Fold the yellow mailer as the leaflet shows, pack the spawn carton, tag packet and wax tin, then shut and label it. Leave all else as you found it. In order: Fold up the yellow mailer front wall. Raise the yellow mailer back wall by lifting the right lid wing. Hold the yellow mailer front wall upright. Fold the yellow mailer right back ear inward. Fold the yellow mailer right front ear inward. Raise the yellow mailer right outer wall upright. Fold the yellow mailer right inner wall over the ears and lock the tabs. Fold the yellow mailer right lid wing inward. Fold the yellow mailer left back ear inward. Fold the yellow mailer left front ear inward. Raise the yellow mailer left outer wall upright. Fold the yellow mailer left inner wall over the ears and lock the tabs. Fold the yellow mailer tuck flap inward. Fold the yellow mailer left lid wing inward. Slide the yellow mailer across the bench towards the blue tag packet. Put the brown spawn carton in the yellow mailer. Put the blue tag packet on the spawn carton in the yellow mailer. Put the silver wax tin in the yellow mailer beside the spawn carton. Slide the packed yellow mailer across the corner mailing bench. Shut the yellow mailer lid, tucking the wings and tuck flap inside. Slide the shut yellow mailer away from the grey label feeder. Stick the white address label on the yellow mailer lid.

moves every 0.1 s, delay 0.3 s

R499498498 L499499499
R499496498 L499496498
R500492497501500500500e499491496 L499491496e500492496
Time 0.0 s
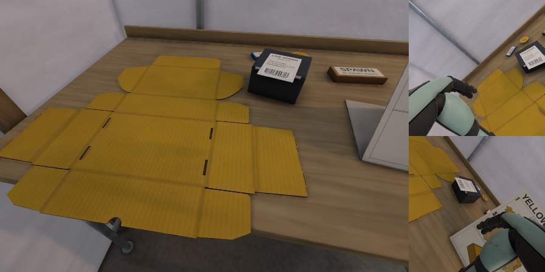C548 R573527277500600500502500600081t513490603i518589604m503590605e629518218 L484492307500600500499500400081t513510603i518411604m503410605e424486261 E501520

R500486496e499483492 L499485495501500500500e499483491
R499480495e498473487 L499479494e499478490
R499477496e497467484 L498478496501500500500e501476491
R499474497e495461482 L498474498e502474491
R500473498501500500500e494458480 L499473499e504474492
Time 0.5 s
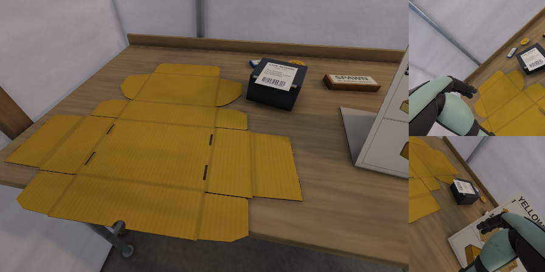C546 R573529280500600501501499600081t513490603i518589604m503590605e628518219 L484493309500600501499501400081t513510603i518411604m503410605e424486260 E501520

R500475499e493457479 L499475499e503475493
R500477498e493458481 L499478499e502477494
R499479498e492458482 L499479500e502477494
R499479499e491457483 L499479500e502477494
R499476499e489456484 L499476499e503477494
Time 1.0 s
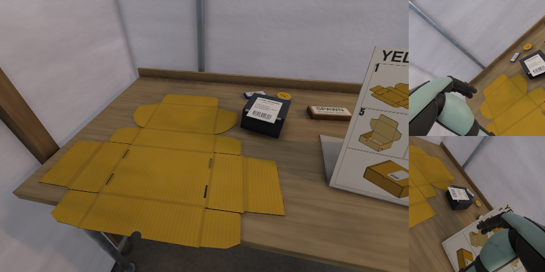C540 R573534291500600501501499600081t513490603i518589604m503590605e625515219 L485499319500600501499501400081t513510603i518411604m503410605e425490266 E501520

R500477499e489458486 L498477499e502478495
R500479499e489459487 L498479499e502479495
R499478499e488460489 L499479500e503479495
R499477499e488462491 L499478500e504479495
R499479499e490464493 L499480499e503481496
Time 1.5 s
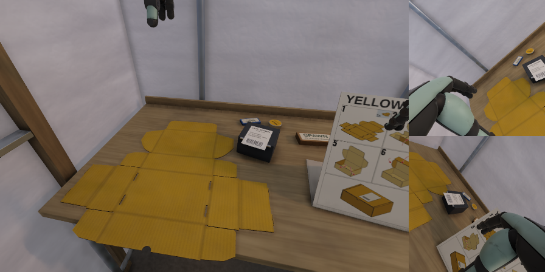C535 R573541301500600501501499600081t513490603i518589604m503590605e620509220 L485505330500600501499501400081t513510603i518411604m503410605e426495272 E501520

R499480499e490465494 L499480500e503481497
R499479499500500500500e490465495 L499480500e503480496
R500478499e489465495 L499479499e504480496
R500478500e489466496 L499478500e505481497
R499479500e490468497 L499479500e505481497
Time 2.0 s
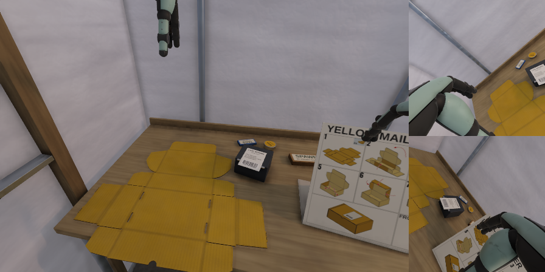C531 R573545311500600501501499600081t513490603i518589604m503590605e615505225 L485510339500600501499501400081t513510603i518411604m503410605e428499278 E501520

R499480500e491470498 L499481500e504482497
R499480500500500500500e491471499 L498481500e504483498
R499480499e491472499 L498481501500500500500e505484498
R499483499500500500500e492474500 L499484501e504485499
R499488500e494476502 L499489500e502487500
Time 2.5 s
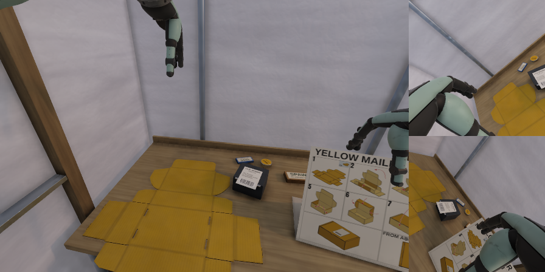C528 R574549319500600501501499600081t513490603i518589604m503590605e611505230 L485513347500600501499501400081t513510603i518411604m503410605e430503283 E501520

R499493500e495485502 L499494500499500500500
L499498500
hold
R500498500500500500500
hold
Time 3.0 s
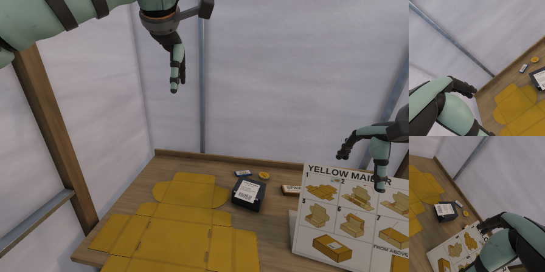C526 R574553324500600500501500600081t513490603i518589604m503590605e607502235 L485518354500600499499499400081t513510603i518411604m503410605e432506288 E501520

R499497497
E500505
E502526
E504558
E507589
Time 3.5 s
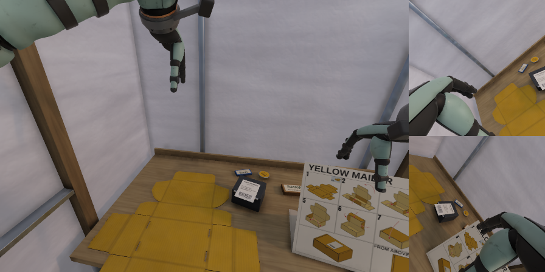C526 R574553324500600500501500600081t513490603i518589604m503590605e607502234 L485518353500600499499499400081t513510603i518411604m503410605e432505288 E501520

E508607
E508605
E506583
E504550
hold
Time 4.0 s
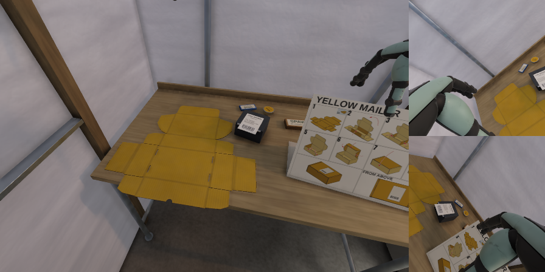C551 R577544325500600500505500600081t513490603i518589604m503590605e608492234 L490509358500600499495499400081t513510603i518411604m503410605e434496294 E503545

hold
hold
hold
hold
hold
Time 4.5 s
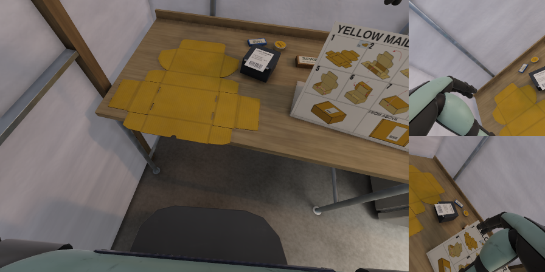C561 R579541327500600500507500600081t513490603i518589604m503590605e608489235 L492505361500600500493500400081t513510603i518411604m503410605e435493298 E504555

hold
L499504500500501500500
L501515503499502502500
L503529507498504505500e502519514
L505544509498506508500e502527519
L507558509497508509500e501534521
L508570507496511510500e500543523
L509580503495513510500e500551523
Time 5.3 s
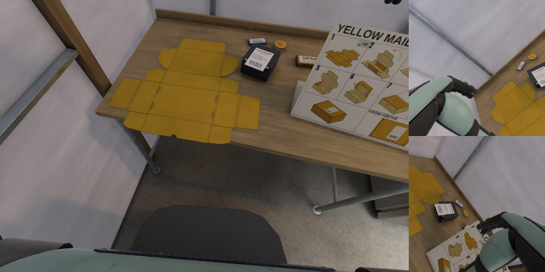C561 R579540327500600500507500600081t513490603i518589604m503590605e608490236 L493515363494600498489497401081t513510603i518411604m503410605e435500304 E504555

L510586496495515509500e499560521
L511589488496517507500e498569518
L512589481496518504500e495575511
L512586473497518500500e493579503
L512580466498517497500e492583494
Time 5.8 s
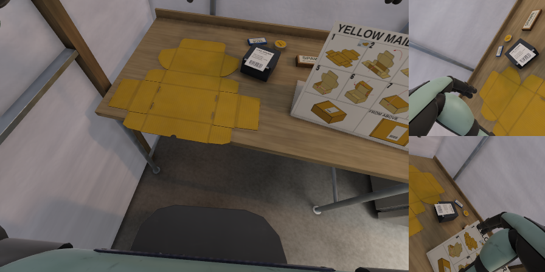C561 R579540327500600500507500600081t513490603i518589604m503590605e608489235 L498558364475597494467485407081t513510603i518411604m503410605e434530315 E504555

L511570461498515494500e492583484
L509561458499512492500e492581475
L506549458501509490500e491576466
L502538461502505489500e492570459
L497529465502501489500e493561454
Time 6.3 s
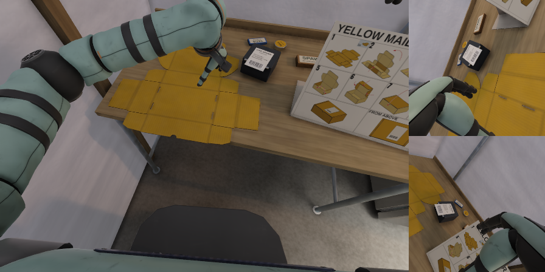C561 R579541327500600500507500600081t513490603i518589604m503590605e608490235 L505602348477597498439484422081t513510603i518411604m503410605e430574309 E504555

L493522469503498490500e494553452
L490515475503496491500e495543452
L487511480503495492500e497535454
L486507484503494494500e498527459
L486505487502494496500e499520466
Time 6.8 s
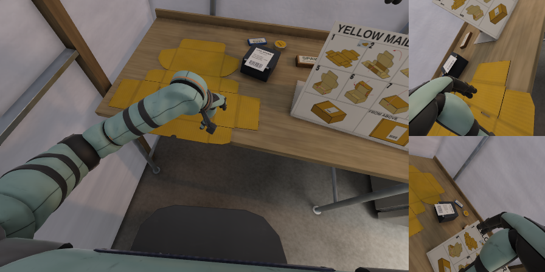C561 R579540327500600500507500600081t513490603i518589604m503590605e608489236 L505619330497600504434501425081t513510603i518411604m503410605e426605285 E504555

L488503490502494498500e500513473
L491501493501496499500e500508482
L495500497501498499500e500504491
hold
L499499499
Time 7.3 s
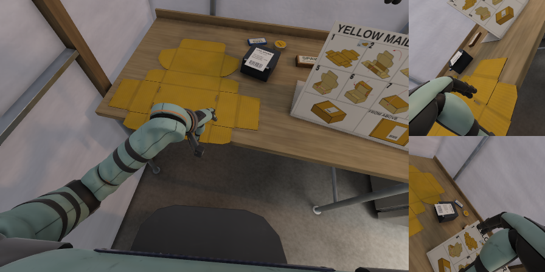C561 R579541327500600500507500600081t513490603i518589604m503590605e608489236 L499623323505600508443510418081t513510603i518411604m503410605e425615268 E504555

hold
R499498499
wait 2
L499497499
L499497498
hold
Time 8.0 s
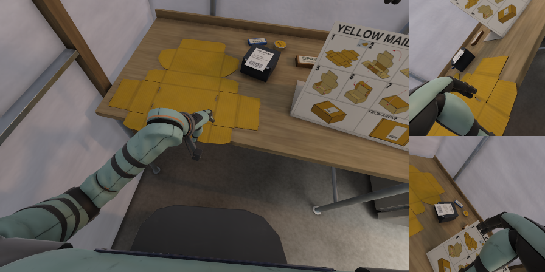C561 R579540327500600500507500600081t513490603i518589604m503590605e607489236 L498623323506599509444511418081t513510603i518411604m503410605e425616267 E504555

hold
hold
B505506507
B513517520
B521528533
B526534539
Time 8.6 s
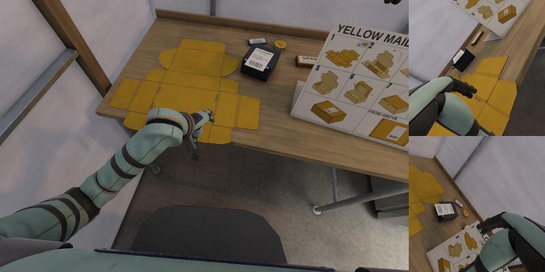C561 R579541327500600500507500600081t513490603i518589604m503590605e606489238 L498623322506599509444511418081t513510603i518411604m503410605e424616267 E504555

B526533538
L499499501 B519525529
B509512514
L507494491501500501500
hold
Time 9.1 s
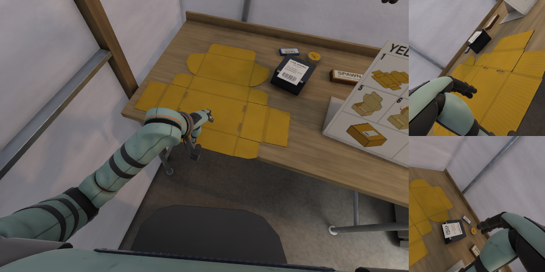C562 R579541327501600499507501600081t513490603i518589604m503590605e608489236 L498624322507599508444511418081t513510603i518411604m503410605e426616265 E504555

hold
hold
hold
hold
hold
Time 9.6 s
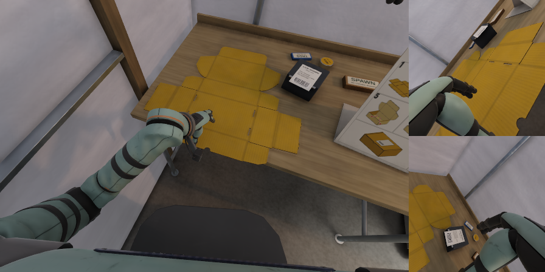C561 R578540327499600501507499600081t513490603i518589604m503590605e606489238 L497623323505599509444511418081t513510603i518411604m503410605e424616269 E504555

hold
hold
hold
R500499500
R504500499500501501500
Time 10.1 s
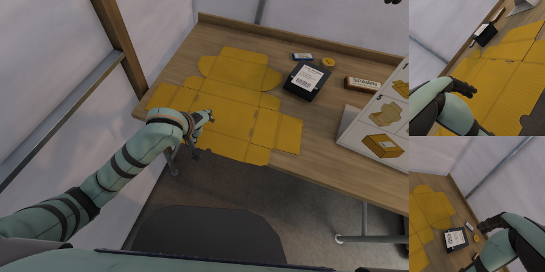C561 R579540327500600500507500600081t513490603i518589604m503590605e607489236 L498623322506599509444511418081t513510603i518411604m503410605e425616267 E504555

R510501497501502502500e513511497
R517504494502503503500e521518495
R523508493502504505500e526526494
R525513494501504506500e530533494
R524519495501505506500e532542496
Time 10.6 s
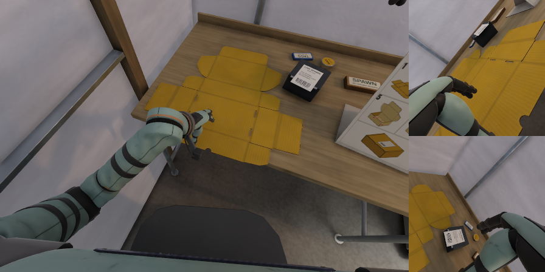C561 R582541327498600501509499600081t513490603i518589604m503590605e614494234 L498623322506599509444511418081t513510603i518411604m503410605e426616267 E504555

R521524497502505507500
R516531499502504508500
R510537502501504509500e525566507
R503543506501506509500e518571513
R493549511500507509500e510574520 Le499500500
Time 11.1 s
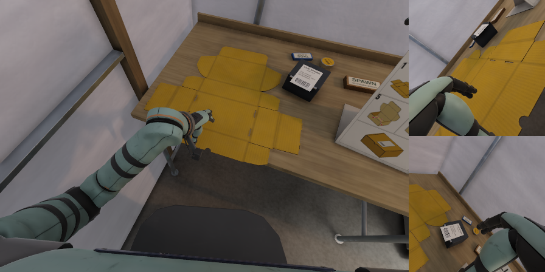C561 R594550325486599505516498599081t513490603i518589604m503590605e627513232 L498623322506599509444510418081t513510603i518411604m503410605e425616267 E504555

R481554516499507508500e500575528
R468554521499507507500e489573536
R454550523500506506500e479569540
R442541522501504505500e470562542
R433531519503503504500e463553542
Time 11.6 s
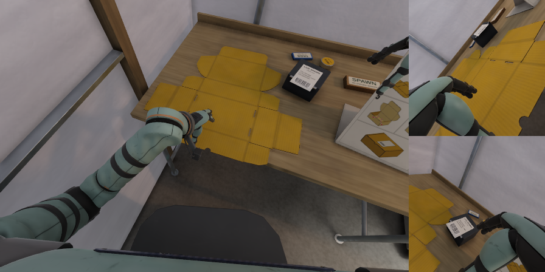C561 R591579332469595508529502596081t513490603i518589604m503590605e633560245 L498623322506599509444510418081t513510603i518411604m503410605e425616267 E504555

R429520515505502503500e459543540
R430509511506500503500e459534536
R436502506506499503500e460526531
R444498503506499503500
R455495500506499502500
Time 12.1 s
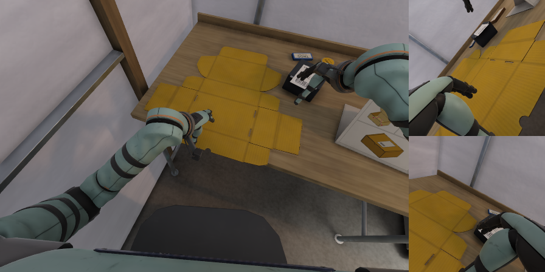C561 R561597342462592513534501594081t513490603i518589604m503590605e618583263 L498623322506599509444510418081t513510603i518411604m503410605e425616267 E504555

R469495498504499502500
R483496498
R494497499501500501500
R499498499
hold
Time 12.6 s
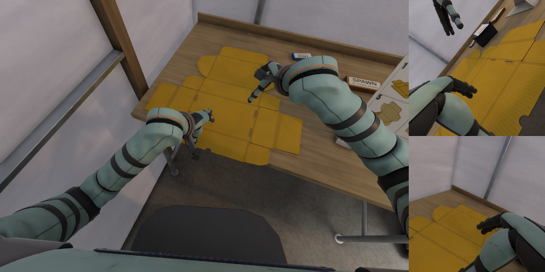C561 R533597344458588521533493594081t513490603i518589604m503590605e600593276 L498623322506599509444511418081t513510603i518411604m503410605e426616267 E504555

hold
hold
hold
R499497498
hold
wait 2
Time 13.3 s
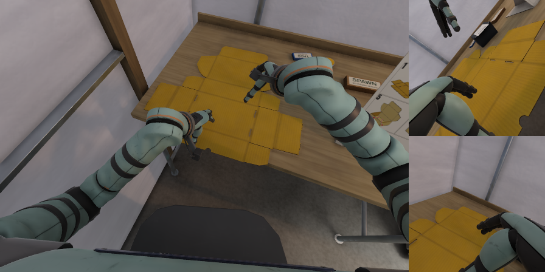C561 R532596344458588522533493594081t513490603i518589604m503590605e600593276 L498623322506599509444511418081t513510603i518411604m503410605e426616267 E504555

Lm500501500
Li498500500m500513500
Li497500500m500540488
Li496500500m501546471
Li497500500m502534461
Lm502515470
Lm501504485
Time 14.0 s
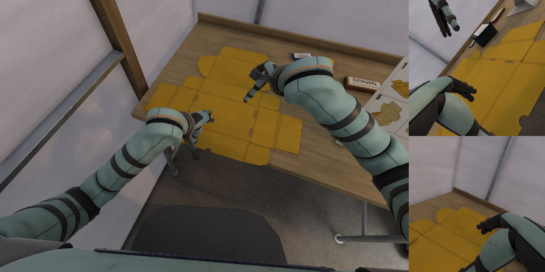C561 R532596344458588522533493594081t513490603i518589604m503590605e600593276 L498623322506599509444511418078t513510603i516411604m503429604e425616267 E504555

hold
hold
R495517507t500505501i500495501m500494500 L500505497t500495501i500505501
R490535514t500511501i500489501m500489500 L499512496t500491500i499510498
R489542516t500511501i500487501m500488500 L499515496t500489495i500512492
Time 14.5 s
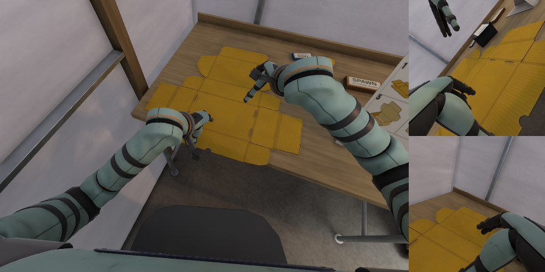C561 R532596344458588522533493594081t513490603i518589604m503590605e600593276 L498623322506599509444511418060t513510603i513412604m505463563e425616267 E504555

R489542517t500512500i500489500m500488500 L499515495t500487489i500510489
R489542517t500508500i500494500e488508500 L500515495t500489487i500509488
R489541516t500508500i500496500m500497500e487506502 L500514495t500494493i500503494
R490538514t500502500i500499500m500498500e486507502 L499513495502500499500t500496496i500503497
R492534512t500502500m500499500e487506502 L499512496504500497500t500499500
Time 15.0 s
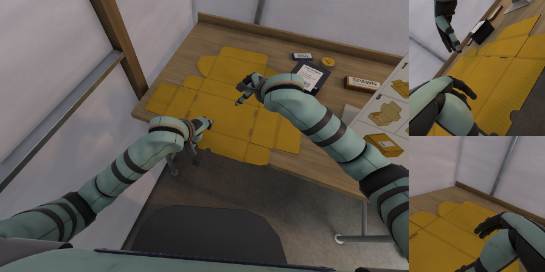C561 R527616352458588521533493594058t513504605i518574606m503575605e593599275 L498630320506599509444510418036t513495597i513428596m505463563e423617262 E504555

R494527508t501514498i500491499m500494499 L499509497507500495500t500493500i501508498m500500498
R496519503t500501500i500499500m500498500 L499505497511500493500t499500500i500502499m500500499
R498515500t500505500i500497500m500497500 L499504497513500491500t500494498i501507498m500500498
R499512499t499495500i500502500m500500501 L499503497513500491500t500501499i499497501m500500501
R500506499 L499501497509500494500
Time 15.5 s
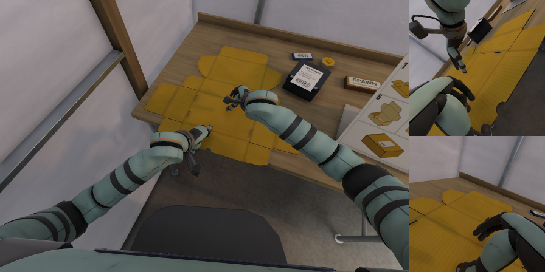C561 R523633359458588521533493594046t513511604i518570605m504571605e588601275 L498637319510598515445518419027t513489592i513434591m505463562e419617257 E504555

Rt499496500i500501500
Rt499495500m499500500 Li500498500
hold
Rt498494501
Rt498494501
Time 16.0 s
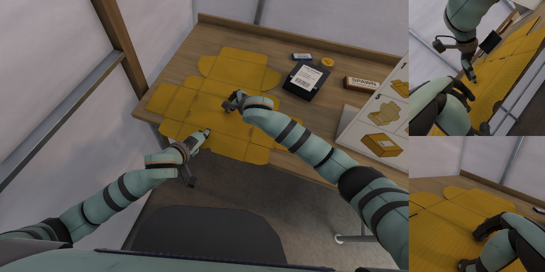C561 R523638360458588522533492594043t514514604i518569605m504569605e587603276 L498638319521593532448538423026t513487591i513433592m505463562e414618250 E504555

R499504499t497493501m498500501
L500499501
Rt497492500 L500499501
Rm499501501
Rt497491500
hold
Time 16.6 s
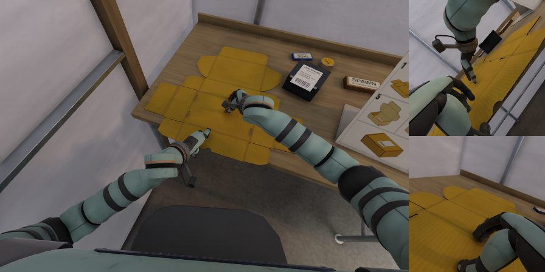C561 R523638360457588522533493594043t514513605i518569605m504568605e587603276 L498638319521593531448538423027t513488591i513433591m505463562e414618250 E504555

Rt497491500 L501503501
Rt496490500m499502501 L501511505502500499500
L502513508503500498500
Rt496489499 L504506511501500499500
L504497512498500501500
Rm499503501 L503490510496500503500
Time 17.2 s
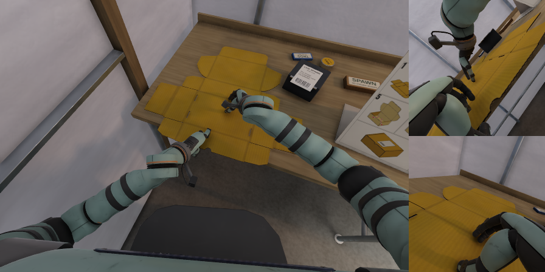C561 R523638360457588522533492594044t513512605i518569605m503568605e587603276 L499642322522591534449540424027t513488591i513433591m505463562e415618250 E504555

L503484509493499505500t499500500
Rt497495500i500499500m499502501 L503481509490498507500t499500499
Rt499505500i500495499m500499500 L504480511488497506500e518496528
Rt500511499i500491499m500496499 L505479514487495505500
Rt499512499 L506480517486495501500
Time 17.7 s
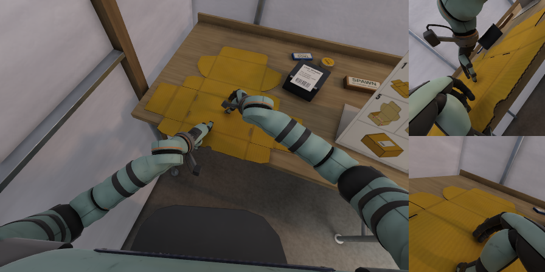C561 R523638360458588522533492594047t513509604i518569605m503568605e587603276 L500639326517595526448531421029t513489592i513433591m505463562e418617257 E504555

Rt498506500i500498500m500497500 L508481519487495497500t501498498
Rt498500501i500503501 L509484520487496495500t501497498
Rt497496501i500504501m500499501 L509489522485497495500
Rt497495501i500504501 L510494523484498496500
Rt497494501i500503500 L511498523484498499500t502498499e516482531
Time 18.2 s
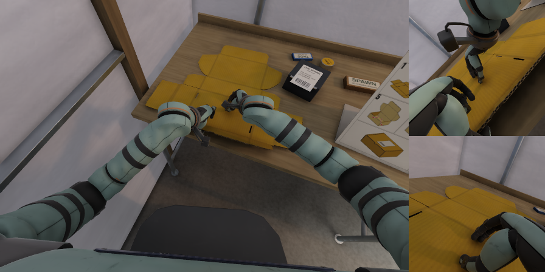C561 R523638360458588522533492594032t515520603i518561605m504568604e587603276 L503630334514599504454510412029t512490591i513433591m505463562e429615270 E504555

Rt498493501m499500501 L510501523485499502500e512476535
Ri500502500 L509505522486500504500t502499499e513474534
L507505517490501503500
Rt498494500 L503501508495500502500
L501499502
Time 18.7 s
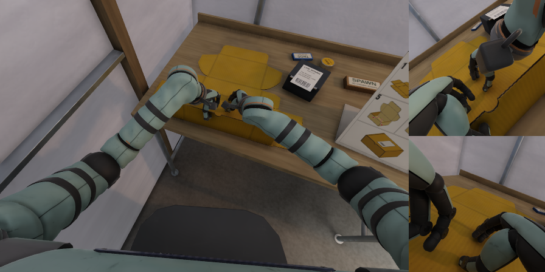C561 R523638360458588523533492594037t515517604i518567605m504567604e587603275 L508630346516595474456483412027t513488590i513433591m505463562e438604289 E504555

hold
hold
L498499497503499499500t499501500i500505500
L495497494505497499500
L494497492506496499500i500505500
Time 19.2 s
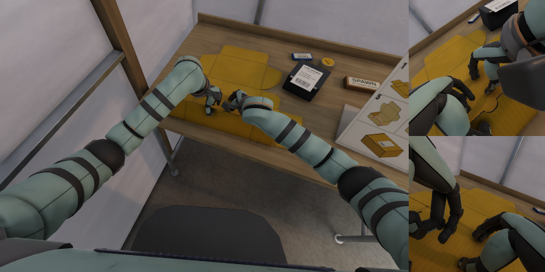C561 R523638360458588523533492594039t515516604i518567606m504568604e587603275 L509630348514594469456478413027t514488590i513433591m505463562e440602292 E504555

L494498491506496499500t499500500i501505500
Rt498495501 L493500491506497499500t499500500i501505500
L493501490507496500500i500505500
L493501489506496500500i500505500
L494500489505497499500i500505500
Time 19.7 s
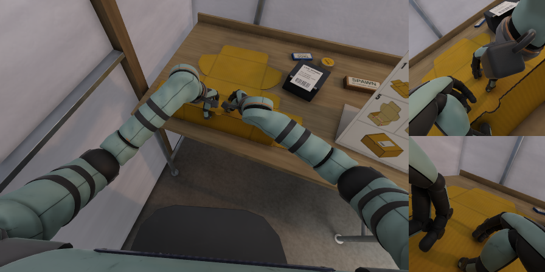C561 R522638360458588523533492594040t515515604i518567606m504568604e586603275 L506629344517597481461489409024t514489590i514441592m505463562e435606286 E504555

Rt498495500 L495500491504498499500i501505500
L496500492503499500500i501505500
L497499493503499500500i501505500
L498499495i501505500
L499499497501500499500i500505500
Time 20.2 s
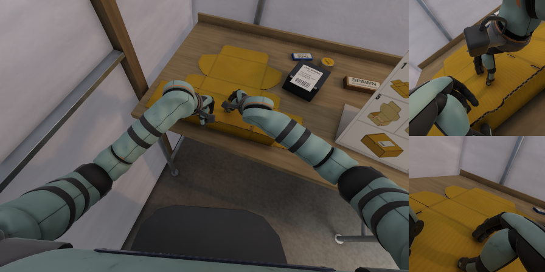C561 R523638360458588522533492594040t515515604i518567606m504568604e587603275 L504630340519598490466497406021t513489591i515447592m505463562e432610280 E504555

L499498498i500505500
Li500505500
Lt500497500i500502499
Lt500491499i501505496m500500498
Lt501485497i502510492m500500497
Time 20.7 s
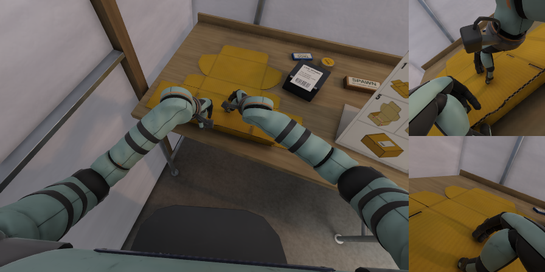C561 R523638360458588522533492594040t515515604i518567606m504568604e586603275 L503629338520598493466500406017t513489591i516456592m505463562e430612277 E504555

Lt502483495i503512490
Li502508494m500500497
Lt502483493i502511494
Lm500500497
hold
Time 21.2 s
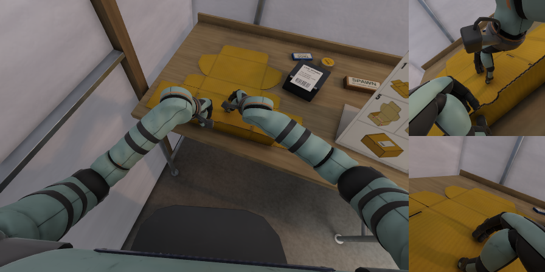C561 R523638360458588522533492594040t515515604i518567606m504568604e587603275 L503629338520598493466500406000t514476589i518464585m505463559e430612277 E504555

R499503499 Li503513491m500500497
R500492499
R502478499498502501500
R507471498497506503500 Lt502484490m500500498
R512474496496509505500i500501500m500501500e506497500
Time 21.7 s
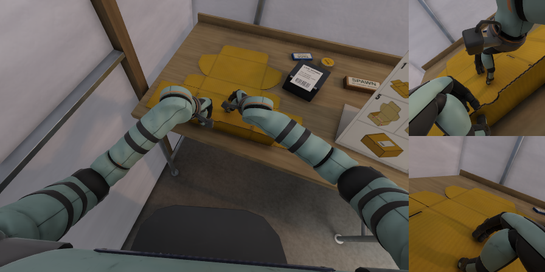C561 R523637359458588522533492594043t514512604i518567606m503568605e587603275 L503629338520598493466501406000t514475592i517464588m506463555e430612277 E504555

R516479495495512506500 L499493498
R519482495494514506500 L497481498501500500500
R519483494494514507500 L495472496503501499500
R519483494494514507500 L492469494504502499500i503513488m500499499
R519483493494515507500 L490468493504502498500
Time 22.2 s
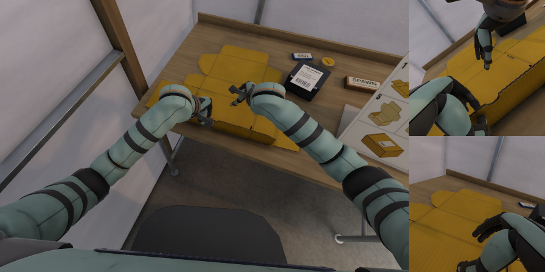C561 R529624357454586523550504587045t513511604i518568606m503569605e589602274 L502625337520598494466501406000t514475592i517463589m506463553e430611277 E504555

R518483494494515507500 L489468493505501498500
R518484494494514507500e498500501 L489469493505501498500
R519484494494514507500 L489469493505502498500
R519484495493515507500 L488469493505502498500
R518484496493514507500 L489470493504502499500
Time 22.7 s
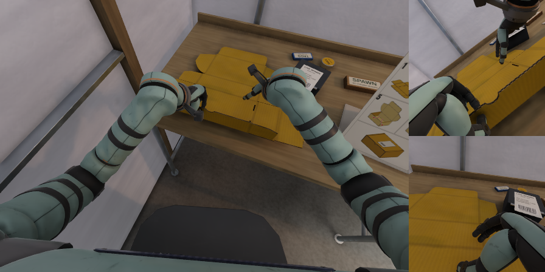C561 R540616355449582527570521569045t513511604i518568606m503569605e588604272 L497608334523597502464511407000t514475592i517463589m506462552e427610279 E504555

R516488498494514508500 L493480495503501499500
R514493501495514509500 L497492497
R513497504495513509500
R512500506496513510500
R511501507496513510500
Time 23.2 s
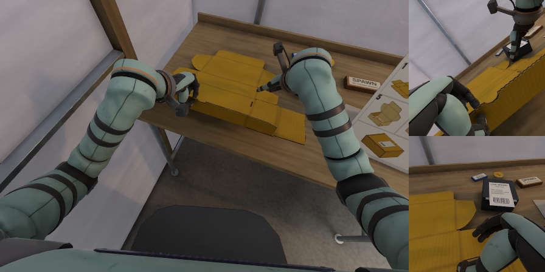C561 R549609354444577532580540544045t513511604i518568606m503569605e586605273 L493597332526596508462518409000t514475592i517463589m506462552e423607281 E504555

R510501507496512511500
R511501507496512511500 L500498499
R511501507496513511500
R511501506496513511500
R510500506496513510500
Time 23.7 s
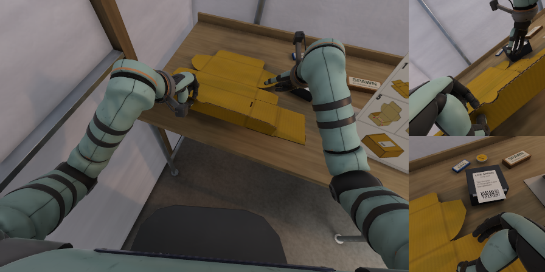C561 R556610358438567540578559521045t513511604i518568606m503569605e583605274 L493597332526596508462518409000t514475592i517463589m506462552e423607280 E504555

R510500507496513510500
R511501507496513511500
R511501506496513511500
R511500506496512510500e493497506
R511500507496512510500e479499509
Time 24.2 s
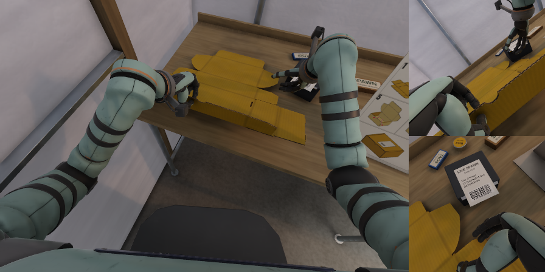C561 R562611363436558550566575498045t513511604i518568606m503569605e581604276 L493597332526596508462518409000t514475592i517463589m506462552e423607281 E504555

R510500507496513511500e468500511 Lt502485490i504514487
R509501507496513511500e467497512
R509501506496513510500e470494513
R506500503497509506500e481494509
hold
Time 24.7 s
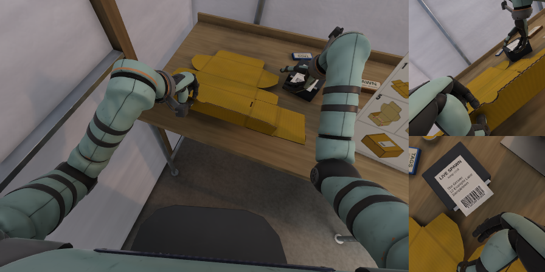C561 R568612368437549561545586478045t513511604i518568606m503569605e570603281 L493597332526596508462518409000t514475592i517463589m506462552e423607280 E504555

R500498499
R500498499500500500500
hold
R500500499 L500499499
R499513499 L499505499
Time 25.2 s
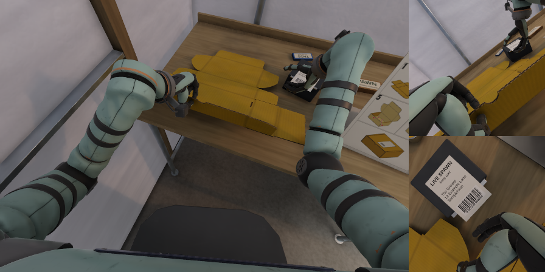C561 R569612369440547564538588472045t513511604i518568606m503569605e565602283 L493597332526596508462518409000t514475592i517463589m506462552e423607280 E504555

R497529499 L499512498
R496534499 L499512497
R496531501 L499508497
R494523505 L499504498
R491517507 L500501499
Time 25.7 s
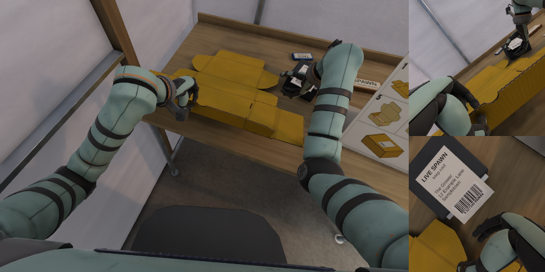C561 R568623369439547564538588472045t513511604i518568606m503569605e566605279 L493601332526596508462518409000t514475592i517463589m506462552e422609277 E504555

R487509510
R485504513
R484500515
R483499515
R482498516
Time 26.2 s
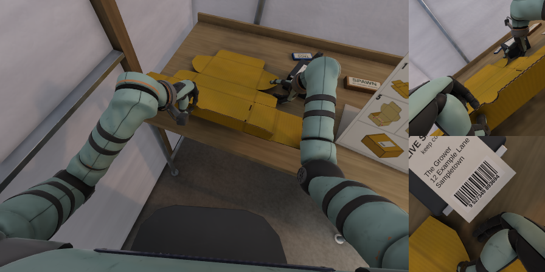C561 R563632374439547564538588472045t513511604i518568606m503568605e565603281 L493603331526596508462518409000t514475592i517463589m506462552e422610276 E504555

R483498515 L500500499
R489498510 L498511497
R496498503 L497524493
Rm501502500 L497529492
L497529492
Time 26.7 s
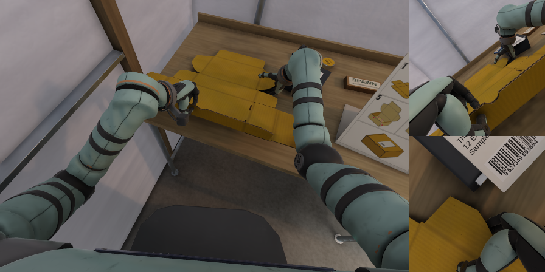C561 R554632382439547564538588472045t513511604i518568606m503568605e563597287 L492605331526596508462518409000t514475592i517463589m506462552e421611274 E504555

L497527493
L498525494
L498524494
Rm500501500 L498523494
Ri500500499 L499515496
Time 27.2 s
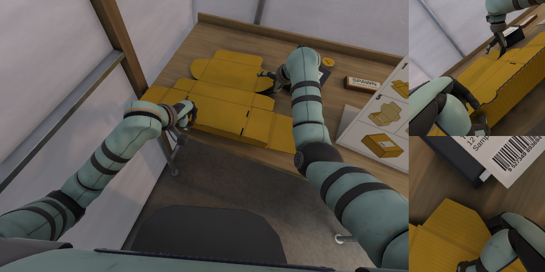C561 R554632383439547564538588472045t513511604i518568606m504568605e563597287 L491621328526596508462518409000t514475592i517463588m506462552e417615263 E504555

L499505498
Rm499502501
hold
Lt500487492i503512491
Lt500487494i502510495m500501502
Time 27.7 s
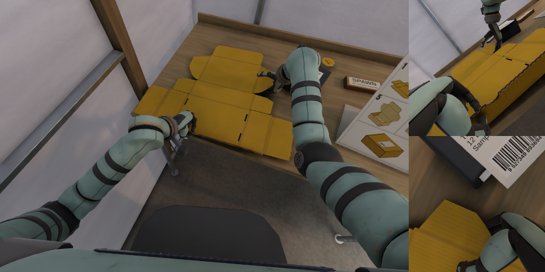C561 R554632383439547564538588472045t513511604i518569605m504569606e563597287 L490628326526596508462518409000t514475592i517464588m506462552e415616258 E504555

Ri500500501 Lt501498504i498496511m499503514
Lt498513512i498469519m498488541
Rm500501500 Lt496528510i498452515m497460549
Lt500532505i501461505m499447534
Ri500499500m500501499 Lt501520500i503476497m500458512
Lt502509498i503490497m501482501
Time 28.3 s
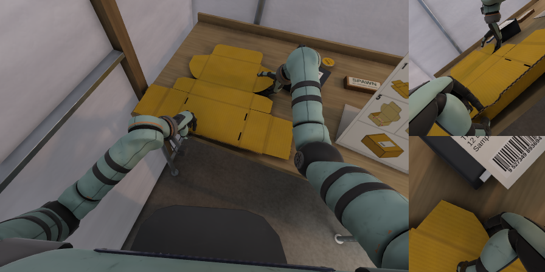C561 R554632383439547564538588472046t513511604i518569606m503569606e563597287 L490628326526596508462518409032t512488604i514435607m504453593e415616258 E504555

Lt500504499m500493500
Ri500499500
hold
hold
L501485499t500491501i500503500m500505499
Ri500499500m499502501 L502472500500499498500t500489501i500508500m500510499
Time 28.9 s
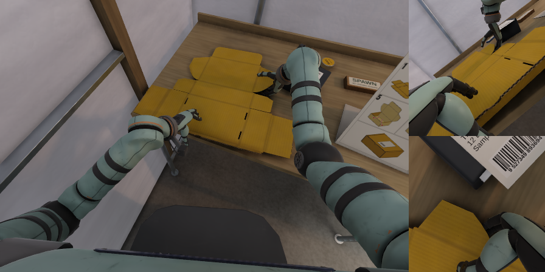C561 R554632383439547564538588472045t513511604i518569606m504568605e563597287 L490628326526596508462518409081t512510603i518415605m503411606e415616258 E504555

L507473505501496494500t500488501i500508500m500511500
L511480512501494490500t500488500i500506499m500512500
Ri500499499 L513489518501494490500t500492500i500507499m500512500
Rm500502500 L514497522501495492500t500503500i500509499m500512500
L513505524501497496500i500510500m500510500
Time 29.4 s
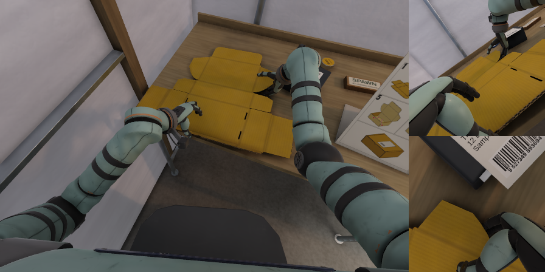C561 R554632383439547564538588472045t513511604i518569606m503569605e563597287 L493619328531594510467521408063t513499605i517424606m504421605e418616261 E504555

L511511523501499498500i500505500m500505500
L508518518t500501500m500501500
Ri500500501 L507524512t501491500i500504499m500501499
R499499499 L506526507t500499500i500502500m500501500
R499499500500499500500 L504525505t500496499
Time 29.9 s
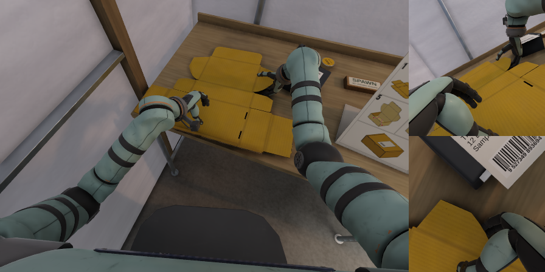C561 R554632383439547564538588472045t513511604i518568605m503569605e563597287 L500623341540591512475524406051t512499605i517435605m504436605e425616267 E504555

R497498501500498500500m501502500 L502520503t500493499
R496499502 L501516501t500492500i500501500
R495499503501498500500 L501513500t501487499i500509498m500505499
R495498503501497500500 L500510499t501477496i500517496m500509498
L500507499t502471492i500519494m500510497
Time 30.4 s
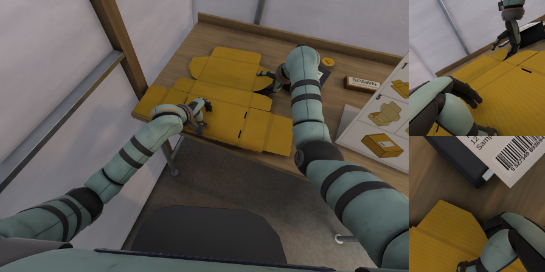C561 R553632383438547563539588472046t513511604i518569606m504569605e563597288 L502635344540591513475524406041t513491604i517437605m504437605e427616266 E504555

R499499501 Lt498504501i500492502m500496501
Rm499500500 Lt497517504
Lt498517504m500490503
Ri499499499 Lt498517503m500497501
L499502498t498518503i500498500
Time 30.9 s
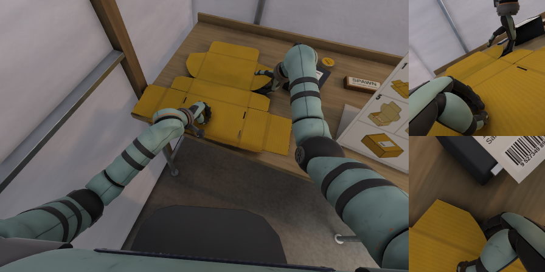C561 R552632385437547562540588474046t513511604i518569606m504569605e563595289 L502638345540591513475525406017t514471602i518443605m504440605e427617265 E504555

L499504498t497520503
Ri500499500 Lt497521502
L500505498t496523502
Ri501499501 Lt496525502
Lt495526501
Lt495528501
R499496499503497499500t500494500i501503500m500507500 Lt495530500
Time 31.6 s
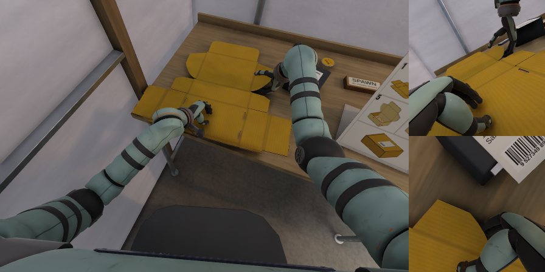C561 R552632385437547562540588474046t513511604i517569605m503569605e563595290 L502638345540590513475525407025t515475603i517437605m504437606e427617266 E504555

R497492499508492498500i501504500m500508500 Lt494531500
R495489500512488497500i500504500m500508500 Lt494532499
R495488500513487497500m500503500 Lt494532499
R496487499513487497500m500499500e511508492 Lt494531498
R497487497513487496500m500497500e519508491 Lt494530498
R497487495514488496500i501497500e523508489 Lt494530498
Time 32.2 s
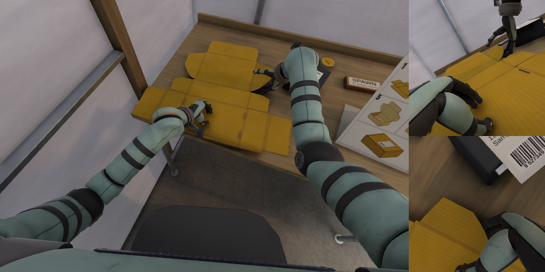C561 R551630384432543559544589487057t513505604i518575605m503576605e563598287 L502637345541590513475525407029t514479604i517437605m504437606e427617266 E504555

R497486492514488497500e519509487 Lt494528498
R498486490514488497500i501496500 Lt494527498
R498486490514488496500m500497500 Lt494525498
R497486489515488496500i500495500 Lt495523498
R497486488515489496500 Lt495521498
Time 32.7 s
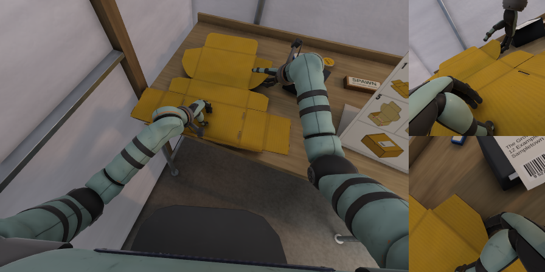C561 R548623382421534552549585520059t513505604i518576605m503575605e572603281 L502637345540591513475525406033t513483604i517437605m504437606e427616266 E504555

R497486487515489496500m501497499 Lt495519499
R496488486515489495500i500495500 Lt495517500
R496489485515490495500i501495501 Lt496515500
R496489485515491495500 Lt496513500
R495490484515491496500i500495501m500498500 Lt496512500
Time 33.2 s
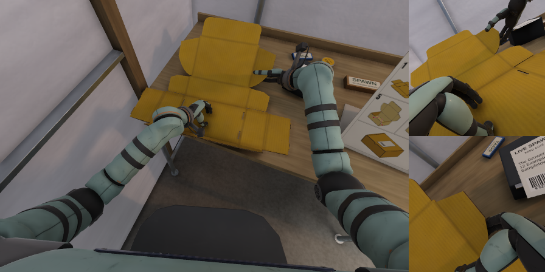C561 R547617376414528542548570552057t513505604i518575605m503574605e576608273 L502637345540591513475524406033t513483602i517437605m504437606e427616266 E504555

R495491483515491496500
R495493483516491495500
R494494482516491495500
R494495481516492495500i500496500 Lt496511502
R494496481517493496500m500499501
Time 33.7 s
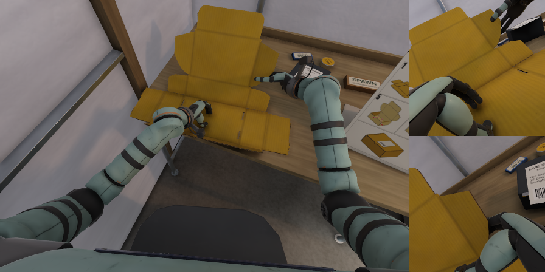C561 R545611366409525534542544579056t513505604i518573606m504573605e580614261 L502638345540591513475524406033t513483600i517437605m504437606e427617266 E504555

R493497481517493496500 Lt496510502
R493499481517493495500m500500501
R493501481517494495500 Lt496510502
R493502481517494496500e497506480 Lt496509502
R494503481517495495500m500501499
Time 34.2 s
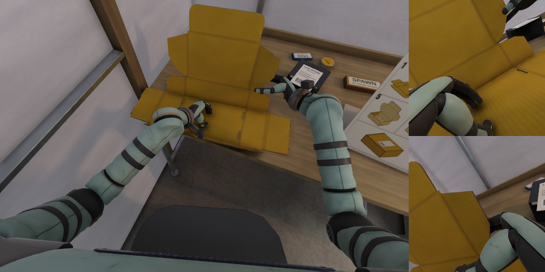C561 R543610357407524529534516593055t513505604i518573606m504572606e582617252 L502638345540591513475524406032t514482600i517437605m504437606e427617266 E504555

R494505481517496494500i500498499 Lt496508502
R493506481517496494500
R493508482517496494500
R494509482517497493500i500498500 Lt495508502
R493510481517498492500i500498501e488504484
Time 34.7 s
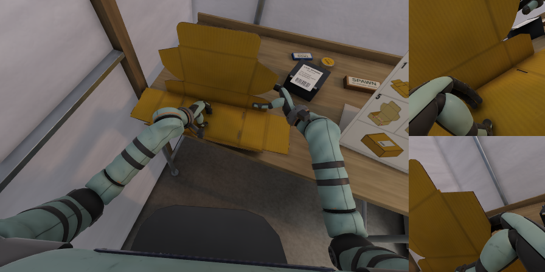C561 R540611347407524529525483595056t513505604i518572605m504573605e581620241 L502638345540591513475524406031t514481601i517437605m504437606e427617266 E504555

R493512481516498491500e492502484
R493514480515498490500e494501485 Lt495509503
R496508489i500498500e501500492 Lt495510503
R500496505496500502500
R504489516488501507500
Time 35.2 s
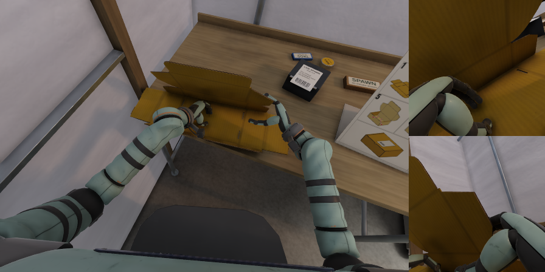C561 R537618336410527533515448584056t513505604i518573605m504574605e574622230 L502638345540591513475524406030t514480601i517437605m504437606e427617267 E504555

R505486519485501509500 Lt494512503
R506487519484502509500i499499500
R507489519484502508500 Lt494513502
R508491518484503506500i500500501
R508492517483503505500 Lt494514501
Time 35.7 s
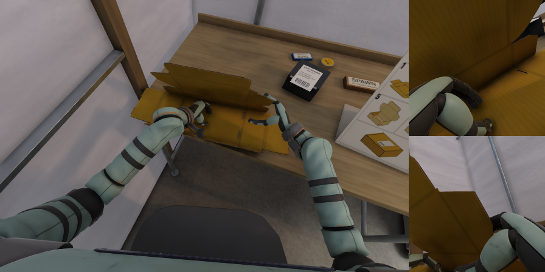C561 R538615341408524530519461590056t513505604i518573605m504574605e585619236 L502637345540591513475524406030t514480603i517437605m504437606e427617267 E504555

R509493517483503505500 Lt494515501
R510494517483503505500i500499500 Lt494516501
R515496516483504504500
R523499514485505502500i500499499 Lt494517501
R532504511486505500500
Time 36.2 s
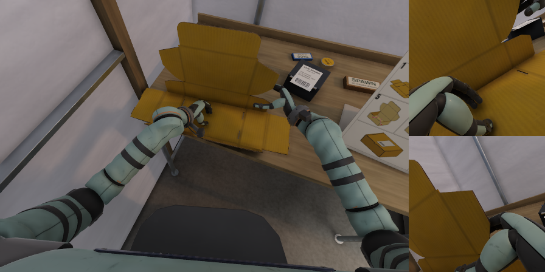C561 R543611350407523527527493596056t513505604i518574606m504574605e597612247 L502637345540591512475524406030t513480604i517437605m504437606e427616267 E504555

R541508508487506498500 Lt494518500
R536507505491505498500 L499498499500500501500
R517503502i500501500 L497479497498500501500t493519500
L494463495495501502500
R498497498500500499500 L489457491492502503500t502496500e494489521
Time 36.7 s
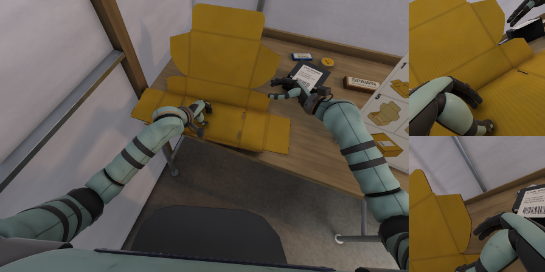C561 R557613356409529529535517592056t513505604i518573605m504574605e604606250 L502637345540591512475524406031t513480604i517437605m504437606e427616267 E504555

L486462486490503504500t505488501e492487521
L485468481490504505500t505488500
L484478474494506506500
L485490465501507506500
R499499499 L485498458506508505500t501498500
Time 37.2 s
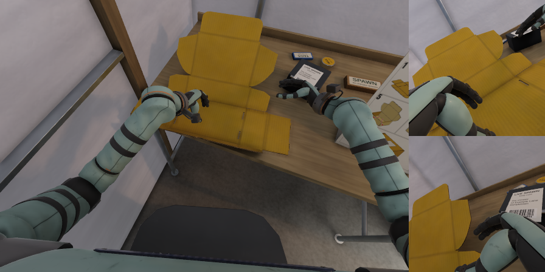C561 R562614356410531529536520591056t513505604i518573605m504574605e606604249 L498621341536593501471512405042t510492605i517437605m504437606e425613273 E504555

L484502454509508505500
L488503463508507504500
L494502482
L499500495
L500499499500500500500
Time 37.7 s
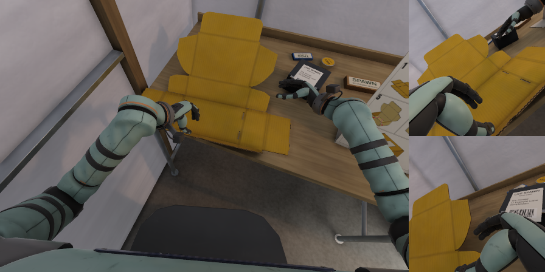C561 R562614356410531529536520591056t513505604i518573605m504574605e606605249 L489617320525597502458513410034t513484605i517437605m504437606e413614262 E504555

hold
L499499499
hold
hold
L499500499
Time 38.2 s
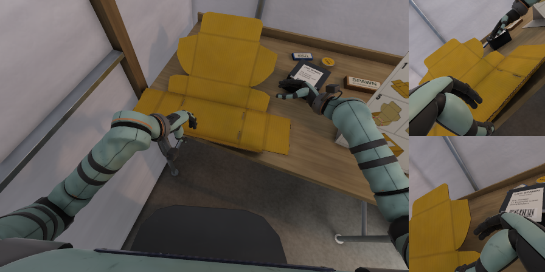C561 R561614356410531529536520591056t513505604i518573605m504574605e606605249 L488617318525597503456514411034t513484605i517437605m504437606e412614261 E504555

R499499499
hold
hold
L501506500499499498500
L503513502498497496500
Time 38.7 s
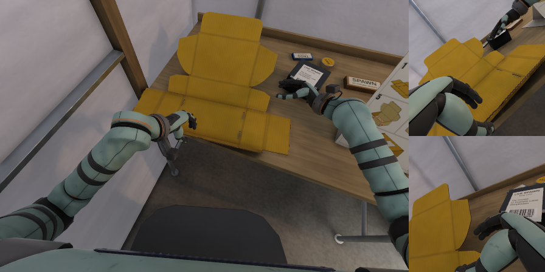C561 R561614356410531529536520591056t513505604i518573605m504574605e606605249 L488617318525597503456514411034t513484605i517437605m504437606e412614261 E504555

L502513503498498495500
L501510504498499496500
L500506503
L500501500500500499500
hold
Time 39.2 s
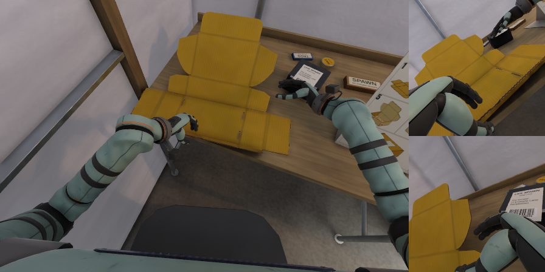C561 R561614356410531529536520591056t513505604i518573605m504574605e606605249 L489623319530595501459514410034t513484605i517437605m504437606e412615257 E504555

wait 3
L500499499
hold
hold
L500498499
hold
hold
L500505503499500498500t500495500i500506500m500506500
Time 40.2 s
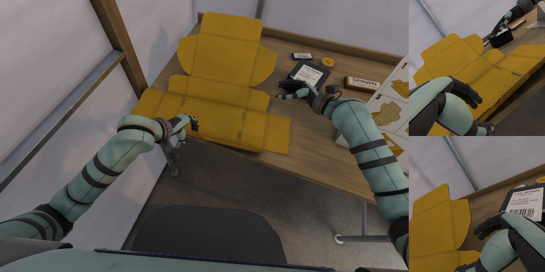C561 R561614356410531529536520591056t513505604i518573605m504574605e606605249 L490623319531595501459514410034t513484605i517437605m504437606e412615257 E504555

L501511507498500496500
L501511506498501496500t500495500i500506500m500506500
L500508504499501497500t500495500i500506500m500506500
L500504502t500495500i500506500m500506500
Lt500495500i500506500m500506500
L500499500t500495500i500506500m500506500
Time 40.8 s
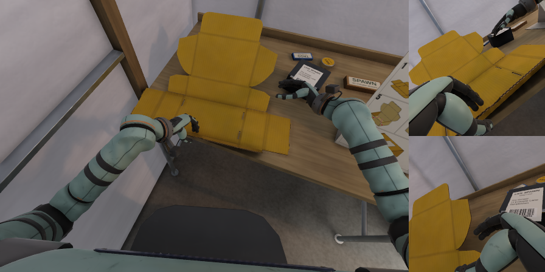C561 R561614356410531529536520591056t513505604i518573605m504574605e606605249 L490628322535593498459514410023t513479605i517444606m504444606e412615257 E504555

Lt500495500i500506500m500506500
Lt500495500i500507500m500506500
Lt499500500i500506500m500506500
L499500499t501489496i500508496m500504497
Lt502477490i499514492m500507495
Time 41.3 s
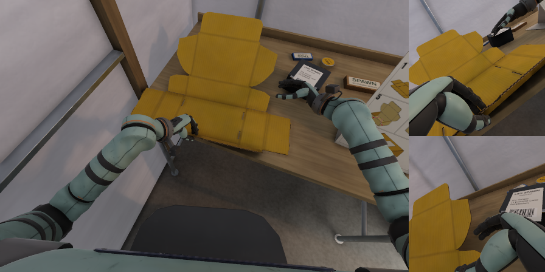C561 R561614356410531529536520591056t513505604i518573605m504574605e606605249 L491629323536593498459514410006t513472605i517453606m504453606e412615257 E504555

L500500499t504468483i498518489m501509493
L500500500499500500500t503473486m501510494
L501498504496500501500
L502497508493500503500
L503497510492500504500
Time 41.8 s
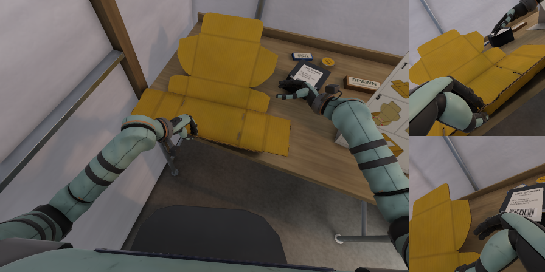C561 R561614356410531529536520591056t513505604i518573605m504574605e606605249 L491629323536593499459515410000t513467603i519456605m504455605e412615257 E504555

L503497510493500504500
R500498499 L503500507495501503500
R501498497500501500500 L503502503497502501500
R505498492500503500500 L504503501499503500500
R508499488500504500500 L508504499500504501500
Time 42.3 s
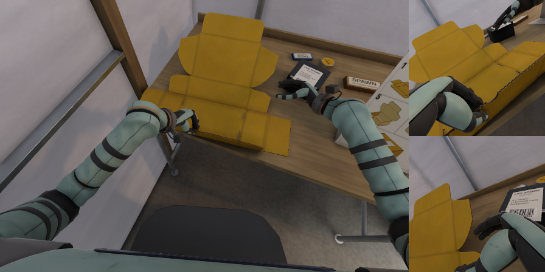C561 R561614356410531529536520591056t513505604i518573605m504574605e606605250 L492628327532594488459502409000t514467603i518457604m505456604e415612267 E504555

R511499485500505500500e499506481 L512504498500506501500
R513499483500506500500e498507478 L513503499499507500500
R513499482500507500500e500505477 L513503498499507500500
R513499482500507500500 L513503497499507500500t503473486m499507497
R512498482500507500500 L513503497500507501500
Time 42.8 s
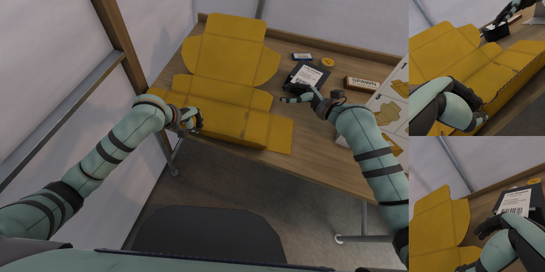C561 R566614351412531536543520588056t513505604i518573605m504574605e606607241 L496628328530594485453501412000t514468603i518457604m505457603e417611271 E504555

R512498482501506500500 L514503498500507501500
R513499483501506501500 L514503498499508500500
R513499483500507501500 L513503497499508500500
R513498482500507500500 L513503497499507501500e510500505
R512499483500506500500 L512503497499507501500
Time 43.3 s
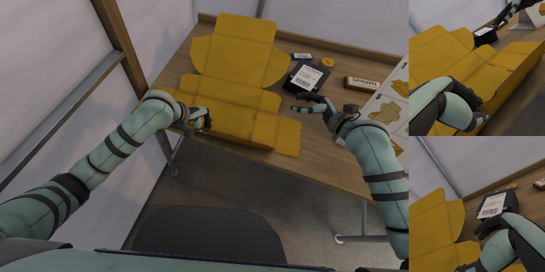C561 R573614342417531547554520582056t513505604i518573605m504574605e606609228 L502628327528594481442501418000t515468603i518456604m503457604e420610276 E504555

R507499490 L508503498
R502499497500501500500 L504503498
hold
hold
Lt500473486i498519490m501504498
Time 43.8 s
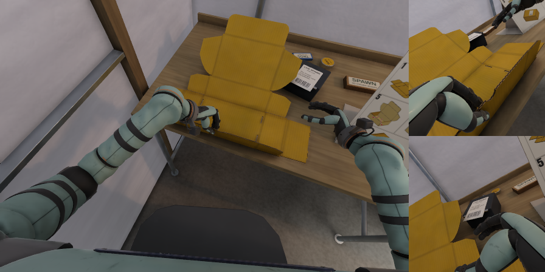C561 R579614335422531555561520576056t513505604i518573605m504574605e604610220 L507628327526594478435501424000t515468603i518456604m503458603e424610278 E504555

hold
hold
hold
R500499500
L501504498500501500500
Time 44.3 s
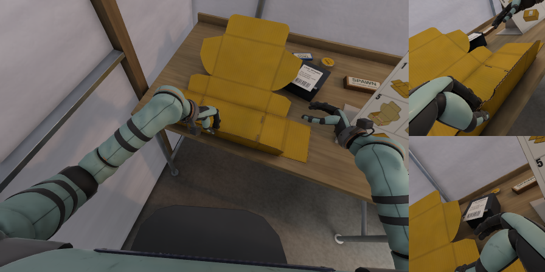C561 R579614335422531555562520576056t513505604i518573605m504574605e604610220 L507628327526594478435501424000t515468603i517456604m504457604e424610278 E504555

R500499500
hold
L501504498499501501500
hold
L500502499
L498500500
L493499502499500500500
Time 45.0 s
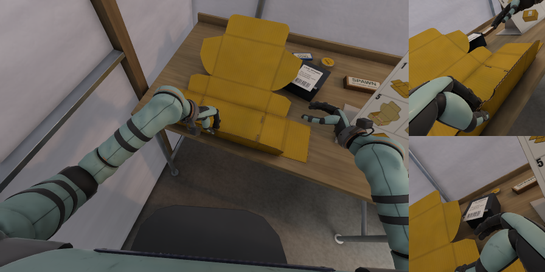C561 R579614335422531555562520576056t513505604i518573605m504574605e604610220 L507628327526594478434501425000t515468603i517456604m504457604e424610278 E504555

L485499505500498500500t499474486
L480499506500498500500
L480501507500498500500
L487503504
L496505499m499507497
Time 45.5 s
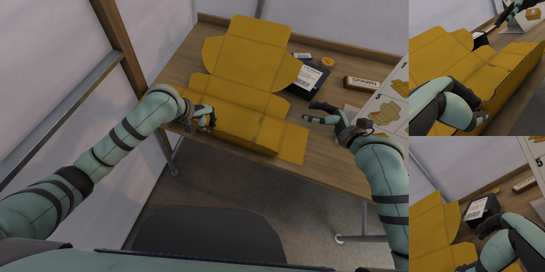C561 R579614335422531555562520576056t513505604i518573605m504574605e603610220 L502627329527594479436501423000t514467603i517456605m505457604e419609277 E504555

L505505494
L514505489499500501500
L515506490
L507508494
L501509498t504473486i499517491m501508496
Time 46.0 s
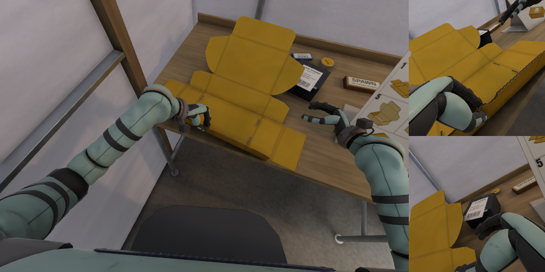C561 R579614335422531555562520576056t513505604i518573605m504574605e604610221 L502628328527594479437501422000t512468603i517457604m503456604e420609277 E504555

hold
hold
hold
Le510508491
Le522516482
Le531519476
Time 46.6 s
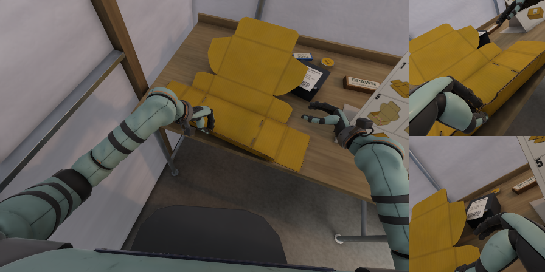C561 R579614335422531555562520576056t513505604i518573605m504574605e604610221 L503628328528594480437502422000t513468603i517457604m502456604e420610277 E504555

Le536518475
Le538515476
Le529510482
L501508498
hold
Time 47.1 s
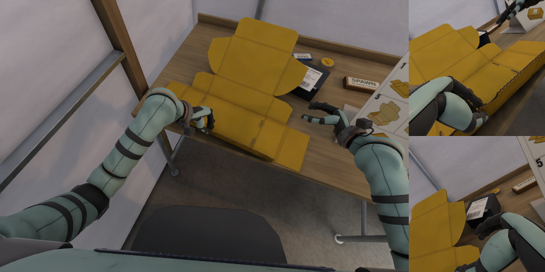C561 R579614335422531555562520576056t513505604i518573605m504574605e603610221 L503629328528594480437502422000t513468603i517458604m502456604e432617268 E504555

hold
L500504499
L498500499e493498505
L494499500499502501500e486496508
L490499501499504501500e484495509
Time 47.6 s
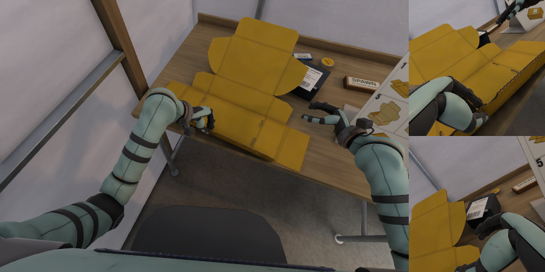C561 R579614335422531555562520576056t513505604i518573605m504574605e604610221 L503628328528594480437502422000t513468603i517457604m502456604e439619264 E504555

L487499501499505501500e486495507
L486500501500504500500e489496505
L491505501500503500500e494499500
L496510500
L498510500
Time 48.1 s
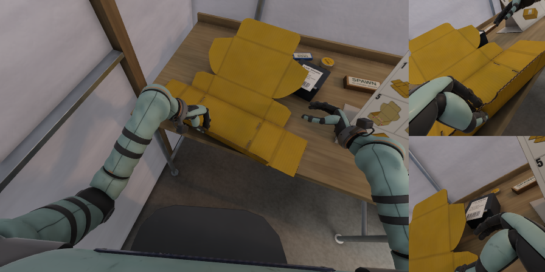C561 R579614335422531555562520576056t513505604i518573605m504574605e603610220 L498628328526594478433501426000t513468603i517457604m502457604e432617267 E504555

hold
hold
hold
R499499503 L498509500 B500501499
R498499503 L497509500498499502500 B500502497
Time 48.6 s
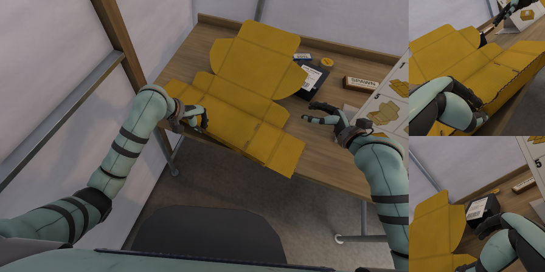C561 R579614335422531555562520576056t513505604i518573605m504574605e603610221 L498629329526594478432502427000t514468603i517458604m502457604e431617268 E504555

R497499504500499500500 L496509500 B500502495
R496499505500498500500 L495509500499498501500 B500503493
R496500507500498500500 L495509501499498501500 B500504491
R494499508500498500500 L494509501499498502500 B500505489
R493499509500497499500 L493509500498497502500 B499505487
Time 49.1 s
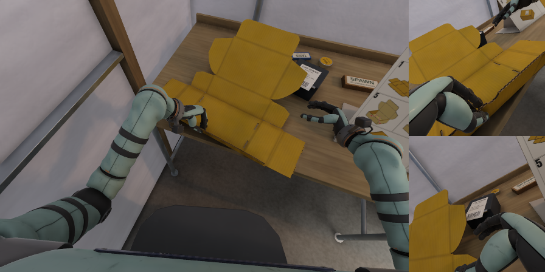C561 R578614336421530554560520577056t513505604i518573605m504574605e604610223 L497629329527594479433502426000t514468603i517458604m502456604e430617267 E504555

R493499510499497499500 L493509500498497501500 B499506485
R493499510499497500500 L493509500499497501500 B499507484
R492499511500496500500 L492509500499496502500 B500508482
R491499512500496500500 L492509500498496502500 B500508481
R491499512500496500500 L491509500498496501500 B499509480
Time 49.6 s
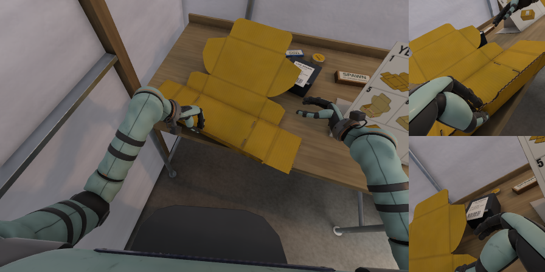C561 R575614340419531550557520580056t513505604i518573605m504574605e605609228 L495629329528594480436502423000t514468603i518458604m502456604e430618265 E504555

R491499512500496500500 L491509500499496501500 B499509479
R489499512500496500500 L490509499499495502500 B499509478
R489499513500495500500 L490509499498495502500 B499510477
R489500514500495500500 L490509499498495501500 B499510476
R488499513500496499500 L490509499498495501500 B500510476
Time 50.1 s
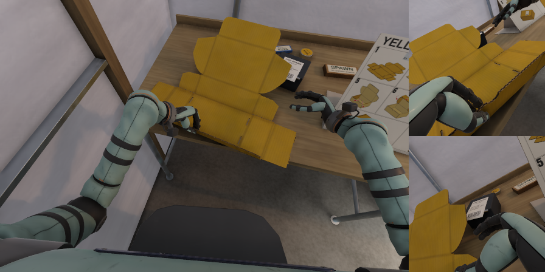C561 R571614346415530544551520584056t513505604i518573605m504574605e607608235 L492629328529594482442502418000t514468603i518458604m502456604e428618262 E504555

R488499513500496499500 L491509498498495501500 B500510476
R488499513499495500500 L491509498498495501500 B499510477
R488499512499495500500 L491509499498495501500 B499510477
R488499511500495500500 L491508498499496502500 B499510477
R488499511500496500500 L491509498499496502500 B499510477
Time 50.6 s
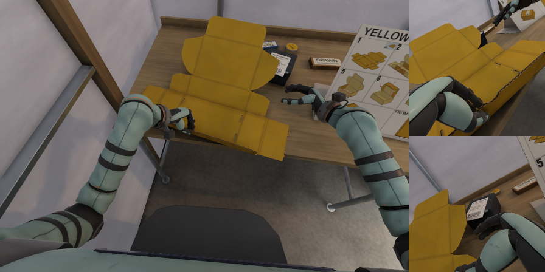C561 R565614352412531536543520588056t513505604i518573605m504574605e607606244 L488629327531594484450502413000t514468603i518458604m502456604e427619258 E504555

R488499511500496499500 L491509498498495501500 B499509478
R488499510500496499500 L491508498498495501500 B500509479
R490499509500496500500 L492509498498496501500 B500508481
R490500509500496500500 L493509498498497501500 B499508482
R490499508500497500500 L493508498498497501500 B499507484
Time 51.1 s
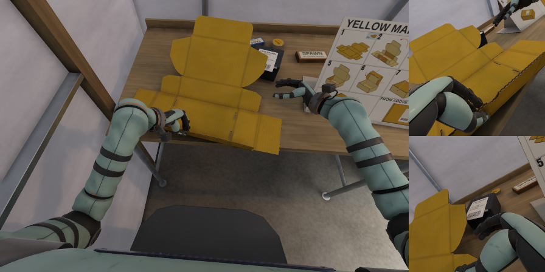C561 R559614358409531528535520592056t513505604i518573605m504574605e606605253 L484629327532594487458502409000t514468603i518458604m502456604e426620255 E504555

R491498507500498500500 L493508498499497501500e503503491 B499507485
R492499506500498500500 L494509498499497501500 B500506487
R493499505500497500500 L494508498498497501500 B500505488
R493499505 L495508499 B500504490
R495500504499499499500 L496508500498499501500 B499503492
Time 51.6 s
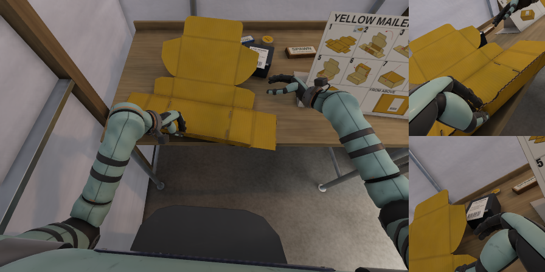C561 R554614362407530523529520594056t513505604i518573605m504574605e603604258 L481629325533594490464502407000t514468603i518458604m502456604e426621251 E504555

R496499502 L496508499498499501500 B499502494
R497499501500499500500
R498499501
hold
hold
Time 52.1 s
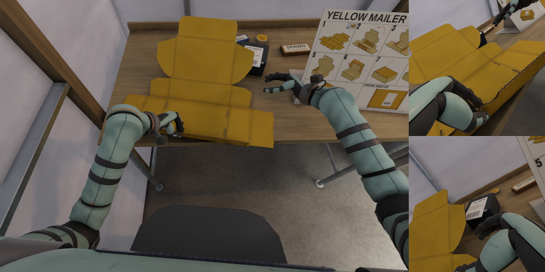C561 R551614363407531519526520594056t513505604i518573605m504574605e602603261 L480629325533594490466502406000t514468603i518458604m502456604e426621250 E504555

hold
R491505516496501500500 L499501500500500500500
R485513531494503501500 L499503500
R489521532498505500500 L499505501
R496527525504507498500 L498506499
R501528519510508496500
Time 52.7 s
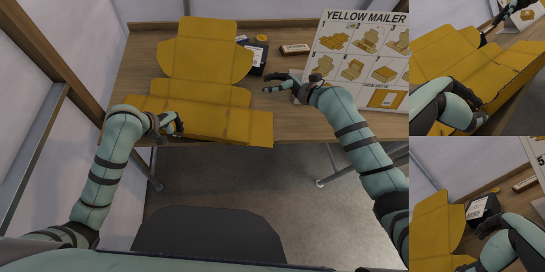C561 R550615366407531519526522594056t513505604i518573605m504574605e600603264 L479628325533594491467503406000t514468603i518457604m502456604e426621250 E504555

R502526515513507495500
R499523510512506495500
R494519505510504494500
R489512496504501496500
R485505489498497498500
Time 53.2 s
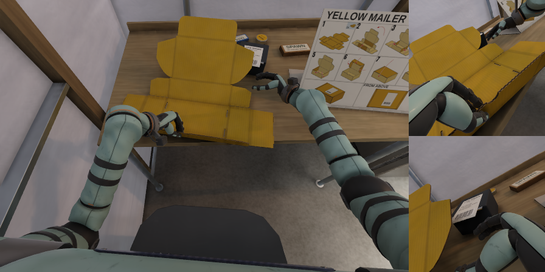C561 R548630380411531533538510592056t513505604i518573605m504574605e584607271 L480628325533594491466503406000t514468603i517458604m502457604e426621249 E504555

R485498484493493500500
R486493480489492503500
R486492477486494504500
R484493477485496504500
R481494480484498503500
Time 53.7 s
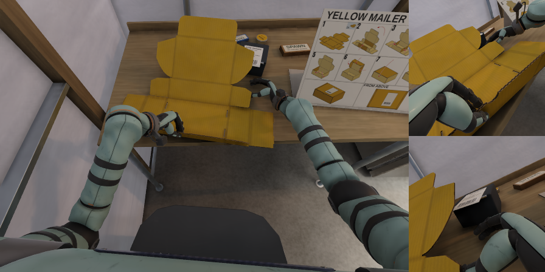C561 R543634376411534531535507593056t513505604i518573605m504574605e583608269 L480628325534594491466503406000t514468603i517458604m502457604e426621249 E504555

R478495485484501503500
R475497493487503503500
R473499501491503502500
R472500507
R474501510
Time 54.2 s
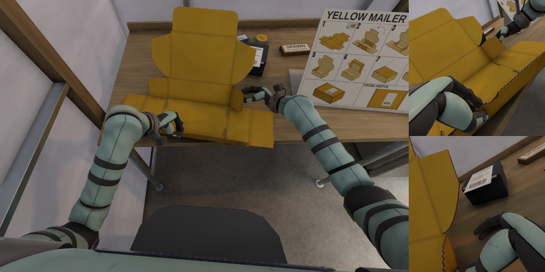C561 R532631364408534516529537588055t513506604i518573605m504574605e588608267 L480628325533594491466503406000t514468603i517458604m502457604e426621249 E504555

R483500507t500499500
hold
hold
hold
hold
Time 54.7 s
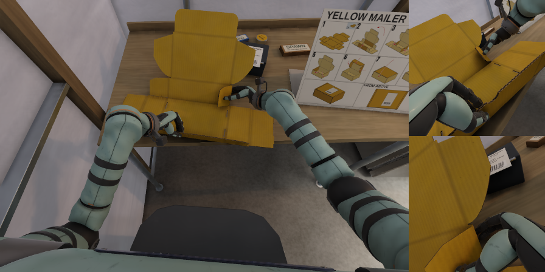C561 R521632367407534516530542585056t513505604i518573605m504574605e581608271 L480628325534594491466503406000t514468603i517458604m502457604e426621249 E504555

R494500501502499499500t500504500i500495500m500496500
R489500502504498499500t500510500i500490500m500490500
R488500502505499499500t500512500i500487500m500488500
R489500503504499499500t500498500i500488500m500488500
R490500503t500494500i500488500m500488500
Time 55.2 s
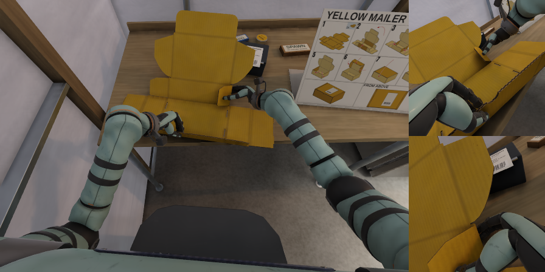C561 R520632368407534516530541586052t513507604i518571605m504571605e580608272 L480628325533594491466503406000t514468603i517458604m502457604e426621249 E504555

R491500503i500498500m500488500
R494500502t501507500m500502500
R496499501t501514499i500501499m500505499
Rt501514498m500505499
Rt500509499i500497500
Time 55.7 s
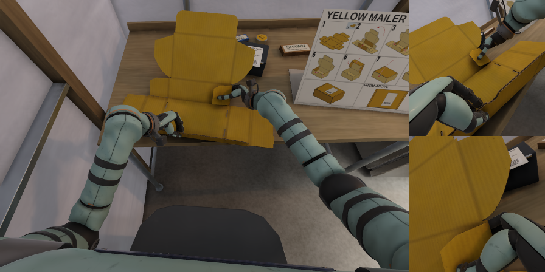C561 R515632369407534516529536589035t512507604i518557605m504553605e577608273 L480628325534594491466503406000t514468603i517458604m502457604e426621249 E504555

Rt500507499i500493499m500497500
Rt500506500i500492499m500496500
Rt500506499i500493499m500495500
Rt500507499i500495499m500496500
Ri500495499m500496500
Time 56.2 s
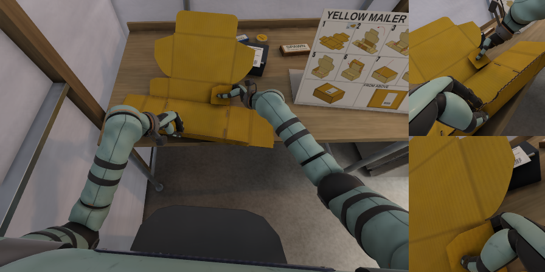C561 R514632369407534516529536589021t513521604i518553604m504557604e577608273 L480628325534594491466503406000t514468603i517458604m502457604e426621249 E504555

hold
Rt500500501i500497500
Rt500499501
hold
R502499499t500501499i500499499
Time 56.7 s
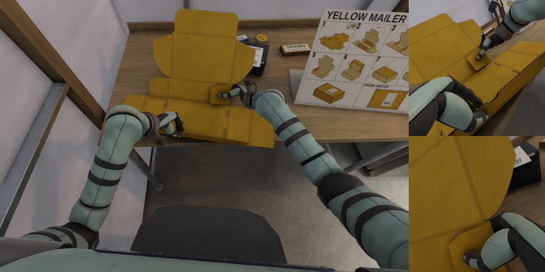C561 R514632369408534516529536589011t513526603i518550604m504551604e577608273 L480628325534594491466503406000t514468603i517458604m502457604e426621249 E504555

R505499498t500501499i500501499m500501500
R512498497t500500499m500502500
R519498496t500498500i500502500m500503500
R527499494t500498500i500502500m500503500
R531498491501500500500t500494500i500507500m500508500
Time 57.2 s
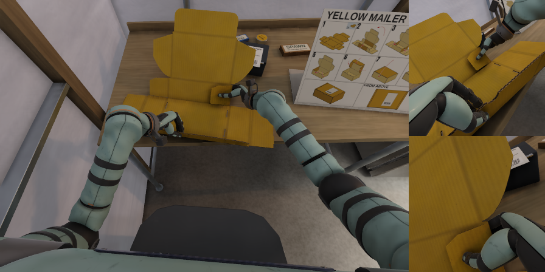C561 R516632369408535516529536589013t513525604i518551604m504551604e579608272 L480628325534594491466503406000t514468603i517458604m502457604e426621249 E504555

R528494485504498500500t500490501i500512501m500511501
R520491477508497499500t500492501
R511486467512496498500
R503483460514494497500i500501500
R500481457515493497500
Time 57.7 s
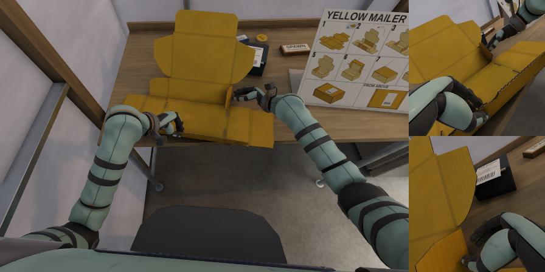C561 R531631363407534516528532590032t513517604i518561605m504561605e591608263 L480628325534594491466503406000t514468603i517458604m502457604e426621249 E504555

R499481456516494498500
R498482455513495499500e513503459
R498482454508496499500e510501459
R496485453504497500500e506501458
R494489452e502500456
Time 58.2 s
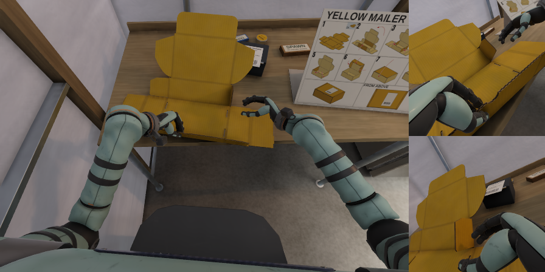C561 R533623344408535517521508597037t513514604i518564605m504564605e599611246 L480628325534594491466503406000t514468603i517458604m502457604e426621249 E504555

R492495451
R491500453
R491507460
R492513469501499500500
R494523483
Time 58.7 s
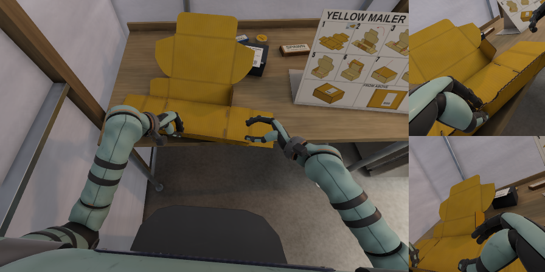C561 R531617315408535516517500598038t513514604i518564605m504564605e600611217 L480629325534594491466503406000t514468603i517458604m502457604e426621249 E504555

R496529496501499500500
R497520501
hold
R499500501
hold
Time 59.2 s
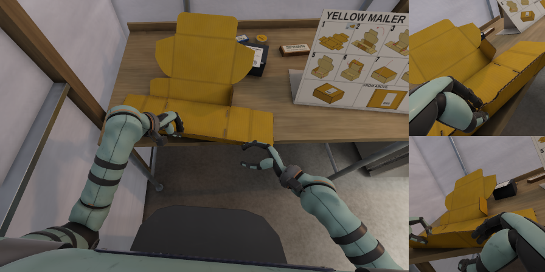C561 R529627304407534516517498599038t513514604i518564605m504564605e601609211 L480629325534594491467503406000t514468603i517458604m502457604e426621250 E504555

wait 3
R499499501
hold
R499499501
L499505500
hold
R499498507501500500500
R498497519503499499500
R496497528504499499500
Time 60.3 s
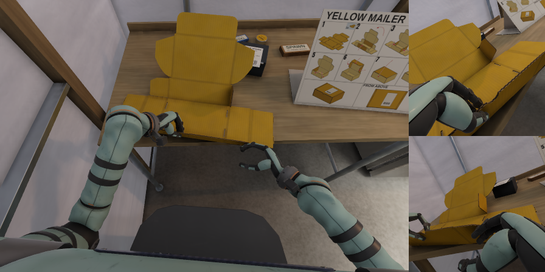C561 R529629304407534516516498599038t513514605i518564605m504564605e602609212 L480629325533594491467503406000t514468603i517458604m502457604e426621249 E504555

R493497529504499499500
R487497525503499499500m500501500
R481498519502499499500i500501500
R476500512502499499500i499502500
R471500505i499503500
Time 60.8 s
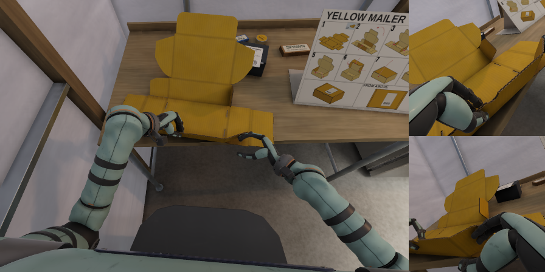C561 R526628316407534516515492599037t513514604i518563605m504564605e600612224 L480628325533594491467503406000t514468603i517458604m502457604e426621249 E504555

R476500501500500500500
R488500500
hold
Ri501500500
hold
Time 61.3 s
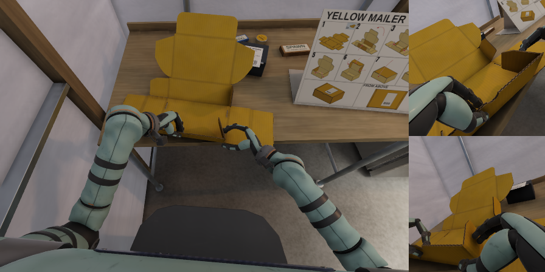C561 R515628320407534516514490599038t513514604i517565605m504565605e589618227 L480628325534594491466503406000t514468603i517458604m502457604e426621249 E504555

R498499501t500503500i501499500m500498500
R492500502t500508500i500492500m500492500
R486501503t500512500i500488500m500488500
R484501502t500511500i500502500m500501500
R485500501t500500499i500501500m500501500
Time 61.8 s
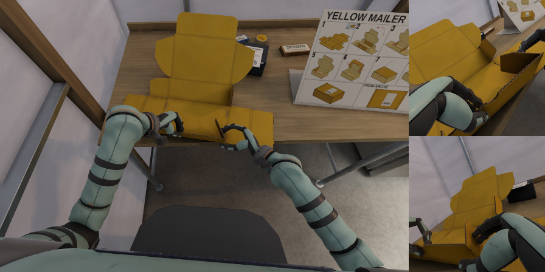C561 R514628320407534516514490599036t513515605i518565605m504564605e587619227 L480629325533594491467503406000t514468603i517458604m502457604e426621249 E504555

R487500501t500500499i500499499m500501499
R490500500t500500499
R494500500t500504499i500495499m500496499
R496500500
R498499500m500497500
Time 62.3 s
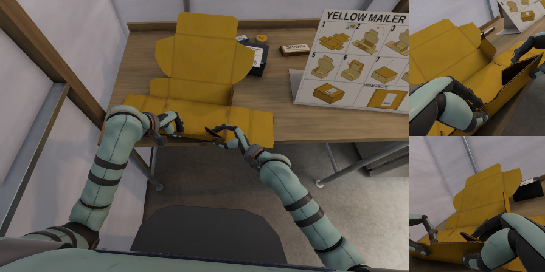C561 R507629321407534516514490599022t513524604i518559605m504559605e580621227 L480629325533594491466503406000t514468603i517458604m502457604e426621249 E504555

Rt500502500i500498500m500498500
Rt500503500i500498500m500497500
R499499501t500504499i500497500
Rt500505498i500496499m500496499
Rt501506498i500496499m500496499
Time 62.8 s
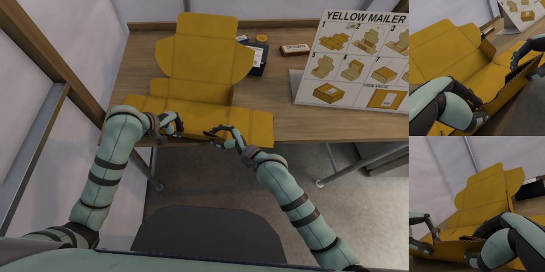C561 R506629321407534516514490599015t513528603i518555604m504556605e579621227 L480629325534594491466503406000t514468603i517458604m502457604e426621249 E504555

hold
hold
Ri500498500
Rt500504499m500499500
R502499500t500502500i500499500
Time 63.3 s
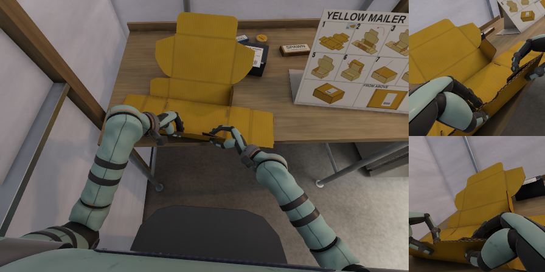C561 R506629321407534516514490599009t513530603i518550604m504553604e579621228 L480628325534594491466503406000t514468603i517458604m502457604e426621249 E504555

R505499500t500499500i500501500m500501500
R511499499t500499500i500502500m500502500
R517499498t500498500i500503500m500503500
R524499496t500498500i500503500m500503500
R530499495t500494500i500506500m500505500
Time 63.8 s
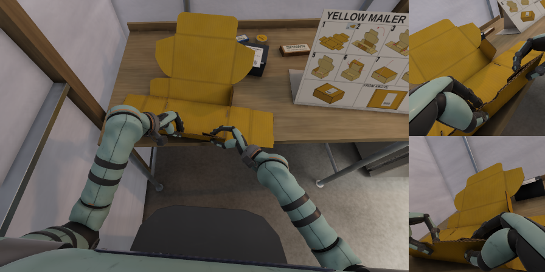C561 R507629321407534516514490599011t513528603i518551604m503553604e582620227 L480628325534594491466503406000t514468603i517458604m502457604e426621249 E504555

R530499493498502501500t500487501i500514501m500511501
R526498491496504502500t500482501i500518501m500516501
R519498488493506503500t500479501i500519501m500518501
R513498486490508503500t500483500i500514500m500515500
R509498485488510504500t500489500
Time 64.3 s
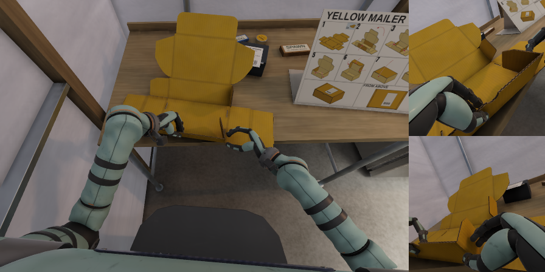C561 R520629318407534517515491599025t513522604i518559604m503560605e594615225 L480629325533594491466503406000t514468603i517458604m502457604e426621249 E504555

R509498485488511504500
R509498484488511504500
R508497485488510505500
R507498486488510505500
R506500488488511505500
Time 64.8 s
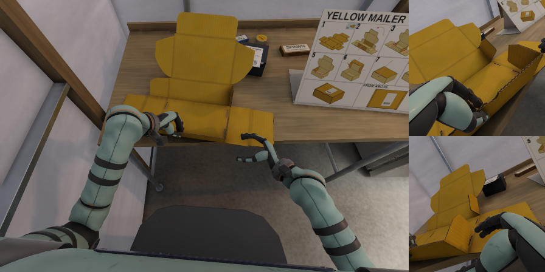C561 R529628310409532527532513594069t513498605i518580605m503580605e583616205 L480629325534594491466503406000t514468603i517458604m502457604e426621250 E504555

R503503493489512505500
R500506498489512505500e476501492
R497507501489511506500e482502497
R495508502490511506500e480502499
R494510504490512506500e479502501
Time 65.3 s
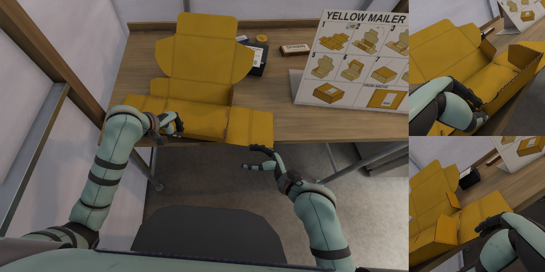C561 R533629304413530539548537580069t513498605i518580605m503580605e569616196 L480629325534594491467503406000t514468603i517458604m502457604e426621250 E504555

R494512505490512506500e481502503
R495517508490511506500e486503508
R495523513490510506500e493506514
R496516520493507504500e502509523
R497503525e510510528
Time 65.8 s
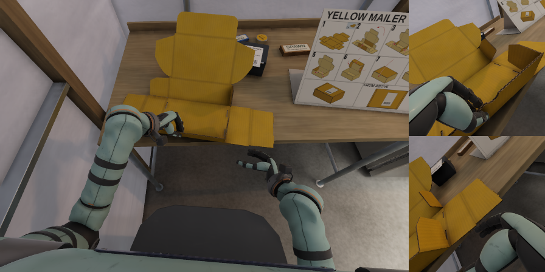C561 R531634306419529551557555561069t513498605i518580605m503580605e560617196 L480628325534594491466503406000t514468603i517458604m502457604e426621250 E504555

R499490518e513506522 L499507500
R499481508e513503513 L499509500
R499478505i500501500e514502512
R498480507e515503515 L499508501
R499486508e514502514 L500509504498497501500
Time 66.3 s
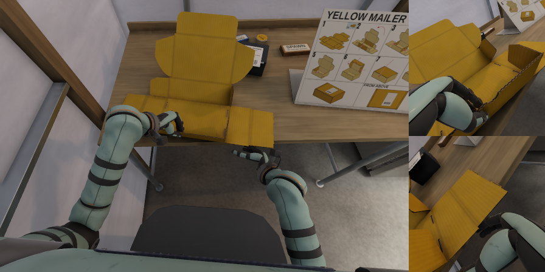C561 R530638315422529556559564549069t513498605i517580605m503580605e564621208 L480629325534594491467503406000t514468603i517458604m502457604e426621249 E504555

R499492507e512501511 L500509506497494501500
R499495506500499500500e511500509 L500509507497493501500
R499495506e510500509 L500509508498493501500e501500502
R499495506500498500500 L500510508498493501500e497499503
R499494506501497500500i501499501 L500510508498493501500e497500503
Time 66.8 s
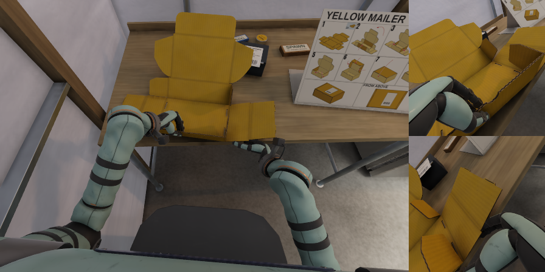C561 R529630319422529556559564549070t513498605i517581605m503580605e570622215 L480629327534594492472503404000t514468603i517459604m502457604e428622250 E504555

R500491505504495502500i501498501 L500510507498495501500
R499488505507492504500 L500510505499497501500
R498488505509489505500i501497501
R497490505510488506500i502496501
R496493505510488507500 L499510502
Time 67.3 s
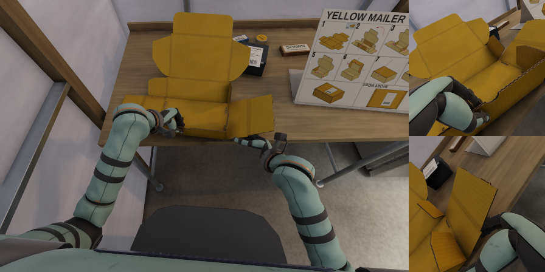C561 R529627320419526553556564553071t513498605i517583605m503580605e575621218 L481629329535594494482501402000t514469604i517460603m502459603e428621253 E504555

R495495505510487507500i502497500
R494498506509487507500
R494500507509487507500
R501504505510490502500
R508509501512493495500i500501500
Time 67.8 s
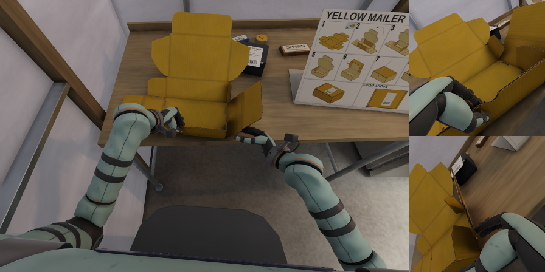C561 R526622322406506534532556576069t513498605i518579606m503580605e595615225 L480629330535594495483501402000t514469604i517460603m502459603e428621253 E504555

R509510499513494492500
R510511498513494491500i499501499
R511511499513494490500i499501499
R511510500512493491500
R512509501512493491500
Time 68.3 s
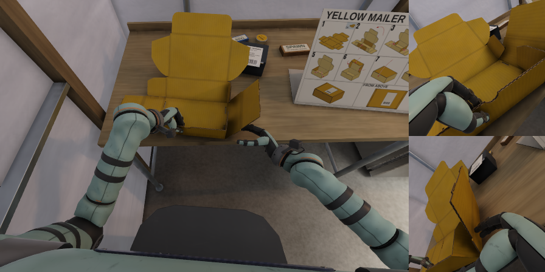C561 R528625321402503521520540589069t513498605i519580606m503580605e608607232 L480629330535594495483501402000t514469604i517460603m502459603e428621253 E504555

R513509501512493491500
R513509501512493491500
R513508501511493491500i500500501e508484514
R508505501507495494500e504491508
Re502496503
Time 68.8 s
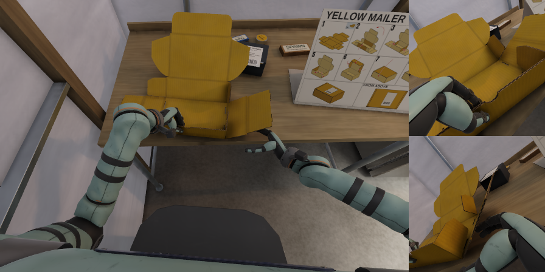C561 R535631320402517511513514598070t513498605i518581605m503580605e619593243 L480629330535594495483501402000t514469604i517460603m502459603e428621252 E504555

hold
hold
hold
hold
R498500503
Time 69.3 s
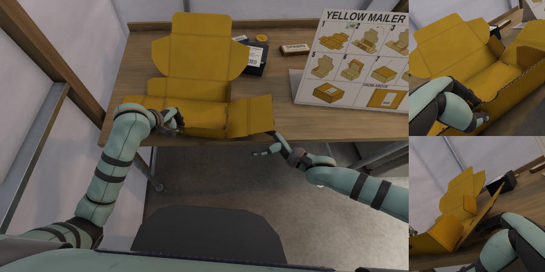C561 R539634320403524507507502600070t513498605i518581606m503580605e622589247 L480629330535594495483501402000t514469604i517460603m502459603e428621252 E504555

hold
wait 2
R501499523499498501500 L499510503
R504499545498497502500
R505499553497496502500 L499509504
R504498553497496502500 L499509505
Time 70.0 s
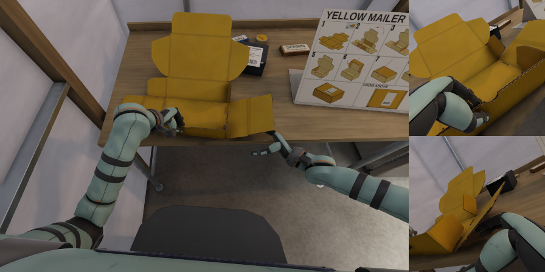C561 R539634324403523506506502600070t513498605i518581606m503580605e621588253 L480629330535594495483501402000t514469604i517460603m502459603e428621253 E504555

R502497551495497503500
R499497548493499504500 L499509502
R494496545490501505500
R489495542487501507500 L499509501
R484496537486500507500
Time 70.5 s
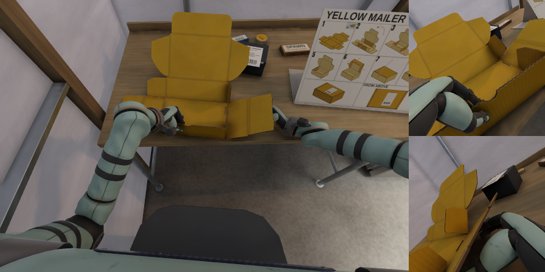C561 R541633350401516497499510599070t513498605i518580606m503580605e610580278 L480629331534594495483501402000t514469604i517460603m502460603e428621253 E504555

R479498532485498507500
R475499524485496505500
R472498517486494504500
R473496508487495503500t502501500
R477494501487497503500
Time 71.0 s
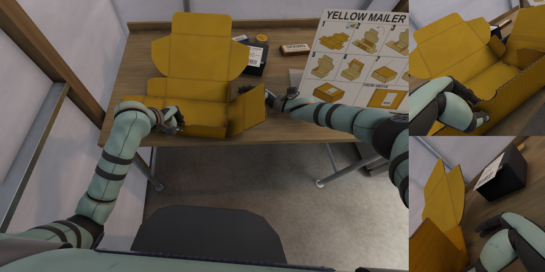C561 R533631368400502491492535593070t512497604i518580606m503580605e589578295 L480629331535594495483501401000t514469604i517460603m502460603e428621253 E504555

R484490492486499503500
R491487486484501502500
R495485486483502502500
R497485488483502502500t502500501
R497487493483501502500i500499500
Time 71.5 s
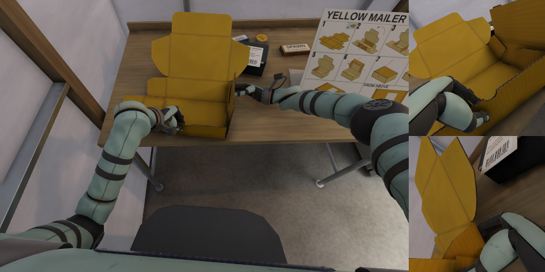C561 R523627368401493486485555582070t512498604i518582605m503580605e583575299 L481629331535594494483501402000t515469603i517460603m502460603e428621253 E504555

R496490498484500501500e495478508
R494493500490501499500t500505500i500498500e493480508
R491495499496503496500t500513500i500493501m500495500e497484505
R487498498503504493500t501522499i500488501m500492500e502488501
R483500497509505490500t501519500e504494500
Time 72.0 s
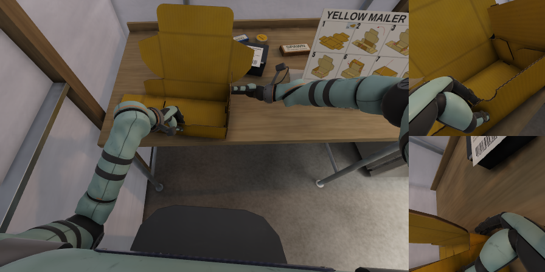C561 R522621364401487492485577563071t513498605i518580606m504583605e589562301 L480629331535594495483501402000t515469603i517460603m502459603e428621253 E504555

R480504497512505488500t500512499i500494499m499491500e504502498
R478506497513504487500t499503499i500499499m499492500e505514495
R476509497511503487500t499501499i500498499m499492500
R478512497508502486500t498498500i500500499m499494501
R484512498504501488500t497498500i500501500m499496500
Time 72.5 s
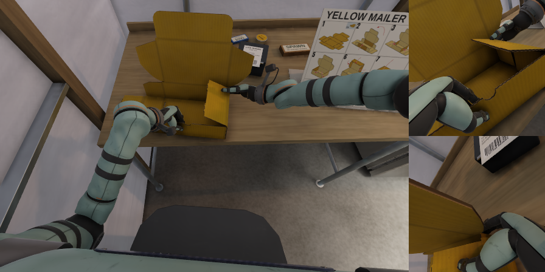C561 R515622363400503501503569572045t514515605i518568606m504577605e591557301 L480629331534594495483501401000t515468603i517459604m502459603e428621253 E504555

R488512499501500491500t497498500i500503500m499498500
R493511500500500494500t497498500
R496509500t498498500i500502500
R498507499
Rt498499500i500501500
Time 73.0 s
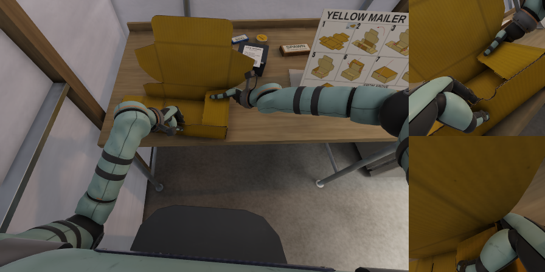C561 R508628363403524504518560578049t514511604i518570605m504575605e591567299 L481629331535594495483501402000t515468603i517459604m502459603e428621253 E504555

Ri500501500
hold
Lt501479491i499512494m501504498
L499507500t500492497i500504498m501501499
L499504500t500501500i500499500m500499500
L499500500t500501500i500499500
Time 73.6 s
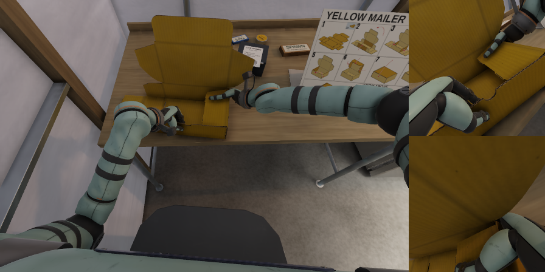C561 R508629363403525504519560578053t515508604i518572605m504575605e590567299 L480629331535594495483501402000t515468603i517459604m502459603e428621253 E504555

Rt498501500 L500494500t499501500i500499500m499498500
R498504499 L500483500t499502500i500498500m499498500
L500475500t499505500i500493501m499492501
L502476500502503501500t499512500i500486501m500487501
L506480501504507502500t499516500i500482501m501483501
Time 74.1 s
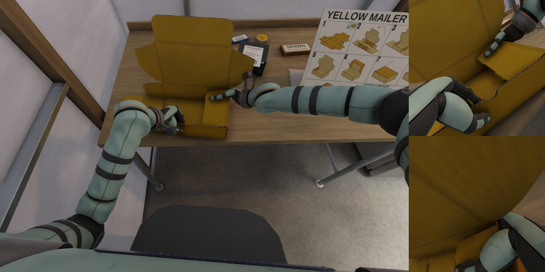C561 R508629362403526504520560577054t515506604i518572605m504575605e590566299 L480627330534594494483500401002t515471604i518457604m502457603e428621253 E504555

L509486501506510503500t499518501i500480501m501482502
L511491502507513503500i500484500m501483501
L513495502508515503500
L513496502509515504500t500502500m501494500
L513495502509515504500m501498500
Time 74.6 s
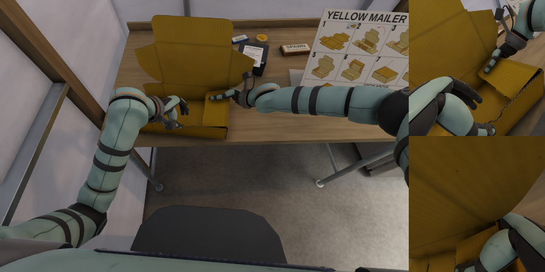C561 R508629362403526504519560577054t515506604i518572605m504575605e590567298 L484617331530595497471506404042t513490604i518434606m502436605e429619260 E504555

L513495502509515503500
L512496502508515503500
L512495502508515504500
L513496502509515504500
L513496502509515503500
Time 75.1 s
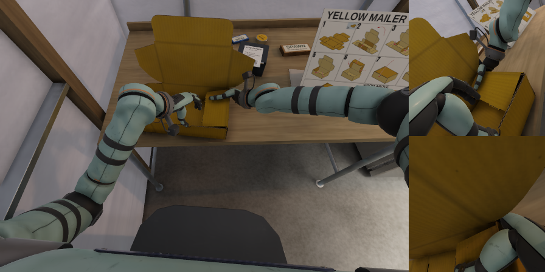C561 R508629362403526504519560577054t515506604i518572605m504575605e590567298 L492615333523597506442519421054t513494605i518428605m503427605e426616267 E504555

L512497501508515504500
L512498501507515505500e502494513
L512499501506515506500e504493514
L512500502506515506500
L512500502505515506500
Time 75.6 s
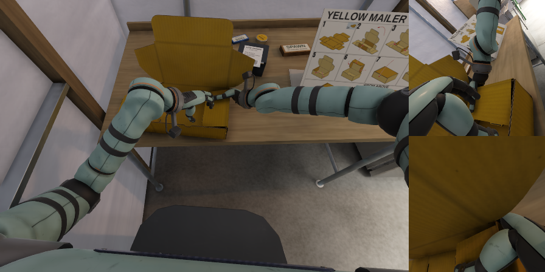C561 R508629362403526504520560577054t515506604i518572605m504575605e590567298 L499614334517597516421523444054t513494605i518428605m503427605e425613273 E504555

L512500501505515507500
L512500501506515507500
L512501501506515507500
L512501501505516507500
L512500501505516507500
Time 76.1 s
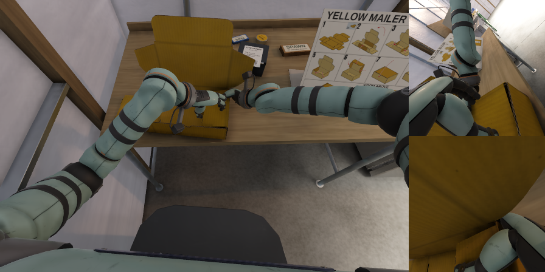C561 R508629362403526504520560577054t515506604i518572605m504575605e590567298 L506614335510597523406516471054t513494605i518428605m503427605e427608282 E504555

L512500501506515506500
L512501501506515506500e511493511
L510505501505513506500e511496508
L507510501503510504500
L503516500502506502500
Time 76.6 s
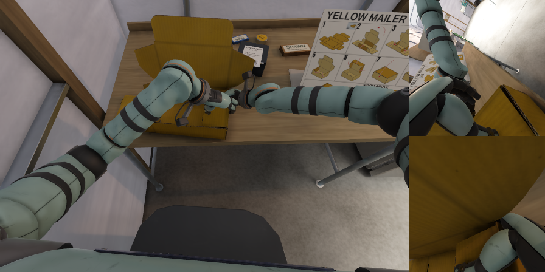C561 R508629362403526504520560577054t515506604i518572605m504574605e590567298 L512615336505595531400505502054t513494605i518428605m503427605e431602290 E504555

L499520500
L498514499
hold
hold
L499500500500500500500
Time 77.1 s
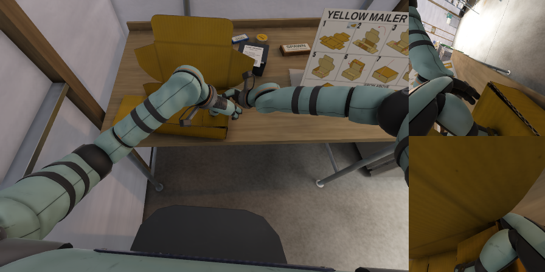C561 R508629362403526504520560577054t515506604i518572605m504574605e591567298 L514623336504594534401500512054t512494605i518428605m503427605e432604289 E504555

L499501500t501498500i500503500m500503500
R498503499 L500507500t501495500i500506500m500505500
R498502499 L500513500m500505500
R498501499 L500516500t501495500i500505500m500505500
R498500499 L501516500t501501500i500505500m500505500
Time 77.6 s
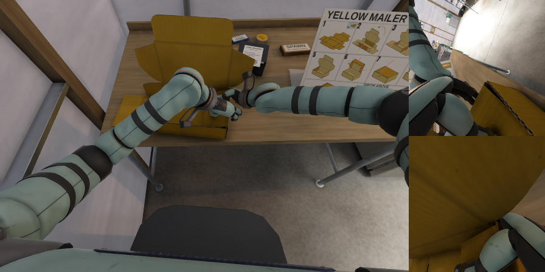C561 R508629362403526504520560578054t514506604i518572605m504575605e590567298 L514624336504594534401500512050t512492604i518431605m503430605e433604288 E504555

L501514499i500505500m500505500
R498500499 L502511499i500504500m500505500
R499499499 L502509499i500504500m500505500
R499499499 L502507499i500504500m500505500
R499499499 L502505499i500504500m500505500
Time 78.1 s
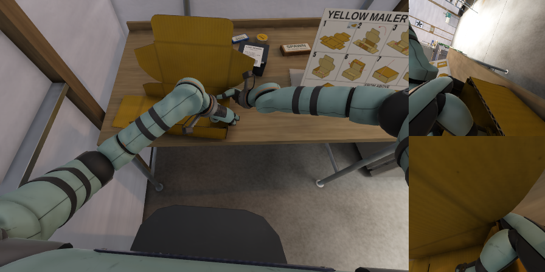C561 R507628362403525504519560578054t513507604i518572605m504575605e591567298 L515632336504594534401500512042t511492604i518438605m504437605e433606285 E504555

R499498498 L502503499i500504500m500505500
L502501499i500504500m500505500
L502499499i500504500m500505500
L502499499i500504500m500505500
R499498499 Li500504500m500500499
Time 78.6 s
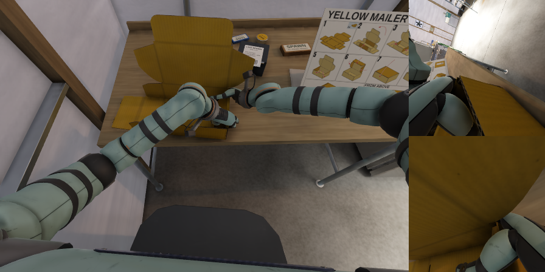C561 R507628362403525504519560578053t513508604i518572605m503575605e592567297 L517635336504594534401500512036t512493604i518444605m504445605e435607284 E504555

L501499498i500504500
L502499498t501496500i500500499m500502500
R499498498 Lt501484499i500507498m500506499
L501499499t502472496i499514495m500510497
Rt500495500i500507500m500506500 L501499499t503466492i499519492m500511495
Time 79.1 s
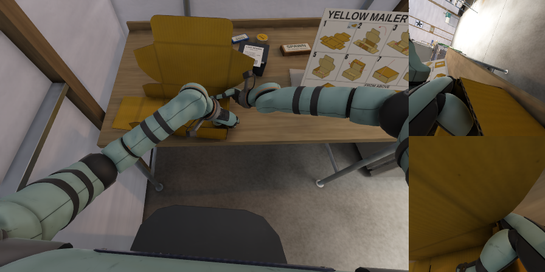C561 R507628362403524504519560578052t513508604i518572605m503574605e591567297 L518635335504594534401500512033t512494604i518448605m504447605e435607284 E504555

Rt500497500i500502500m500500501 Lt502471492
Rt500492500i500506500m500505500 Lt503469490i498521490m501514494
Rt500493500i500505500m500504500 Li497521490m501514494
Rt500493500 Lt502471490i497520491m501513495
Rt500495500
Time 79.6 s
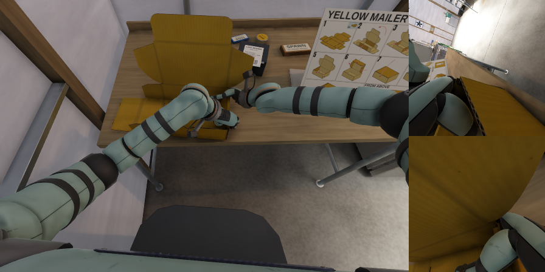C561 R507628362403524504519560578060t513504605i518576605m503577606e592567297 L518635335504594534401500512016t513482604i519454604m503453604e436607284 E504555

R500499499 Lt504473490i498518492m503512496
Rt499499500
Rt498501500
Lt504473489
Rt498502500 Lt503475490i499513493m502508495
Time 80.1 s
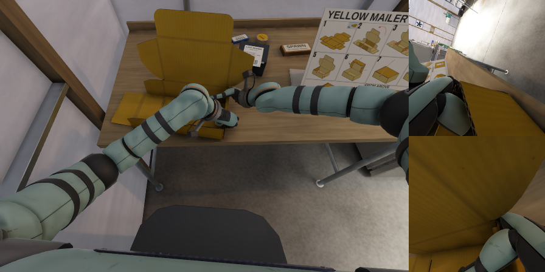C561 R507628362403525504519560578072t514495604i518580605m503581605e591567297 L518635335504594534401500512004t512477603i517461603m502460604e436607284 E504555

R499501498t499502500 Lt503481494i499509496m502506497
R499503498 Lt502485496i499507497m501505498
R499504499t499502500 Lt502489497i500505498m501504498
R499506499 Lt501491498i500504498m500503498
R499507499 Lt501492499i501503499m500504498
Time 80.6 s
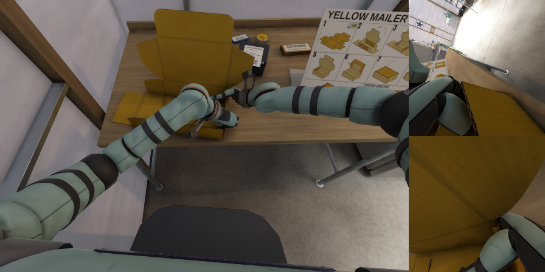C561 R507628362403525504519560578071t513497604i518580605m503581605e591567297 L518635335504594534401500512004t512477604i516461604m504460605e436607284 E504555

R498507499t497503500 Lt501493499
R498507499t496504500 Lt501494499i500503499m500503499
Li500502499
Rt495504501 Lt500494498
Rt494503501
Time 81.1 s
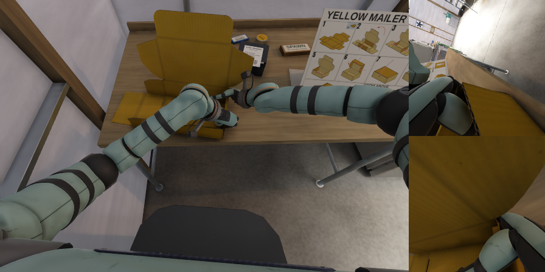C561 R507629363404526504520560577071t515497604i518580605m503581605e590567299 L518635336504594534401500512006t512479604i517460604m503460605e436607285 E504555

Lt500495498
Rt494505501 Lt500495499
Li500501499
Rt494506500
L500499501t500495499
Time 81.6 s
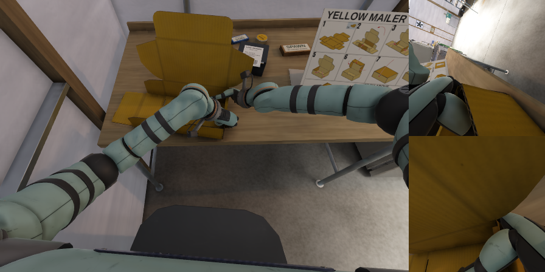C561 R507629363404527504521560577072t514496604i518580605m503581605e590566299 L518635336504594534401500512006t512479604i518460604m503460605e436607285 E504555

Lt500493499i499503500m500505498
hold
hold
Rt496504501
hold
R501503498t496501501i500503500m500503500 Lt500485496i500507497m502507496
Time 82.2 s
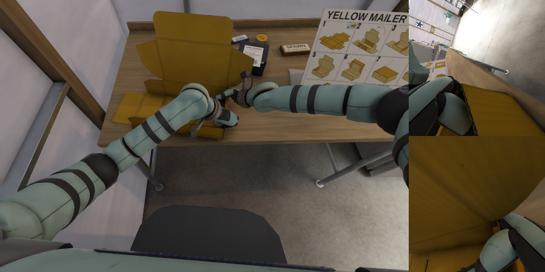C561 R507629363404527504521560577069t512499604i518580605m503581605e590566299 L518635336504594534401500512006t512479604i517460605m503460605e436607285 E504555

R506496498t496501501 L499500501t502475491i499514493m502510494
R516492497t496501500 L499501501t503469487i498518490m501513492
R530492495t498501500 L499502500
R540493492502500502500
R543494492503500502500t501499500
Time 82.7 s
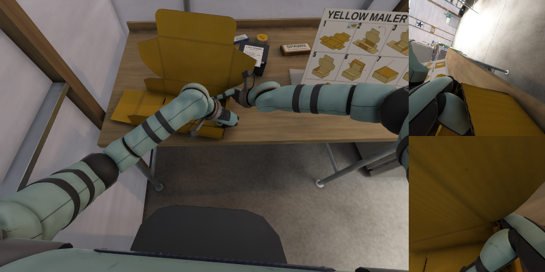C561 R510627361404526504520560577073t509498605i518583605m503583605e593565297 L518635336504594534401501512004t512477604i517462604m504461605e436607284 E504555

R538494494506499501500t501499500 Li498516491
R529492496510499500500
R520490498514499499500t502499500
R515489499517499499500
R514488500518499500500
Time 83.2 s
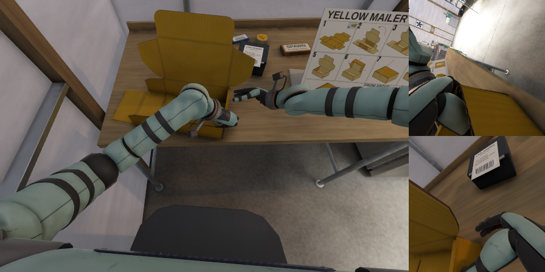C561 R530624359403524506519553583074t511497605i518583605m503583605e607561289 L518635336504594534401500512003t511477604i517462604m504461605e436607284 E504555

R514487500518499500500
R513487500518500499500
R513488501518500499500
R513488503517501499500
R511486508515503499500
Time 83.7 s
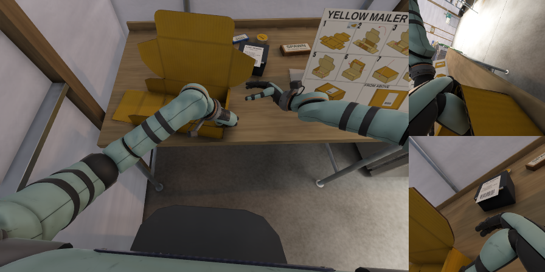C561 R538619359404524512518526595075t512496605i518583605m503583605e613571279 L518635336505594534401501512003t511477604i517462604m504461605e436607284 E504555

R509485517511507500500
R506483528506512500500
R501484532503512500500
R495487529502508500500
R486491521503501499500
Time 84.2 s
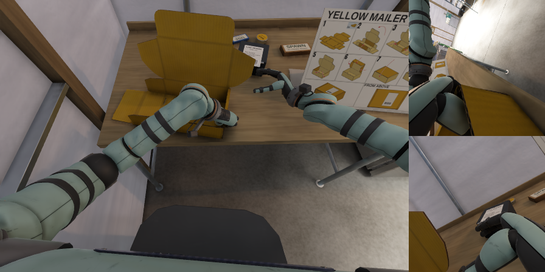C561 R544611368406521527528500596075t512496605i518583605m503583605e612583272 L518635336504594534401500512003t511477604i517462604m504461605e435607284 E504555

R478496511505493499500
R477499501505489498500
R482499491505489498500 Lt505470487m501513492
R486498482505491498500
R488498477504494499500
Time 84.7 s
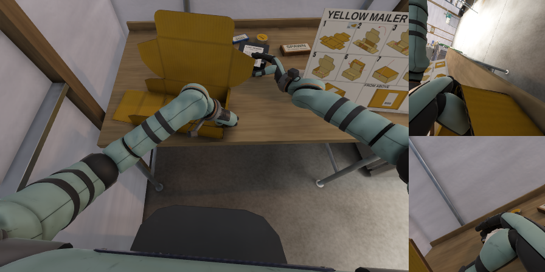C561 R538608377406520528527494596075t512496605i518583605m503583605e606583279 L518635336505594534401501512003t511477604i517462604m504461605e436607284 E504555

R487499476504496499500t500499499
R484500477503498500500t501497499
R480499481502499500500t501495499
R476498487502499500500t502493499
R474496495t502493499
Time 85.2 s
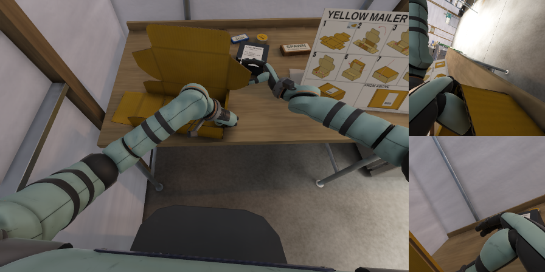C561 R531608367404521518515485598071t511500605i518583605m503583605e607582279 L518635336504594534401500512003t512478604i517462604m504461605e435607284 E504555

R473495502t503493499 Li498515492
R473495508t503495499
R474496512
R485497506t503499499
R501498491t502501500
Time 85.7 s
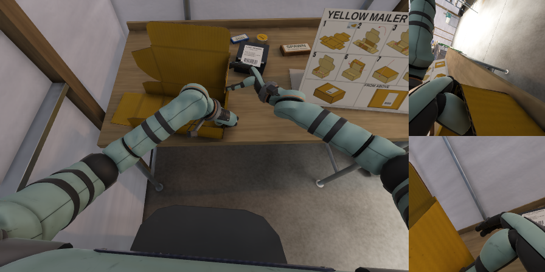C561 R517607365404521517513483598078t512493604i518583605m503583605e600591278 L518635336504594534401500512003t512478604i517462604m504462605e436607284 E504555

R516498480t502502500
R526498479t501502500
R532499481t500502500
R535499482499500500500t500502501 L499500499
R532499479498501498500t499502501 L500499497500499500500
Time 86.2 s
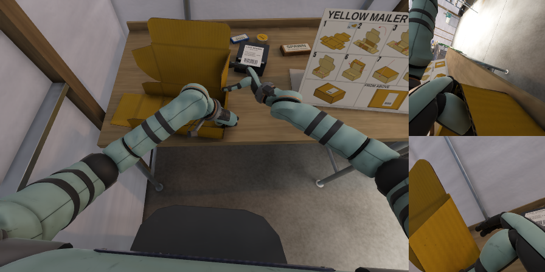C561 R518606361404521517514483598078t514493604i518583605m503583605e601593275 L518635336504594534401500512003t512478604i517462604m504462605e436607284 E504555

R524498473496502496500t499501501 L503499494500496500500e505504494
R514498466494503494500 L504499492500494500500e507506492
R505498460492504492500e512506466 L504499491500494500500
R500498457490505490500 L505499491500494500500
R499497458489505490500 L505499492500494500500e503501498
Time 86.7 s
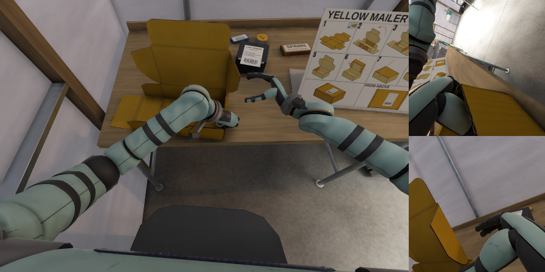C561 R535606347406528519516488598076t513495605i518583605m503583605e616589258 L519635334502594534400500507003t512478604i517462604m504461605e437609282 E504555

R499498468492504493500 L503500494500496500500e500500501
R499498485496501496500
R498499496499500499500
hold
hold
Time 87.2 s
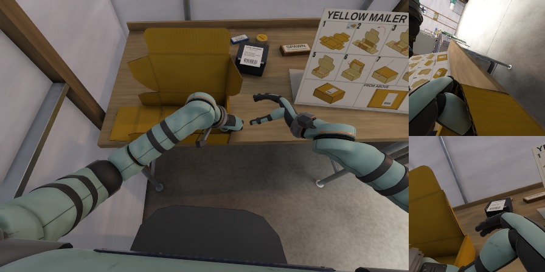C561 R536606330413544521523500597075t513495605i518583605m503583605e620591245 L521635332500594534400500499003t512478604i517462604m504461605e438610281 E504555

B501497500
B505487502
B510474504
B515462506
B519453508
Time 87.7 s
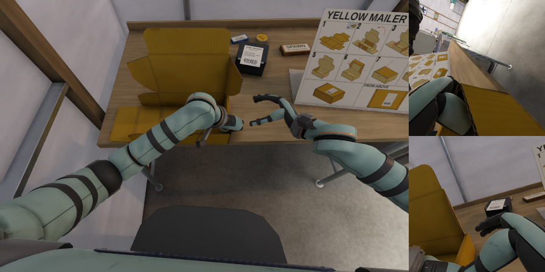C561 R536606330413544521523500597075t513495605i518583605m503583605e622592246 L522635332500594534400501499003t512478604i517462604m504461605e440610282 E504555

B522447509
R501499500 B522445509
B521446508
B519452507
B516461506
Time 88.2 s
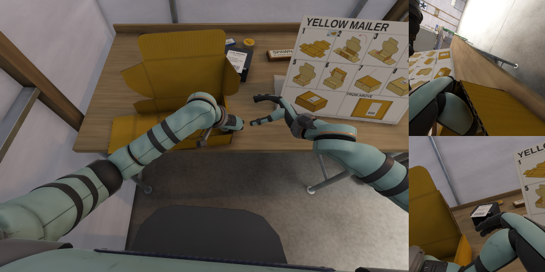C561 R536607330412544521523500597075t513495605i518583605m503583605e619592245 L521635332500594534400500499003t513478604i517461604m504462605e437610281 E504555

B511473504
B505486502
hold
Lt501469487i498515492
hold
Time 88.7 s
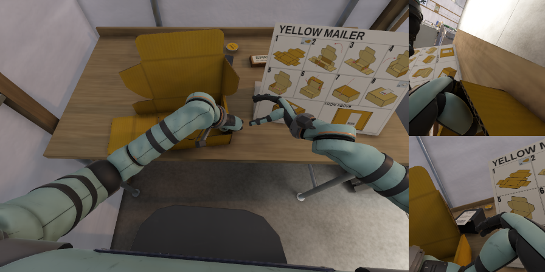C561 R534607329412543521523500597075t513495605i518583605m503583605e617592245 L519635331499594534400500499003t513478604i517461604m504462605e435610280 E504555

hold
hold
hold
hold
hold
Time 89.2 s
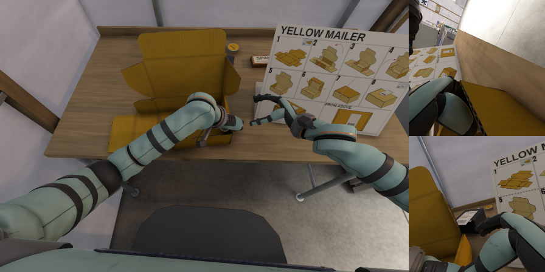C561 R536606330413544521523500597075t513495605i518583605m503583605e620591245 L521635332500594534400500499003t513477604i518461604m504462605e438610281 E504555

L498498500500503500500
L496498502500506500500
L496499502500508500500
L496498502500507500500
L497498501500504499500
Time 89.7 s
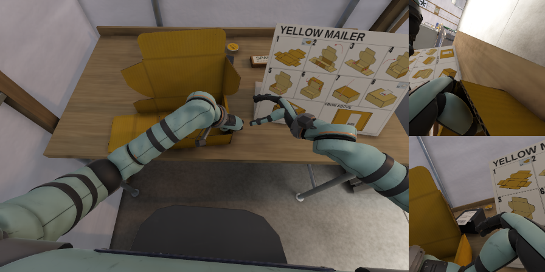C561 R536607330412544521523500597075t513495605i518583605m503583605e620591245 L521635332500594534400500502003t513477604i518461605m504462605e438609282 E504555

hold
hold
Lt499471487m501512491
hold
L499499498
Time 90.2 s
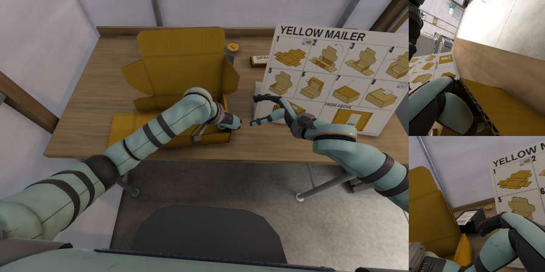C561 R536607330412544521523500597075t513495605i518583605m503583605e620591245 L520635333504594534400501510003t514477604i518460605m504462605e436608284 E504555

hold
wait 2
Rt499505500i500495500m500495500 Lt499484495i499509496m500507496
Rt499510500i500489500m500489500 L499498499t501500500i500501500m500501500
Rt500510500i500489500m500488500 Lt500501500i500499500m499499500
Rt500509500i500489500m500488500 Lt499501500i499498501m498498500
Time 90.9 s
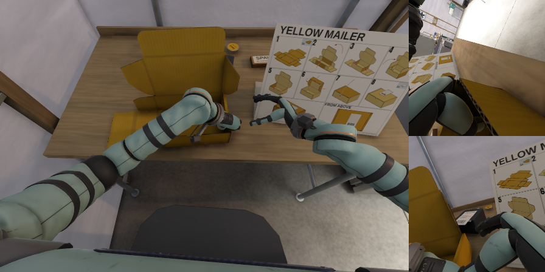C561 R536607330412544521523500597073t513497605i518582606m503582605e620591245 L520635332504594534400501510003t514477604i518460605m505462605e436608284 E504555

Rt500509500i500489500m500489500 Lt499501499i500497500m500498499
Rt500509500i500496500m500495500 Lt499501499i500494501m500497499
Rt500503500i500498500 Lt499506500i500486500m500487501
Rt500505499i500493499m500496499 Lt499511500i499482500m500482501
Rt500501500i500497500m500497500 Lt499514501i499481500m500481501
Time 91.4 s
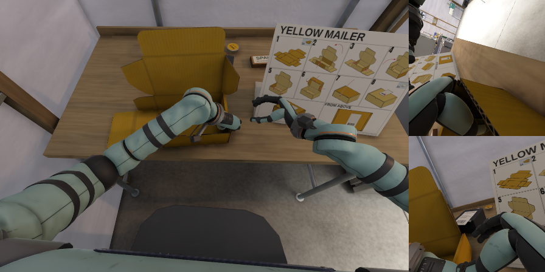C561 R536607330412544521523500597041t513512605i518565606m503565605e620591245 L520635332504594534400501510010t514480604i518457605m504459604e435608284 E504555

Rt500506499i500496499m500498500 Li500484500m500482500
Rt500501500i500501500 Lt500505500
Lt500499500
Lt500497500
Ri500501500 Lt500496500
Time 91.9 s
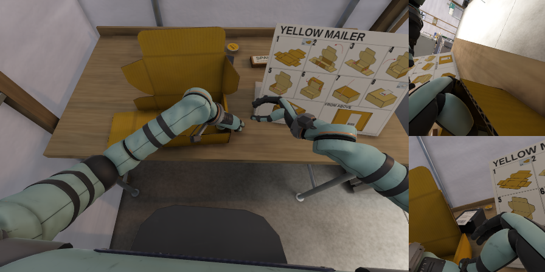C561 R536607330412544521523500597032t513517604i518561605m503562605e620591245 L520635332504594534400501510048t513494605i518433606m504435605e435608284 E504555

hold
L499498499
L499497499
L499496499
L499492499
L500486498
L500478498
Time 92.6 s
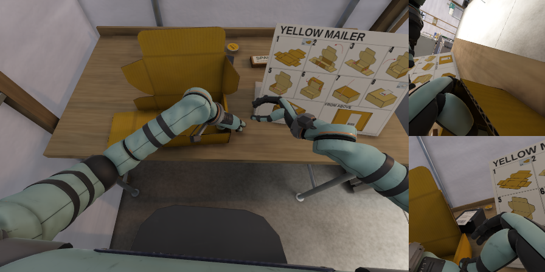C561 R536607330412544521523500597034t513516605i518562605m503562605e620591245 L520635332504594534400501510047t513491604i518431605m504431605e435608284 E504555

L499470497
L499467497
L499465497500500501500
R498499501500498498500 L494471496499497499500
R496501504500494496500 L484484495496490497500e490503495
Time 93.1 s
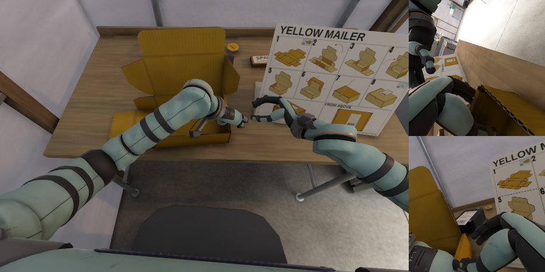C561 R536607330412544521523500597034t513516605i518562605m503562605e620591245 L520626331504594534400501510047t513490604i518431605m504431605e435605287 E504555

R494502505499491494500 L476493494494486495500
R493501506499490493500 L474496494493484495500
R494501506500490492500 L474496494493484495500
R495501506500490493500 L474496494494484495500
R494501505499491493500 L475495494494484495500
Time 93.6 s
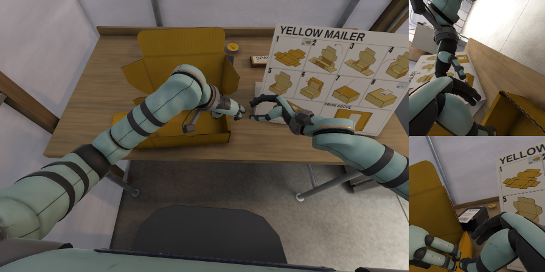C561 R534608332414549512513500599034t513516605i518562605m503562605e622583254 L513614329504596529400506494047t513490604i518431605m504431605e429605286 E504555

R492501504499492492500 L475495494493484495500
R487502500500493489500 L474496494493485495500e486507484
R479503495500495486500 L474496494494485495500e487507483
R472503491500498484500 L475496495494484496500e487505484
R469503488501499483500 L476495495494484495500
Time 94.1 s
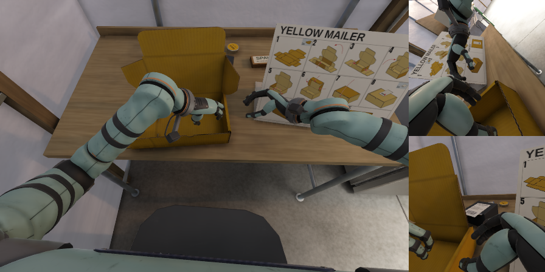C561 R531610334421562498497500600034t513516605i518562605m503562605e622572267 L499612326506598518408512463047t513490604i518431605m504431605e419608278 E504555

R467502486502500482500 L477496496494485494500
R466502485502500482500 L479498498494486493500
R466502484501500482500 L481499500494486491500
R466501483501500482500 L483499502494487490500
R465501481502500482500 L484499502494487490500
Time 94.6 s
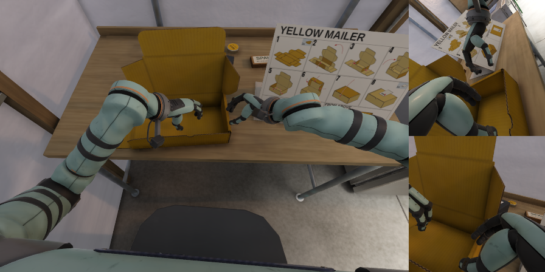C561 R516613329444583496493500600034t513516605i518562605m503562605e609578280 L486611323513599509424515437047t513490604i518431605m504431605e412611268 E504555

R465501481502500481500e447500531 L485499502494487490500
R473500485502500485500 L485499502495487490500
R488499492 L484499502495486490500e502507480
R498498497 L485499501495486490500e504507480
L487499501495487490500
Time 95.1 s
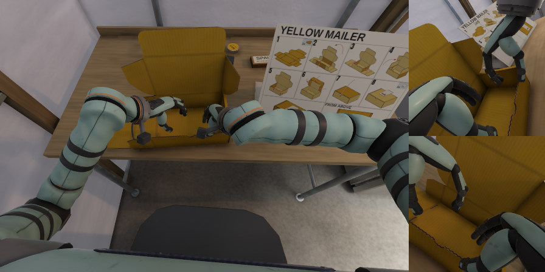C561 R500615320471596498493500600034t513516605i518562605m503562605e588580293 L479611324529596503444519420047t513490604i518431605m504431605e410613260 E504555

L487499502494487489500
L485500502494487489500
L484500501495487490500
L485499501495487490500
L486499501494487490500
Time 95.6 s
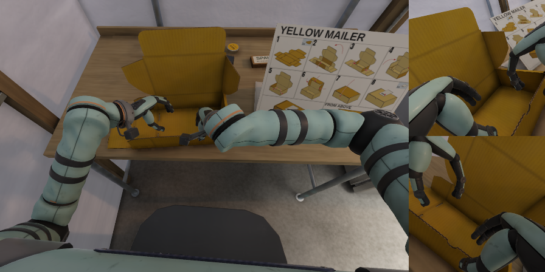C561 R496615319477597499493499600034t513516605i518562605m503562605e583580295 L470611326549587503473518405047t513490604i518431605m504431605e411616248 E504555

L486500501494487490500
L486500501495486490500e510505487
L485499501495486490500e511505488
L484500503495488489500e507503490
L483502505496491488500e503501493
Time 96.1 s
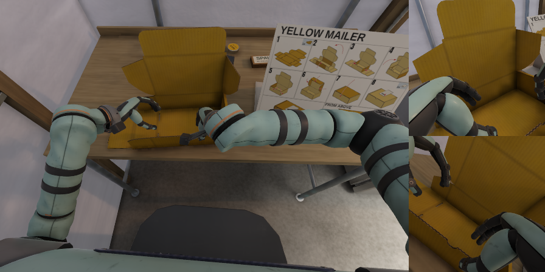C561 R497615319477597499493499600034t513516605i518562605m503562605e583580295 L462611327564577508500510400047t513490604i518431605m504431605e413618240 E504555

L481505509497495487500e499499496
L478508515499500486500e494497502
L475509519501503485500e492496508
L473510521502504484500e492497513
L473510521502505483500e494497518
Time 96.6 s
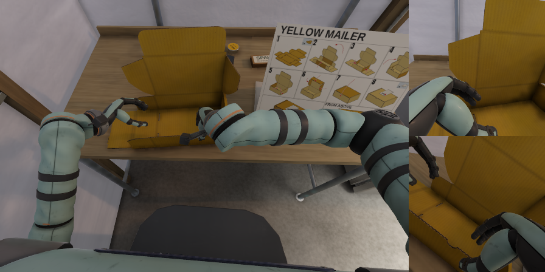C561 R497615319477597499493499600034t513516605i518562605m503562605e583580295 L453613331578561513517499401047t513490604i518431605m504431605e414618237 E504555

L474510521502505483500
L480507516502503487500
L491502507501501494500
hold
hold
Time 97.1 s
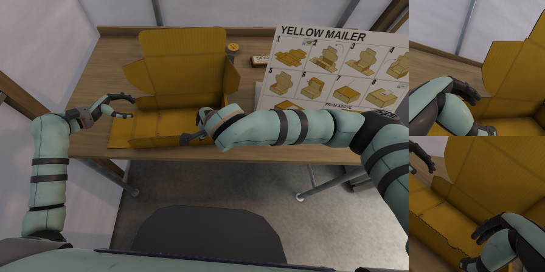C561 R497615319477597499493499600034t513516605i518562605m503562605e583580295 L439618343594534507508498400047t513490604i518431605m504431605e411617246 E504555

hold
L501499499
hold
R502498498
R503498497
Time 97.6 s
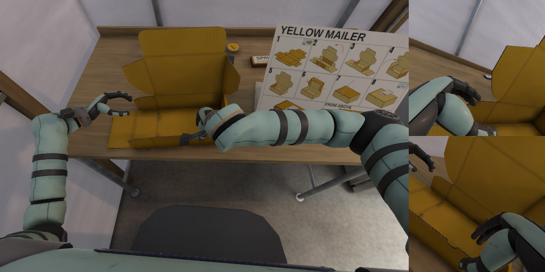C561 R497615319477597499493499600034t513516605i518562605m503562605e583580295 L437618344595531507507499400047t513490604i518431605m504431605e411616246 E504555

R503498497
hold
hold
R500504500500500501500
R500509501500500503500
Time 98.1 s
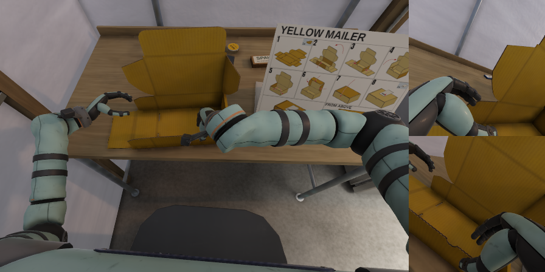C561 R497615318477597499493499600034t513516605i518562605m503562605e584580295 L438618344595531507507499400047t513490604i518431605m504431605e411616246 E504555

R501510501500500504500
R502509500500500504500
hold
R501500499
hold
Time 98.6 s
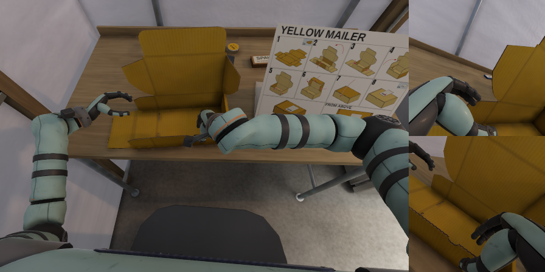C561 R497619319473596499493499600034t513516605i518562605m503562605e586583292 L438618344595531507507499400047t513490604i518431605m504431605e411616246 E504555

hold
R501506499500500502500t500503500i500498500m500497500
R501513500499500504500t500505500i500496500m500495500
R501512500500500504500t500505500i500496500m500495500
R501508499500500503500t500505500i500496500m500495500
R501504499500500502500t500505500i500496500m500495500
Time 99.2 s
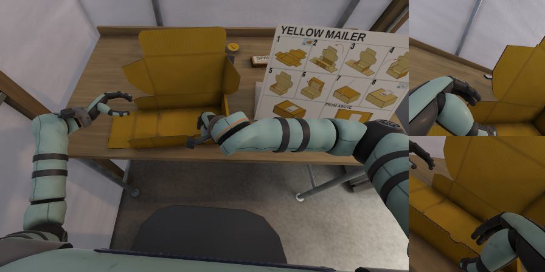C561 R497622319470595499493499600031t513517605i518561605m503561605e587585291 L438618344595531507507499400047t513490604i518431605m504431605e411617246 E504555

R501501499t500505500i500496500m500495500
R500500499t500504500i500496500m500495500
Rt500505500i500496500m500495500
Rt500505500i500495500m500495500
R501499499t500505500i500495500m500495500
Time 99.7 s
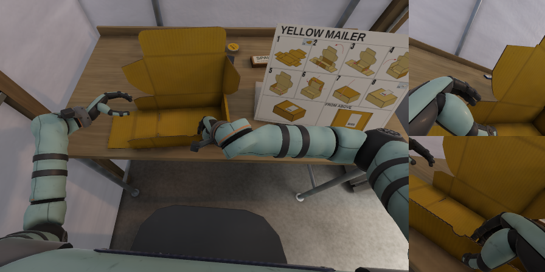C561 R497626319466594498493499600016t513525605i518555605m503553605e588587289 L438618344595531507507499400047t513490604i518431605m504431605e411616246 E504555

Rt500505500i500495500m500495500
Rt500505500i500495500m500495500
R501499498t500505500i500495500m500500499
R500500499500501500500t500500499i500495500m500501499
R497500505500502500500t500508497i499496498m500495498
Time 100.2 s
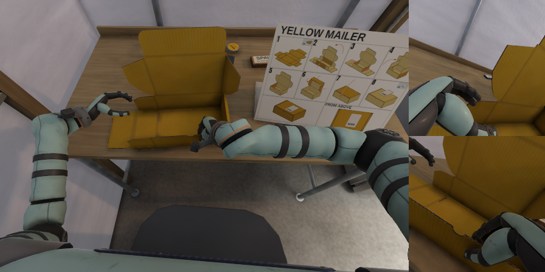C561 R497626319466594498493499600004t513531605i518549605m503546606e588587289 L438618344595531507507499400047t513490604i518431605m504431605e411616246 E504555

R494500510500504500500t502519492i499489495m501491497
R494501509500504500500t504530484i498484490m501489495e491499505
R496502506t504532482i498483490m501489494 L500498501
R497503504500501500500i498484491 L499498505500501500500
R498504501t504531483 L498498509500502500500
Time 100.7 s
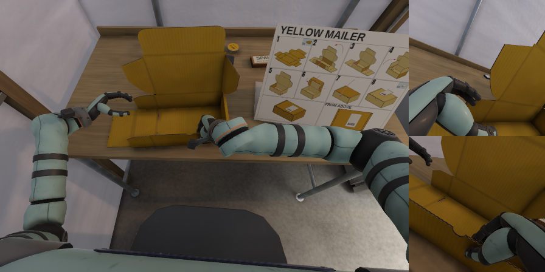C561 R496626321466594499496500600000t513533605i518544605m503544605e586588290 L437618344595531507507499400047t513490604i518431605m504431605e411617246 E504555

R497504500 L496499514500503500500
R496504500 L495499518500504500500
R497506500 L497499512
R500508499 L499499504
R501508498
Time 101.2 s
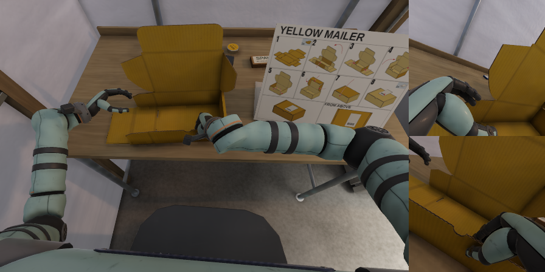C561 R494627324466594500499499600000t512534604i517543604m504544605e584588291 L436618348595531504505499400047t513490604i518431605m504431605e409615252 E504555

R500508499
R500508499
hold
hold
hold
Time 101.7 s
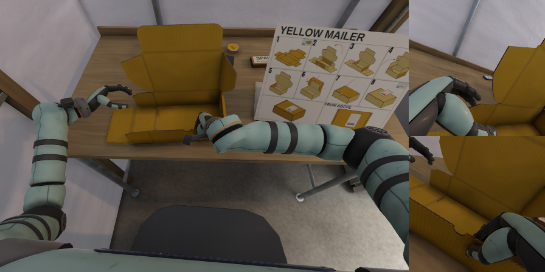C561 R494627324466594500498499600000t513534604i517543604m504544605e584588291 L435618351595531502502499400047t513490604i518431605m504431605e409614256 E504555

L501499500
L502499501
L501499501
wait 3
R500508498 L497503519500493500500
R500507497 L495507538500486500500
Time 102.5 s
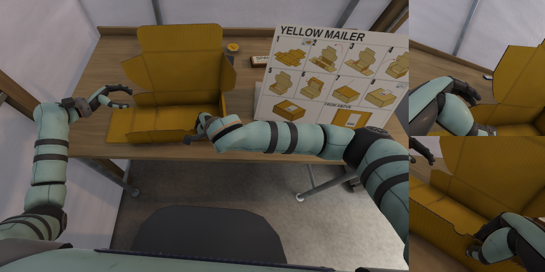C561 R494627324466594500498499600000t513534604i517543604m504544605e584588291 L436618352595531502502499400047t513490604i518431605m504431605e409614257 E504555

R500507496 L497509542501484501500
L500511536501485502500
L506512523500490503500
L512513509500497503500
L513512494500505502500
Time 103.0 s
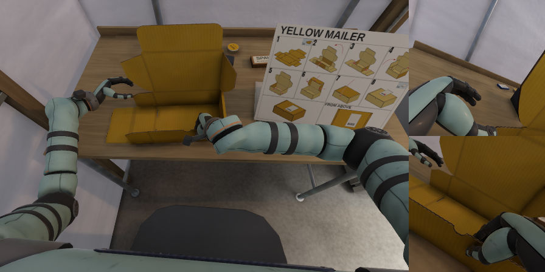C561 R494627323466594500498499600000t513535604i517544604m504544605e584588290 L434623368593531521523499403047t513490604i518431605m504431605e415613265 E504555

L512512483500511501500
L512511478500512501500e501503494
L513510477500511501500t499501500
L516508479500508500500
L520506482500505500500
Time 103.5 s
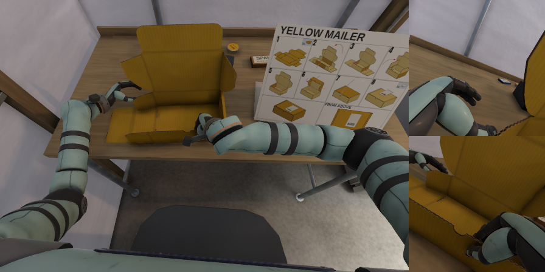C561 R494627323466594500498499600000t513535604i517544604m504544605e584588291 L440630366593534514515500401046t513490604i518431605m504431605e417614265 E504555

L525503488500503500500t499503500
L529500495
L529498502t500503500
L527496506
L517497505
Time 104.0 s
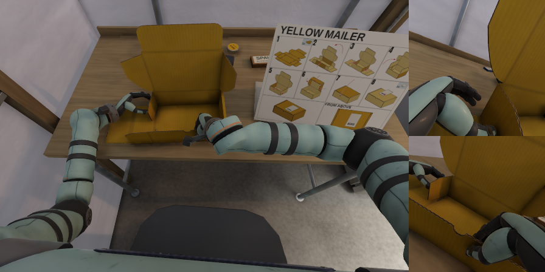C561 R494627323466594500498499600000t513535604i517544604m504544605e584588291 L451633357594534504505500400046t512490604i518431605m504431605e421617260 E504555

L506498502
hold
Lt501500501
L501498500i500503500m500503500
L504496503t501500500i500508500m500508500
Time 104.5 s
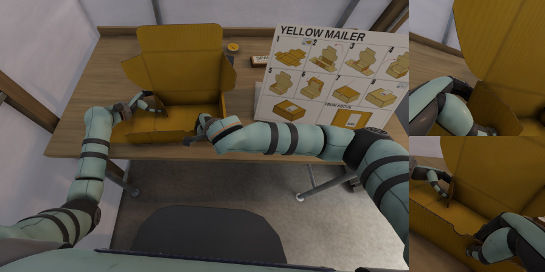C561 R494627323466594500498499600000t513535604i517544604m504544605e584588291 L460633358594534504504500400048t512492604i518431605m504431605e425618261 E504555

L508494505t501501500i500512500m500512500
L509494506t501501500i500512500m500512500
L509495505t501501500i500512500m500512500
L509497504t501496500i500500499m500498500
L508498503t501492500i500499499m500496499
L505498502e497498502
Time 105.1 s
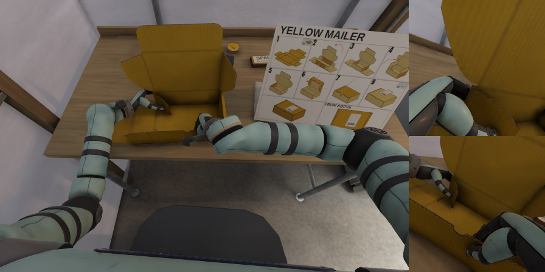C561 R494627323466594500498499600000t513535604i517544604m504544605e584588291 L463631360594534504504500400037t511494605i518444606m504444605e426618263 E504555

L503499501t501491499i500503499m500502499e494498501
Lt501493499i500504500m500504500
L500499499t501493499i500505500m500505500
Lt501493499i499505499m500504500
Lt501491499i499506499m500504500
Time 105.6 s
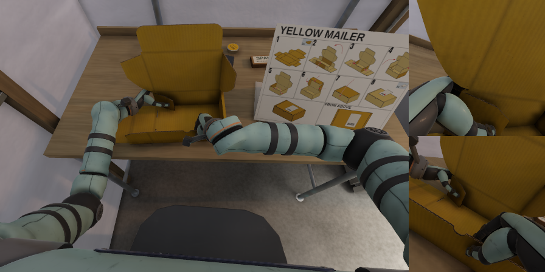C561 R494627323466594500498499600000t513535604i517544604m504544605e584588291 L466631362594534504504500400028t512486604i518446604m504443604e426617264 E504555

Lt501491499i500505499m500504500
Lt501492499i500505499m500504499
Lt500494499i500505499m500504499
Lt500495499i500506499m500504499
Lt500496499i500506499m500504500
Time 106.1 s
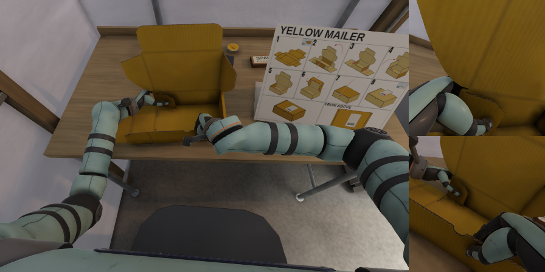C561 R494627323466594500498499600000t513535604i517544604m504544605e584588291 L466631362594534504504500400012t513477603i517453604m504450605e426617263 E504555

Lt500496499i500507498
L500499499i499505498
L498499498t500499499i500501499m500500499
L495499498t500501500i500499500m500499499
L488499498t500502500i500499500m500498499
L481499498t500502501i500499500m500498500
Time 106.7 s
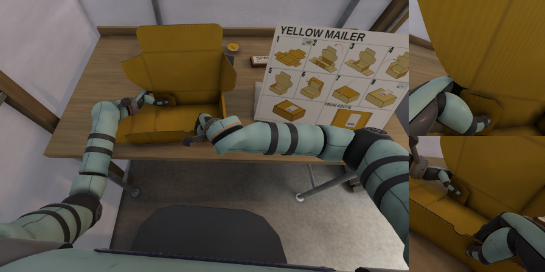C561 R494627323466594500498499600000t513535604i517544604m504544605e584588291 L466630362594534504504500400006t513474603i518455605m504454604e426617263 E504555

L474499498t500502500i500498499m500497500
L468499497t500506500i500493499m500493500
L469496492t500513500i500483500m500486501
L473491484t500511501m500487501
L480486473t500505501i500491501
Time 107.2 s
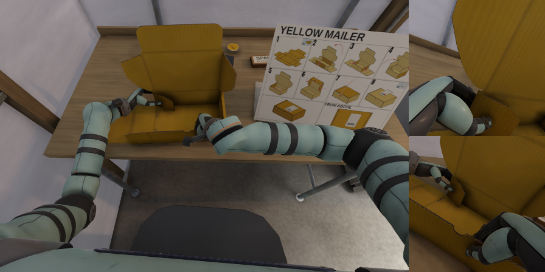C561 R494627323466594500498499600000t513535604i517544604m504544605e584588291 L456630361594534504504500400014t513477604i518451604m504450604e419616263 E504555

L486482464t500499500
L490480459t500498500
L492480458e489501461
L494482456e492500460
L495485455e493497458
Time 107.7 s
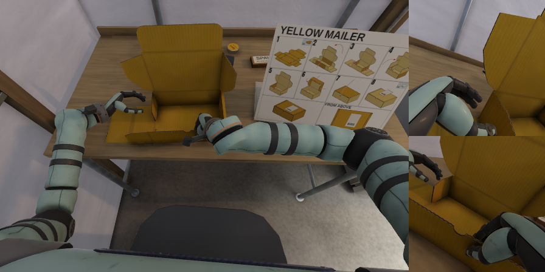C561 R494627323466594500498499600000t513535604i517544604m504544605e584588291 L444624347594535505505500400039t513487604i518435605m504436605e410616247 E504555

L498489454e496496457
L499494455e501495457
L501502458e506496459
L503509464e510496464
L504518477e513500477
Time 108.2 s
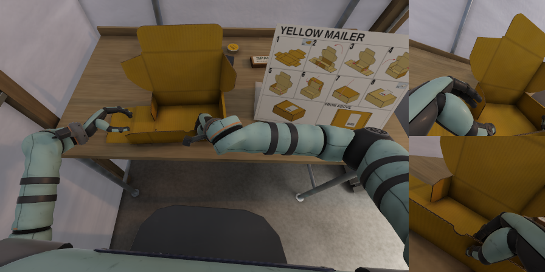C561 R494627323466594500498499600000t513535604i517544604m504544605e584588291 L441617323594535505505500400038t513486604i518435605m504436605e408615224 E504555

L503523490e513503491
L502517497e508503498
hold
hold
hold
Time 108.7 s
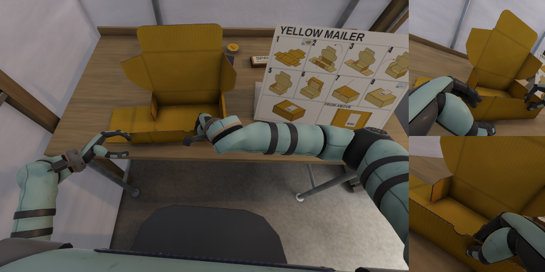C561 R494627323466594500498499600000t513535604i517544604m504544605e584588291 L442624310594534504505500400038t513486604i518435605m504436605e413615214 E504555

L503502512
L506504524
L510504527
L514503524
L519502517m499499501e511507517
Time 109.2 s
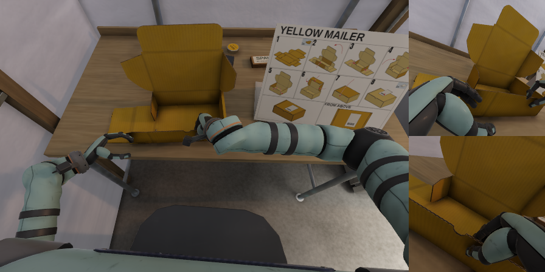C561 R494627323466594501498499600000t513535604i517544604m504545605e584588291 L443626312594534504504500400038t513486604i518435605m504436605e414615215 E504555

L523501511e515507510
L527500504e516506504
L527500499e516504498
L517499498m501500499
L506499499
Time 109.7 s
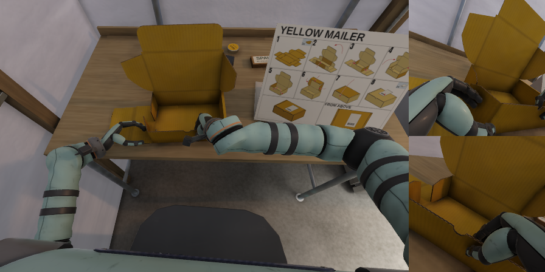C561 R494627323466594500498499600000t513535604i517544604m504544605e584588291 L452628323594534504504500400038t513486604i518436605m503435606e419620226 E504555

hold
hold
L508499500t500495500m500505500
L515499500t500489500m500511500e502501500
L517499500t500488500m500511500e499500500
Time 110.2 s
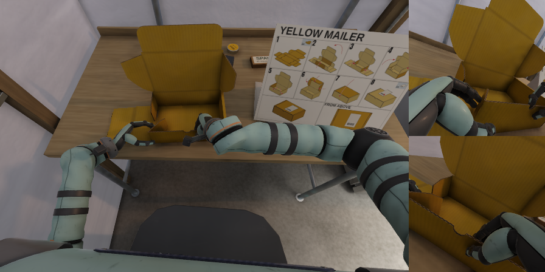C561 R494627323466594500498499600000t513535604i517544604m504545605e584588291 L458628323594534504504500400038t513486604i518435605m504435605e422620225 E504555

L514499499t500489500m500497500e498500499
L511499498t500501500i500503500m500498500
L509499498t500500498i500506499m500500499
L506499498t500499498i500506499
L503499499t500494498i500507499m500506499
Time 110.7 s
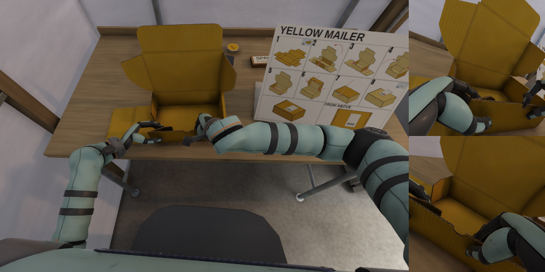C561 R494627323466594500498499600000t513535604i517544604m504545605e584588291 L465628322594534504504500400022t513473604i518435605m504441605e422620225 E504555

Lt500494499i500506499
hold
Lt500497500i500503500m500503500
L500499500t500497500i500503500m500503500
Lm500503500
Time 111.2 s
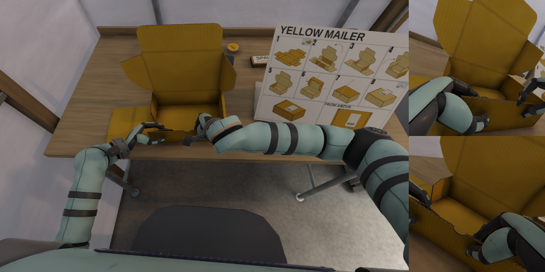C561 R494627323466594500498499600000t513535604i517544604m504544605e584588291 L467628322594534504504500400012t513470602i518445604m504446604e423621224 E504555

Lt500496499i499503499m500504499
Lt500497499m500503499
L498499500t500499500i500501500m500501500
L494499500t500501500i501499500m500499500
L488499500t500502500i501498500m500498500
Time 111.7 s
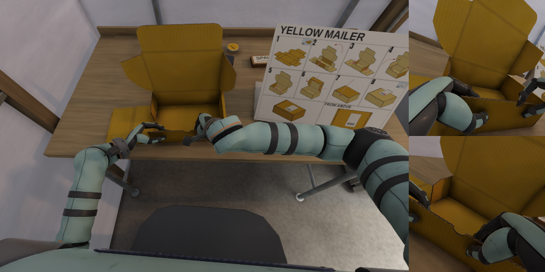C561 R494627323466594500498499600000t513535604i517544604m504545605e584588291 L467628322594534504504500400007t513467603i517448604m504448604e423621224 E504555

L481499500t500502500i500497500m500497500
L473499499t500503500i500497500m500497500
L468499498t500508501i500494501m500494500
L467498494498498499500t500515501i500486501m500489500e486493493
L469498489496495499500t500520502i500482501m500484501
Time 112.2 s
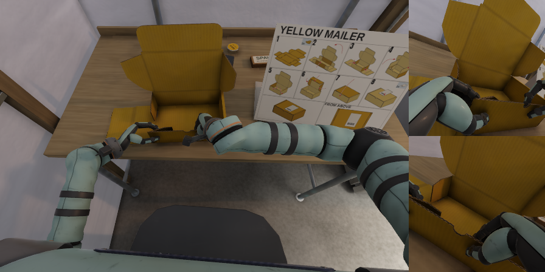C561 R494627323466594500498499600000t513535604i517544604m504544605e584588291 L459628322594534504504500400014t513470603i518444604m504445605e418619224 E504555

L474497482493492498500t500522501i500481500m500482500
L477496476490490497500t500518500i500487500m500485500
L479496474489489497500i500495500
L481496475489488497500
R500506498 L487497480488488496500e503489472
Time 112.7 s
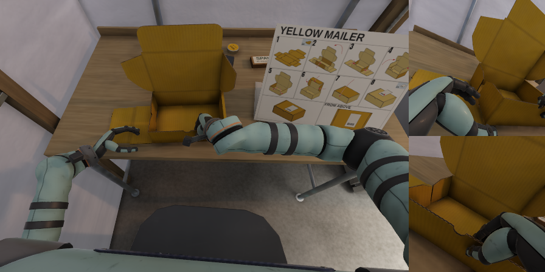C561 R494627323466594500498499600000t513535604i517544604m504545605e584588291 L444628316594533510513492401057t513494605i518422606m503425605e412616218 E504555

L493498486488488496500e506493479
R500505498 L499499492489488496500
R500503498 L504500497489488495500
L506501500489489495500
R501502498 L506501500489489495500
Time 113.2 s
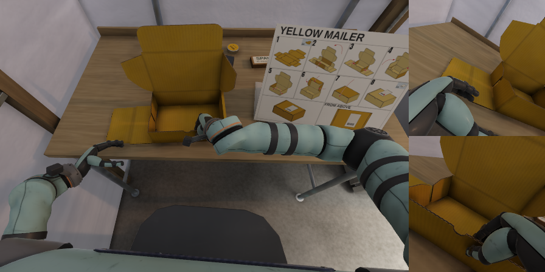C561 R494627323466594500498499600000t513535604i517544604m504545605e584588291 L437627305592530526536467413069t513501604i518420606m503419605e413609200 E504555

R501500498 L506501499489488495500
R500499498499500500500 L506501499489488496500
R501497499498500500500 L506500499490489496500
R501493500496500500500i499482491 L505500500491491496500
R500488504493500500500 L504501500493494497500
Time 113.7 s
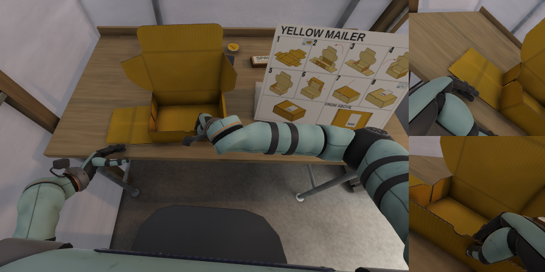C561 R494627323466594500499500600000t513535604i517544604m504545605e584588291 L439628306587529540549446431069t513501604i518420606m503419605e420610198 E504555

R500485507490500500500 L504501501496497498500e499502504
R500482509487500500500 L503501502497499499500e492500504
R500482509487500499500 L503501505e491500507
R500488506492500500500 L504501514e494506516
R500495501 L505502522500500500500
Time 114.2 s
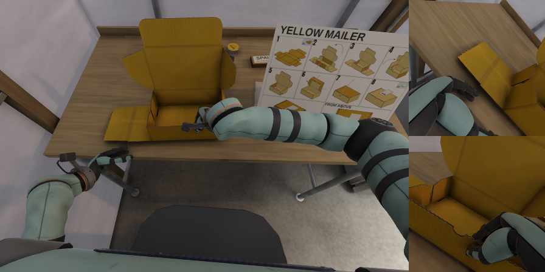C561 R494622324466593488498513599000t513535604i518544605m503545605e583584294 L441629306584529545553437443069t513501604i518420606m503419605e422612199 E504555

L505502527
R501500498501500500500 L505501526
R501507494506500500500 L503500516
R501513490511500500500 L501499505
R501514488513500500500
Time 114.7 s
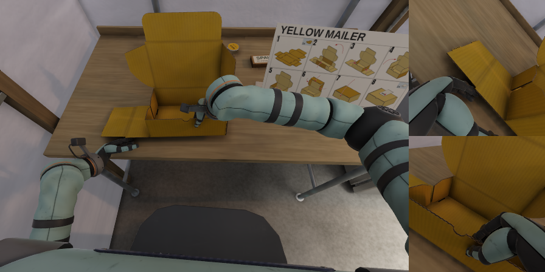C561 R494618326467592479498522598000t513535604i518544605m503545605e582579297 L443630317584529545552436444069t513501604i518420606m503419605e419615209 E504555

R501514489512500501500 L501498499i500499500
R501513492508500501500 L501498501
R500512495505500500500 L501498501
R500511497502500500500e500504497 L501497501
R501511498 L501496501i500501499
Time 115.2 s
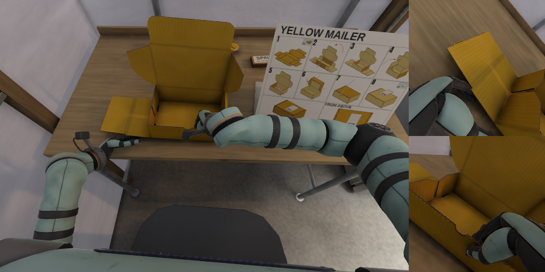C561 R494625323466594497499503600000t513535604i518544605m504544605e584586292 L444630320584529545552436444070t513501604i518419605m503419605e419617213 E504555

R501510500 L501491501503503499500
R501509501499498499500 L501487502505507497500i501501500
R501509502 L501487503506509495500
R501509502499499499500 L502488503507510494500i502503501
L503490503508510494500
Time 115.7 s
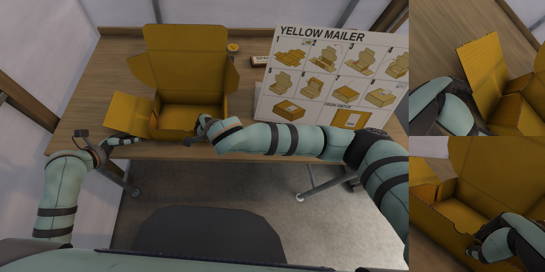C561 R494627323465594500497499600000t514535604i518544605m504544604e584588291 L444627321587526542548437439070t513501604i517418604m503419605e416617216 E504555

L504492503508511494500i502503501
R501509501 L504494503507511493500i502503501
L505496504507511492500e496500510
L506498505507511492500
L506499505507511493500
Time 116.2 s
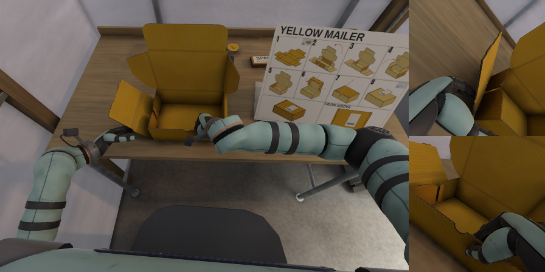C561 R494627323466594500496499600000t514535604i518544605m504543604e585588291 L446622322596510526527442423069t513501604i518420605m503419605e408614219 E504555

L500504502510509499500
L493508500513507504500
L490510499514506507500i500499499
L490511499514506507500i499499499
L489511499514506507500
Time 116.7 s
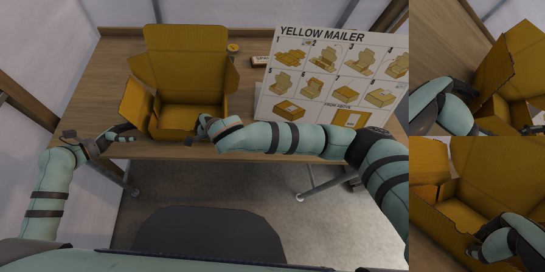C561 R494627324466594500496499600000t514535604i518544605m504543604e585588291 L446624323600502509509455411069t513501604i519421606m503419605e409615224 E504555

L488510500514506508500i499500500
L487509501514507508500
L487508502513507508500
L487508503513507508500
R501509501 L488508502512507507500
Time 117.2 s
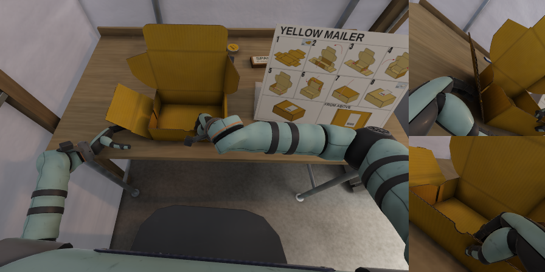C561 R494627324465594500496499600000t514535604i518544605m504543604e585588291 L439631322599514500502482402069t513501604i518419605m503419605e410617228 E504555

L492504502508504504500
hold
hold
L501499500
L501499504499501500500
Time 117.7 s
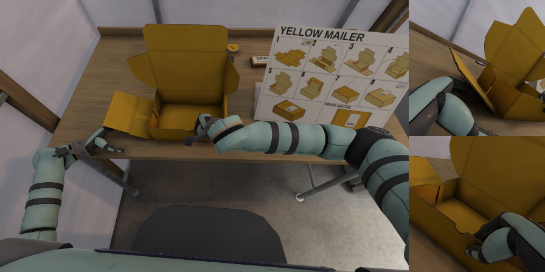C561 R494627324466594500496499600000t514535604i518544605m504543604e585588291 L434634322597524494494499400069t513501604i518420605m503419605e409616232 E504555

L502499521498503500500e498500524
L502499540497504499500
L502498549497504498500
L503497550497504498500
L506496545496504498500
L510495539494502497500
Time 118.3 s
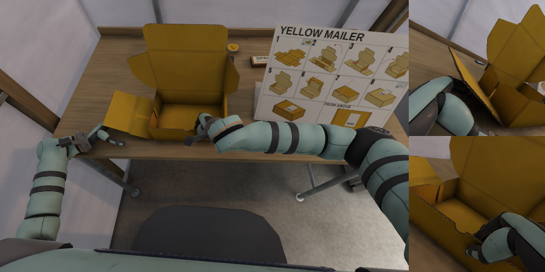C561 R494627324466594500496499600000t514535604i518544605m504543604e585588292 L434634331597523490490497401069t513501604i518420605m503419605e408616243 E504555

L515494531490500495500
L520493523487500494500
L523492517486499494500i500499501
L524491514485498494500
L523491510484499494500
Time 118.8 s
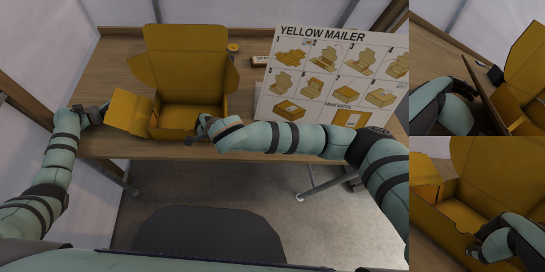C561 R494627323466594500496499600000t514535604i518544605m504543604e585587291 L438632353597514482484487402069t513501604i517420605m503419605e409609269 E504555

L520491507483501495500i500501500
L517492505483502497500
L515492504484502499500
L512491504484503501500t502499501
L510491503483504502500
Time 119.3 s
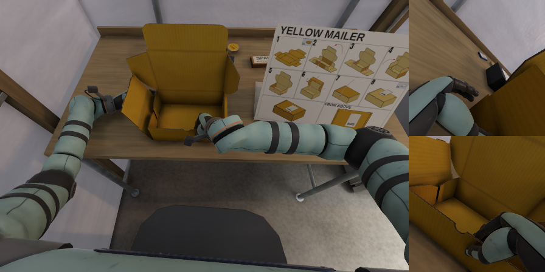C561 R494627323466594500496499600000t514535604i518544605m504543604e585587291 L451627360598495480480458411070t511502604i517420606m503419605e412606277 E504555

L509491503483504501500t502499501
L507492503483503501500
L505492503484502501500t502499500
L504493502487501501500
L506495500493498503500
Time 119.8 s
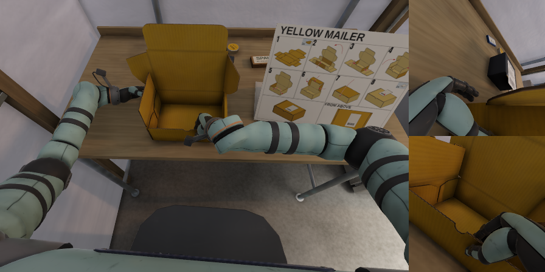C561 R494627323466594500496499600000t514535604i518544605m504543604e585587291 L457622362597489476475433430070t512502605i517420606m503419605e410601283 E504555

L509496498500496506500t502500500
L512498496507495507500
L515502494512495508500t502500500
L518504494514495510500
L520506494513496510500e506514484
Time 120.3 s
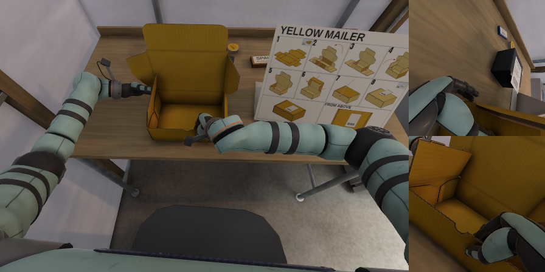C561 R494627323466594500496499600000t514535604i518544605m504543604e585587291 L460620362598492480482423439070t513502605i517420606m503419605e407600281 E504555

L520509495511497511500t497499500
L518511496510498512500
L514512497506499511500t496498500
L509510499503499508500t496498500
L506509499501500504500t496497500
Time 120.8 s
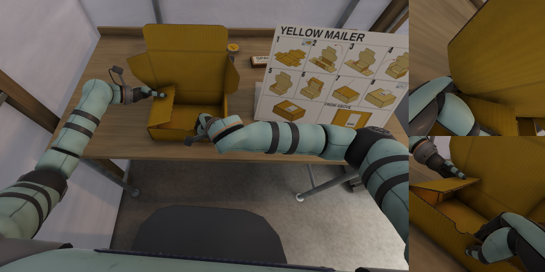C561 R494627323466594500496499600000t514535604i518544605m504543604e585588291 L468624360599511487498435424071t516503604i517420606m504419605e409606274 E504555

L505508498
L504507498t497497500
hold
Lm500501500
hold
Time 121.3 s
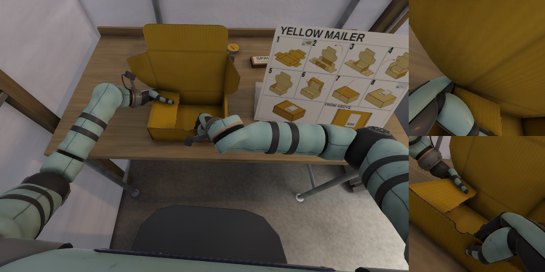C561 R494627324466594500496499600000t514535604i518544605m504543604e585588291 L471629359596524489506441420070t513502604i517420606m504419605e410607274 E504555

Rt502523488i499486493m500492496
R501507500t500508497i500495498m500497499 Lt497498501
R501504500t500499500i501501500m501500500
R501500500t500499500m501501500
R501495500t500499500i500502500m500502500 Lm499501501
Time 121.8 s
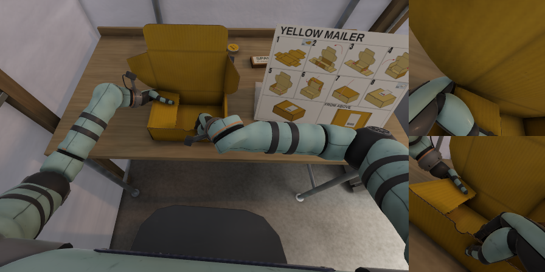C561 R494627324466594500496499600000t514535604i516544605m503543604e585588291 L471629359596526489507441420070t513502604i517420606m504419605e410607274 E504555

R501485500t500498500i500502500m500502500 Lm499501500
R500476500500499500500t500495500i500506500m500506500 Lt498497501i500499500
R498475500502496499500t499488499i500511500m500511500 Lt500492501i500503500m500502500
R496479501503494498500t499485500i500515501m500516501e497485510 L504504498t500486501i500507501m500504500
R492486503505491497500t499483500i500517500m500517500e495486510 L504504498499500498500t500481501i500511501m500506500
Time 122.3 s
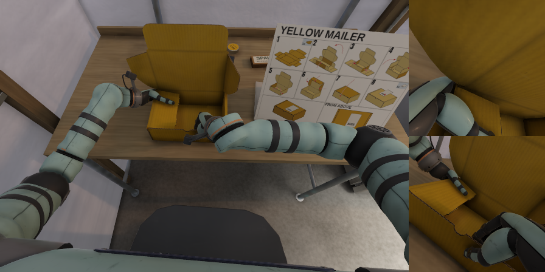C561 R494623323466594499496500600003t514531605i518547605m504546605e585585292 L471629359596526490507441420071t513503605i517420606m503420605e409607273 E504555

R489492504507487496500t499484500i500515500m500516500 Lt499488501i500506501m500504500
R488495504508485495500i500510500 Lt498498500i500499500m500501500
R487496503508485495500 Lt497504500i500495500
R487496503508486495500 Lt497505499i500494499m500499500
R487496503508486495500 Lt497505499i500495499
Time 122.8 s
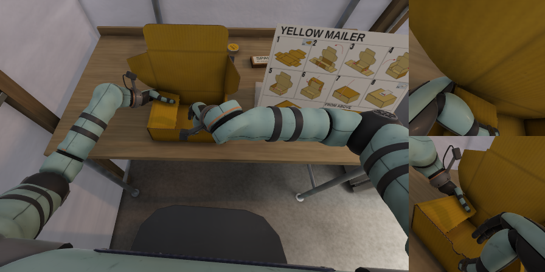C561 R490616325472596502479491597047t513510604i518569605m504569605e582579297 L471629359596526490508441420054t514492606i517429607m503423605e409607273 E504555

R488496504508485495500 Lm500499500
R488496503508485495500 Lt498502500i500497500
R488496503508485495500 Li500498500m500499500
R488496503508485495500e492486508 Lt498501500
R488497503507485495500e491484508 Lt497499500
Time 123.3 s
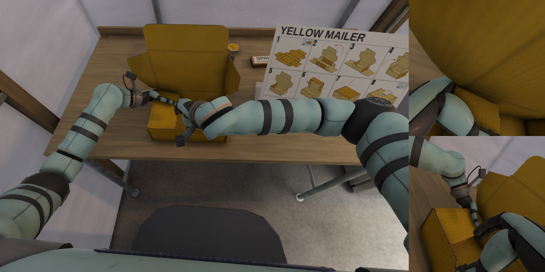C561 R483614327480597511451481585054t512506604i518572606m503572605e577574301 L471629359596526490508441420067t514501605i518421606m504421605e409607273 E504555

R488498503506485494500 Lt497494501i500503500m500502500
R489498504505486493500 Lt497491501i500505500m500503500
R489500503505485493500 Lt498491501
R489500503505485493500 Lt498495500i500501500m500501500
R489501503504485493500 Lt498499500i500498500m500499500
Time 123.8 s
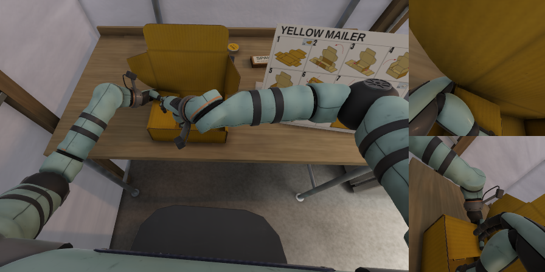C561 R476613329487597519427477565054t512506604i518572606m503572605e572565305 L471629359596526490508440420068t513502605i518421606m504421605e409607273 E504555

R488500503504485493500 Lt498502500i500497500
R488500503504485492500 Li500497500
R489501502504485492500 Lt498501500m500499500
R489500503504485493500 Lt498500500i500498500
R489500503504485493500 Lt498496500i500501500m500501500
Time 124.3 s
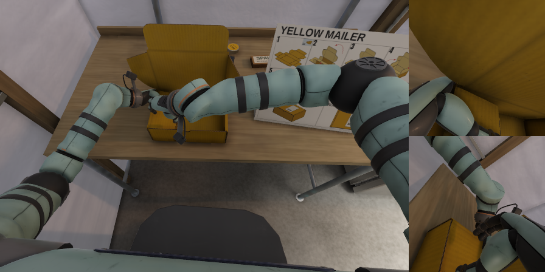C561 R470614331493597524411483542054t512506604i518572606m503572605e566558307 L471629359596526490508441420066t513500605i518422606m504421605e409607273 E504555

R490501503505485492500 Lt498492501i500504500m500503500
R491504502504487493500e479487500 Lt498490501i500505500
R493509501503490495500e483494499 Lt498494501i500502500m500501500
R498516501 Lt498499500i500499500
R501520500501498499500 Lt498501500i500497500m499499501
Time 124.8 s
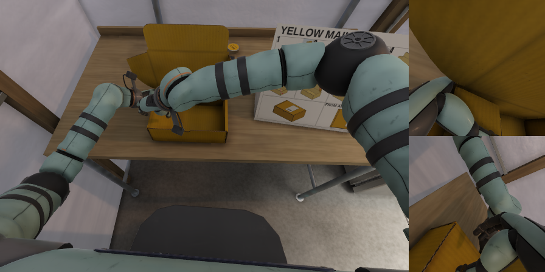C561 R463615333500595532401495514054t512506604i518572606m503572605e555549308 L471629359596526490508440420067t514501605i518422606m504421605e409607273 E504555

R502514499 Lt498502500i500497500
Li500497500m500499500
Lt498501500
Lt498495500i500502500m500502500
R501500500t501504500i500498499m500497500 L503503498t498489501i500506500m500503500
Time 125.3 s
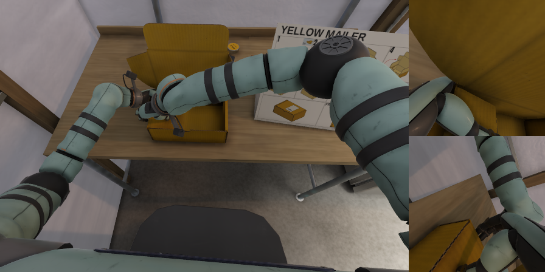C561 R461622333502594535400500504054t512506604i518572606m503572605e550551308 L471629359596526490508441420068t513502605i518421606m504421606e409607273 E504555

R501506500t501506500i500496499m500495500 L503502498t499484501i500509501m500505500
R500513500i500495500m500495500 L503501498t499491501i500504501m500503500
R500516500t501506500i500495500m500495500 Lt499500500i500499500m499501500
R499516499t501500500i500495500m500495500 L503500498t499505499i500496499m499499500
R499514499i500495500m500495500 Lt499506499i500495499
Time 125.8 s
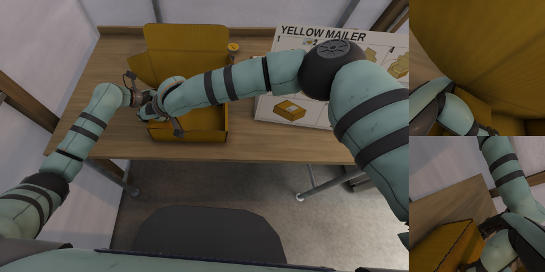C561 R461625334502594534400500504046t512509604i518569605m504568605e549553307 L472628359596526490508440420054t513492606i518427607m504423605e409606273 E504555

R499511499i500495500m500495500 L502499498t499505499i500496499m500499500
R498509499i500499500m500501500 L501498498t499504500i500497500m500499500
R498508499t501514499i500495499m500498499 Li500497500m500499500
R499505499t501517499i500493499m500497499 L501498499t499502500m500499500
R499502498t501509500i500498500m500498500 Lt500501500
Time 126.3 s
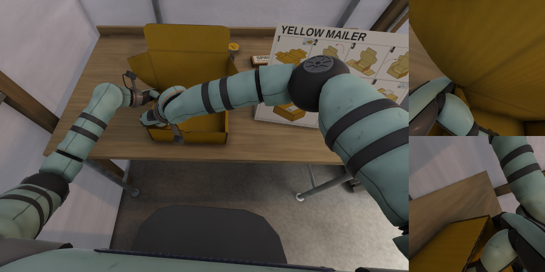C561 R460632333502594534400500504041t512508604i518562605m504562605e547558306 L472628358596525489507440420066t513500605i518421606m504421605e409607272 E504555

R498501498t501507499i500495499m500496500 L501498499t500497500i500502500m500501500
Rt501507499i500493499m500496500 Lt500492501i500505500m500503500
R499499499t501508499i500492499m500496500 L501497499t500490501i500506501m500504500
R499499499t501509498i500492498m500496499 Lt500496500i500502500m500501500
R499499499t501511498i500492498m500495499 Li500501500m500501500
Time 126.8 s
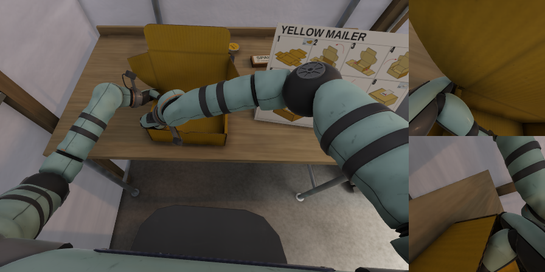C561 R459634333502594534400500504026t513519604i518558604m504558605e546560305 L472628358596524489506440420065t513499605i518422606m504421605e409607272 E504555

R499499499t501514497i500492498 Lm500501500
R499499499t501515496i499491498
R499499499t501517496i499490498m500496499 L501497499t500501499
Rt501517496 Lt500502499i500499499m500501500
Rt501518496i500488497m500495499 Lt500506499i500496499m500497500
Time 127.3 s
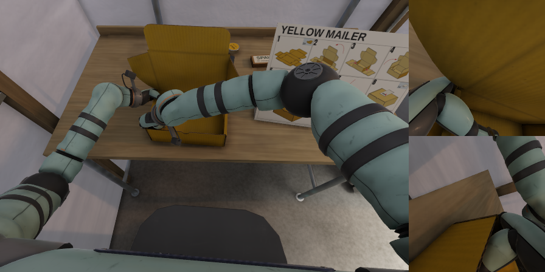C561 R458634333502594534400500504024t513519604i518555604m504555604e545560305 L472628358596524489506440420058t513495605i518425606m504424605e409607272 E504555

Rt501519494i500488496m500494498 Lt500507500i500495499m500494500
Rt501520494i500487496 Lt500505500i500496500m500494500
Rt501521493i500486495 Lm500496500
hold
R501499499t501523493i499485495m501493498
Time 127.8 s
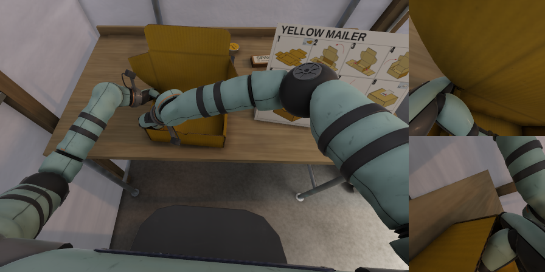C561 R458634334502594534400500504021t513521604i518555605m503554605e544560305 L472627358596524489506440420068t513501604i518421605m504420605e409606272 E504555

R501499500 Lm500501500
R501500501t501525491i499484494m500493497 L501498498m500502500
hold
Rt502526490i499483493m500492497 Lm500502500
Rt502527490i499482493
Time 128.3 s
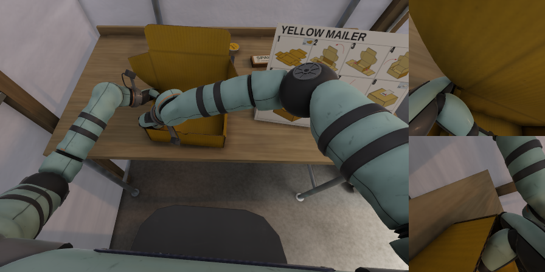C561 R458634334502594534400500504020t513521604i518554605m504554605e544560305 L472627358596524489506440420071t513502604i518419605m504418605e409606272 E504555

hold
Rt502528489i500479492m500489496
hold
Rt502525489i498480491m500490496
Rt500517494i495490496m500495499 L501500499
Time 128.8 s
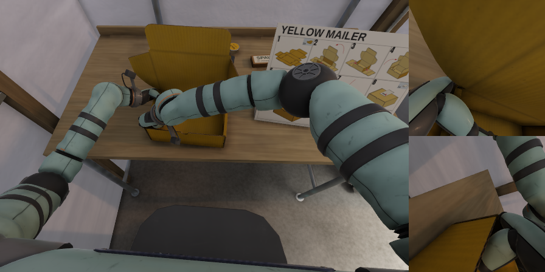C561 R457634334502594534400500504014t513526603i517552604m504552604e544560305 L472627358596524489506440420070t513502604i518419605m504419605e409606272 E504555

Rt500512496i497493498m501497500 L502502499
Rt501507498i501495499m501498500 L502503498
Rt501506498i501496499 L502504498
Rt500501500i500499500m500499500 L503505498
Rt500501500m500501500 L503506498m499500501
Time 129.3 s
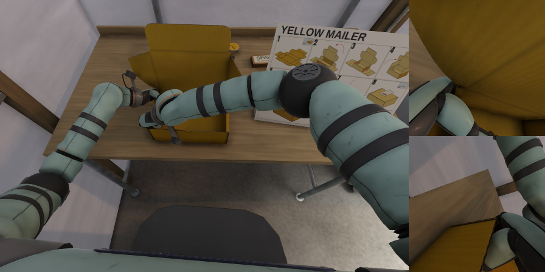C561 R458635334502594534400500504005t512530603i517547604m504548604e544560305 L472628358596524489506440420070t513502604i518419605m504420605e409607272 E504555

Rt500501500 L503506498500500499500t497498501
Rt500503499i500497499m500498500 L503506498
Rt500501500i500498500m500499501 Lt496496501
hold
Rm500499500 Lt496494501
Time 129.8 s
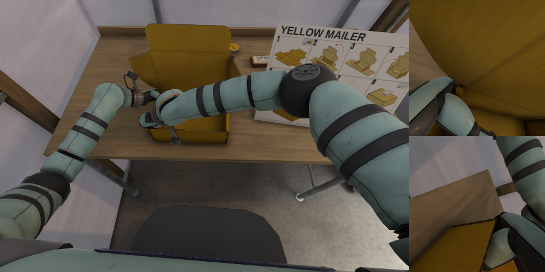C561 R458635335502594535400500504007t512528604i517548604m504548604e544560305 L472629359596526489507440420073t515505604i518419605m503419606e410607273 E504555

Rt500503499i500497499m500498499
Lt495494501m500501499
Rt500504499i500496499m500498499 L502505498t495497501i500498500m500498499
R501500500t501511497i500492497m500496498 L498500499
R501501500t502518494i499487495m500493497 L493494499i500498500m501497500
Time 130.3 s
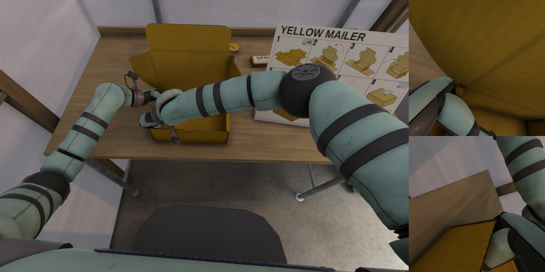C561 R458635335502594535400500504007t512528604i517547605m504548605e544560305 L472629359596527489508441420072t514504604i518419605m503419606e410607274 E504555

R501501500t503522491i499484493m500491496 L480492501
R501502499t503524489i499483491m500490495 L466491503
R501502499500500500500t504527487i500482490m501490495 L459492503502500498500t500499500
Ri501482491 L459493502503500499500t501500499
L467490501507500499500t501501499m499500500
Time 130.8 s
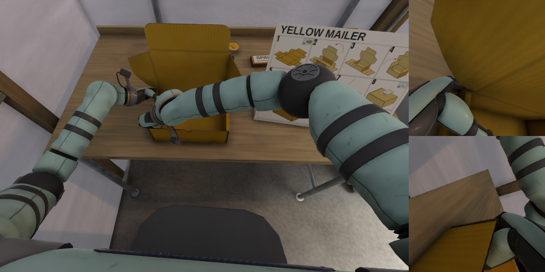C561 R457635334501594534400500504004t511530604i515546604m503546604e544561305 L463626359596525489507440420073t510502605i518417605m504416605e405604272 E504555

Ri499483491 L478484501512501498500t501502499
L485481500515501498500t502503500
L489479499517501498500
L491478499517501498500
L491479499517501498500
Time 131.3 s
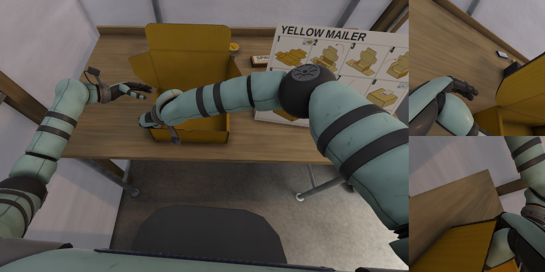C561 R457635334501594534400500504003t512530604i518545604m504546604e544561305 L447620360597524493505454411074t512503604i518417605m503416605e400603268 E504555

L491478499518501498500
L491478498518501498500e509508496
L492478499517501498500
L494477500517501498500
L497476501518501499500
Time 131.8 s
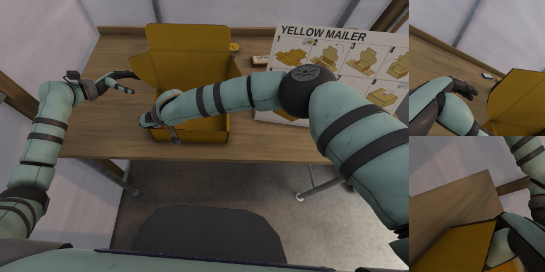C561 R458635334501594534400500504003t512530604i518545604m504546604e544561305 L442608360597523499502486401075t513505605i518417605m503416605e402606264 E504555

L500475502518501499500
L502474503517502499500
L503474503517502499500
L503474503518501500500
L503475503518501500500
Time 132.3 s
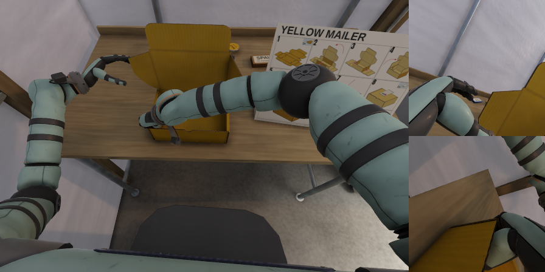C561 R458635334501594534400500504003t512530604i518545604m504546604e544561305 L440597361598520503500516401075t513504605i518417605m503416605e405608265 E504555

L504474503517502499500
L507476503517502499500
L516482502516502500500
L527488500515502500500
Rt505527486 L538494499515502501500
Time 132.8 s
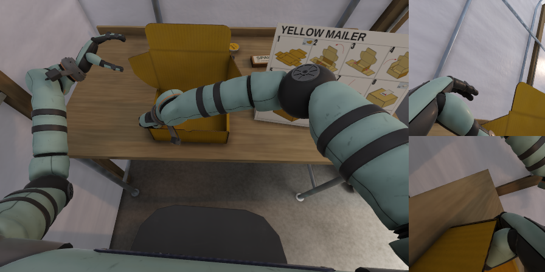C561 R457635334501594534400500504003t512530604i518545604m504546604e544561305 L441584363598518507497547412075t513504605i518417605m503416605e411608271 E504555

L546498499515502501500
L544500498514502501500
L536500498515503501500
L522500498516503502500e513497509
L510500498516502502500e504495509
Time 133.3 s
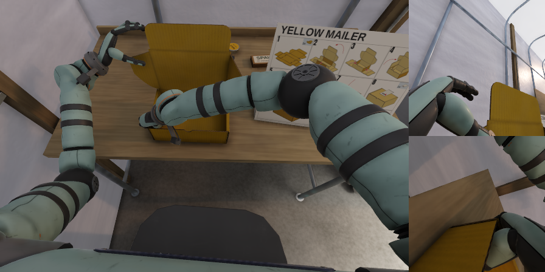C561 R457635334501594534400500504003t512530603i518546604m504546604e544561305 L460580364598517508493571429075t513504605i518417605m503416605e424610276 E504555

L504499499517502501500
L502499499517503501500
L501498498517502502500
L501499497517502502500
L501498496518501502500
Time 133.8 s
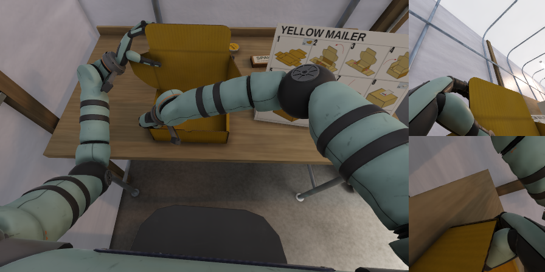C561 R457635334501594534400500504003t512530603i518546604m504546604e544561305 L468581363598517509488590458075t513504605i518417605m503416605e432609282 E504555

L501499495518500502500
L501499494517500502500
L502499493517500503500
L502501493518500503500t495499499i501501500
L502502493518500504500t492499499
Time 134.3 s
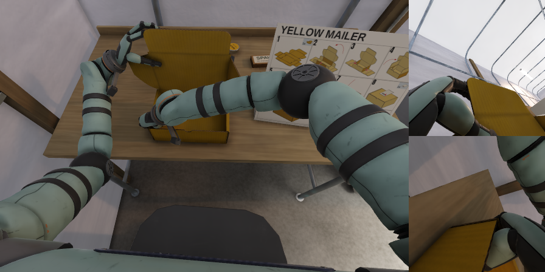C561 R457635334501594534400500504003t512530603i518545604m504546604e544561305 L468581362598517513485598487076t516505605i517416605m503416605e433606285 E504555

L502504493518499504500t489500499
L503505492519499504500t488502499i502502501
L503508493519499505500t486504499i503503501
L504512493518498505500t485506499
L505516494516498505500t483507498i503505502
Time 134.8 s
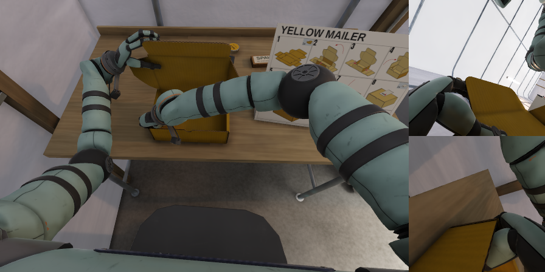C561 R458635335501594534400500504003t512530603i518545604m504546604e544561305 L468582358597516519480596521072t522500605i516414604m503416605e433605287 E504555

L506520494513497505500t483508497
L506524496508497503500t485509496i502504501
L505526499502497501500t487510496
L503527502495497499500t491510496
L500525503490498498500t494509497
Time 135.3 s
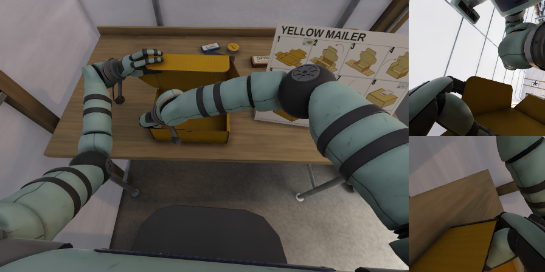C561 R458635335501594534400500504003t512530603i518545604m504546604e544561305 L468590355595517526473587541070t511500605i518417606m503416605e433606286 E504555

L486513498492498499500t497509497i501505501m501502500
L469499491496499500500t499506498m501505500e486503493
Rt506527487i499483492m500490495 L462492491495500499500t506499502i500504501m501506501e483501494
L465490496491500498500t508495503m500505501
L470489501487499496500t508494503i499503501
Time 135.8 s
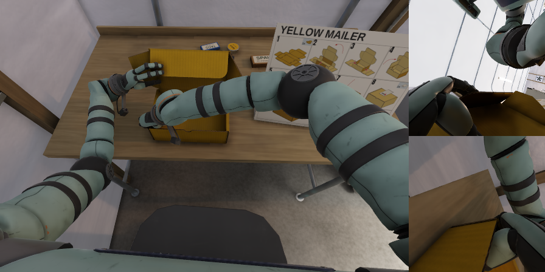C561 R457635334501594534400500504003t512530603i518546604m504546604e543561305 L464600355594517528474591531081t503510602i519417605m503413605e432608283 E504555

L474488505485499496500i499498499m500501500
L475488507484499496500i499497499m500499499
Rm499489494 L477488507484498495500t501499500i499497499m500498500e491495503
L486492504489499497500e497497502
L496496501m500499500
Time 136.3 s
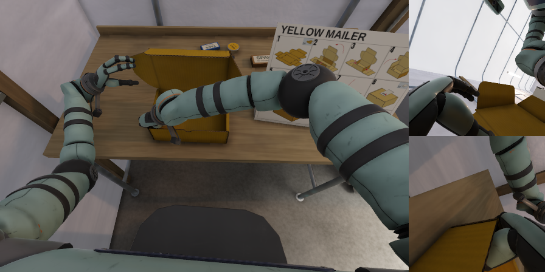C561 R457635334501594534400500504003t512530603i516546604m505546604e544561305 L445594355595518525480598509074t512505605i518419606m504418605e422607281 E504555

hold
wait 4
L501498498
hold
hold
hold
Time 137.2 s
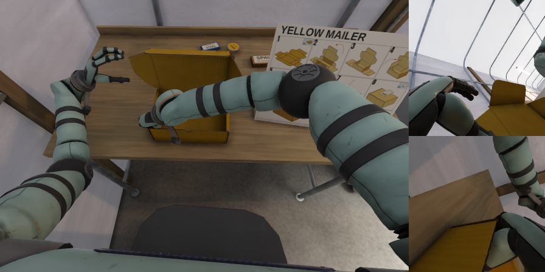C561 R457635334501594534400500504003t512530603i516546604m505546604e544561305 L442593356595518524482598499075t513504605i518417605m504417605e421606281 E504555

L502501513493500499500e505492513
L503504527485500498500e506484523
L504505532482500498500e504479526
L503505531482500499500e503476526
L505504526482501499500
L509504519482502499500
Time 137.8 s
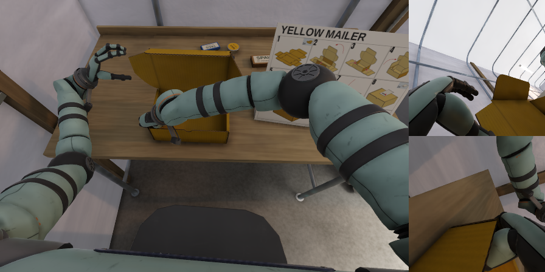C561 R457635334501594534400500504003t512530603i516546604m505546604e544561305 L442594364596518521485598485075t513504605i518417605m504417605e423601288 E504555

L512504512483503499500
L514504506483504499500
L514504503483505499500
L513505500483505500500
L510504495483503500500
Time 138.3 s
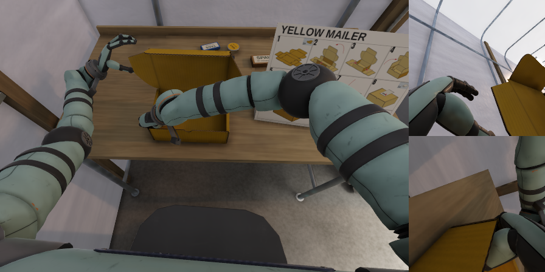C561 R457635334501594534400500504003t512530603i516546604m505546604e544561305 L446597375597521510486588455075t513504605i518417605m504417605e424593296 E504555

L506505489483502500500
L503506483483501500500
L503505480483499501500
L507506478484498501500
L512506478486498500500
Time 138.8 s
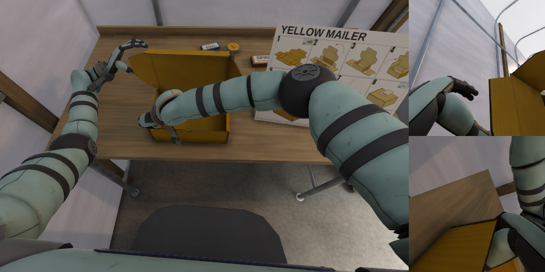C561 R457635334501594534400500504003t512530603i516546604m505546604e544560305 L451601373598521497483571432075t513504605i518417605m504417605e425598291 E504555

L517504481488498500500t504504499
L521502486490498500500t505505499
L525499493492498500500t506505499
L527497499493499500500
L528497504494499500500t504502500
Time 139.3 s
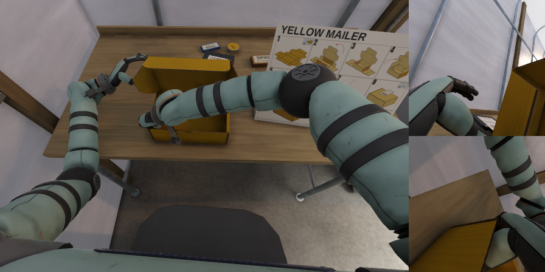C561 R458635334501594534400500504003t512529604i516545604m505545604e544560305 L456604363598521494484549414072t509502605i518417605m504417605e425611275 E504555

L524498506496499500500
L506498497498499500500
L485498486t502498501
Rt504527487i500483491m499489494 L468499484t501497501
L460499488t500497501
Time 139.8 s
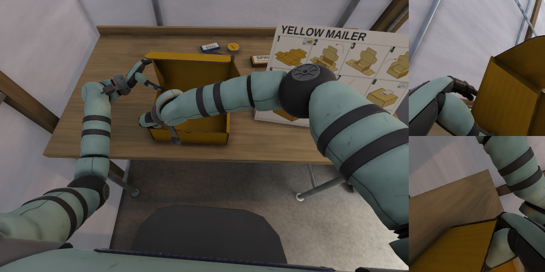C561 R457635334501594534400500504003t512529603i516545604m505545604e544561305 L469604363598521494486537408079t514508604i518417605m504417605e429614272 E504555

Ri500484492m501491495 L456498491
Ri498486493m503495497 L457499492t498499500
L473498495
Ri500483491m500491495 Lt498500500
Ri502482491 L500499499
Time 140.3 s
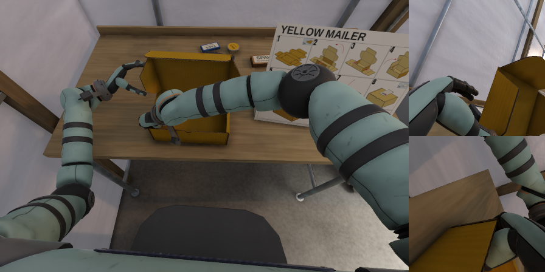C561 R457635334501594534400500504003t512529604i518545604m502545604e544561305 L452604357598521494487537408075t515505605i518417605m504417605e420614268 E504555

hold
R501499499i499485493m502493497
hold
Ri500483492m502493496
Ri500482491m501491495
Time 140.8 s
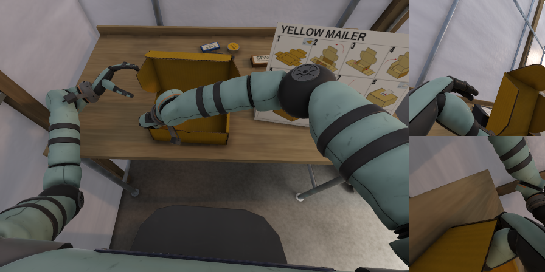C561 R457635334501594534400500504003t512529603i517545604m501545604e544560305 L445604355598521494487537408075t513505605i518417605m504417605e416613267 E504555

R501498499
hold
Ri499484492
hold
Rt503526488m501492496 Li500501500m500501500
R501499498t502513495i502491496m501496498 Lt500495500i500507500m500506500
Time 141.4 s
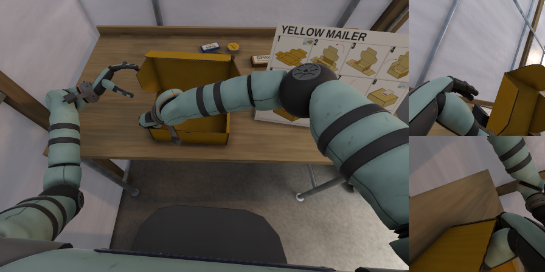C561 R458635334501594534400500504003t513530604i518546605m502546604e544560305 L445604355598521494487537408075t513505605i518417605m504417605e416612267 E504555

R501500498t501500500i502499500m501500500 Lt500489500i500512500m500512500
R501501498t501499500i501501500m500501500 Li500512500m500512500
Rt501499500i500502500m500502500 Lt500491499i500505500m500510500
Rt501499500i501502500m499502500 Lt500492499i500505500m500505500
Rt501497500i501503500m500503500 Lt500497500m500503500
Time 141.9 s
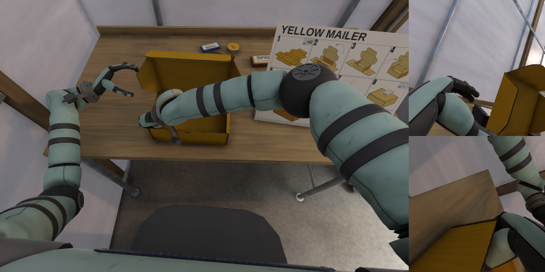C561 R458635334501594534400500504006t511528604i517547605m503547604e544561305 L445604355598521494487537408059t513497605i518427605m504425605e416613267 E504555

Rt501491500i501510500m500510500 Li500501500m500501500
Rt501484500i500515500m501514500 Lt500492499i500506499m500504499
Rt501477500i500518501m501517501 Lt500498500i500501500m500501500
Rt501479499m501513501 Lt500493500i500505500m500503500
R501498499t500491499i500507500 Lt500502500i500498500m500499500
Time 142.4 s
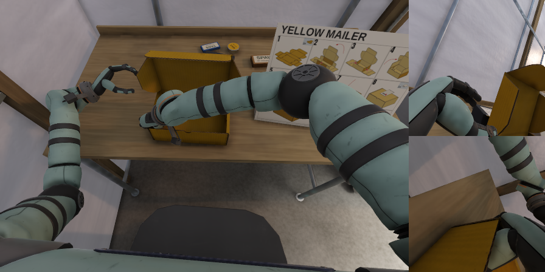C561 R458636334502594534400500504020t513522604i518554605m502554604e544561304 L445604355598521494487537408045t513490605i518433605m504433605e416612267 E504555

Rt499502500 Li500498500m500499500
Rm500502500
R501498499t500505501
R501497499 L498498495498497503500
R501496499 L493499489495493509500
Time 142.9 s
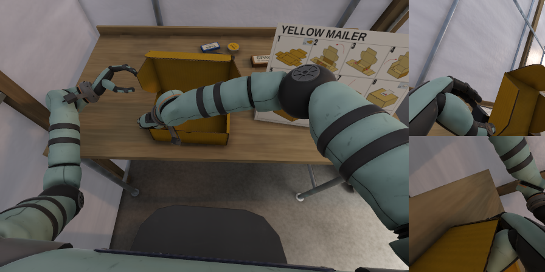C561 R458635334501594534400500504053t513504604i518570605m503570605e544561304 L445604355598521494487537408040t513487604i518434605m504434605e416613267 E504555

R501490497t500501500 L490499485493491512500
R501482497 L489499484493490512500
R501474497 L489499484494490512500
R501469496 L490499484493490513500
R501465497 L491499484493490513500
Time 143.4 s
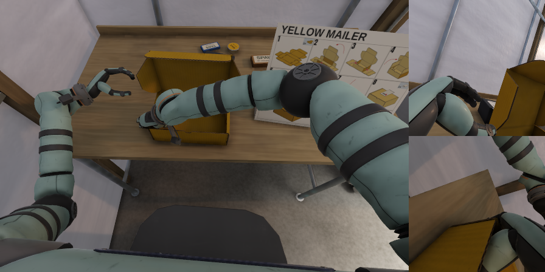C561 R458633334501594534400500504050t513508604i518570605m503571605e545558305 L441605351594533502492528404041t513488604i518434605m504434605e411614257 E504555

R501463497 L493499484494490513500
R511472495498503502500 L500499484495491513500e493499484
R527485494495509506500 L508500483497493514500e498501486
R539493495493513509500 L516501482498494516500e500502488
R542495496493513509500 L521501481498495517500e502502491
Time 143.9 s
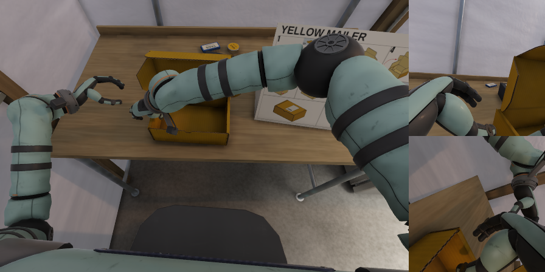C561 R458616333501594534400500505050t513508604i518570605m503571605e550547308 L436606343581556514506516401041t513488604i518434605m504434605e404613245 E504555

R541496495493513509500 L522500482499497516500e504503495
R539496494493513508500 L520500484500499515500e505503499
R539496494493513508500 L519501488501503513500
R539496495493514509500 L519500492503509511500
R539497495493514509500 L519500495505513509500
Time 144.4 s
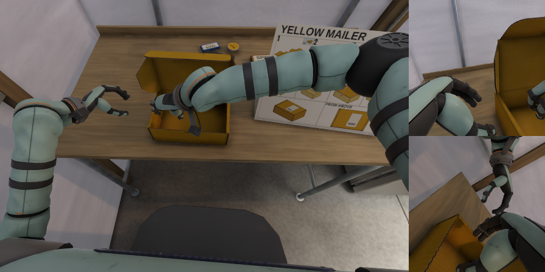C561 R478612330492597523405486529050t513508604i518570605m503571605e576552306 L444608334560578519511515402041t513488604i518434605m504434605e405614240 E504555

R539498494493513508500 L519500497505514508500
R539498494493513508500 L519500498505515508500
R539498493493513509500 L519500498505515508500
R539498493493513509500e536504472 L518500498505515508500
R538499494494513508500e533501471 L518500497505515508500
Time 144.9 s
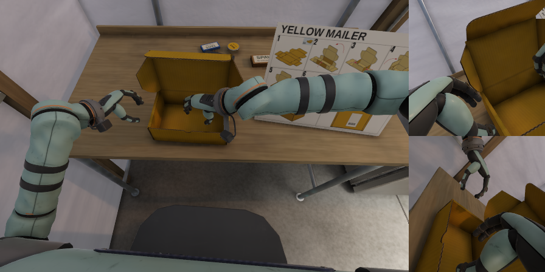C561 R499611327481597513419477554050t513508604i518570605m503571605e600559295 L453609331547587515489523403041t513488604i518434605m504434605e403613244 E504555

R538499494493513508500 L518500497505515508500
R537499493493513509500 L518500498505515508500
R535500492493513509500 L518500498505515508500e502498516
R534500492493513508500 L518500497505515508500
R534500492493513508500 L518500497505514508500
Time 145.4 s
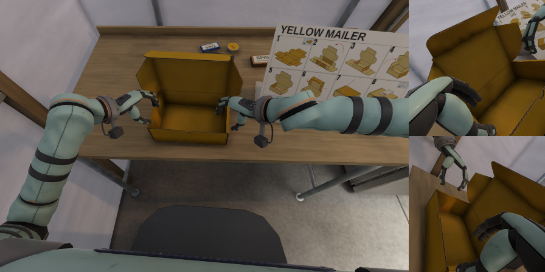C561 R520611324468594507440474575050t513508604i518570605m503571605e618561278 L463610330537592512459528413041t513488604i518434605m504434605e401611252 E504555

R533501491494513509500 L518500497505514507500
R532501491494514509500 L519500497505515507500
R532501491493514508500 L519500497505515508500
R531501491493513508500 L521500498506515508500
R529501490493513509500 L523500499506515507500
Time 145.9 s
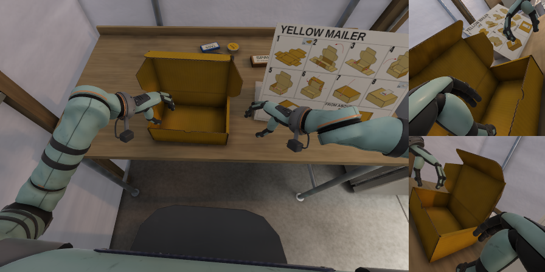C561 R538611320454588506465476591050t513508604i518570605m503571605e629560259 L473611329526596512433527431041t513488604i518434605m504434605e403609261 E504555

R524502489494513509500 L526500499506514507500e515498521
R518503487494513508500 L528500498506514507500e518499521
R514503485493513509500 L528500498506515507500e518497522
R511503484493513509500 L528500499506515508500e519495522
R509503484493514508500 L528500499506514508500e520495522
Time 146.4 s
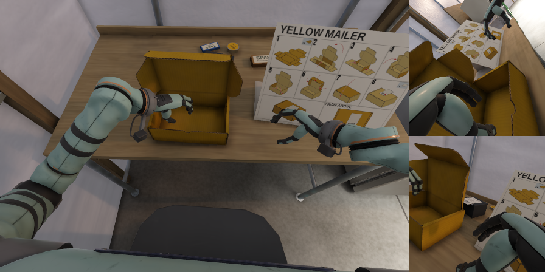C561 R553612315441581508493485599050t513508604i518570605m503571605e634557243 L485612329515597517413521456041t513488604i518434605m504434605e409607272 E504555

R509503484493514508500 L528501499506514507500
R506502488496510506500 L529501499506515507500
R502500494499504503500 L528500499507515507500
L527501499506514506500
L526501499505512506500
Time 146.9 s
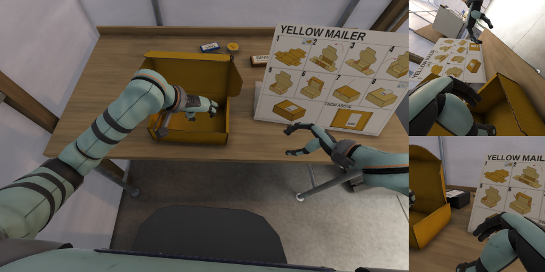C561 R559614307432572514519499598050t513508604i518570605m503571605e635559230 L501613329507596525402511484041t513488604i518434605m504434605e420603285 E504555

L523503499504509504500
L520506499503506502500e520501503
L513505499
L505501499
hold
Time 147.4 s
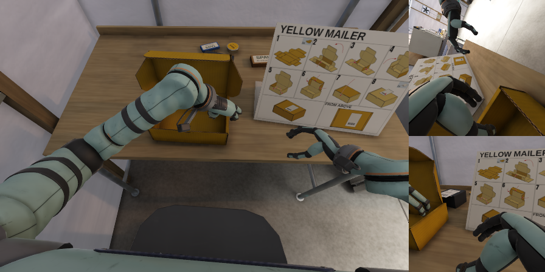C561 R559614306431571515521500598050t513508604i518570605m503571605e635559229 L514615329503594533400501506041t513488604i518434605m504434605e429600291 E504555

hold
hold
hold
L498498499
R498498499 L497498499
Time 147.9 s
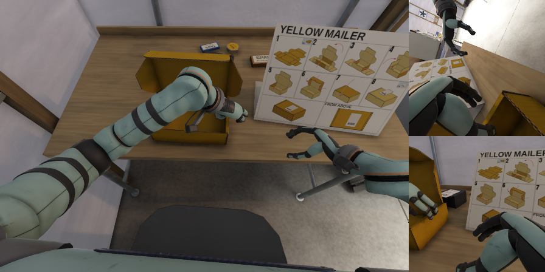C561 R559614306431571515521500598050t513508604i518570605m503571605e635559230 L518617330503594534400500508041t513488604i518434605m504434605e432601291 E504555

hold
hold
hold
L499512499t500495500i500505500m500505500
L499526498
L499530497500501500500t500495500i500505500m500505500
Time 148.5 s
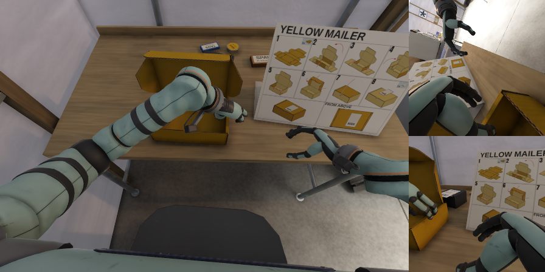C561 R558614307431571515521500598050t513508604i518570605m503571605e635559230 L518617330503594534400500508041t513488604i518434605m504434605e432601291 E504555

L499528497t500496500i500504500m500505500
L499524498t500497500i500504500m500505500
R499499499 L499518498t499497500i500504500m500505500
L499510499t499497500i500504500m500505500
Lt500496500i500504500m500505500
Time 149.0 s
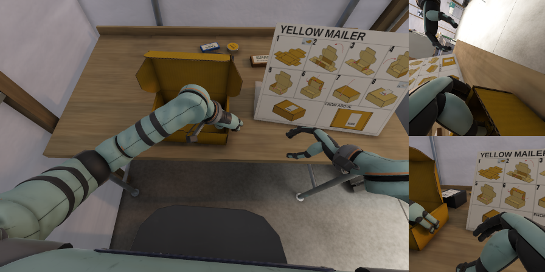C561 R558614307431571515521500598050t513508604i518570605m503571605e635559230 L517632329503594534400500509028t513482604i518441605m504442605e431606285 E504555

Lt500496500i500504500m500505500
Lt500496500i500504500m500505500
Lt500496500i500505500m500505500
Lt500496500i500505500m500505500
Lt500496500i500505500m500505500
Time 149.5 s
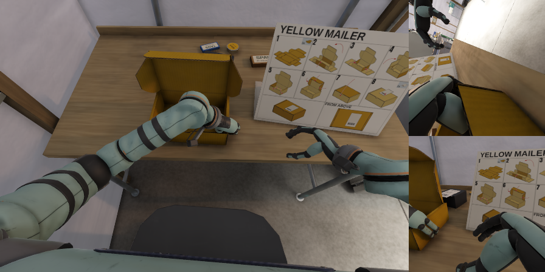C561 R558615307431571515521500598050t513508604i518570605m503571605e635560230 L517635329503594534400500509016t513477604i518447605m504449605e431607284 E504555

Lt500496500i500505500m499500500
Lt500501500i500505500m500499499
L496499500t501495499i500503499m500503499
L483499503t502482494i499511495m501508497e489501496
L468498506500499500500t503472487i499517491m501511495e478500493
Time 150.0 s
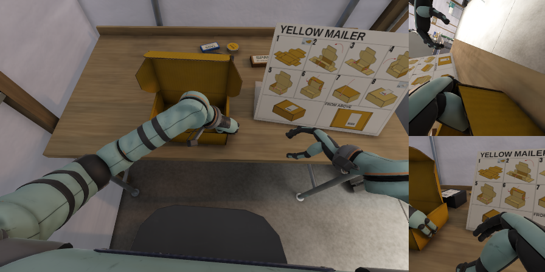C561 R558615307431571515521500598050t513508604i518570605m503571605e635560230 L517635329503594534400500509008t513473605i518453606m503452606e431607284 E504555

L461498507t504470485i499519490m500511494
L460499508500499500500t502477490i500514493m500509496
L461499510500498500500t502480492i501513494m500508497
L463499511500498500500
L467498517501497500500
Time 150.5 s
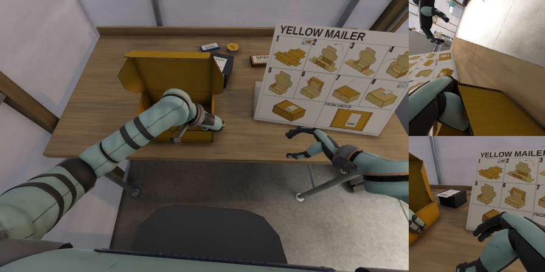C561 R558615307431571515521500598050t513508604i518570605m503571605e635560230 L504635332503594534400500508003t513470604i516454605m503454605e423607281 E504555

L471498523500496500500
L474499528500495501500e495494505
L476499531500494501500
L477498531500495500500t502478490m501508495
L479498532501495500500t501479491
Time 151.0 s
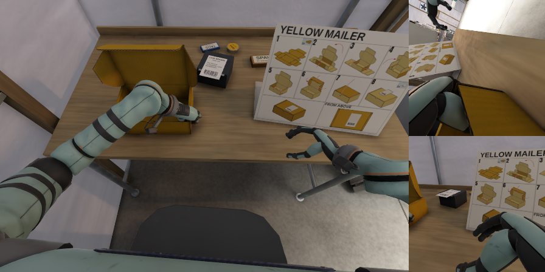C561 R559615307431571515521500598050t513508604i518570605m503571605e635560230 L485635343501594534400500501004t513471604i519455605m503454606e410602281 E504555

L484498534501495500500
L489499535500496500500t501478490i497514493
L493498537500496500500t501479491i497513494m500508496
L495498538501496501500t502477490i499515493m500509496
L496498538501496501500t503474488i502517492m501510495
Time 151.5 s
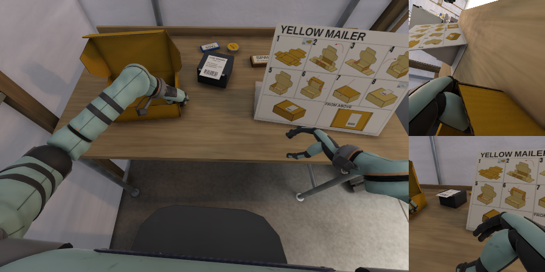C561 R559614307431571515521500598050t513508604i518570605m503571605e635560230 L476635360498594534400500493004t513471604i519455605m504455605e411598286 E504555

L496498538501496500500t503472486i501519490
L496498538501497500500
L496498536501497500500
L498499521
L499498506
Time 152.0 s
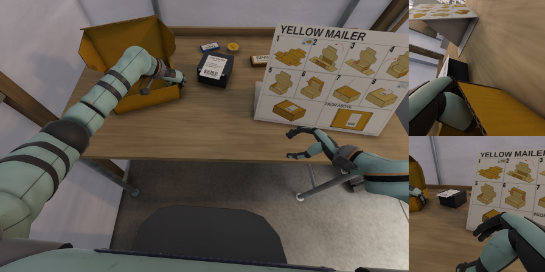C561 R558615306431571515521500598050t513508604i518570605m503571605e635560229 L473635381496594533401500486003t515470604i517454605m504455605e422591298 E504555

hold
Lt499478490i499515493m499508496
Lt499480492i499513494m499507496
hold
L500499498i500514494
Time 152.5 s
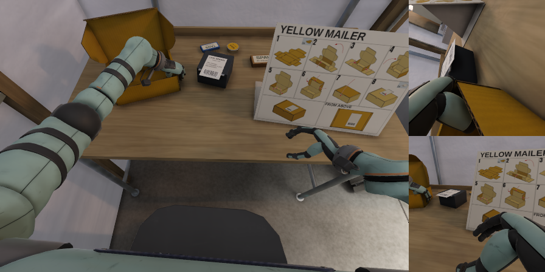C561 R558615306431571515521500598050t513508604i518570605m503571605e635560229 L472635389495594534401500484003t514470604i517454605m504455605e431584304 E504555

hold
L500498498t499478491i498515493
Lt500476489i498516492m501509496
Lt500477490m501508496
Lt500480492i501514494
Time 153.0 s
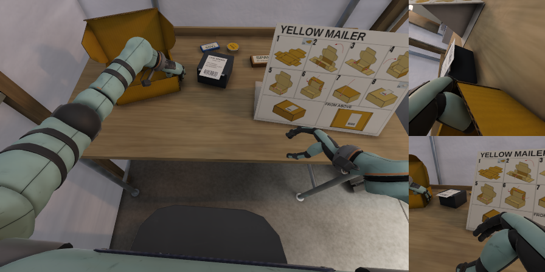C561 R558615306431571515521500598050t513508604i518570605m503571605e635560229 L472635389495594534401500484004t513471604i517454605m503455605e430584304 E504555

L499498498t499479490
L497498497t500476489i499516492m500509495
L495498497500499500500t499480492i501514494m500508496 B502499498
L494498496 B503498497
L494499496 B503497497
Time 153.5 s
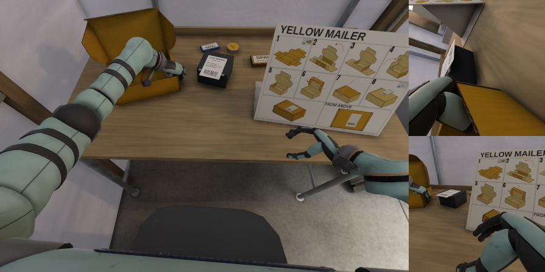C561 R558615306431571515521500598050t513508604i518570605m503571605e635560229 L472635389495594534401500484003t513470604i516454605m504455605e430585304 E504555

L492499495t499477489i497514493m501508495 B504496496
L490499493500499500500t500473487i495515492m501509495 B505496495
L489499492t500470485i494516492m501509495 B506496495
L486499491500499500500 B507495494
L485498491500499500500t500477490i497512494m501509495 B507494493
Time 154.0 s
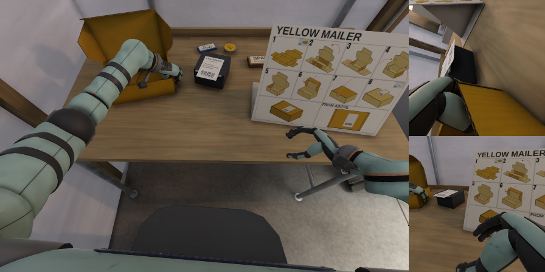C561 R558615306431571515521500598050t513508604i518570605m503571605e635560230 L468635387494594534402500482003t514472604i522456604m503456605e425587301 E504555

L484498490500499500500t500479492i498511495m501508496 B508494493
L484498488500498500500 B509494492
L482499488500498500500t501476489i497513493m500509495 B509493491
L481499487500498500500t501477490i498512494 B510492491
L480498486500498500500 B510492490
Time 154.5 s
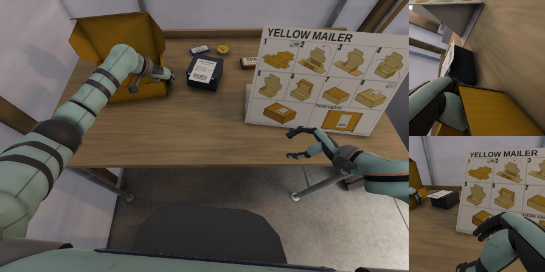C561 R558614306431571515521500598050t513508604i518570605m503571605e635560229 L461634382493594534402500480004t512472604i519455605m504455605e418589297 E504555

L480499486t501474488i494513494 B511492490
L479499485500498500500t502471486i495515492m500510494 B511491489
L478499484500498500500t501478491i496511495m500508496 B512490489
L477498483500498500500 B512490488
L477498483500497500500t502479491 B513490488
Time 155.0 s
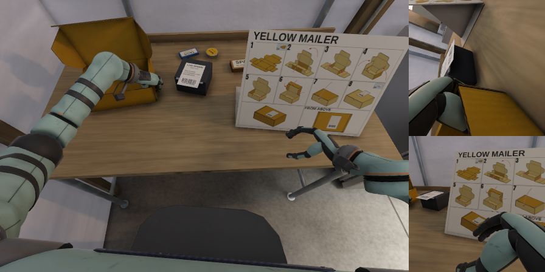C561 R559614306431571515521500598050t513508604i518570605m503571605e635560229 L450635375492594534403500476004t513471604i520455605m504455605e407592289 E504555

L477499482 B513490488
L476499482500498500500 B513490488
L476499481500497500500 B513490488
L477499480500497500500 B513490488
L477498480500498500500e486501479 B513490487
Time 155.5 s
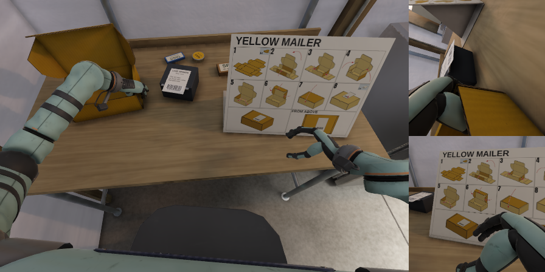C561 R559615306431571515521500598050t513508604i518570605m503571605e634560229 L438635366490594533404500472004t512471604i518455605m503454605e396593279 E504555

L476498480500498500500 B513489487
L476499480500497500500t502477490i499513494m501509495 B514489487
L478499480500497500500t502479491i499512494 B514490487
R500499499 L478499481500497500500 B513490488
L478499481 B513490488
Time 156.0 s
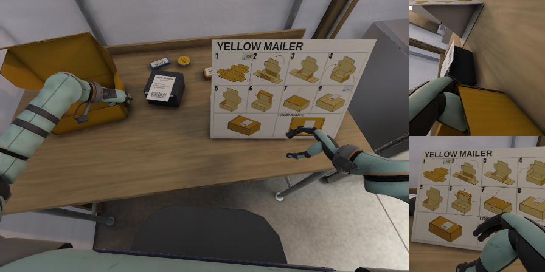C561 R559614307431571515521500598050t513508604i518570605m503571605e635560230 L424635355488594532406500467004t512471604i519455605m503454605e387592265 E504555

L478498479500498500500 B513490488
L479499480500497500500 B512490488
L481499481 B512490489
L482498481500498500500 B512491489
L482499482500498500500 B511491489
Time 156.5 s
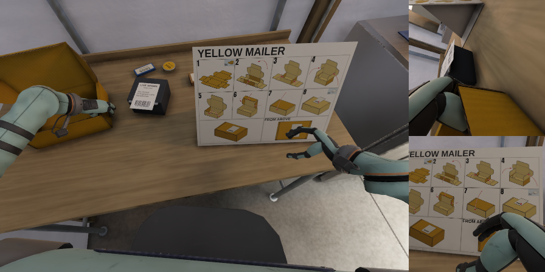C561 R559614306431571515521500598050t513508604i518570605m503571605e635560230 L412635344487594532407500462004t513471604i519455604m503455605e380589253 E504555

L482499483500498500500 B510492490
L483498483500498500500 B510492490
L485499484500498500500i498511495 B510493491
L486499485500498500500 B509493492
L487498486500498500500 B509493492
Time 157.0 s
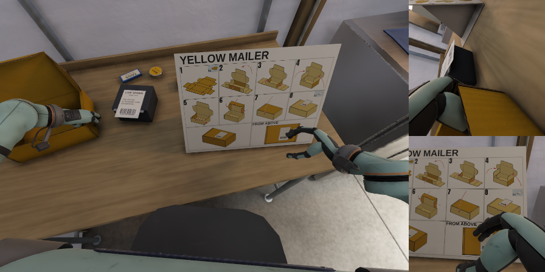C561 R559614306431571515521500598050t513508604i518570605m503571605e635560230 L402634335486594531409500459004t513471604i519455604m503455605e375586242 E504555

L488498487 B508494492
L490499488500499500500 B507495493
L491499488 B506495494
L492499489500499500500 B506495495
L493498492 B505496496
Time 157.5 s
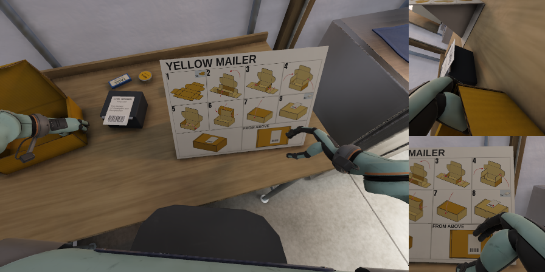C561 R558615306431571515521500598050t513508604i518570605m503571605e635560230 L395634328485594531410500456004t513471604i518455604m503455605e373584235 E504555

L495499493500499500500 B504497496
L496499494 B503498497
L496498495 B502499498
L497498497 B501499499
hold
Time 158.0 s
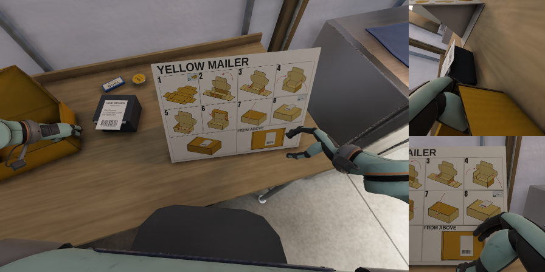C561 R558615307431571515521500598050t513508604i518570605m503571605e635560230 L391635323485594530411500455004t513471604i518455604m503455605e373582230 E504555

hold
hold
E507498
E529490
E562479
E593468
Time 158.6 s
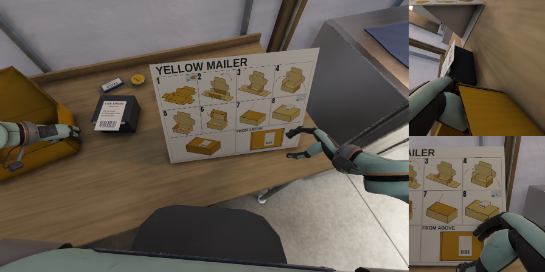C561 R559614307431571515521500598050t513508604i518570605m503571605e635560230 L391635323485594530411500455004t513471604i518455604m503455605e373582230 E504555

E611462
E610462
E591469
E557481
hold
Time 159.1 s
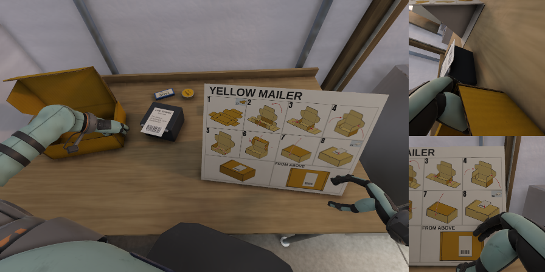C553 R583617276442571540557500582050t513508604i518570605m503571605e624562176 L435637357498594534400500493004t513471604i518455605m503455605e382585278 E527547

hold
hold
hold
hold
hold
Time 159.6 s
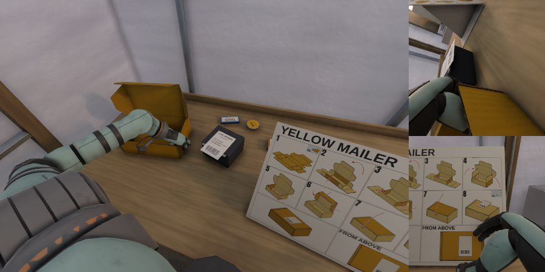C547 R592619253454571554576500565050t513508604i518570605m503571605e606564145 L469639368506594533402500518004t513471604i518455605m503455605e398586305 E542542

Lt502483494i499508497m501507497
Lt500494498i500503499m500502499
L499497499t500501500i500499500m500499500
Lt500501500
Lt500502500i500498500m500498500
Lt500502500i500498500m500498500
Lt500505500i500494500m500493500
Lt500510500i500488500m500488500
Lt500514500i500483500m500484500
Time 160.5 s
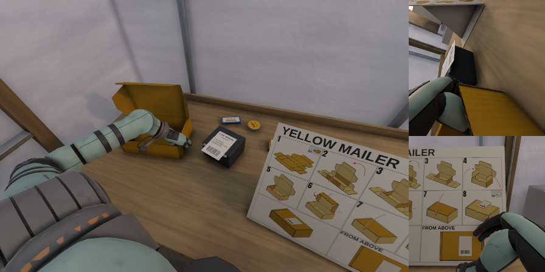C547 R592619253454571554576500565050t513508604i518570605m503571605e606564145 L469639368507594533402500519009t513474604i518452605m504452605e398586305 E542542

Lt500516500i500481500m500483500
Lt500517500i499482500m500483500
Lt500518500i499484500m500482500
Lt500516499i500486500m500481500
Lt500511498i500490500
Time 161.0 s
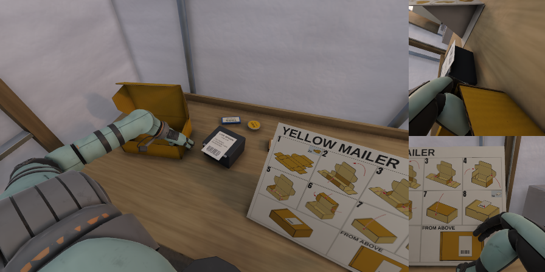C547 R592619253454571554576500565050t513508604i518570605m503571605e606564145 L469639368507594533402500519041t513488605i518435605m504435605e398586305 E542542

Li500494499
Li500496499
Lm500499500
hold
hold
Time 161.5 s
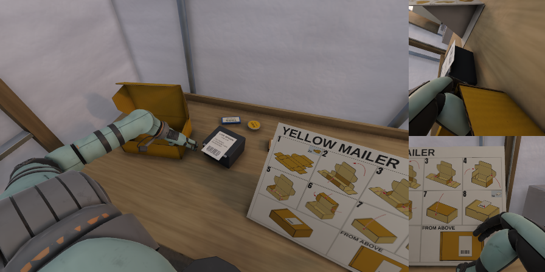C547 R592619253454571554576500565050t513508604i518570605m503571605e606564145 L469639368507594533402500519081t512510603i518414605m503411605e398586305 E542542

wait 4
L500498499
hold
L500496499
L500494499
L499488498
L499481498
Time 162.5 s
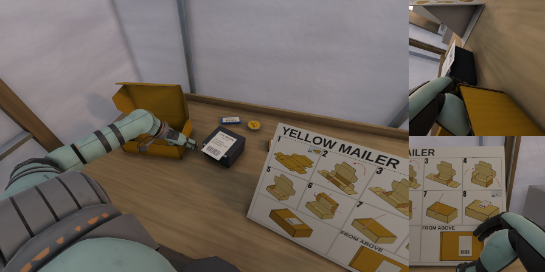C547 R592619253454571554576500565050t513508604i518570605m503571605e606564145 L469639368507594533402500519081t512510603i518411604m503410605e398586305 E542542

L499473497
L499466497
L500464496
L501466496499499499500
L507478495496494497500
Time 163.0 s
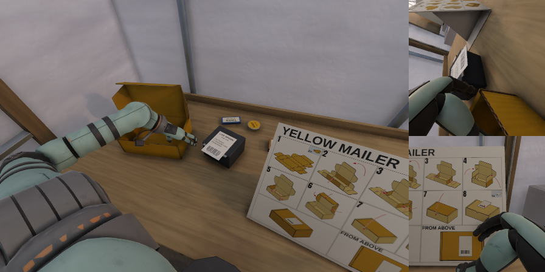C547 R592619253454571554576500565050t513508604i518570605m503571605e606564145 L469627367506594533402500519081t512510603i518411604m503410605e395579306 E542542

L514490494493489495500
L517495493492486494500
L517496493491486493500
L517496492491486493500
L517495492491486493500
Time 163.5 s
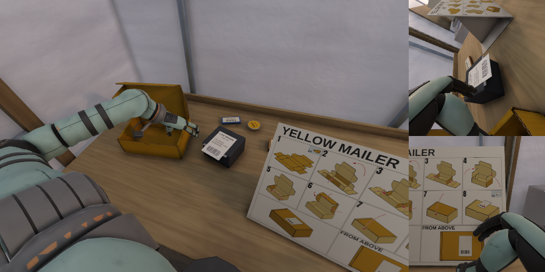C547 R592619253454571554576500565050t513508604i518570605m503571605e606564145 L474618364508596526400507504081t512510603i518411604m503410605e394572308 E542542

L517495492491486493500
L517495492492486493500
L517496493492485493500
L518496494491485493500
L523497498491486493500
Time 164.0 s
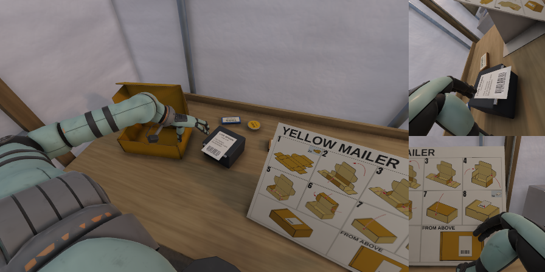C547 R592619253454571554576500565050t513508604i518570605m503571605e606564145 L484616360515598513405518475081t512510603i518411604m503410605e395572310 E542542

L529498502491486494500e518519513
L536499507491486494500e526526517
L541499511491486493500e533529519
L543499513492485493500e537530517
L543499513492485493500e541529515
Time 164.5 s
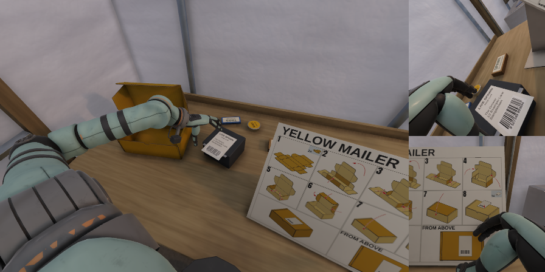C547 R592619253454571554576500565050t513508604i518570605m503571605e606564145 L499616360525597501418522447081t512510603i518411604m503410605e403580316 E542542

L543499512491486493500e543527513
L543500512491486493500
L542500512492485493500
L542500512492485494500
L543501508492486494500
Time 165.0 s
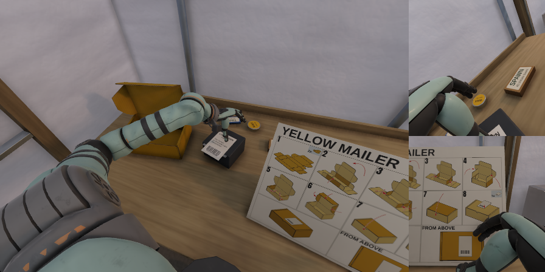C547 R592619252454571554576500565050t513508604i518570605m503571605e605564145 L521616367536593494436520426081t512510603i518411604m503410605e420592323 E542542

L543503504493488494500
L544506496494490495500
L544508489495491496500
L544510485496492497500
L541513484497493497500
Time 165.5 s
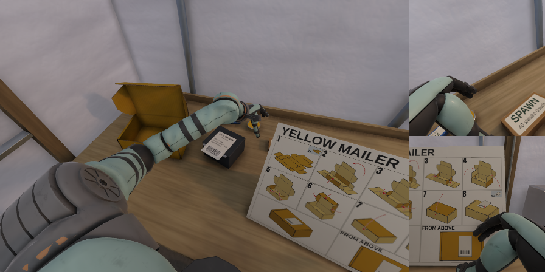C547 R591619252454571554576500565050t513508604i518570605m503571605e605564145 L548618371549587491460513409081t512510603i518411604m503410605e450603325 E542542

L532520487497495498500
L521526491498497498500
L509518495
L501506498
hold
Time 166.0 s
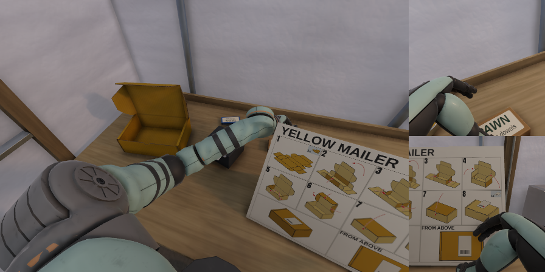C547 R591619252454571554576500565050t513508604i518570605m503571605e605564145 L566626365553584491471509405081t513510603i518411604m503410605e467608320 E542542

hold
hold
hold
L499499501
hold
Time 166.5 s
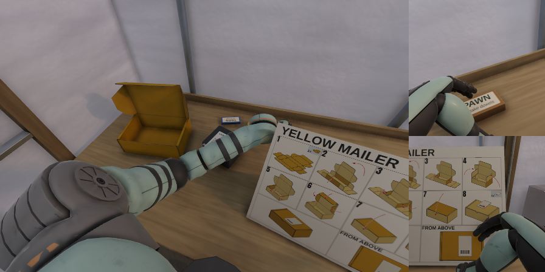C547 R591619252454571554576500565050t513508604i518570605m503571605e605564145 L568629364554584491471509405081t513510603i518411604m503410605e469609318 E542542

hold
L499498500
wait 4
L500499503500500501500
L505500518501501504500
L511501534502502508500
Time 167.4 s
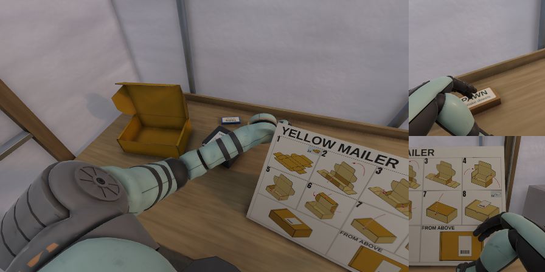C547 R591619252454571554576500565050t513508604i518570605m503571605e605564145 L568629364554584491471509405081t513510603i518411604m503410605e469609318 E542542

L513502542502503510500
L512502540502503510500
L507499524
L501497508
hold
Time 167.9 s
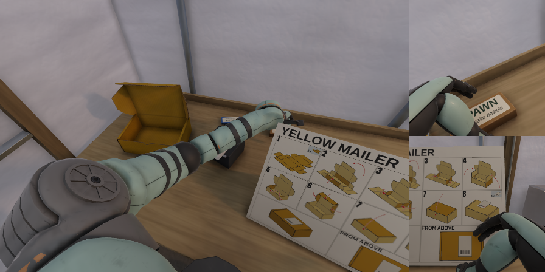C547 R591619252454571554576500565050t513508604i518570605m503571605e605564145 L573632381542590491466507406081t513510603i518411604m503410605e482596326 E542542

hold
hold
hold
hold
L499499499
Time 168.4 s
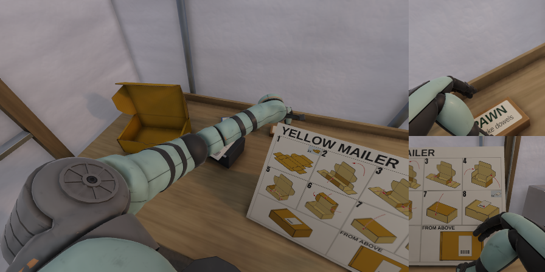C547 R591619252454571554576500565050t513508604i518570605m503571605e605564145 L574631383541591492466507406081t513510603i518411604m503410605e484595327 E542542

L499499499
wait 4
L499508500t500491502i500503501m500503500
L499519500500501500500t500490502i500505501m500505500
L499523499t500491501
L499521499t500495500i500505500m500505500
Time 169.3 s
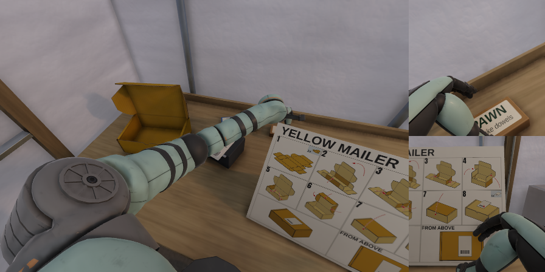C547 R591619252454571554576500565050t513508604i518570605m503571605e605564145 L574632383541591492466507406081t513510603i518411604m503411605e484595327 E542542

L499512500t500496500i500505500m500505500
L499503500t500496500i500505500m500505500
L498499499t500495500i500505500m500505500
Lt500495500i500505500m500505500
Lt500495500i500505500m500505500
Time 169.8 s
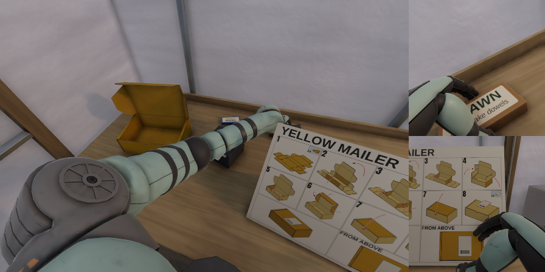C547 R591619252454571554576500565050t513508604i518570605m503571605e605564145 L574642383541591491465507407067t513498605i518420605m504419605e486596325 E542542

Lt500496500i500505500m500505500
Lt499496500i500505500m500505500
Lt499501500i501500500m500505500
Li500499500m500505500
Lt500497500i500502500m500500499
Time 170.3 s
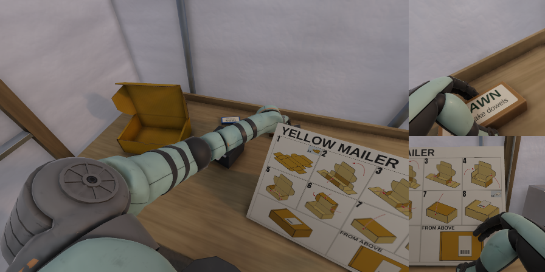C547 R591619252454571554576500565050t513508604i518570605m503571605e605564145 L574642383540591491465507406055t513494605i518427605m504426605e486596325 E542542

Lt500491500i500505500m500501500
Lt500487500i500508500m500502500
Lt500488499m500503500
Li499508500m500504499
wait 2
L497478500
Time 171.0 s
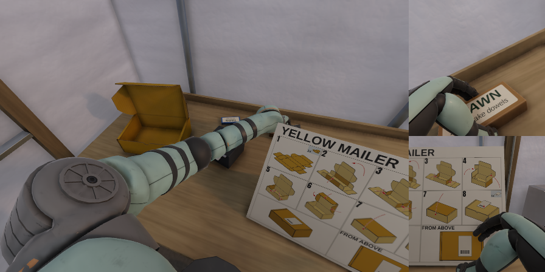C547 R591619252454571554576500565050t513508604i518570605m503571605e605564145 L574642383540591491465507406051t513492605i518428605m504428605e486596325 E542542

L493457500
L485452500e481495512
L476457501500500500500
L465468502500499500500
L457477502500498500500
L453483503500498500500
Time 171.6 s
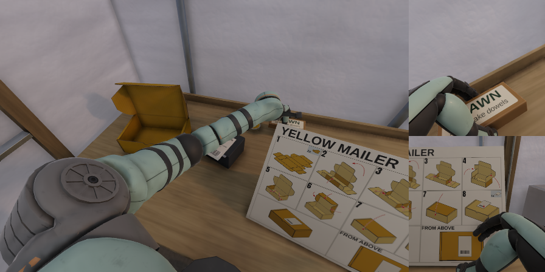C547 R591619252454571554576500565050t513508604i518570605m503571605e605564145 L570627383540591492465507406051t513492604i517429606m503429605e480595328 E542542

L451485502499498500500
L450488499499498500500
L451490494500497500500
L452493487
L453496481500498500500
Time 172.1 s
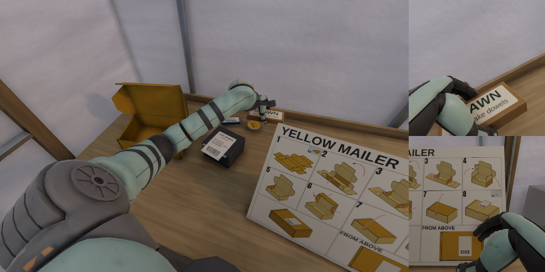C547 R591619252454571554576500565050t513508604i518570605m503571605e605564145 L544616384541591494469507405051t513492604i517429606m503429605e455598330 E542542

L455498477499498500500
L455499475499498500500
L455499475499498500500
L455499475500498501500
L454499476500498501500
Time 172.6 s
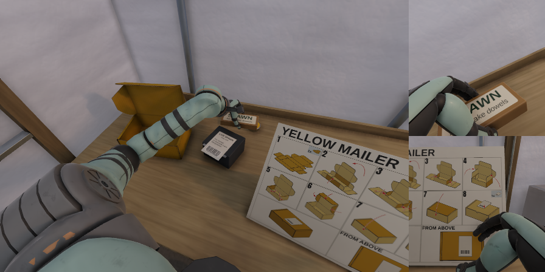C547 R591619252454571554576500565050t513508604i518570605m503571605e605564145 L519615374541591496474507404051t513492604i517429606m503429605e431600322 E542542

L454499478499498500500
L452500484499497500500
L451502490
L450502495500498500500
L450501500500498500500
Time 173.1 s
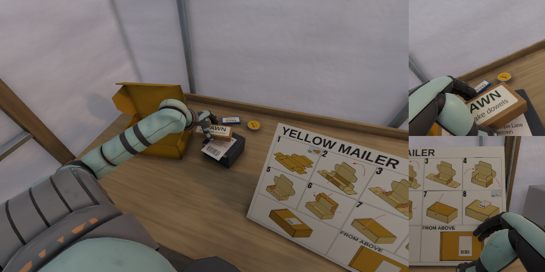C547 R592619252454571554576500565050t513508604i518570605m503571605e606564145 L495615363541591497478507403051t513492604i517429606m503429605e407596307 E542542

L450500505
L450500509
L451501513e484486480
L454502517e490490487
L456503521e493491494
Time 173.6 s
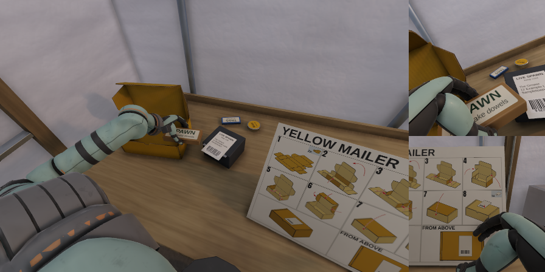C547 R592619253454571554576500565050t513508604i518570605m503571605e606564145 L468616364542591498480507402051t513492604i517429606m503429605e392587291 E542542

L459503523e496493499
L475501514
L492499504
hold
hold
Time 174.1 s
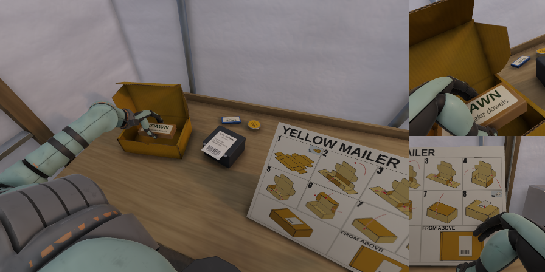C547 R592619252454571554576500565050t513508604i518570605m503571605e606564145 L446618374542591498480507402051t513492604i517429606m503429605e388583287 E542542

hold
hold
hold
L501498499
hold
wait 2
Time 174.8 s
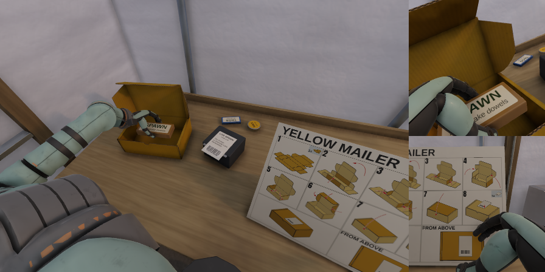C547 R592619252454571554576500565050t513508604i518570605m503571605e606564145 L446618374541591498480507402051t513492604i517429606m503429605e388583287 E542542

L501513506
L503528513
L503534514
L502532511
L501527507t502489499i500507499m500503500
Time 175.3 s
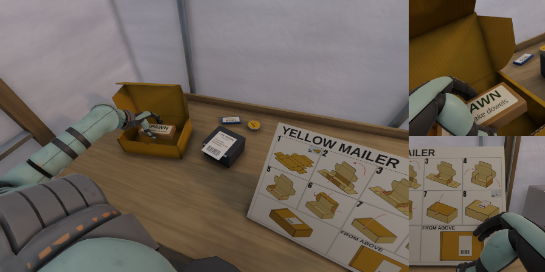C547 R592619253454571554576500565050t513508604i518570605m503571605e606564145 L447624377541591498480507402051t513492604i517429606m503429605e391587290 E542542

L501522503
L500516500
L499511499
hold
L500500499
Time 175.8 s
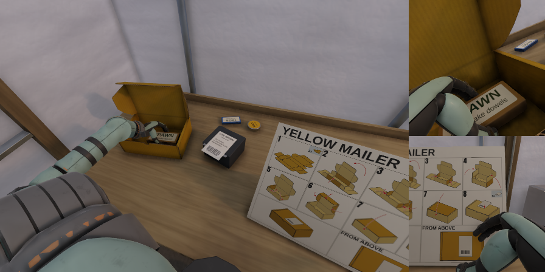C547 R592619252454571554576500565050t513508604i518570605m503571605e606564145 L448639380541591498480507402051t513492604i517429605m503428605e396594291 E542542

hold
hold
hold
hold
L499497500t500489500
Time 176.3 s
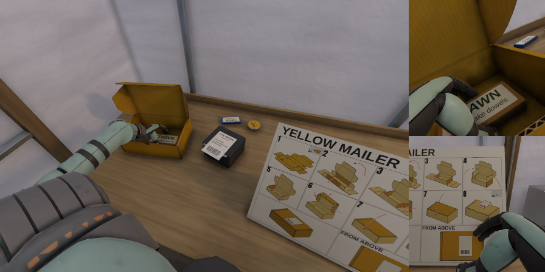C547 R592619252454571554576500565050t513508604i518570605m503571605e606564145 L448641380541591498480507402051t514492604i518429605m503428605e397595291 E542542

hold
hold
L499498499
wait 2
L500498499t500494500i500504500m500502500
Lt501500500i500501500m500501500
Lt500501500i500499500m500499500
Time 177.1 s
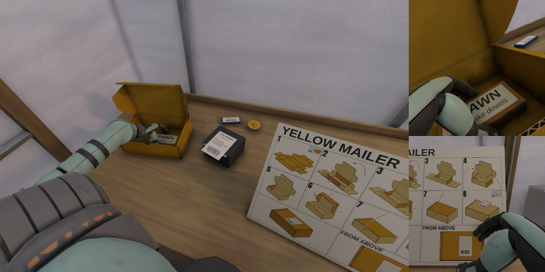C547 R592619252454571554576500565050t513508604i518570605m503571605e606564145 L448641381541591498480507402051t513492605i518429605m503428605e397595291 E542542

Lt500501500i500498500m500498500
Lt500501500i500497500m500497500
Lt500502500i500497500m500497500
Lt500509500i500492500m500492500
Li500492500m500492500
hold
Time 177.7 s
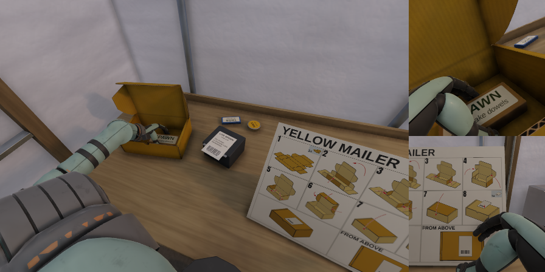C547 R592619253454571554576500565050t513508604i518570605m503571605e606564145 L448641381541591498480507402057t513495605i518425605m503425605e397595291 E542542

hold
hold
hold
L500495498
L499488497
L499479496
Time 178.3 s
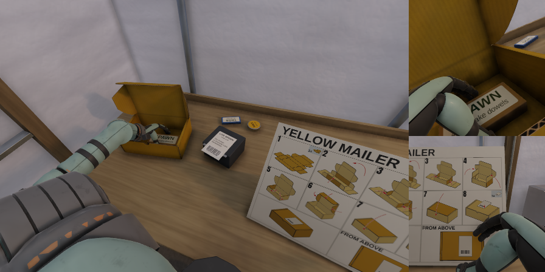C547 R592619253454571554576500565050t513508604i518570605m503571605e606564145 L448641381541591498480507402074t513504605i518417605m503418605e397595291 E542542

L499470495e491488498
L500465493
L501464492500500501500
L507467488500500504500
L517475481500500507500
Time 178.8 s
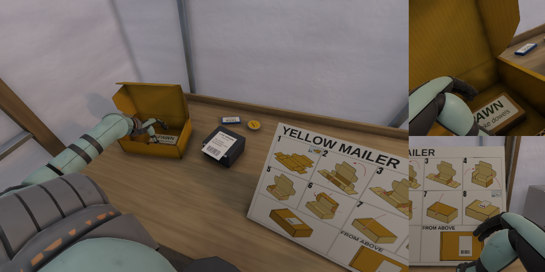C547 R592619252454571554576500565050t513508604i518570605m503571605e606564145 L447629378541591498480507402074t513504605i518417605m503418605e393589290 E542542

L528483476500500511500e497489507
L536489474500500513500e503492516
L542493476500500514500e509492528
L546495481500499513500e517492540
L547497487500499511500e525494547
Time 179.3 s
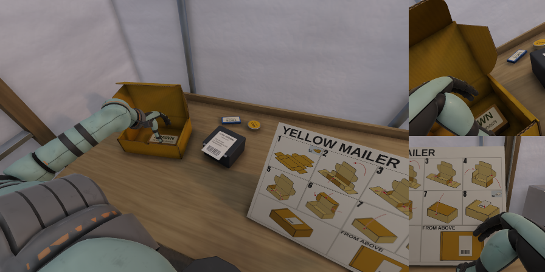C547 R592619253454571554576500565050t513508604i518570605m503571605e606564145 L458618368526597499480504402074t513504605i518417605m503418605e390581294 E542542

L547498492500499510500e534497550
L547497497500499508500e541504546
L547497502500498506500
L545498509500497504500
L542497517500497502500
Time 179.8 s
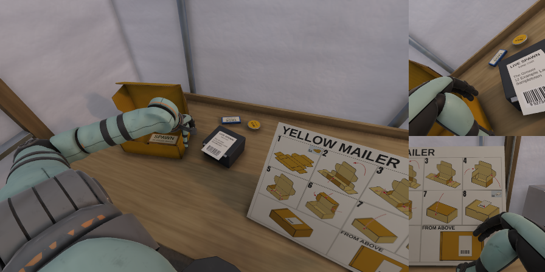C547 R592619252454571554576500565050t513508604i518570605m503571605e606564145 L483617362504600500481501402074t513504605i518417605m503418605e405580318 E542542

L537497525500497500500
L532498533500497500500
L528499538500497499500
L527499539501497499500
L525500540501497499500
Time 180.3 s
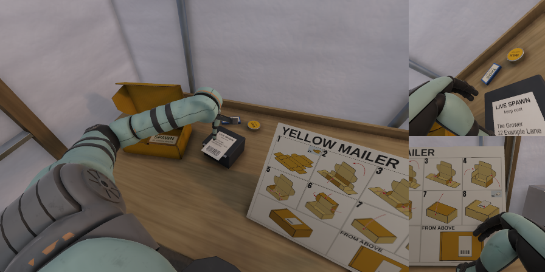C547 R591619252454571554576500565050t513508604i518570605m503571605e605564145 L505617374499600499488499401074t513504605i518417605m503418605e430586332 E542542

L522502541501496499500
L517507541501496499500
L512514540501496499500
L507522535501496499500
L504531526501497499500
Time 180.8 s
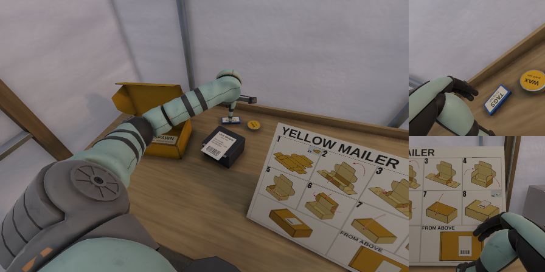C547 R591619252454571554576500565050t513508604i518570605m503571605e605564145 L518619396499600499495499400074t513504605i518417605m503418605e451585338 E542542

L501528516
L499514506
hold
L498499499
hold
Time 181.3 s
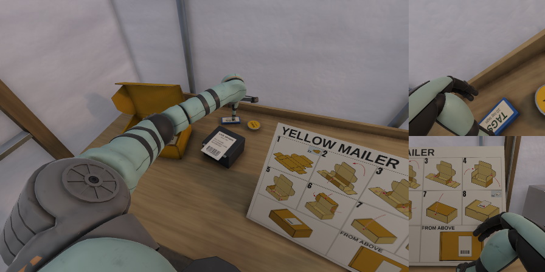C547 R591619252454571554576500565050t513508604i518570605m503571605e605564144 L520631408500600499499499400074t513504605i518417605m503418605e462586338 E542542

hold
hold
L499500500
hold
hold
hold
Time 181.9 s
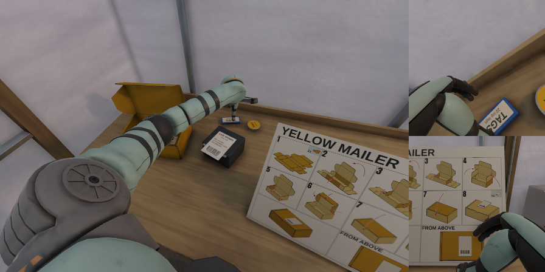C547 R591619252454571554576500565050t513508604i518570605m503571605e605564145 L520631408500600500499500400074t513504605i518417605m503418605e461586338 E542542

L499510500t500496500i500506500m500505500
L499521500500501500500
L499524500i500506500m500505500
L499522500500501500500t499497500i500506500m500505500
L499513500t499497500i500506500m500505500
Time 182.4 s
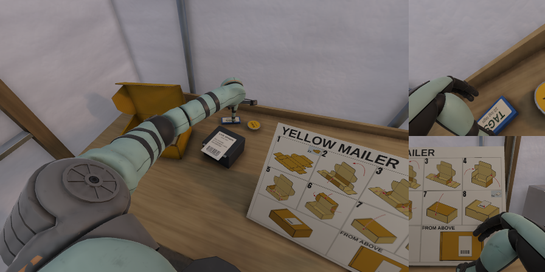C547 R591619252454571554576500565050t513508604i518570605m503571605e605564145 L520636409500600500498500400067t513501605i518422605m503421605e462587337 E542542

Lt500497500i500506500m500505500
Lt500497500i500506500m500505500
Lt500497500i500506500m500505500
Lt500497500i500505500m500505500
Lt500497500i500505500m500505500
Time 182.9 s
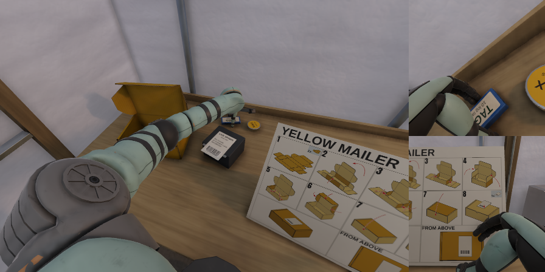C547 R591619252454571554576500565050t513508604i518570605m503571605e605564145 L520643409500600500498500400054t513497605i518431605m503428605e464589336 E542542

Lt500497500i500505500m500505500
Lt500497500i500504500m500505500
Lt500496500i500504500m500505500
Lt500496500i500504500m500505500
Lt500496500i500504500m500505500
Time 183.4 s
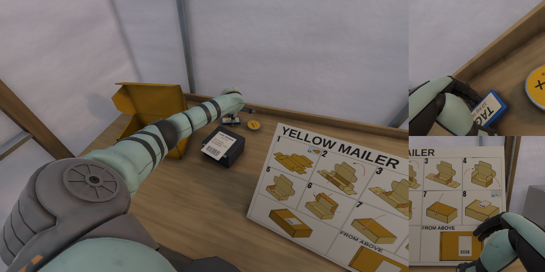C547 R591619252454571554576500565050t513508604i518570605m503571605e605564145 L520643409500600500498500400043t513493605i517439605m503436605e464589336 E542542

Lt500501500i500499500m500505500
Lt500498500i500501500m500501500
Lt500492499i500504499m500501499
Lt500487499i500507499m500502499
Lt501487499m500503499
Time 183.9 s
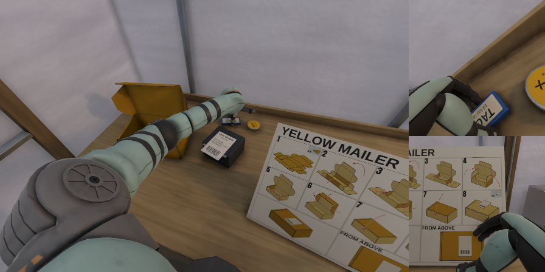C547 R591619252454571554576500565050t513508604i518570605m503571605e605564145 L520643409500600500498500400038t513492605i518441605m503441606e464589336 E542542

L499495499t501487498i500508498m500505498
L499478499i500509498
L499460498
L498454495m500505499e489487507
L497457489500501500500
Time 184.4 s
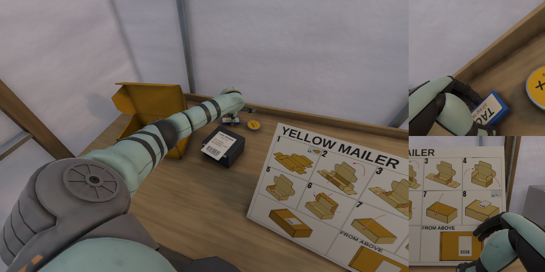C547 R591619252454571554576500565050t513508604i518570605m503571605e605564145 L520641409500600500498500400035t513489605i518442605m503441605e464589336 E542542

L494465478500502500500
L491475467500503500500
L488482460499504500500
L484488457499504500500
L478493457499504500500
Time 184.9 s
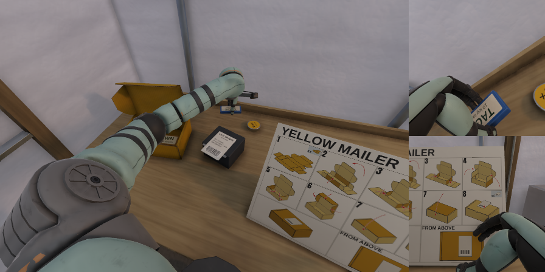C547 R591619252454571554576500565050t513508604i518570605m503571605e605564145 L519620402500600501495501400035t513490604i518442605m503441605e456585338 E542542

L474496459499503500500e463500491
L472498460499503501500
L471500460499503501500
L469500463499503500500
L466500468499503500500
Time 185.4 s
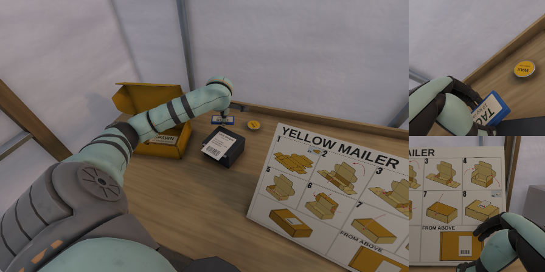C547 R591619252454571554576500565050t513508604i518570605m503571605e605564145 L507616377500600501488501401035t513490604i518442605m503441605e433587333 E542542

L461500476499503500500
L456499484499503500500
L452499492
L451500499499501501500e460481470
L452500505499501501500e467488468
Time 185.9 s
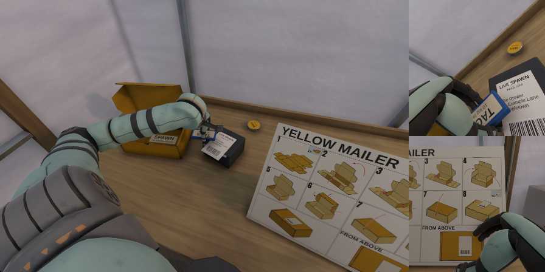C547 R592619252454571554576500565050t513508604i518570605m503571605e605564145 L487616363501600501482501402035t513490604i518442605m503441605e410580323 E542542

L453500509
L455501514
L456502518
L458503522
L462504523
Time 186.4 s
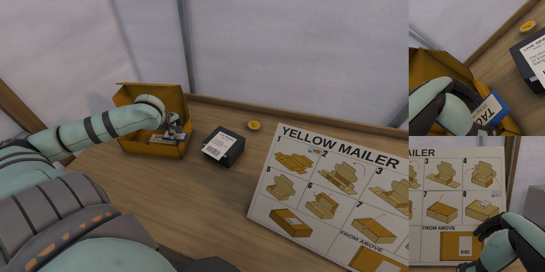C547 R592619253454571554576500565050t513508604i518570605m503571605e606564145 L464617365500600499480499402035t513490604i518442605m503441605e395573309 E542542

L476502514
L492499504
hold
hold
hold
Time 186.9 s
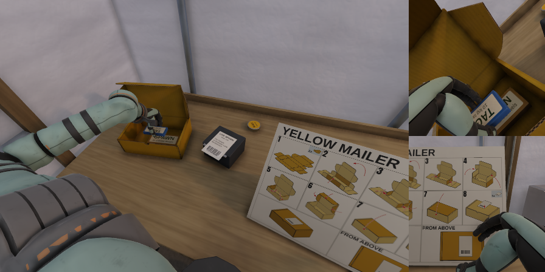C547 R592619253454571554576500565050t513508604i518570605m503571605e606564145 L447619375500600499480499402035t513490604i518442605m503441605e389573299 E542542

hold
hold
L501498499
hold
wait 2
L502513510
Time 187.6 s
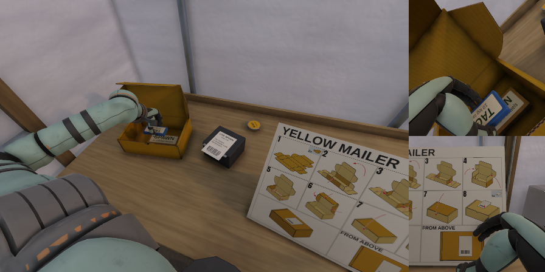C547 R592619253454571554576500565050t513508604i518570605m503571605e606564145 L447618375500600500480500402035t513490604i518442605m503441605e389573300 E542542

L504528519
L503532517
L502529510
L501523504
L500515500
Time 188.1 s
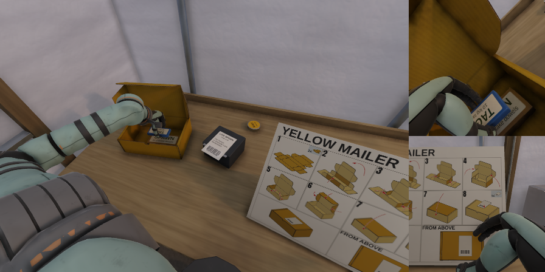C547 R592619253454571554576500565050t513508604i518570605m503571605e606564145 L448628381500600499480499402035t513490604i518442605m503441605e393578303 E542542

L499507499
hold
hold
L500498499
Lt501490500i499506499m501504499
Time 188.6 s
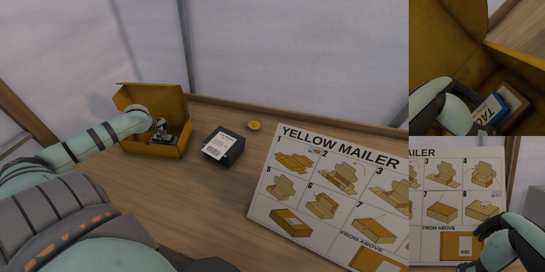C547 R592619253454571554576500565050t513508604i518570605m503571605e606564145 L448636382500600500480500402035t513490604i518442605m503441605e396583303 E542542

Lt500497500i500502500m500501500
Lt500501500i500499500m500499500
Li500499500m500499500
Lt500501500i500498500m500498500
Lt500502500i500498500m500497500
Lt500505500i500493500m500493500
Lt500509500i500486500m500486500
Lt500513500i500482500m500483500
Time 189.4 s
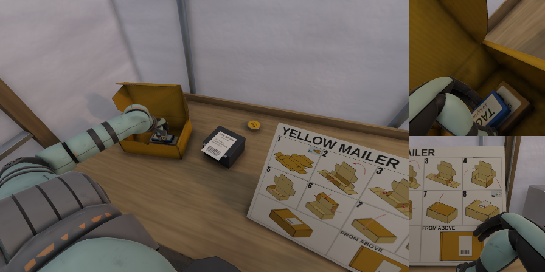C547 R592619253454571554576500565050t513508604i518570605m503571605e606564145 L448636382500600500480500402040t513492605i518440606m504439606e396583303 E542542

Lt500515498i500481499m500482499
Lt500510498i500487499m500484499
Li500492499
Li500496499m500495500
hold
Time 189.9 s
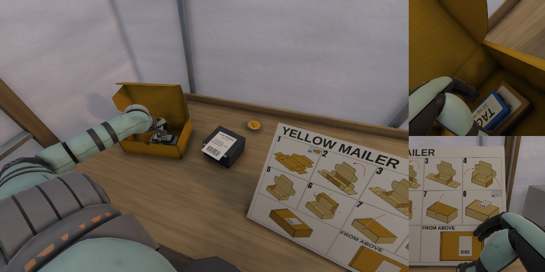C547 R592619253454571554576500565050t513508604i518570605m503571605e606564145 L448636382500600500480500402078t512508604i518417606m503418605e396583303 E542542

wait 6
L500497499
L499491497
L498484495
L498475492
L499468489
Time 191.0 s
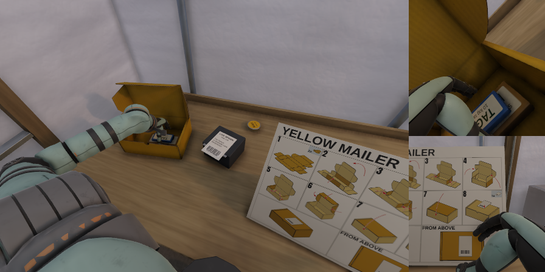C547 R592619253454571554576500565050t513508604i518570605m503571605e606564145 L448635382500600500480500402081t512511603i518411604m503410605e395582303 E542542

L504468485
L511473481
L521481476e499495501
L531488473
L538492475
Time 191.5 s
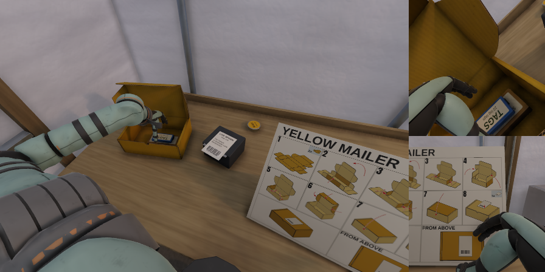C547 R592619253454571554576500565050t513508604i518570605m503571605e606564145 L450621375500600500480500402081t512511603i518411604m503410605e391574302 E542542

L542495478
L545497484
L547497490500501499500
L547497495500503499500
L547498500499504499500e538519528
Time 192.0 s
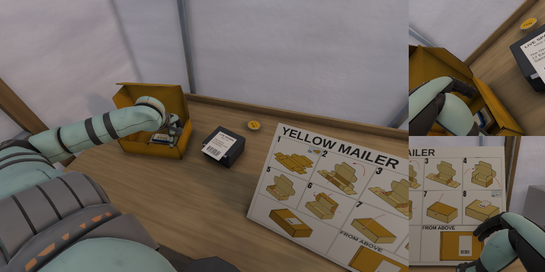C547 R592619253454571554576500565050t513508604i518570605m503571605e606565145 L471618363499600500481500402081t512511603i518411604m503410605e397574312 E542542

L547498506499505500500e541522525
L546498511500506499500
L544498516500506499500
L542498521500506499500
L541498525501506499500
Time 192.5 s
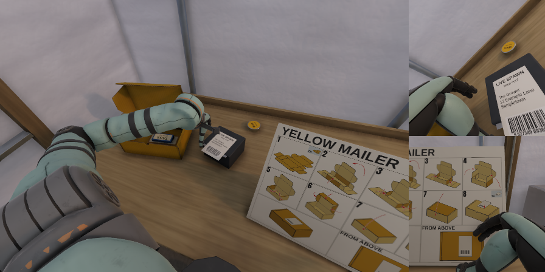C547 R592619253454571554576500565050t513508604i518570605m503571605e606565145 L494617364499600500474499403081t512511603i518411604m503410605e413581325 E542542

L540498527501506499500
L540499527500506499500
L540500526500506499500
L539502527501507499500
L538505527501508499500
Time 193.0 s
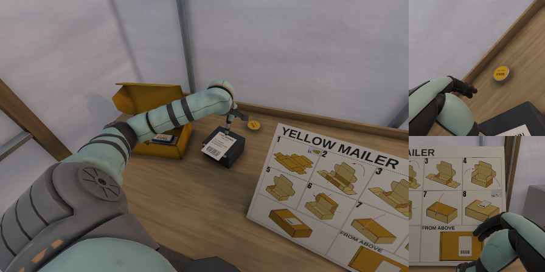C547 R592619252454571554576500565050t513508604i518570605m503571605e605565145 L520617379499600499463499407081t512511603i518411604m503410605e441587335 E542542

L535509526501508499500
L532515524501507499500
L523525520501505499500
L512531515501503499500
L504521509
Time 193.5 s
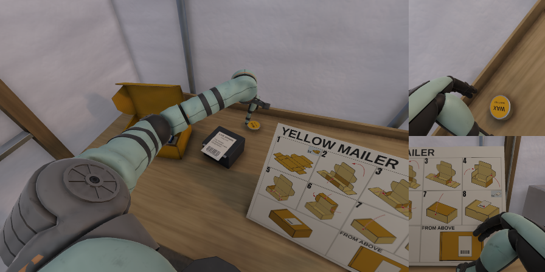C547 R591619252454571554576500565050t513508604i518570605m503571605e605564145 L539621392499600499451499413081t512511603i518411604m503410605e459586338 E542542

L499508503
hold
hold
hold
hold
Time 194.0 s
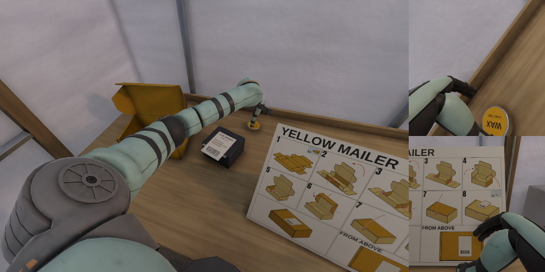C547 R591619252454571554576500565050t513508604i518570605m503571605e605564145 L544631397500600500448500415081t512511603i518411604m503410605e470586337 E542542

hold
L498499500
hold
L498499500
hold
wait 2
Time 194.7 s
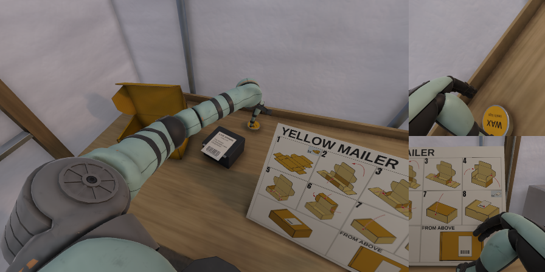C547 R591619252454571554576500565050t513508604i518570605m503571605e605564145 L544631397500600500448500414081t512511603i518411604m503410605e470586337 E542542

hold
L499509499t500494502i500502501m500502500
L498520498t500490502i500505501m500505500
L498524499t500491501m500505500
L499522499i500505500m500505500
L499513499t500497500i500504500m500505500
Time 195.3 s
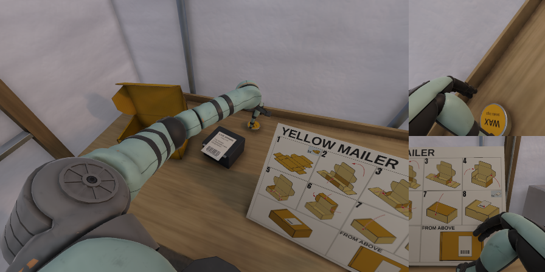C547 R591619252454571554576500565050t513508604i518570605m503571605e605564145 L544635397500600500448500415081t513508604i518413605m503411605e470587336 E542542

Lt500496500i500504500m500505500
Lt500495500i500504500m500505500
Lt500496500i500504500m500505500
Lt500496500i500504500m500505500
Lt500496500i500504500m500505500
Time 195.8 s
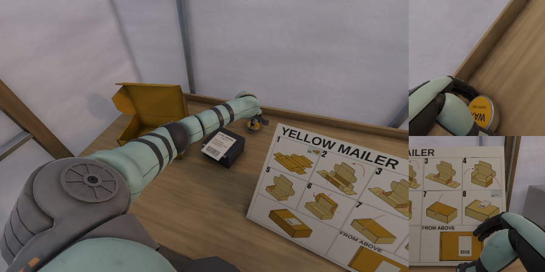C547 R591619252454571554576500565050t513508604i518570605m503571605e605564145 L543643397500600500448500414064t513498605i518421606m503420605e471590334 E542542

Lt500496500i500504500m500505500
Lt500496500i500504500m500505500
Lt500496500i500504500m500505500
Lt500501500i500505500m500499500
Lt500499500i500501500m500501500
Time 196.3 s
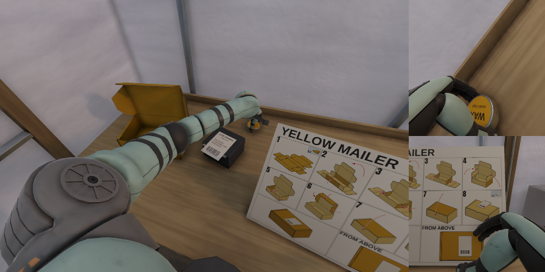C547 R591619252454571554576500565050t513508604i518570605m503571605e605564145 L543643397500600500448500414053t513493605i518428605m504427605e471590334 E542542

Lt500494500i500502500m500502500
Lt500489500i500504500m500504500
Lt501488499i500506499
Lm500505499
Lt501489499i499507500
Lt500489499
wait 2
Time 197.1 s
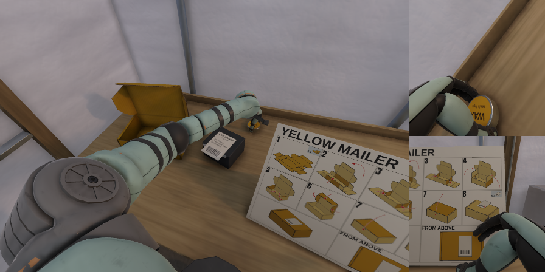C547 R591619252454571554576500565050t513508604i518570605m503571605e605564145 L543643397500600500448500414050t513491605i518430605m503429605e471590334 E542542

L500498499
hold
hold
hold
L499476500
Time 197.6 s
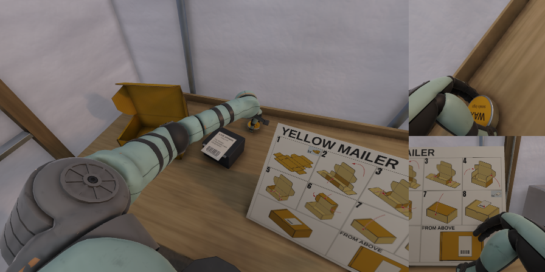C547 R591619252454571554576500565050t513508604i518570605m503571605e605564145 L544643397500600500448500414049t513491605i518430606m503429605e471590334 E542542

L498455499
L493451495500499500500
L488457490500498500500
L478467483500496500500
L468477476499493500500e463501502
L462484471499492500500
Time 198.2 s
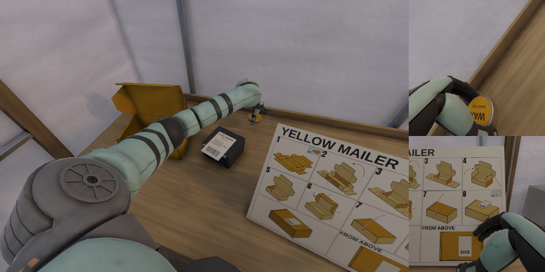C547 R591619252454571554576500565050t513508604i518570605m503571605e605564145 L543628396500600500449500414049t513491605i518430606m503429605e467587337 E542542

L459489470499492500500
L457493471499493500500
L456497471499493501500
L457499471499493501500
L456499471499494500500
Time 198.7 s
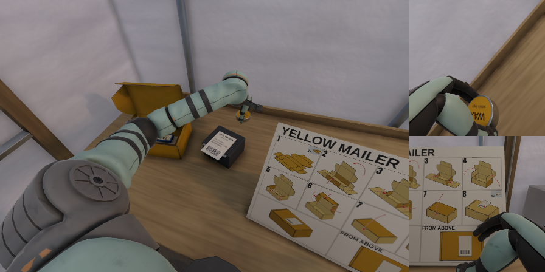C547 R591619252454571554576500565050t513508604i518570605m503571605e605564145 L524616382501600500460501408049t513491605i518430606m503429605e442587336 E542542

L455499472499494500500
L454499475499493501500
L452500481499494501500
L451500486499494501500
L449499493500495501500
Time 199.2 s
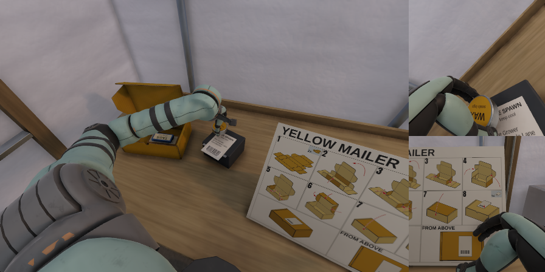C547 R591619252454571554576500565050t513508604i518570605m503571605e605564145 L501616367501600500471501404049t513491605i518430606m503429605e419583328 E542542

L449499499500497500500e460480469
L449500504499498500500e465486466
L449500508e472492466
L449500511
L449500512t499489499
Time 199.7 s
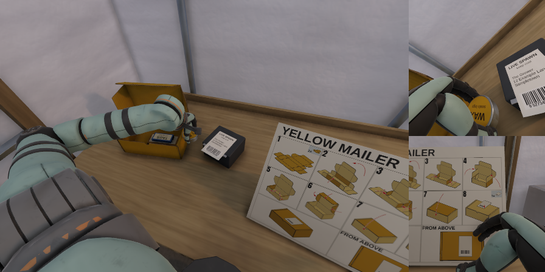C547 R592619252454571554576500565050t513508604i518570605m503571605e606564145 L474616363501600500479500402049t513491605i518430606m503429605e397572312 E542542

L450499512
L451499513
L451500514
L452501515
L454503518
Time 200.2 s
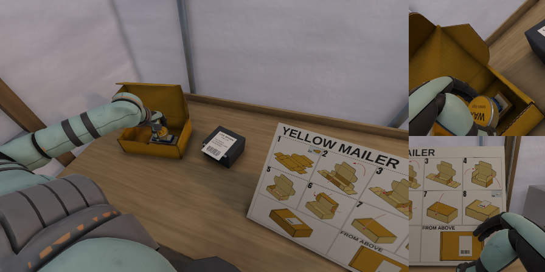C547 R592619253454571554576500565050t513508604i518570605m503571605e606564145 L450616368501600499480499402049t512491605i518430606m503429605e388571298 E542542

L459503520501500501500
L475502514
hold
L500498500
hold
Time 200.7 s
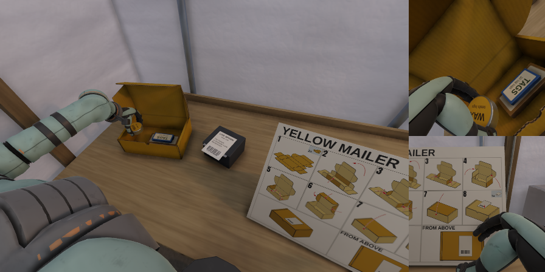C547 R592619253454571554576500565050t513508604i518570605m503571605e606564145 L424618378501600499480499402049t512491604i518430606m503429605e385571290 E542542

hold
hold
hold
L501498499
hold
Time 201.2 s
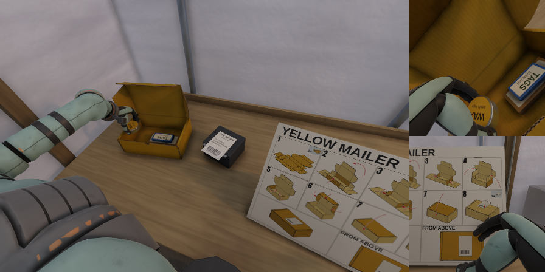C547 R592619253454571554576500565050t513508604i518570605m503571605e606564145 L422618379500600500480500402049t512491604i518430606m503429605e385571290 E542542

hold
Lt502489499
hold
L500507503
L501521510
L502531513500499500500
L501533512
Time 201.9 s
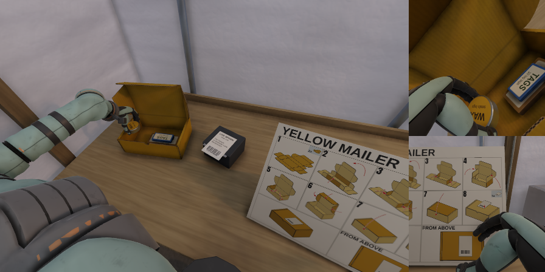C547 R592619253454571554576500565050t513508604i518570605m503571605e606564145 L422618379500600500480500402050t513491604i518430606m503429605e385571291 E542542

L501530508
L501525504
L500518502
L500513500
L500508499t499489499
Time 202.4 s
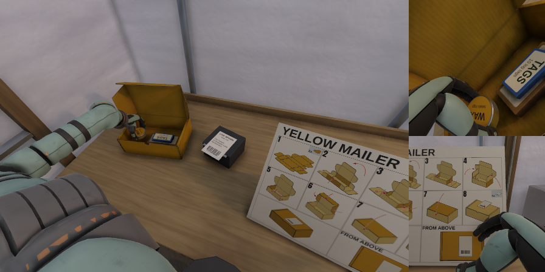C547 R592619252454571554576500565050t513508604i518570605m503571605e606564145 L423636385500600499480499402049t513491604i518430606m503429605e391581296 E542542

Le502506498
hold
hold
hold
hold
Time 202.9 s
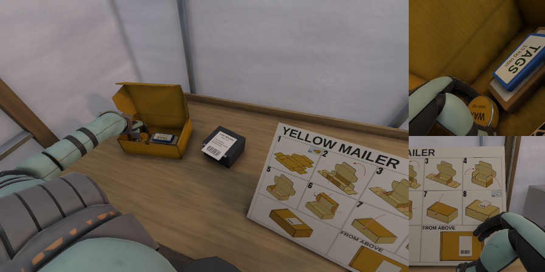C547 R592619252454571554576500565050t513508604i518570605m503571605e606564145 L423641386500600500480500402049t512491604i518430606m503429605e392585296 E542542

hold
L499498499
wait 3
Lt500494500i500503500m500502500
Lt501500500i500501500m500501500
Lt500501500i500499500m500499500
Lt500501500i500498500m500498500
Lt500502500i500497500m500497500
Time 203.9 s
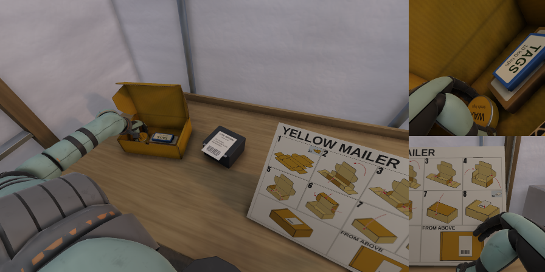C547 R592619252454571554576500565050t513508604i518570605m503571605e606564145 L423641386500600500480500402050t512492604i518429606m503428605e392585295 E542542

Lt500502500i500497500m500497500
Lt500505500i500496500m500496500
hold
hold
hold
hold
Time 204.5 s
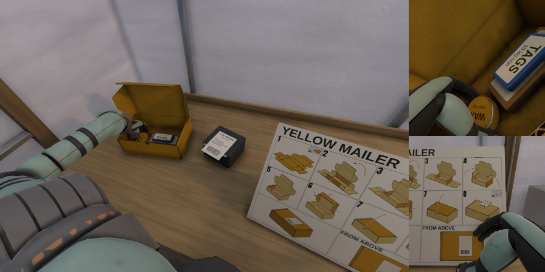C547 R592619253454571554576500565050t513508604i518570605m503571605e606564145 L423641386500600500480500402058t512496605i518425606m503424605e392585295 E542542

hold
L500494499
L500487497
L500477495
L499468493
L500464492500501500500
L501464492
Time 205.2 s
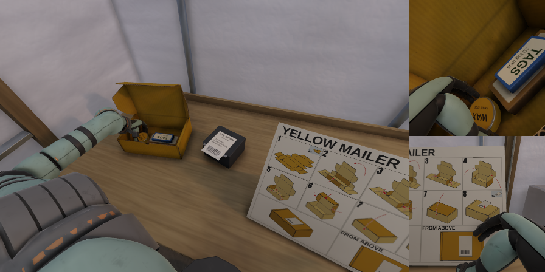C547 R592619252454571554576500565050t513508604i518570605m503571605e606564145 L423638385500600500480500402063t512498605i518424606m503423605e390582295 E542542

L504468491501504500500
L509477488502509501500
L513486487502513502500
L515491486503515502500
L517493487504517502500
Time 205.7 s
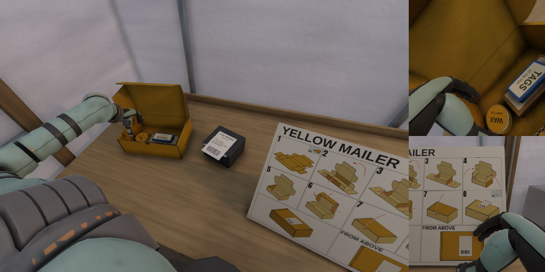C547 R592619253454571554576500565050t513508604i518570605m503571605e606564145 L424621381499600501476501403063t512498605i518424606m503423605e385572292 E542542

L518495487503517502500
L517496489503517502500
L517498491503517502500
L516499493503517502500
L516499495504518502500e503506503
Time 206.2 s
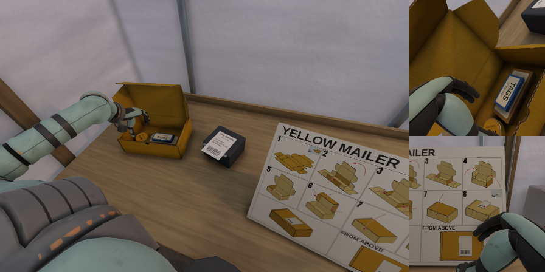C547 R592619253454571554576500565050t513508604i518570605m503571605e606564145 L433617374496600508448505415063t512498605i518424606m503423605e384571289 E542542

L516499497504518502500
L515499497503517502500
L515499496503517502500
L516499496504517502500
L516499497504517502500
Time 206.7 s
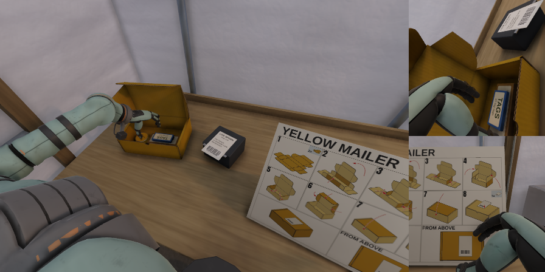C547 R592619253454571554576500565050t513508604i518570605m503571605e606564145 L441617372496599516425507435063t512498605i518424606m503423605e385573290 E542542

L515499497503517502500
L515499496503517502500
L515500496504517502500
L515499497504517502500
L515499496503517502500
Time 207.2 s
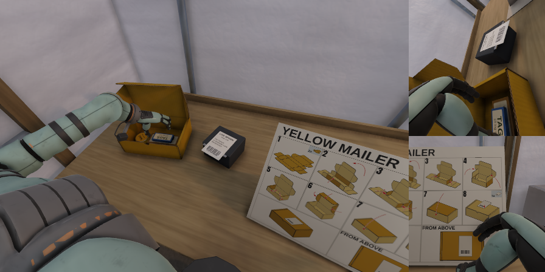C547 R592619253454571554576500565050t513508604i518570605m503571605e606564145 L450617371498597523407507463063t512498605i518424606m503423605e387573295 E542542

L515499496503517502500
L515500496503518502500
L515500497503517502500
L516500497503515502500
L517502497503511502500
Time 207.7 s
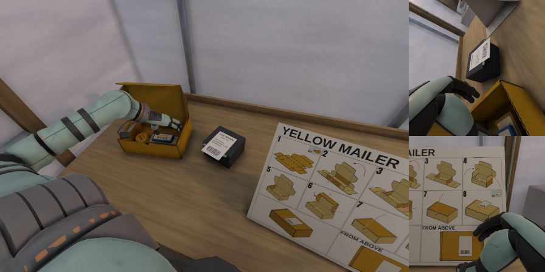C547 R592619253454571554576500565050t513508604i518570605m503571605e606564145 L459618369503595530400503498063t512498605i518424606m503423605e391575302 E542542

L517505497502507501500
L513505497
L506502498
hold
hold
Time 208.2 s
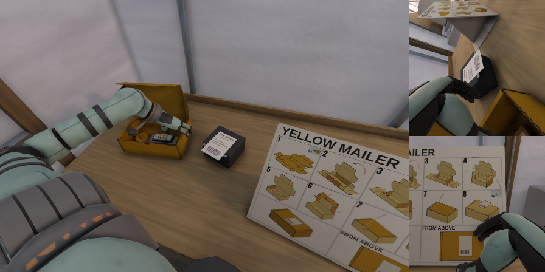C547 R592619253454571554576500565050t513508604i518570605m503571605e606564145 L469620368507594534402500520063t512498605i518424606m503423605e395577307 E542542

hold
hold
L501498499
L503498499 B499501501
L504498499500501500500 B498502501
L504499499 B498503501
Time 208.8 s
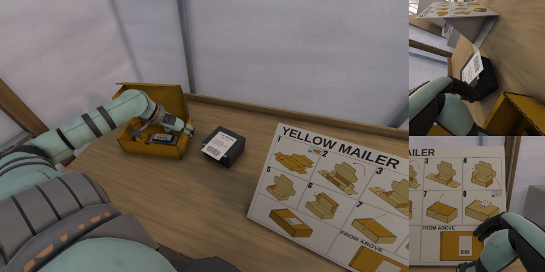C547 R592619253454571554576500565050t513508604i518570605m503571605e606564145 L470621368507594534402500520063t512498605i518424606m503423605e395577307 E542542

L504499499 B497504502
L506498500 B496504503
L508498500 B496504503
L510498499500501500500 B496505503
L511498499 B495506503
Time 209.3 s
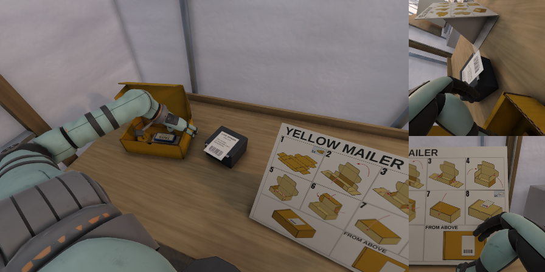C547 R592619252454571554576500565050t513508604i518570605m503571605e606564145 L472621368507594534402500521063t512498605i518424606m503423605e396577309 E542542

L511499500 B495506503
L512499500 B494507504
L513499499500501500500 B494508504
L514498499 B493508505
L515498500500501499500 B493508505
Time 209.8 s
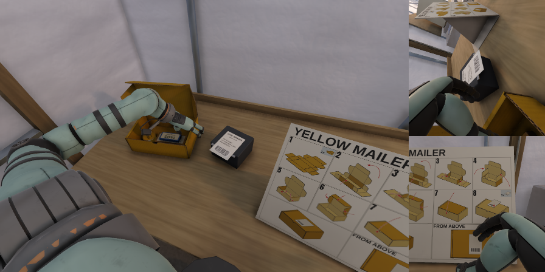C547 R592619252454571554576500565050t513508604i518570605m503571605e605564145 L479621369507594533402500521063t512498605i518424606m503423605e399578313 E542542

L517498499500501499500 B492509505
L518498499500502500500 B492509505
L518499499 B492510506
L518499499 B491510506
L519498499500501499500 B491510506
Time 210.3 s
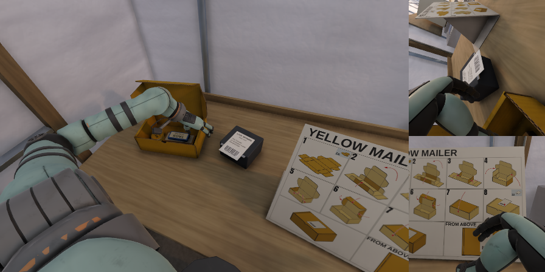C547 R592619252454571554576500565050t513508604i518570605m503571605e606564145 L488621369508594533403500524063t512498605i518424606m503423605e405579318 E542542

L520498498500502499500 B490511506
L521498498 B490512507
L521498499500501500500 B490512507
L522499499501502500500 B490512507
L523499498 B489512507
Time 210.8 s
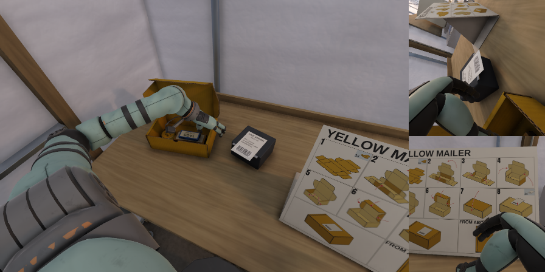C547 R591619252454571554576500565050t513508604i518570605m503571605e605564145 L499621368509594533403500526063t512498605i518424606m503423605e412581324 E542542

L523498498500501500500 B489512507
L523497498500501500500 B489512507
L523498498500502499500 B489513507
L524498497500502499500 B489513508
L524499498 B489513508
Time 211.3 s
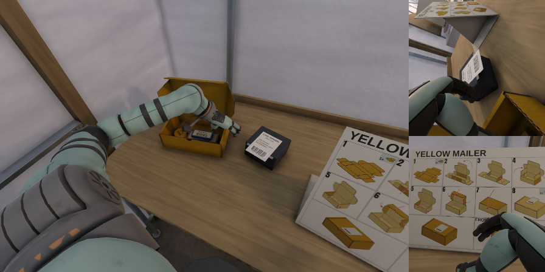C547 R592619252454571554576500565050t513508604i518570605m503571605e606564144 L511621368509594533404499528063t512498605i518424606m503423605e421584328 E542542

L524499498500501500500 B489513507
L524498497500502500500 B489513507
L524497497 B489513508
L524498497500501500500 B489513508
L523498497501502500500 B489513507
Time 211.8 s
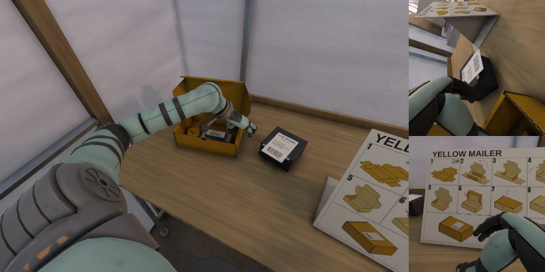C547 R591619252454571554576500565050t513508604i518570605m503571605e605564145 L525621367510594532405500531063t512498605i518424606m503423605e434587333 E542542

L523498497501502499500 B488513507
L523498496 B489513508
L523498496500501500500 B489512508
L523499497500502500500 B489512507
L523498496 B489512507
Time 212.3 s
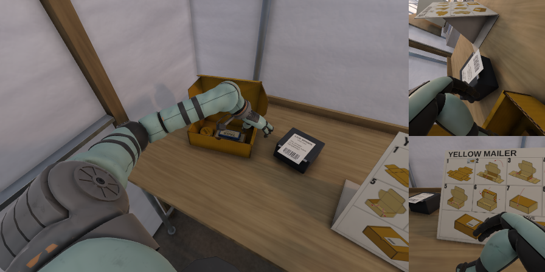C547 R591619252454571554576500565050t513508604i518570605m503571605e605564145 L539621366512594532406500534063t512498605i518424606m503423605e446589335 E542542

L521498496500501500500 B490512507
L520498497500501500500 B490512506
L520499497500502499500e522504498 B490512506
L519499496 B491511506
L519498496501501500500 B491510506
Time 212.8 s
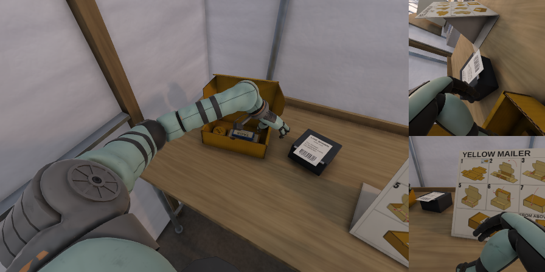C547 R591619252454571554576500565050t513508604i518570605m503571605e605564145 L551621364512594532407499536063t512498605i518424606m503423605e458589337 E542542

L519498496501501500500 B491510506
L518498496 B492510506
L516498496500501500500 B492509506
L515498497 B492509505
L514498497500501499500 B493508505
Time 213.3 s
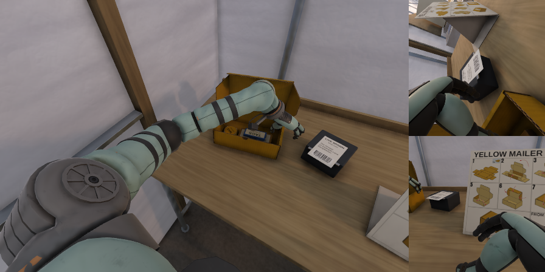C547 R591619252454571554576500565050t513508604i518570605m503571605e605564145 L562621363513594532408500538063t512498605i518424606m503423605e468589336 E542542

L513498497500501499500 B494508504
L513499497500501500500 B494507504
L512499497 B494507504
L510498497 B494506504
L508498498 B495506503
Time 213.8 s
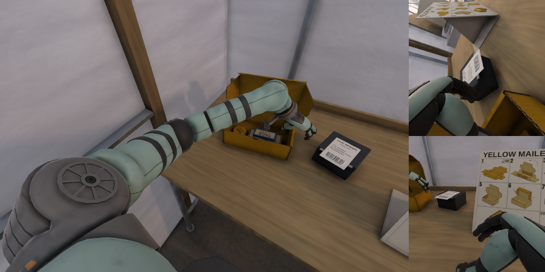C547 R591619252454571554576500565050t513508604i518570605m503571605e605564145 L570621361513594531408500540063t512498605i518424606m503423605e477588334 E542542

L508498498500501500500 B496505503
L507498498 B496504503
L506499498 B497504502
L505498498 B498503501
L503498499 B498502501
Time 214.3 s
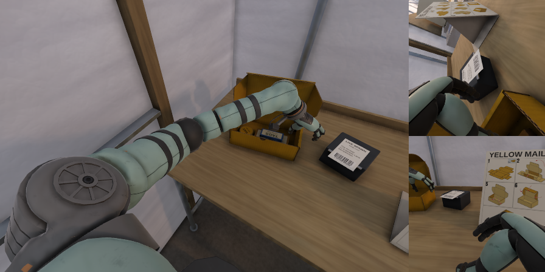C547 R591619252454571554576500565050t513508604i518570605m503571605e605564145 L576621361514594531409500541063t512498605i518424606m503423605e482586334 E542542

L502498499 B498502501
L501498499
L500498499500501499500
hold
L499499500500500500500
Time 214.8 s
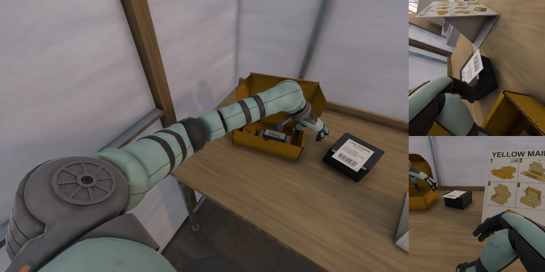C547 R591619252454571554576500565050t513508604i518570605m503571605e605564145 L578621360514594531409500541063t512498605i518424606m503423605e484586333 E542542

hold
hold
E499500
E486502
E459507
E426512
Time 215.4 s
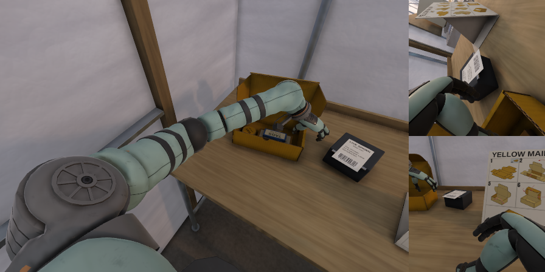C547 R591619252454571554576500565050t513508604i518570605m503571605e605564145 L578621360514594531409500542063t512498605i518424606m503423605e484586333 E542542

E400517
E390518
E401516
E430511
hold
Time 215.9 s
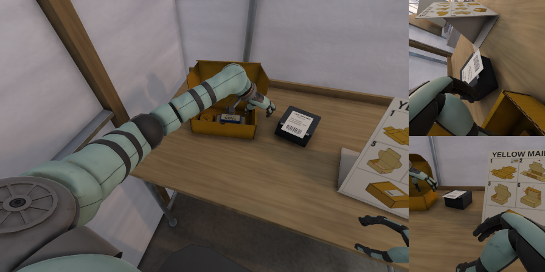C551 R580618280440571537552500586050t513508604i518570605m503571605e626563182 L533619378504594534401500511063t512498605i518424606m503423605e453584323 E524545

hold
hold
hold
hold
hold
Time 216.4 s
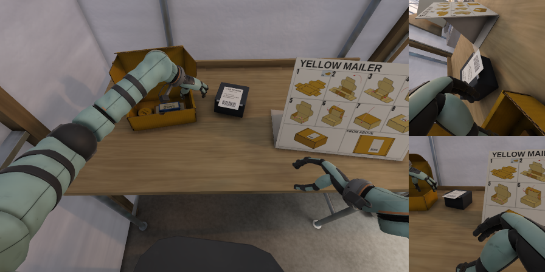C554 R561616302431571517524500597050t513508604i518570605m503571605e635562223 L487618382493594533402500481063t512498605i518424606m503423605e427583305 E506548

L499500499t500499500i500499500m500501500
L500508498t500495500i500503500m500505500
L500516497
L500520497t500495500m500505500
L499520498t500496500i500503500m500505500
L499517498t500496500i500504500m500505500
L499514498t500496500m500505500
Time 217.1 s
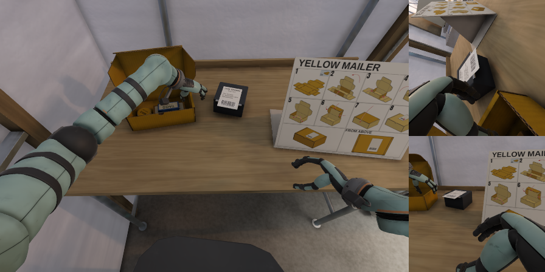C554 R561616302431571517524500597050t513508604i518570605m503571605e635562223 L488622382494594533402500481056t512495605i518426606m503426605e428585304 E506548

L498512498t500496500i500504500m500505500
L497510498t500496500i500504500m500505500
L498505499t500496500i500504500m500505500
Lt500496500i500505500m500505500
Lt500496500i500505500m500505500
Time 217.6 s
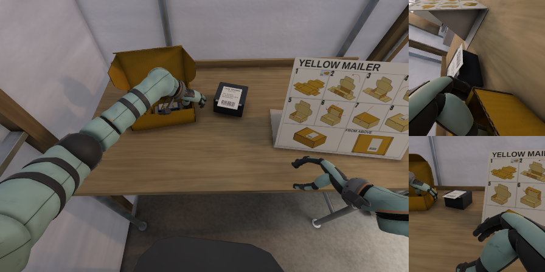C554 R561616302431571517524500597050t513508604i518570605m503571605e635562223 L487632381493594533402500481045t512489605i518430606m503434605e429589302 E506548

Lt500496500i500506500m500505500
Lt500496500i500506500m500505500
Lt500496500i500506500m500505500
Lt500495500i500507500m500505500
Lt500495500i500507500m500506500
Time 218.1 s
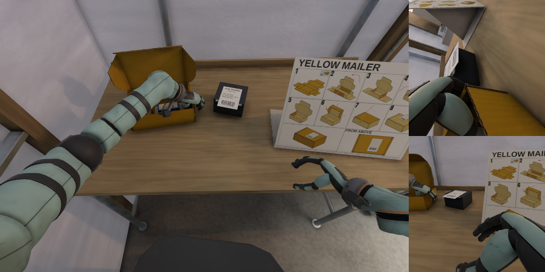C554 R561616302431571517524500597050t513508604i518570605m503571605e635562223 L487634381493594533402500481031t513484605i518438606m503442605e429589302 E506548

Lt500495500i500507500m500506500
Lt500495500i500507500m500506500
Lt500495500i500507500m500506500
Lt500495500i500507500m500502500
Lt500495500i500506499m500500499
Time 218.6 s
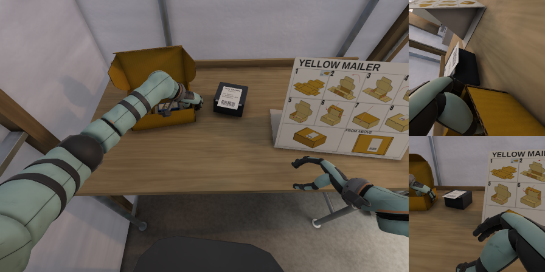C554 R561616302431571517524500597050t513508604i518570605m503571605e635562223 L487634381493594533402500481015t513477605i518448606m503450606e429589302 E506548

Lt501493498i500506497m501504498
Lt502481493i499513494m501509496
L499499496t503471486i498520489m501512494
L499498484t504470484i497521489
L499498472t504469484i497521489m500512494
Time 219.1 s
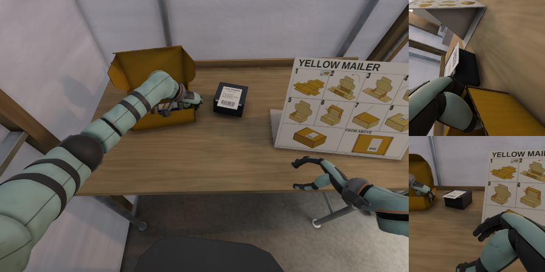C554 R561616302431571517524500597050t513508604i518570605m503571605e635562223 L487634381493594533402500481006t513472605i518455606m503454605e429589302 E506548

L500498466
L500498465500501500500
L501498466500502500500i498519490
L504498466500503500500
L506498466499505500500
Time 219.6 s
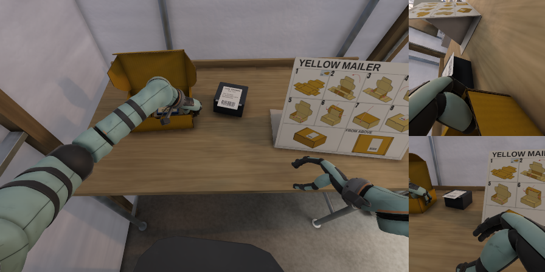C554 R561616302431571517524500597050t513508604i518570605m503571605e635561223 L487634369493594534402500481004t510472604i518457605m500455605e420595295 E506548

L507498467499507500500
L508498467500507499500
L509499468500507500500
L512499470499508500500
L516498474499508500500
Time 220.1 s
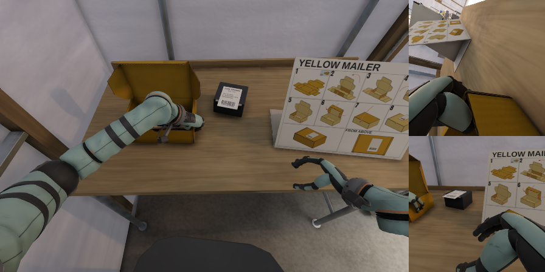C554 R561616302431571517524500597050t513508604i518570605m503571605e635562223 L490633351497594534400500490004t510472604i517457605m501455605e413599288 E506548

L522498478500509500500t508467483
L526498482500509500500e517505503
L528498483500509500500
L529498483500509499500
L529498483500508499500
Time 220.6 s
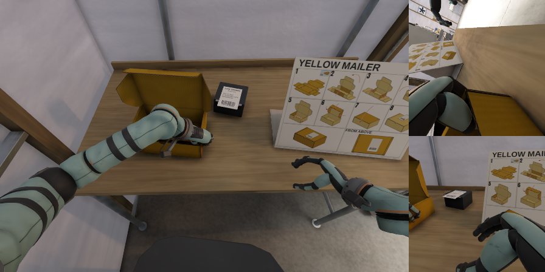C554 R561616302431571517524500597050t513508604i518570605m503571605e635562223 L500634337502594535400500506003t511472604i517457605m501456605e417601288 E506548

L529498485500508500500
L530498487500507500500
L531498489500505500500t504469484
L531498490500505500500
L531498490500505499500
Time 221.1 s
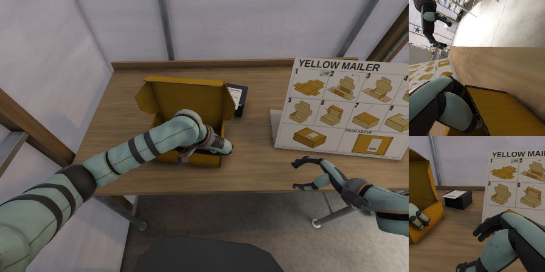C554 R561617302431571517524500597050t513508604i518570605m503571605e635562223 L515634330507594534402500521003t513472604i517456606m501456605e425602290 E506548

L531498490500505499500
L528498490500504500500i499522488m503509495e527500501
L517498493
L505498497500501499500
hold
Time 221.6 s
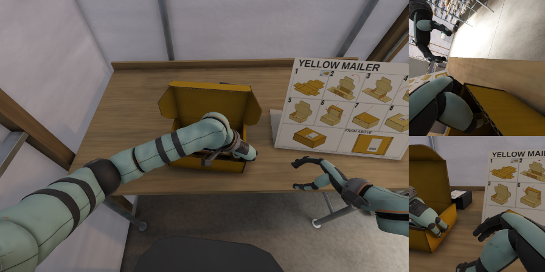C554 R561617302431571517524500597050t513508604i518570605m503571605e635562223 L534634324510594532405500531003t514471604i517455606m501457605e442601294 E506548

hold
Lt501470484m500509495
hold
hold
L498498500
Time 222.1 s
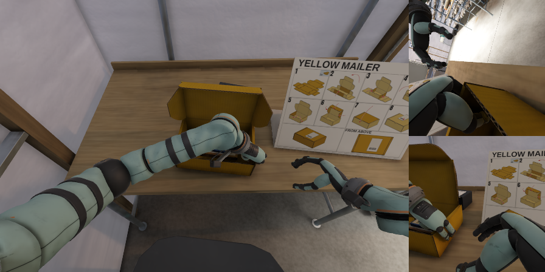C554 R561617302431571517524500597050t513508604i518570605m503571605e635562223 L537634323511594532405500532003t515471604i517455606m504456605e444602293 E506548

hold
L498498499
hold
hold
Lt499484494i500512495m501505498
Lt501500500i500501500m500501500
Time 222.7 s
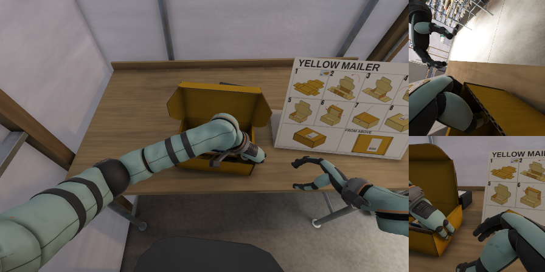C554 R561617302431571517524500597050t513508604i518570605m503571605e635562223 L537634323511594532405500532003t514471604i517455606m503456605e443602293 E506548

L499497499t500501500i499499500m500499500
L499496499t500501500i499499500m500498500
L499494499t500501499i499498499m500498499
L499491499500498500500t500502499i500498499m500497499
L498482498501495500500t499507500i500488500m500490500
L498472497501493500500t498512500i500486499m500485500
L499465496500491500500t498515500i500484499m500486500
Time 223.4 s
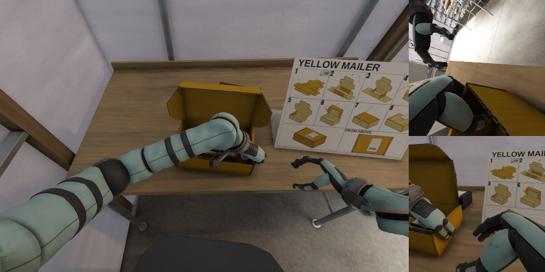C554 R561617302431571517524500597050t513508604i518570605m503571605e635562223 L537633323511594532405500532008t515474604i517452606m503454605e443601294 E506548

L496464496499491499500t499517500i501484499m500483500
L480474498496493494500t499511500i501489500m501487500
L463487501493495489500t500505500e462511488
L456493502491495487500e455515481
L454494503491495486500e455512478
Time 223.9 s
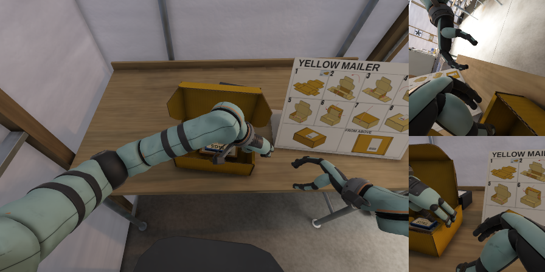C554 R561617302431571517524500597050t513508604i518570605m503571605e634562223 L535617322508594533402502518048t513492604i517431605m503433605e439598297 E506548

L455495503491496486500m500499500e456509475
L455495503491496486500e458507473
L454495504491496486500e461504472
L456495504492496487500e466502474
L472496503495497492500e480501484
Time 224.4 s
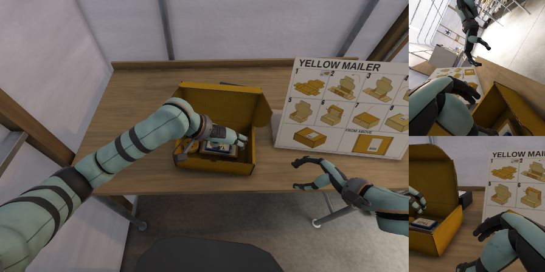C554 R561616302431571517524500597050t513508604i518570605m503571605e635562223 L512613323529594519404529507055t513495604i518427605m504427605e415604284 E506548

Le494500495
hold
hold
hold
L499499499
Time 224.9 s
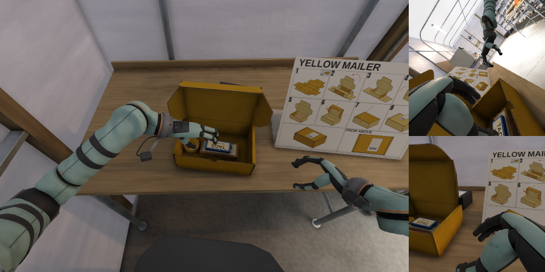C554 R561616302431571517524500597050t513508604i518570605m503571605e635562223 L499611324543590512410543499055t513495604i518427605m504427605e406604277 E506548

hold
L499500499
hold
hold
hold
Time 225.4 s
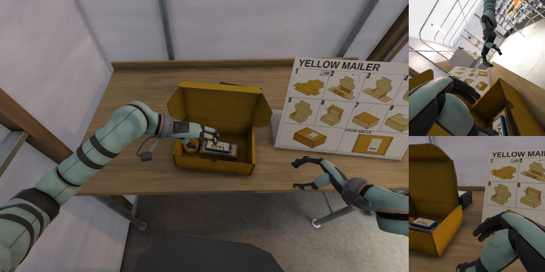C554 R561616302431571517524500597050t513508604i518570605m503571605e635562223 L498612324543590512410543499055t513495604i518427605m504427605e406604277 E506548

Le508507496
Le521519489
Le532526485
Le537525484
Le540522484
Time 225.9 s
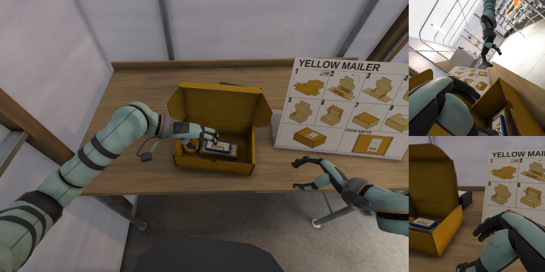C554 R561617302431571517524500597050t513508604i518570605m503571605e635562223 L499612324543590512410543499055t513495604i518427605m504427605e410608274 E506548

Le543518485
Le536512489
hold
hold
hold
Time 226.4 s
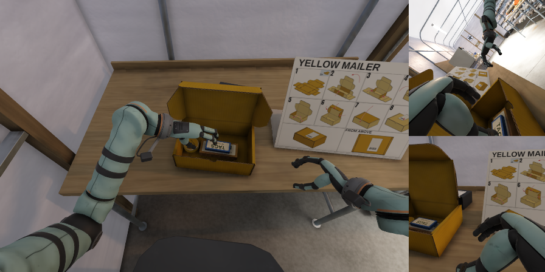C554 R561616302431571517524500597050t513508604i518570605m503571605e635562223 L498612324543590512410543499055t513495604i518427605m504427605e427618267 E506548

Re499504498
Re497514491
Re494525484
Re491532481
Re487536480
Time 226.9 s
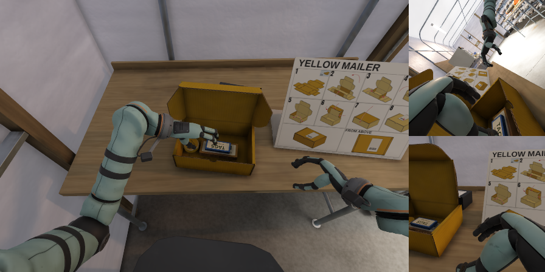C554 R561617302431571517524500597050t513508604i518570605m503571605e634564221 L498612324542590512410543499055t513495604i518427605m504427605e431619266 E506548

Re482541479
Re476545479
Re469548480
Re462551483
Re455551487
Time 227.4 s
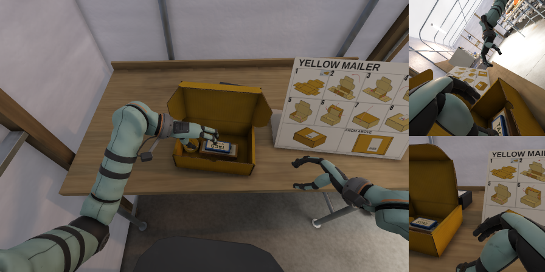C554 R561616302431571517524500597050t513508604i518570605m503571605e626584210 L498612324542590512410543499055t513495604i518427605m504427605e431619266 E506548

Re448550493 L499499499
Re440547498
Re435542505
Re432535512
Re446524514
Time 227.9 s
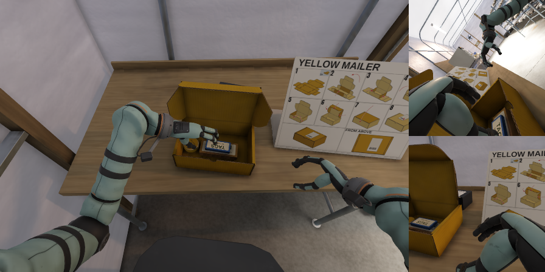C554 R561616302431571517524500597050t513508604i518570605m503571605e607606204 L498612324542590512410543499055t513495604i518427605m504427605e431619266 E506548

hold
hold
hold
R500494508506497501500t500497500i500503500m500502500 L479496501496499495500e490500495
R500488518513493503500 L458494504493497489500e478500489
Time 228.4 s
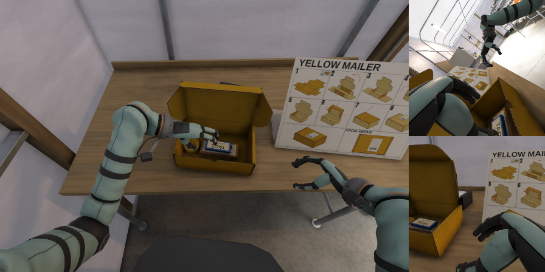C554 R561616302431571517524500597050t513508604i518570605m503571605e579621208 L499612324543590512410543499055t513495604i518427605m504427605e432619266 E506548

R499486522516492504500t500498500 L451493506492496486500e474499488
R499486522516492504500 L451493507491496486500e475497490
R500486522515492504500 L456492510491496487500e480496495
R501486521516492504500 L463491513491495487500
R501487521516492504500e496502524 L470490518491495487500
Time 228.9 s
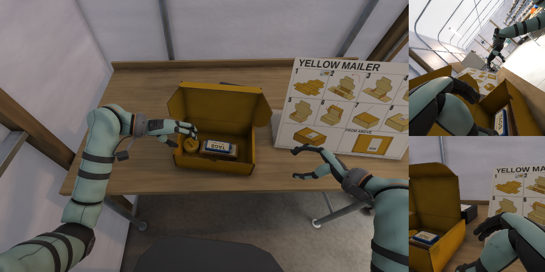C554 R561611312425563523513480597054t513506604i518573605m503572605e580623215 L480609327558581504420558488055t513495604i518427605m504427605e421619261 E506548

R500487522515492504500 L474488522491496486500
R499487523515492504500 L476488524491496486500
R497487525516492504500e503498529 L479489525491495486500
R495487528516492503500e506495531 L487488526492495487500
R494486530515493503500 L496488527492495487500
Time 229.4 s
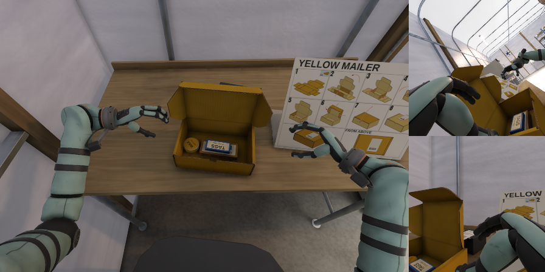C554 R561604324417549526500453588054t513506604i518573605m503573605e579623229 L463604337577563497439573471055t513495604i518427605m504427605e415615265 E506548

R494486531515493504500 L507488530491495486500
R493487532515492504500 L514489532491495486500
R492487533516492504500 L518488533491495487500
R492487531515493503500e501484540 L518489530492495488500
R495491518509496502500e505488524 L512493518495497492500
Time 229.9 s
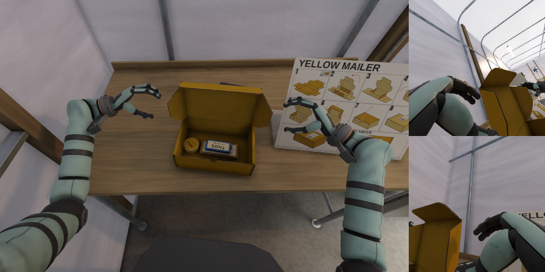C554 R557597341410535525492429570054t513506604i518573605m503573605e579619249 L463597353592540496463580453055t513495604i518427605m504427605e421612276 E506548

hold
hold
R500498497
L501498499
hold
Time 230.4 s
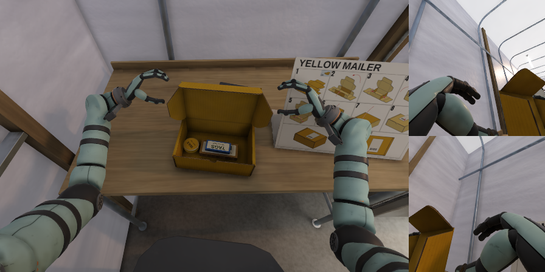C554 R555594350407528523490420559054t513506604i518573605m503573605e580615259 L468594362596528497475580445055t513495604i518427605m504427605e426610281 E506548

R501499501
R501499500
hold
hold
hold
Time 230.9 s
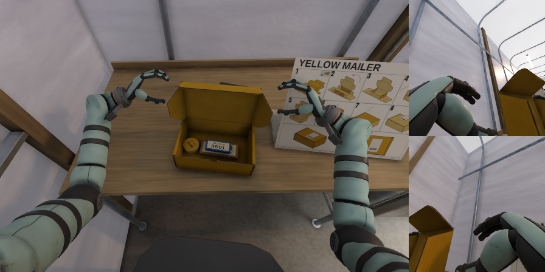C554 R555594350407528523491420559054t513506604i518573605m503573605e580614259 L468594362596529497474580445055t513495604i518427605m504427605e427610281 E506548

hold
R496499500 L503498499
R491499500 L508498498501500500500
R485498501501500500500 L515499497
R480498501e493501502 L521499495501500500500
R476499502502499500500e496501501 L524498494502501499500
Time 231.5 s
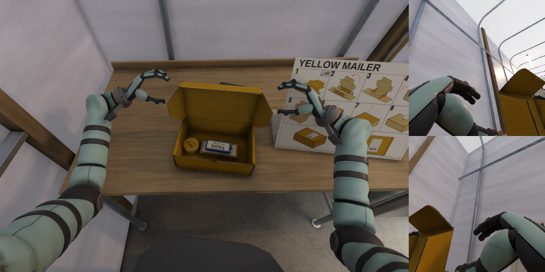C554 R554594350407528523490420559054t513506604i518573605m503573605e579615259 L469594362596529497474580446055t513495604i518427605m504427605e427610281 E506548

R475499501503499500500e497500501 L525499494502501499500
R477500498504499500500e498500500 L522500492504501499500e508503498
R482501494507498500500e499501499 L516501489507502498500e505502497
R488503488511496501500e499502498 L508504484511504496500
R493506482514495501500e497503496 L502506481513505495500
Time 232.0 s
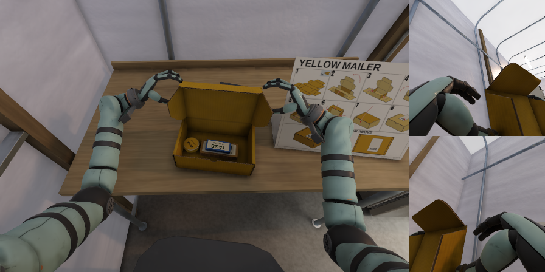C554 R542594351407528523490418556055t512505604i518573605m503573605e576615259 L481594360596528497475582448055t513495604i518427605m504427605e434612279 E506548

R495509479515494501500 L499509479514506495500t501499501
R496511477515494500500 L498511477515506495500
R496514477515494500500 L497514477515506496500
R496516478515493500500 L497517478514507496500
R497518480515493499500i500499500 L497519479514507497500i500502501
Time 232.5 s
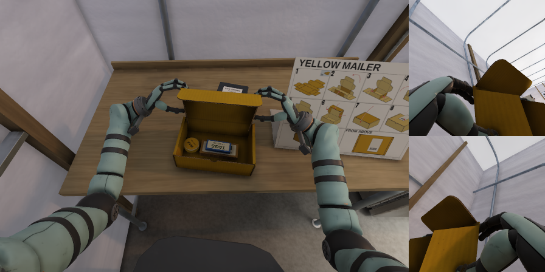C554 R537598343405522521487407535055t512506604i518573605m503573605e575617256 L483598351597522494477593470055t512495604i518426605m504427605e436615276 E506548

R498518482514493499500 L498518482513506497500
R499511488509495500500t501499500 L499510489509504498500
R499503495503498500500 L500502495t500497500i500504500m500502500
Rt502500500 Lt501489500i500508500m500504500
Lt501480498i500513499m500507499
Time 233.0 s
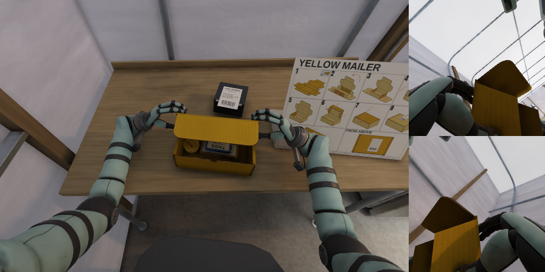C554 R536607333403518516483402508055t512505604i518574605m503573605e574618256 L482607340598518489482598496055t513494605i518425606m504427605e435615276 E506548

Li500513499
L500499499t501485497i500514498m500507499
Li500513499m500507500
Lt499498499i500510499
Rt500502501 Lt499500500i500508499
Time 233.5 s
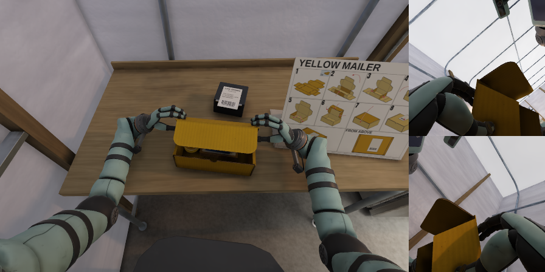C554 R536607333403518515483402507056t513504604i518573605m503573605e574618256 L482607340598518488482598498035t514480604i518431605m504434604e435615276 E506548

Lt498503501i500506500m500500501
Rt500503501 Lt498504501i500504500
R500495502498501500500t499504500 L501496502497499501500t498505501i500503500m500498501
R501487509492504501500 L502488509492497502500i500502500
R502482514488506501500 L503483514489495502500t499503500
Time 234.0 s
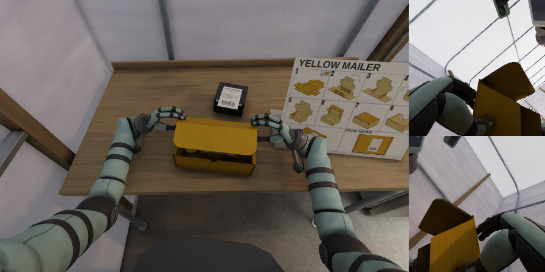C554 R536607333403518515483402507057t514504605i518573605m503573605e574618256 L482607340598518488482598498029t514478603i518434605m504440605e435615276 E506548

R502481515487506501500 L503481516488494502500
R502482516488506501500 L503482517487494503500
R502483518488506501500t499504500 L504483518487494503500
R502485519487506501500 L504485519488494503500t498499500
R502487518486506500500 L504487519487494504500
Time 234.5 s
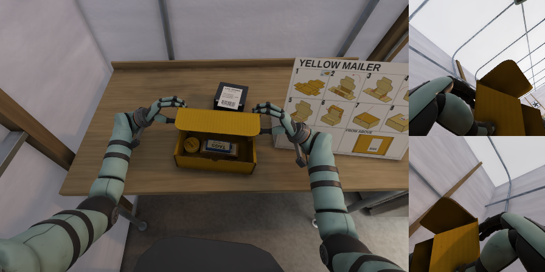C554 R537601339404520519485405526055t513505605i517573605m503573605e575617256 L482601346598520492479595479037t514486604i517434606m504438606e435615276 E506548

R504490516487506500500 L501489517487495504500
R508493512489505500500 L496491515489495503500
R515495508491503500500t501503499 L488494512491496503500
R523496502494502500500 L478496508494497502500t501507500i500493500m500494500
R529497498496502500500 L471497506497498501500t500501500i500499500m500497500
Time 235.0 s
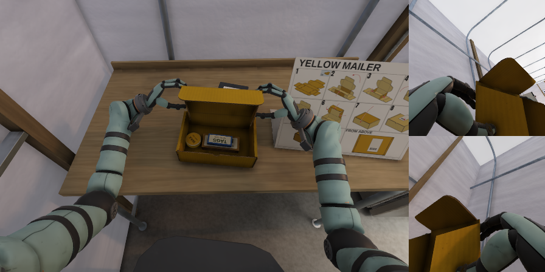C554 R538595348406525523489413548054t511506605i517573605m503573605e577616258 L484595356597525495475587457038t513487605i517435606m504438606e434613278 E506548

R532498496497501500500t501498500 L467497506498499501500t500505500i500495500m500493500
R526498496t500497501 L474498504t500505500i500495500m500493500
R513498497 L488498501499499500500
hold
L500498499500500500500
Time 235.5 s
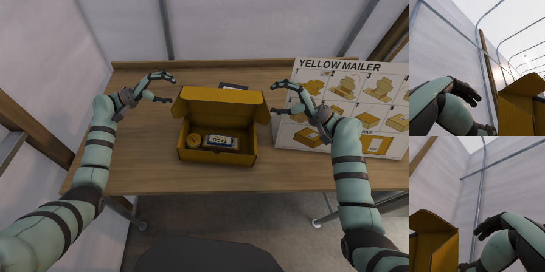C554 R551594350407528523490419558052t512509604i518573605m503573605e586613257 L471594361596528496474581447044t513489605i517432606m504433606e426610281 E506548

R499499499
R500498499
hold
hold
R500499499
hold
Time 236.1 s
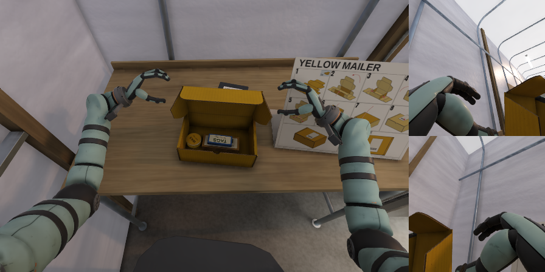C554 R555594350407528523491419558054t512506605i518573605m503573605e587613257 L468594362596528497474580446054t512494605i518427606m504427606e425609281 E506548

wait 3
R500498498 L500498499
L501497499
R500498498
hold
hold
L500499498500499501500i500499500m500499500
L497502491498496506500t500506500i500494500m500494500
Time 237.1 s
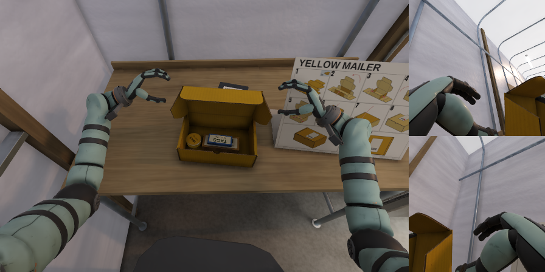C554 R555593349407528523491419558054t512506605i518573605m503573605e587613257 L469593362596529497474580446054t512494605i518427606m504427606e425609281 E506548

L495504483495493511500t500511500i500489500m500489500
L494504480494492513500
L494504479494492513500
L494505480494492513500
L494506481494492513500
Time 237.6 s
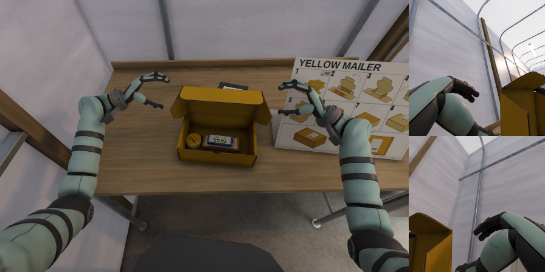C554 R555594349407528523491419558054t512506605i518573605m503573605e587613257 L467595358592539502470574440071t512502605i518418606m504419606e421612275 E506548

L494505481494491513500
L495505481495491513500
L496505481495492513500
L498505481494492513500
L502506483494492514500e491497491
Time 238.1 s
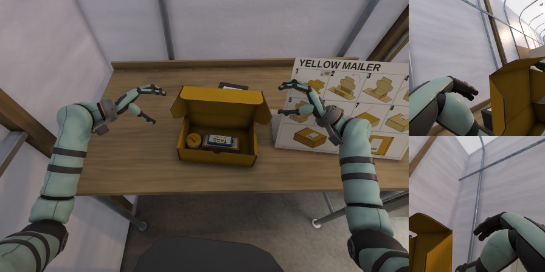C554 R555594350407528523491419558054t512506605i518573605m503573605e588613257 L463600348578562511464558427076t512505605i518416606m504416606e410614262 E506548

L506507484494492514500e496499496
L508506485494492513500
L509507486494492513500
L510507486494492514500
L510507485494491513500
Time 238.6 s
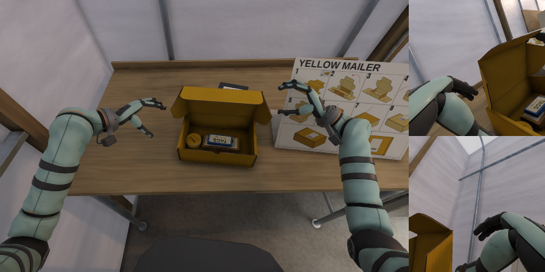C554 R555593350407528523491419558054t512506605i518573605m503573605e588613257 L464605338555582514465538414076t512505605i518416606m504416606e403613255 E506548

L510506486494491513500
L511506487493492513500
L514507490493492514500
L518507492494491514500e526504523
L523506495494491513500
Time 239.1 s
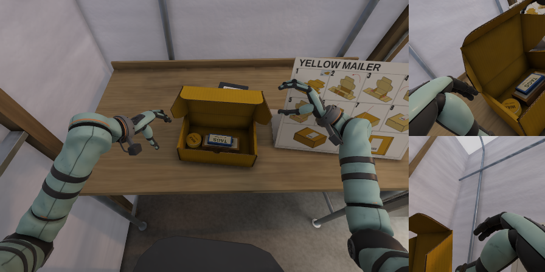C554 R555593350407528523491419558054t512506605i518573605m503573605e588613257 L469610331531595510473519406076t512505605i518416606m504416606e406613259 E506548

L526505499494492513500
L527505504495493512500
L526505509496494510500
L523507517498496506500
L519510524499498503500
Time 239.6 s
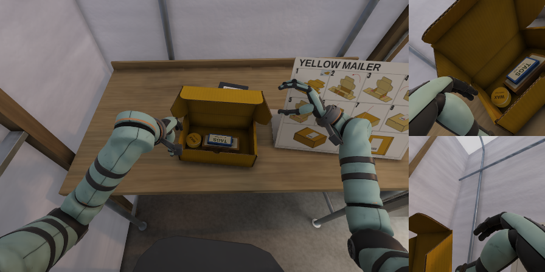C554 R555593350407528523491419558054t512506605i518573605m503573605e587613257 L480614330506600503485503401076t512505605i518416606m504416606e424615272 E506548

R498498499500500499500 L512515526
L506520525
L502526521
L500528517
L499517509
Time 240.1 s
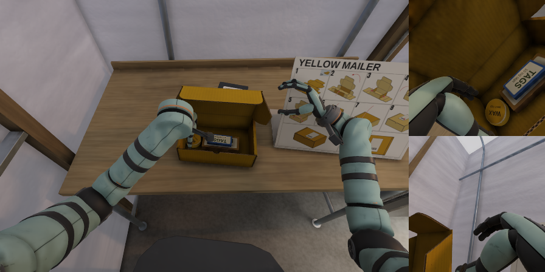C554 R555593350407529523490420559054t512506605i518573605m503573605e587613257 L489621341499600500489499401076t512505605i518416606m504416606e432612280 E506548

L499505502
hold
hold
L499507499t500498500i500502500m500502500
L499516500t500495500i500504500m500504500e493499499
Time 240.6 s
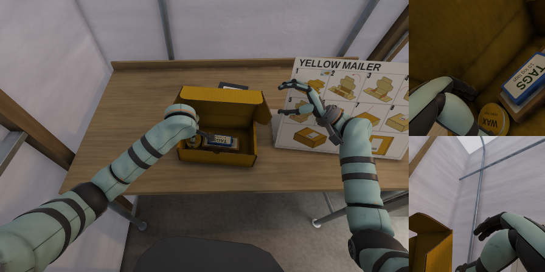C554 R555593349407529523490420558054t512506605i518573605m503573605e587613257 L490630347499600500489500401076t512505605i518416606m504416606e430610282 E506548

L498517500i500504500m500504500
L499514499t500496500i500503500m500504500
L499508499t500496500i500503500m500504500
Lt500496500i500503500m500504500
Lt500496500i500503500m500505500
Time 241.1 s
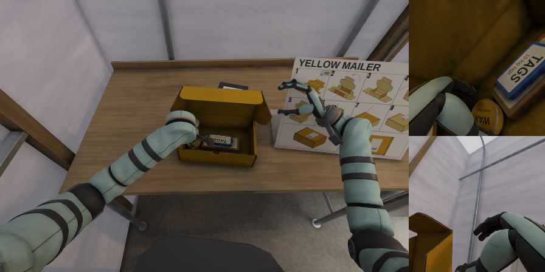C554 R555593350407529523490420559054t512506605i518573605m503573605e588613257 L490637347500600500489500401068t513501605i517420606m504420606e428610281 E506548

Lt500496500i500503500m500505500
Lt500496500i500503500m500505500
Lt500496500i500503500m500505500
Lt500496500i500503500m500505500
L500498499t500501500i500503500m500500499
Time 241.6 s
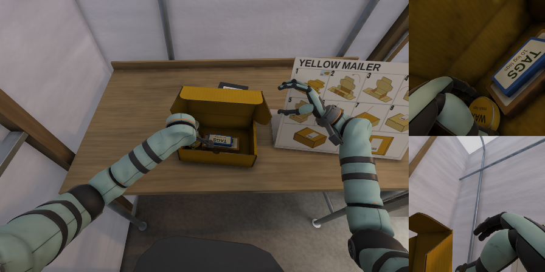C554 R555593350407529523490420559054t512506605i518573605m503573605e587613257 L490638347500600500489500401056t513495605i517425606m504427606e428610281 E506548

L503498498i500503500
L506498497i500504500
L508498497
L508498497i501500500
Lt500496500i500501500m500501501
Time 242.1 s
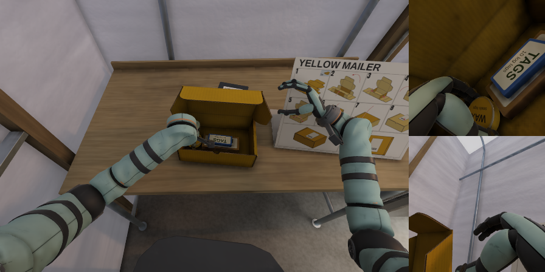C554 R555593350407529523490420559054t512506605i518573605m503573605e588613257 L491638347500600500489500401054t513495605i517429606m504428605e428610281 E506548

Lt500491500i500504499m500503500
Lt500499500i500502500m500502501
Li500505500m499500500
Lt500498500i500501500m500501500
L500499499t500492499i500503499m500502499
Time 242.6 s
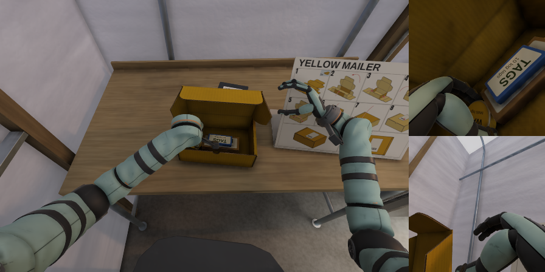C554 R555593350407529523490420559054t512506605i518573605m503573605e587613257 L493638346500600500489500401049t513493605i518433605m504429606e431611281 E506548

L501499499t501487499i500505499m500504499
L503499499500501500500i500506499
L504498499t500489499i500507499m500506499
L505498499
L505498499t501489499
hold
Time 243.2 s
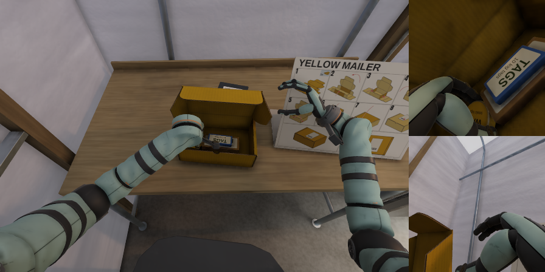C554 R555593350407529523490420558054t512506605i518573605m503573605e588613257 L494638346499600500488500401045t513490604i518435605m503429605e431611281 E506548

hold
hold
L499499499t500494500i500503500m500503500
Lt499500500i500501500m500500501
Lt500501500i500499500m500499500
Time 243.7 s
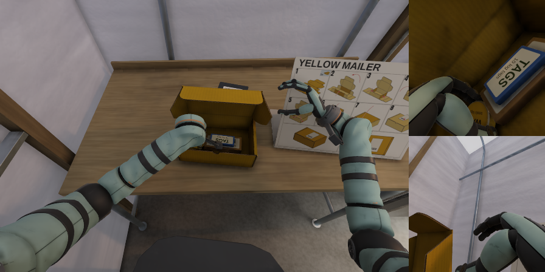C554 R555593350407529523490420559054t512506605i518573605m503573605e587613257 L496638346500600500488500401045t513490604i518436605m503430605e432611281 E506548

Lt500501500i500498500m500498500
Lt500502500i500498500
Lt500503500i500497500m500497500
Lt500508500i500489500m500492500
Li500489500m501494500
Li499492500m501497500
hold
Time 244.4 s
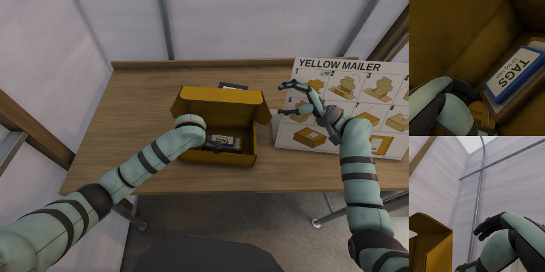C554 R555593350407529523490420559054t512506605i518573605m503573605e587613257 L496638346500600500488500401056t512496605i518430605m503424605e432611281 E506548

hold
Li500499500
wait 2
L498491498
L496478497
L493469495t500499500
L491466492e500498502
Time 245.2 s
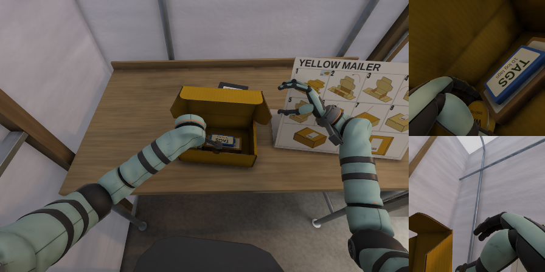C554 R555593350407529523490420559054t512506605i518573605m503573605e587613257 L495638346499600500488500401067t512501605i518421605m504421605e432611281 E506548

L489466487
L487469480
L483475474500500499500
L477481471500501498500
L471486475501502496500
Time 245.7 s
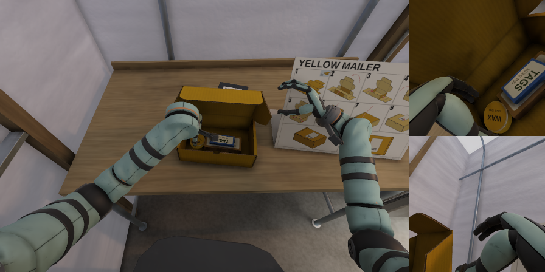C554 R555594350407529523490420558054t512506605i518573605m503573605e587613257 L492623342500600500488500401066t513500605i518421605m504421605e433611281 E506548

L467490484502504492500
L467491493503507489500
L469490500504508487500e453493481
L474490505505508485500
L481489509505508485500
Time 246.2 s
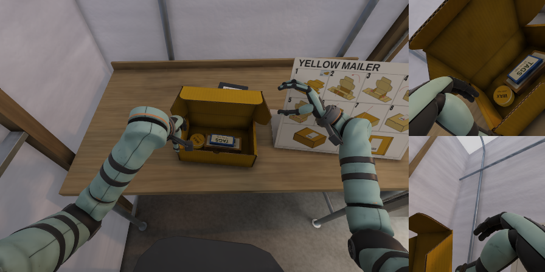C554 R555594350407529523490419558054t512506605i518573605m503573605e587613257 L477613330510599503483505402066t513500605i518421605m504421605e419615269 E506548

L486489511505508485500
L489489513505508485500
L489490514505508485500
L489490514505508485500
L490490513506508486500
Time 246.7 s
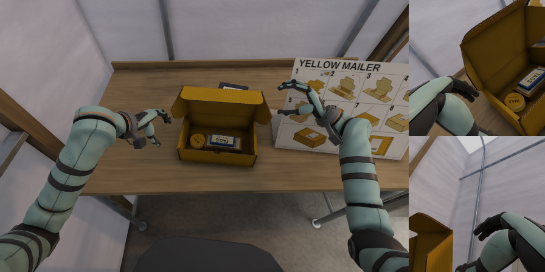C554 R555594350407529523490420558054t512506605i518573605m503573605e588613257 L468608334535593508472518406066t513500605i518421605m504421605e406612261 E506548

L492490513506508486500
L495492513507508486500
L499493512508509487500e512506505
L502494511509509488500
L503495511510509489500
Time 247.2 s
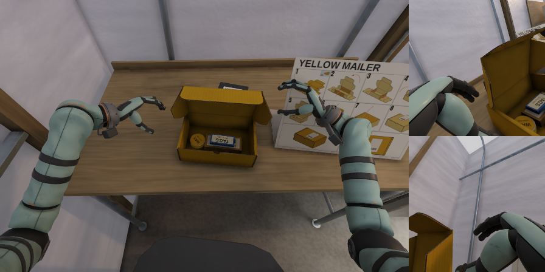C554 R555594350407529523490420559054t512506605i518573605m503573605e588613257 L463603342560579509465536413066t513500605i518421605m504421605e403612259 E506548

L504495511510508489500
L504495510510508488500
R501499499502500500500 L504495510510509488500
R501499499505501499500 L505495511510509489500
R501499500507501499500 L505495511510509489500
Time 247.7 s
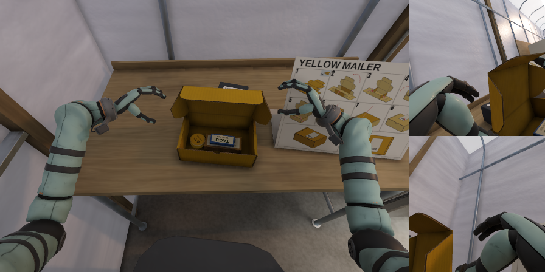C554 R555593350407529523490420559054t512506605i518573605m503573605e588613257 L464599349580560509463560429066t513500605i518421605m504421605e412614264 E506548

R501500500508500498500 L504495511510509488500
R501499500508500498500 L504495511510509488500
R501499500508500498500 L504495511510508489500
R501499500509501498500 L505495511510508489500
R501500500509501499500 L505494511509509489500
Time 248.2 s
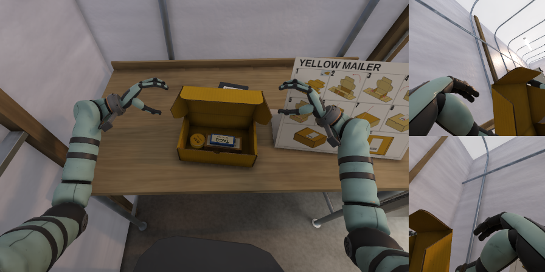C554 R555594350408528527488414550054t512506605i518573605m503573605e586613258 L467597356592539503468580449066t513500605i518421605m504421605e421612275 E506548

R500499499506500499500 L504495508507507491500e515484525
L502497503
hold
hold
hold
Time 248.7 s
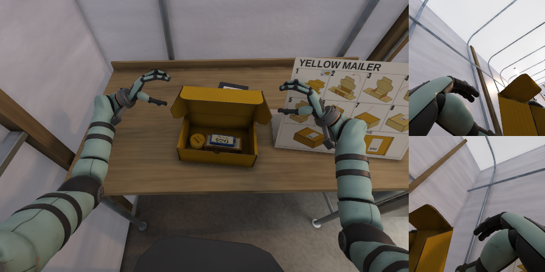C554 R556594350409526532487408538054t512506605i518573605m503573605e584613260 L469594361598520494479592466066t513500605i518421605m504421605e428606286 E506548

R493499500 L506499498t500495500i500506500m500505500
R486499501 L513499497
R482499501501500500500 L518498496501501499500t500498500i500501500m500501500
R479499501502500500500 L520499495t500495500i500503500m500501500
R477498501502500499500 L522499495502501500500t500499500i500501500m500502500
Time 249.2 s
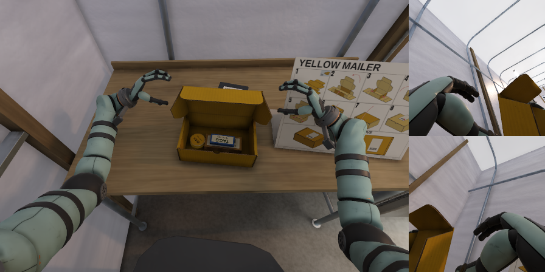C554 R554594351409527532486408538054t512506605i518573605m503573605e582613260 L471595361598521494478592466061t513497605i518425605m504424605e430607286 E506548

R476499500503501499500 L523499494502501500500t500497500i500503500m500502500
R479501497505501500500 L520501493504502499500t500501500i500499500
R483504493507500499500t501500500 L515503491506504498500i500499500
R489508488508501499500 L508507487507504497500i500499500
R494512485508501499500 L504511484507504497500
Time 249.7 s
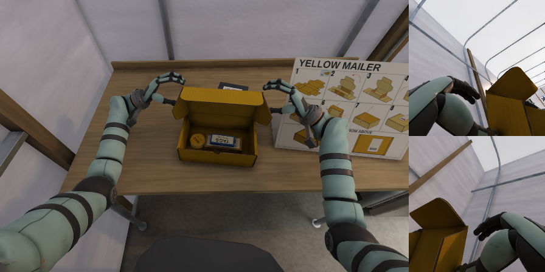C554 R542595352409526534486407534054t512506605i518573605m503573605e575615260 L483595359598520493478593470054t513494605i518428605m504426605e436608285 E506548

R496514483509501499500 L500515483508505498500
R497517481510501499500t502499500 L498517483509506498500t500499500
R498518481511500499500 L498517483510506498500
R498517483511499499500 L498516484510506498500
R498511489507498499500 L499510489507504499500
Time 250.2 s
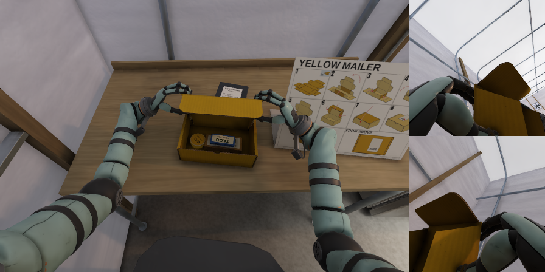C554 R538600346411523538484404521054t512506605i518573605m503573605e570618255 L485600352598518488480596482056t513495604i518427605m504426605e438609284 E506548

R499503496503499500500
L500499498
Rt502500499
hold
Rt502499500m500501500
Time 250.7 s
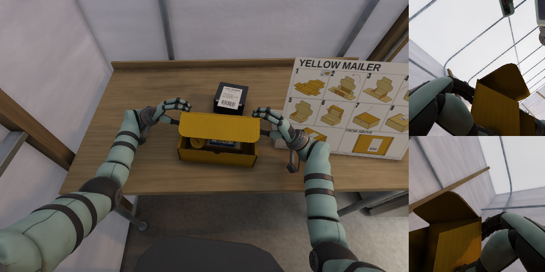C554 R537607339411518541483402507055t512505605i517574605m503573605e568620252 L484607346597518483482598497056t512495604i518427605m504426605e437609285 E506548

R500497498496499499500t502493500i501505500m500507500 L500497497497500502500t501506500i500494500m500494500
R501496496488499498500t502486500i501512500m500512500 L499496496491498506500t501513500i500486500m500488500
R501495494484499498500m500511500 L498495494487496509500t501514499i500491500
R501495494483499498500t501490498i500508499 L498494493487496510500t500511497i500495499
R500495495483499497500t500494498i500505499e520499492 L499495494487496510500t500506498
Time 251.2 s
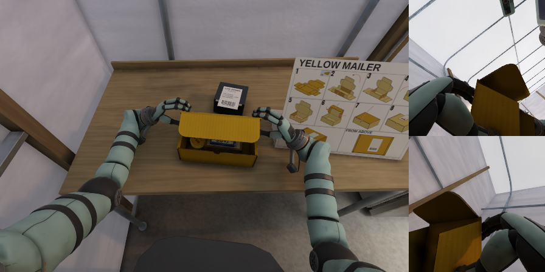C554 R538607339410520540482402509059t513503604i518575605m503575605e569620251 L484607346597519482480598495058t512496604i518425605m504425605e437609284 E506548

R501495495483498497500i500501500 L499496495487496509500
R502495495483498498500t500499499i500498501 L499496495487496509500t501501499
R502495495483499498500t499503501 L498495494486496510500t501499500
R501495495483499497500t499505502 L498495494487497510500t500496502
R501495495483499497500t500504502 L498495495487497509500t499496502i501496498
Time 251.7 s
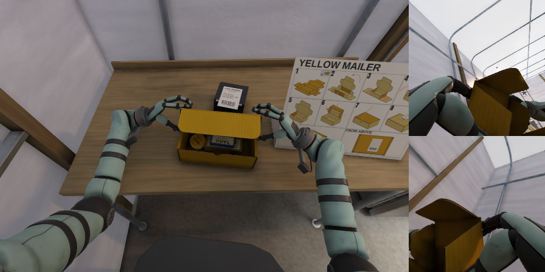C554 R538605336411537527476412542081t514488602i518588605m503585605e580620246 L483605343593533483463587467081t513512602i517417606m504415605e431616273 E506548

R501495496483499498500t499503501 L498495495487496509500i501495498
R501495496483498498500 L498495495487496510500i501495498
R501496495483498497500 L499496495487497510500i501496497
R501496495483499497500 L499496495487497510500t500499500i501496497e487496499
R501495496483499498500i500499500 L498495495487496509500i500498499
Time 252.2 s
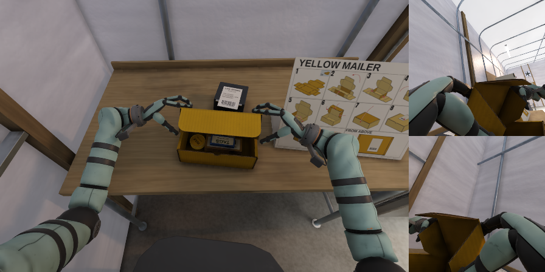C554 R539604334413547513472430565081t513492604i518586605m503585605e589617245 L482604341587544480452570446080t513508604i518416606m504415605e425616269 E506548

R501495496483498498500 L498495495487496509500i500500501
R501496496483498498500i499498500 L498495496486497508500i499502502
R501496497483499499500 L499495498485498505500
R501495499484499501500m501499500 L499495499484500502500
R501495501485499502500 L499495500484501499500i500501500
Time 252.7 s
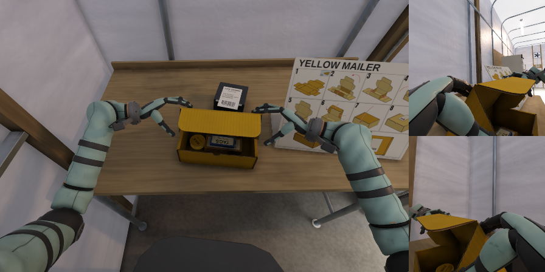C554 R539603332415552493466456583080t512493604i518586605m503586605e601609248 L481603339580554473446544428081t513507604i518411604m504414605e416614269 E506548

R500495501486500503500m500498500 L499495502483501497500i500501500
R500494501486500503500i500501500 L500495502483501497500
R500494501486500503500m499498500 L500495501483500497500
R500495501486500503500 L500495501483500496500
R500495501486500503500 L499496501483500496500
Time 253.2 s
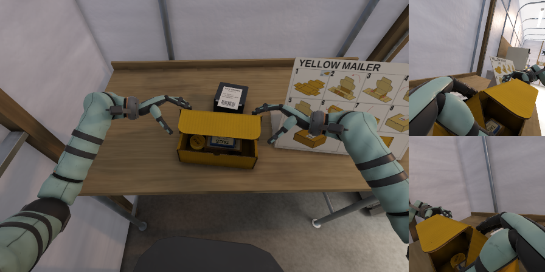C554 R540600331414545476466484593080t512493604i517585605m504586605e609601253 L481600339579543456445516418079t513507604i517417606m504414605e409608274 E506548

R500495500486500503500 L500496500483500497500
R500494500486502503500 L501495500484499497500e500498504
R499495500486504502500 L501495500484496498500
R498495500486505502500 L502496499484494498500
R497494500486507502500 L502495498485492498500
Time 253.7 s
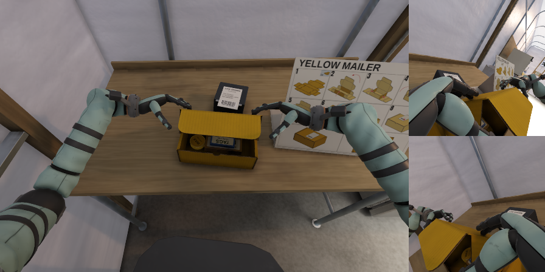C554 R540598332412532466466507594080t512493604i517586605m504586605e611596257 L481598339581521445446492417078t513507604i517418606m504414605e408605277 E506548

R497495499488509501500m499498501 L503495498487491499500
R496496498491510500500 L503496497490489501500
R495498498495513498500e506496493 L504498496494487503500
R494499497498515496500m500499500e507496491 L505500496499485504500
R493500496500516495500 L506500495502484505500
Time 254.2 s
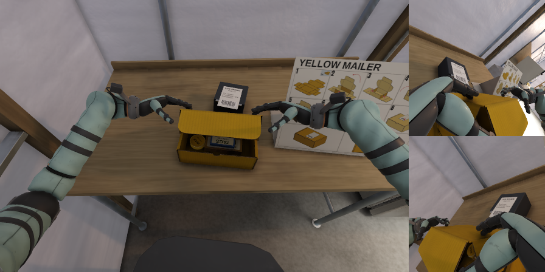C554 R538595333407521471478530593080t512493604i517586605m503585605e615591256 L483595340588505453457470415078t513507604i517418606m504414605e404605273 E506548

R493501496501517495500m500501500 L506500495503484505500m499500500e500508485
R493501497502516495500 L505501496504485504500
R493503498504514496500 L505503497505486504500
R495507500507510496500m499501500 L504507499507490504500
R498513502510506496500 L503512501511494503500
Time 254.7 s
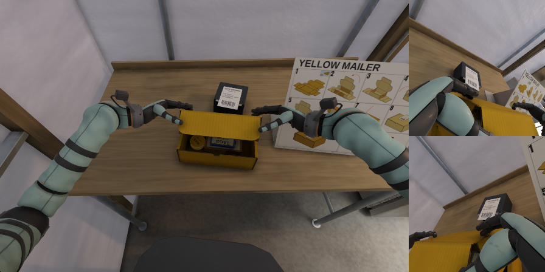C554 R535596333404528499508532594079t512493604i517586605m504585605e619590252 L486596339597512481485468406078t513507604i517418606m504414605e403609265 E506548

R499517503513503497500 L502517502514498502500
R500519504515501498500 L501519503515500502500
R500520503516500497500 L501519503516500501500
R500519502516500497500 L501519502517500501500
R500518499516500498500t499502501 L500517499516500501500
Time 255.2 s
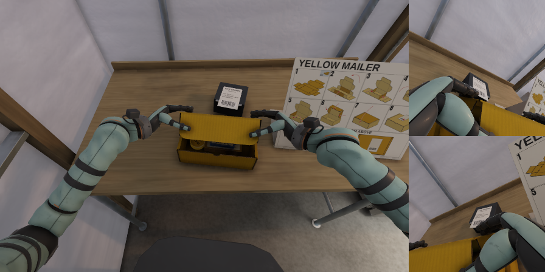C554 R534603335407532517522514597081t513492604i517586605m503586606e612601246 L488603340598519496499486401079t514508604i517418606m503414605e408615258 E506548

R500516496516501499500 L500515497515499501500
R499513493515501499500t499503501 L499513493515499501500t498498500
R499511490515500499500m500499500 L498511490515500501500
R499507491511500499500t499505501i500496501m500498500 L499507491511500500500
R499503495505500499500t499509502i500492502m500495500 L499502495506500500500m499503500
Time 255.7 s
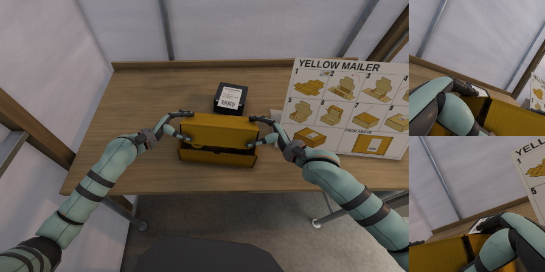C554 R534612335408529526522486596081t514491604i517586605m504586605e609606240 L488612341598521502499513401079t513508604i517418606m504414605e410617253 E506548

Rt499510502i500491502m500494501 Lt499498500
Rt499505501i500496501m500496501 L499498499500500500500m500504500
Rt499502500 Lt500500501
Rt500499500i500503499m499496500 Lt500501501m500504501
R500499499499499498500t500499500m499497500 L500500498499501502500m500504501
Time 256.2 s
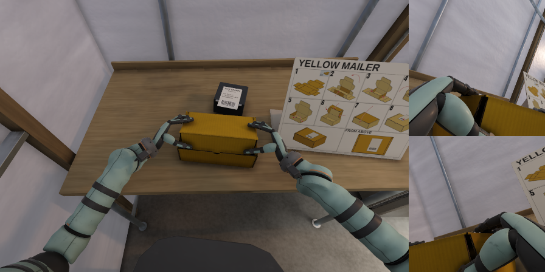C554 R533616332408526530522471593074t513496605i517579607m504587605e608607237 L487616338598521506499530404078t512506604i517418606m503412605e414620247 E506548

R500501498496497494500t500499500i500503499 L499502498498504505500t501500500
R499501497492495493500 L499501497495505506500m499505500
R499499497489496494500 L500499497490504506500t500496501i500497499m499503500
R499498497488497496500i500501500 L500498497488503506500t500492502i501500500
R499498496488497498500t499499500 L499498496489502505500t500501500i500496499
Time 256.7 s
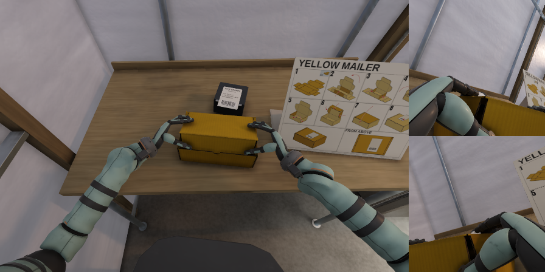C554 R533616331409532526518473595077t513494605i517581606m504588605e612604239 L487616337597526502495527404079t512507604i517418606m504413605e410618250 E506548

R499500495490498498500i500504499m500498500 L499500495492502504500i500496499
R499502495 L500502495495502502500t500504499m499503501
R499502496498500500500t500499500m499496501 L500502496m499504501
hold
Rm498496501 Lt501500500
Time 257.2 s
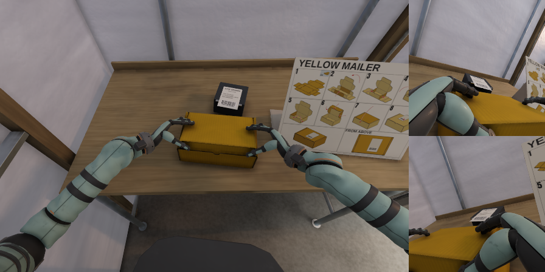C554 R533617330410541515512491599079t513494605i517583606m504588605e615599242 L487617335594533493489510401079t512506605i518416606m504412605e402612255 E506548

Lm499504501
R500500499m498496500
R500501499 L499501499m498504500
R500503497m499496500 L499503497
R499505495501499500500 L499505495
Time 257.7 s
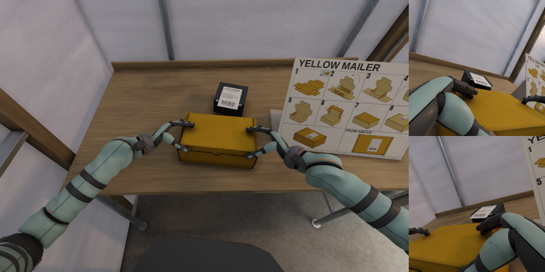C554 R533617329410542515512492599080t513493604i517586605m504587605e615599242 L487617335594534492488508401080t513507604i518415606m504414606e402612255 E506548

R499505494 L499505494501500500500
R499504494502500500500 L499504494502500500500m499501500
R499502496 L499503496502500500500
hold
hold
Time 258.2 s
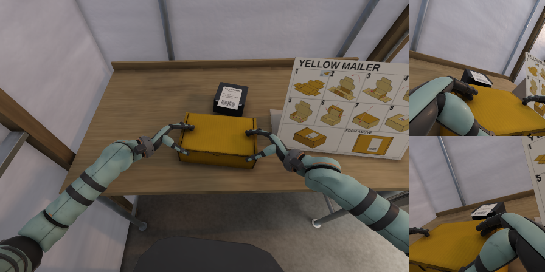C554 R533620327410542514512491599079t513493604i517586605m503584605e615600240 L486620333594534492488509401080t513507604i518415606m503416605e402613252 E506548

Rm499499500 L500499499
Rm499500500 Lt500499500i500499499m499502500
R508497500499500499500 L500493499t500494500i500503500m500506500
R521493501499500498500m499501501 L501485501499499501500i500503500m500505500
R529494503497499495500 L504481505498497504500t499495500i500500499m500505500
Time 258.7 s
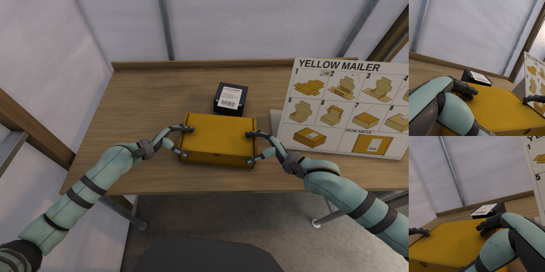C554 R533621327410541515512489599079t513493604i517586605m503584605e615600240 L486621332594534493488511401080t513507604i518415606m503415605e402613252 E506548

R532500505494499492500m501501500 L508482509498494507500t499495500m500505500
R525509508493499492500 L511485513498492509500t500494500i500497498m500505500
R512517510495499493500 L512488516497490510500t500495500i500495498m500505500
R502519511497499495500 L512489519496488511500t500495500i500492498m500505500
R498516509497500496500 L512488519496488512500t500495500m500505500
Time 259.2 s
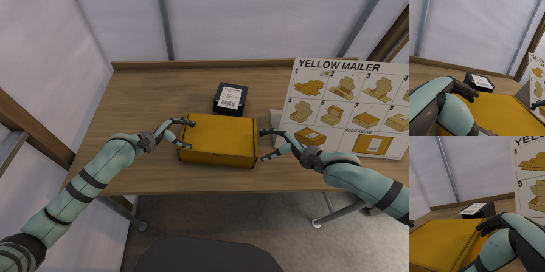C554 R546621329414550511510495599080t513493604i517586605m503585606e624586243 L489614336591541497494507400065t513499604i517421607m503423605e403613255 E506548

R496510506498500497500 L512488518496489512500t500495500m500505500
R494505502499500498500 L513489517496489512500t500496500m500505500
R495501500 L509492512497491509500t500496500m500505500
L503495505t500496500m500505500
R499498499 L500497500t500496500m500505500
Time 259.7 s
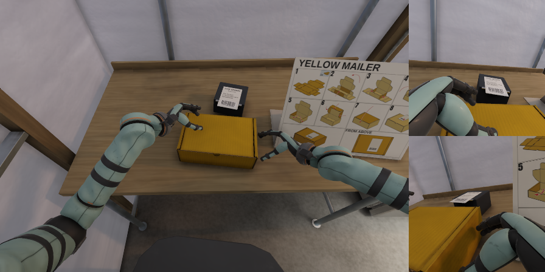C554 R546630334418557507509500600080t513493604i517586605m503585605e623583252 L496609348578561512516500401056t513491604i517413605m503431605e422616268 E506548

Lt500497500m500505500
Lt500497500m500505500
Lt500497500m500505500
Lt500497500m500505500
Lt500497500m500505500
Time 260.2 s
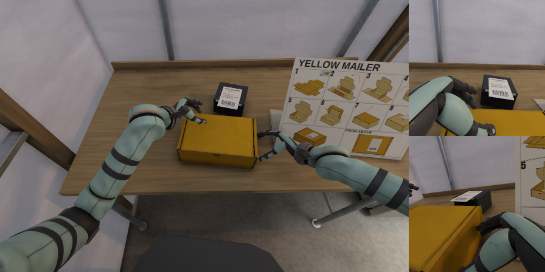C554 R546630334418557507509500600080t513493604i517586605m503585605e622584252 L497608349575564515519500402048t513487604i517413605m503438605e425616270 E506548

Lt500497500m500505500
Lt500497500m500505500 B500500502
Lt500497500m500505500 B500500505
Lt500497500m500505500 B500500508
Lt500497500m500505500 B500500511
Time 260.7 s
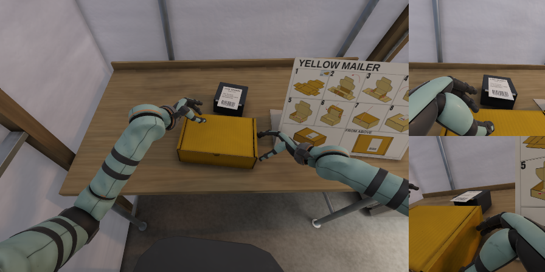C554 R545630334418557507509500600080t513493604i517586605m503585605e622584252 L497608349575564515519500402040t513482605i517413605m503446605e425616270 E506548

Lt500497500m500505500 B500500513
Ri501499501 Lt500497500m500505500 B501500514
Lt500497500m500505500 B501500515
Lt500496500 B500500516
B500500516
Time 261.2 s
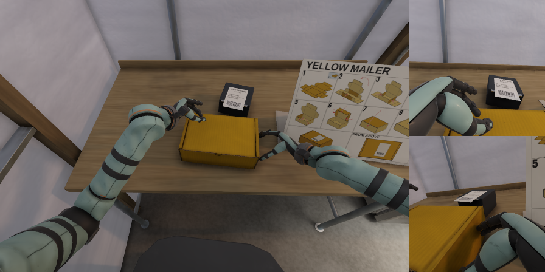C554 R546630334418557508509500600080t513493604i517587605m503585605e622584251 L497608349575564515519500402032t513478605i517413605m503454605e425616271 E506548

Ri501498501 Lt500497500 B500500516
Lt499496500 B500500516
B501500515
Ri502499500 Lt500496500 B501500514
Lt500496500 B500500512
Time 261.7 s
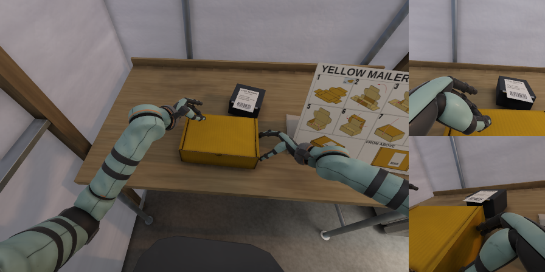C554 R546630334418557508509500600080t513493604i517586605m503585605e622584251 L497608349575564515519500402025t513473605i517413605m503458605e425616270 E506548

Lt500496500 B500500510
Lt500496500 B500500508
Lt500496500 B500500505
Ri500499500
Lt500496498i500503501m500502499 B500500502
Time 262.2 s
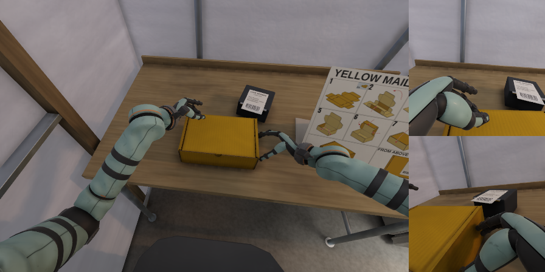C554 R546630334418557508509500600080t513493604i518585605m503585605e622584251 L497608349575564515519500402019t513467605i517413605m503458605e425616270 E506548

Lt500498500m500501500 B500500503
Ri500500501 Li500504500 B500500505
B500500508
Li500502500 B500500511
Li500504500 B501499513
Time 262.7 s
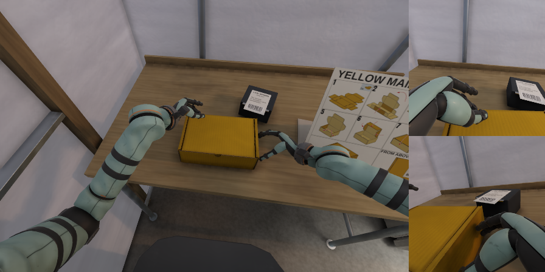C554 R546630334418557508509500600079t513493604i518585605m503585605e622584251 L497608349575564514519500402014t513464605i517417606m503458606e425616270 E506548

B501499514
B500500515
Li501503500 B500500516
Li501503500 B500500517
Li500503500 B500500517
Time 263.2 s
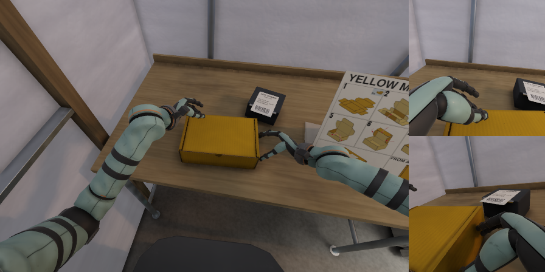C554 R546630334418557508509500600080t513493604i518586605m503585605e622584251 L496608349575564514519500402011t513464605i517422606m503458606e425616270 E506548

Li500503500 B501500516
Li500503500 B501500515
Li500503500 B500500513
Li500503500 B500500511
Li500503500 B500500509
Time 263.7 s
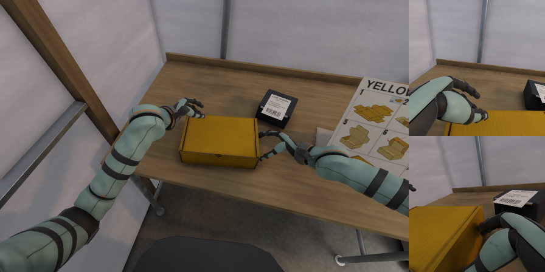C554 R546630334418557508509500600080t513493604i518586605m503585605e622584251 L497608349575564514519500402009t513464605i518427606m503458606e425616270 E506548

Li500504500 B500500507
Li500504500 B500500505
Li500504500
Li500505500 B500500501
Li500505500 B500500503
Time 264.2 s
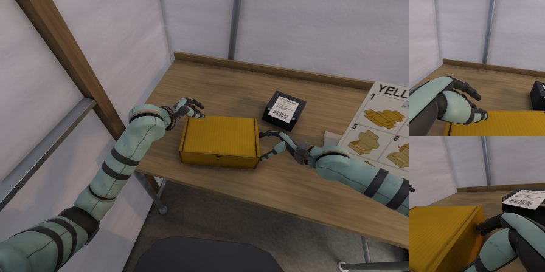C554 R546630334418557508509500600080t513493604i518586605m503585605e622584251 L497608349575564514519500402006t513464605i518432606m503458606e425616270 E506548

Li500506500 B500500507
Ri499500500 Li500506500 B500500510
Li500506500 B501500511
Li500507500 B501500513
Ri501499500 Li500507500 B500500515
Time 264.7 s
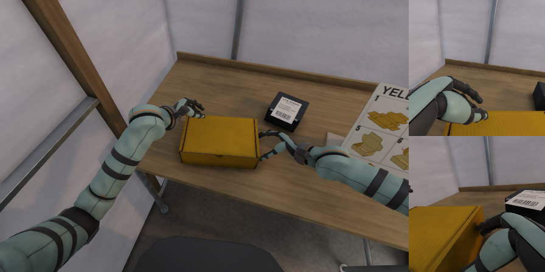C554 R546630334418557508509500600080t513493604i518586605m503585605e622584251 L497608349575564515519500402003t513464605i518439606m503458606e425616270 E506548

Li500507499 B500500516
Li500507499 B500500516
Ri502499500 Li500506500 B500500516
B501500516
Li500505500 B501500515
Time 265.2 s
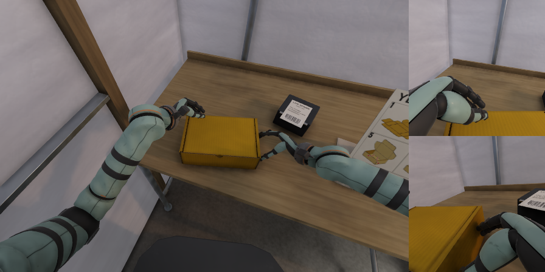C554 R546630334418557508509500600080t513493604i517586605m503585605e622584251 L497608349575564514519500402000t513464605i518450605m503458606e425616270 E506548

Lt500497499i500502499m500501499 B500500514
Lt500493497i500504498m500502498 B500500512
Lt500493498m500502499 B500500510
Lt500495498i500502499 B500500508
B500500505
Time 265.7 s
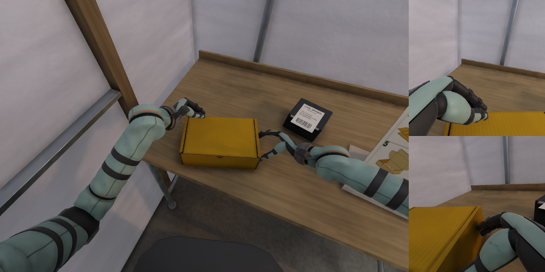C554 R546630334418557508509500600080t513493604i518586605m503585605e622584251 L497608349575564514519500402000t513463605i518455605m503458605e425616270 E506548

Ri500499501
hold
Lt500496499
hold
hold
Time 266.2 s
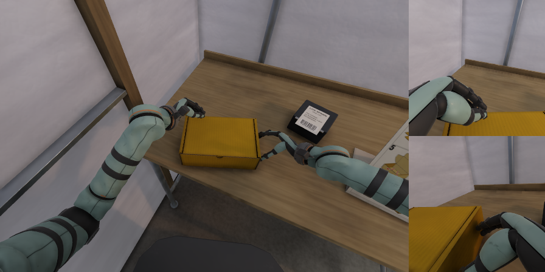C554 R546630334418557507509500600080t513493604i518586605m503585605e622584251 L497608349575564514519500402000t513462604i518454605m503459605e425616270 E506548

R506491497504504495500t500505500i500497500m500495500
R514484496507508491500t500511500i500492500m500490500
R516484496509510489500t500512500i500491499m500488500
R513488497509511489500t500510500i500491499m500488500
R510492498509511489500t500505500i500491500m500495500
R508494499509510489500t500505500i500495500m500495500
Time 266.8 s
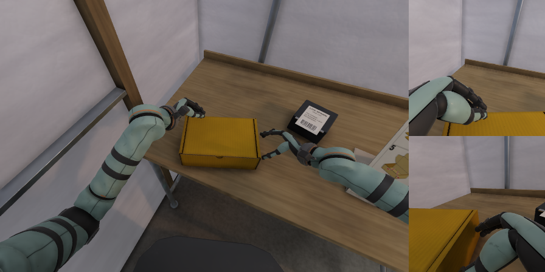C554 R550626333425563517516492598065t513501605i518579606m504578605e621592241 L497608349575564514519500402000t513463604i518454605m503459605e425616270 E506548

R507494499509510489500t500502500i500499500m500499500
R507494498509511489500t500506500i500497500m500497500
R507494498510511489500t500499500i500499500m500499500
R506494498510510489500t500504500i500496500m500497500
R507494498509510489500t500500499i500499500m500499500
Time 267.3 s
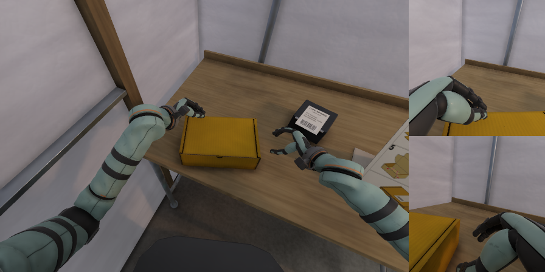C554 R556623333442572539530473592048t513509605i518569605m504569606e614603232 L497608349575564514519500402000t513463604i518454605m503459605e425616270 E506548

R507495498509510489500t500501500
R507495498509511488500t500499500i500501500m500501500
R506495498508511488500e475514491
R506495499509510489500
R507495499509510489500
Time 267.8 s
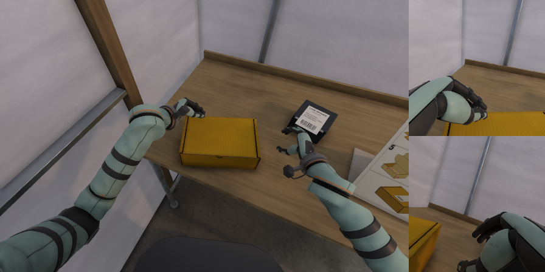C554 R562621334471572563539449577043t513512604i518567605m504567606e597616222 L497608349575564514519500402000t513463604i518454605m503459605e425616270 E506548

R507495499509510489500
R507495499509510489500
R507495499509511489500
R507496499509511489500
R508496499509510489500
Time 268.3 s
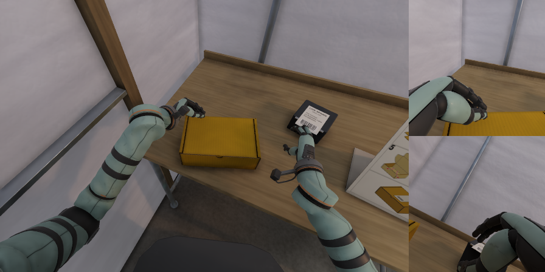C554 R566618334499564577539430559044t513511605i518568605m504568606e584622218 L497608349575564514519500402000t513463604i518454605m503459605e425616270 E506548

R508496500509510489500e489503503
R509499502508509489500e494502506
R511504505507508491500e496501509
R514515510505506494500e502500513
R516522514
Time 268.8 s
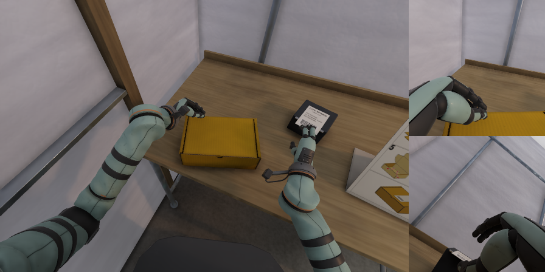C554 R571617334524550584534415541044t513511605i518568605m504568606e576624217 L497608349575564514519500402000t513463604i518454605m503459605e426616270 E506548

R511515510501501499500
R504504503
hold
hold
hold
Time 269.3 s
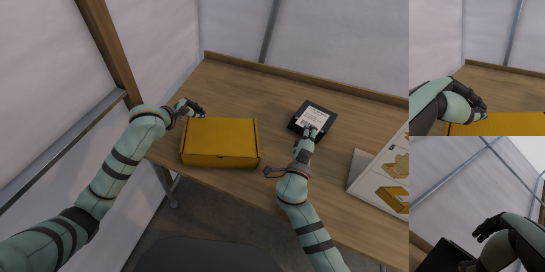C554 R578624340535540585528409531044t513511605i518568605m504568606e576624224 L497608349575564514519500402000t513463604i518454605m503459605e425616270 E506548

R509499510t500503500i500497500m500497500
R518499519t500505500i500495500m500495500
R519498521t500505500i500495500m500495500
R516498517t500505500i500495500m500494500
R509498509t500504500i500495500m500494500
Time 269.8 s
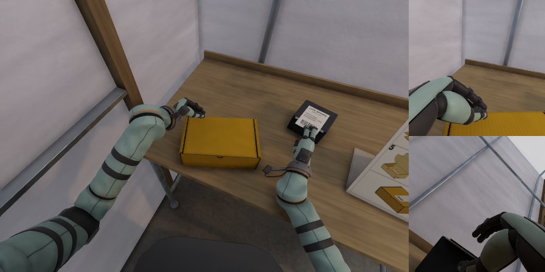C554 R580624341535540585528409531043t513512605i518567605m504567606e577624226 L497608349575564515519500402000t513463604i518454605m503459605e426616270 E506548

R503498502t500504500i500495500m500494500
Rt500504500i500495500m500494500
Rt500504500i500495500m500494500
Rt500505500i500495500m500494500
Rt500505500i500494500m500494500
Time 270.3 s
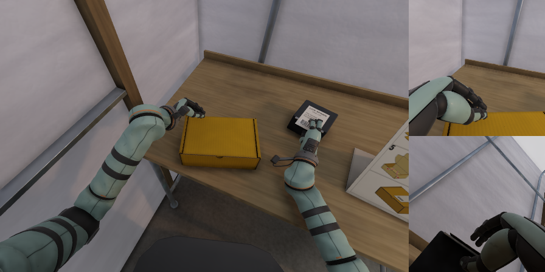C554 R587624349535540585529409531026t513519605i518558605m504557606e580622232 L497608349575564515519500402000t513463604i518454605m503459605e425616270 E506548

Rt500505500i500494500m500494500
Rt500505500i500494500m500494500
Rt499505500i500494500m500494500
Rt499505500i500494500m500497500
Rt500505500i500494500m500499499
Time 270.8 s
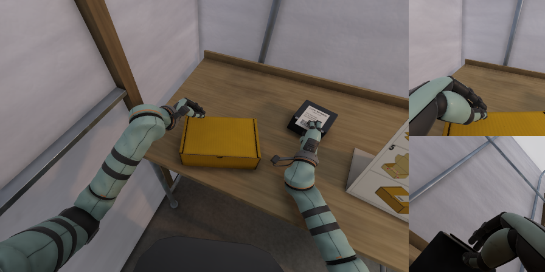C554 R587624349535540584529409531012t513525605i518551606m504549606e580622232 L497608349575564514519500402000t513463604i518454605m503459605e425616270 E506548

Rt500506500
Rt500506500
Rt500504498i500496498m500496498
Rt501509496i499492497m500494498
Rt502513494i498489496m500493497
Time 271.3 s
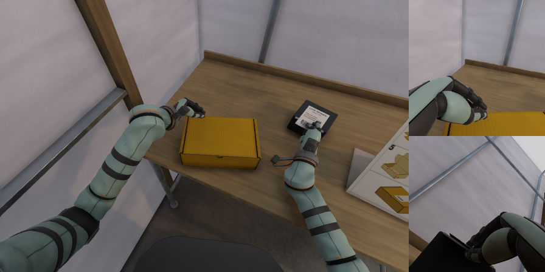C554 R587624349535540585528409531001t512532605i518543606m504546606e581622232 L497608349575564514519500402000t513463604i518454605m503459605e425616270 E506548

Rt502514494
hold
R500498498t502513495
R499489497
R497478495
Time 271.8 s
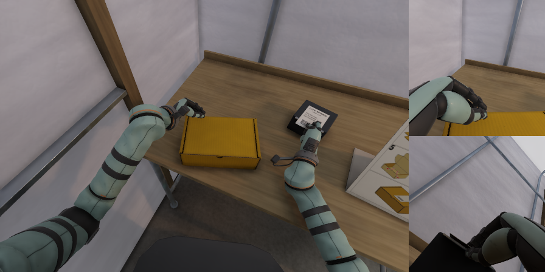C554 R587624349535540585528409531000t512533604i516542605m503545606e581622232 L497608349575564514519500402000t513463604i518454605m503459605e426616270 E506548

R493470492
R488467491
R481467492
R475468492500499500500
R470473492501496500500e493502500
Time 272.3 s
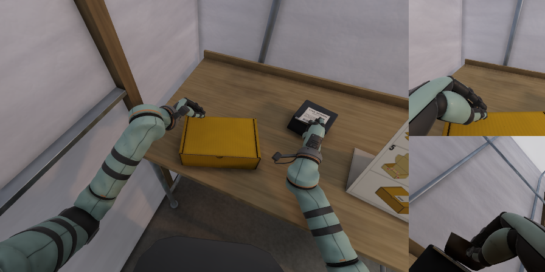C554 R585616347535540584529409531000t512534604i516542605m503543605e579623230 L497608349575564514519500402000t513463604i518454605m503459605e425616270 E506548

R466480491501492501500e498501498
R464488491501488502500e501500495
R463494491502485503500e505499493
R464497490502483503500
R464498491501483503500
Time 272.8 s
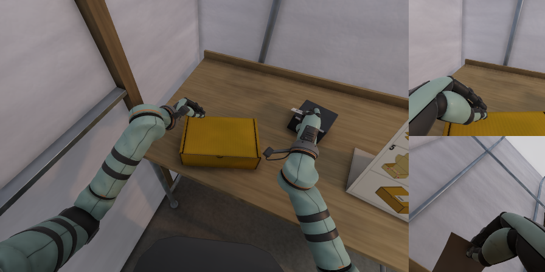C554 R571601343530540586527410533000t512534604i516542605m503543605e575624229 L497608349575564514519500402000t513463604i518454605m503459605e426616270 E506548

R464498491501483503500i501490496m500497499
R464498491502482503500
R464498491502482503500e511497502
R463499492501483503500e509498505
R462500492501486502500e501500505
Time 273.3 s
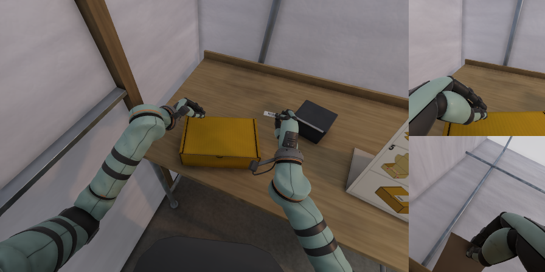C554 R548600338497539592521410539000t512534604i518541605m503544605e578623226 L497608349575564514519500402000t513463604i518454605m503459605e425616270 E506548

R460502491501489502500e492502504
R458505490501493501500
R459507490e479504503
R474504494500499500500
hold
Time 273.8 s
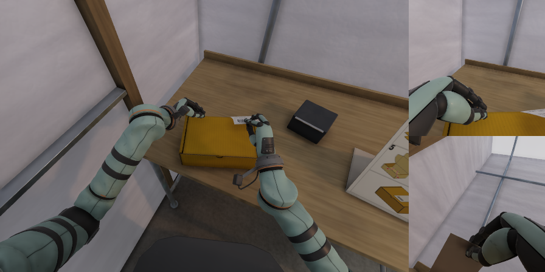C554 R526600334473536589515410541000t512534604i519541605m503544606e575624227 L497608349575564514519500402000t513462604i518454605m503459605e425616270 E506548

R500499499
hold
hold
hold
R500507499500502500500
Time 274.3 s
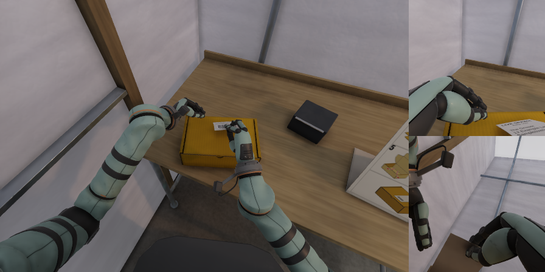C554 R517602332471536589514410541000t512534604i519541605m503544606e572625228 L497608349575564514519500402000t513462604i518454605m503459605e426616270 E506548

R500515499500504500500e499500499 L502499499
R500517498500504500500e504499503 L514500499
R500517498500504500500m501495497e502500501 L527501498
R501517497500503500500 L533503498
R501517496500502500500 L534504498e518498508
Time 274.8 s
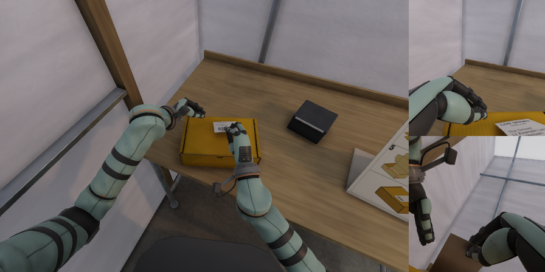C554 R517607332474536590516410541000t512534604i519541605m503544606e573625228 L498608349575564515519500402000t513462604i518454605m503459605e428616271 E506548

R500517495 L532509497e510496510
R499515495 L527514497e505496509
R499509497 L517516498e499496507
L509514498e497498503
L503511499
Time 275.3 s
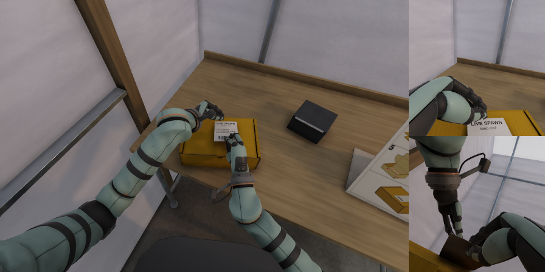C554 R517616330478536591517410540000t512534604i519541605m504543605e572625227 L513611349575564515519500402000t513462604i518454605m503459605e435616274 E506548

L500508499
L499505499
L499505499
hold
hold
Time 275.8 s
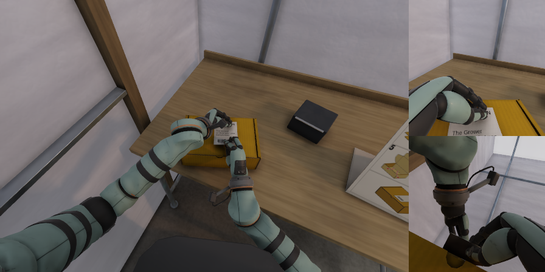C554 R517619330478536591517410540000t512534604i519541605m504543605e573625226 L519619348575564515519500402000t513462604i518454605m503459605e435615275 E506548

hold
hold
Rt503513495i497490495m500496498
R500498500t501506498i498495498m500498499
R501495501t499500500i501500500m501500500
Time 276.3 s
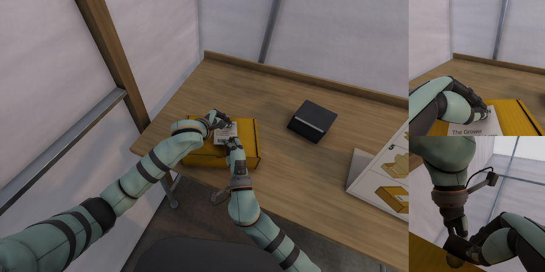C554 R517619330478536591517410540000t512534604i519541605m504543605e573625227 L519619349576564515519500402000t513463604i518454605m503459604e435615275 E506548

R501493502t500499500i501501500m500501500
R501493502t500498500i501501500m500502500
R501493502t500498500i500502501m500503500
R501493502t499497500i500502501m500503500
R501493502t499490500i500513501m500508500
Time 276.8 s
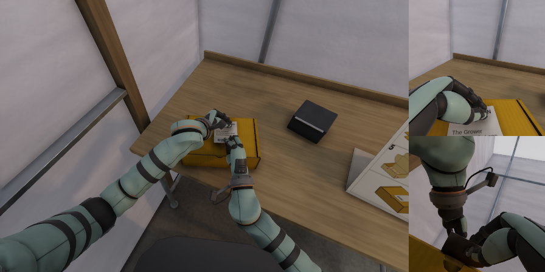C554 R517617331478536591517410540000t513532604i520542605m504544605e572625227 L519619349576564515519500402000t513463604i518454605m503459604e435615275 E506548

R501493502t499483500i500515500m500513500
R501493501t499478499i499514499m500515500
R501494501t500481498i498511499
R500495501t500486498
R500496501
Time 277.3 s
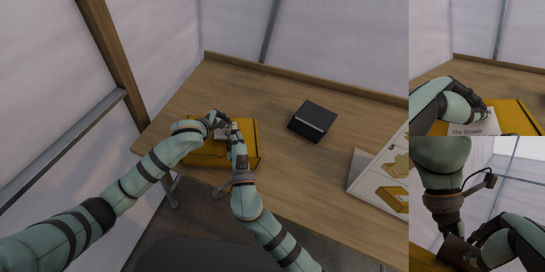C554 R517614332478536591517410540024t513519604i520555606m504556605e572625228 L519619349576564515519500402000t513463604i518454605m503460604e435615275 E506548

Rt501498500
Rt501502500
Rt501505501
Rt501506501
Rt501505501
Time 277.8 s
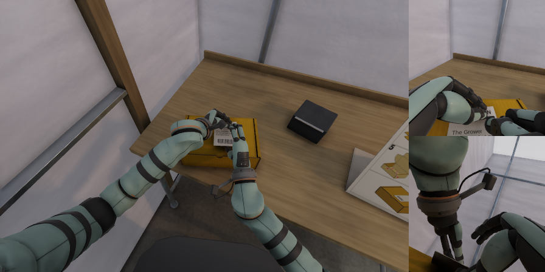C554 R518612333478536591517410540048t512503603i518563606m504563605e572625228 L519619349576564515519500402000t513463604i518454605m503460604e435615275 E506548

Rt501504501
Rt501503500
R499499500t500503500
hold
hold
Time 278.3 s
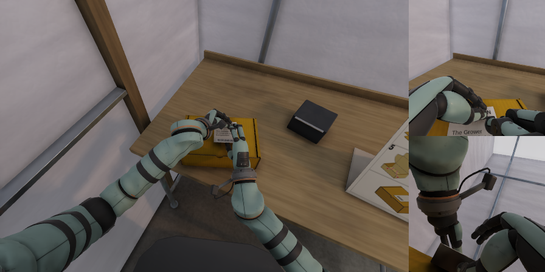C554 R518612333478536591517410540041t513509604i518563606m504563605e572625228 L519619349576564515519500402000t513463604i518454605m503460604e435615275 E506548

hold
R500499498t501501501
R500499496
R499498494
R499498494
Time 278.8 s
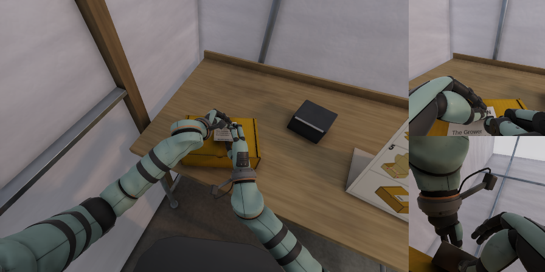C554 R518613333478536591517410540038t513512604i518563606m504563605e572625228 L519619349576564515519500402000t513463604i518454605m503460604e435615275 E506548

R499499494
R499498493t501500500 Lm500499501
R499498492
R499498492
R500498492
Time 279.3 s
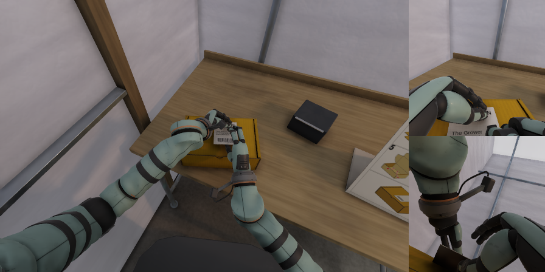C554 R517613330478536591517410540038t512513605i518563606m504563605e572625226 L519619349576564515519500402000t513463605i518454605m504462603e435615275 E506548

R500498492 L500501500
R500499496t500501500
Rt499502500
hold
hold
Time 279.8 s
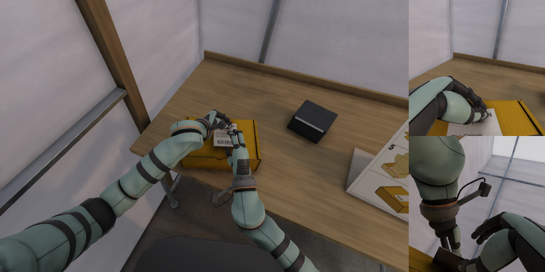C554 R517612327478536591517410540038t513513605i518563606m504563605e573625224 L519620349575564514519500402000t513463605i518454605m504463602e435616275 E506548

R502498492i500501500m500501500
R506496485t500494500i500507500m500507500
R513494484t500489500i500512500m500512500
R519491487t500484500i500516500m500516500 L500500499
R528491490t500482499i500517499m500517500 L499494496
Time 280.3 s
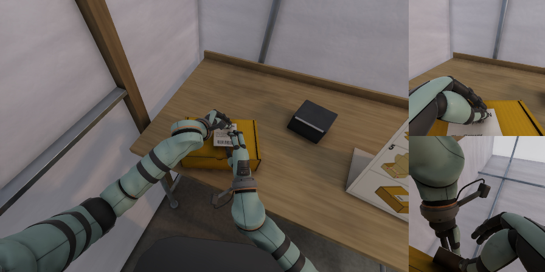C554 R518612325478536591517410540037t512514605i518564606m504564605e574624220 L519620349575564514519499402000t513463605i518454605m504464602e435615275 E506548

R535492493t500485498m500515500 L498488490
R541492495i500508498e532488489 L498489481
R543493496e534485490 L497496475i499503499
R543494497 L498504479
R544494497 L499511487
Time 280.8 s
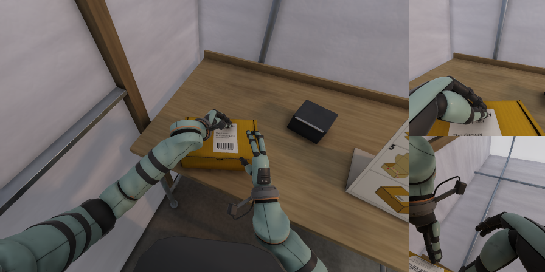C554 R530609319478537590517410541080t512493604i518586605m504586606e583621213 L518617346575564514519500402000t513462604i518454605m504460604e435616274 E506548

R544494498 L499509494
R540495498
R524497499
L499500499
L499494496t500497498i500503499
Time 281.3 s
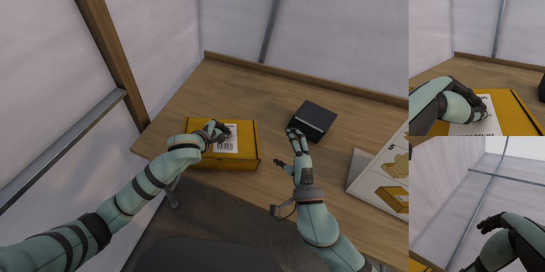C554 R554606318477536590517410540081t512489603i518589604m504590605e600612208 L518620338575564515519500402000t513462604i518454605m504460604e433619267 E506548

R499498499 L498488492
L498489483t500497499e499503493
L498496476e496505486
L498505481
L499512488
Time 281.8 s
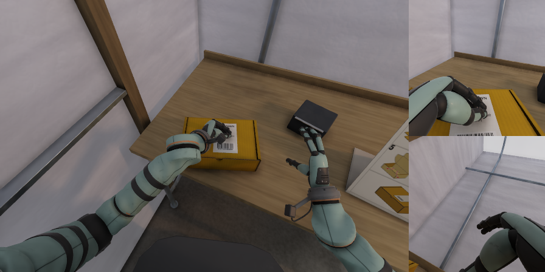C554 R561606318478536591517410540081t512489603i518589604m504590605e604609205 L517617337575564515519500402000t513462604i518454605m504460604e434619266 E506548

L499509495
R499499500
L499501499
hold
hold
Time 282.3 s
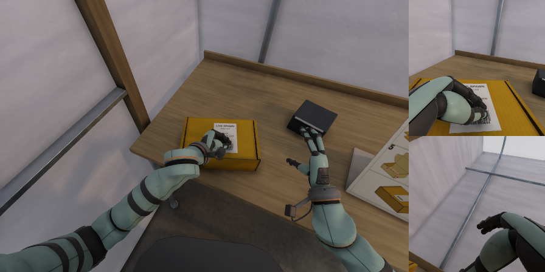C554 R561605318478536591517410540081t512489603i518589604m504590605e604609206 L517620329575564515519500402000t513462604i518454605m504460604e432622260 E506548

L497487500t499502500i500498501m500495502
L494475501500499499500t499521503i501482503m499479505
L488473503501497497500t499541501i502464501m499463504
L482479505502495496500t500544498i500465498m500458499e494499500
L478483507502494495500i499475496e489499497
L475486508502493494500m501485497e489500494
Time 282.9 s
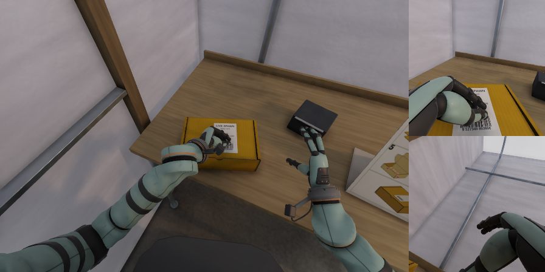C554 R561606318478536591517410540081t512489603i518589604m504590605e604609206 L515613329576563516520500402016t513473606i519443608m503447608e433621261 E506548

L474487507503493494500m500494498e489501492
L475487507503493494500m500498499e490501493
L475487508502493494500e490500493
L475486508502493494500e491499493
L475487508502493495500e492500494
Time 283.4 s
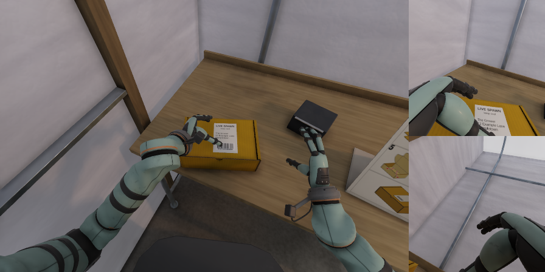C554 R561605318478536591517410540081t512489603i518589604m504590605e604609206 L503605334579554527532501405081t513510603i518412605m503411606e427621258 E506548

L475487507502493495500e493500494
L475487507503493494500e493500494
L477487507503493494500
L486492504
L495497501
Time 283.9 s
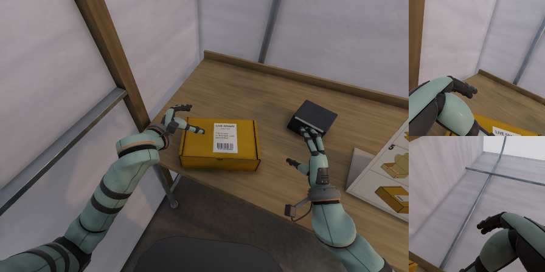C554 R561606318478536591517410540081t512489603i518589604m504590605e604609206 L491599338580546538543500410081t513511603i518412605m503411605e423621256 E506548

hold
hold
hold
hold
hold
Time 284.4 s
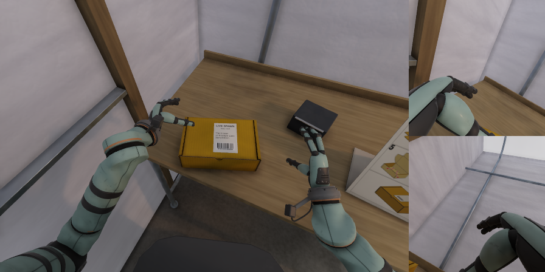C554 R561605318478536591517410540081t512489603i518589604m504590605e604609206 L484596341580541544548500412081t513511603i518412605m503411605e421621254 E506548

hold
hold
hold
hold
hold
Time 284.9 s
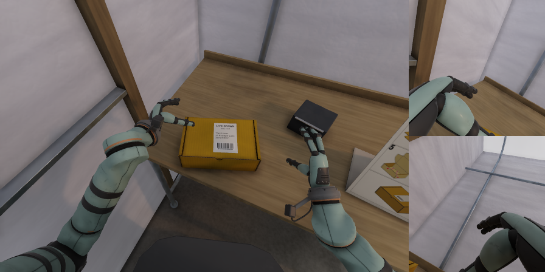C554 R561605318478536591517410540081t512489603i518589604m504590605e604609206 L484596341580541544548500412081t513511603i518412605m503411605e421621254 E506548

hold
hold
hold
hold
hold
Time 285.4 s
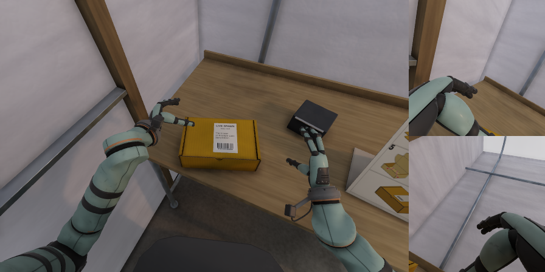C554 R561605318478536591517410540081t512489603i518589604m504590605e604609206 L484596341580541544548500412081t513511603i518412605m503410605e421621254 E506548

done
